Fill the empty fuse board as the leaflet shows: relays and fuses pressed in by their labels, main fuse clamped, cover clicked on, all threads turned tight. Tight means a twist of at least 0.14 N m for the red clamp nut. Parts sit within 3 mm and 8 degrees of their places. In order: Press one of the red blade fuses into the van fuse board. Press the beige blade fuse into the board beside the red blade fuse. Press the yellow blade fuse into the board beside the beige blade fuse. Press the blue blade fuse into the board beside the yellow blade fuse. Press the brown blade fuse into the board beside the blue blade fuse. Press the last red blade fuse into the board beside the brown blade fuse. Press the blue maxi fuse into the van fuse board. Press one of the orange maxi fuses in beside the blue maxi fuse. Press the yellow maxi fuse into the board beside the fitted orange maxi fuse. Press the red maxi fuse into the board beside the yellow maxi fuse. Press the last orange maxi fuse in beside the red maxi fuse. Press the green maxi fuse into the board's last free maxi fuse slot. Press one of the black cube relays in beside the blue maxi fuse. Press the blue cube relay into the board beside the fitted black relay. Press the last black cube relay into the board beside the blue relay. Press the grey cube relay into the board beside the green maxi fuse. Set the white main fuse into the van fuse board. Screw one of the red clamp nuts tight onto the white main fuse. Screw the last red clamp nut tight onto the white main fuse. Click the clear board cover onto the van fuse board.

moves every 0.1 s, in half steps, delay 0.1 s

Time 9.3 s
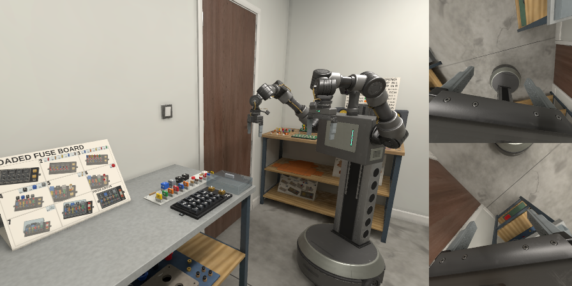C513 R565573624500600500544500410110e610501669 L619552510500600500456500590110e679494530

hold
R500498500 L500498500
R500492500e500492500 L500492500e500492500
R500482500e500482500 L500482500e502482499
R502474499e500474500 L500474500e501474497
R503468501e498468501 L503468501e499468498
R500460500e500462500 L500460500e500462500
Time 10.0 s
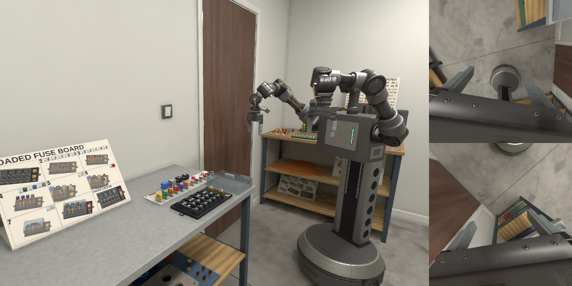C513 R565569624500600500544500410110e610498669 L619549509500600500456500590110e679491531

R500454500e502456499 L500452500e498458505
R500448500e505454496 L500448500e498458505
R501446502e503452497 L500448500e499456503
R500450500e502454499 L500450500e502454499
R500458500e500456500 L500456500e502456499
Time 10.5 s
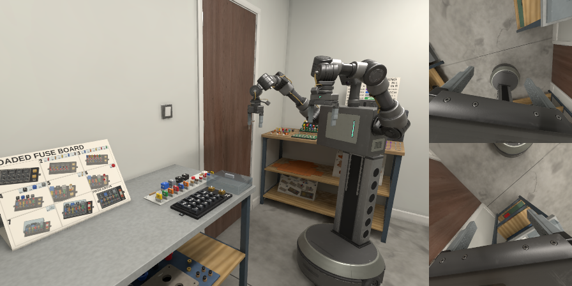C513 R565556624500600500544500410110e610486669 L619536510499600500456500590110e679479532

R500456500e500456500 L500454500e502456499
R500454500e500456500 L500454500e502456499
R500454500e500454500 L500454500e500454500
R503456501e500456500 L500456500e500456500
R500454500e500456500 L500454500e500456500
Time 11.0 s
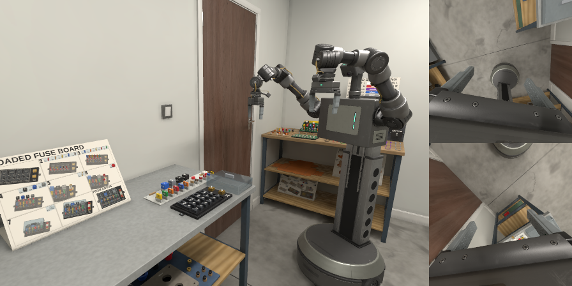C513 R565543624500600500544500410110e610471669 L619522510499600500456500590110e679465532

R500454500e500454500 L500454500e502454499
R500454500e502454499 L500454500e502456499
R500452500e502454499 L499452498e502454499
R500454500e500456500 L500452500e502456499
R502454499e500454500 L502454499e502454499
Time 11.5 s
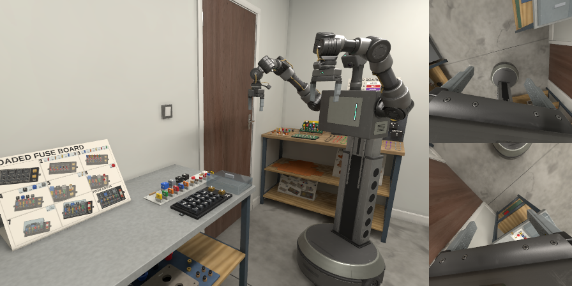C513 R565531624500600500544500410110e610461668 L619511510499600500456500590110e679455532

R501456502e501454502 L500454500e500456500
R501452502e502454499 L500452500e502454499
R500452500e500454500 L500452500e500454500
R502452499e502454499 L500452500e502454499
R500454500e502454499 L500454500e500456500
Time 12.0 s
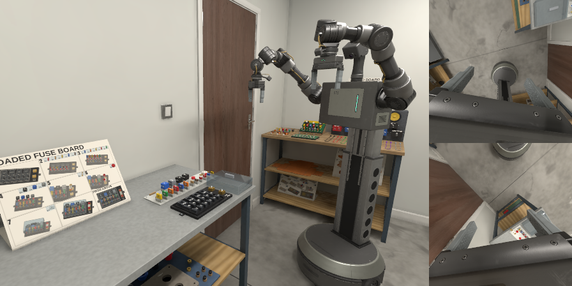C513 R565518624500600500544500410110e610446669 L619497510499600500456500590110e679439531

R500454500e500456500 L500454500e500456500
R500454500e500456500 L500454500e500456500
R500456500e500456500 L500454500e500456500
R500456500e500456500 L500454500e500456500
R502458499e498456501 L500458500e499458498
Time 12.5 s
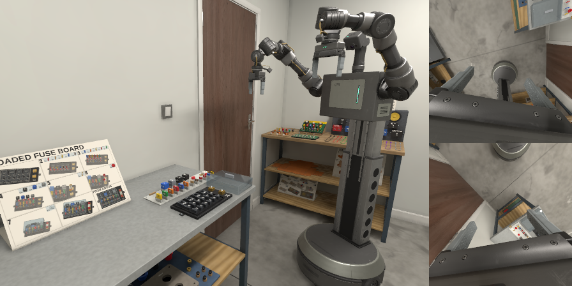C513 R565506624500600500544500410110e610436669 L619486510499600500456500590110e679429531

R500460500e499458503 L500460500e501456497
R500468500e495462504 L500468500e505458491
R500476500e497472503 L500476500e503468492
R502484499e501484502 L500484500e501484497
R500492500 Le501494502
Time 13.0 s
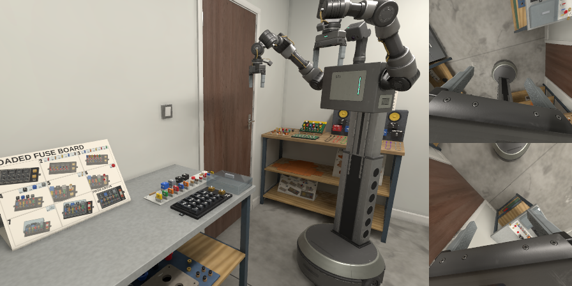C513 R565497624500600500544500410110e609425669 L619476510500600500456500590110e679418530

hold
hold
hold
L502498499 B500500502
B500500511
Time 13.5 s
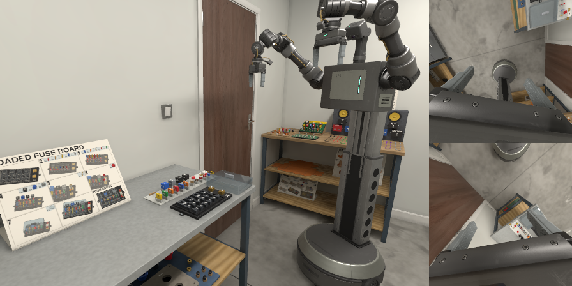C513 R565496624500600500544500410110e609425669 L619476509500600500456500590110e679418530

B500500525
R502498495 B500500540
L505500491 B500500552
B500500562
R504498494 B500500570
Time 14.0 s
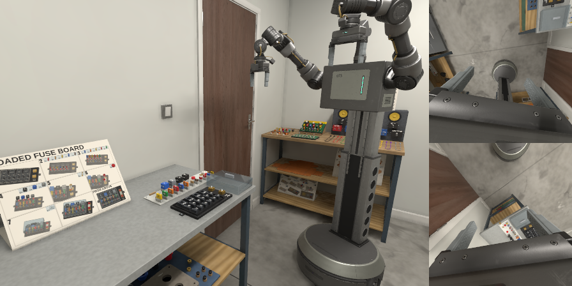C513 R567496599500600500558500418110e604425650 L638476494500600500442500582110e695418524

B500500573
L503498501 B500500572
B500500569
B500500564
B500500555
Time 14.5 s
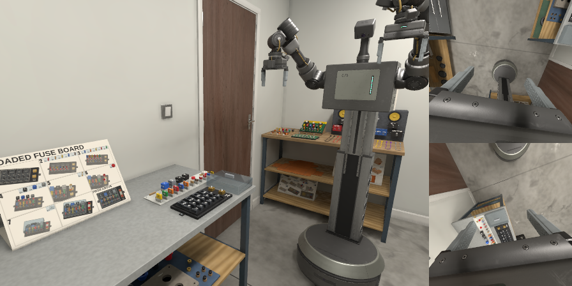C513 R579496560500600500576500435110e602425622 L673475476500600500424500565110e718418519

B500500543
B500500530
R496500506 L495498504 B500500515
L492498506 B501500504
R494500507 B504500500
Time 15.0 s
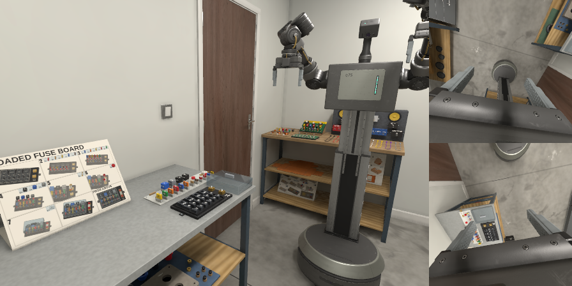C513 R588496543500600500583500444110e603425605 L692475471499600500417500556110e733418519

B509500499
B514500500
L501504493 B519500500
B524500500
B528500500
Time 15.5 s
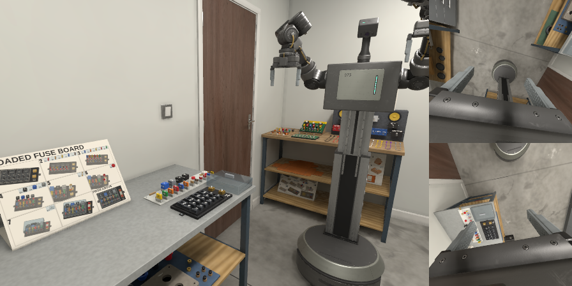C513 R583496537500600500583500444110e599424598 L687475464500600500417500556110e728418512

B532500500
B536500500
B540500500
B543500500
B548500500
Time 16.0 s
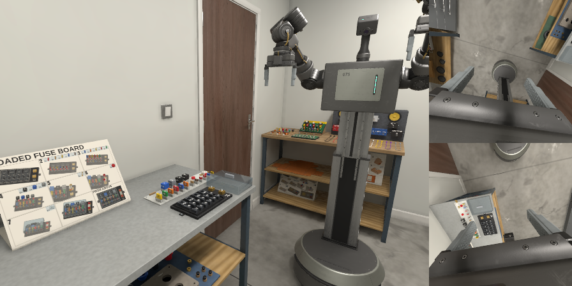C513 R573496523500600500583500444110e590424585 L676475450500600500417500556110e720418500

B551500500
B554500501
B557500501
B559500500
B562500500
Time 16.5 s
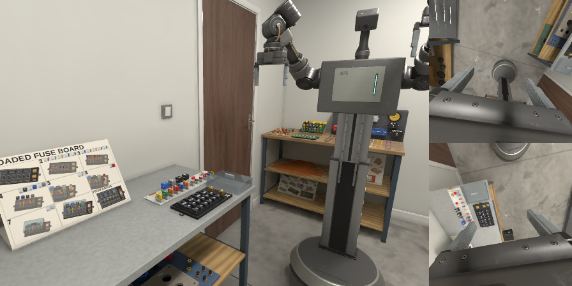C513 R555496495500600500583500444110e571424557 L659475423500600500417500556110e700418471

B564500500
B567500501
B568500501
B568500501
B570500500
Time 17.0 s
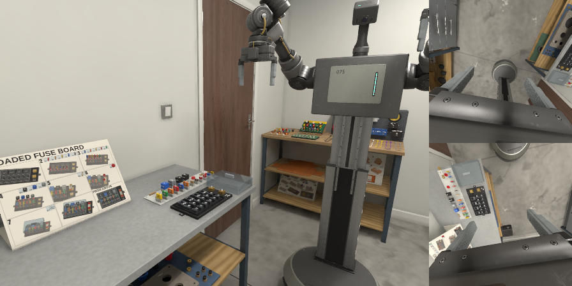C513 R537496468500600500583500444110e555424533 L641475396500600500417500556110e685418447

B570500500
B571500500
B570500500
B569500500
B570500501
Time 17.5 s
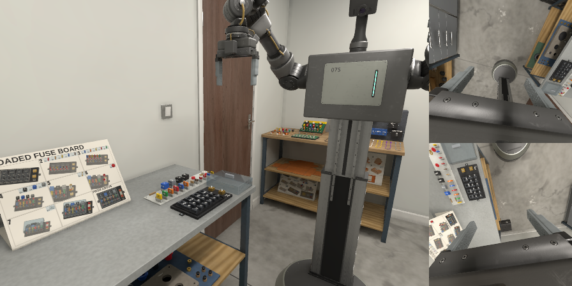C513 R515496437500600500583500444110e534424501 L620476364500600500417500556110e664418416

B568500501
B568500501
B566500500
B565500500
B562500500
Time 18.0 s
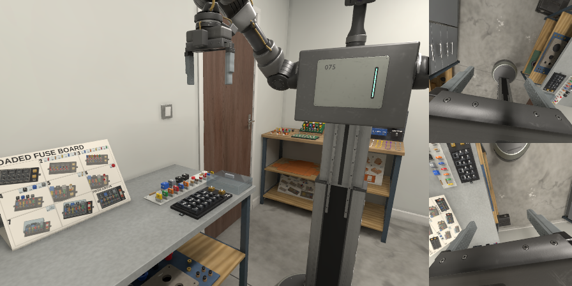C513 R495496406500600500583500444110e513424470 L599475334500600500417500556110e643418385

B559500501
B556500500
B554500500
B550500500
B547500501
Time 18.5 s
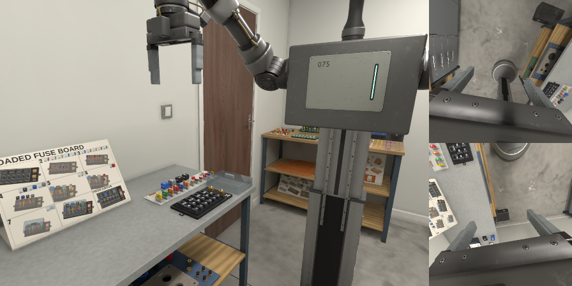C513 R478496380500600500583500445110e496424444 L582476308500600500417500555110e626418359

B544500500
B540500500
B536500500
B531500501
B527500500
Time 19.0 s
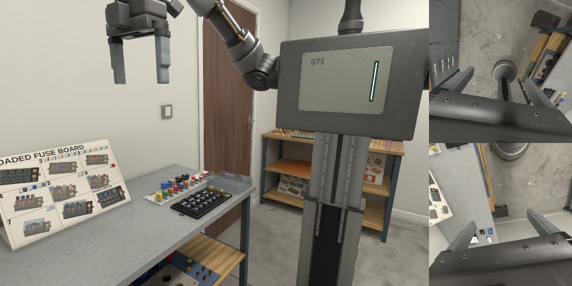C513 R465496360500600500583500445110e481424422 L569476288500600500417500555110e611418337

B523500500
B518500500
B513500500
B509500500
hold
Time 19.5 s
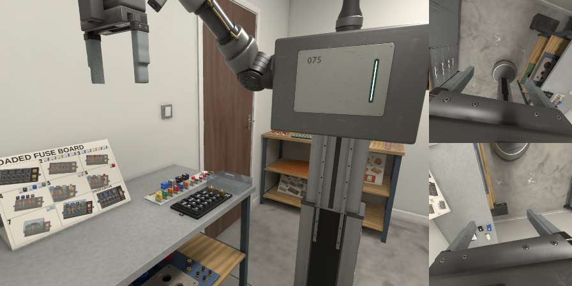C513 R460496353500600500583500445110e477424415 L565476281500600500417500555110e607418330

B501500496
B500500488
B500500477
R495500504 L494500502 B500500465
B500500455
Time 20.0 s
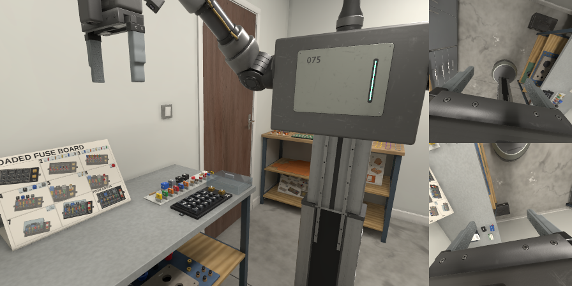C513 R457496359500600500581500441110e475424418 L558475282499600500419500559110e603418329

B500500446
L497498503 B500500438
L500498504 B500500433
R502498504 B500500428
B500500422
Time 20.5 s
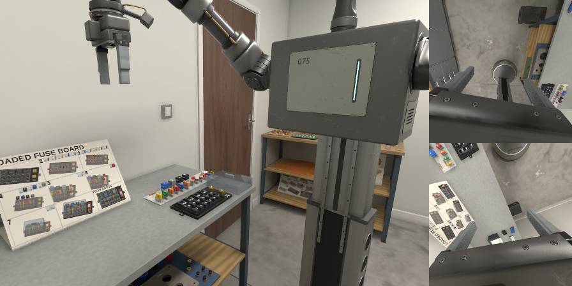C513 R442496398500600500563500422110e475424452 L520476298500600500437500577110e574418332

B500500421
B500500421
R501500502 L499498503 B500500422
B500500425
B500500429
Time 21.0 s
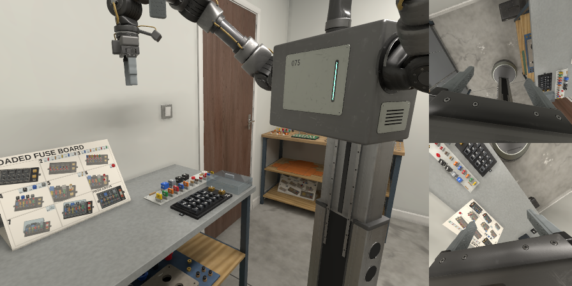C513 R437496445500600500538500407110e485424487 L483476327500600500462500593110e545418344

B500500434
L503500497 B500500442
B500500449
R500500496 B500500458
L503500497 B500500469
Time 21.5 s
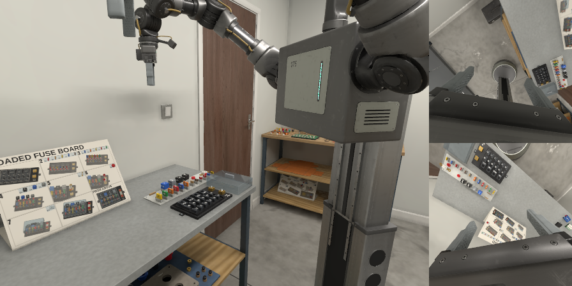C513 R443496477500600500519500402110e497424507 L464475352500600500481500598110e529418355

B500500480
R502498495 B500500491
R501498493 L501500493
hold
hold
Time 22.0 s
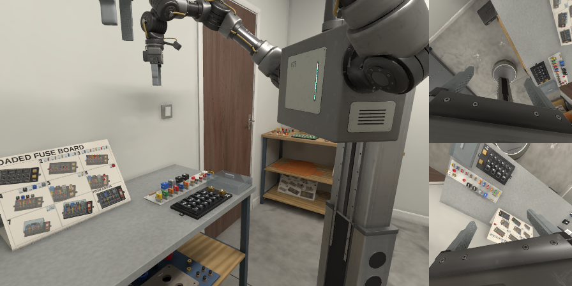C513 R445496485500600500514500401110e502425514 L461475359500600500486500599110e524418360

hold
hold
R506514515500480500460
R514528529500458500460
R521544545500440500460
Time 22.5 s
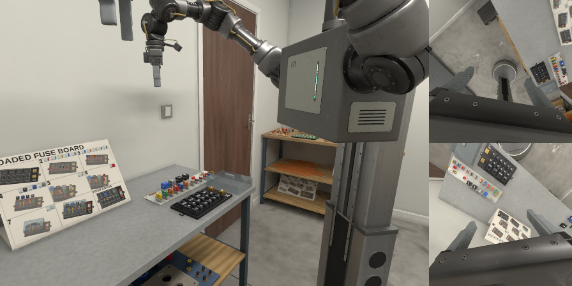C513 R446499487500600500529500404096e502425517 L461476358500600500486500599110e524418360

R527558558500428500460
R533572569500422500460
R535580574498422501460
R536586576500422500460e508556592
R535588574500420500467e507566588
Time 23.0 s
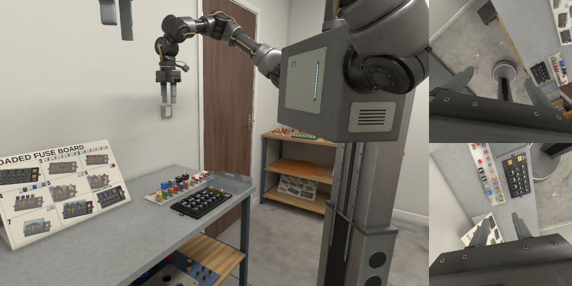C513 R454516503500600500580500440041e505430534 L461475359500600500486500599110e524418360

R533588569500420500500e508570581
R532590567500422500500e511568573
R532592565500422500500e513572566
R530596561500420500500e515576561
R529600559500420500500e514580553
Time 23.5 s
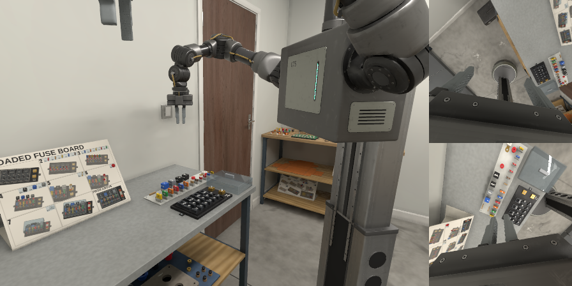C513 R463541521500600499600500510016e508449556 L461476359500600500486500599110e524418359

R525596555501422502500e516578548
R521584545501422502500e517570541
R516566532500426500500e511558526
R511546521500442500500
R507528512501462502500
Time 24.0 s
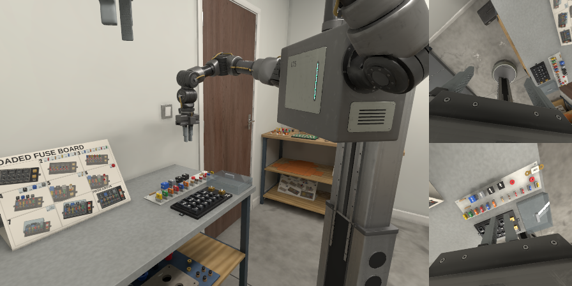C513 R469564534501600499570500572016e512468568 L461475359500600500486500599110e524418359

R504512505501480502500
hold
hold
hold
R506518504
R513540510e507536512
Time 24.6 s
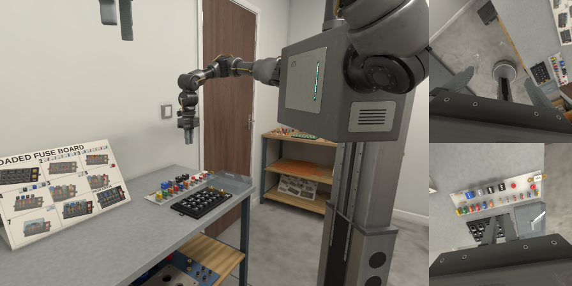C513 R469566535499600500560501580016e513471569 L461475359500600500486500599110e524418359

R520562517e511552515
R527578523e517558519
R531590526e516560517
R533594527500500500500
R532594524
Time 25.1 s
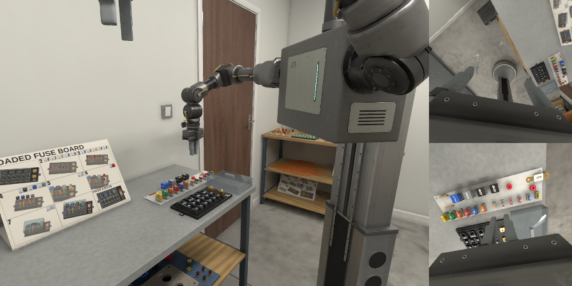C513 R476586540500600500560500580016e516486573 L461475359500600500486500599110e524418359

R531594522
R523580519e508548503
R514562512
R509540505
R503522501
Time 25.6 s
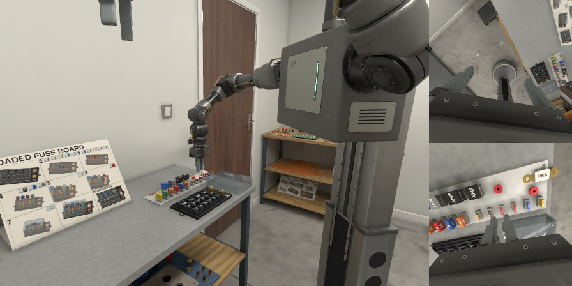C513 R482608545500600500560500580016e517497573 L461475359500600500486500599110e524418359

R500508500
hold
hold
hold
R501512502
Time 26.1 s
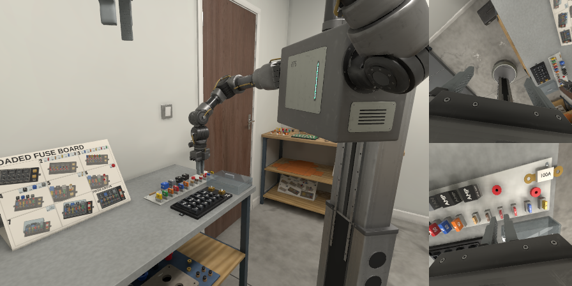C513 R482609545500600500560500580016e517497573 L461475359500600500486500599110e524418359

R501524502
R502528499
R500524500
R501516502
R500508500
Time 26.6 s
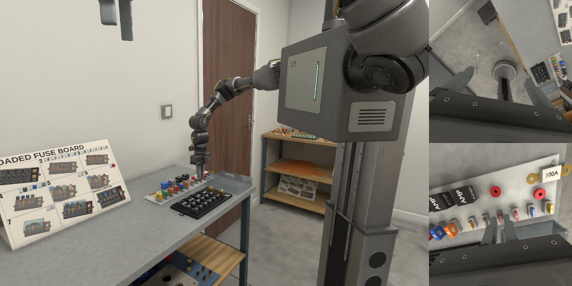C513 R482615545500600500560500580016e516500571 L461476359500600500486500599110e524418359

R502504499
hold
R500500500
hold
R500500500500498500484
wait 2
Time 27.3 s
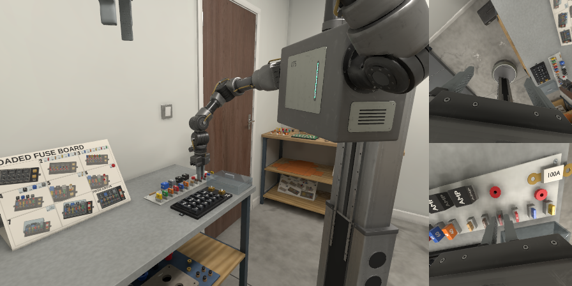C513 R482616545500600500559500580009e516501571 L461476359500600500486500599110e524418359

hold
R499496498
R499482498
R499468498
R501454491
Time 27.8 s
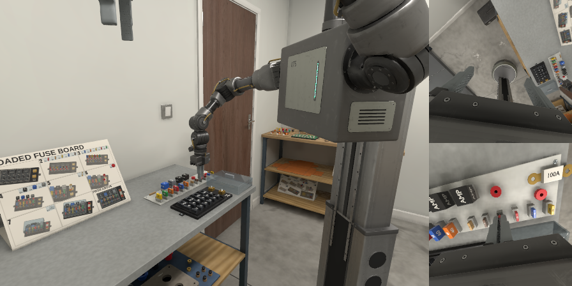C513 R482615545500600500559500581004e516500571 L461476359500600500486500599110e524418359

R501450476
R501458445
R500472418
R498488401e447498457
R498498397
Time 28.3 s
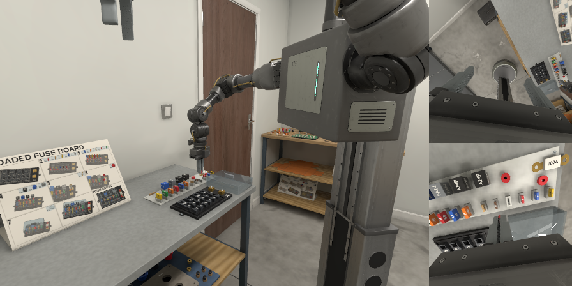C513 R482604534499600500559501580004e514496570 L461475359500600500486500599110e524418359

R500500398
R500500398
R501500400
R501500400
R500498398e448510418
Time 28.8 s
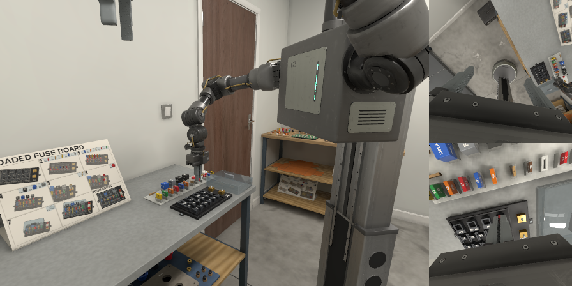C513 R482604507500600500559500580004e498499554 L461475359500600500486500599110e524418360

R500498396
R498500397
R500502398
R501502400
R500508407
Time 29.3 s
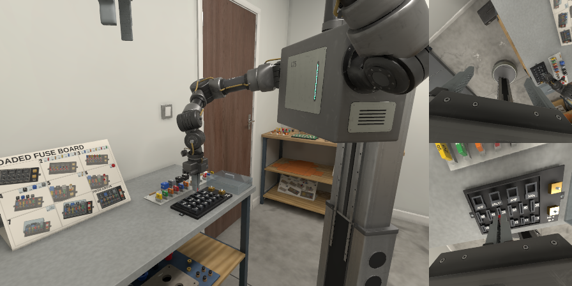C513 R481604479500600500559500580004e486503531 L461476358500600500486500599110e524418360

R500520428
R501530450500500500500e492520445
R500526474
R499516492
R501508502
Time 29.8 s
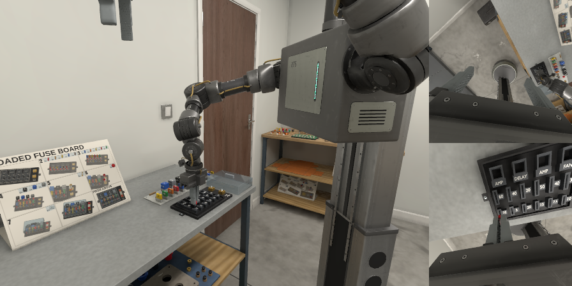C513 R481609462500600500559500580004e482508514 L461476358500600500486500599110e524418360

hold
hold
hold
R497508499
R496516500
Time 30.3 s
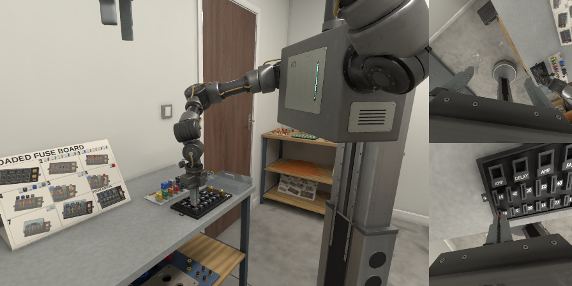C513 R481610462500600500559500580004e483509514 L461475359500600500486500599110e524418360

R498520501
R501518502
R503518501
R501522497
R499532498
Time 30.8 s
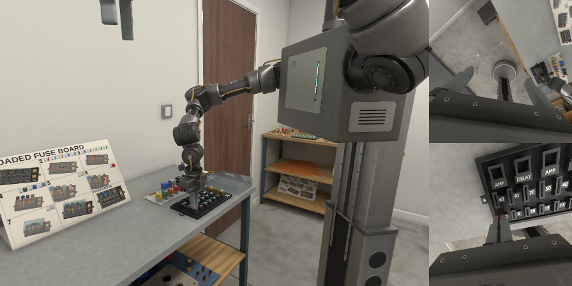C513 R481613462500600500559500580004e483511513 L461475359500600500486500599110e524418360

R500538500
R500532500
R500528500
R500520500
R500510500
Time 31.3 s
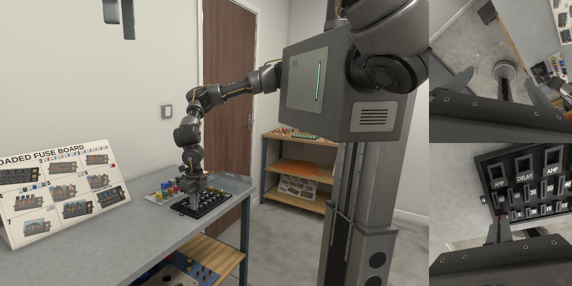C513 R481615462500600500559500580004e483512513 L462475359499600500486500599110e524418359

R500502500
R499496498
hold
R499494498
hold
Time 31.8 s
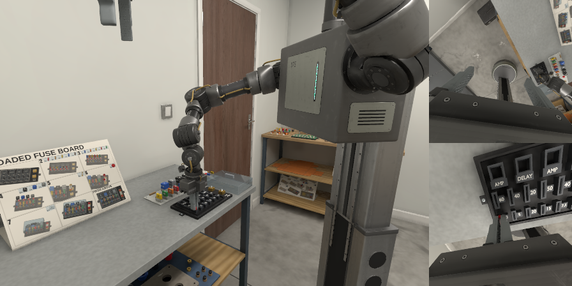C513 R481615462500600500559499581004e483512513 L461476359500600500486500599110e524418360

hold
R499494498500500500512
hold
hold
hold
R501498502
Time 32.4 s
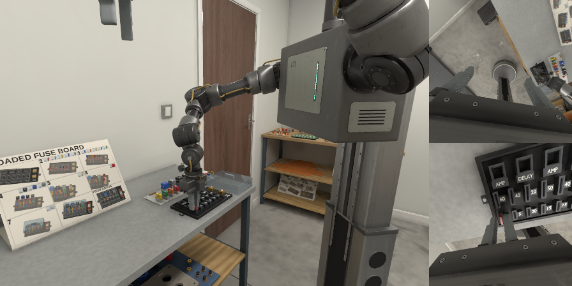C513 R481614462500600500559500580016e483512513 L461475359500600500486500599110e524418360

R501488502
R500474504
R497466523
R495468545
R492478573
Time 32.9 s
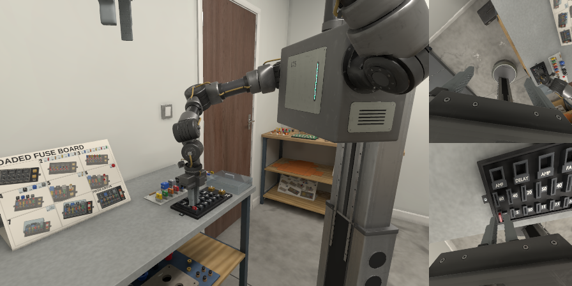C513 R480608465500600500559500580016e483507519 L461476358500600500486500599110e524418360

R489490592e519476581
R487498603e526478587
R484500607e533482588
R487500608e538484586
R487500608e540482581
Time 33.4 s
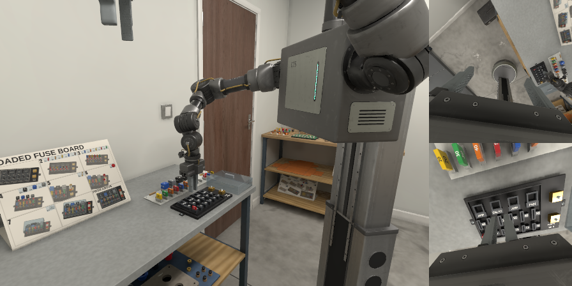C513 R477606488500600500559500580016e489503537 L461476359500600500486500599110e524418360

R487500608
R484500607
R486502606
R487506603
R488516585
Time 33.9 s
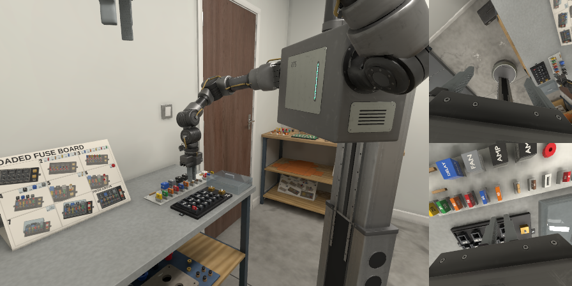C513 R474606517500600500559500581016e500499557 L461475359500600500486500599110e524418360

R490528565
R495536535
R499538513e497514493
R498528501
R499516498
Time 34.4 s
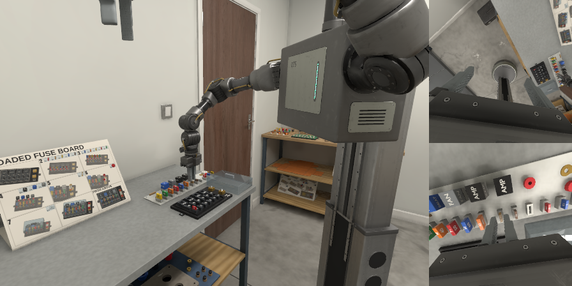C513 R472615532501600500559500581016e504502560 L461475359500600500486500599110e524418360

R502508499
hold
hold
hold
R499498498500500500484
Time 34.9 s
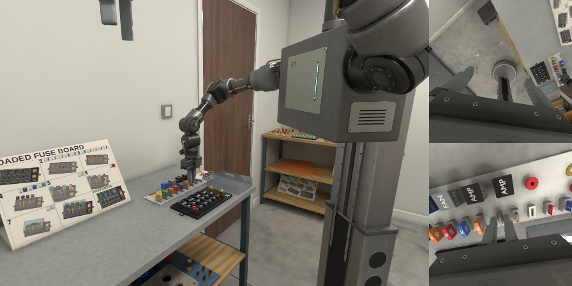C513 R472616532500600500559500581016e504503560 L461475359500600500486500599110e524418360

hold
hold
R500500500
R500498500
R500484500
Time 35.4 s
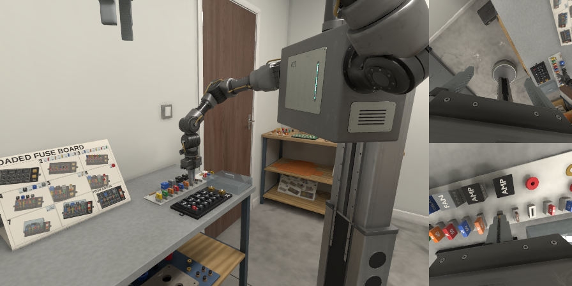C513 R472616532500600500559500581004e504503560 L461475359500600500486500599110e524418360

R501468497
R504454490
R506448474
R513460443
R519476412
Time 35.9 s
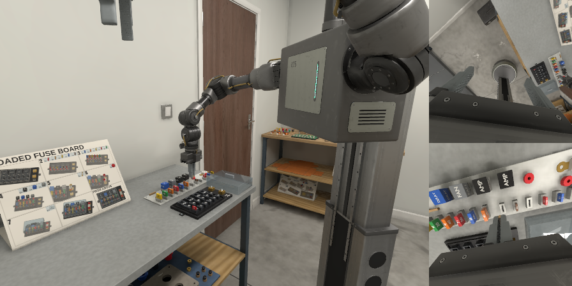C513 R473606528500600500559500580004e505498562 L461475359500600500486500599110e524418360

R522490397
R522496393e457510444
R524500392e452508433
R525500394
R524500397
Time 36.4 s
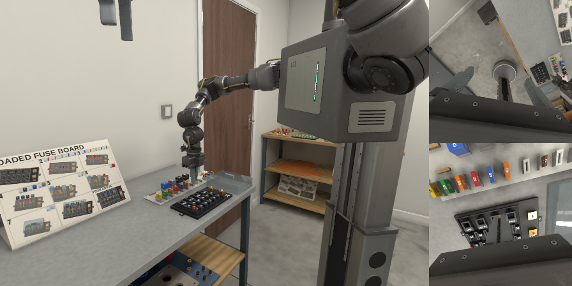C513 R478604500500600500559500581004e495499550 L461476359500600500486500599110e524418360

R524500397
R523502395
R522508402
R516520424e481522428
R511530450e489520448
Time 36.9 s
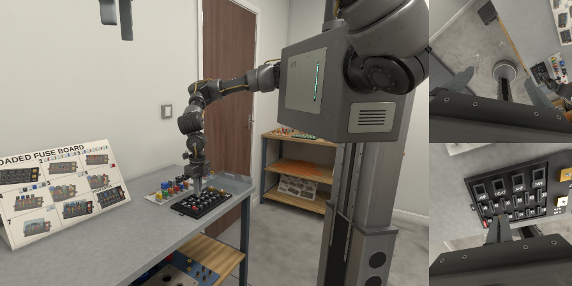C513 R484605473500600500559499581004e485505527 L461476358500600500486500599110e524418360

R507526475e497520473
R503518492e501514493
hold
hold
R500500500
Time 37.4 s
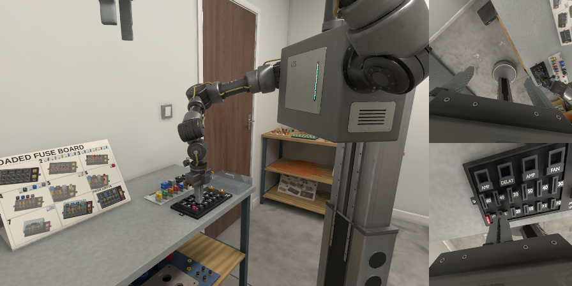C513 R485610468500600500559500580004e484509520 L461475359500600500486500599110e524418360

hold
R500502500
R501508502
R501514502
R503516501
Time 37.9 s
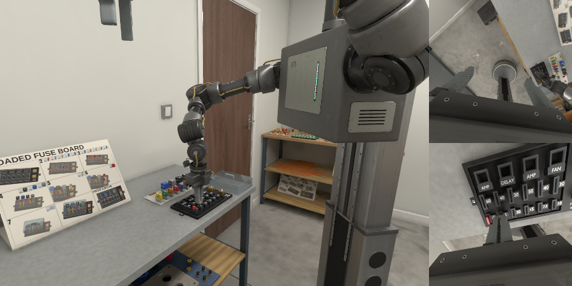C513 R485612468500600500559500580004e484509520 L461476358500600500486500599110e524418360

R502516499
R500518500
R500524500
R500530500
R500534500
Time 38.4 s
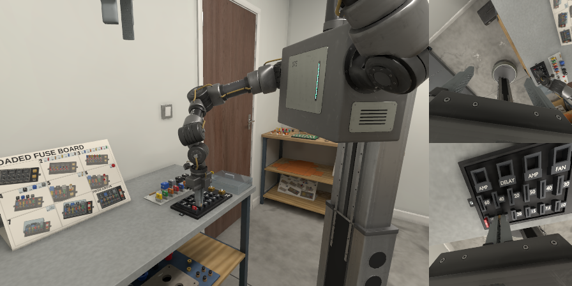C513 R486615468500600500559500580004e485512519 L461475358499600500486500599110e524418360

R500532500
R500530500
R500522500
R500512500
R500504500
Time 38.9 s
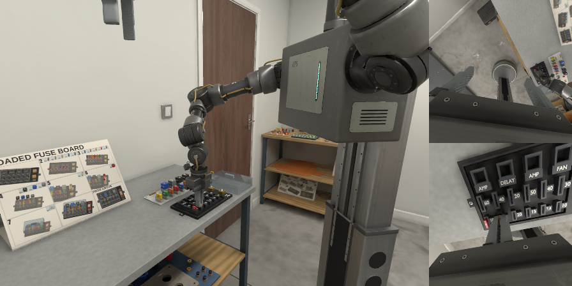C513 R486615468500600500559500580004e485512519 L461475359500600500486500599110e524418359

R500498500
hold
hold
hold
hold
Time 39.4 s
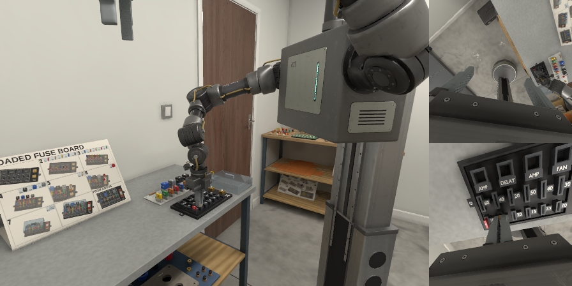C513 R486615468500600500559500580004e485512519 L461475359500600500486500599110e524418360

R499496498500500500512
hold
hold
hold
R501498502
R501486502
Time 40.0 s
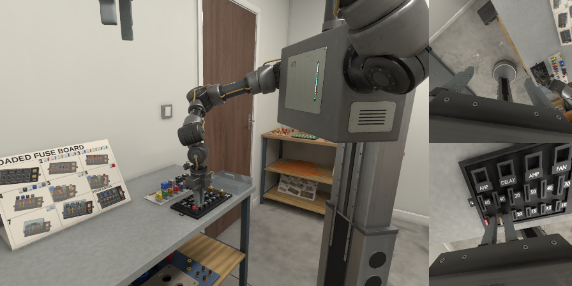C513 R486614468500600500559500580016e485512519 L461475359500600500486500599110e524418360

R502472504
R501466519
R504470542
R509478568e514474565
R510488587e524478579
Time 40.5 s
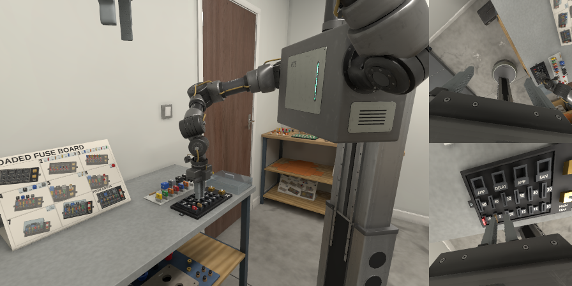C513 R487607476500600500559500580016e486506529 L461476358500600500486500599110e524418360

R512496595e535486589
R512500601e543486592
R512502601e550486592
R512500601e555484590
R514500600e559484584
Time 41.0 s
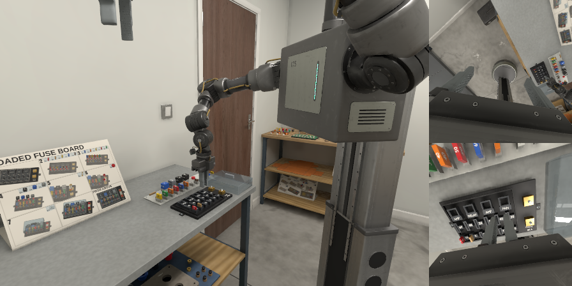C513 R489606500500600500559500581016e495503548 L461475359500600500486500599110e524418360

R512500601e564486580
R512500601e565484572
R512500601e568482569
R510500602e569484562
R512500601e568484554
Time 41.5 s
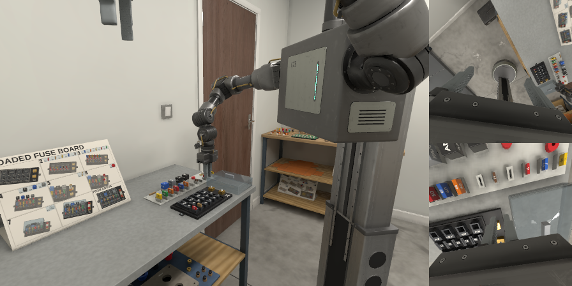C513 R493606528500600500559500581016e512498569 L461475359500600500486500599110e524418360

R511500599e566482548
R513500599
R513502599
R510506596
R508518581
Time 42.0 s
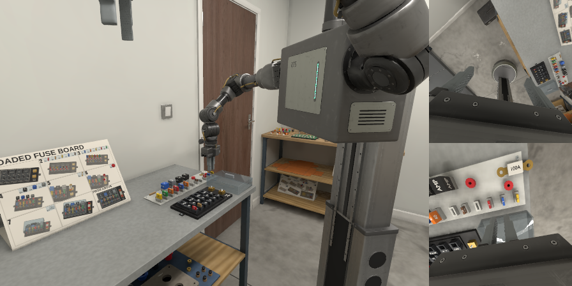C513 R496607557500600500559500581016e533494582 L461475359500600500486500599110e524418360

R508528560
R505536533
R500538511
R499528498
R501514497
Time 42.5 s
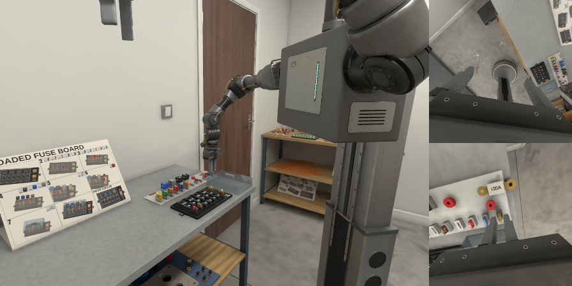C513 R497616566500600500559500581016e532498582 L461476359500600500486500599110e524418360

R502506499
hold
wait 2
R500498500500500500484
hold
R499500498
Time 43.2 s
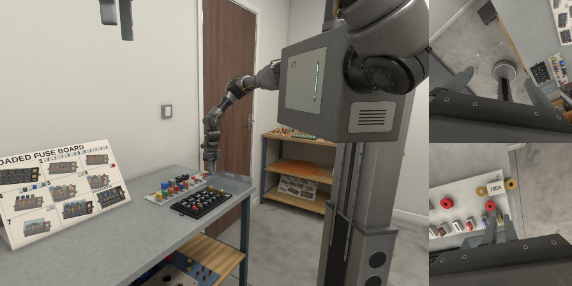C513 R497616566500600500559500581016e532498582 L461475359500600500486500599110e524418360

hold
hold
hold
R500498500
R500484500
R501468497
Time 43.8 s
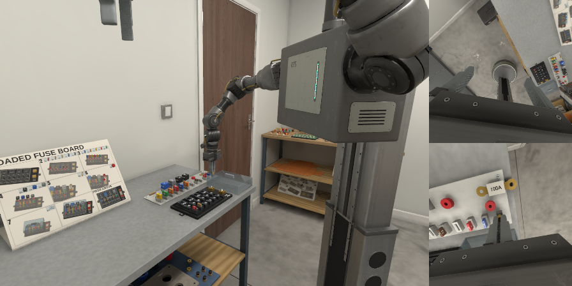C513 R497616566500600500559500581004e533497582 L461476359500600500486500599110e524418360

R500454489
R499450477
R497460447
R494474418
R491488402
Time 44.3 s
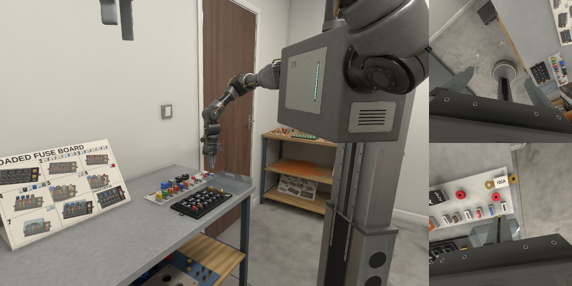C513 R497606560500600500559500580004e535494584 L461475359500600500486500599110e524418360

R490496400
R492500399
R493500401
R494500403
R495500400
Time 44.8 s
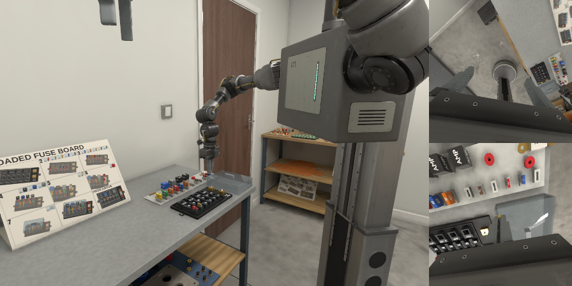C513 R495604533500600500559500580004e520498575 L461476359500600500486500599110e524418360

R492500399e431516438
R490500400e429512430
R491500402e431510425
R494500403
R494498403
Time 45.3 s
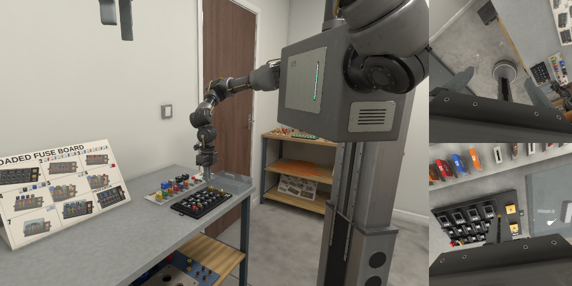C513 R492604507500600500559500580004e502502557 L461476359500600500486500599110e524418359

R494500403
R494504403
R493508405
R496520428
R498530453
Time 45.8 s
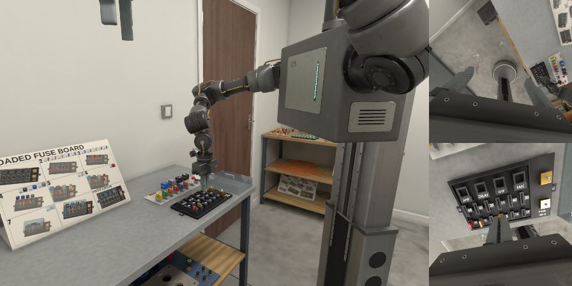C513 R490605478500600500559500581004e487508530 L461475359500600500486500599110e524418360

R499526477
R500516494
R501510502
hold
hold
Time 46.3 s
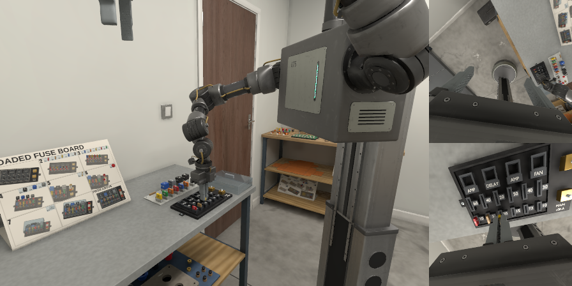C513 R490611474500600500559500580004e487512527 L461475359500600500486500599110e524418360

hold
R502506499
R502512499
R500516500
R500516500e500506496
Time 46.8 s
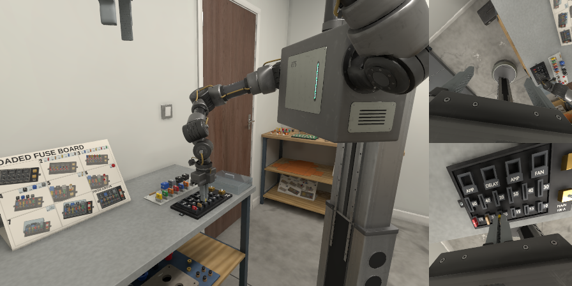C513 R490612474500600500559500581004e487513527 L461475359500600500486500599110e524418360

R500518500e501506497
R499524498e503512497
R499530498
R500536500
R500536500
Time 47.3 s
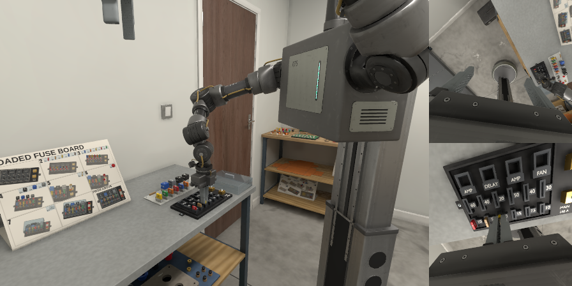C513 R490614474500600501559499580004e487513526 L462475358499600500486500599110e524418359

R500528500
R500520500
R500510500
R500502500
R499496498
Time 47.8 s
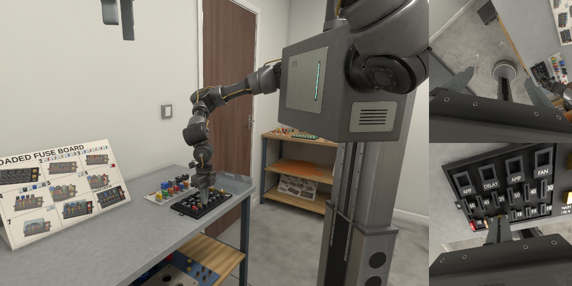C513 R490615474500600500559500581004e487514526 L461476358500600500486500599110e524418359

hold
R499494498
hold
hold
R499494498498500501512
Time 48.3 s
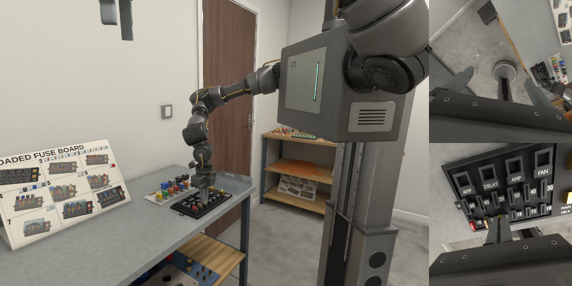C513 R490615474500600500559499581004e487514526 L461475359500600500486500599110e524418360

hold
hold
hold
R503498501
R501488502
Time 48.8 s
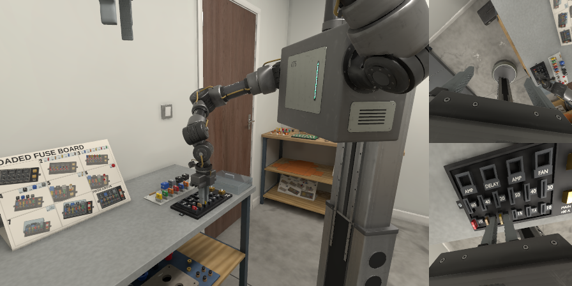C513 R490614474500600500559500580016e487514527 L461475359500600500486500599110e524418359

R500474504
R501466519
R502468540
R502478566
R503488584
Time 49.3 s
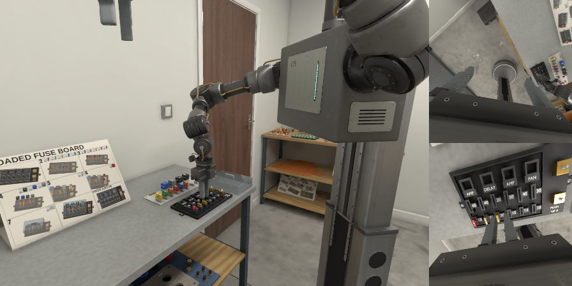C513 R490608478500600500559500580016e488509532 L461476358500600500486500599110e524418359

R504496596e539478581
R502500599
R502500599
R504500598
R504500598
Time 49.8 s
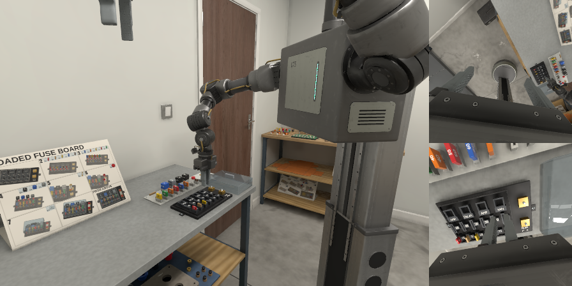C513 R491606503500600499559500581016e500504554 L461475359500600500486500599110e524418360

R502500597
R501500600
R501500601e559478553
R502500599
R502500599
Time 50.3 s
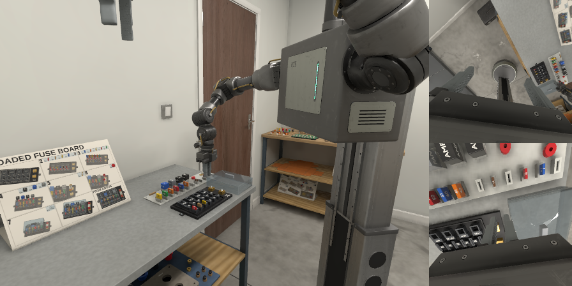C513 R492606530500600499559500581016e516499572 L461475359500600500486500599110e524418360

R502502599
R502506592
R502518577
R501530558
R501538532
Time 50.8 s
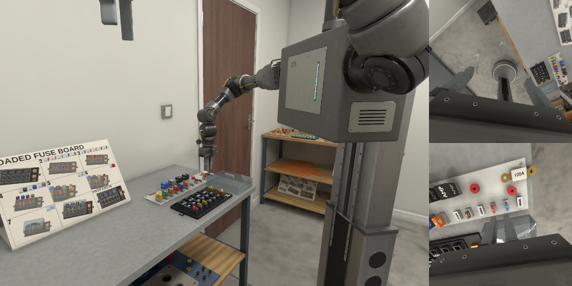C513 R492609556500600499559500581016e530497581 L461475359500600500486500599110e524418360

R499536509
R500526500
R502514499
R502506499
hold
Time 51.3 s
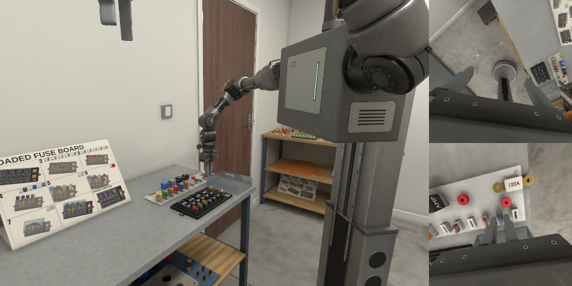C513 R492616559500600500559500581016e528500579 L460476359500600500486500599110e524418360

hold
hold
R499500498500502500484
hold
R499498498
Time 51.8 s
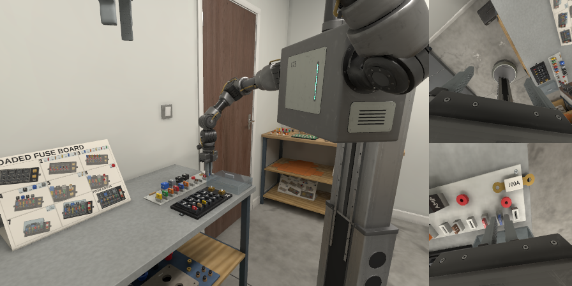C513 R492616559500600500560500580006e528500579 L461476359500600500486500599110e524418360

hold
R499496498
R500484500
R501468497
R501454487e508476508
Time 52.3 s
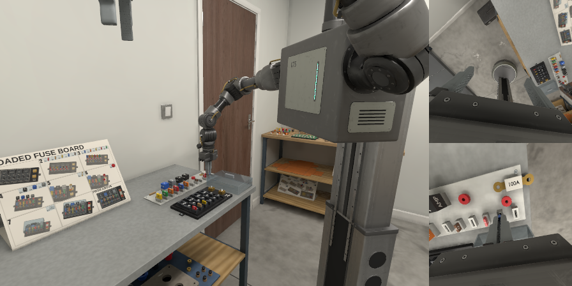C513 R492613559500600500560500580004e529498580 L461476359500600500486500599110e524418360

R501448471
R502460438
R502476408
R503490393
R504498390e433512454
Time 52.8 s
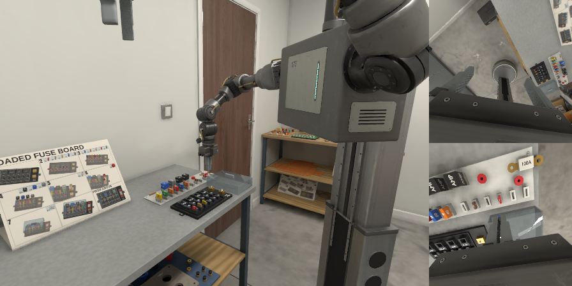C513 R493604543500600500560501580004e527496579 L461475359500600500486500599110e524418360

R504500390
R504500390
R506500389
R503500388
R504500390
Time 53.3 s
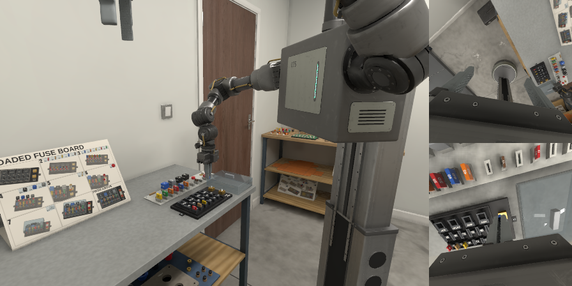C513 R494604511500600500560500580004e505502561 L461475359500600500486500599110e524418360

R504500390e431516408
R504502392
R502506397
R503520419
R502530447
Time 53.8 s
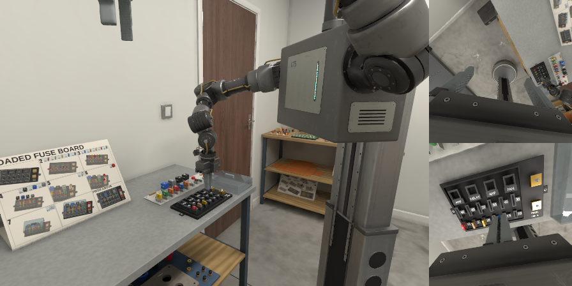C513 R494606483500600500560500580004e490507537 L461476358500600500486500599110e524418360

R502528473500500500500
R501518491
R502510499
hold
hold
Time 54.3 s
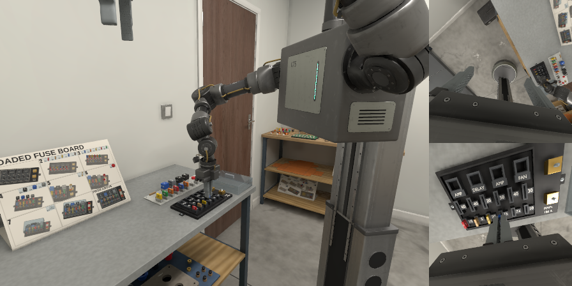C513 R494610480500600500560500580004e489511533 L461475359500600500486500599110e524418360

hold
R500506500
R501512502
R501516502
R501516502
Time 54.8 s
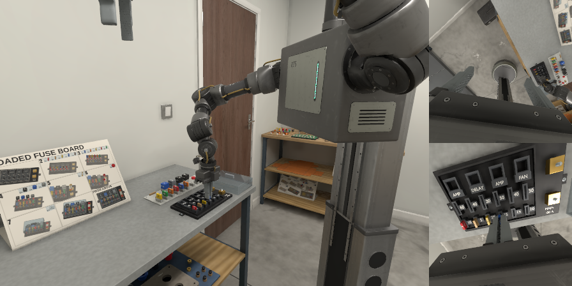C513 R494613480500600500560500580004e490513533 L461475359500600500486500599110e524418360

R502518499
R501522497
R499530498
R500538500
hold
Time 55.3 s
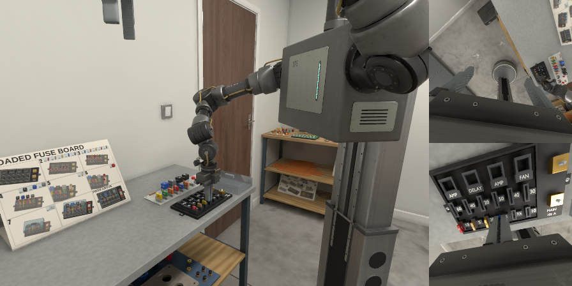C513 R495615480500600500560500580004e490514532 L462475358499600500486500599110e524418359

hold
R498518501
R498508501
R498502501
R497496499
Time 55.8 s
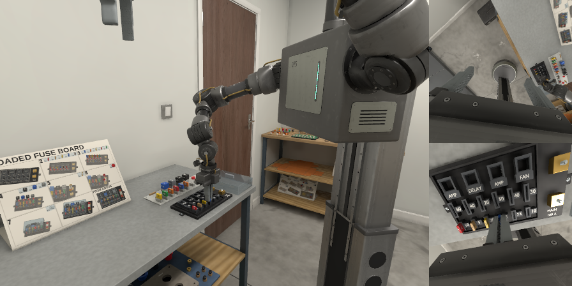C513 R495615480500600500560500580004e490514533 L461476358500600500486500599110e524418360

R497494499
hold
hold
hold
R497494499500500500512
hold
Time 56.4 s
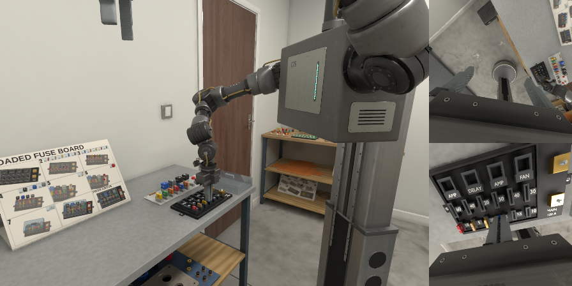C513 R495615480501600500560500580004e490514533 L461475359500600500486500599110e524418360

hold
hold
R502498499
R502486499
R499472503
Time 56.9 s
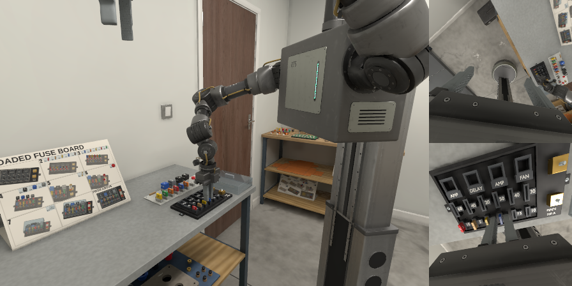C513 R495613480501600500560500580016e490514533 L461475359500600500486500599110e524418360

R495466519e498466520
R490470539
R482480562
R477490579
R473496590
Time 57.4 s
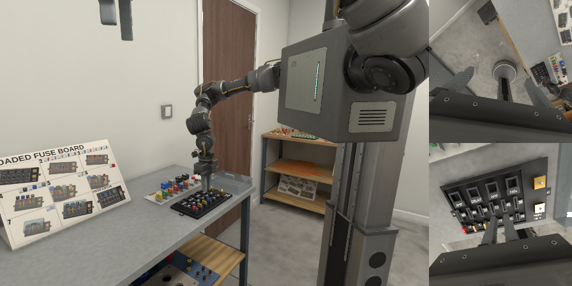C513 R491606492500600500560500580016e493506545 L461476358500600500486500599110e524418360

R473498591
R473500591
R473500590
R473500590e539478551
R472500592
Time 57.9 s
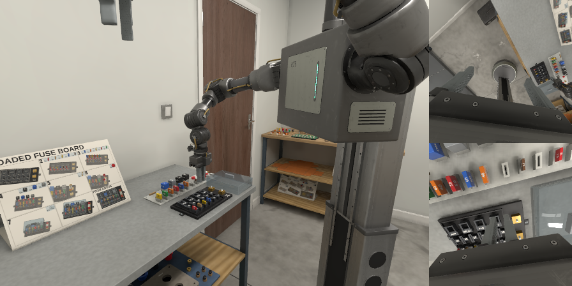C513 R484606517501600500560500580016e505501561 L461475358500600500486500599110e524418360

R472502592
R474508587
R480520571
R485530552
R494536526
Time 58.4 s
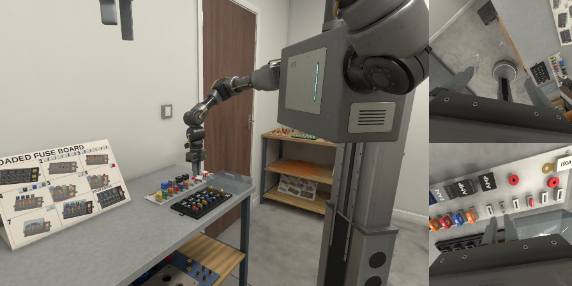C513 R477610538501600500560500580016e512500568 L461475359500600500486500599110e524418360

R499534507501500502500
R500526500
R499514498
hold
hold
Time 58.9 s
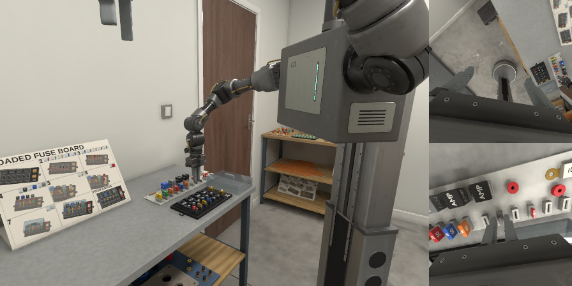C513 R477616539500600500560500580016e511504567 L461475359500600500486500599110e524418360

hold
R500500500500500500484
hold
hold
hold
R500496500
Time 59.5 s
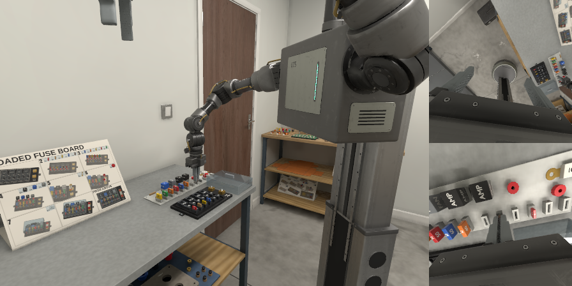C513 R477616539500600500560500580004e511504567 L461475359500600500486500599110e524418360

R500484500
R501468497
R505456491e504472509
R509450479e500470506
R519460453e492482497
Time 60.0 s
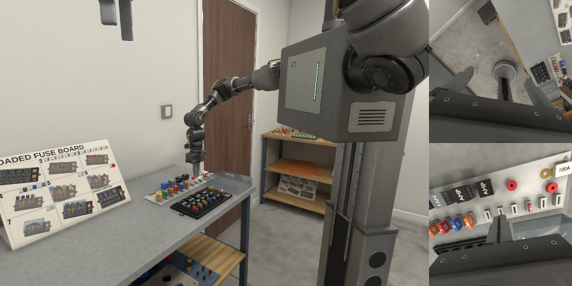C513 R478607537500600500560500580004e512498569 L461475359500600500486500599110e524418360

R531474429e484494487
R534488416
R537496413
R538500410
R537500413
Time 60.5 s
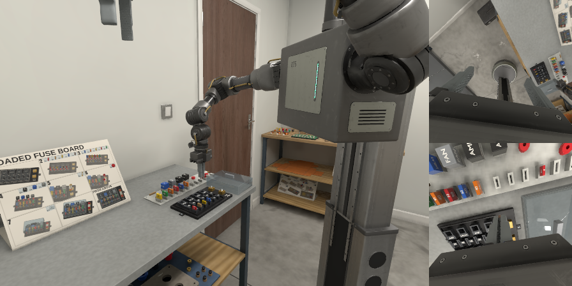C513 R486604517500600500560500580004e507499564 L461475359500600500486500599110e524418360

R537500413
R537500413e454516437
R537504413e453518429
R533510419e459524428
R528522436
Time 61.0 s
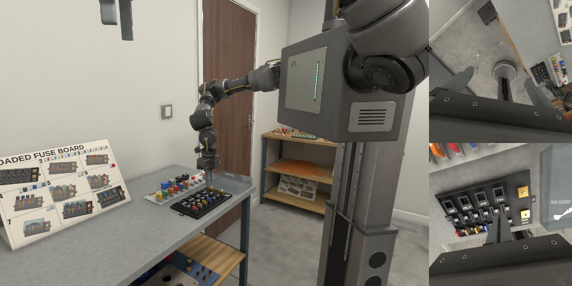C513 R497605492500600500560500580004e494506545 L461476359500600500486500599110e524418360

R517528458
R511526480
R504518494
hold
hold
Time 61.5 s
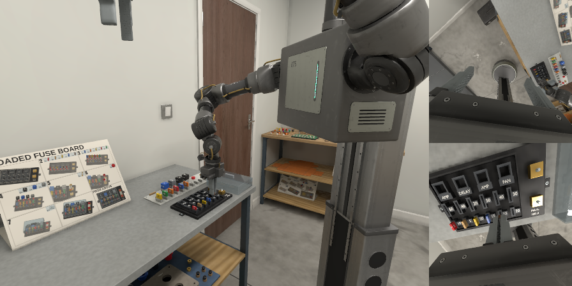C513 R499610486500600500560500580004e492511539 L461475359500600500486500599110e524418360

hold
hold
R500500500
R500504500
R501512502
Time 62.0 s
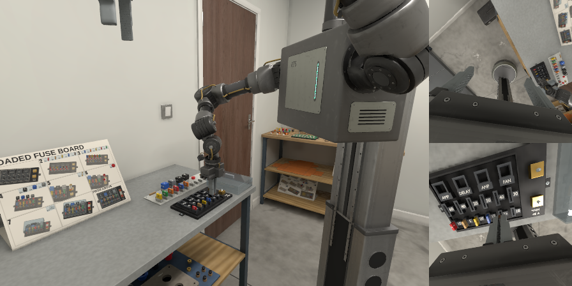C513 R499610486500600500560500580004e492511539 L461475359500600500486500599110e524418360

R500516500
R500516500
R500516500
R500520500
R500526500
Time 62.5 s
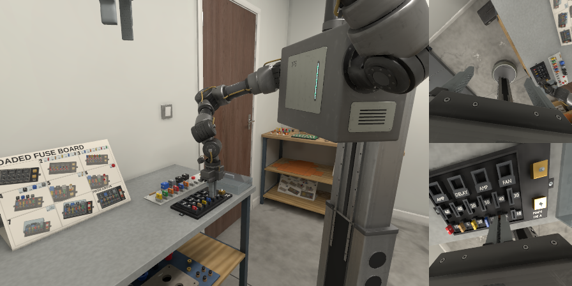C513 R499614486500600500560500580004e493513539 L461475359500600500486500599110e524418360

R500532500
R500530500
hold
R498526501
R498516501
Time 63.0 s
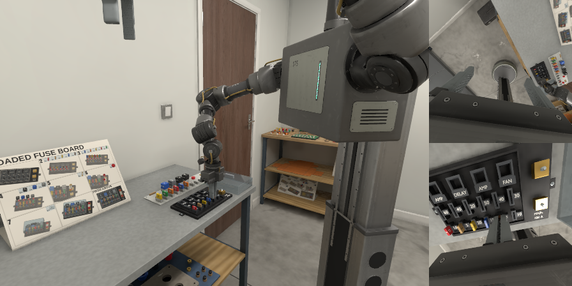C513 R499615486500600500560500580004e493514539 L462475358499600500486500599110e524418359

R498506501
R500500500
R500496500
hold
hold
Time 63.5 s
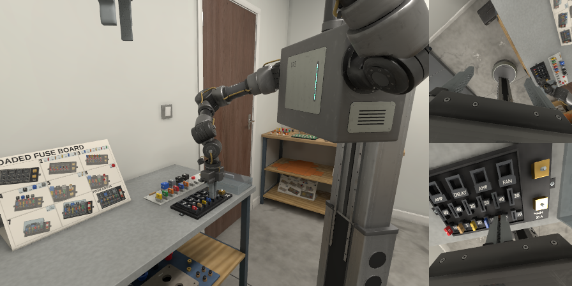C513 R499615486500600500560500580004e493514539 L461476359500600500486500599110e524418360

hold
hold
R497496499500500500512
hold
hold
R503500501
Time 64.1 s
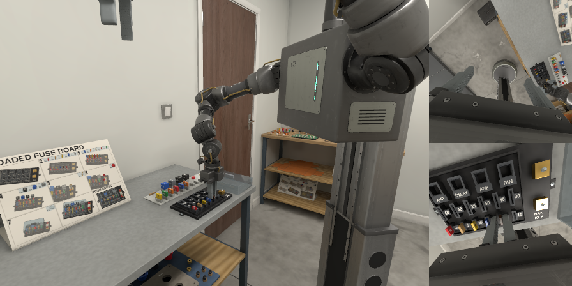C513 R499614486500600500560500580016e493514539 L461475359500600500486500599110e524418360

R503492501
R502478499
R498468512
R494468533e507466532
R492476558
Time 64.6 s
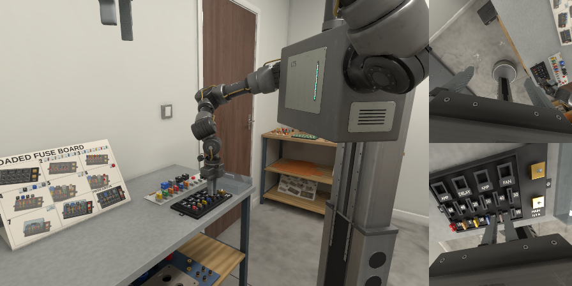C513 R499610487500600500560500580016e493511540 L461476359500600500486500599110e524418360

R485484578
R483494594
R482498601
R482500603
R482500603
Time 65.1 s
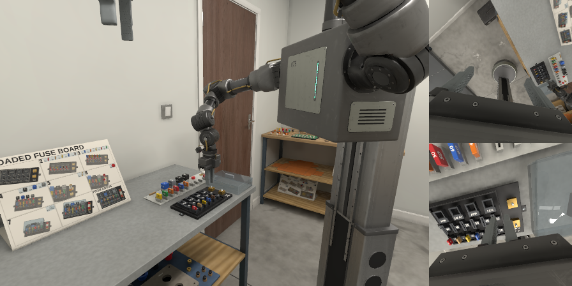C513 R495606508500600500560500580016e503504559 L461475359500600500486500599110e524418359

R482500601e554474556
R482500601
R482500601
R482502601
R484512591
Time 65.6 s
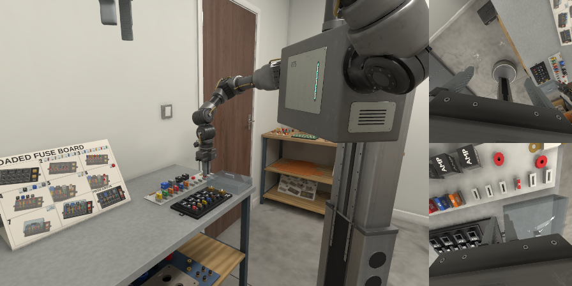C513 R490606536500600500560500580016e519498574 L461475358500600500486500599110e524418360

R487524573
R492534547
R495538519
R497532503
R500520500
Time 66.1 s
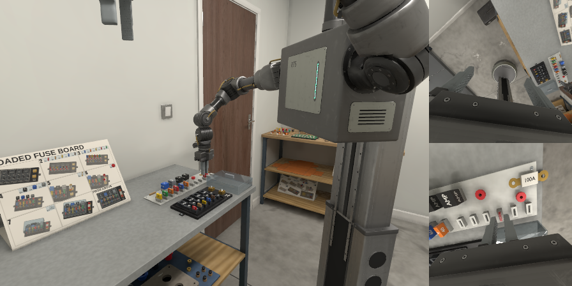C513 R487613552500600500560500580016e523500576 L461475359500600500486500599110e524418360

R502510499
hold
hold
hold
hold
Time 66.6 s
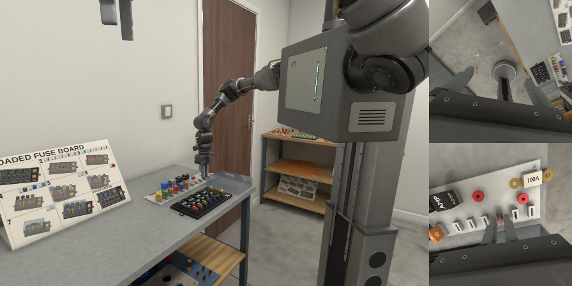C513 R487616552500600500560500580016e522501576 L461475359500600500486500599110e524418360

R499500498500500500484
hold
hold
hold
hold
hold
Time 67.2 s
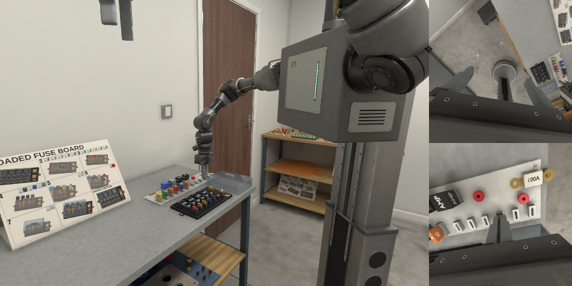C513 R487616552500600500560500580004e522502576 L461475359500600500486500599110e524418360

R500490500
R500476500
R501460493
R504450483
R512452460e499478503
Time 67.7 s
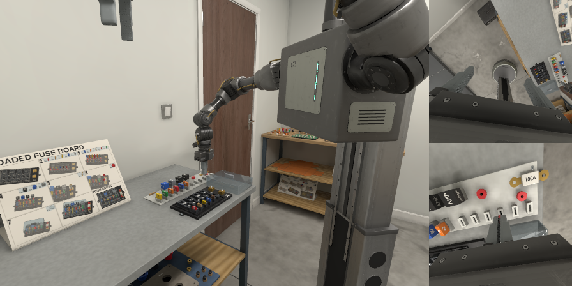C513 R487610551500600500560500580004e524499577 L461475359500600500486500599110e524418360

R521468431e481484491
R525482409e467500479
R525494400
R528500401
R529500399
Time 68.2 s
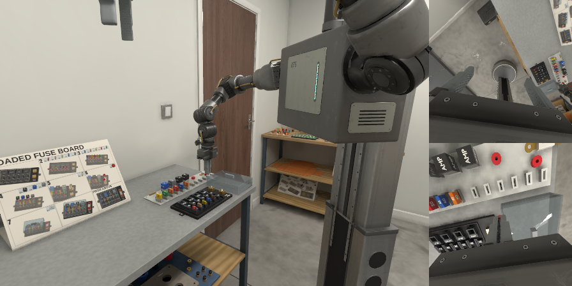C513 R493604530500600500560500580004e519497574 L461476358500600500486500599110e524418360

R527500400
R529500399e436518436
R528502401
R526504402
R523514416
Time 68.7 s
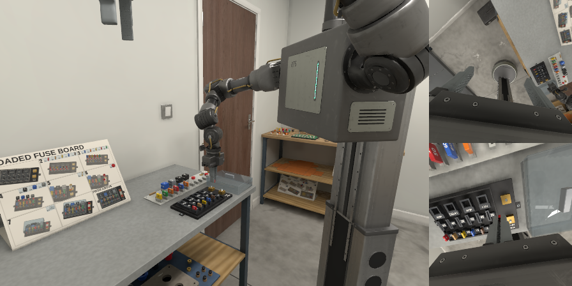C513 R500604504500600500560500580004e503503558 L461475359500600500486500599110e524418360

R518526440
R509530466
R505524487
R501514497
hold
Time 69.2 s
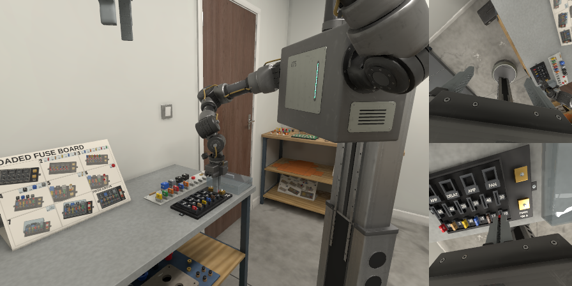C513 R503610492500600500560500580004e495511545 L461476359500600500486500599110e524418360

R500500500
hold
hold
R501506502
R501512502
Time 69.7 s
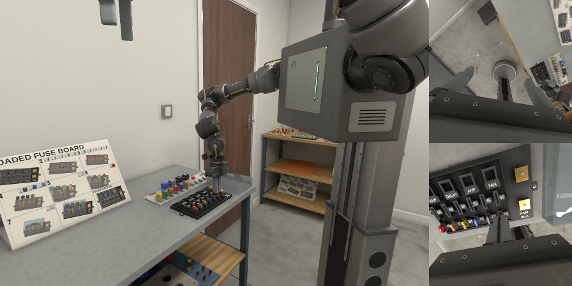C513 R503611492500600500560500580004e496511545 L461476358500600500486500599110e524418360

R501516502
R500516500
R500518500
R500522500
R500530500
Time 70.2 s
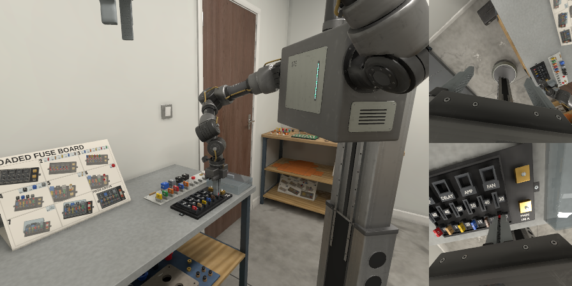C513 R503614492500600500560500580004e496513545 L461475358500600500486500599110e524418359

R500534500
R500530500
R500528500
R500518500e498506494
R500508500
R500502500
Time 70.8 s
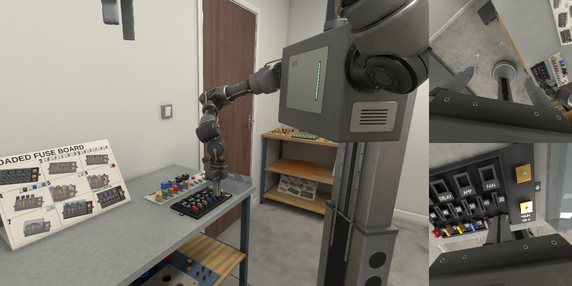C513 R504615492500600500560500580004e496514545 L461475358500600500486500599110e524418359

R500496500
hold
R500494500
hold
hold
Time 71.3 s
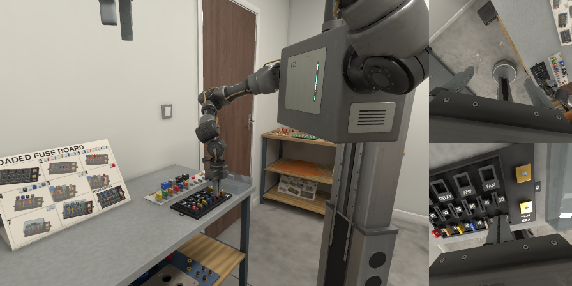C513 R504615492500600500560500580004e496514545 L461475359500600500486500599110e524418360

R500494500500500500514
hold
hold
hold
hold
hold
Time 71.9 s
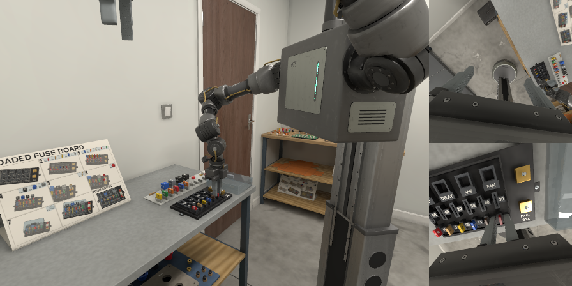C513 R504614492500600500560500580018e496513545 L461475359500600500486500599110e524418360

R500494500
R500478500
R493468503
R479466511
R458472524
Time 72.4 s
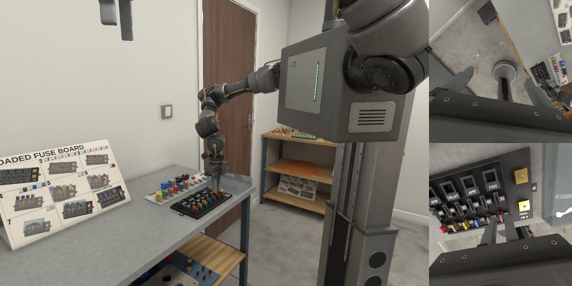C513 R501608493500600500560500580018e496509547 L461475358500600500486500599110e524418360

R436482533
R424490541
R422496541
R421496544e503476512
R420496542
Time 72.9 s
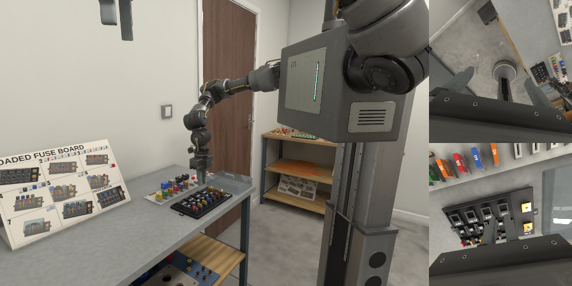C513 R484606503500600500560500580018e498504552 L461475359500600500486500599110e524418360

R420496542
R422498541
R429500538
R444504532
R461508521
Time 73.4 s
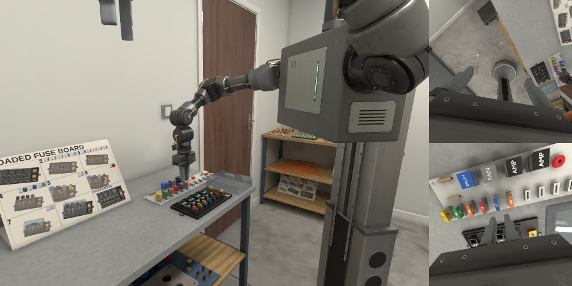C513 R464605514500600500560500580018e497500552 L461475359500600500486500599110e524418360

R482510510
R494508502
hold
hold
R501500502
hold
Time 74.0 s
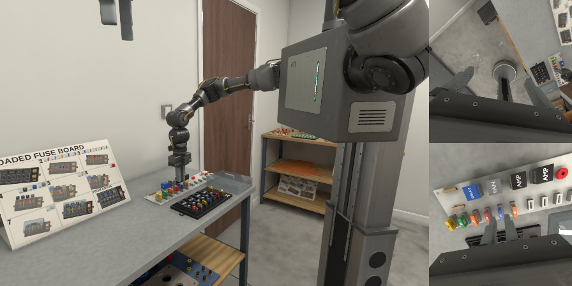C513 R460607516500600500560500580018e496501550 L461475359500600500486500599110e524418360

R500508500
R500522500
R500532500
R500532500
R502526499
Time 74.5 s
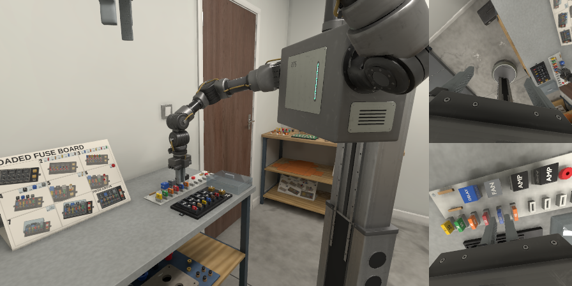C513 R460611516500600500560500580018e496504549 L461475359500600500486500599110e524418360

R500516500
R502508499
hold
R500500500
hold
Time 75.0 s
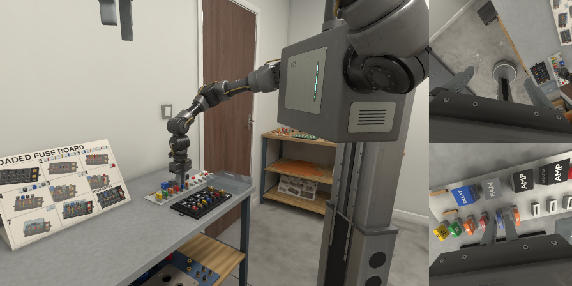C513 R460615516500600500560500580018e495507547 L461475359500600500486500599110e524418360

hold
R500500500500500500482
hold
hold
hold
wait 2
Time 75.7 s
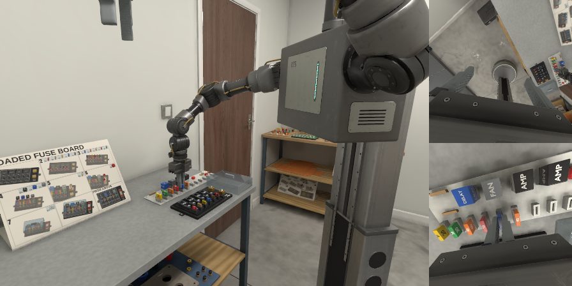C513 R460615516500600500560500580007e495507547 L461475359500600500486500599110e524418360

R500488500
R500468500
R502452495
R505446485
R511452463e488470492
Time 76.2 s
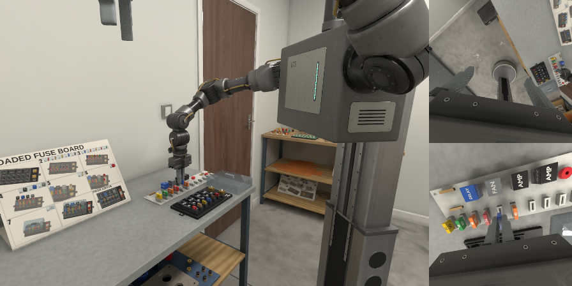C513 R460608515500600500560500580007e496503549 L461475359500600500486500599110e524418360

R520466433
R525480409
R526492402
R526500402
R528502401
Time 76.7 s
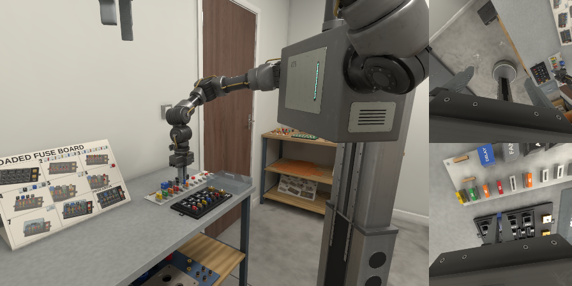C513 R467602492500600500560500580007e489501539 L461476358500600500486500599110e524418360

R527502404e471508430
R526504407
R522512419
R516526441
R510530468
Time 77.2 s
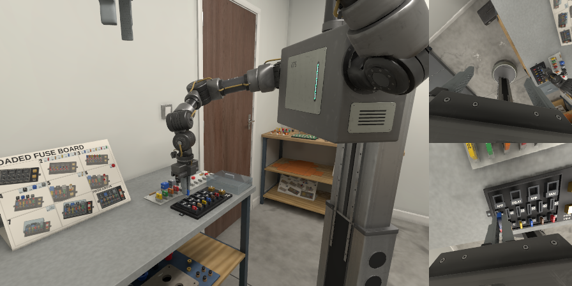C513 R472604471500600500560500580007e484504524 L461475358500600500486500599110e524418360

R504522488
R501514497
hold
hold
hold
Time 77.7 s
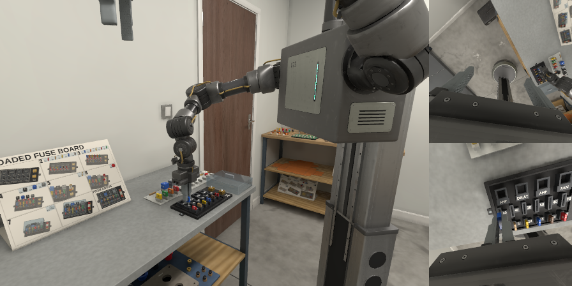C513 R473608468500600500560500580007e484508519 L461475359500600500486500599110e524418360

hold
hold
R501508502
R499514503
R500516500
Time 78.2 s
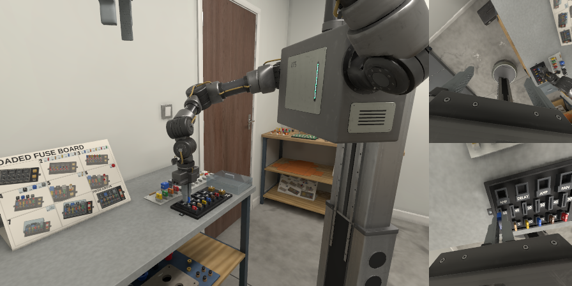C513 R473609468500600500560500580007e484508519 L461475359500600500486500599110e524418360

R500516500
R500524500
R500530500
R500532500
R500534500
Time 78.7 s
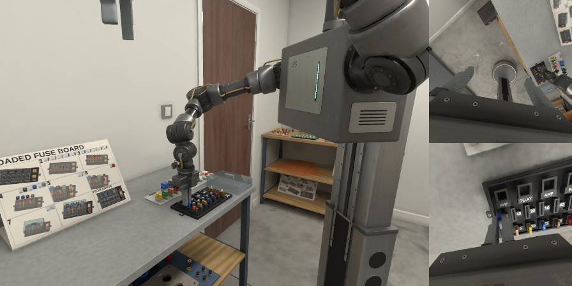C513 R473614468500600500560500580008e484512518 L461475359499600500486500599110e524418360

hold
hold
R500520500
R500510500
R500502500
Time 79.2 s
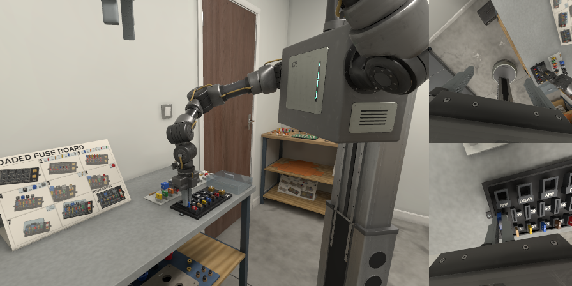C513 R473614468500600500560500580007e484512518 L461475358500600500486500599110e524418360

R500496500
hold
hold
R500496500500500500512
hold
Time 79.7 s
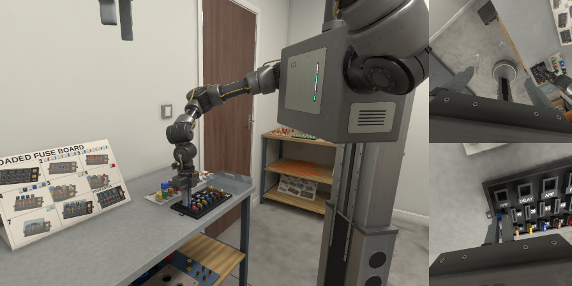C513 R473614468500600500560500580007e484512518 L461475359500600500486500599110e524418360

hold
hold
R502496499
R502480499
R499462503
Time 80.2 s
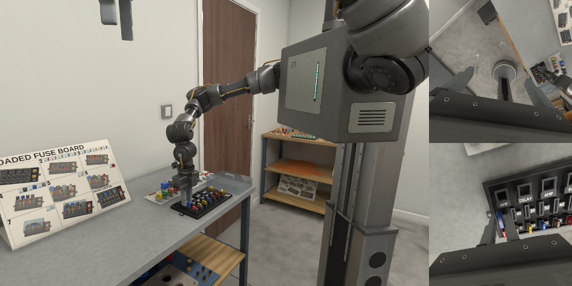C513 R473612468500600500560500580019e484511519 L461475359500600500486500599110e524418360

R488460518
R476468536
R462478555e505470537
R453490570
R446496579
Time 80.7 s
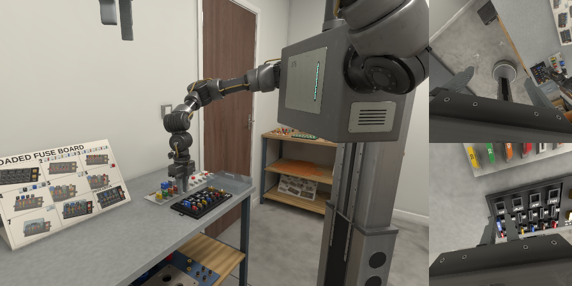C513 R467604477500600500560500580019e484505525 L461475359500600500486500599110e524418360

R447500581
R446504583
R448510578
R458524561
R472538542
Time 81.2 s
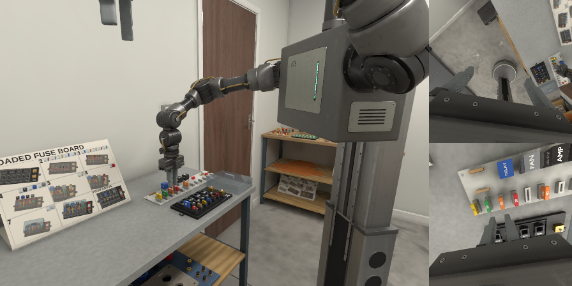C513 R452607500500600500560500580019e488503535 L461475359500600500486500599110e524418359

R487542521
R495538504
R502526499
R500514500
R500506500
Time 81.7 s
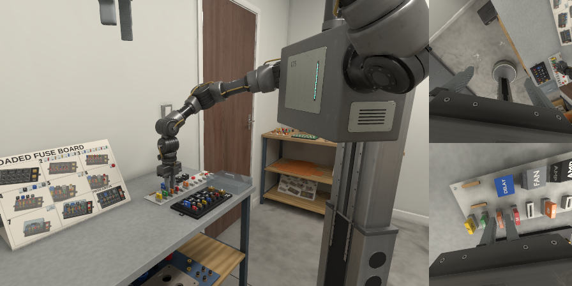C513 R450615502500600500560500580019e488508533 L461476358500600500486500599110e524418359

hold
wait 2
R502500499500500500481
hold
R499500498
hold
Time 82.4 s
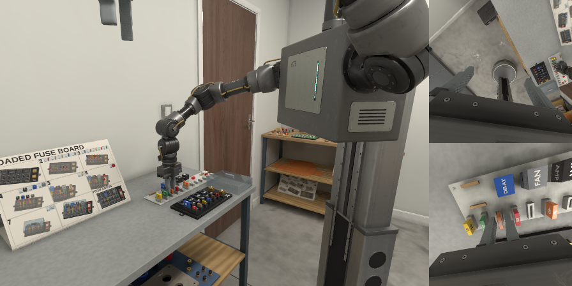C513 R450615502500600500560500580008e488509533 L461475359500600500486500599110e524418359

hold
hold
R501488502
R501468502
R505452496
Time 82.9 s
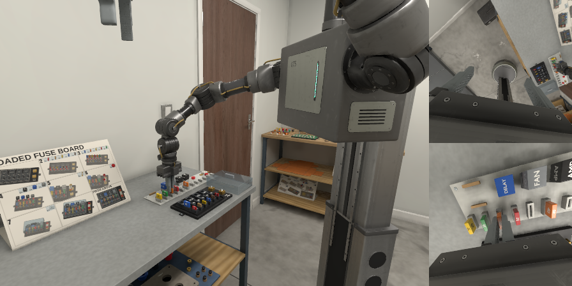C513 R450614502500600500560500580007e488508533 L461476359500600500486500599110e524418359

R512444486e498460516
R529452471e498464512
R550466449
R563480434
R570494429
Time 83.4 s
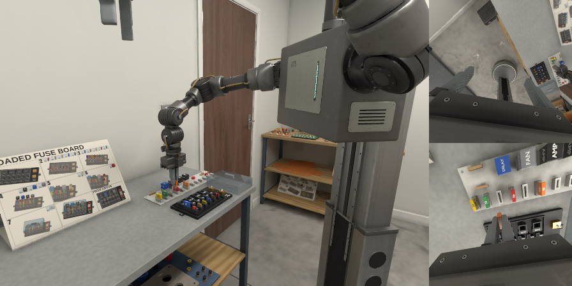C513 R458602494500600500560500580007e488500536 L461475359500600500486500599110e524418360

R572502429
R570506429
R559514438
R544526455
R526530474
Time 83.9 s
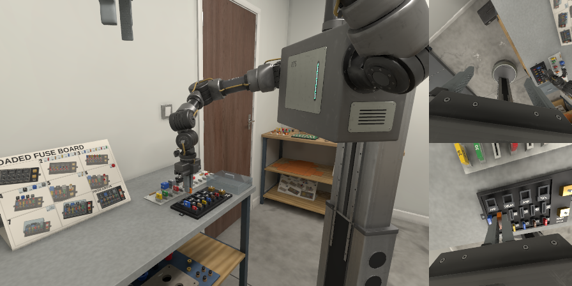C513 R475604476500600500560500580007e486504529 L461475359500600500486500599110e524418360

R511524491
R502514499
hold
hold
hold
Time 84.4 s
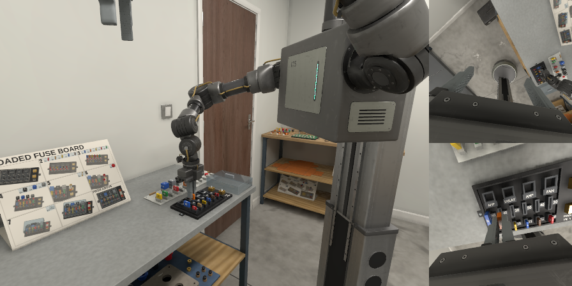C513 R477608474500600500560500580007e486509526 L461475359500600500486500599110e524418359

R501506497
R502512499e498500496
R500516500
R498516501
R500524500
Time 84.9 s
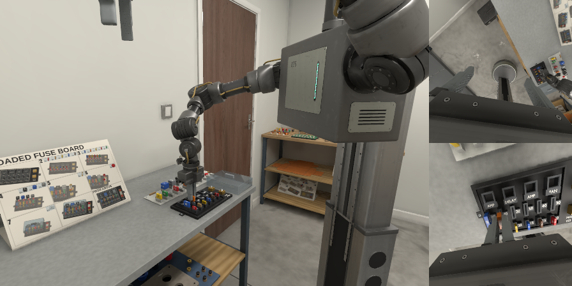C513 R477611474500600500560500580007e485509525 L461476359500600500486500599110e524418360

R500530500
R500532500
R502532499
hold
hold
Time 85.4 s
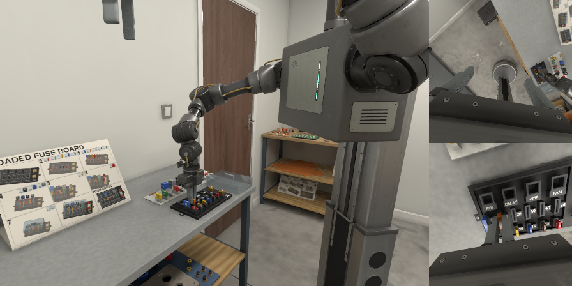C513 R478614474500600500560500580007e486512524 L462475359499600500486500599110e524418360

R502520499
R502510499
R500502500
R500496500
hold
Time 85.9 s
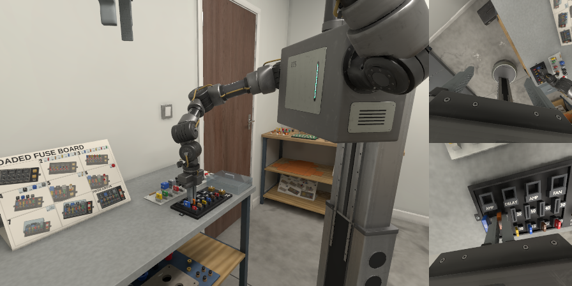C513 R478614474500600500560500580007e486512525 L461476359500600500486500599110e524418360

R499494498
hold
hold
R501494497500500500512
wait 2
R503498501
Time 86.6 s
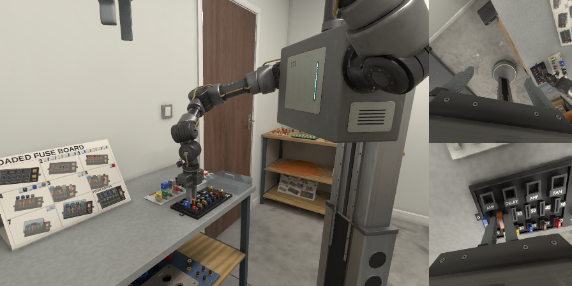C513 R477613474500600500560500580020e486511524 L460475359500600500486500599110e524418360

R501498502
R501482502
R496464502
R481460506
R462466514
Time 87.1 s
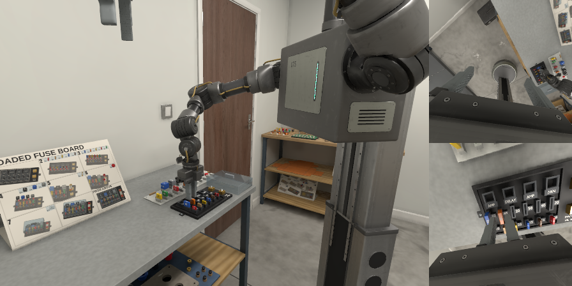C513 R477608474500600500559500580019e486509525 L461476359500600500486500599110e524418360

R440478523
R424488530
R414496534
R410500533e490484482
R408504534e492492475
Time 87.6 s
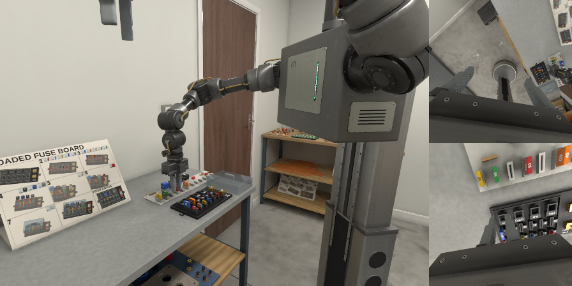C513 R458604482501600500560499580019e485503527 L461475359500600500486500599110e524418360

R414510532e493504468
R435524525
R455538517
R477542507
R493540503
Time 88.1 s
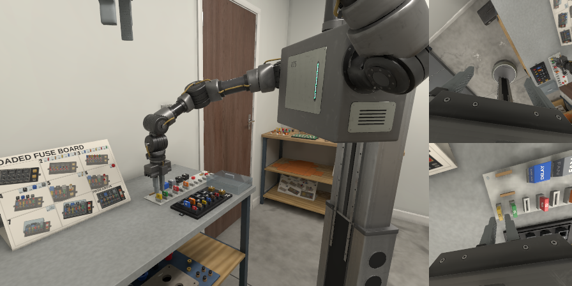C513 R440611488501600500560499580019e483507516 L461476359500600500486500599110e524418360

R500528500
R503516501
hold
hold
hold
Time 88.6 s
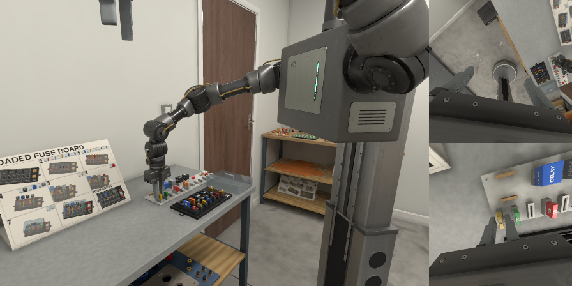C513 R440615488500600500560499580019e483510514 L461475359500600500486500599110e524418360

R500500500500500500481
hold
hold
R502500499
R502496499
R500478500
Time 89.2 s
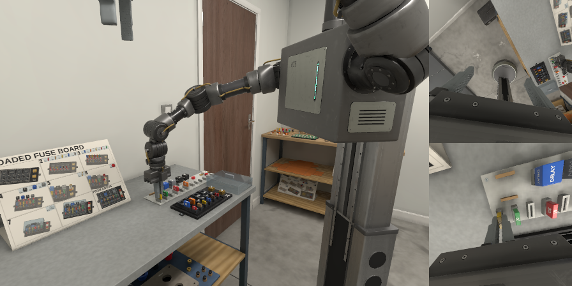C513 R440615488500600500559499580007e483510514 L461475359500600500486500599110e524418360

R502458499
R512446497
R528444495
R561458490
R591476484
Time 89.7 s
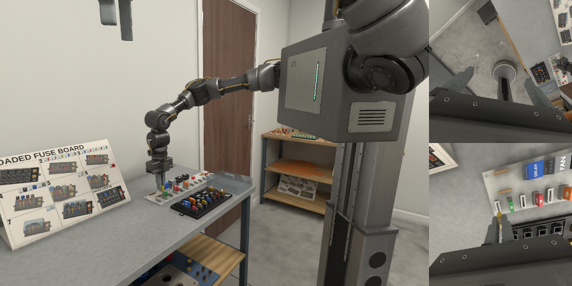C513 R444603487500600500560500580007e483503521 L461476359500600500486500599110e524418360

R604488480e513492547
R608496478e512498534 Le502498499
R608504478e510506524
R602510479
R580520484
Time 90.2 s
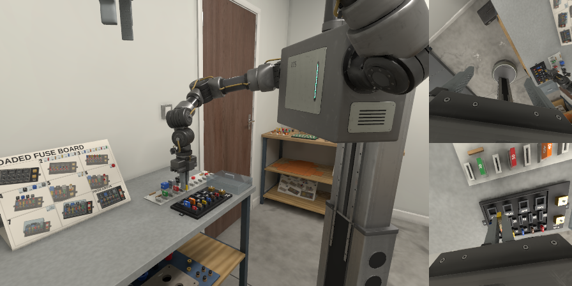C513 R472602482500600500560500580007e486502532 L461475359500600500486500599110e524418360

R554530488
R528528495
R510520498
hold
hold
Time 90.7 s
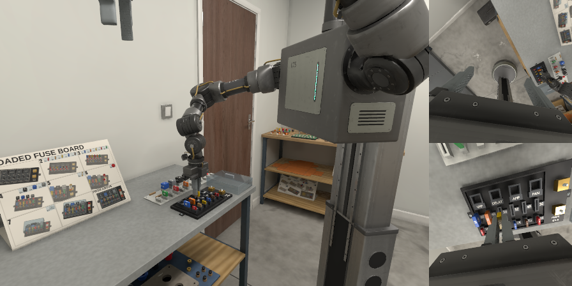C513 R482608480500600500560499580007e487507532 L461475359500600500486500599110e524418360

hold
R501508502
R501514502
R501518502
R498518501
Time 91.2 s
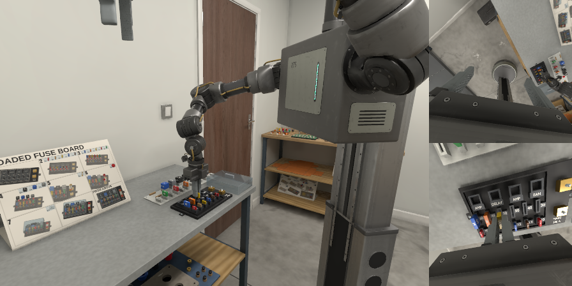C513 R482610480500600500559499580007e488509532 L461475359500600500486500599110e524418360

R500524500
R500530500
R500532500
R500532500
R501530502
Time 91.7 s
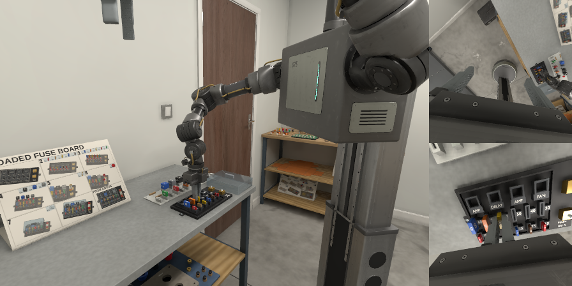C513 R482614480500600500559500580007e488512531 L462475358499600500486500599110e524418360

R501528502
R501520502500500500500
R501510502
R500502500
R500496500
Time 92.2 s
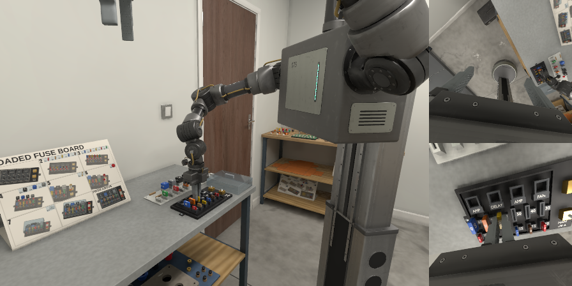C513 R482614480500600500559500580007e488512532 L461476359500600500486500599110e524418360

hold
hold
hold
hold
R500496500500500500512
hold
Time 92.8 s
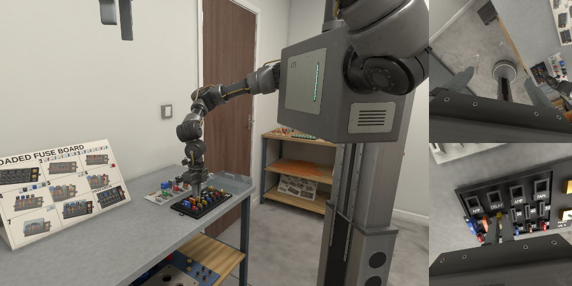C513 R482614480500600500559500580007e488512531 L461475359500600500486500599110e524418360

hold
hold
R503496501
R500480500
R497464503
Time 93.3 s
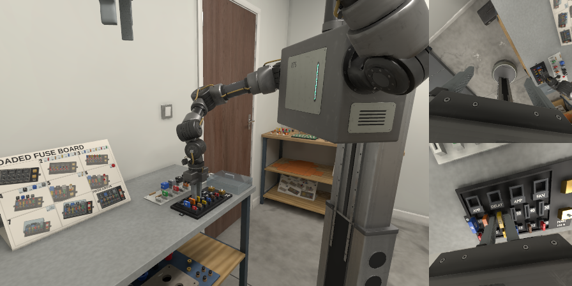C513 R482612480500600500559500580019e488510532 L461475359500600500486500599110e524418360

R487460514
R473466529
R458480546e506468530
R446490557e509472533
R437496568
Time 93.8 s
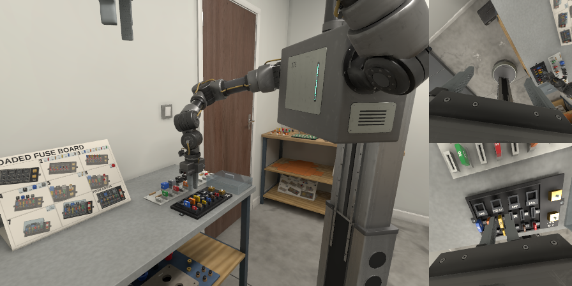C513 R477604486500600500559500580019e489504537 L461475358500600500486500599110e524418360

R434500571
R434504571
R438510565
R454524550
R469538535
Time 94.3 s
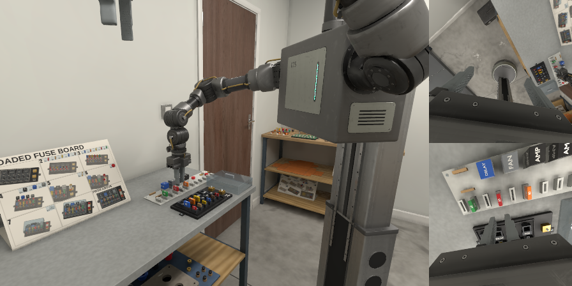C513 R460605504500600500559500580019e492501543 L461475359500600500486500599110e524418360

R485544515
R495538504
R502526499
R502514499
hold
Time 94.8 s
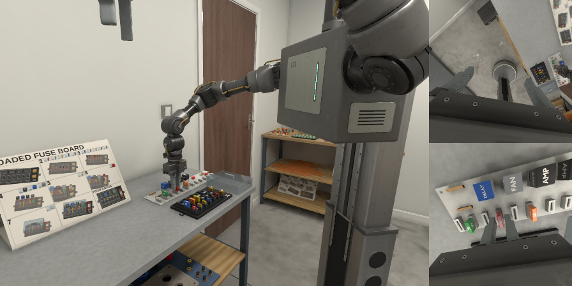C513 R455614509500600500559500580019e492507541 L461476359500600500486500599110e524418360

hold
hold
R499500498500500500481
hold
hold
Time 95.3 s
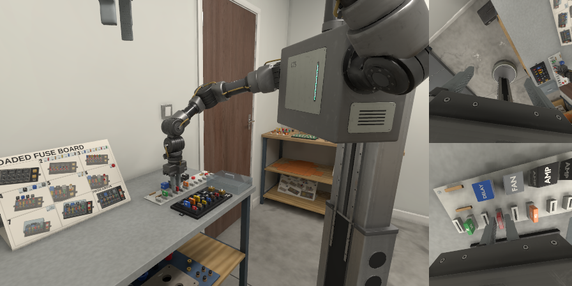C513 R455615509500600500559500580014e492508541 L461475359500600500486500599110e524418360

hold
hold
hold
R500488500
R500468500
R505452496
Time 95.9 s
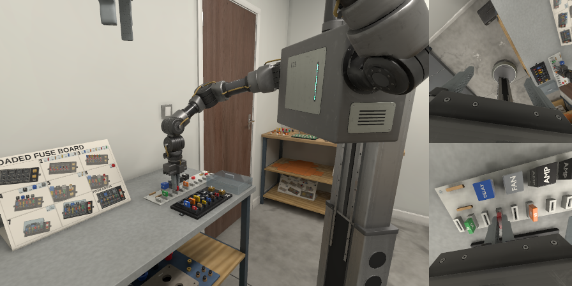C513 R455612509500600500559500580007e492506542 L461476359500600500486500599110e524418360

R513446490
R532452478e502468514
R556466459e502478510
R575482447
R579492441
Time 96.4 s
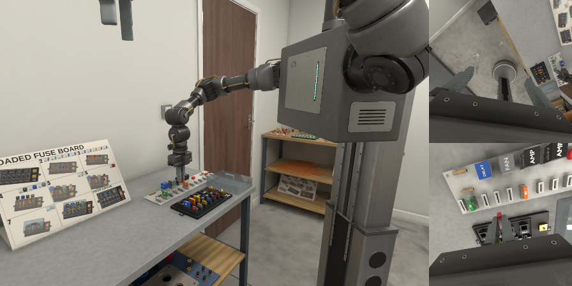C513 R464602502500600500559500580007e492500545 L461475359500600500486500599110e524418360

R580500443
R580506443
R570514449
R550526464
R528530479
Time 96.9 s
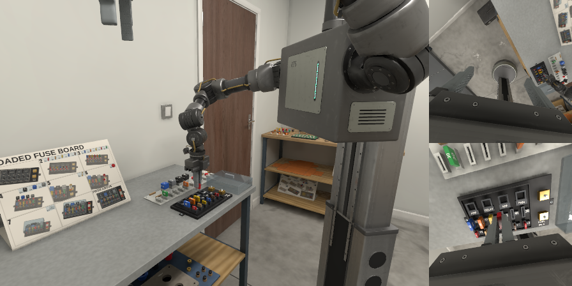C513 R484604488500600500559500580007e491504541 L461475359500600500486500599110e524418359

R511524491
R504514498
hold
hold
hold
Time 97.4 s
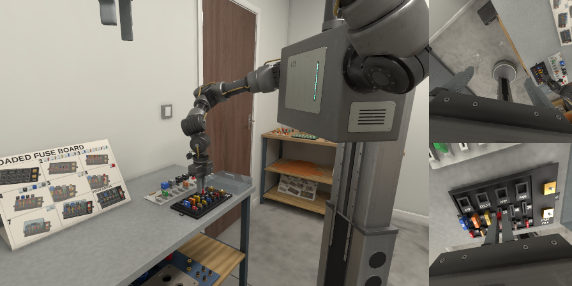C513 R487608486500600500560500580007e491508539 L461475359500600500486500599110e524418359

R500506500
R500514500
R500516500
R500516500e498504494
R500524500
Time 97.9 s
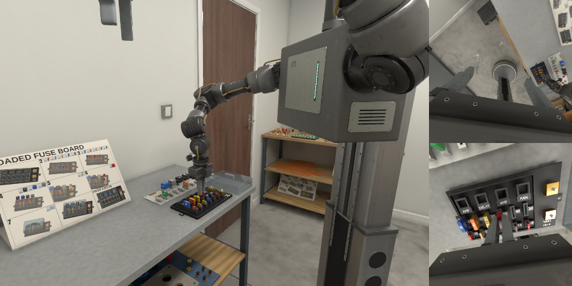C513 R487611486500600500559500580007e491510538 L461476359500600500486500599110e524418360

R500530500
R500532500
R500534500
R500530500
R500528500
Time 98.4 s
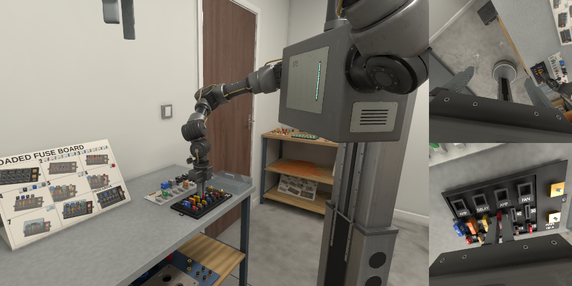C513 R487614486500600500559500580007e491512537 L462475358499600500486500599110e524418360

R500520500
R500510500
R500502500
R500496500
hold
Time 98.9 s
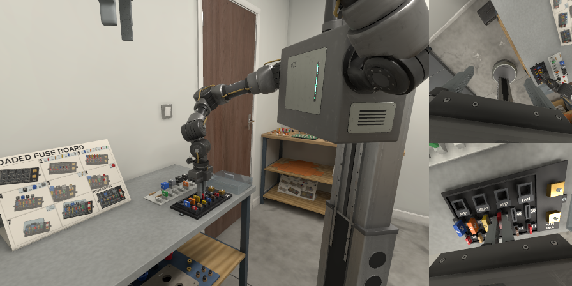C513 R487614486500600500559500580007e491512537 L461476359500600500486500599110e524418360

hold
R499496498500500500512
hold
hold
hold
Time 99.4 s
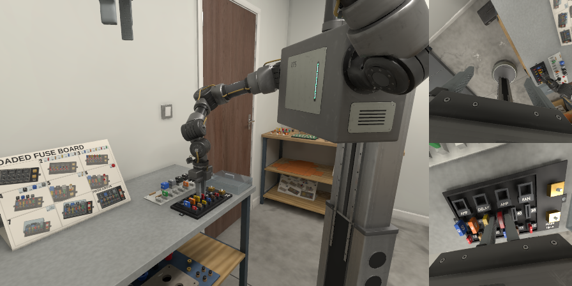C513 R486613486500600500559500580019e491511537 L461475359500600500486500599110e524418360

R501496502
R501480502
R499462503
R490458517
R479466537
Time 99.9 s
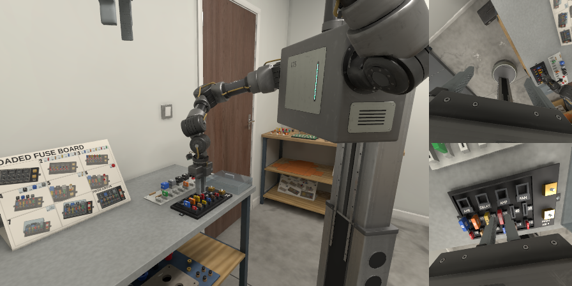C513 R486608487500600500559500580019e491509538 L461475359500600500486500599110e524418360

R466480560
R457490574
R452496583e527478549
R449500586e524478542
R449504586
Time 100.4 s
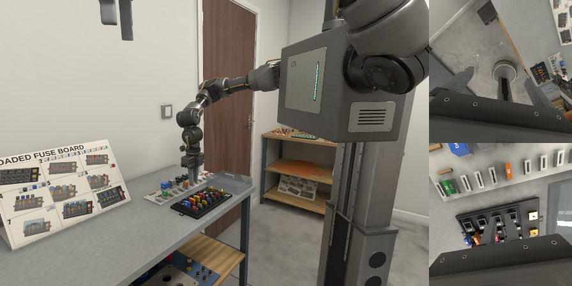C513 R476604505500600500559500580019e496502550 L461475359500600500486500599110e524418360

R452508581
R462522566
R476538545
R488544522
R496540506
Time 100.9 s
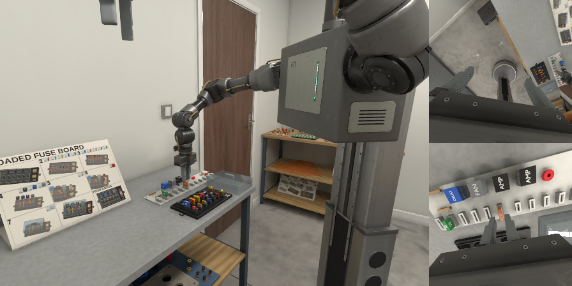C513 R465610522500600500559500580019e500502556 L461475359500600500486500599110e524418360

R500528500
R500514500
R499504498
hold
hold
hold
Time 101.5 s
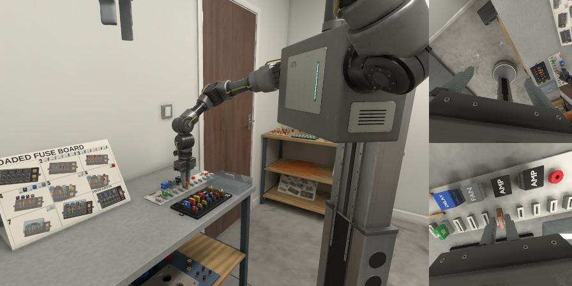C513 R465615523500600500559500580019e500506554 L461475359500600500486500599110e524418360

R500500500500500500481
hold
R503500501
hold
R500496500
R500478500
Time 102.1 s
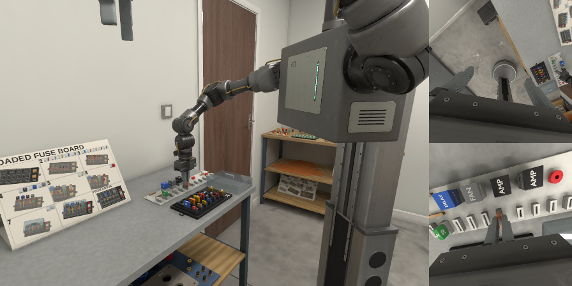C513 R465615523500600500559500580007e500506554 L461475359500600500486500599110e524418360

R502458499
R508448492
R517448480e499464509
R536458457e496476502
R554474436e492494492
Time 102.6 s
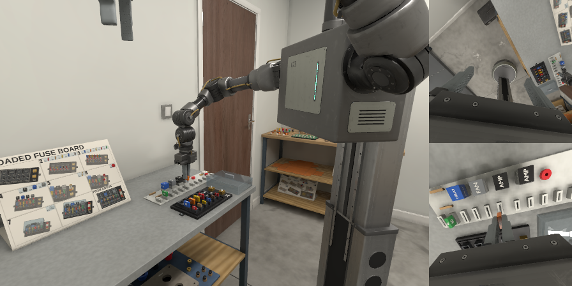C513 R468604519500600500559500580007e501499557 L461475359500600500486500599110e524418360

R563488424e486504482
R564496421
R567504422
R563508428
R550520442
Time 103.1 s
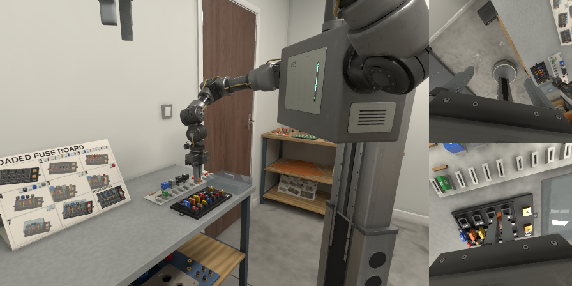C513 R483602501500600500559500580007e497501551 L461475359500600500486500599110e524418360

R531530461
R517528480
R506518493
R503510501
hold
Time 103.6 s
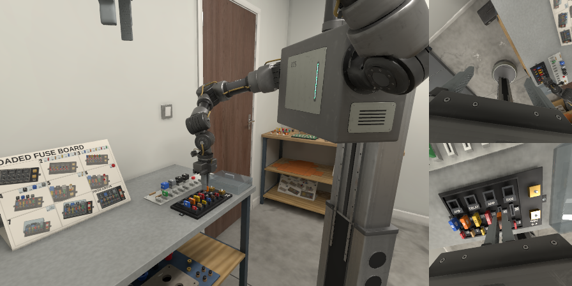C513 R491608492500600500559500580007e494508544 L461476359500600500486500599110e524418360

hold
hold
R497506499
R496512500
R498516501
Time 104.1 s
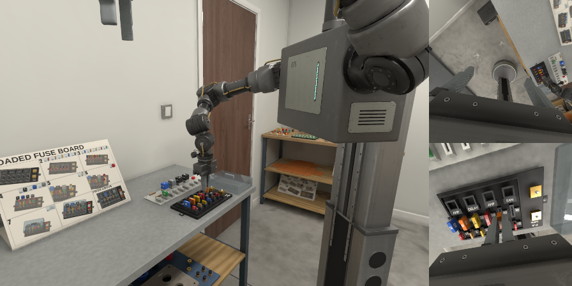C513 R491609492500600500559500580007e494508544 L461475359500600500486500599110e524418360

R500518500
R502524499
R499530498
R499532498
R499532498
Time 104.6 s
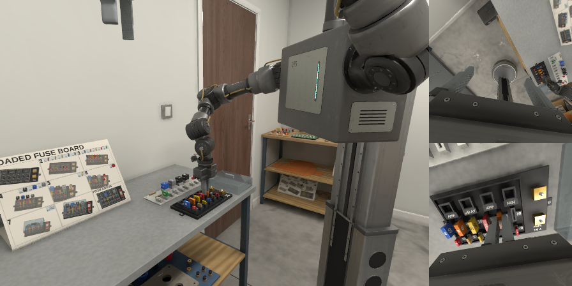C513 R491614492500600501559499580008e495512543 L461475358500600500486500599110e524418360

R500530500
R500528500
R500520500
R500510500e497496497
R500502500e497494499
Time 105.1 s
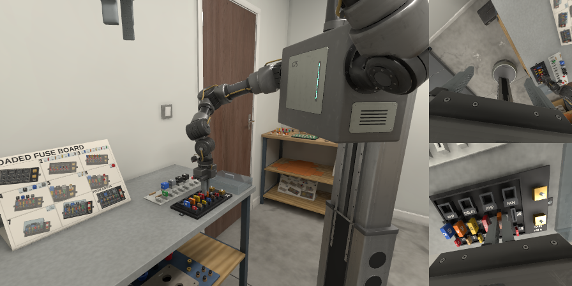C513 R491614492500600500559500580007e495512544 L461476358500600500486500599110e524418360

R499496498
hold
R499494498
hold
hold
R499494498498500501512
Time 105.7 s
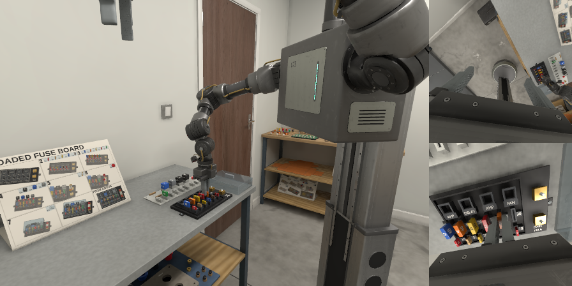C513 R491614492500600500559500580007e494511543 L461475359500600500486500599110e524418360

hold
R499494498500500500500
hold
R501498502
R501482502
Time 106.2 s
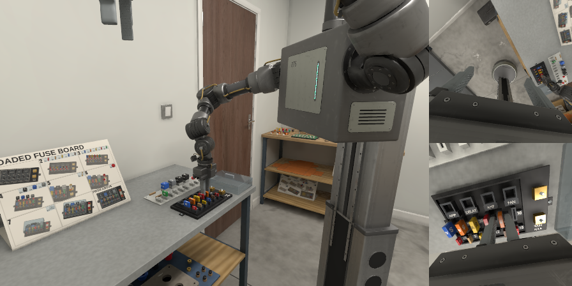C513 R491613492500600500559500580019e494510543 L461475359500600500486500599110e524418360

R496464502
R477458501
R453466502
R428480504
R409492506
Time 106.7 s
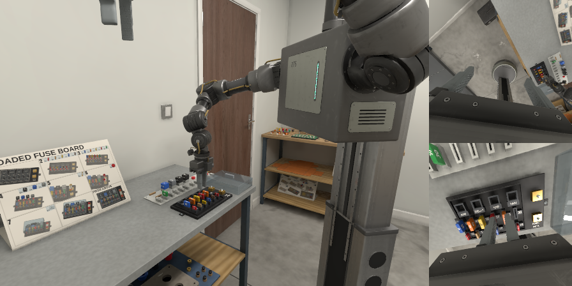C513 R486605492500600500559500580019e493505544 L461475359500600500486500599110e524418360

R396496507e482486473
R394500506e477488462
R392502506e476494454
R396506507e475502445
R418520506
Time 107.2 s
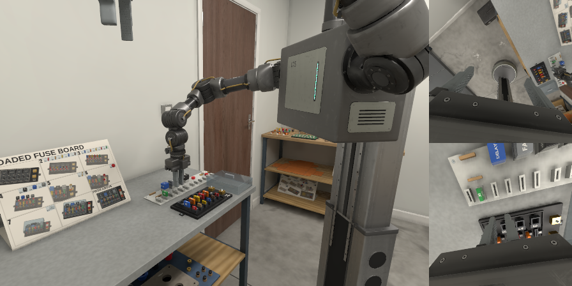C513 R458604494501600500559500580019e488502536 L461476359500600500486500599110e524418360

R441536503
R470544502
R492542501
R501530502
R503518501
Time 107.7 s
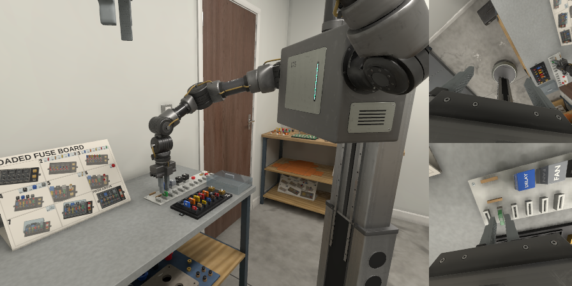C513 R445613495501600500559500580019e485508525 L460476359500600500486500599110e524418360

hold
hold
hold
R500500500500500500481
hold
hold
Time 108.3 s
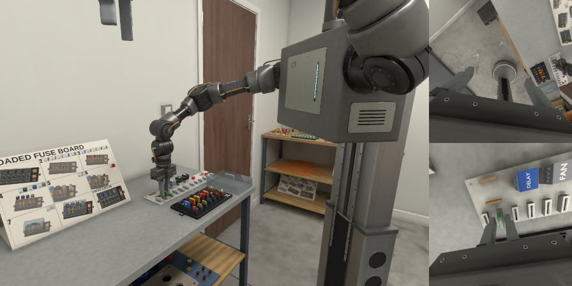C513 R445615495500600500559500580019e485509524 L461476359500600500486500599110e524418360

hold
hold
hold
R500488500
R500468500
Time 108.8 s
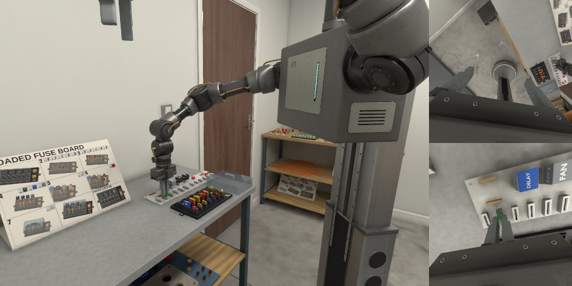C513 R445615495500600500559500580007e485509524 L461476359500600500486500599110e524418360

R504452500
R516444502
R540452503
R571466505
R594482506e523482560
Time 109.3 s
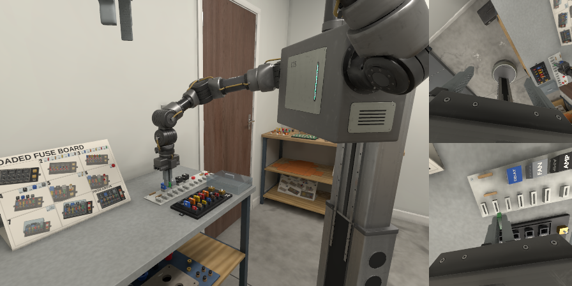C513 R451603496500600500559500580007e486502531 L461476358500600500486500599110e524418360

R600492506e525490555
R602498505
R603500507
R600502506
R600506506
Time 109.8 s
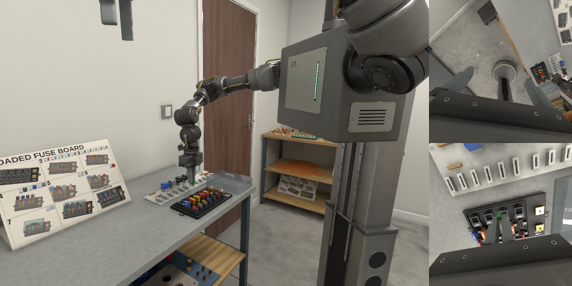C513 R478601497500600500559500580007e493501546 L461476359500600500486500599110e524418360

R587516505
R564526503
R538530502
R515524500
R502514499
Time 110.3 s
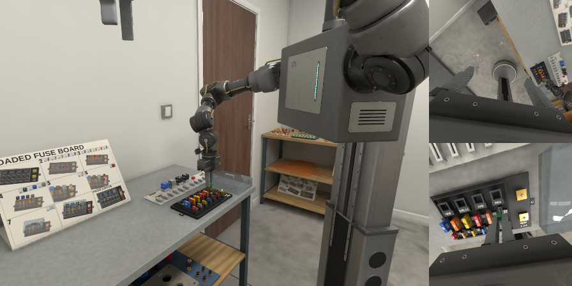C513 R495607498500600500559500580007e498507551 L461475359500600500486500599110e524418360

R500506500
hold
hold
hold
R498506501
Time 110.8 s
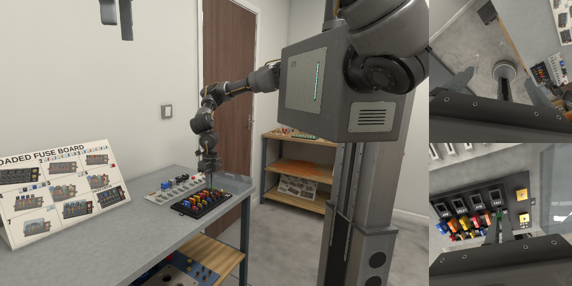C513 R495608498500600500559500580007e498508551 L461475359500600500486500599110e524418360

R498514501
R500516500e498504496
R500516500
R500522500
R500530500
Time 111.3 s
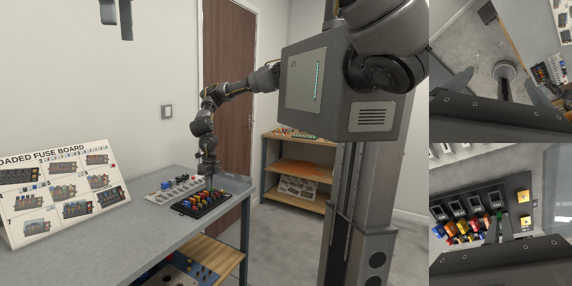C513 R495612498500600500559499580007e498509550 L461475359500600500486500599110e524418359

R500532500
R500530500
R500530500
R500528500
R500520500
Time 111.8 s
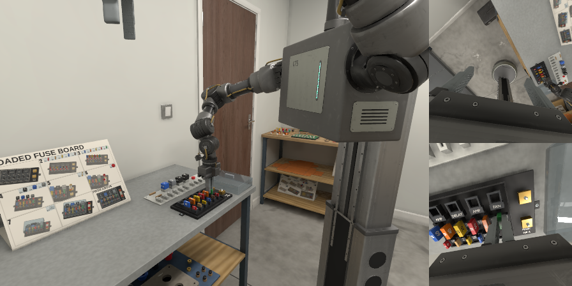C513 R495614498500600500559500580007e498511550 L462475358499600500486500599110e524418359

R500510500
R500502500
R500496500
hold
hold
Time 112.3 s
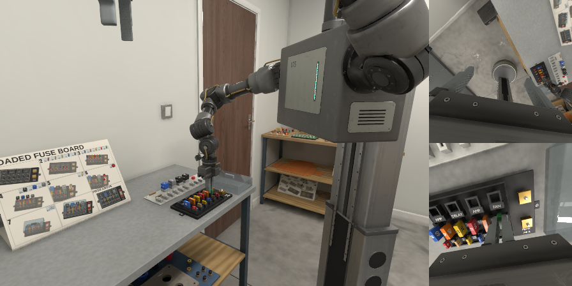C513 R495614498500600500559500580007e498511550 L461476359500600500486500599110e524418360

R500496500500500500514
hold
hold
R500496500
R500496500
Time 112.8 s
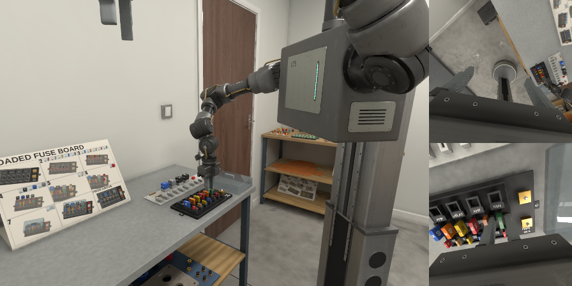C513 R495613498500600500559500580021e498511550 L461475359500600500486500599110e524418359

R500480500
R498462501
R488458512
R470466528
R450478547
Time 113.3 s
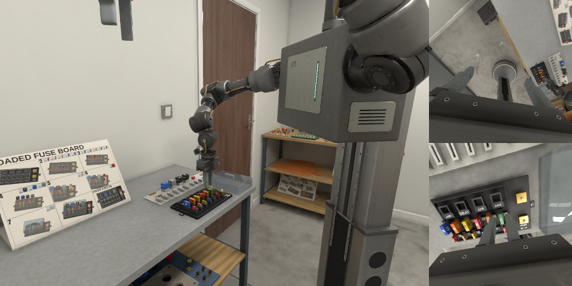C513 R492605501500600500559500580021e499505553 L461476358500600500486500599110e524418359

R434490560e518474532
R427498568e515478524
R425498569e509480516
R427498568
R426498566
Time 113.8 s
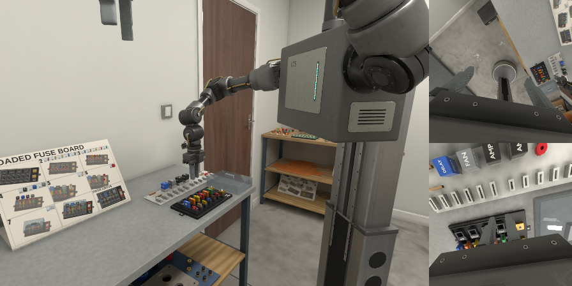C513 R473604519501600500559500581021e502499559 L461475359500600500486500599110e524418360

R429500564
R429500564
R440504553
R454508541
R473510524
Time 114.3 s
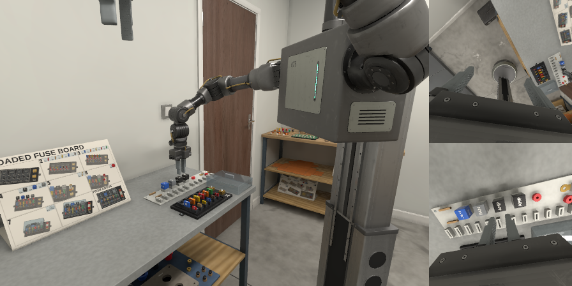C513 R457604533501600500559500581021e501499558 L461475359500600500486500599110e524418360

R489510511
hold
hold
R500500500
hold
R500500500500502500514
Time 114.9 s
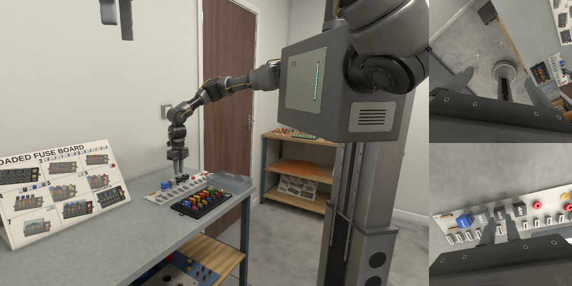C513 R455606535500600500559500580021e500500556 L461475359500600500486500599110e524418360

hold
hold
hold
R500502500
R500516500
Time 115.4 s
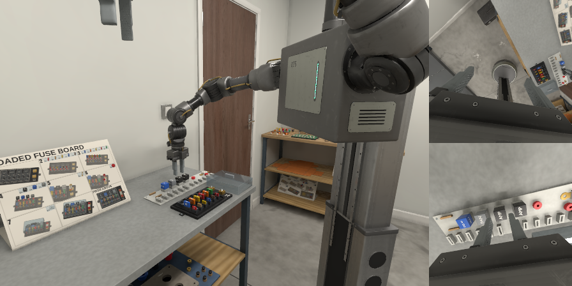C513 R455606535500600500560500580035e500500556 L461475359500600500486500599110e524418360

R500530500
R500534500
R500532500
R499522498
R502512499
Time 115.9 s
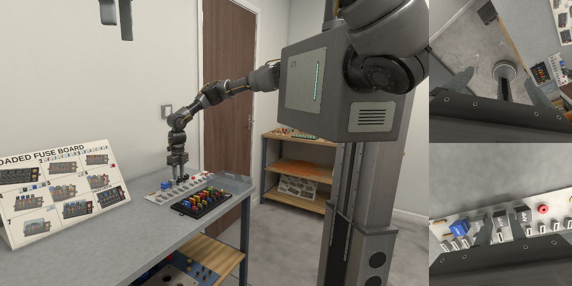C513 R455613535500600500560500580035e499505553 L461476359500600500486500599110e524418360

R502504499
hold
R500500500
hold
R500500500500500500465
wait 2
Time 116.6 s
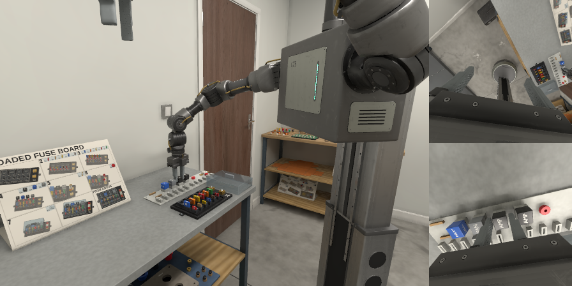C513 R455615535500600500560500580035e499506553 L461475359500600500486500599110e524418360

hold
hold
hold
R500496500
R500476500
R501456497
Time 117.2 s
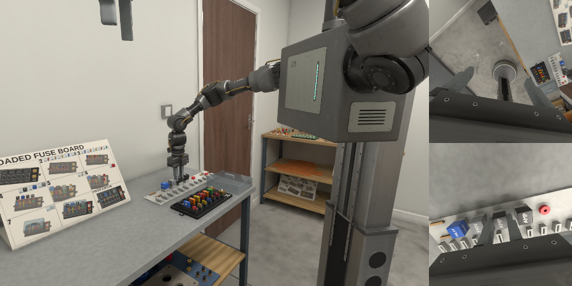C513 R455614535500600500560500580027e499506553 L461476359500600500486500599110e524418360

R504446488
R504450474e499466507
R510462446e488474492
R516476419
R520490407
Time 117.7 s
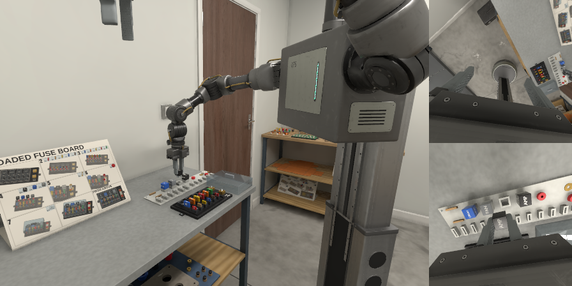C513 R456602527500600500560500580027e499498555 L461475359500600500486500599110e524418360

R519498405
R518500403
R519500405
R518498403
R519500405e472506443
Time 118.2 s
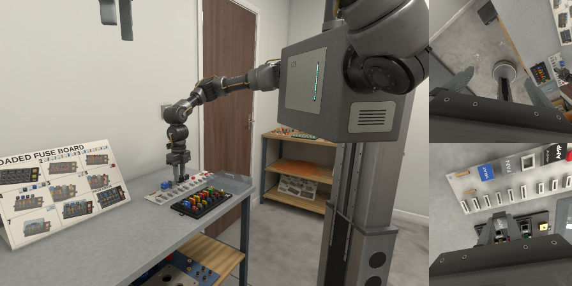C513 R461601501500600500560500580027e492500545 L461475359500600500486500599110e524418360

R519504405e472508438
R517508411e476514437
R514520431e484524446
R509528455e491522463
R506528478
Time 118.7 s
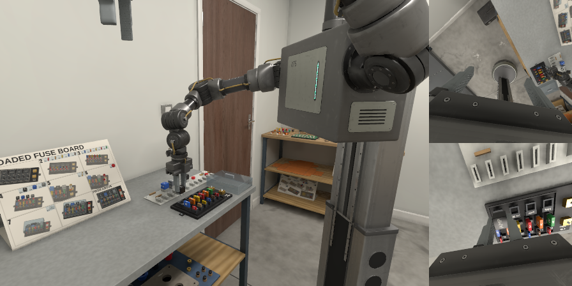C513 R466605478500600500560499580027e485505527 L461476358500600500486500599110e524418360

R501518493498498501500
R500508500
hold
hold
hold
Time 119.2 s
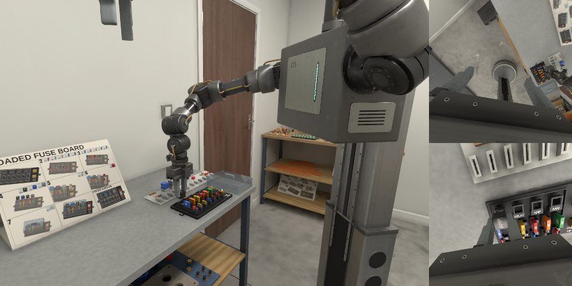C513 R466608478500600500559500580027e485507526 L461475359500600500486500599110e524418360

R500506500
R500514500
R501516502
R500516500
R502522499
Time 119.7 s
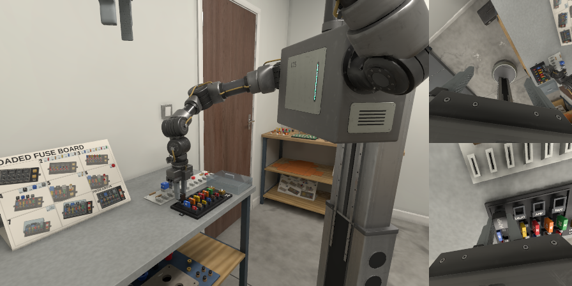C513 R466610478500600500559500580027e485508526 L461476359500600500486500599110e524418360

R499528498
R500532500
R500534500500500500500
R500530500
R500528500
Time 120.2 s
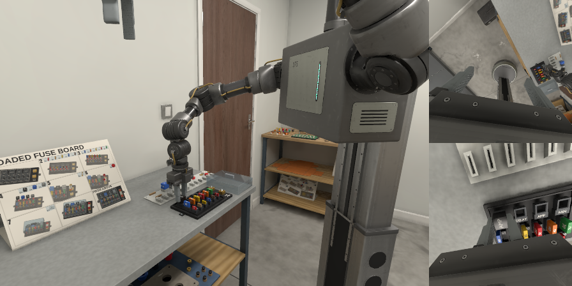C513 R466613478500600500560500580027e486511524 L462475358499600500486500599110e524418360

R500520500
R500510500
R500502500
R500496500
hold
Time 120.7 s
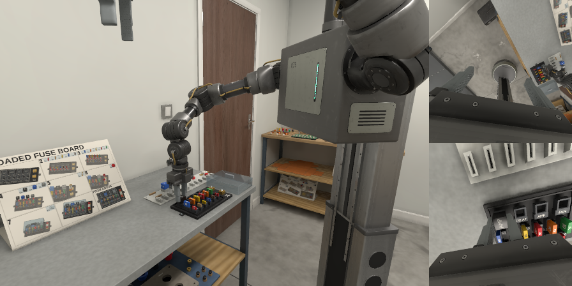C513 R466613478500600500560500580027e486511525 L460476359500600500486500599110e524418360

hold
R499494498500500500510
R499494498500500500508
hold
hold
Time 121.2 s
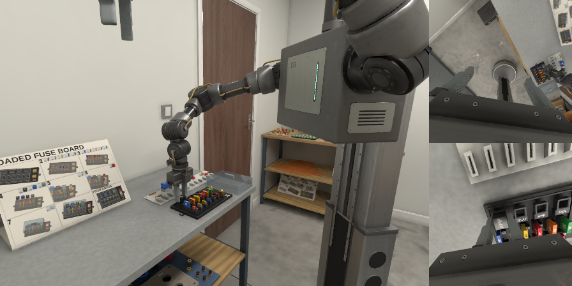C513 R466613477500600500560500580035e486511525 L461475359500600500486500599110e524418360

R503496501
R501480502
R497462503
R488458518
R477466538
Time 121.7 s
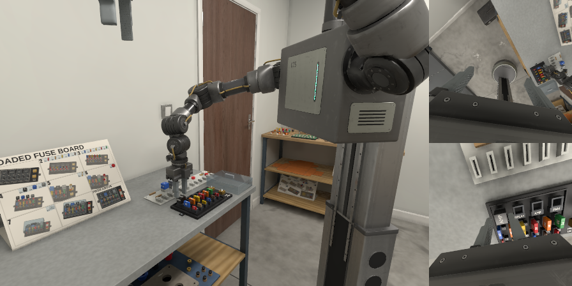C513 R465607478500600500560500580035e485508526 L461476359500600500486500599110e524418360

R461478562
R449490580e511480537
R442496589e509480531
R440500590
R439504593
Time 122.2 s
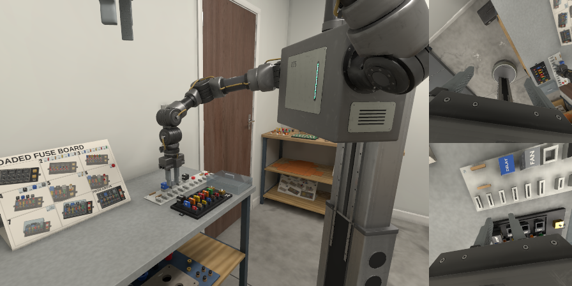C513 R453603497500600500560500580035e487501535 L461475359500600500486500599110e524418360

R444508584
R455522569
R466536549
R482544525
R495542509
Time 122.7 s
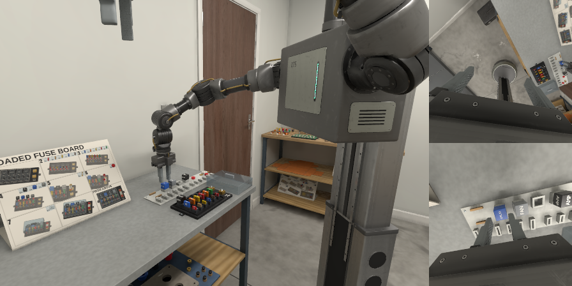C513 R441609516501600500560500580035e488504535 L461475359500600500486500599110e524418360

R502530499
R501516497
R502506499
hold
R500500500
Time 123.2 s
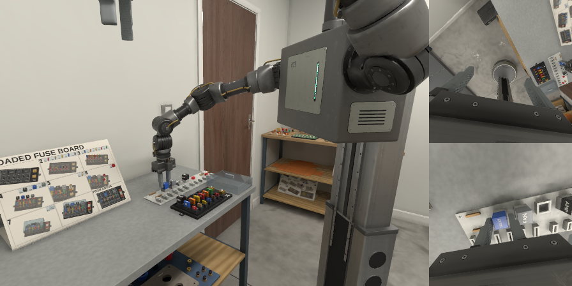C513 R441614516500600500560500580035e488509532 L461475359500600500486500599110e524418360

hold
R499500498500500500465
hold
hold
hold
R500496500
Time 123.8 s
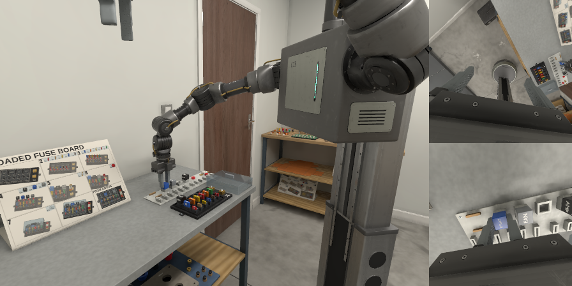C513 R441614516500600500560500580027e488509532 L461476359500600500486500599110e524418360

R500478500
R501456497
R511444489
R524446479
R547460456
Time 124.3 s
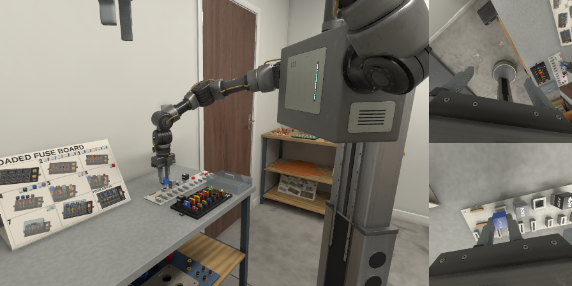C513 R442605514500600500560500580027e489502538 L461476359500600500486500599110e524418360

R570478438e506482519
R578490428
R582498427
R582504427
R576508429
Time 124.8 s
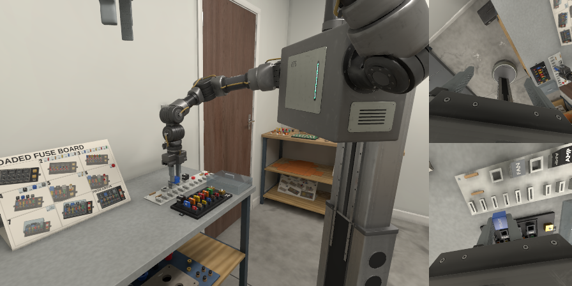C513 R459601499500600500560500580027e490500541 L461476359500600500486500599110e524418360

R561520444
R541530463
R520528481
R508520492
R500510500
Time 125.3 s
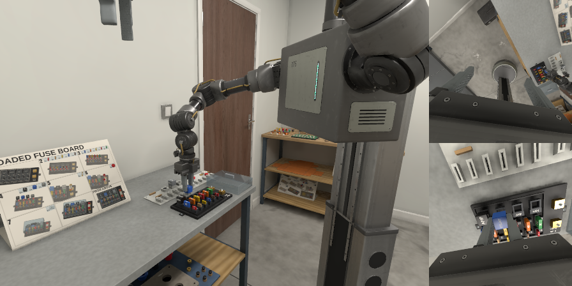C513 R473607486500600500560500580027e489507536 L461476358500600500486500599110e524418359

hold
hold
hold
R500506500
R501512502
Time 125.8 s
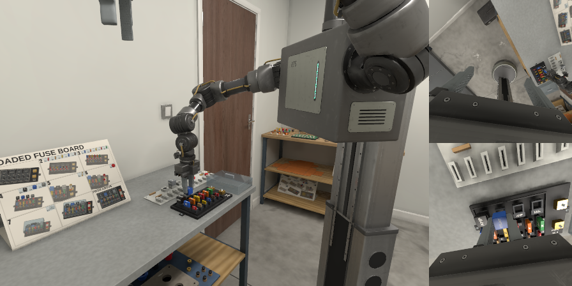C513 R472608486500600500560500580027e489507536 L461475359500600500486500599110e524418359

R501516502
R500516500
R501522497
R502528499
R502532499
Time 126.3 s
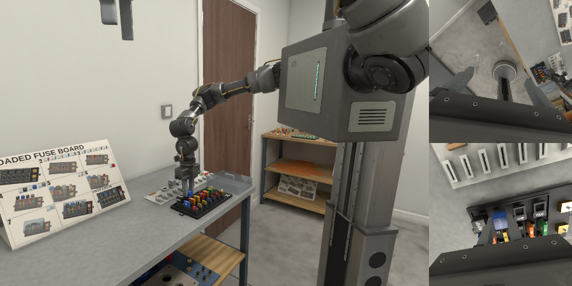C513 R473612487500600500560500580027e489509535 L461475359500600500486500599110e524418359

R500536500
R500532500
R500528500
R500518500e498504494
R500508500
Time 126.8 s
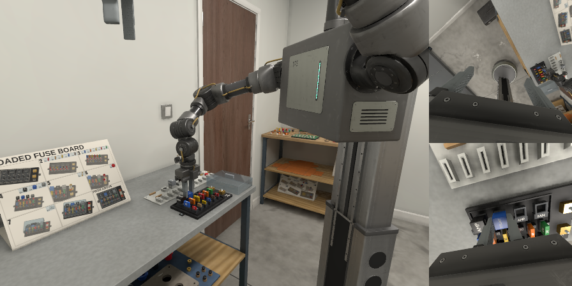C513 R473613487500600500560500580027e490511535 L462475358499600500486500599110e524418359

R500502500
R500496500
hold
hold
R499494498500500500510
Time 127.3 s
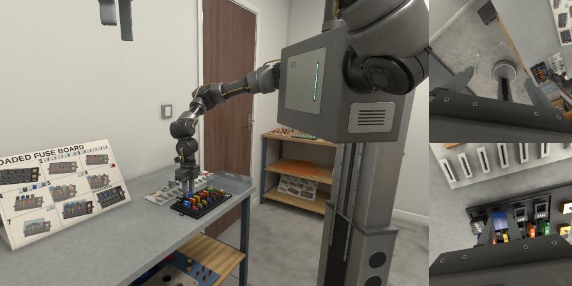C513 R473613487500600500560500580027e489510535 L461475359500600500486500599110e524418360

R499494498500500500508
hold
hold
R503496501
R501480502
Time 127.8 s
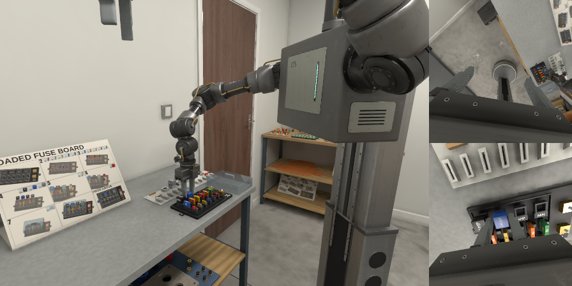C513 R473612486500600500560500580035e489509535 L461475358500600500486500599110e524418360

R500462504
R497460519
R495468539
R490478563
R486488580
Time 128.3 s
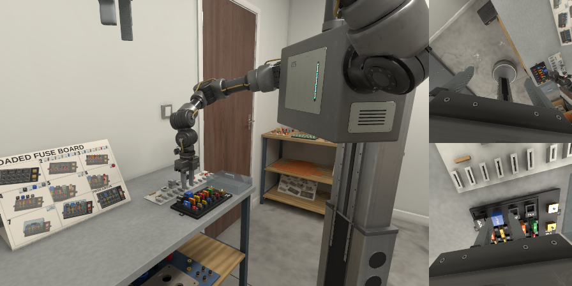C513 R471604492500600500560500580035e490504540 L461476358500600500486500599110e524418360

R483496589
R483500594e530482550
R484500596
R484500591
R485500593
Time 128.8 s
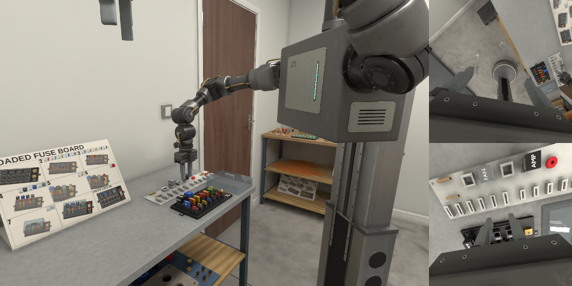C513 R467603519500600500560500580035e501499557 L461475359500600500486500599110e524418360

R483500594
R482504592
R484512587
R489526567
R494538542
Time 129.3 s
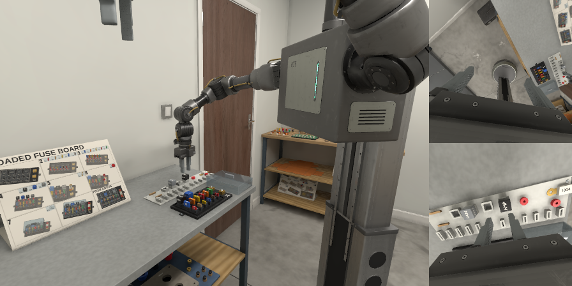C513 R463606542500600499560500580035e507499564 L461475359500600500486500599110e524418360

R495542519
R498538505
R499526498
R502514499
R502506499
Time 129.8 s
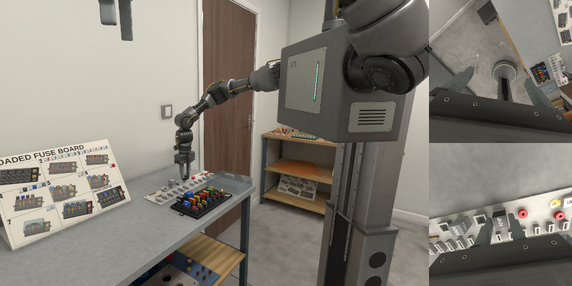C513 R462614545500600500560500580035e506504562 L461476359500600500486500599110e524418360

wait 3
R500498500500500500466
hold
R500500500
hold
hold
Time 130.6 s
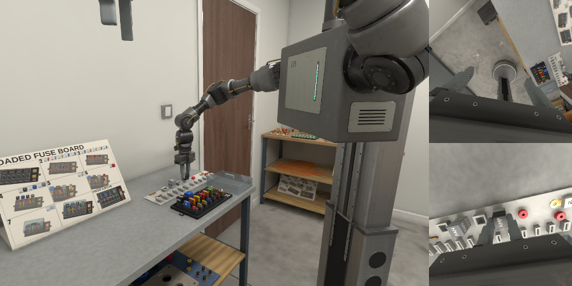C513 R462614545500600500560500580027e506504561 L461475359500600500486500599110e524418360

hold
R500496500
R500478500
R501458497e503468512
R505446487
R510446472
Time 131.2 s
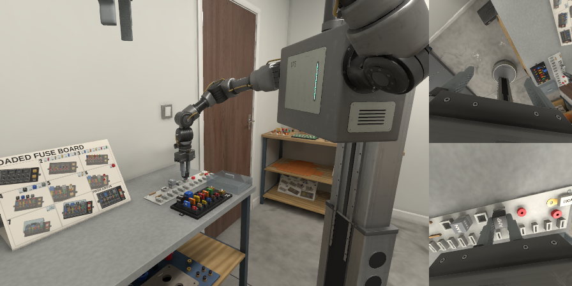C513 R462610545500600500560500580027e507501563 L460476359500600500486500599110e524418360

R520460444
R528478417
R532492402
R534498401
R536500400
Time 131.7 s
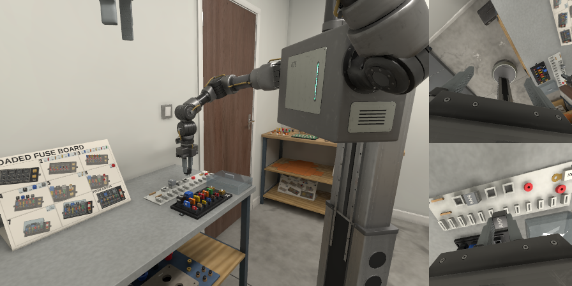C513 R468601528500600500560500580027e505497562 L461475359500600500486500599110e524418360

R536500400e464508455
R535502403
R533508408
R526520428
R517530452
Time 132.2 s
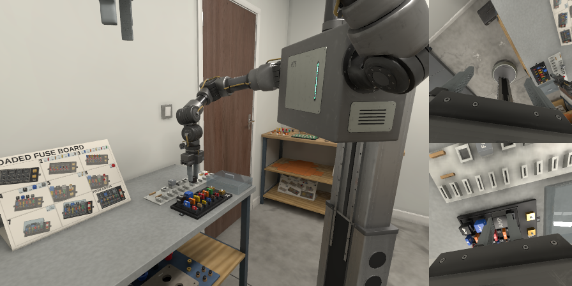C513 R478602500500600500560500580027e495503548 L461475359500600500486500599110e524418360

R507526475
R505518491
R502508499
hold
hold
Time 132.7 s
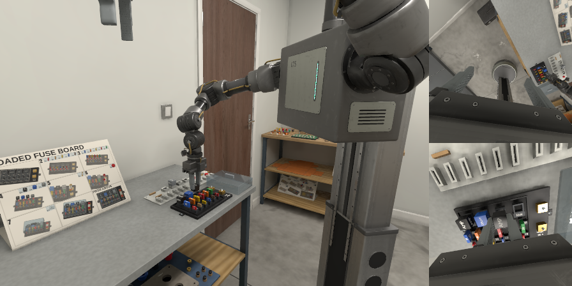C513 R479607495500600500560500580027e494506545 L461475359500600500486500599110e524418360

hold
R500508500
R501516502
R501516502
R500514500
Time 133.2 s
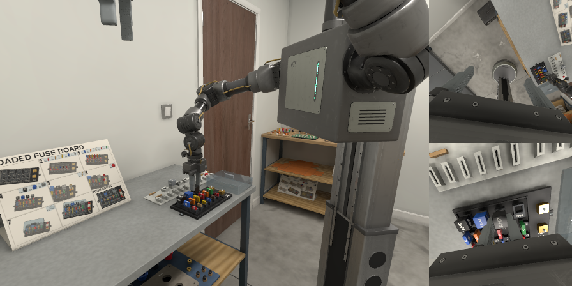C513 R480609495500600500560500580027e494507545 L461476359500600500486500599110e524418360

R500522500
R500530500
R500534500
R500540500
hold
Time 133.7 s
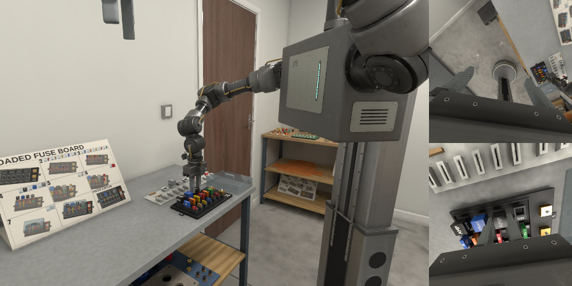C513 R480612496499600500560500580027e494509544 L462475358499600500486500599110e524418359

hold
R500522500
R500512500
R500504500
R500498500
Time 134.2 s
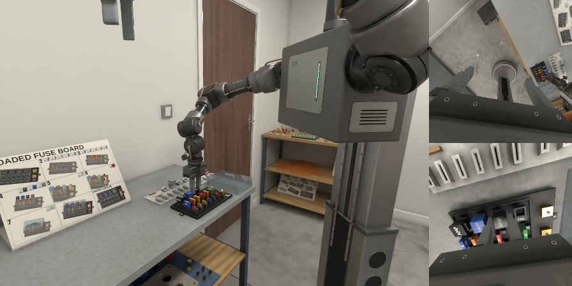C513 R480613496500600500560500580027e494510544 L461476358500600500486500599110e524418359

hold
hold
R499498498500500500510
R499498498500500500508
hold
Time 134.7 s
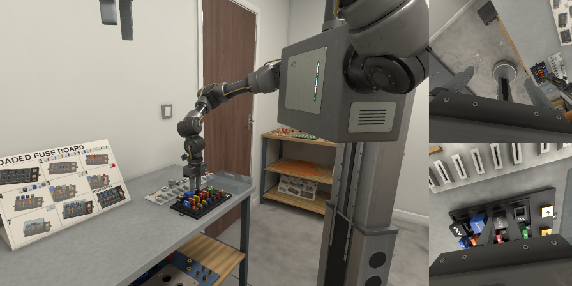C513 R480613496500600500560500580027e494510544 L461475359500600500486500599110e524418360

R500498500
R500496500
R500478500e494478500
R499460503e495472504
R485458515e501472513
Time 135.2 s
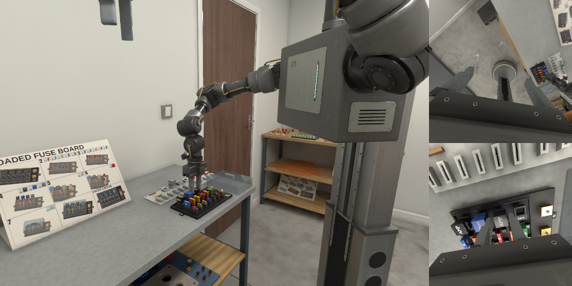C513 R479611495500600500560500580035e494507544 L461475359500600500486500599110e524418360

R469466530e507474521
R449478550e506474519
R435490562e508482518
R425498570
R426502572
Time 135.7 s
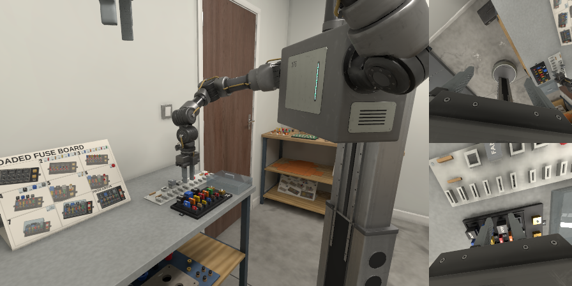C513 R469603505500600500560500580035e495501549 L461475359500600500486500599110e524418360

R424502573
R427508568
R443522554
R460538539502500499500
R480544519
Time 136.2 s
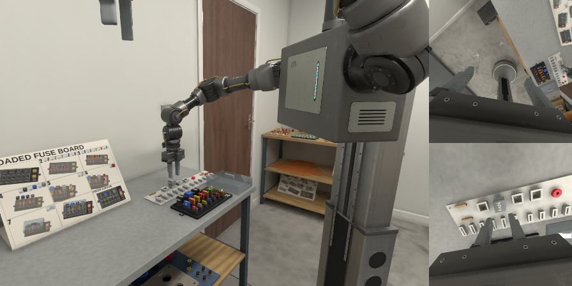C513 R449606525500600500560500580035e494503546 L461475359500600500486500599110e524418360

R493540505
R502530499
R502516499
R502506499
hold
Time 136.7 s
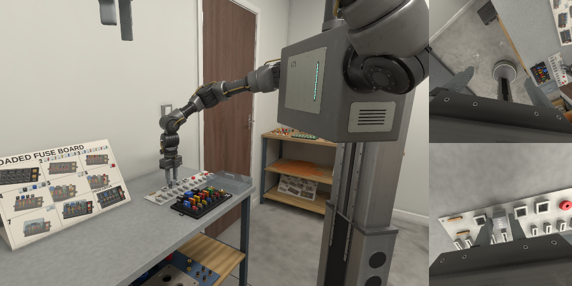C513 R448614526501600500560499580035e493507543 L461475359500600500486500599110e524418360

hold
R500500500
R500500500500500500466
hold
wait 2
R499500498
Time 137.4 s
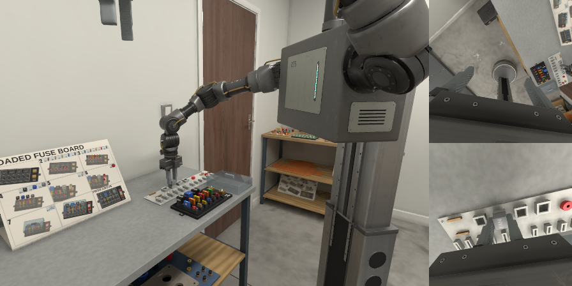C513 R448614526501600500560499580027e493508543 L461475359500600500486500599110e524418360

hold
R500496500
R500478500
R502456499
R512444493
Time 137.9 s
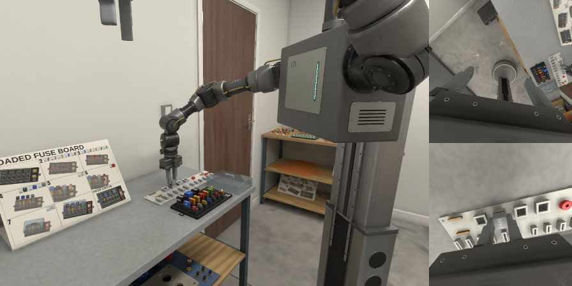C513 R447613526501600500560499580027e493506544 L461476359500600500486500599110e524418360

R529446486e511460532
R559462469500500500500e521468539
R584478456e522484536
R596490449
R597498446
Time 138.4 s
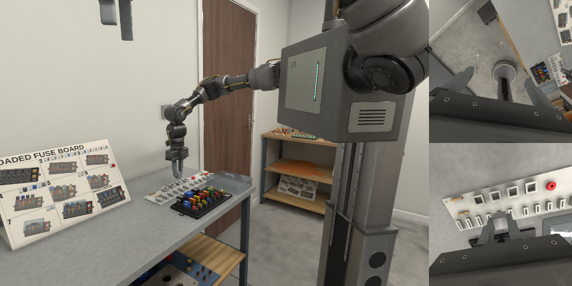C513 R459601520500600501560500580027e497498553 L461475359500600500486500599110e524418360

R595504447
R590508451
R573520461
R547530474
R524528485
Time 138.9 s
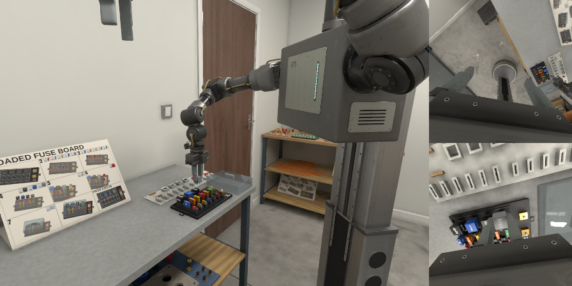C513 R484604506500600500560500580027e500504555 L461475359500600500486500599110e524418360

R508520494
hold
hold
hold
hold
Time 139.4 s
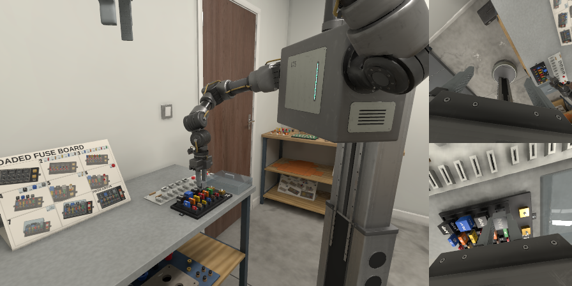C513 R486608505500600500560500580027e500505554 L461475359500600500486500599110e524418360

R500506500
R501514502
R501516502
R500516500
R500522500e497508493
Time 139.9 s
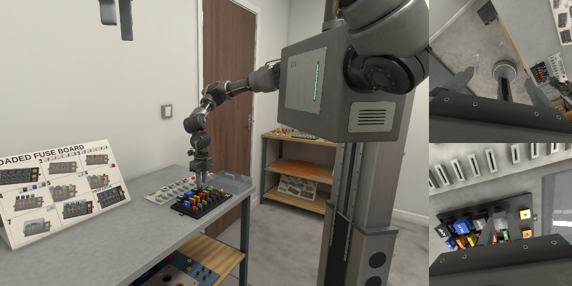C513 R486610505500600500560500580027e500507554 L461475359500600500486500599110e524418360

R500528500
R500532500
R500536500
R500534500
R500528500
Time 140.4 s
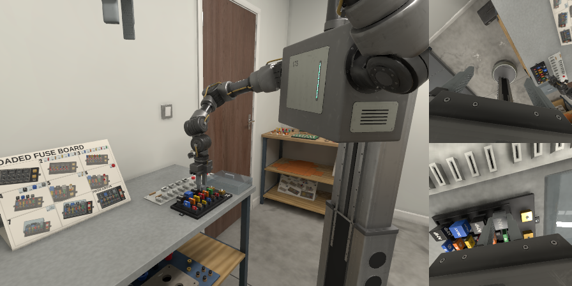C513 R486613505500600501560500580027e500508553 L462475358499600500486500599110e524418359

R500520500
R500510500
R500502500
R500496500
hold
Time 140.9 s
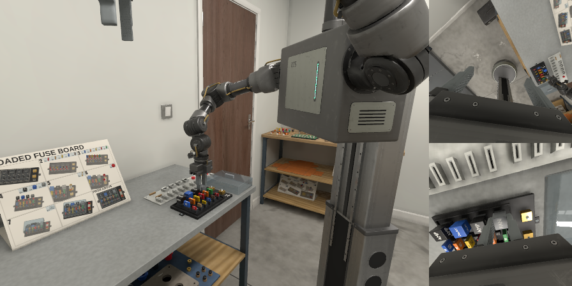C513 R486613505500600500560500580027e500508553 L460476359500600500486500599110e524418360

hold
R500496500500500500510
R500496500500500500505
hold
hold
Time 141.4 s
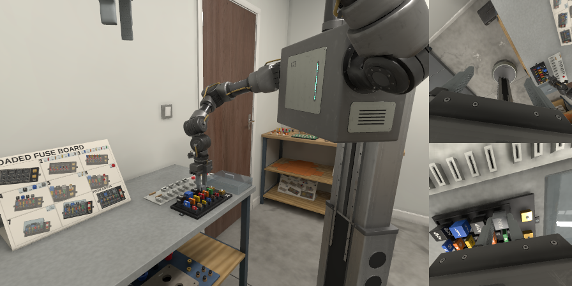C513 R486612505500600500560500580032e500508553 L461475359500600500486500599110e524418360

hold
hold
R500496500
R500478500
R501460502500502500500
R500458522500516500500
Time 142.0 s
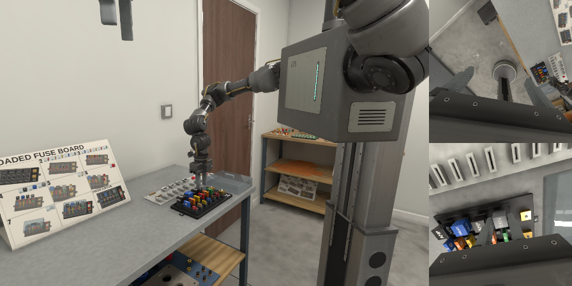C513 R486611505500600500560500580032e500507554 L461476359500600500486500599110e524418360

R500468548500530500500
R500484578500544500500
R502498599500556500500e557482563
R503506611500560500500e563484562
R501508610500560500500e562488554
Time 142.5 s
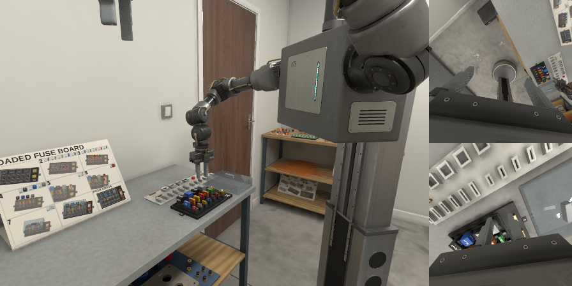C513 R486604520500600500582500557032e509501566 L461476358500600500486500599110e524418360

R501506610500560500500
R500506608500560500500
R500506608500560500500
R500506608501560502500
R500508608503560501500
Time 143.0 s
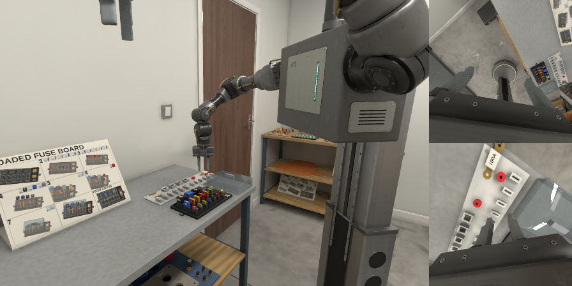C513 R486606550501600499600499504032e525498578 L461475358500600500486500599110e524418360

R501510606502560499500
R501514584500558500500
R498518562501556502500
R499518533500542500500
R501516513502528499500
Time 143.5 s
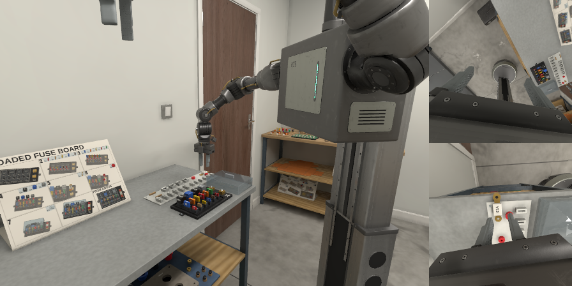C513 R486610576500600500585500448032e532499581 L461475359500600500486500599110e524418360

R501508502502514499500
R500502500
hold
hold
R502516499e491504495
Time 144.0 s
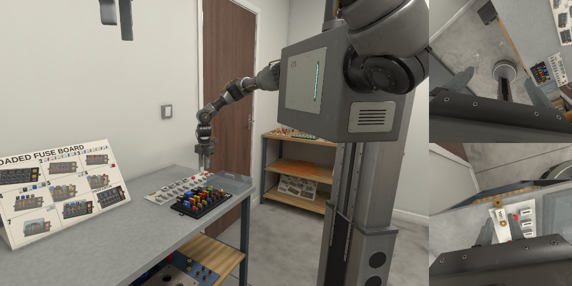C513 R486611577501600500580500440032e531500581 L461475359500600500486500599110e524418360

R502530499e490508491
R500534500e485514489
R501530502501500502500
R500520500
R502512499
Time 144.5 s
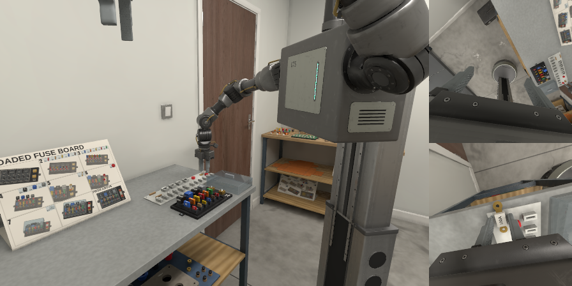C513 R486618577500600500580500440032e528503579 L460476359500600500486500599110e524418360

hold
R500500500
hold
hold
R500500500500500500468
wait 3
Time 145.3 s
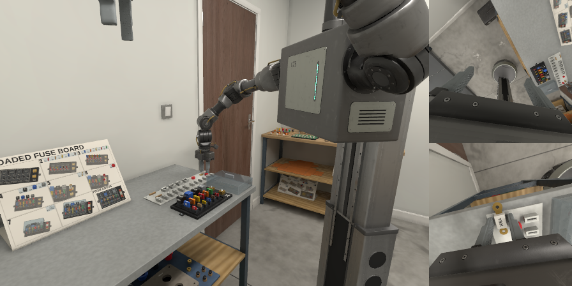C513 R486620577500600500580500440023e528504579 L461475359500600500486500599110e524418360

hold
hold
R500490500
R500474500
R502458495500494500500
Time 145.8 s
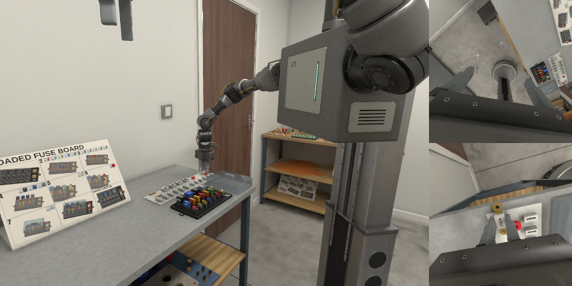C513 R486618577500600500580500440021e528503579 L461476359500600500486500599110e524418360

R505450487500480500500
R508452466500466500500
R515462437499456498500
R520478418499450498500
R523492410500448500500
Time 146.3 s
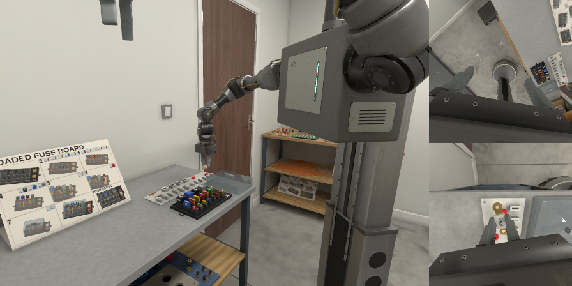C513 R489607567500600500593500464021e533497582 L461475359500600500486500599110e524418360

R522498408500448500500
R521500406499446498500
R523500410499448498500e466506482
R525502409498448501500e462506477
R522500408498448501500e458510472
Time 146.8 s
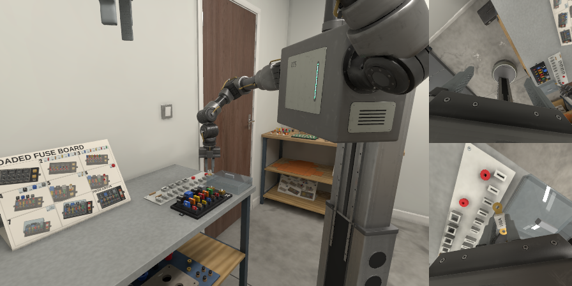C513 R495607540500600500598500518021e525499578 L461475359500600500486500599110e524418360

R524500407499448498500e453518466
R522500408499446498500e447522457
R522502408500446500500
R521506420500448500500
R517512437500450500500
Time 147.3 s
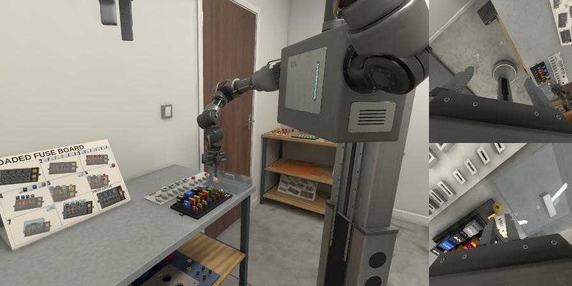C513 R501607518500600500581500559021e514503569 L461476359500600500486500599110e524418360

R511516459500456500500
R505514481500468500500
R502510495498482501500
hold
hold
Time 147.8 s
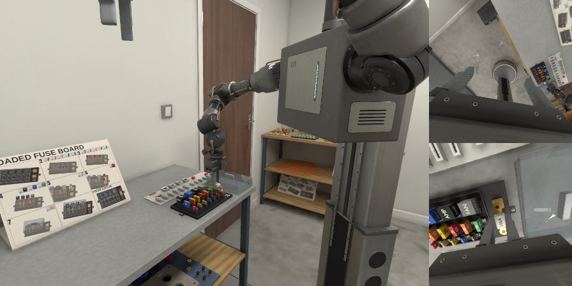C513 R503610510500600500560500580021e508508562 L461475359500600500486500599110e524418360

hold
hold
R500506500502500499500
R500512500
R500512500
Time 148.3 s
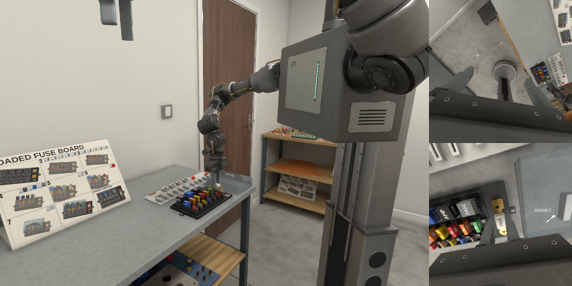C513 R503612510500600500560500580021e508509562 L461476359500600500486500599110e524418360

R500510500
R500510500
R502510499
R502510499
R500508500
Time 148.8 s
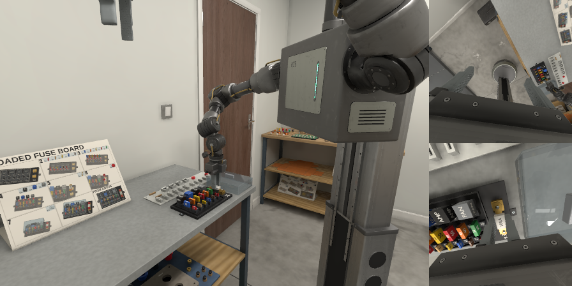C513 R503614510500600500560500580021e508510562 L461475359500600500486500599110e524418360

hold
hold
hold
R500504500500500500511
hold
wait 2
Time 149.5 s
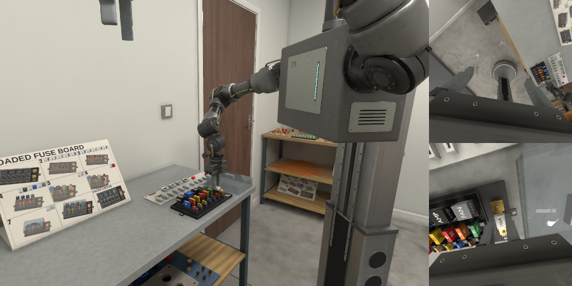C513 R503615510500600500560500580021e508511562 L461475359500600500486500599110e524418360

R500498500
R500484500
R498472501500496500500
R489466515500480500500
R476468532500462500500e509462522
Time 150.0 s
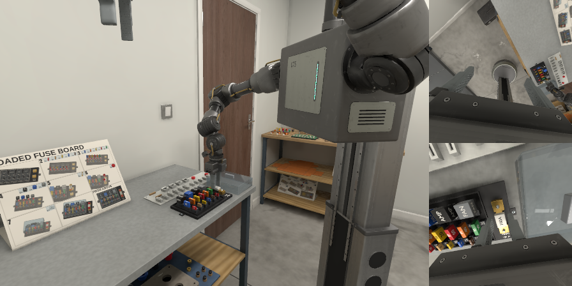C513 R502611511500600500557500582032e509508563 L461475359500600500486500599110e524418360

R460478556500442500500
R449490574499430498500
R441498581499424498500
R441500581500422500500
R441500581501420502500
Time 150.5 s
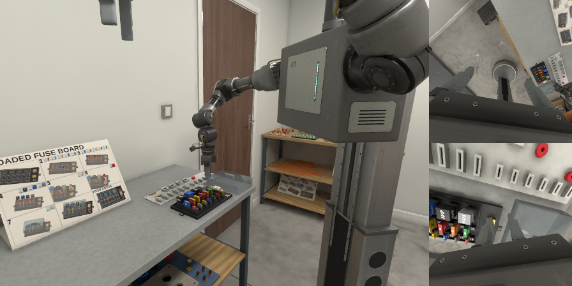C513 R492607526501600500509500600032e514501569 L461475359500600500486500599110e524418360

R440498579501420502500e506478508
R440500579500420500500
R443504576500422500500
R456512562500424500500
R468518544501428502500
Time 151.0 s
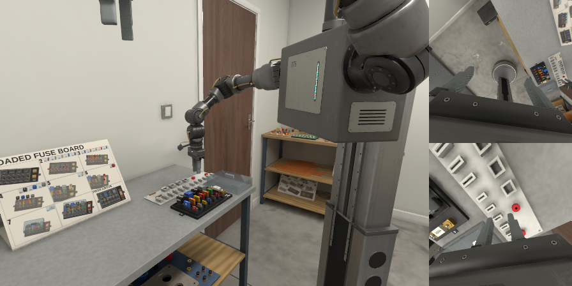C513 R476608548501600500440501580032e514497571 L461475359500600500486500599110e524418360

R482518525501442502500
R495514509500462500500
R500508500500480500500
R500502500
hold
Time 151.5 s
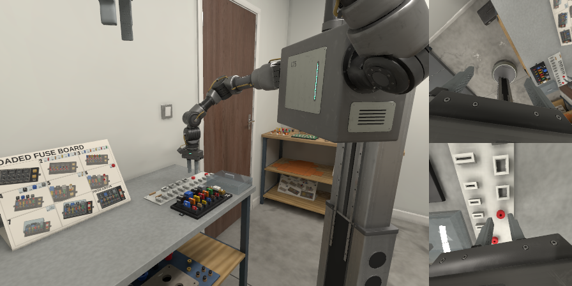C513 R471612554500600500411501546032e512498569 L461475359500600500486500599110e524418360

hold
R500512500
R502524499
R503528501
R501524502
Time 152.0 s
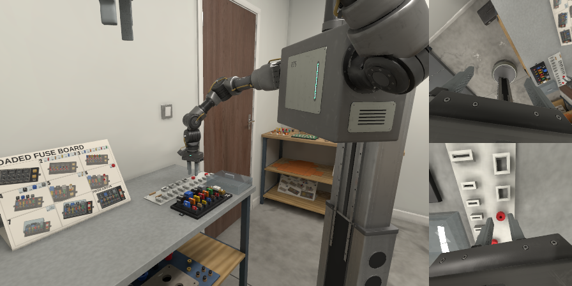C513 R472615554500600500411500546032e511500568 L461475359500600500486500599110e524418360

R500518500
R500510500
hold
R502500499
hold
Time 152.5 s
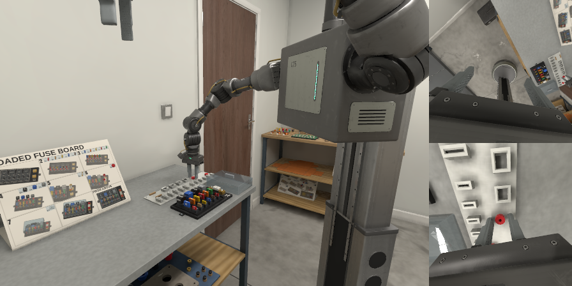C513 R471619554500600500411500546032e511502566 L461475359500600500486500599110e524418360

hold
R500500500500500500469
hold
hold
hold
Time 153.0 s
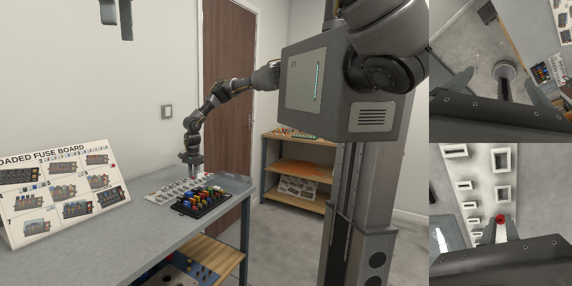C513 R471619554500600500411500546019e511502566 L461475359500600500486500599110e524418360

R500496500
R500486500
R502472499500498500500
R506456493500486500500
R512448482500472500500
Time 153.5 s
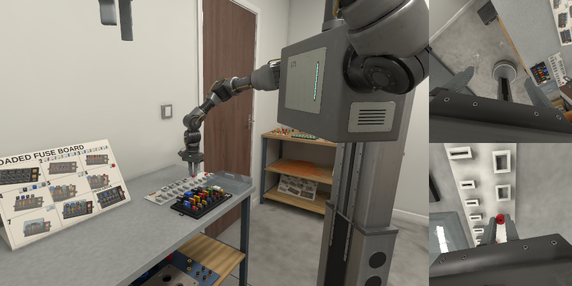C513 R472615554500600500410500544019e511500568 L461476359500600500486500599110e524418360

R531454461502460499500e522476521
R550466438502452499500e518484516
R560482425500446500500e504490505
R561494422499446498500
R562500420499446498500
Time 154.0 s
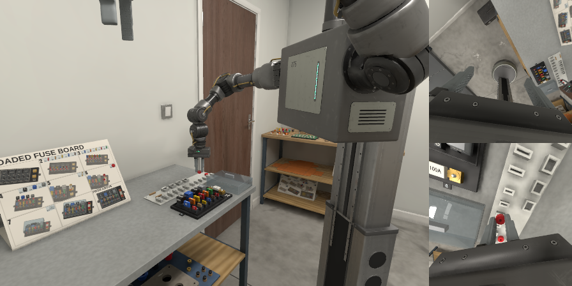C513 R483606540500600501400500504019e515495572 L461475359500600500486500599110e524418360

R562500420499446498500
R563502422500446500500
R563502422500448500500
R563502422499448498500e471530467
R560502425499446498500
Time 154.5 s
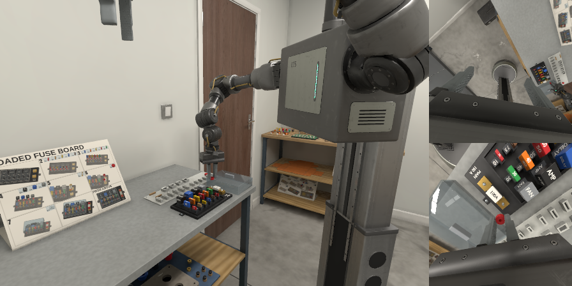C513 R499606518500600501411500455019e509497567 L461475359500600500486500599110e524418360

R549508436499448498500
R536516452500450500500
R521518474500462500500
R509514490499474498500
hold
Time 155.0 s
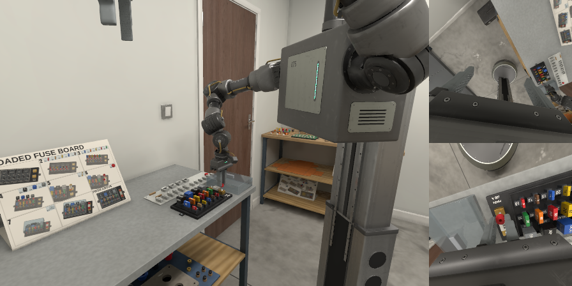C513 R509609505500600501438501422019e502505557 L461476358500600500486500599110e524418360

R500502500498496501500
hold
hold
R500504500500494500500
R500510500500486500500
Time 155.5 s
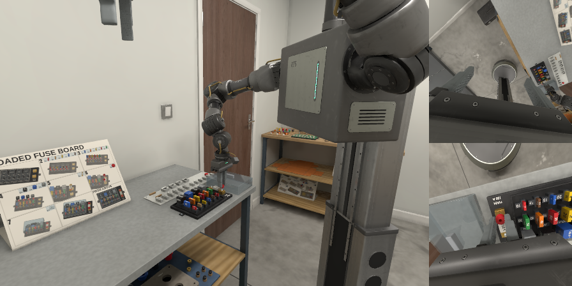C513 R509610505500600500441500419019e502506557 L461475359500600500486500599110e524418360

R501512502500482500500
R501510502500484500500
R500506500500490500500
R500504500500504500500
R500502500500546500500
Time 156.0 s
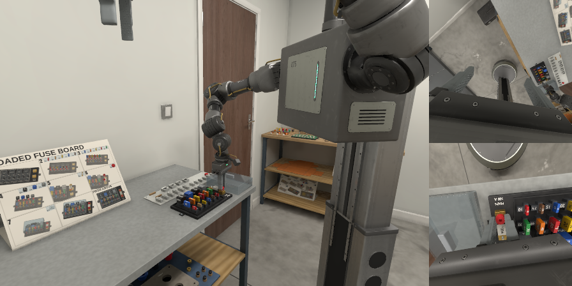C513 R509612506500600500451500413019e503507557 L461475359500600500486500599110e524418360

R500500500501588502500e499502498
R500500500501608502500
R500500500500612500500
R500500500500612500500
R500500500500612500500
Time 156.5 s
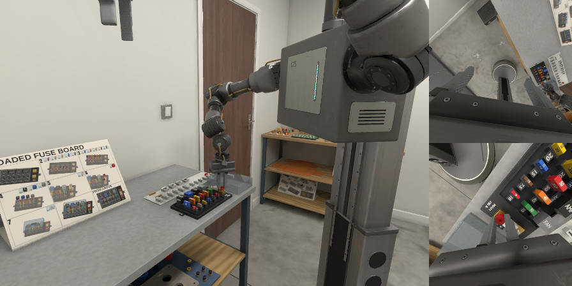C513 R509612506500600500401500489019e504509558 L461476359500600500486500599110e524418360

R500500500500612500500e504506498
R500500500500612500500
R500500500500612500500
R500500500500612500500e502502499
R500500500501612502500
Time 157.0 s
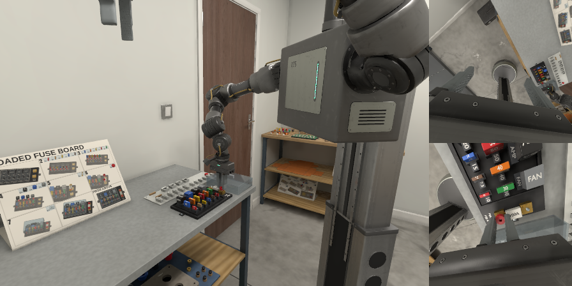C513 R510612506500600500432500574019e505510558 L461475359500600500486500599110e524418360

R500500500502612499500
R500500500500612500500
R500500500501610502500
R500500500501610502500e500502500
R500500500501614502500
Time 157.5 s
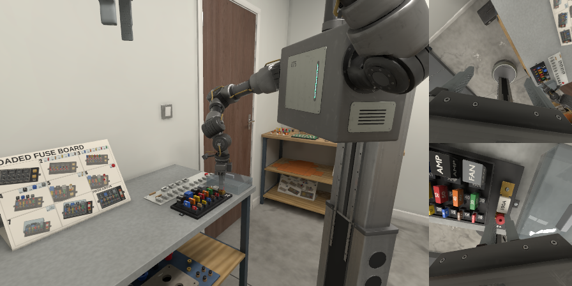C513 R510612506500600500530500596019e506512559 L461476359500600500486500599110e524418360

R500500500503612501500
R500500500501612502500
R500500500501612502500
R500500500501612502500e500502500
R500500500500612500500
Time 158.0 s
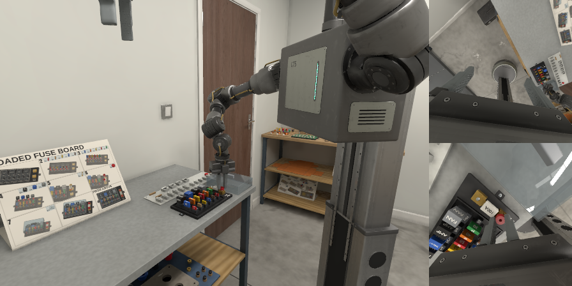C513 R510612506500600500599500512019e507513560 L461475359500600500486500599110e524418360

R500500500501612502500
R500500500501614502500
R500500500501614502500e502504504
R500500500501612502500
R500500500501610502500
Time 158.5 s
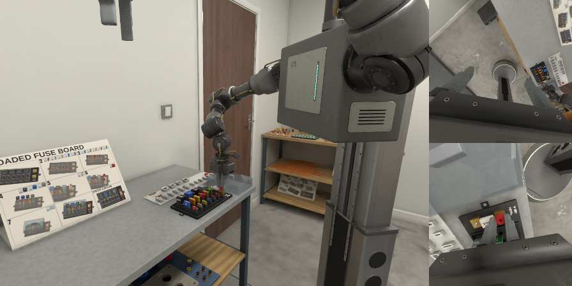C513 R509612506500600501569500427019e508515560 L461476359500600500486500599110e524418360

R500500500501612502500
R500500500501606502500e501500502
R500500500501568502500
hold
R500500500501504502500
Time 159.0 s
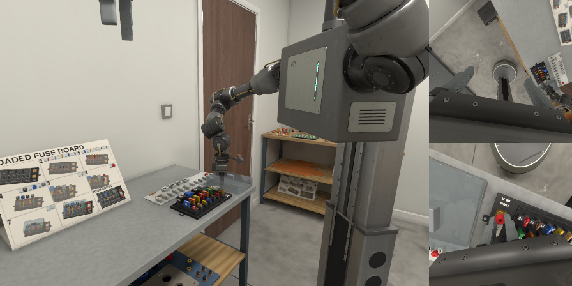C513 R509612506500600500494500400019e509515560 L461475359500600500486500599110e524418360

hold
hold
R500500500500500500510
hold
hold
hold
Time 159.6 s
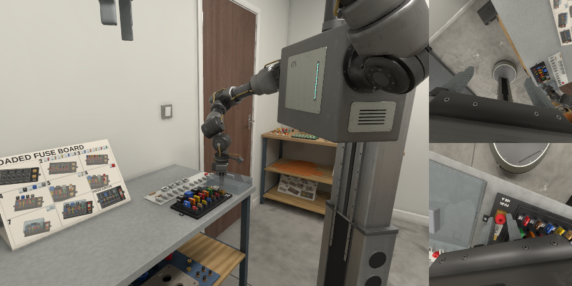C513 R509612506500600500494500400029e509515560 L461475359500600500486500599110e524418360

R500500500500492500500
R500498500500454500500
R500498500500412500500
R500500500500392500500
R500500500500388500500e494494496
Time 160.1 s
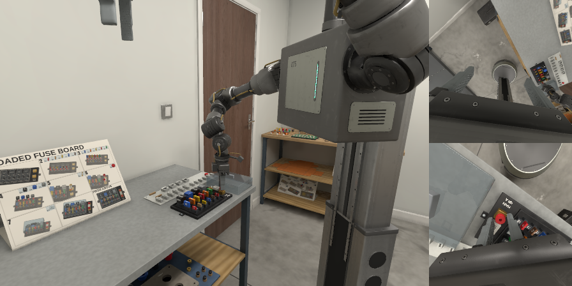C513 R509612506500600500526500404029e509515560 L461475359500600500486500599110e524418360

R500500500500388500500
R500500500500388500500
R500500500500388500500
R500498500500390500500e493490499
R500498500500390500500
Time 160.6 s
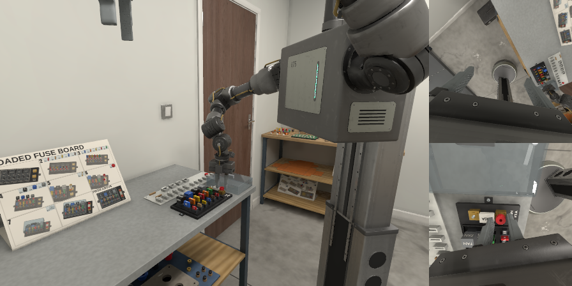C513 R509612506500600500596500474029e508514560 L461476359500600500486500599110e524418360

R500500500500388500500
R499500498500388500500
R500500500500390500500e493492494
R502500499500390500500
R502500499502390499500
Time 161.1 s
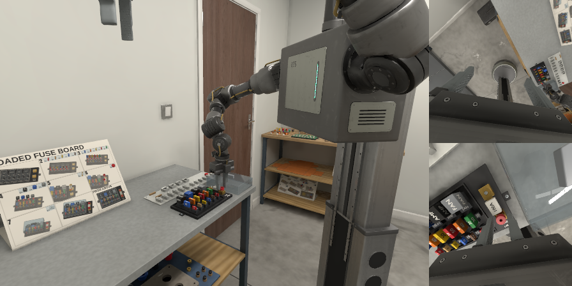C513 R509612506500600500572500570029e507512559 L461475359500600500486500599110e524418360

R500498500502388499500
R500498500499388498500
R500500500499390498500e495492498
R500500500500390500500
R500500500500390500500
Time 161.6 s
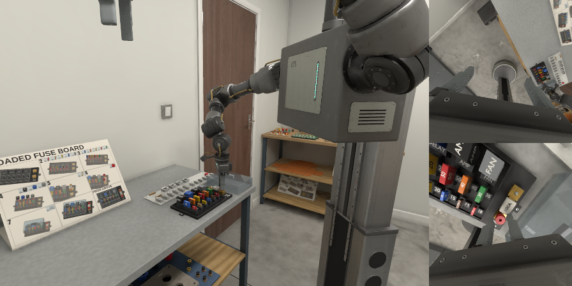C513 R509612506500600501477499597029e505511558 L461476359500600500486500599110e524418360

R500500500500388500500e495492498
R500500500499388498500
R502498499499388498500
R502500499500390500500
R500500500500390500500e494494496
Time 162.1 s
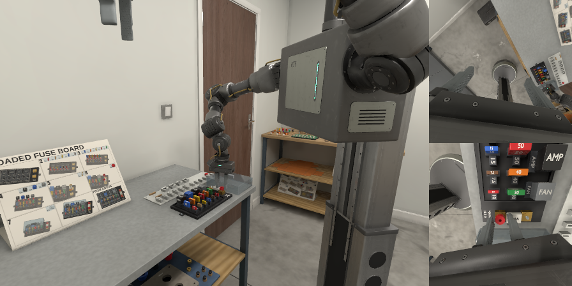C513 R509612506500600500405500530029e504509558 L461475359500600500486500599110e524418360

R500500500500388500500
R500498500500388500500
R503500501499388498500e494490496
R500500500499398498500
R499498498500434500500
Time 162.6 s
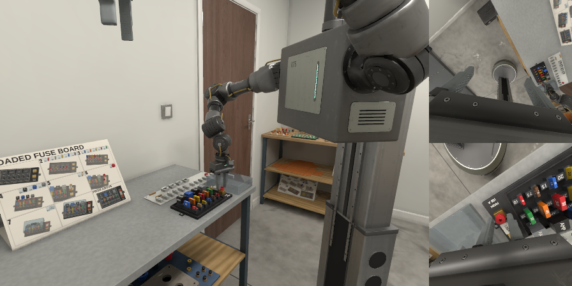C513 R510612506500600500425500434029e503508557 L461475359500600500486500599110e524418360

hold
R500500500
hold
R500500500500500500471
R501500502
hold
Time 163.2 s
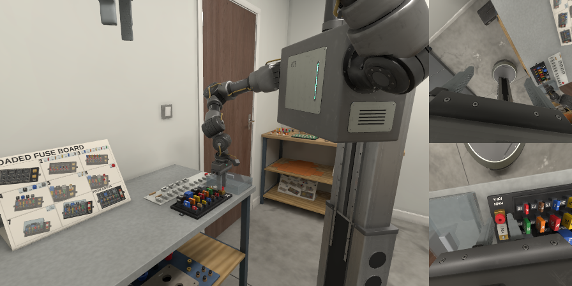C513 R509612506500600500448500415029e502507556 L461475359500600500486500599110e524418360

hold
R502502499500508500500
R502502499500546500500
R500502500500588500500
R500502500500608500500
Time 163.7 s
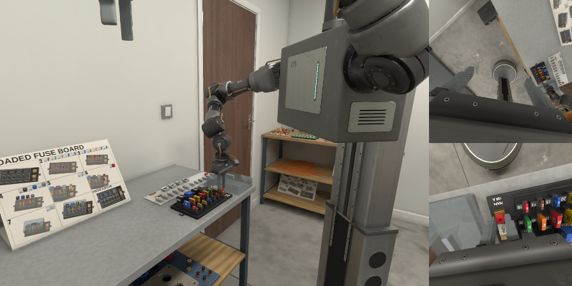C513 R509612506500600500437500423020e503507557 L461475359500600500486500599110e524418360

R500502500500612500500e503504503
R500502500500614500500
R500502500501616502500
R500502500501614502500
R500502500500614500500e503504501
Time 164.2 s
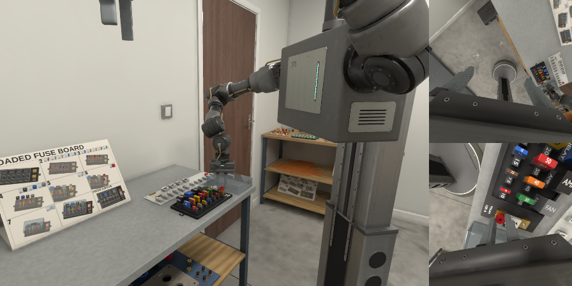C513 R510612506500600501401500514020e504509558 L461475359500600500486500599110e524418360

R500502500501614502500
R498502501501612502500
R498502501501614502500
R498502501501612502500e503504501
R498502501501614502500
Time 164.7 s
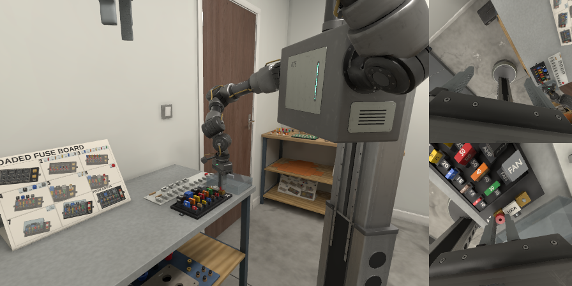C513 R510612506501600500473500596020e506511559 L461475359500600500486500599110e524418360

R498502501501612502500
R498502501501612502500
R498502501501612502500e500502500
R498502501500614500500
R499502503502612499500
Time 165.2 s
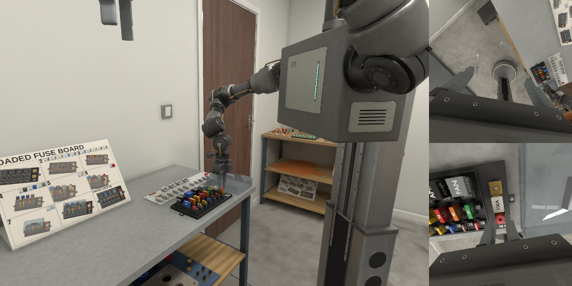C513 R510612505500600500561500579020e507512559 L461475359500600500486500599110e524418360

R499502503502612499500
R499502503500614500500
R499502503500612500500
R499502503502612499500e499502498
R499502503502612499500
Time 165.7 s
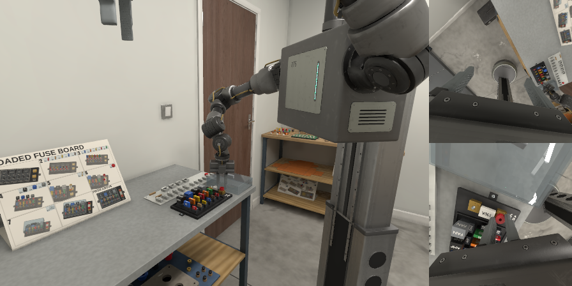C513 R509612505500600500597500476020e508514560 L461475358500600500486500599110e524418359

R501502502502612499500
R501502502500612500500
R501502502500610500500e503504501
R501502502501612502500
R501502502500604500500
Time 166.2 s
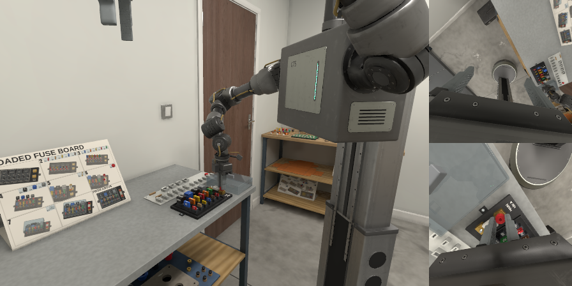C513 R509612505500600500528500404020e509515561 L461476358500600500486500599110e524418360

R501502502500564500500
R501502502502524499500
hold
hold
R503502501500500500510
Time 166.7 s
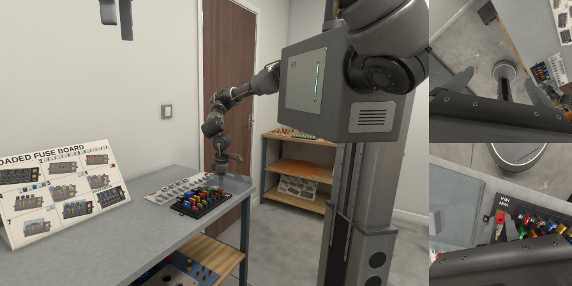C513 R509612506500600500489500401020e510516561 L461475359500600500486500599110e524418360

R503502501500500500509
hold
R500500500
R499498498500492500500
R499498498500452500500
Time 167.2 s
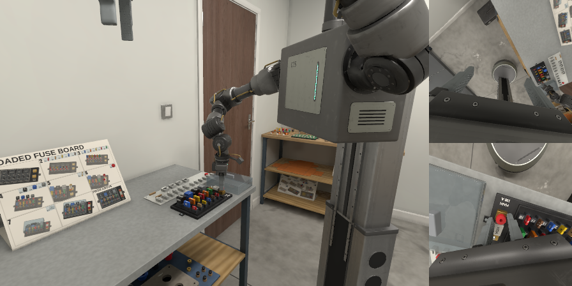C513 R510613506500600500489500401029e510516561 L461475359500600500486500599110e524418360

R500500500500412500500e493492494
R500500500500394500500
R500500500500390500500
R500500500500388500500
R500498500500388500500e491490495
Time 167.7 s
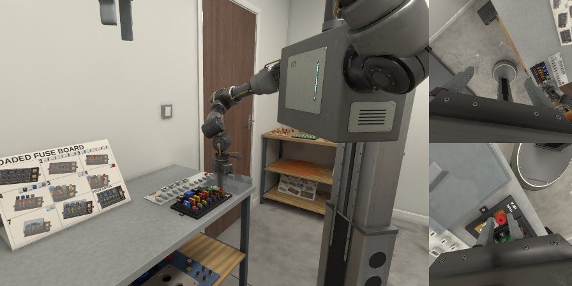C513 R510613506500600500567500426029e509515561 L461476359500600500486500599110e524418360

R500498500500388500500
R500500500500388500500
R500500500502388499500
R500500500500390500500
R500500500500388500500e495494498
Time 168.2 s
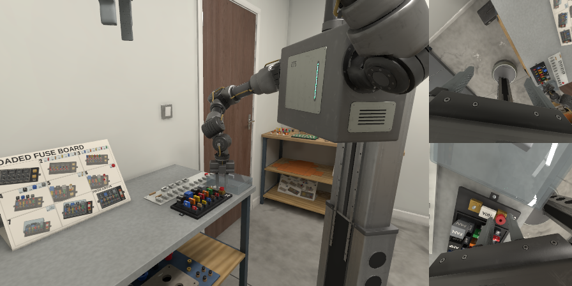C513 R509612506500600501599500511029e508513560 L461476359500600500486500599110e524418360

R501500502500388500500
R500498500500388500500
R502500499500388500500e494492496
R502500499500388500500
R500500500500388500500
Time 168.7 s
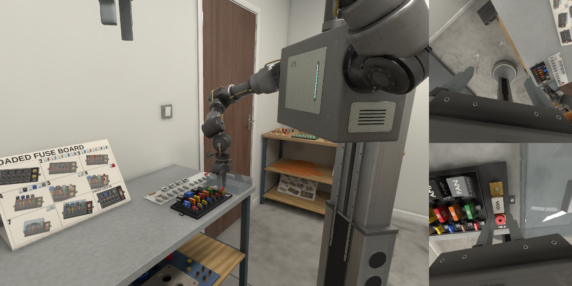C513 R510612506500600500541500591029e506512559 L461475359500600500486500599110e524418360

R500500500500388500500
R500500500500390500500
R500498500499388498500e492492492
R500498500501388497500
R499500498500388500500
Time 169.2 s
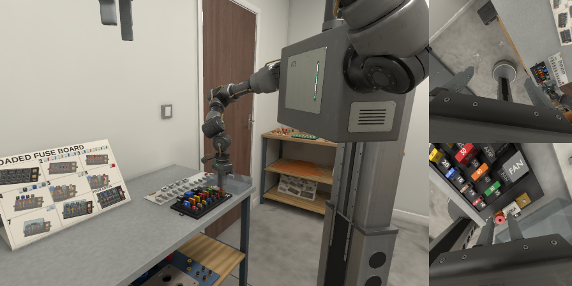C513 R510612506500600500442500581029e505510559 L461475359500600500486500599110e524418360

R502500499500388500500e494494496
R502500499500388500500
R500500500500388500500
R500500500499388498500e495492498
R500498500499388498500
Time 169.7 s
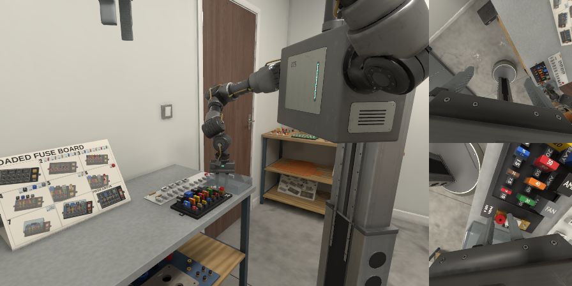C513 R510612506500600501400500491029e504509557 L461475359500600500486500599110e524418360

R500498500500388500500
R500500500500398500500
R500500500500436500500
R500500500500476500500e493492494
hold
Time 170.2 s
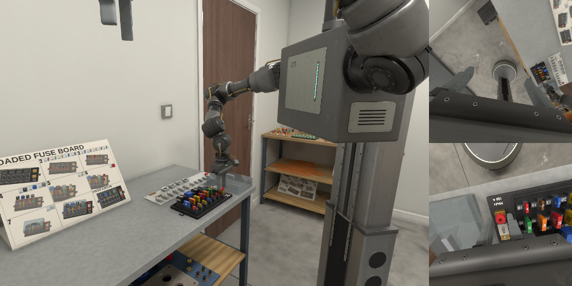C513 R509612506500600500446500416029e502507556 L461475359500600500486500599110e524418360

hold
R502500499500500500471
hold
hold
hold
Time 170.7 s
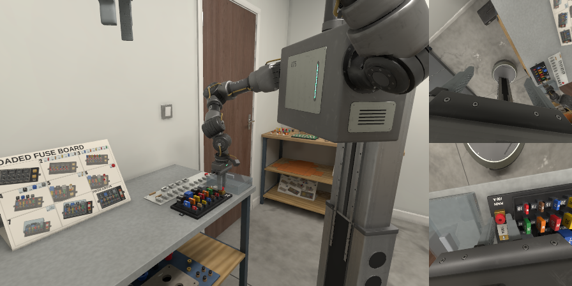C513 R509612506500600500447500415020e502507556 L461476359500600500486500599110e524418360

R500500500500508500500
R500500500500546500500
R500500500500588500500
R500500500500608500500
R500500500500612500500
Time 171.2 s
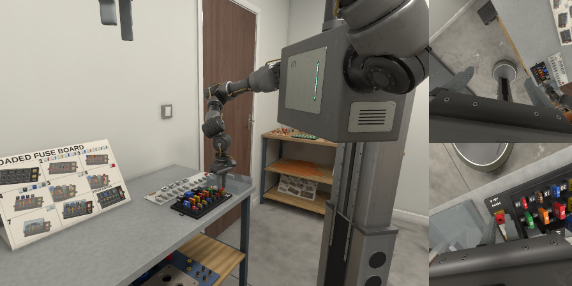C513 R509612506500600500422500437019e503508557 L461476359500600500486500599110e524418360

R500500500500612500500e503504503
R500500500500612500500
R500500500500612500500
R500500500500612500500
R500500500500612500500e503502501
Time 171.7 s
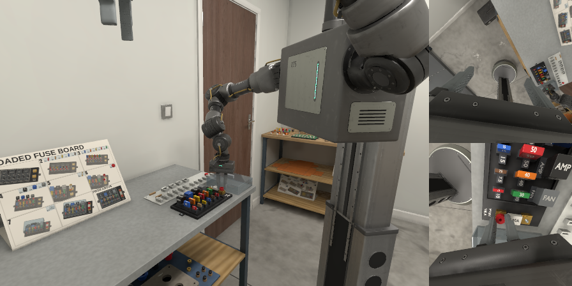C513 R510612506500600500407500536019e504510558 L461476359500600500486500599110e524418360

R500500500501612502500
R500500500501614502500
R500500500500612500500
R500500500500612500500e502504499
R500500500501610502500
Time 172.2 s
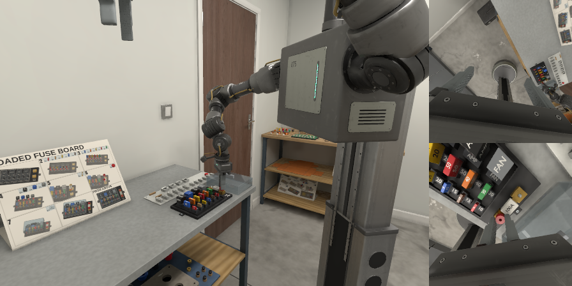C513 R510612506500600500494500600019e506511559 L461476359500600500486500599110e524418360

R500500500500612500500
R500500500500612500500
R500500500500612500500e504506498
R500500500502612499500
R500500500500612500500
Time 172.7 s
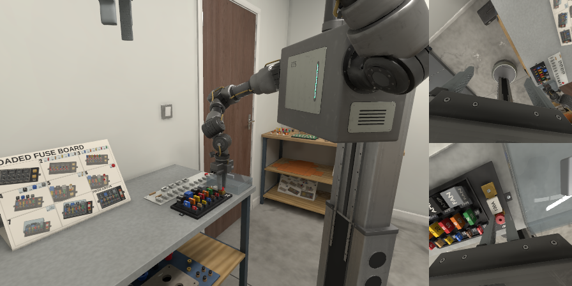C513 R510612506500600500577500564019e507513560 L461475359500600500486500599110e524418360

R500500500500610500500e503502501
R500500500500610500500
R500500500500612500500
R500500500500612500500
R501500502500614500500e502502499
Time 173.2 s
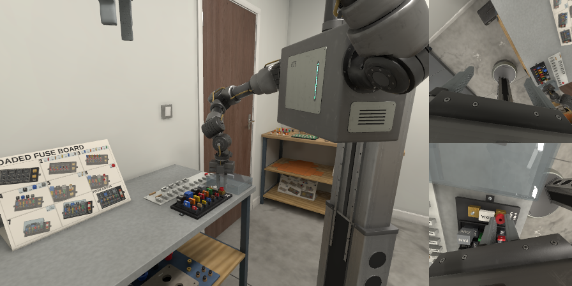C513 R509612506500600500590500456019e509515560 L461476359500600500486500599110e524418360

R501500502500612500500
R501500502502610499500
R500500500502610499500
R500500500501606502500
R500500500501566502500
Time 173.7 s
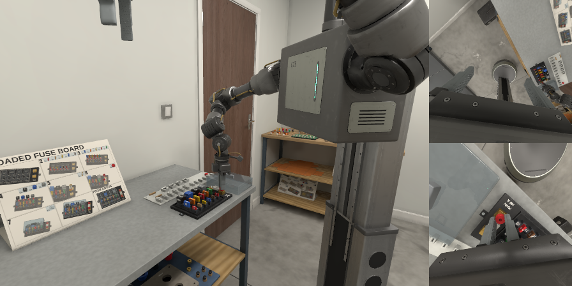C513 R509612506500600500508500400019e510516561 L461476359500600500486500599110e524418360

R500500500500524500500
hold
hold
R500500500500500500510
hold
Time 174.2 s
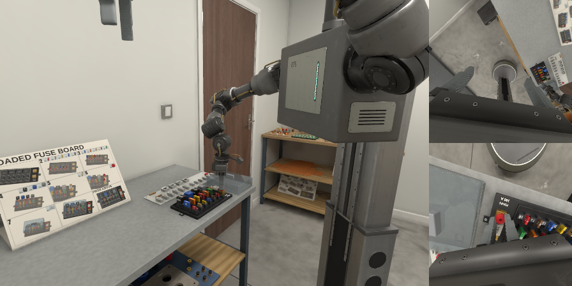C513 R509612506500600500488500401019e510516561 L461475359500600500486500599110e524418360

hold
hold
R502500499500492500500
R502500499500452500500e492490497
R500498500500412500500
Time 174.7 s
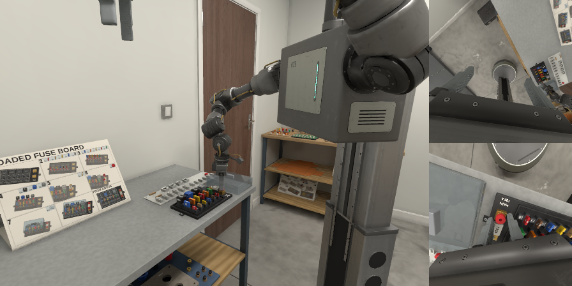C513 R510613506500600500495500400029e510516561 L461475359500600500486500599110e524418360

R498498501500392500500
R500500500500390500500
R500500500500390500500
R500500500500388500500e493494494
R502500499500386500500
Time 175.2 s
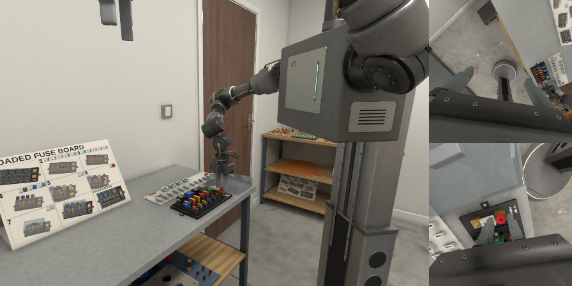C513 R509613506500600500587500451029e508514560 L461475359500600500486500599110e524418360

R500498500500388500500
R500498500502388499500
R500500500502390499500e490492496
R502500499500388500500
R500500500500388500500
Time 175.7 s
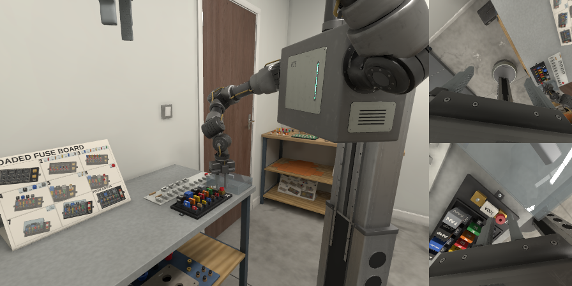C513 R509612506500600501591500541029e507513559 L461475359500600500486500599110e524418360

R501500502500388500500
R500500500499386498500e495492498
R500498500499388498500
R500498500500390500500
R500500500500390500500e494494496
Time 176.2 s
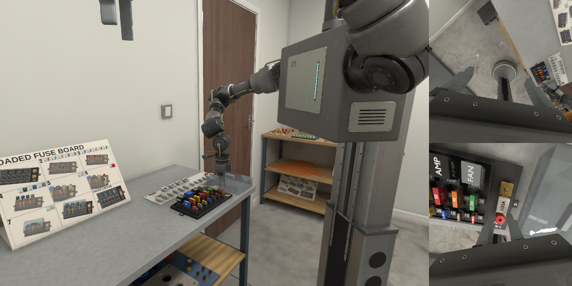C513 R509612506501600500511500599029e506512559 L461475359500600500486500599110e524418360

R499500498500388500500
R502500499500388500500
R502500499500388500500e495494498
R500500500499386498500
R500498500499388498500
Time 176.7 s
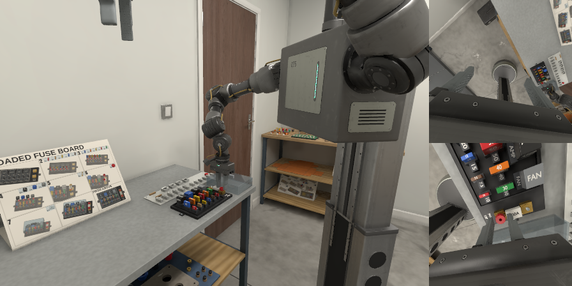C513 R510612506500600501419500559029e505510558 L461475359500600500486500599110e524418360

R500498500500390500500e495492498
R500500500500390500500
R500500500500388500500
R500500500499388498500e494492496
R500500500499388498500
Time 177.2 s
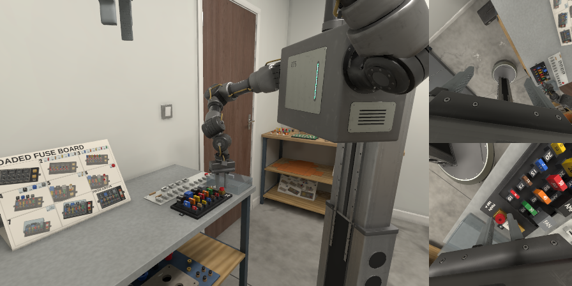C513 R509612506500600500408500461029e503509557 L461475359500600500486500599110e524418360

R500500500500394500500
R500500500500436500500
R502498499500476500500
hold
R500500500
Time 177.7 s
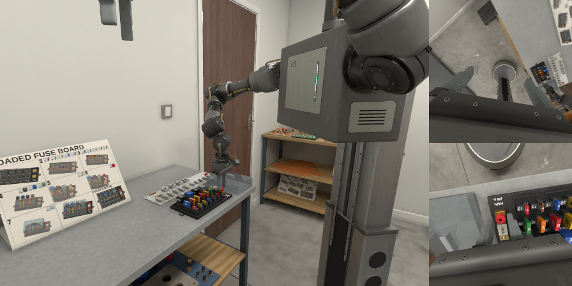C513 R510612506500600500447500415029e503508557 L461475359500600500486500599110e524418360

R500500500500502500471
R500500500
R500500500500500500500
hold
R500500500500508500500
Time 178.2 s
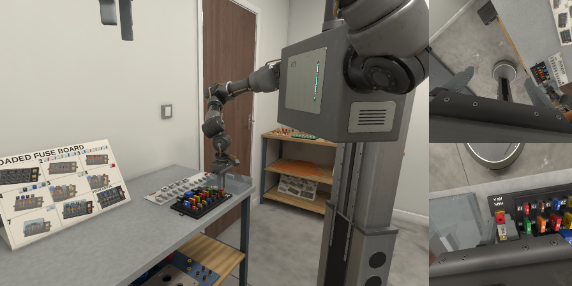C513 R509612506500600500447500415020e503508557 L461475359500600500486500599110e524418360

R500500500500546500500
R500500500500588500500e501500502
R500500500500606500500
R500500500500610500500
R500500500500612500500
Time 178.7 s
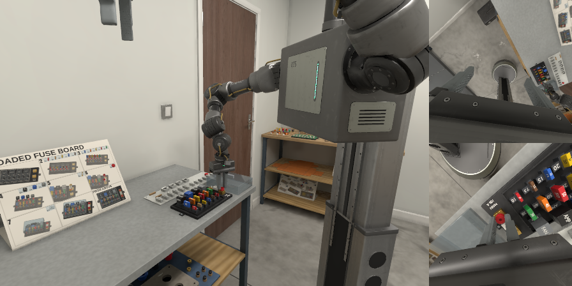C513 R510612506500600500407500464020e503508557 L461476359500600500486500599110e524418360

R500500500501614502500
R500500500501612502500e502504499
R498500501500610500500
R498500501500612500500
R498500501501614502500
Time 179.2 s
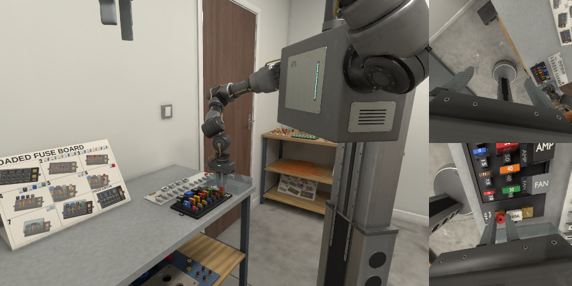C513 R510612506500600500428500570020e505510558 L461475358500600500486500599110e524418360

R498500501501614502500e502504499
R498500501501612502500
R498500501501612502500
R498500501501612502500
R500500500502612499500e500504500
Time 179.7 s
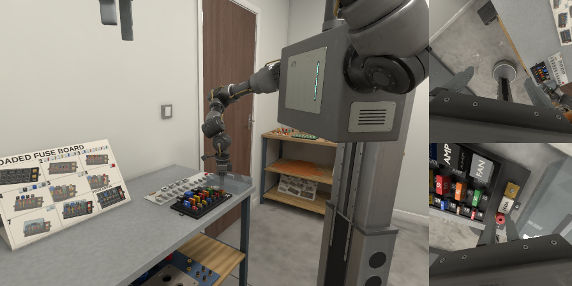C513 R510612506500600500514500599020e506512559 L461475359500600500486500599110e524418360

R500500500502614499500
R500500500501612502500
R500500500503612501500e500504500
R498500501500612500500
R500500500500612500500
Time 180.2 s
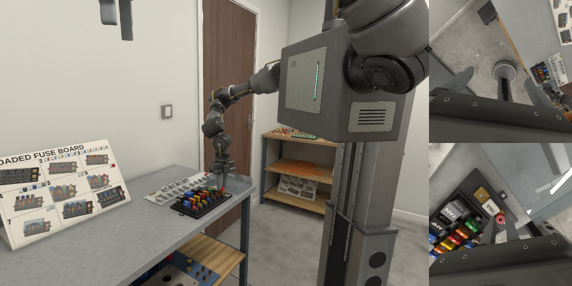C513 R510612506500600500596500528020e508513560 L461475359500600500486500599110e524418359

R498500501500612500500e502504499
R498500501500614500500
R500500500500614500500
R500500500500612500500
R500500500500610500500e502502499
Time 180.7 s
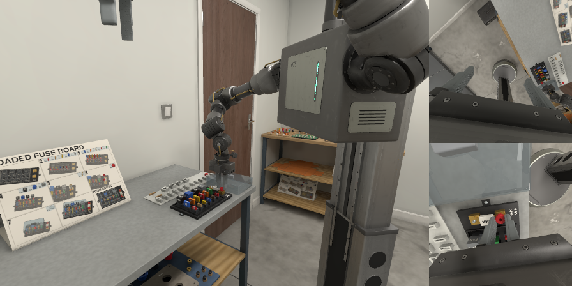C513 R509612506500600500579500439020e509515560 L461475359500600500486500599110e524418360

R500500500500612500500
R500500500500612500500
R500500500500606500500
R500500500500566500500
hold
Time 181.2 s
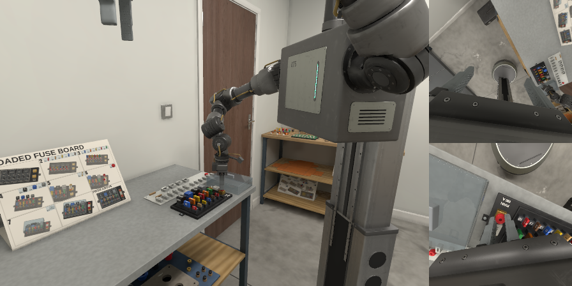C513 R509612506500600500493500400020e510516561 L461476359500600500486500599110e524418360

hold
hold
R500500500501500502510
hold
hold
hold
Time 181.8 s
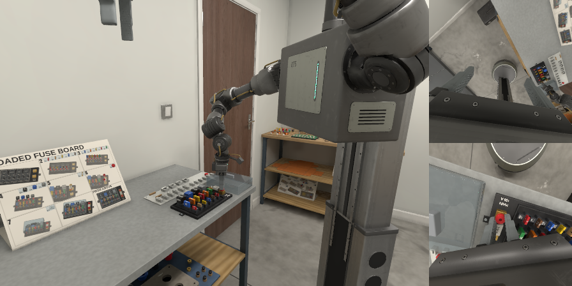C513 R509612506500600500488500401030e510516561 L461475359500600500486500599110e524418360

R500500500502478499500e492494497
R500500500502438499500
R500500500499408498500
R500500500499400498500
R501498502500400500500e493490499
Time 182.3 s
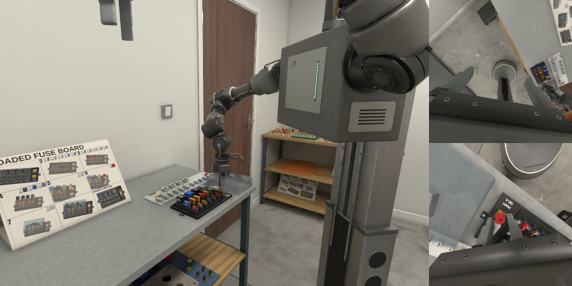C513 R509613506500600500528500404030e509516560 L461476359500600500486500599110e524418359

R500498500500400500500
R500500500500400500500
R500500500500398500500
R500500500500398500500
R500500500500400500500e492492497
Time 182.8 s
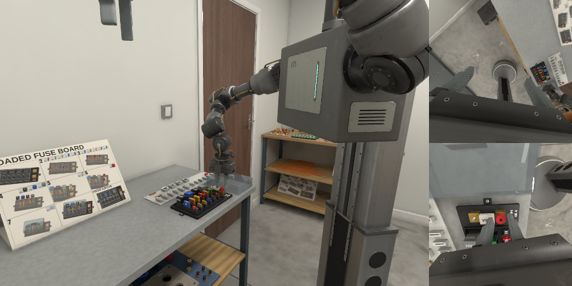C513 R509612506500600500597500474030e508514560 L461476359500600500486500599110e524418360

R500500500500400500500
R500498500500400500500
R500498500500400500500
R502500499500400500500
R502500499500400500500e493492494
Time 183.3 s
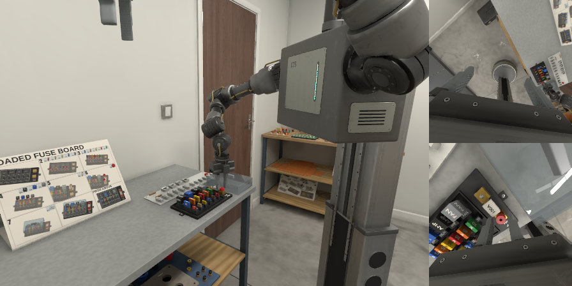C513 R509612506500600500583500555030e507513560 L461475359500600500486500599110e524418360

R500500500500398500500
R500500500500398500500
R500500500500400500500
R500500500500422500500
R500500500500462500500
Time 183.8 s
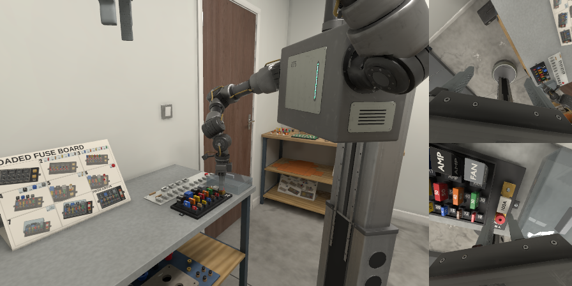C513 R509612506500600500505500600030e506512559 L461476359500600500486500599110e524418360

hold
hold
R500498500500500500470
hold
R501498497
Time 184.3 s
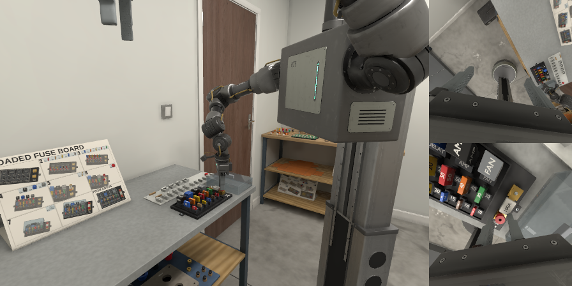C513 R509612506500600500488500599024e506511559 L461475359500600500486500599110e524418360

hold
hold
hold
R502500499500508500500
R502500499500540500500e497498497
R502500499500576500500
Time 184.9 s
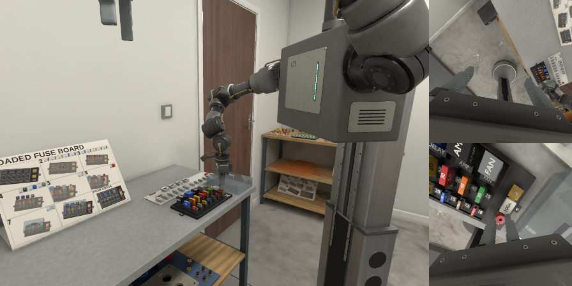C513 R509612506500600500494500600020e506511559 L461475359500600500486500599110e524418360

R502500499500594500500
R502500499500598500500
R502500499500598500500
R502500499500596500500e502502499
R502500499500598500500
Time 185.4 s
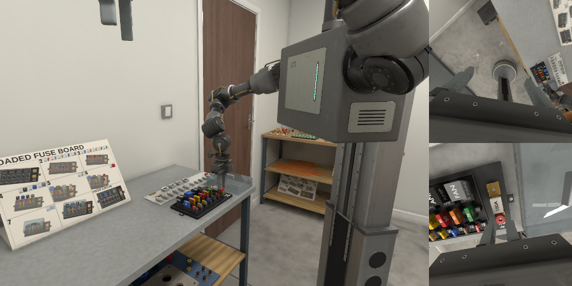C513 R509612506500600500566500575020e507513559 L461475359500600500486500599110e524418360

R501500497500598500500
R499500498500598500500
R499500498500598500500e501502502
R500500500500598500500
R500500504500594500500
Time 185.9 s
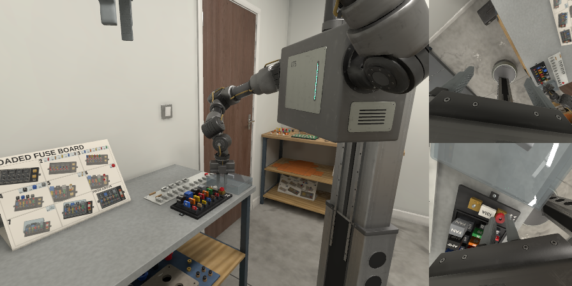C513 R509612505500600500599500485019e508514559 L461475359500600500486500599110e524418359

R502500504500574500500
R502500504500554500500
R501500502500544500500
R501500502500540500500e497496497
R500500500502526499500
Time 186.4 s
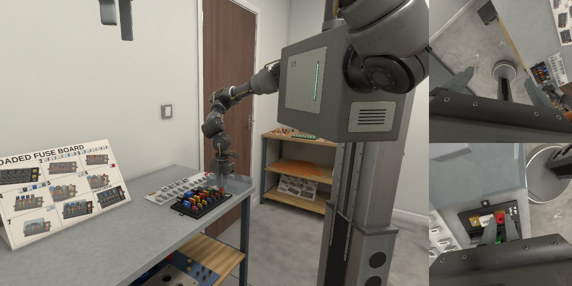C513 R509612505500600500578500437019e509515560 L461475359500600500486500599110e524418359

R500500500502512499500
R500500500500504500500
hold
R500500500500504500500
R500500500500514500500
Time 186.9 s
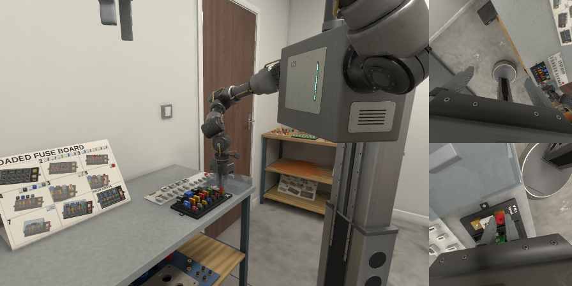C513 R509612506500600500571500429019e508514560 L461475359500600500486500599110e524418360

R500500500500526500500
R500500500500532500500
R500500500500530500500
R500500500500518500500
hold
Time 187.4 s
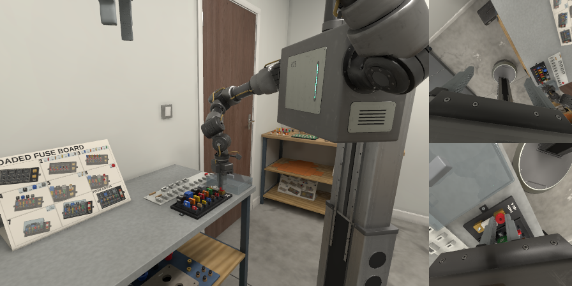C513 R509612506501600500555500416020e508515560 L461475359500600500486500599110e524418360

hold
R500500500500512500500
R500500500501524502500
R500500500501530502500
R500500500500526500500
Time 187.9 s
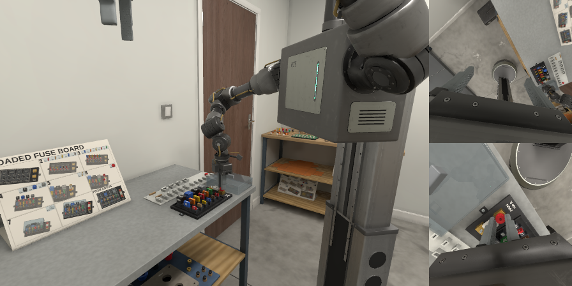C513 R509612506500600501545500411020e509515560 L461475359500600500486500599110e524418360

R499500498500516500500
hold
R497500499
hold
R497500499498500501500
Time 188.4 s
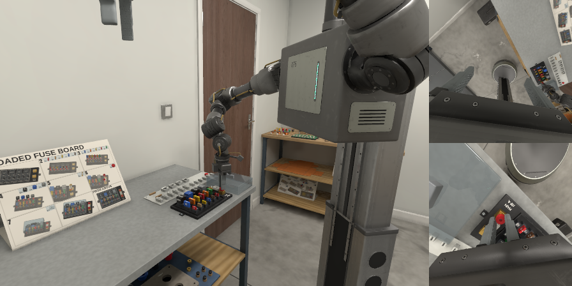C513 R510612506501600501532500405019e509515560 L461475359500600500486500599110e524418360

R497500499498510501500
R497500499501520502500
R497500499501524502500
R500500500500524500500
R499500498500516500500
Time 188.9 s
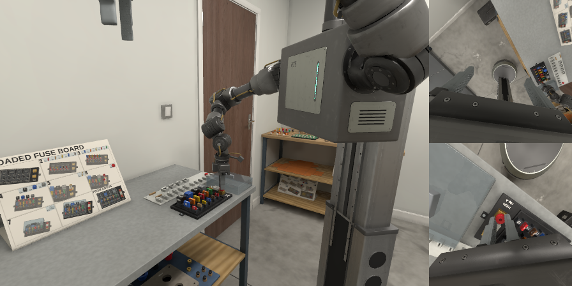C513 R510612506500600500516500401019e509516560 L461475359500600500486500599110e524418360

hold
R497500499
hold
R497500499500502500512
hold
hold
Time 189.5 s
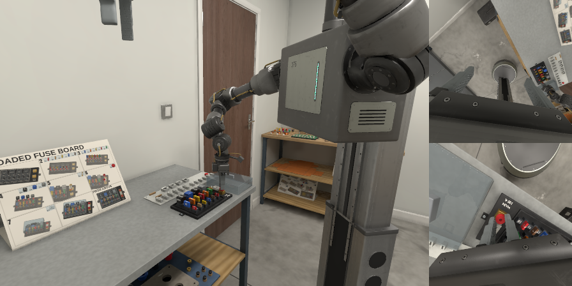C513 R509612506501600501512500401027e509516560 L461475359500600500486500599110e524418360

hold
R503498501
R503490501
R499482503500498500500
R495476513500482500500
R492474527500464500500
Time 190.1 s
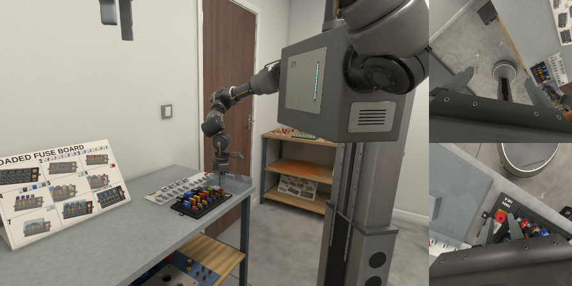C513 R509610506500600500512500401031e509515561 L461475359500600500486500599110e524418360

R485480547500446500500
R479490563500434500500e536464545
R476498573500430500500e543468545
R476500573500428500500e543472540
R476502573500428500500e541474537
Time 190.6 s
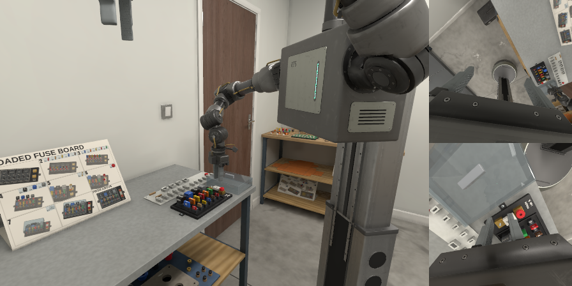C513 R505606519500600501558500419031e517507571 L461475359500600500486500599110e524418360

R476500571500428500500
R476500571500428500500
R476500571500426500500
R476502573500426500500
R476502573500426500500
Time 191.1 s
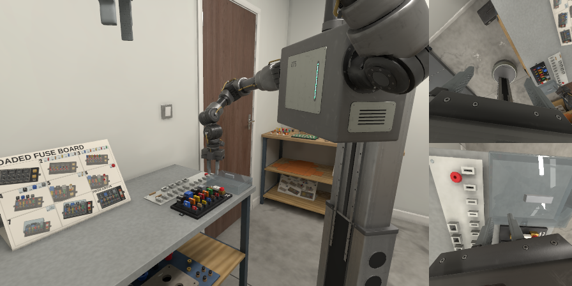C513 R498607539500600500596500473031e527501579 L461476359500600500486500599110e524418360

R476500573500428500500
R475500574500428500500
R476504571500428500500
R479508568501428502500
R481514553501428502500e495498498
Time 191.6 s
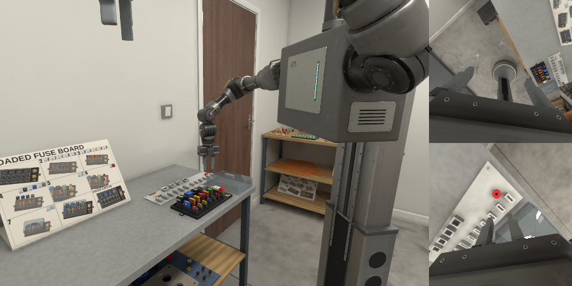C513 R492607558501600500592499539031e532498582 L461475359500600500486500599110e524418360

R488520538500432500500e489502494
R493518518500446500500e489502494
R499512507500464500500
R500504500501482502500
hold
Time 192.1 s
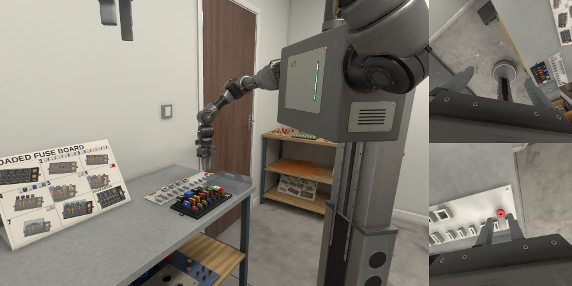C513 R489611567501600500559500580031e530498581 L461476359500600500486500599110e524418359

hold
R500500500
R498502501
R498512501
R500524500
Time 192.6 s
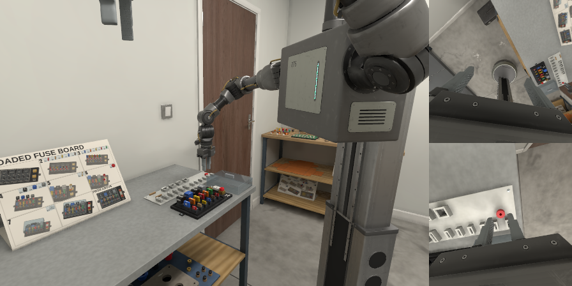C513 R489612567500600500558500582031e530499581 L461475359500600500486500599110e524418360

R502528499
R503526501
R503518501
R500510500
hold
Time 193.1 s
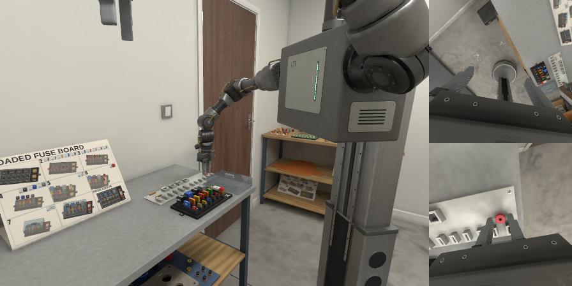C513 R489618568500600500558500582031e528502579 L461475359500600500486500599110e524418359

hold
R500500500
hold
R502500499500500500469
hold
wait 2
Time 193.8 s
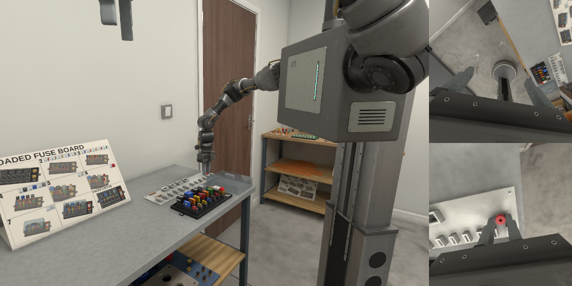C513 R489619567500600500558500582021e528502579 L461475359500600500486500599110e524418359

R500498500
R500486500
R500472500500496500500
R499466498500480500500
R501464491499462498500
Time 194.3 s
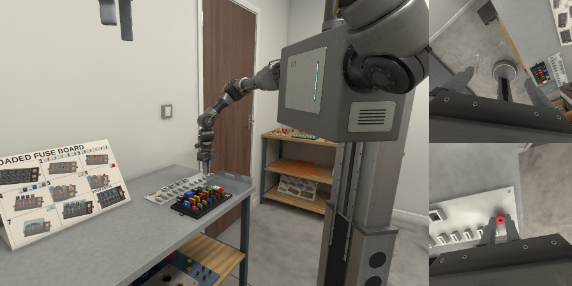C513 R489615568500600500555500583020e530499580 L461476359500600500486500599110e524418359

R504460479500442500500
R507460465500428500500
R508472451500424500500
R507486445499424498500
R508494440499422498500e478496490
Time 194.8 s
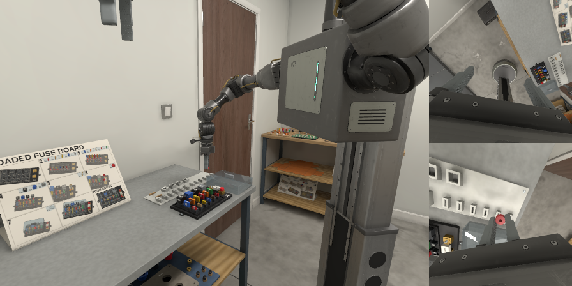C513 R490606559500600500499500600020e530496581 L461475359500600500486500599110e524418360

R510498442500424500500e472494486
R509500440500424500500e471500484
R509500440500424500500
R509500440499424498500
R512500441499422498500
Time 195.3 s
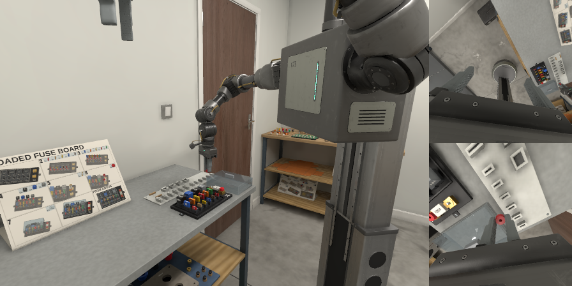C513 R493606543500600501433500574020e523496577 L461476359500600500486500599110e524418360

R510500442500424500500
R509500440498422501500
R509500440499422498500e459502470
R510500442499424498500e457502466
R508502440500424500500e458508461
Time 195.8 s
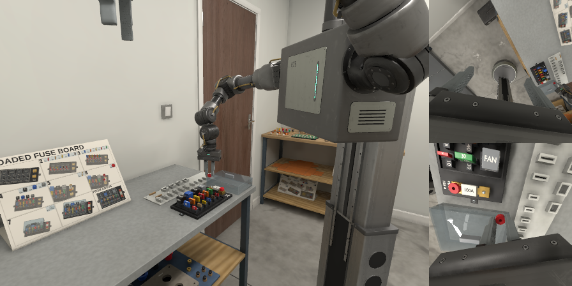C513 R495606527501600500401501511020e513498569 L461475359500600500486500599110e524418360

R508506442500424500500e460510462
R507512456500424500500e466510466
R507516469498428501500
R504514483497444499500
R501510493500462500500
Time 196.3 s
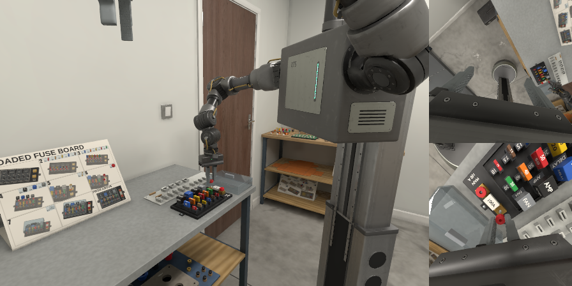C513 R497608515500600500413500450020e506500563 L461476358500600500486500599110e524418360

R500506500500482500500
R500502500500494500500
hold
hold
R503504501500492500500
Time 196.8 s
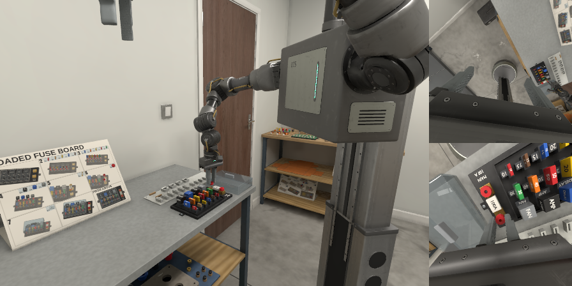C513 R497610515500600500424500435020e505501561 L461475359500600500486500599110e524418360

R503510501500482500500
R503512501500478500500
R500508500500480500500
R500506500500486500500
R500504500500502500500
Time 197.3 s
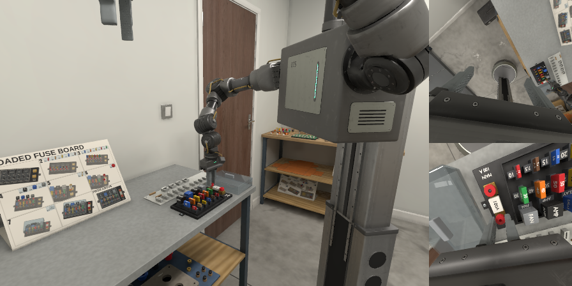C513 R497612515500600500434500425020e505502561 L461475359500600500486500599110e524418360

R500502500500546500500
R500500500500590500500e503504501
R500500500501608502500
R500500500501610502500
R500500500500612500500
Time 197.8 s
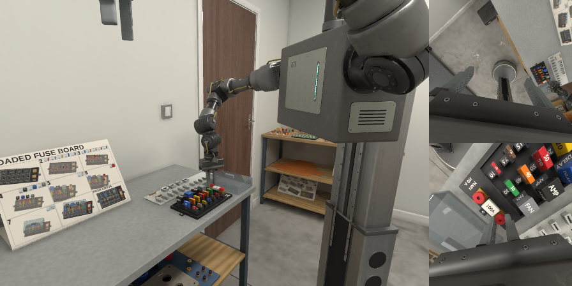C513 R497612515500600500405500468020e506503561 L461475359500600500486500599110e524418360

R500500500500614500500
R500500500501612502500e503504501
R500500500501612502500
R500500500500612500500
R500500500501612502500
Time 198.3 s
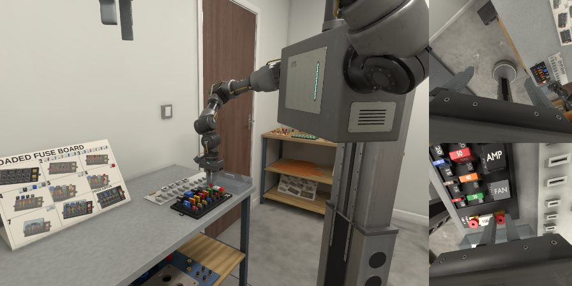C513 R497612515500600500424500565020e507505563 L461475359500600500486500599110e524418360

R500500500503612501500
R500500500503612501500
R500500500503610501500e500504500
R500500500503614501500
R500500500503612501500
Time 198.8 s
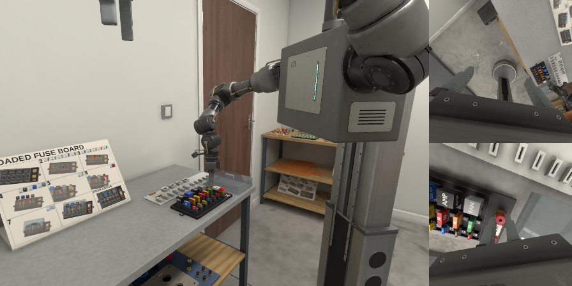C513 R497612515500600500518500598020e510508564 L461475359500600500486500599110e524418360

R500500500503612501500
R500500500502610499500e503506503
R500500500500612500500
R500500500500612500500
R500500500500610500500e501500502
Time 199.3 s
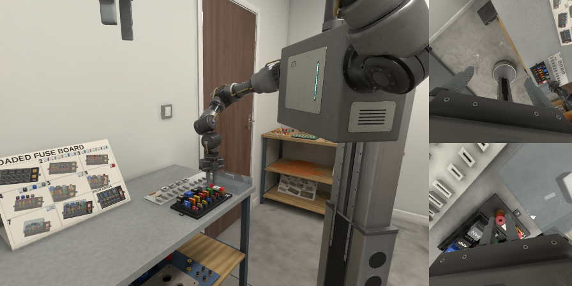C513 R497612515500600500597500523020e512511565 L461475359500600500486500599110e524418360

R500500500500612500500
R500500500500614500500
R500500500501614502500
R500500500501612502500
R500500500501612502500
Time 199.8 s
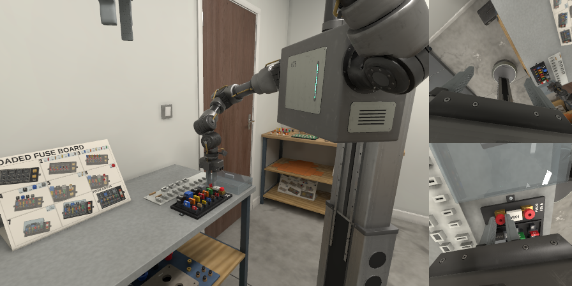C513 R497612515500600500576500436020e512512565 L461476359500600500486500599110e524418360

R500500500501612502500e503504501
R500500500501612502500
R500500500501604502500
R500500500501566502500
hold
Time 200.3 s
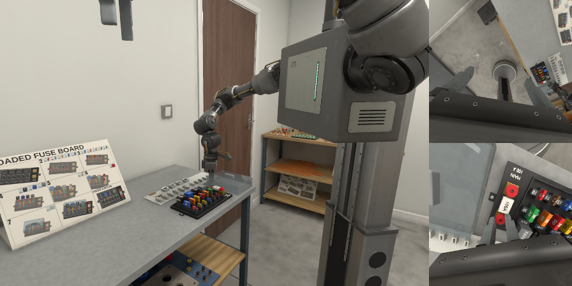C513 R497612515500600500485500401020e514514566 L461475359500600500486500599110e524418360

R500498500502504499500
hold
hold
R500498500500500500510
R500498500500500500509
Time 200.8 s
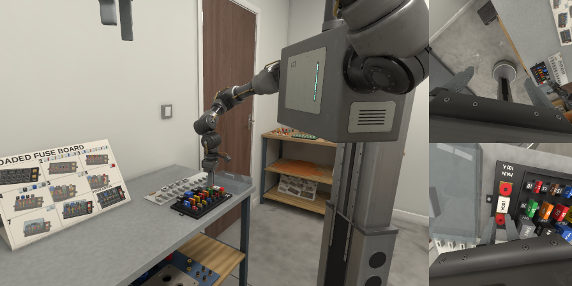C513 R497612515500600500475500403020e514514566 L461475359500600500486500599110e524418360

hold
hold
R500500500500492500500
R500500500500454500500
R500500500500414500500e492490497
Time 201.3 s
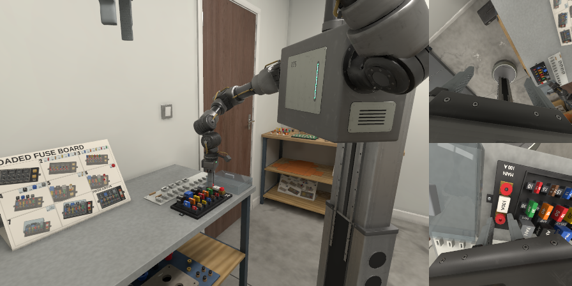C513 R497612515500600500481500402029e514514566 L461475359500600500486500599110e524418360

R502500499500394500500
R500500500500392500500
R500500500500392500500
R500500500500390500500
R500500500502390499500e490490496
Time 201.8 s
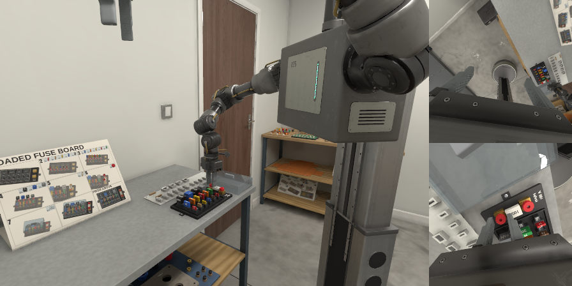C513 R497612515500600500571500430029e513512565 L461476359500600500486500599110e524418360

R500498500502390499500
R500498500499388498500
R502500499499390498500
R502500499500390500500e492490497
R500500500500390500500
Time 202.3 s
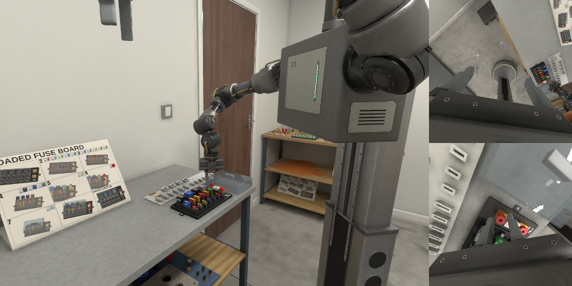C513 R497612515500600500594500534029e511510564 L461475359500600500486500599110e524418360

R500500500500390500500
R500500500500390500500
R500498500500390500500e494492496
R500498500499390498500
R502500499499390498500
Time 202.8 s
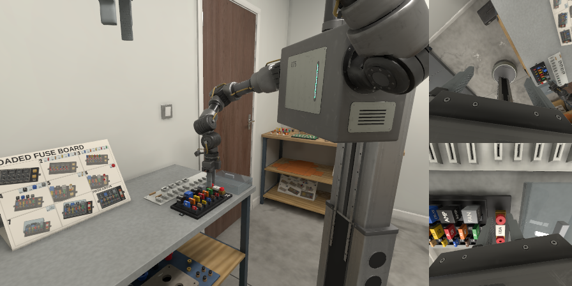C513 R497612515501600501520499598029e509508564 L461475359500600500486500599110e524418360

R500500500500390500500e492490497
R500500500500390500500
R500498500500388500500
R500498500499390498500
R502500499499390498500e492488497
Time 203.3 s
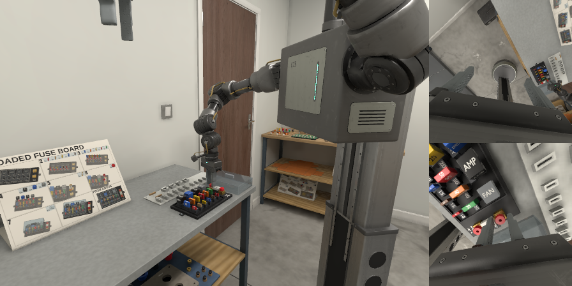C513 R497612515500600501433499574029e508506563 L461476359500600500486500599110e524418360

R502500499498390501500
R500500500498388501500
R500500500500388500500
R500500500500390500500e490490491
R500498500500390500500
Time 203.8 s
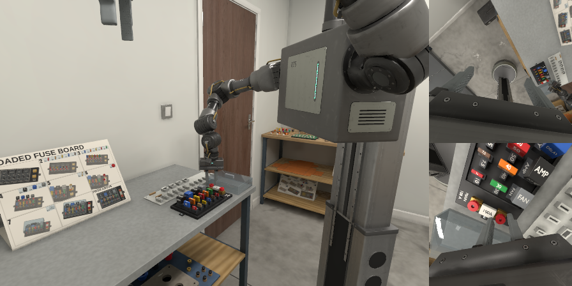C513 R497612515500600500402500482029e507504562 L461475359500600500486500599110e524418360

R500498500499396498500
R500500500501434497500
R500500500
hold
hold
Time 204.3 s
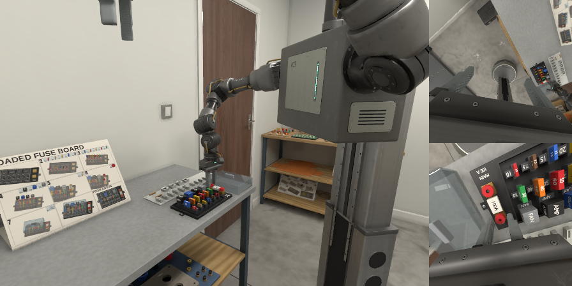C513 R497612515501600501429501429029e505502561 L461475359500600500486500599110e524418360

R502500499498500501471
hold
hold
hold
R500500500500524500500
R500500500501568502500
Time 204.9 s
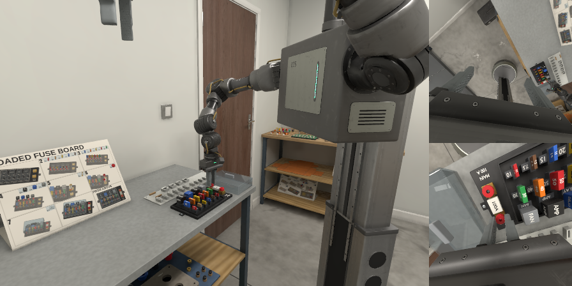C513 R497612515501600500428500431019e505503561 L461475359500600500486500599110e524418360

R500500500501602502500e505508502
R500500500500610500500
R500500500500610500500
R500500500501612502500e506508504
R500500500501610502500
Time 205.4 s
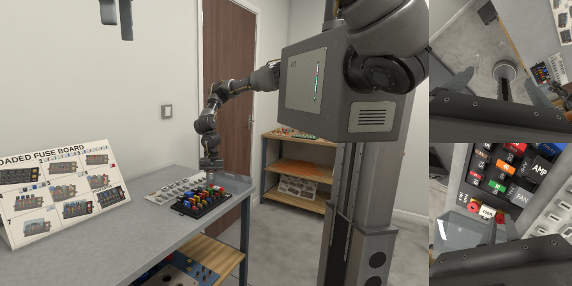C513 R497612515500600500400500506019e507504562 L461475359500600500486500599110e524418360

R500500500500612500500
R500500500500612500500
R500500500501612502500e503504501
R500500500501610502500
R500500500500610500500
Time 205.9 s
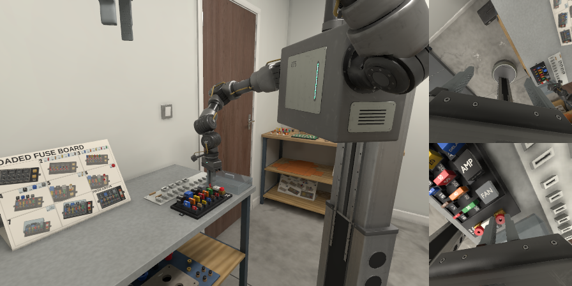C513 R497612515500600500464500593019e509507563 L461475359500600500486500599110e524418359

R500500500500612500500
R500500500502612499500
R501500502500612500500e503504501
R500500500500612500500
R500500500502610499500
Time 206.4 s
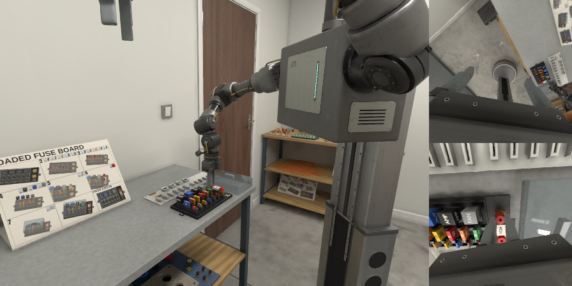C513 R497612515500600500562500579019e510509564 L461476359500600500486500599110e524418360

R500500500500612500500
R500500500500610500500
R500500500500612500500e503504501
R500500500500612500500
R500500500500610500500
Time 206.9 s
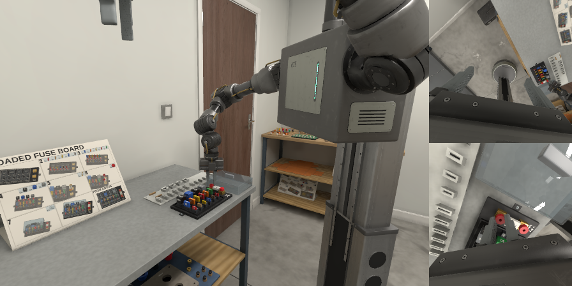C513 R497612515500600500599500487019e512511565 L461475359500600500486500599110e524418360

R500500500500610500500
R500500500500610500500
R500500500500612500500e502504499
R500500500500610500500
R500500500500612500500
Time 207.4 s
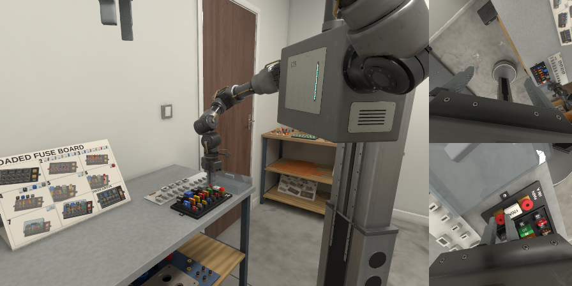C513 R497612515500600500540500408019e513513565 L461475359500600500486500599110e524418360

R500500500500612500500
R500500500500588500500
R500500500500542500500
Re495494498
hold
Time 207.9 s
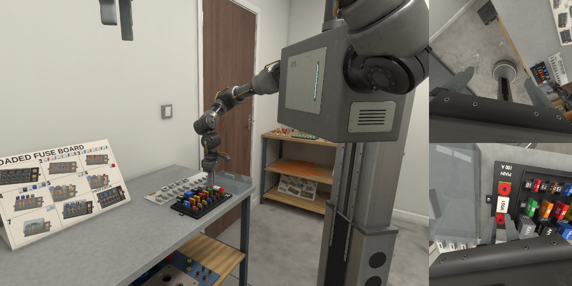C513 R497612515500600500471500404019e515515566 L461475359500600500486500599110e524418360

hold
hold
R500500500500500500510
hold
hold
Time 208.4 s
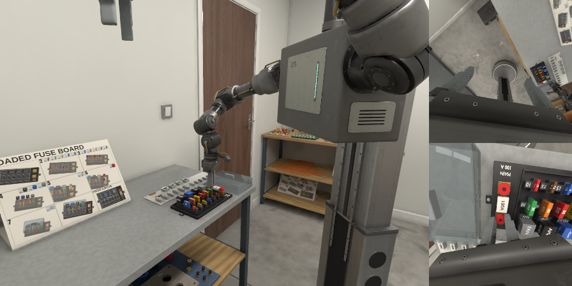C513 R497612515500600500470500404025e514514566 L461475359500600500486500599110e524418360

hold
R500500500500476500500
R502500499500432500500
R502500499500400500500
R500498500500390500500
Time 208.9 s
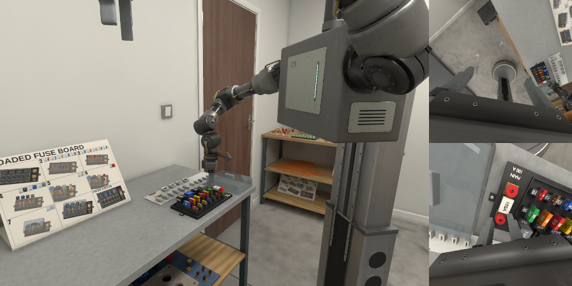C513 R497612515500600500513500401029e514513566 L461475359500600500486500599110e524418360

R500498500500388500500e492490497
R500500500500388500500
R500500500500390500500
R502500499500390500500
R500500500500388500500e492490497
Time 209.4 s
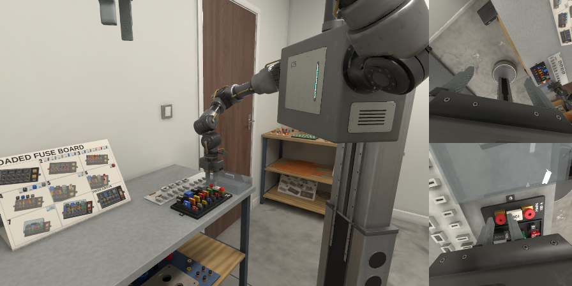C513 R497612515500600500588500452029e512512565 L461476359500600500486500599110e524418360

R500500500500390500500
R500498500500390500500
R500498500500388500500
R500500500500388500500e492488497
R502500499500388500500
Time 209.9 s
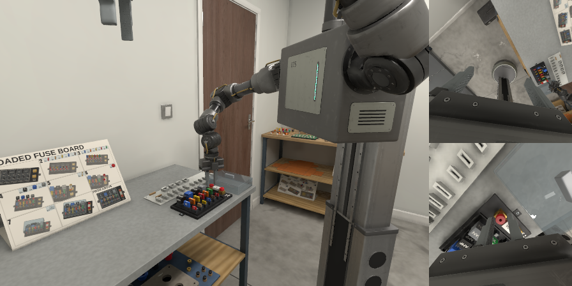C513 R497612515500600500586500551029e511510565 L461475359500600500486500599110e524418360

R500500500500390500500
R500500500500388500500
R500500500500388500500
R502498499500390500500e491490495
R500498500500390500500
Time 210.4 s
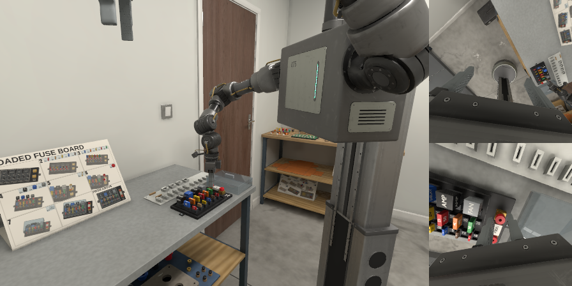C513 R497612515500600500490500599029e509507564 L461476359500600500486500599110e524418360

R500498500500390500500
R500500500500388500500
R500500500500390500500e491488493
R500500500500390500500
R499500498500388500500
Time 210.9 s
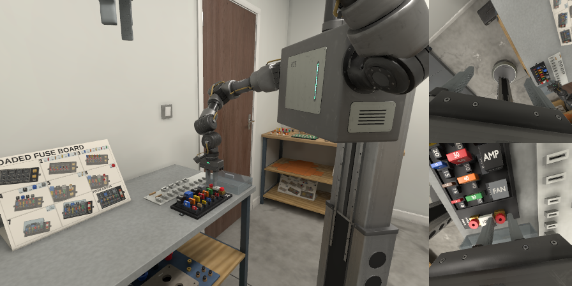C513 R497612515500600500414500552029e508505563 L461475359500600500486500599110e524418360

R502500499501388497500
R501498502500390500500
R500498500500388500500
R500500500500390500500e489490489
R500500500499414498500
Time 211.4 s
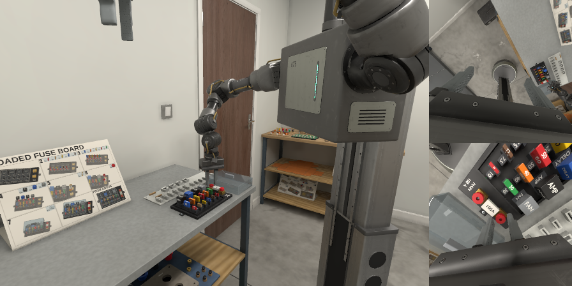C513 R497612515500600500412500452029e506504562 L461475359500600500486500599110e524418360

R500500500500458500500
R502500499500488500500
hold
hold
R500500500500502500471
hold
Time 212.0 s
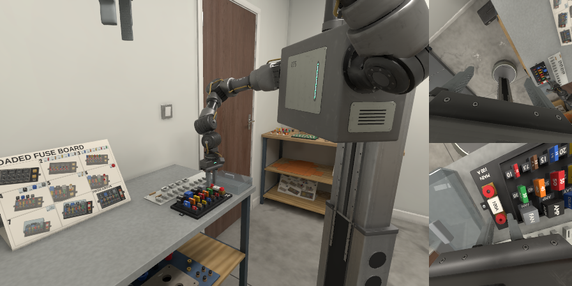C513 R497612515500600500429500429028e505502561 L461475359500600500486500599110e524418360

hold
hold
R500500500500524500500
R500500500500568500500
R500500500500600500500
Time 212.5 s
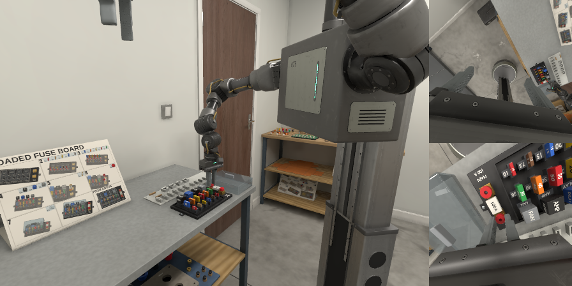C513 R497612515500600500420500440020e505502561 L461475359500600500486500599110e524418360

R500500500500610500500
R500500500500612500500e503504501
R500500500500612500500
R500500500500610500500
R500500500500610500500
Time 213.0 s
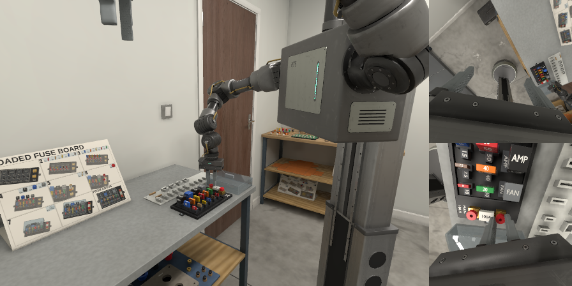C513 R497612515500600500411500546020e507505563 L461476359500600500486500599110e524418360

R500500500500612500500
R500500500500612500500e503504501
R500500500500610500500
R500500500500612500500
R500500500500612500500
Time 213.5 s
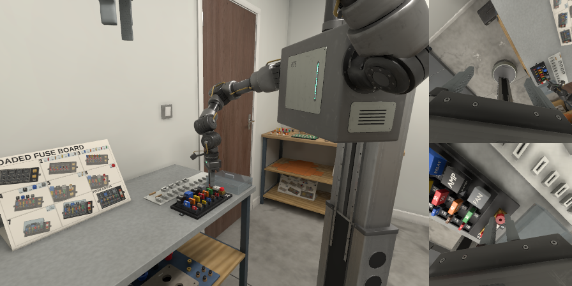C513 R497612515500600500484500599020e509507563 L461476359500600500486500599110e524418360

R500500500502612499500
R500500500502610499500
R500500500501610502500e503504501
R500500500503612501500
R500500500502612499500
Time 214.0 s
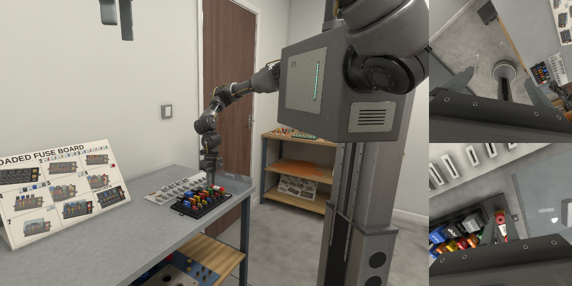C513 R497612515500600500577500564020e511509564 L461475359500600500486500599110e524418360

R501500502500612500500
R500500500500612500500
R500500500500612500500e503504501
R500500500500610500500
R500500500500612500500
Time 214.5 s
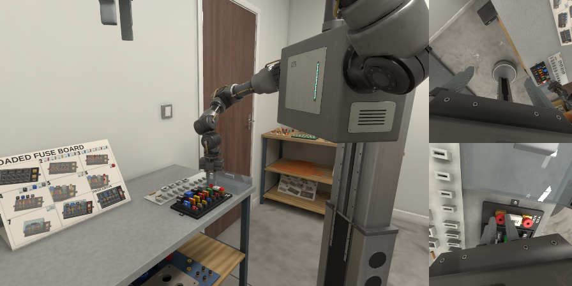C513 R497612515500600500590500457020e512512565 L461475359500600500486500599110e524418360

R500500500500610500500
R501500502500610500500e502502499
R501500502501612502500
R501500502501614502500
R500500500500612500500
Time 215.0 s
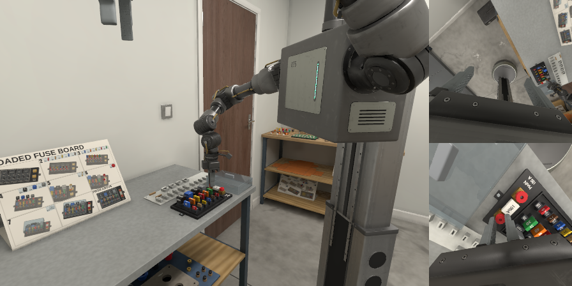C513 R497612515500600500509500400020e514513566 L461476358500600500486500599110e524418360

R500500500500586500500
R500500500500542500500
hold
hold
R500500500500500500510
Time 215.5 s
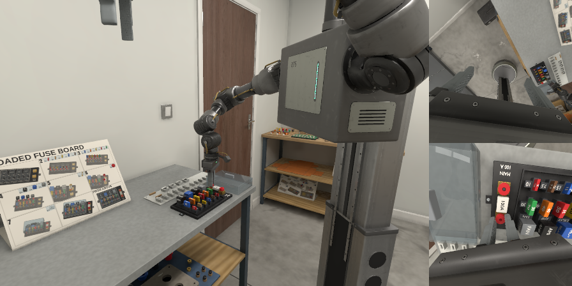C513 R497612515500600500470500405020e515514566 L461475359500600500486500599110e524418360

hold
hold
hold
R500500500500492500500
R500500500500454500500
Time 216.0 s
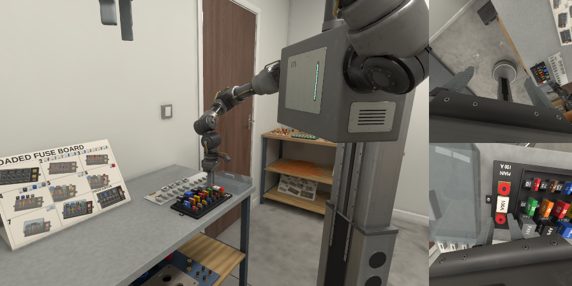C513 R497612515500600500470500404030e514514566 L461475359500600500486500599110e524418360

R500498500500414500500e492490497
R502498499500394500500
R500500500500388500500
R500500500500388500500
R500498500500390500500e491490495
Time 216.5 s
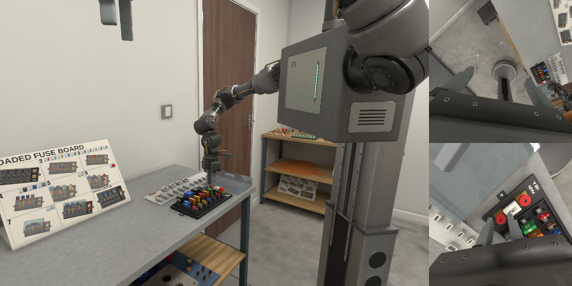C513 R497612515500600500552500414030e513513566 L461476359500600500486500599110e524418360

R502500499500390500500
R500500500500388500500
R500500500500390500500
R500498500500388500500e491490495
R502500499500388500500
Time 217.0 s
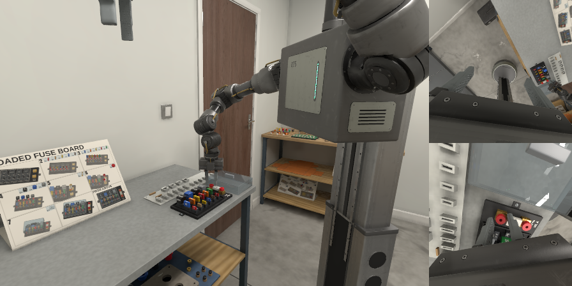C513 R497612515500600500599500511030e512510565 L461475359500600500486500599110e524418360

R500500500500390500500
R500500500500388500500
R500498500500390500500e491490495
R502500499500390500500
R500500500500388500500
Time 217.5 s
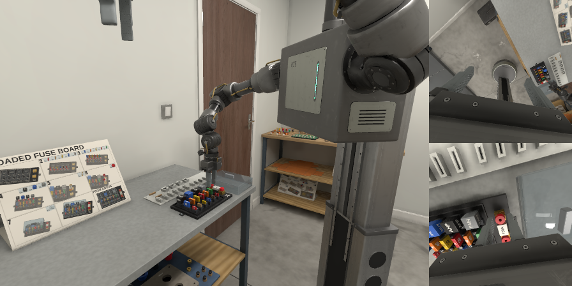C513 R497612515500600500551500586030e510509564 L461476359500600500486500599110e524418360

R500500500500388500500
R500498500500390500500e491488495
R500498500500388500500
R500498500500390500500
R500500500500388500500
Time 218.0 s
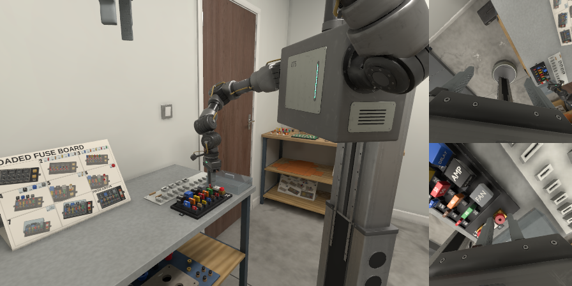C513 R497612515500600500452500588030e508506563 L461475359500600500486500599110e524418360

R502500499500390500500
R500500500500388500500e491490493
R500500500500388500500
R499500498499388498500
R502498499499388498500
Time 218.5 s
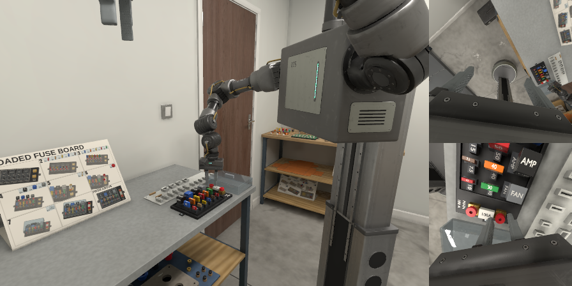C513 R497612515500600500400500503030e507504562 L461475359500600500486500599110e524418360

R500498500500390500500e491488493
R501500502500396500500
R500500500500434500500
R500500500500476500500
hold
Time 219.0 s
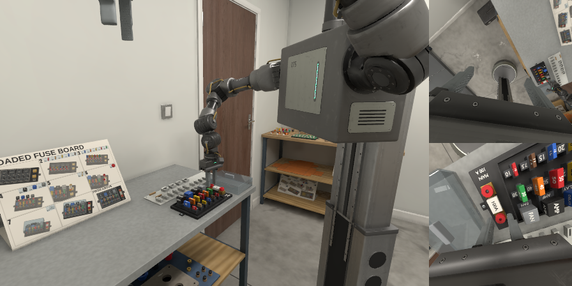C513 R497612515500600500429500430030e505502561 L461475359500600500486500599110e524418360

hold
R502500499500502500470
hold
R502500499500500500500
hold
hold
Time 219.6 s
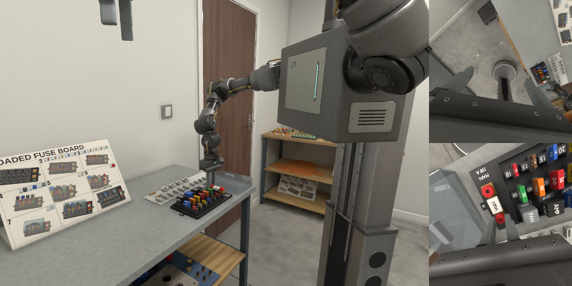C513 R497612515500600500429500430020e505502561 L461476359500600500486500599110e524418360

hold
R500500500500508500500
R500500500500546500500
R500500500500588500500
R500500500500606500500
R500500500500610500500e504508500
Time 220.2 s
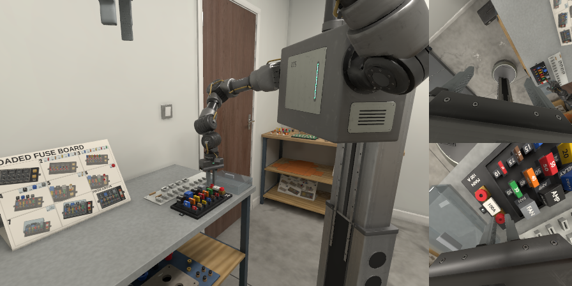C513 R497612515500600500406500466020e507504562 L461476359500600500486500599110e524418360

R500500500500612500500
R500500500500610500500
R500500500500612500500
R500500500500610500500e503504501
R500500500500610500500
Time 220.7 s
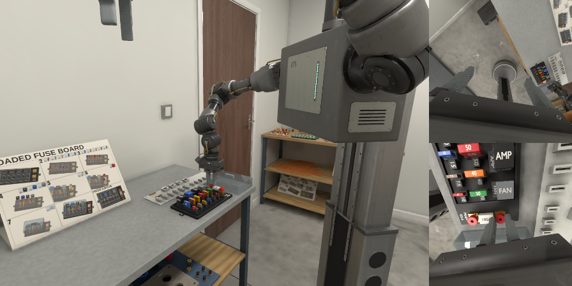C513 R497612515500600500423500564020e508506563 L461476359500600500486500599110e524418360

R500500500500612500500
R500500500500610500500
R500500500500612500500
R500500500500612500500e502504499
R500500500500610500500
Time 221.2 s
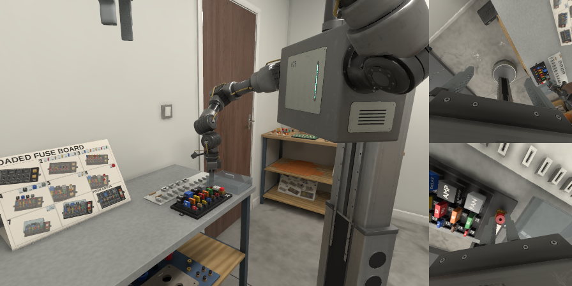C513 R497612515500600500506500600020e510508564 L461476359500600500486500599110e524418360

R500500500501612502500
R500500500502612499500
R500500500500612500500
R500500500500612500500e503504501
R500500500500612500500
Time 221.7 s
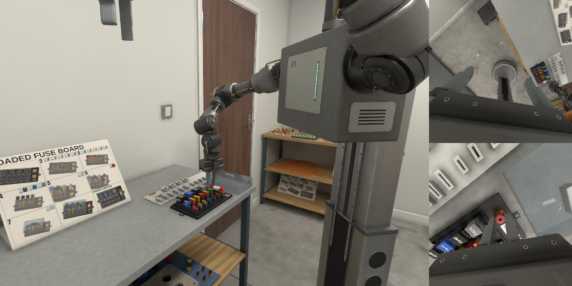C513 R497612515500600500588500547020e511510565 L461475359500600500486500599110e524418360

R500500500500610500500
R500500500500612500500
R500500500500610500500
R500500500500612500500e503504501
R500500500500612500500
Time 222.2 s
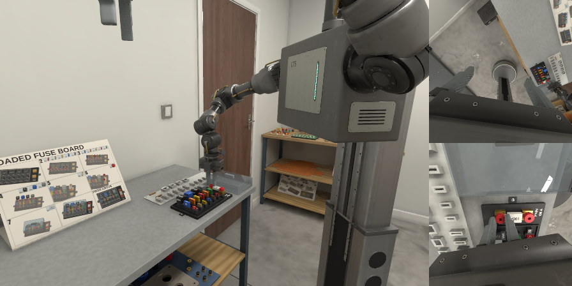C513 R497612515500600500579500439020e513512565 L461476359500600500486500599110e524418360

R500500500500612500500
R500500500500610500500
R500500500500610500500e502504499
R500500500500604500500
R500500500500566500500
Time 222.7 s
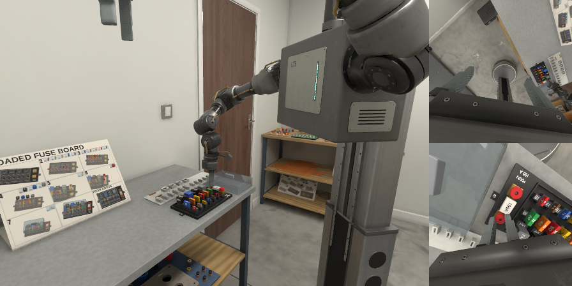C513 R497612515500600500498500400020e514514566 L461475359500600500486500599110e524418360

hold
hold
hold
R502500499502500499510
hold
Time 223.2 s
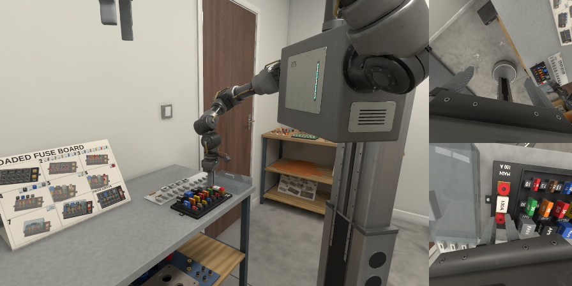C513 R497612515500600500470500405020e514514566 L461475359500600500486500599110e524418360

R502500499500500500500
hold
R500500500500478500500
R500500500500436500500
R500498500500408500500
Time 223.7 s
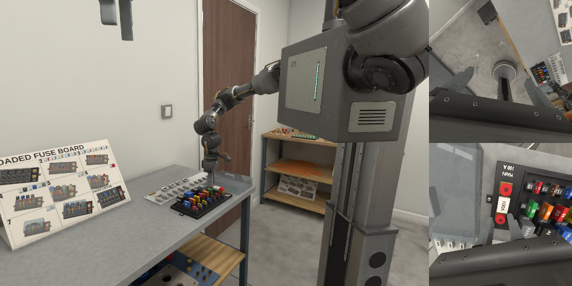C513 R497612515500600500491500400030e514514566 L461475359500600500486500599110e524418360

R500498500500398500500e492490497
R500500500500398500500
R500500500500396500500
R500500500500398500500
R500498500500396500500e491490495
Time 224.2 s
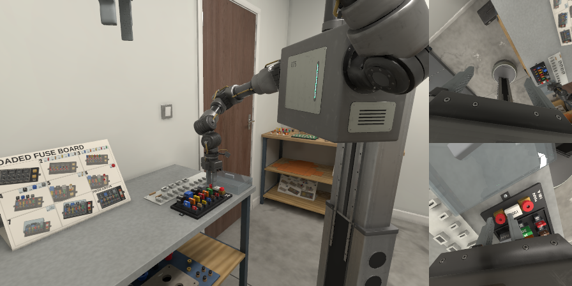C513 R497612515500600500569500427030e513513565 L461476359500600500486500599110e524418360

R500500500500396500500
R500500500500396500500
R500500500500398500500
R502498499500396500500
R502500499500398500500e492490497
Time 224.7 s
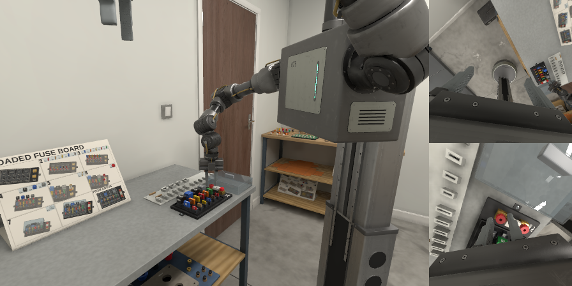C513 R497612515500600500597500525030e512511565 L461475359500600500486500599110e524418360

R500500500500398500500
R500498500500398500500
R500500500502398499500
R500500500500398500500e491490495
R500500500500396500500
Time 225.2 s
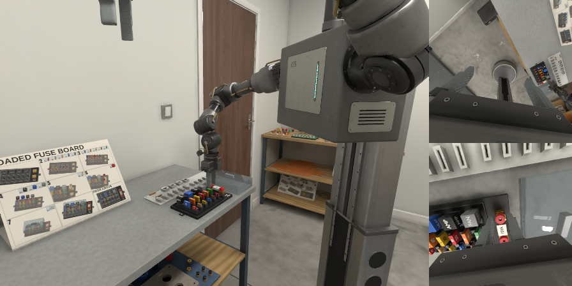C513 R497612515500600500536500593030e510508564 L461475359500600500486500599110e524418360

R500498500500418500500
R500498500500462500500
hold
R502500499500500500500
hold
R500500500
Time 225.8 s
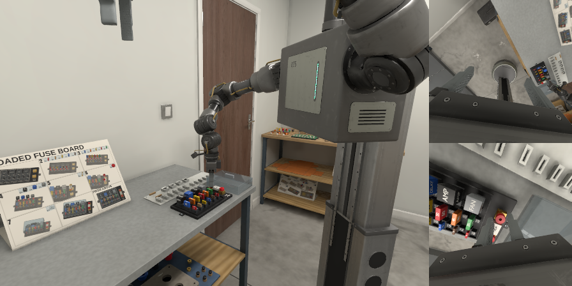C513 R497612515500600500500500600030e509508564 L461475359500600500486500599110e524418360

R500500500500500500470
hold
R500500500
hold
R500500500500508500500
R500500500500542500500
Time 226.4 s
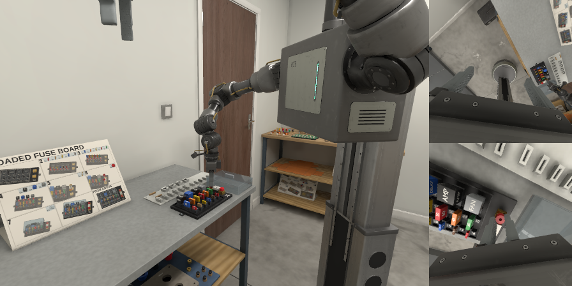C513 R497612515500600500501500600019e509508564 L461475359500600500486500599110e524418360

R500500500500580500500
R500500500500600500500
R500500500500602500500e503504501
R500500500500602500500
R500500500500602500500
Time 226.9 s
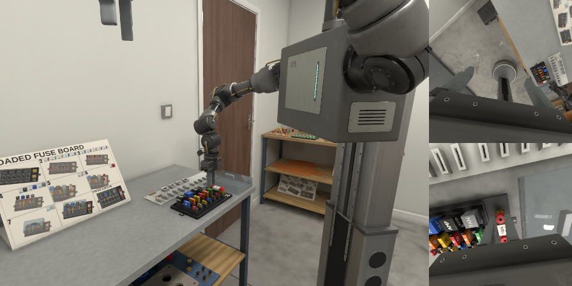C513 R497612515500600500564500577019e510509564 L461475359500600500486500599110e524418360

R500500500500602500500
R500500500500602500500
R500500500501602502500e502504499
R500500500503602501500
R500500500500602500500
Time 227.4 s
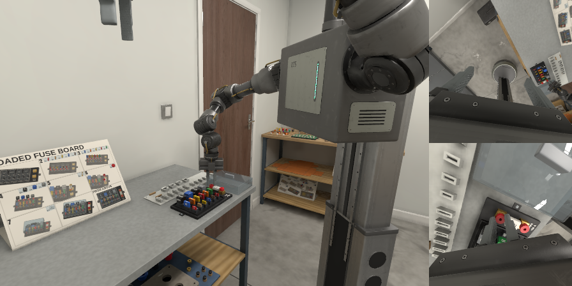C513 R497612515500600500600500493019e512511565 L461475359500600500486500599110e524418360

R500500500500598500500
R500500500500578500500
R500500500500558500500
R500500500500546500500e500498500
R500500500500540500500
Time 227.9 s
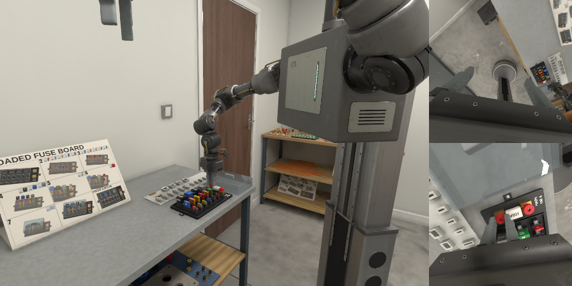C513 R497612515500600500565500424019e513513565 L461475359500600500486500599110e524418360

R500500500500528500500
hold
hold
R500500500500514500500
R500500500500526500500
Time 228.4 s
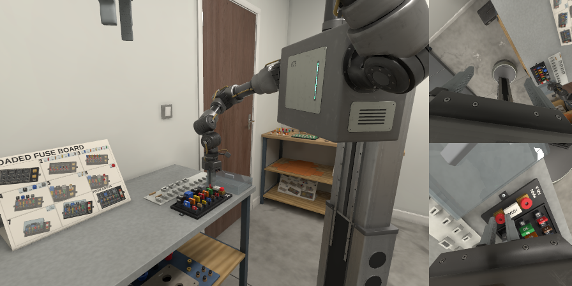C513 R497612515501600500553500415020e513513565 L461476359500600500486500599110e524418359

R500500500500530500500
R500500500501528502500
R501500502500518500500
R500500500
hold
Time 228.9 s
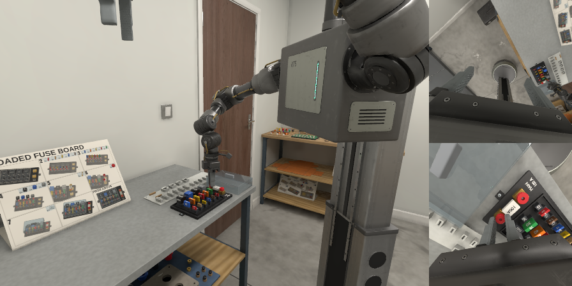C513 R497612515500600500532500405020e514513565 L461475359500600500486500599110e524418359

hold
R500500500501512502500
R500500500501524502500
R500500500500528500500
R497500499500526500500
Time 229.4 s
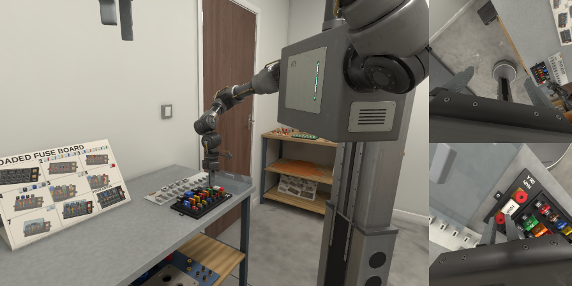C513 R497612515500600500523500403020e514513566 L461475359500600500486500599110e524418359

R497500499500516500500
hold
hold
hold
R497500499501510502500
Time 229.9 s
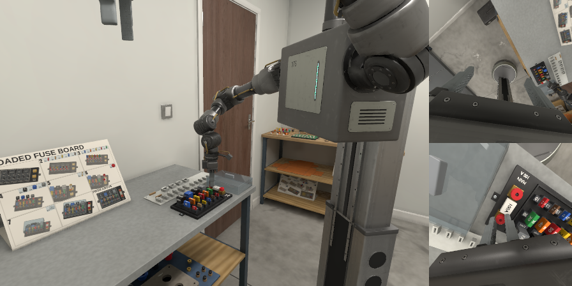C513 R498612515501600500510500400019e514514566 L461475359500600500486500599110e524418359

R497500499501522502500
R498500501500528500500e497498499
R497500499500528500500
R496500500501520502500
hold
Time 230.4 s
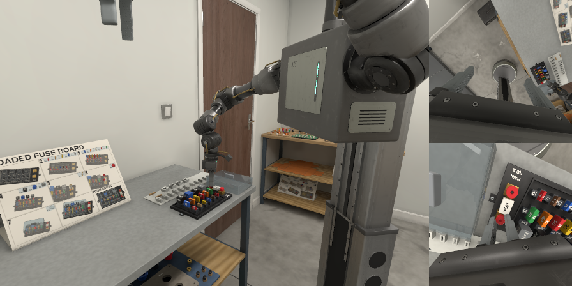C513 R498612515501600501492501400019e514514565 L461475358500600500486500599110e524418360

hold
R496500500498504501513
hold
R496500500501504502500
hold
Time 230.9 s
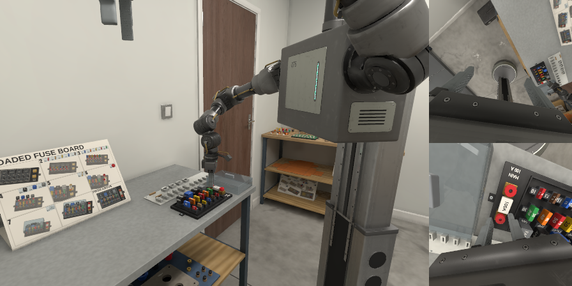C513 R497612515500600500490500401032e514514566 L461475359500600500486500599110e524418360

hold
R502492499
R501482502500498500500
R501478502500484500500
R503480501500468500500
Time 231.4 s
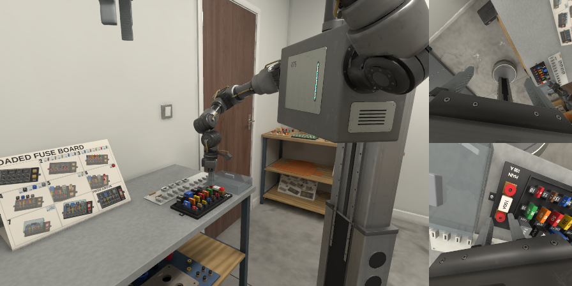C513 R497610515500600500491500400032e514513566 L461475359500600500486500599110e524418360

R506476504500452500500
R508472508500442500500
R514472512499436498500
R517476515499436498500e511478515
R519480518500436500500e514478518
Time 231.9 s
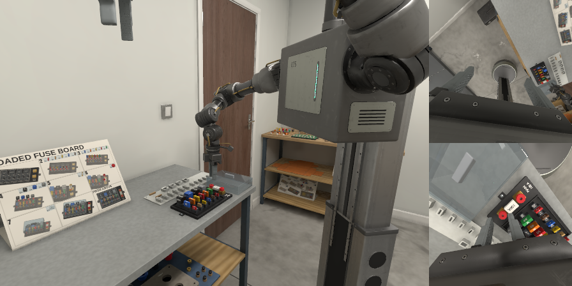C513 R499603517500600500539500408032e515509569 L461476359500600500486500599110e524418360

R521484519500436500500e518484516
R524486520500436500500e523488519
R525488522500436500500e524484520
R525492522500436500500
R522492521500436500500
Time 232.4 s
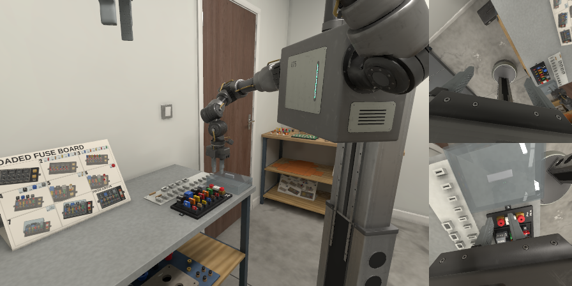C513 R505599522500600500584500446032e521504574 L461475359500600500486500599110e524418360

R525494522500436500500
R525494522500436500500
R525492522500436500500
R523492523500436500500
R525494522502436499500
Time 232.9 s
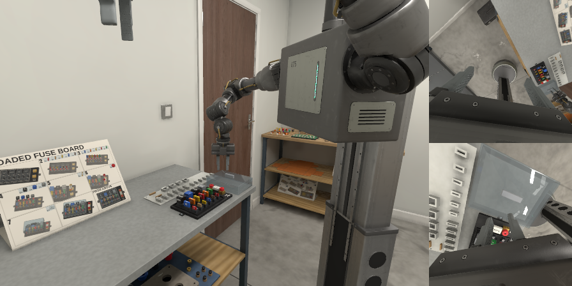C513 R512597529500600500600500510032e530500580 L461475359500600500486500599110e524418360

R525494522502436499500
R523496523500436500500
R522498521499436498500
R520502517500436500500
R514504512500440500500
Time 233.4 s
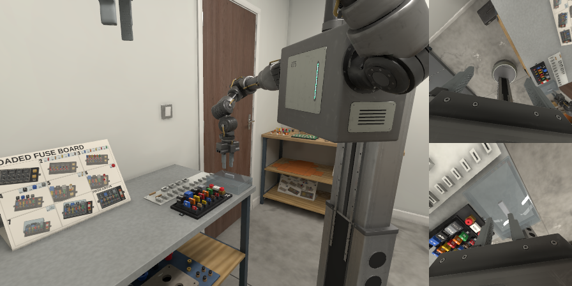C513 R518596534500600500580499559032e537498584 L461475359500600500486500599110e524418360

R508504508500454500500
R503504503500470500500
R500504500500484500500
hold
hold
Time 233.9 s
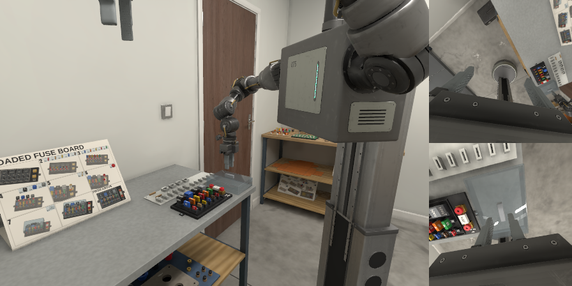C513 R519598536500600500558500581032e539498585 L461476359500600500486500599110e524418360

hold
R502512499500502500500
R502526499
R503536501500502500500
R503540501500502500500e489512494
R503536501500502500500
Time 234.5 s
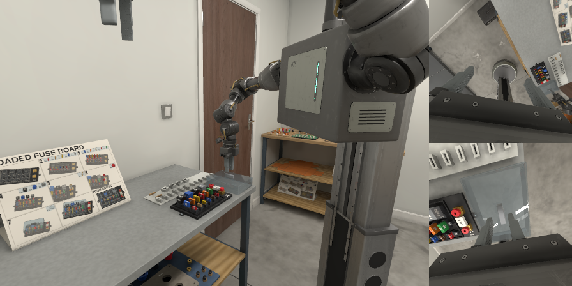C513 R520604536500600500559500581032e537501584 L461475359500600500486500599110e524418360

R502528499500502500500
R502518499
R500508500
R500504500
hold
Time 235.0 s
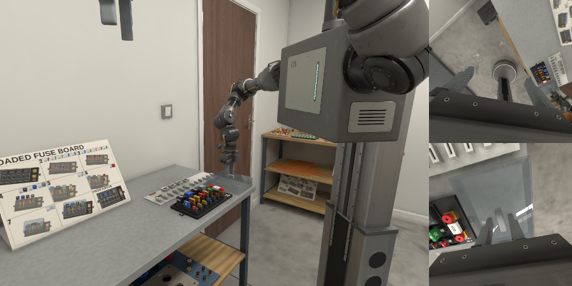C513 R520609536500600500560499580032e536503583 L461475359500600500486500599110e524418360

hold
hold
R502500499500502500468
hold
hold
hold
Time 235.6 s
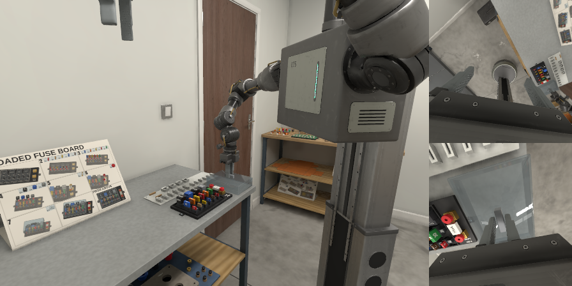C513 R520610536500600500561499579014e536503583 L461475359500600500486500599110e524418360

hold
hold
R500488500
R500466500
R500452500
R500448500
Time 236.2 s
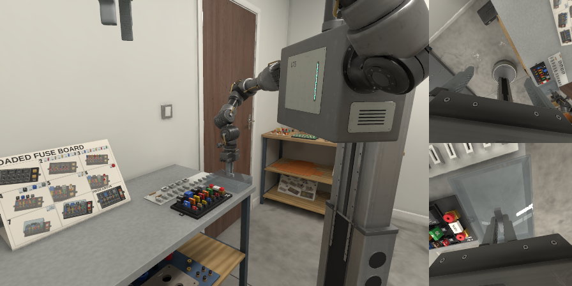C513 R520607536500600500561499579013e537501583 L461476359500600500486500599110e524418360

R494446492500510500500
R484444477500530500500
R471458458500544500500
R461480443500550500500
R455496434500550500500
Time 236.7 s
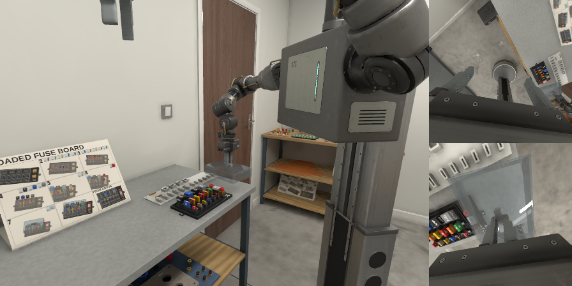C513 R517593531500600500575500566013e535498583 L461475359500600500486500599110e524418360

R454500432500550500500
R455500434500550500500e419510441
R455498434500548500500e418494439
R455498434500548500500e423490435
R455498434500550500500e429488434
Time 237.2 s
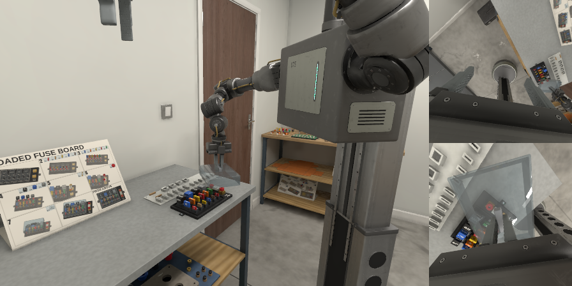C513 R505593514500600500597500526013e513501569 L461475359500600500486500599110e524418360

R455500434500550500500e437494433
R454500432500550500500e440490430
R455498434500550500500e445484430
R455498434500550500500e452490433
R460502441499548503500e465502443
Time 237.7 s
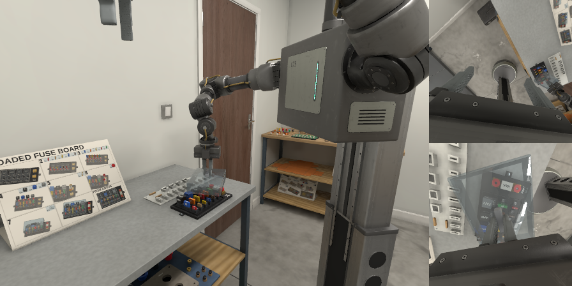C513 R492593496501600500598499479013e495498550 L460475359500600500486500599110e524418360

R467506453499548503500
R479508470500542500500
R492510486500530500500
R498508496500518500500
hold
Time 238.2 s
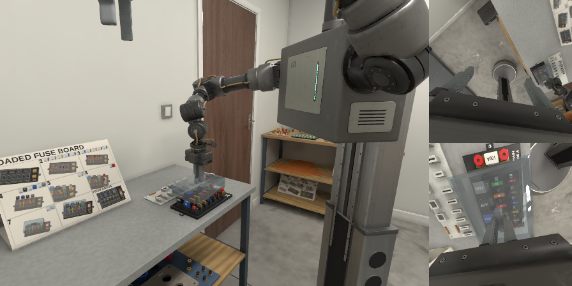C513 R485595485500600500582500443013e489500539 L461476358500600500486500599110e524418360

R500500500
hold
hold
R502512499
R502524499
R500530500
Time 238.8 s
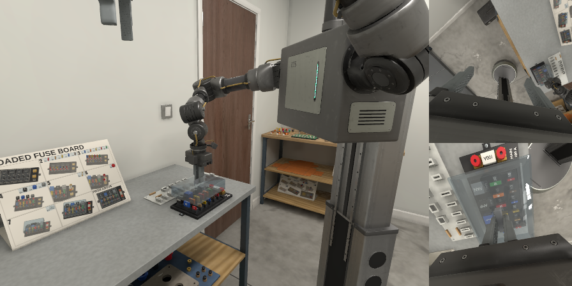C513 R485597485501600500580500440013e490503539 L461476359500600500486500599110e524418360

R500530500
R500526500
R502520499
R501514497
R500514500
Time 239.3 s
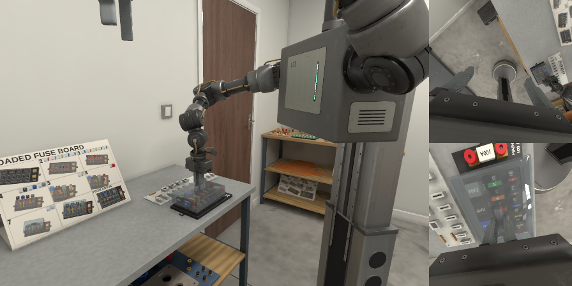C513 R485604485501600500580500440013e490507538 L461476359500600500486500599110e524418360

R500514500
R500516500
R500518500
R501522502
R501528502
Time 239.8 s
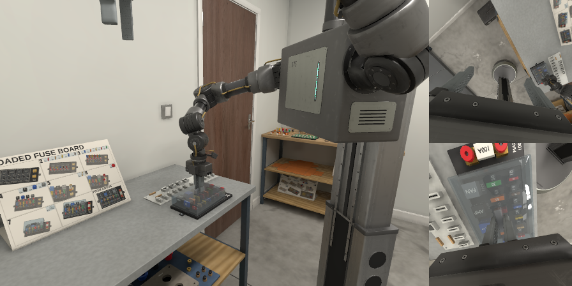C513 R484606485500600500580500440013e491509538 L461475359500600500486500599110e524418360

R501532502
R500532500
R500530500
R501522502
R501510502
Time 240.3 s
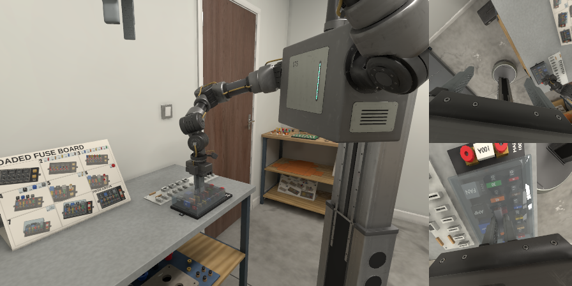C513 R485607485500600500580500441013e491509538 L462475358499600500486500599110e524418360

R500502500
R500494500e497490497
Re497490497
R500492500
hold
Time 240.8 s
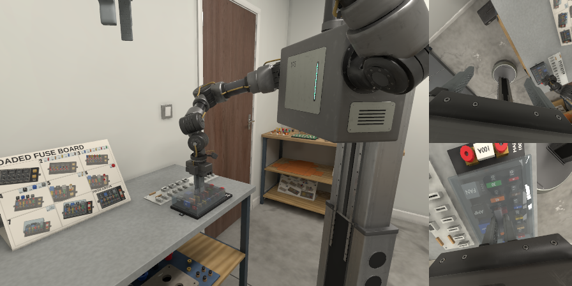C513 R485607485500600500580500441013e490508538 L461475359500600500486500599110e524418360

hold
R500496500500500500540
R500498500500500500540
R500498500500500500540
R502496499500500500540
R500482500500500500540
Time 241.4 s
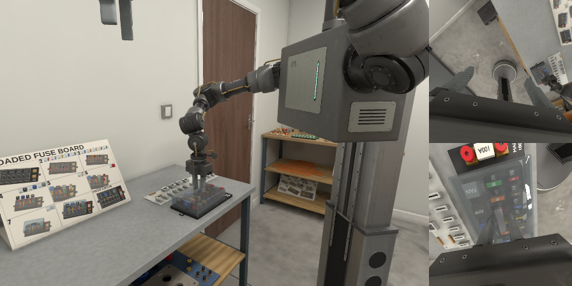C513 R484606485500600500580500441036e490508538 L461475359500600500486500599110e524418360

R500462500500500500540
R504438498500500500540
R509422496500500500531e487436501
R518414492e484418492
R526414489e484406487
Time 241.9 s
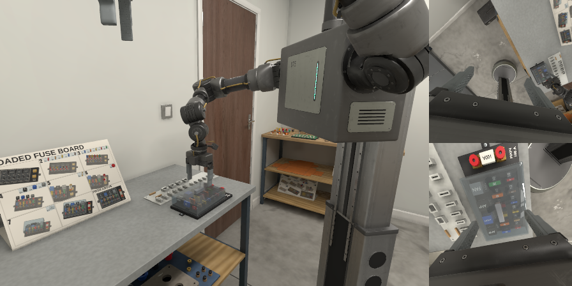C513 R485594484499600500580500441108e489499539 L461476359500600500486500599110e524418360

R531422487e487424484
R533436486e494448485
R526456489e495460483
R517472495e496466486
R510486498
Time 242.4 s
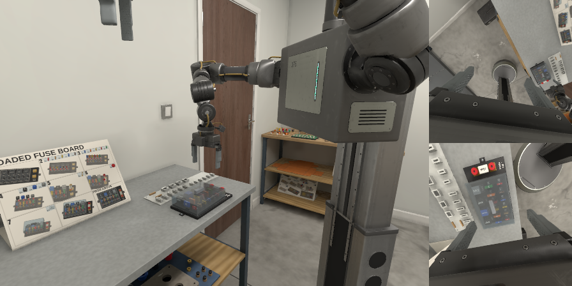C513 R493575481499600500580501441110e486481536 L461476358500600500486500599110e524418360

R504496498
hold
hold
hold
hold
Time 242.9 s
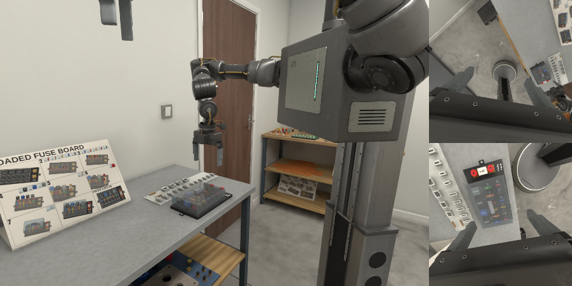C513 R494573481500600500580500441110e486479535 L461476359500600500486500599110e524418360

hold
hold
hold
hold
hold
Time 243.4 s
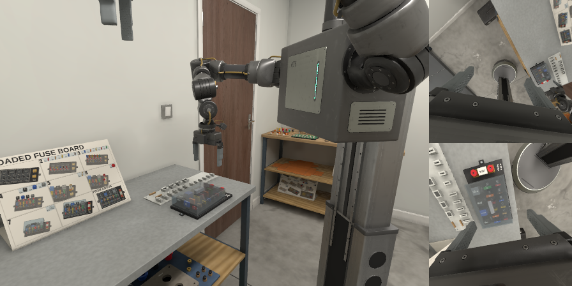C513 R494573481500600500580500441110e486479535 L461475359500600500486500599110e524418360

done
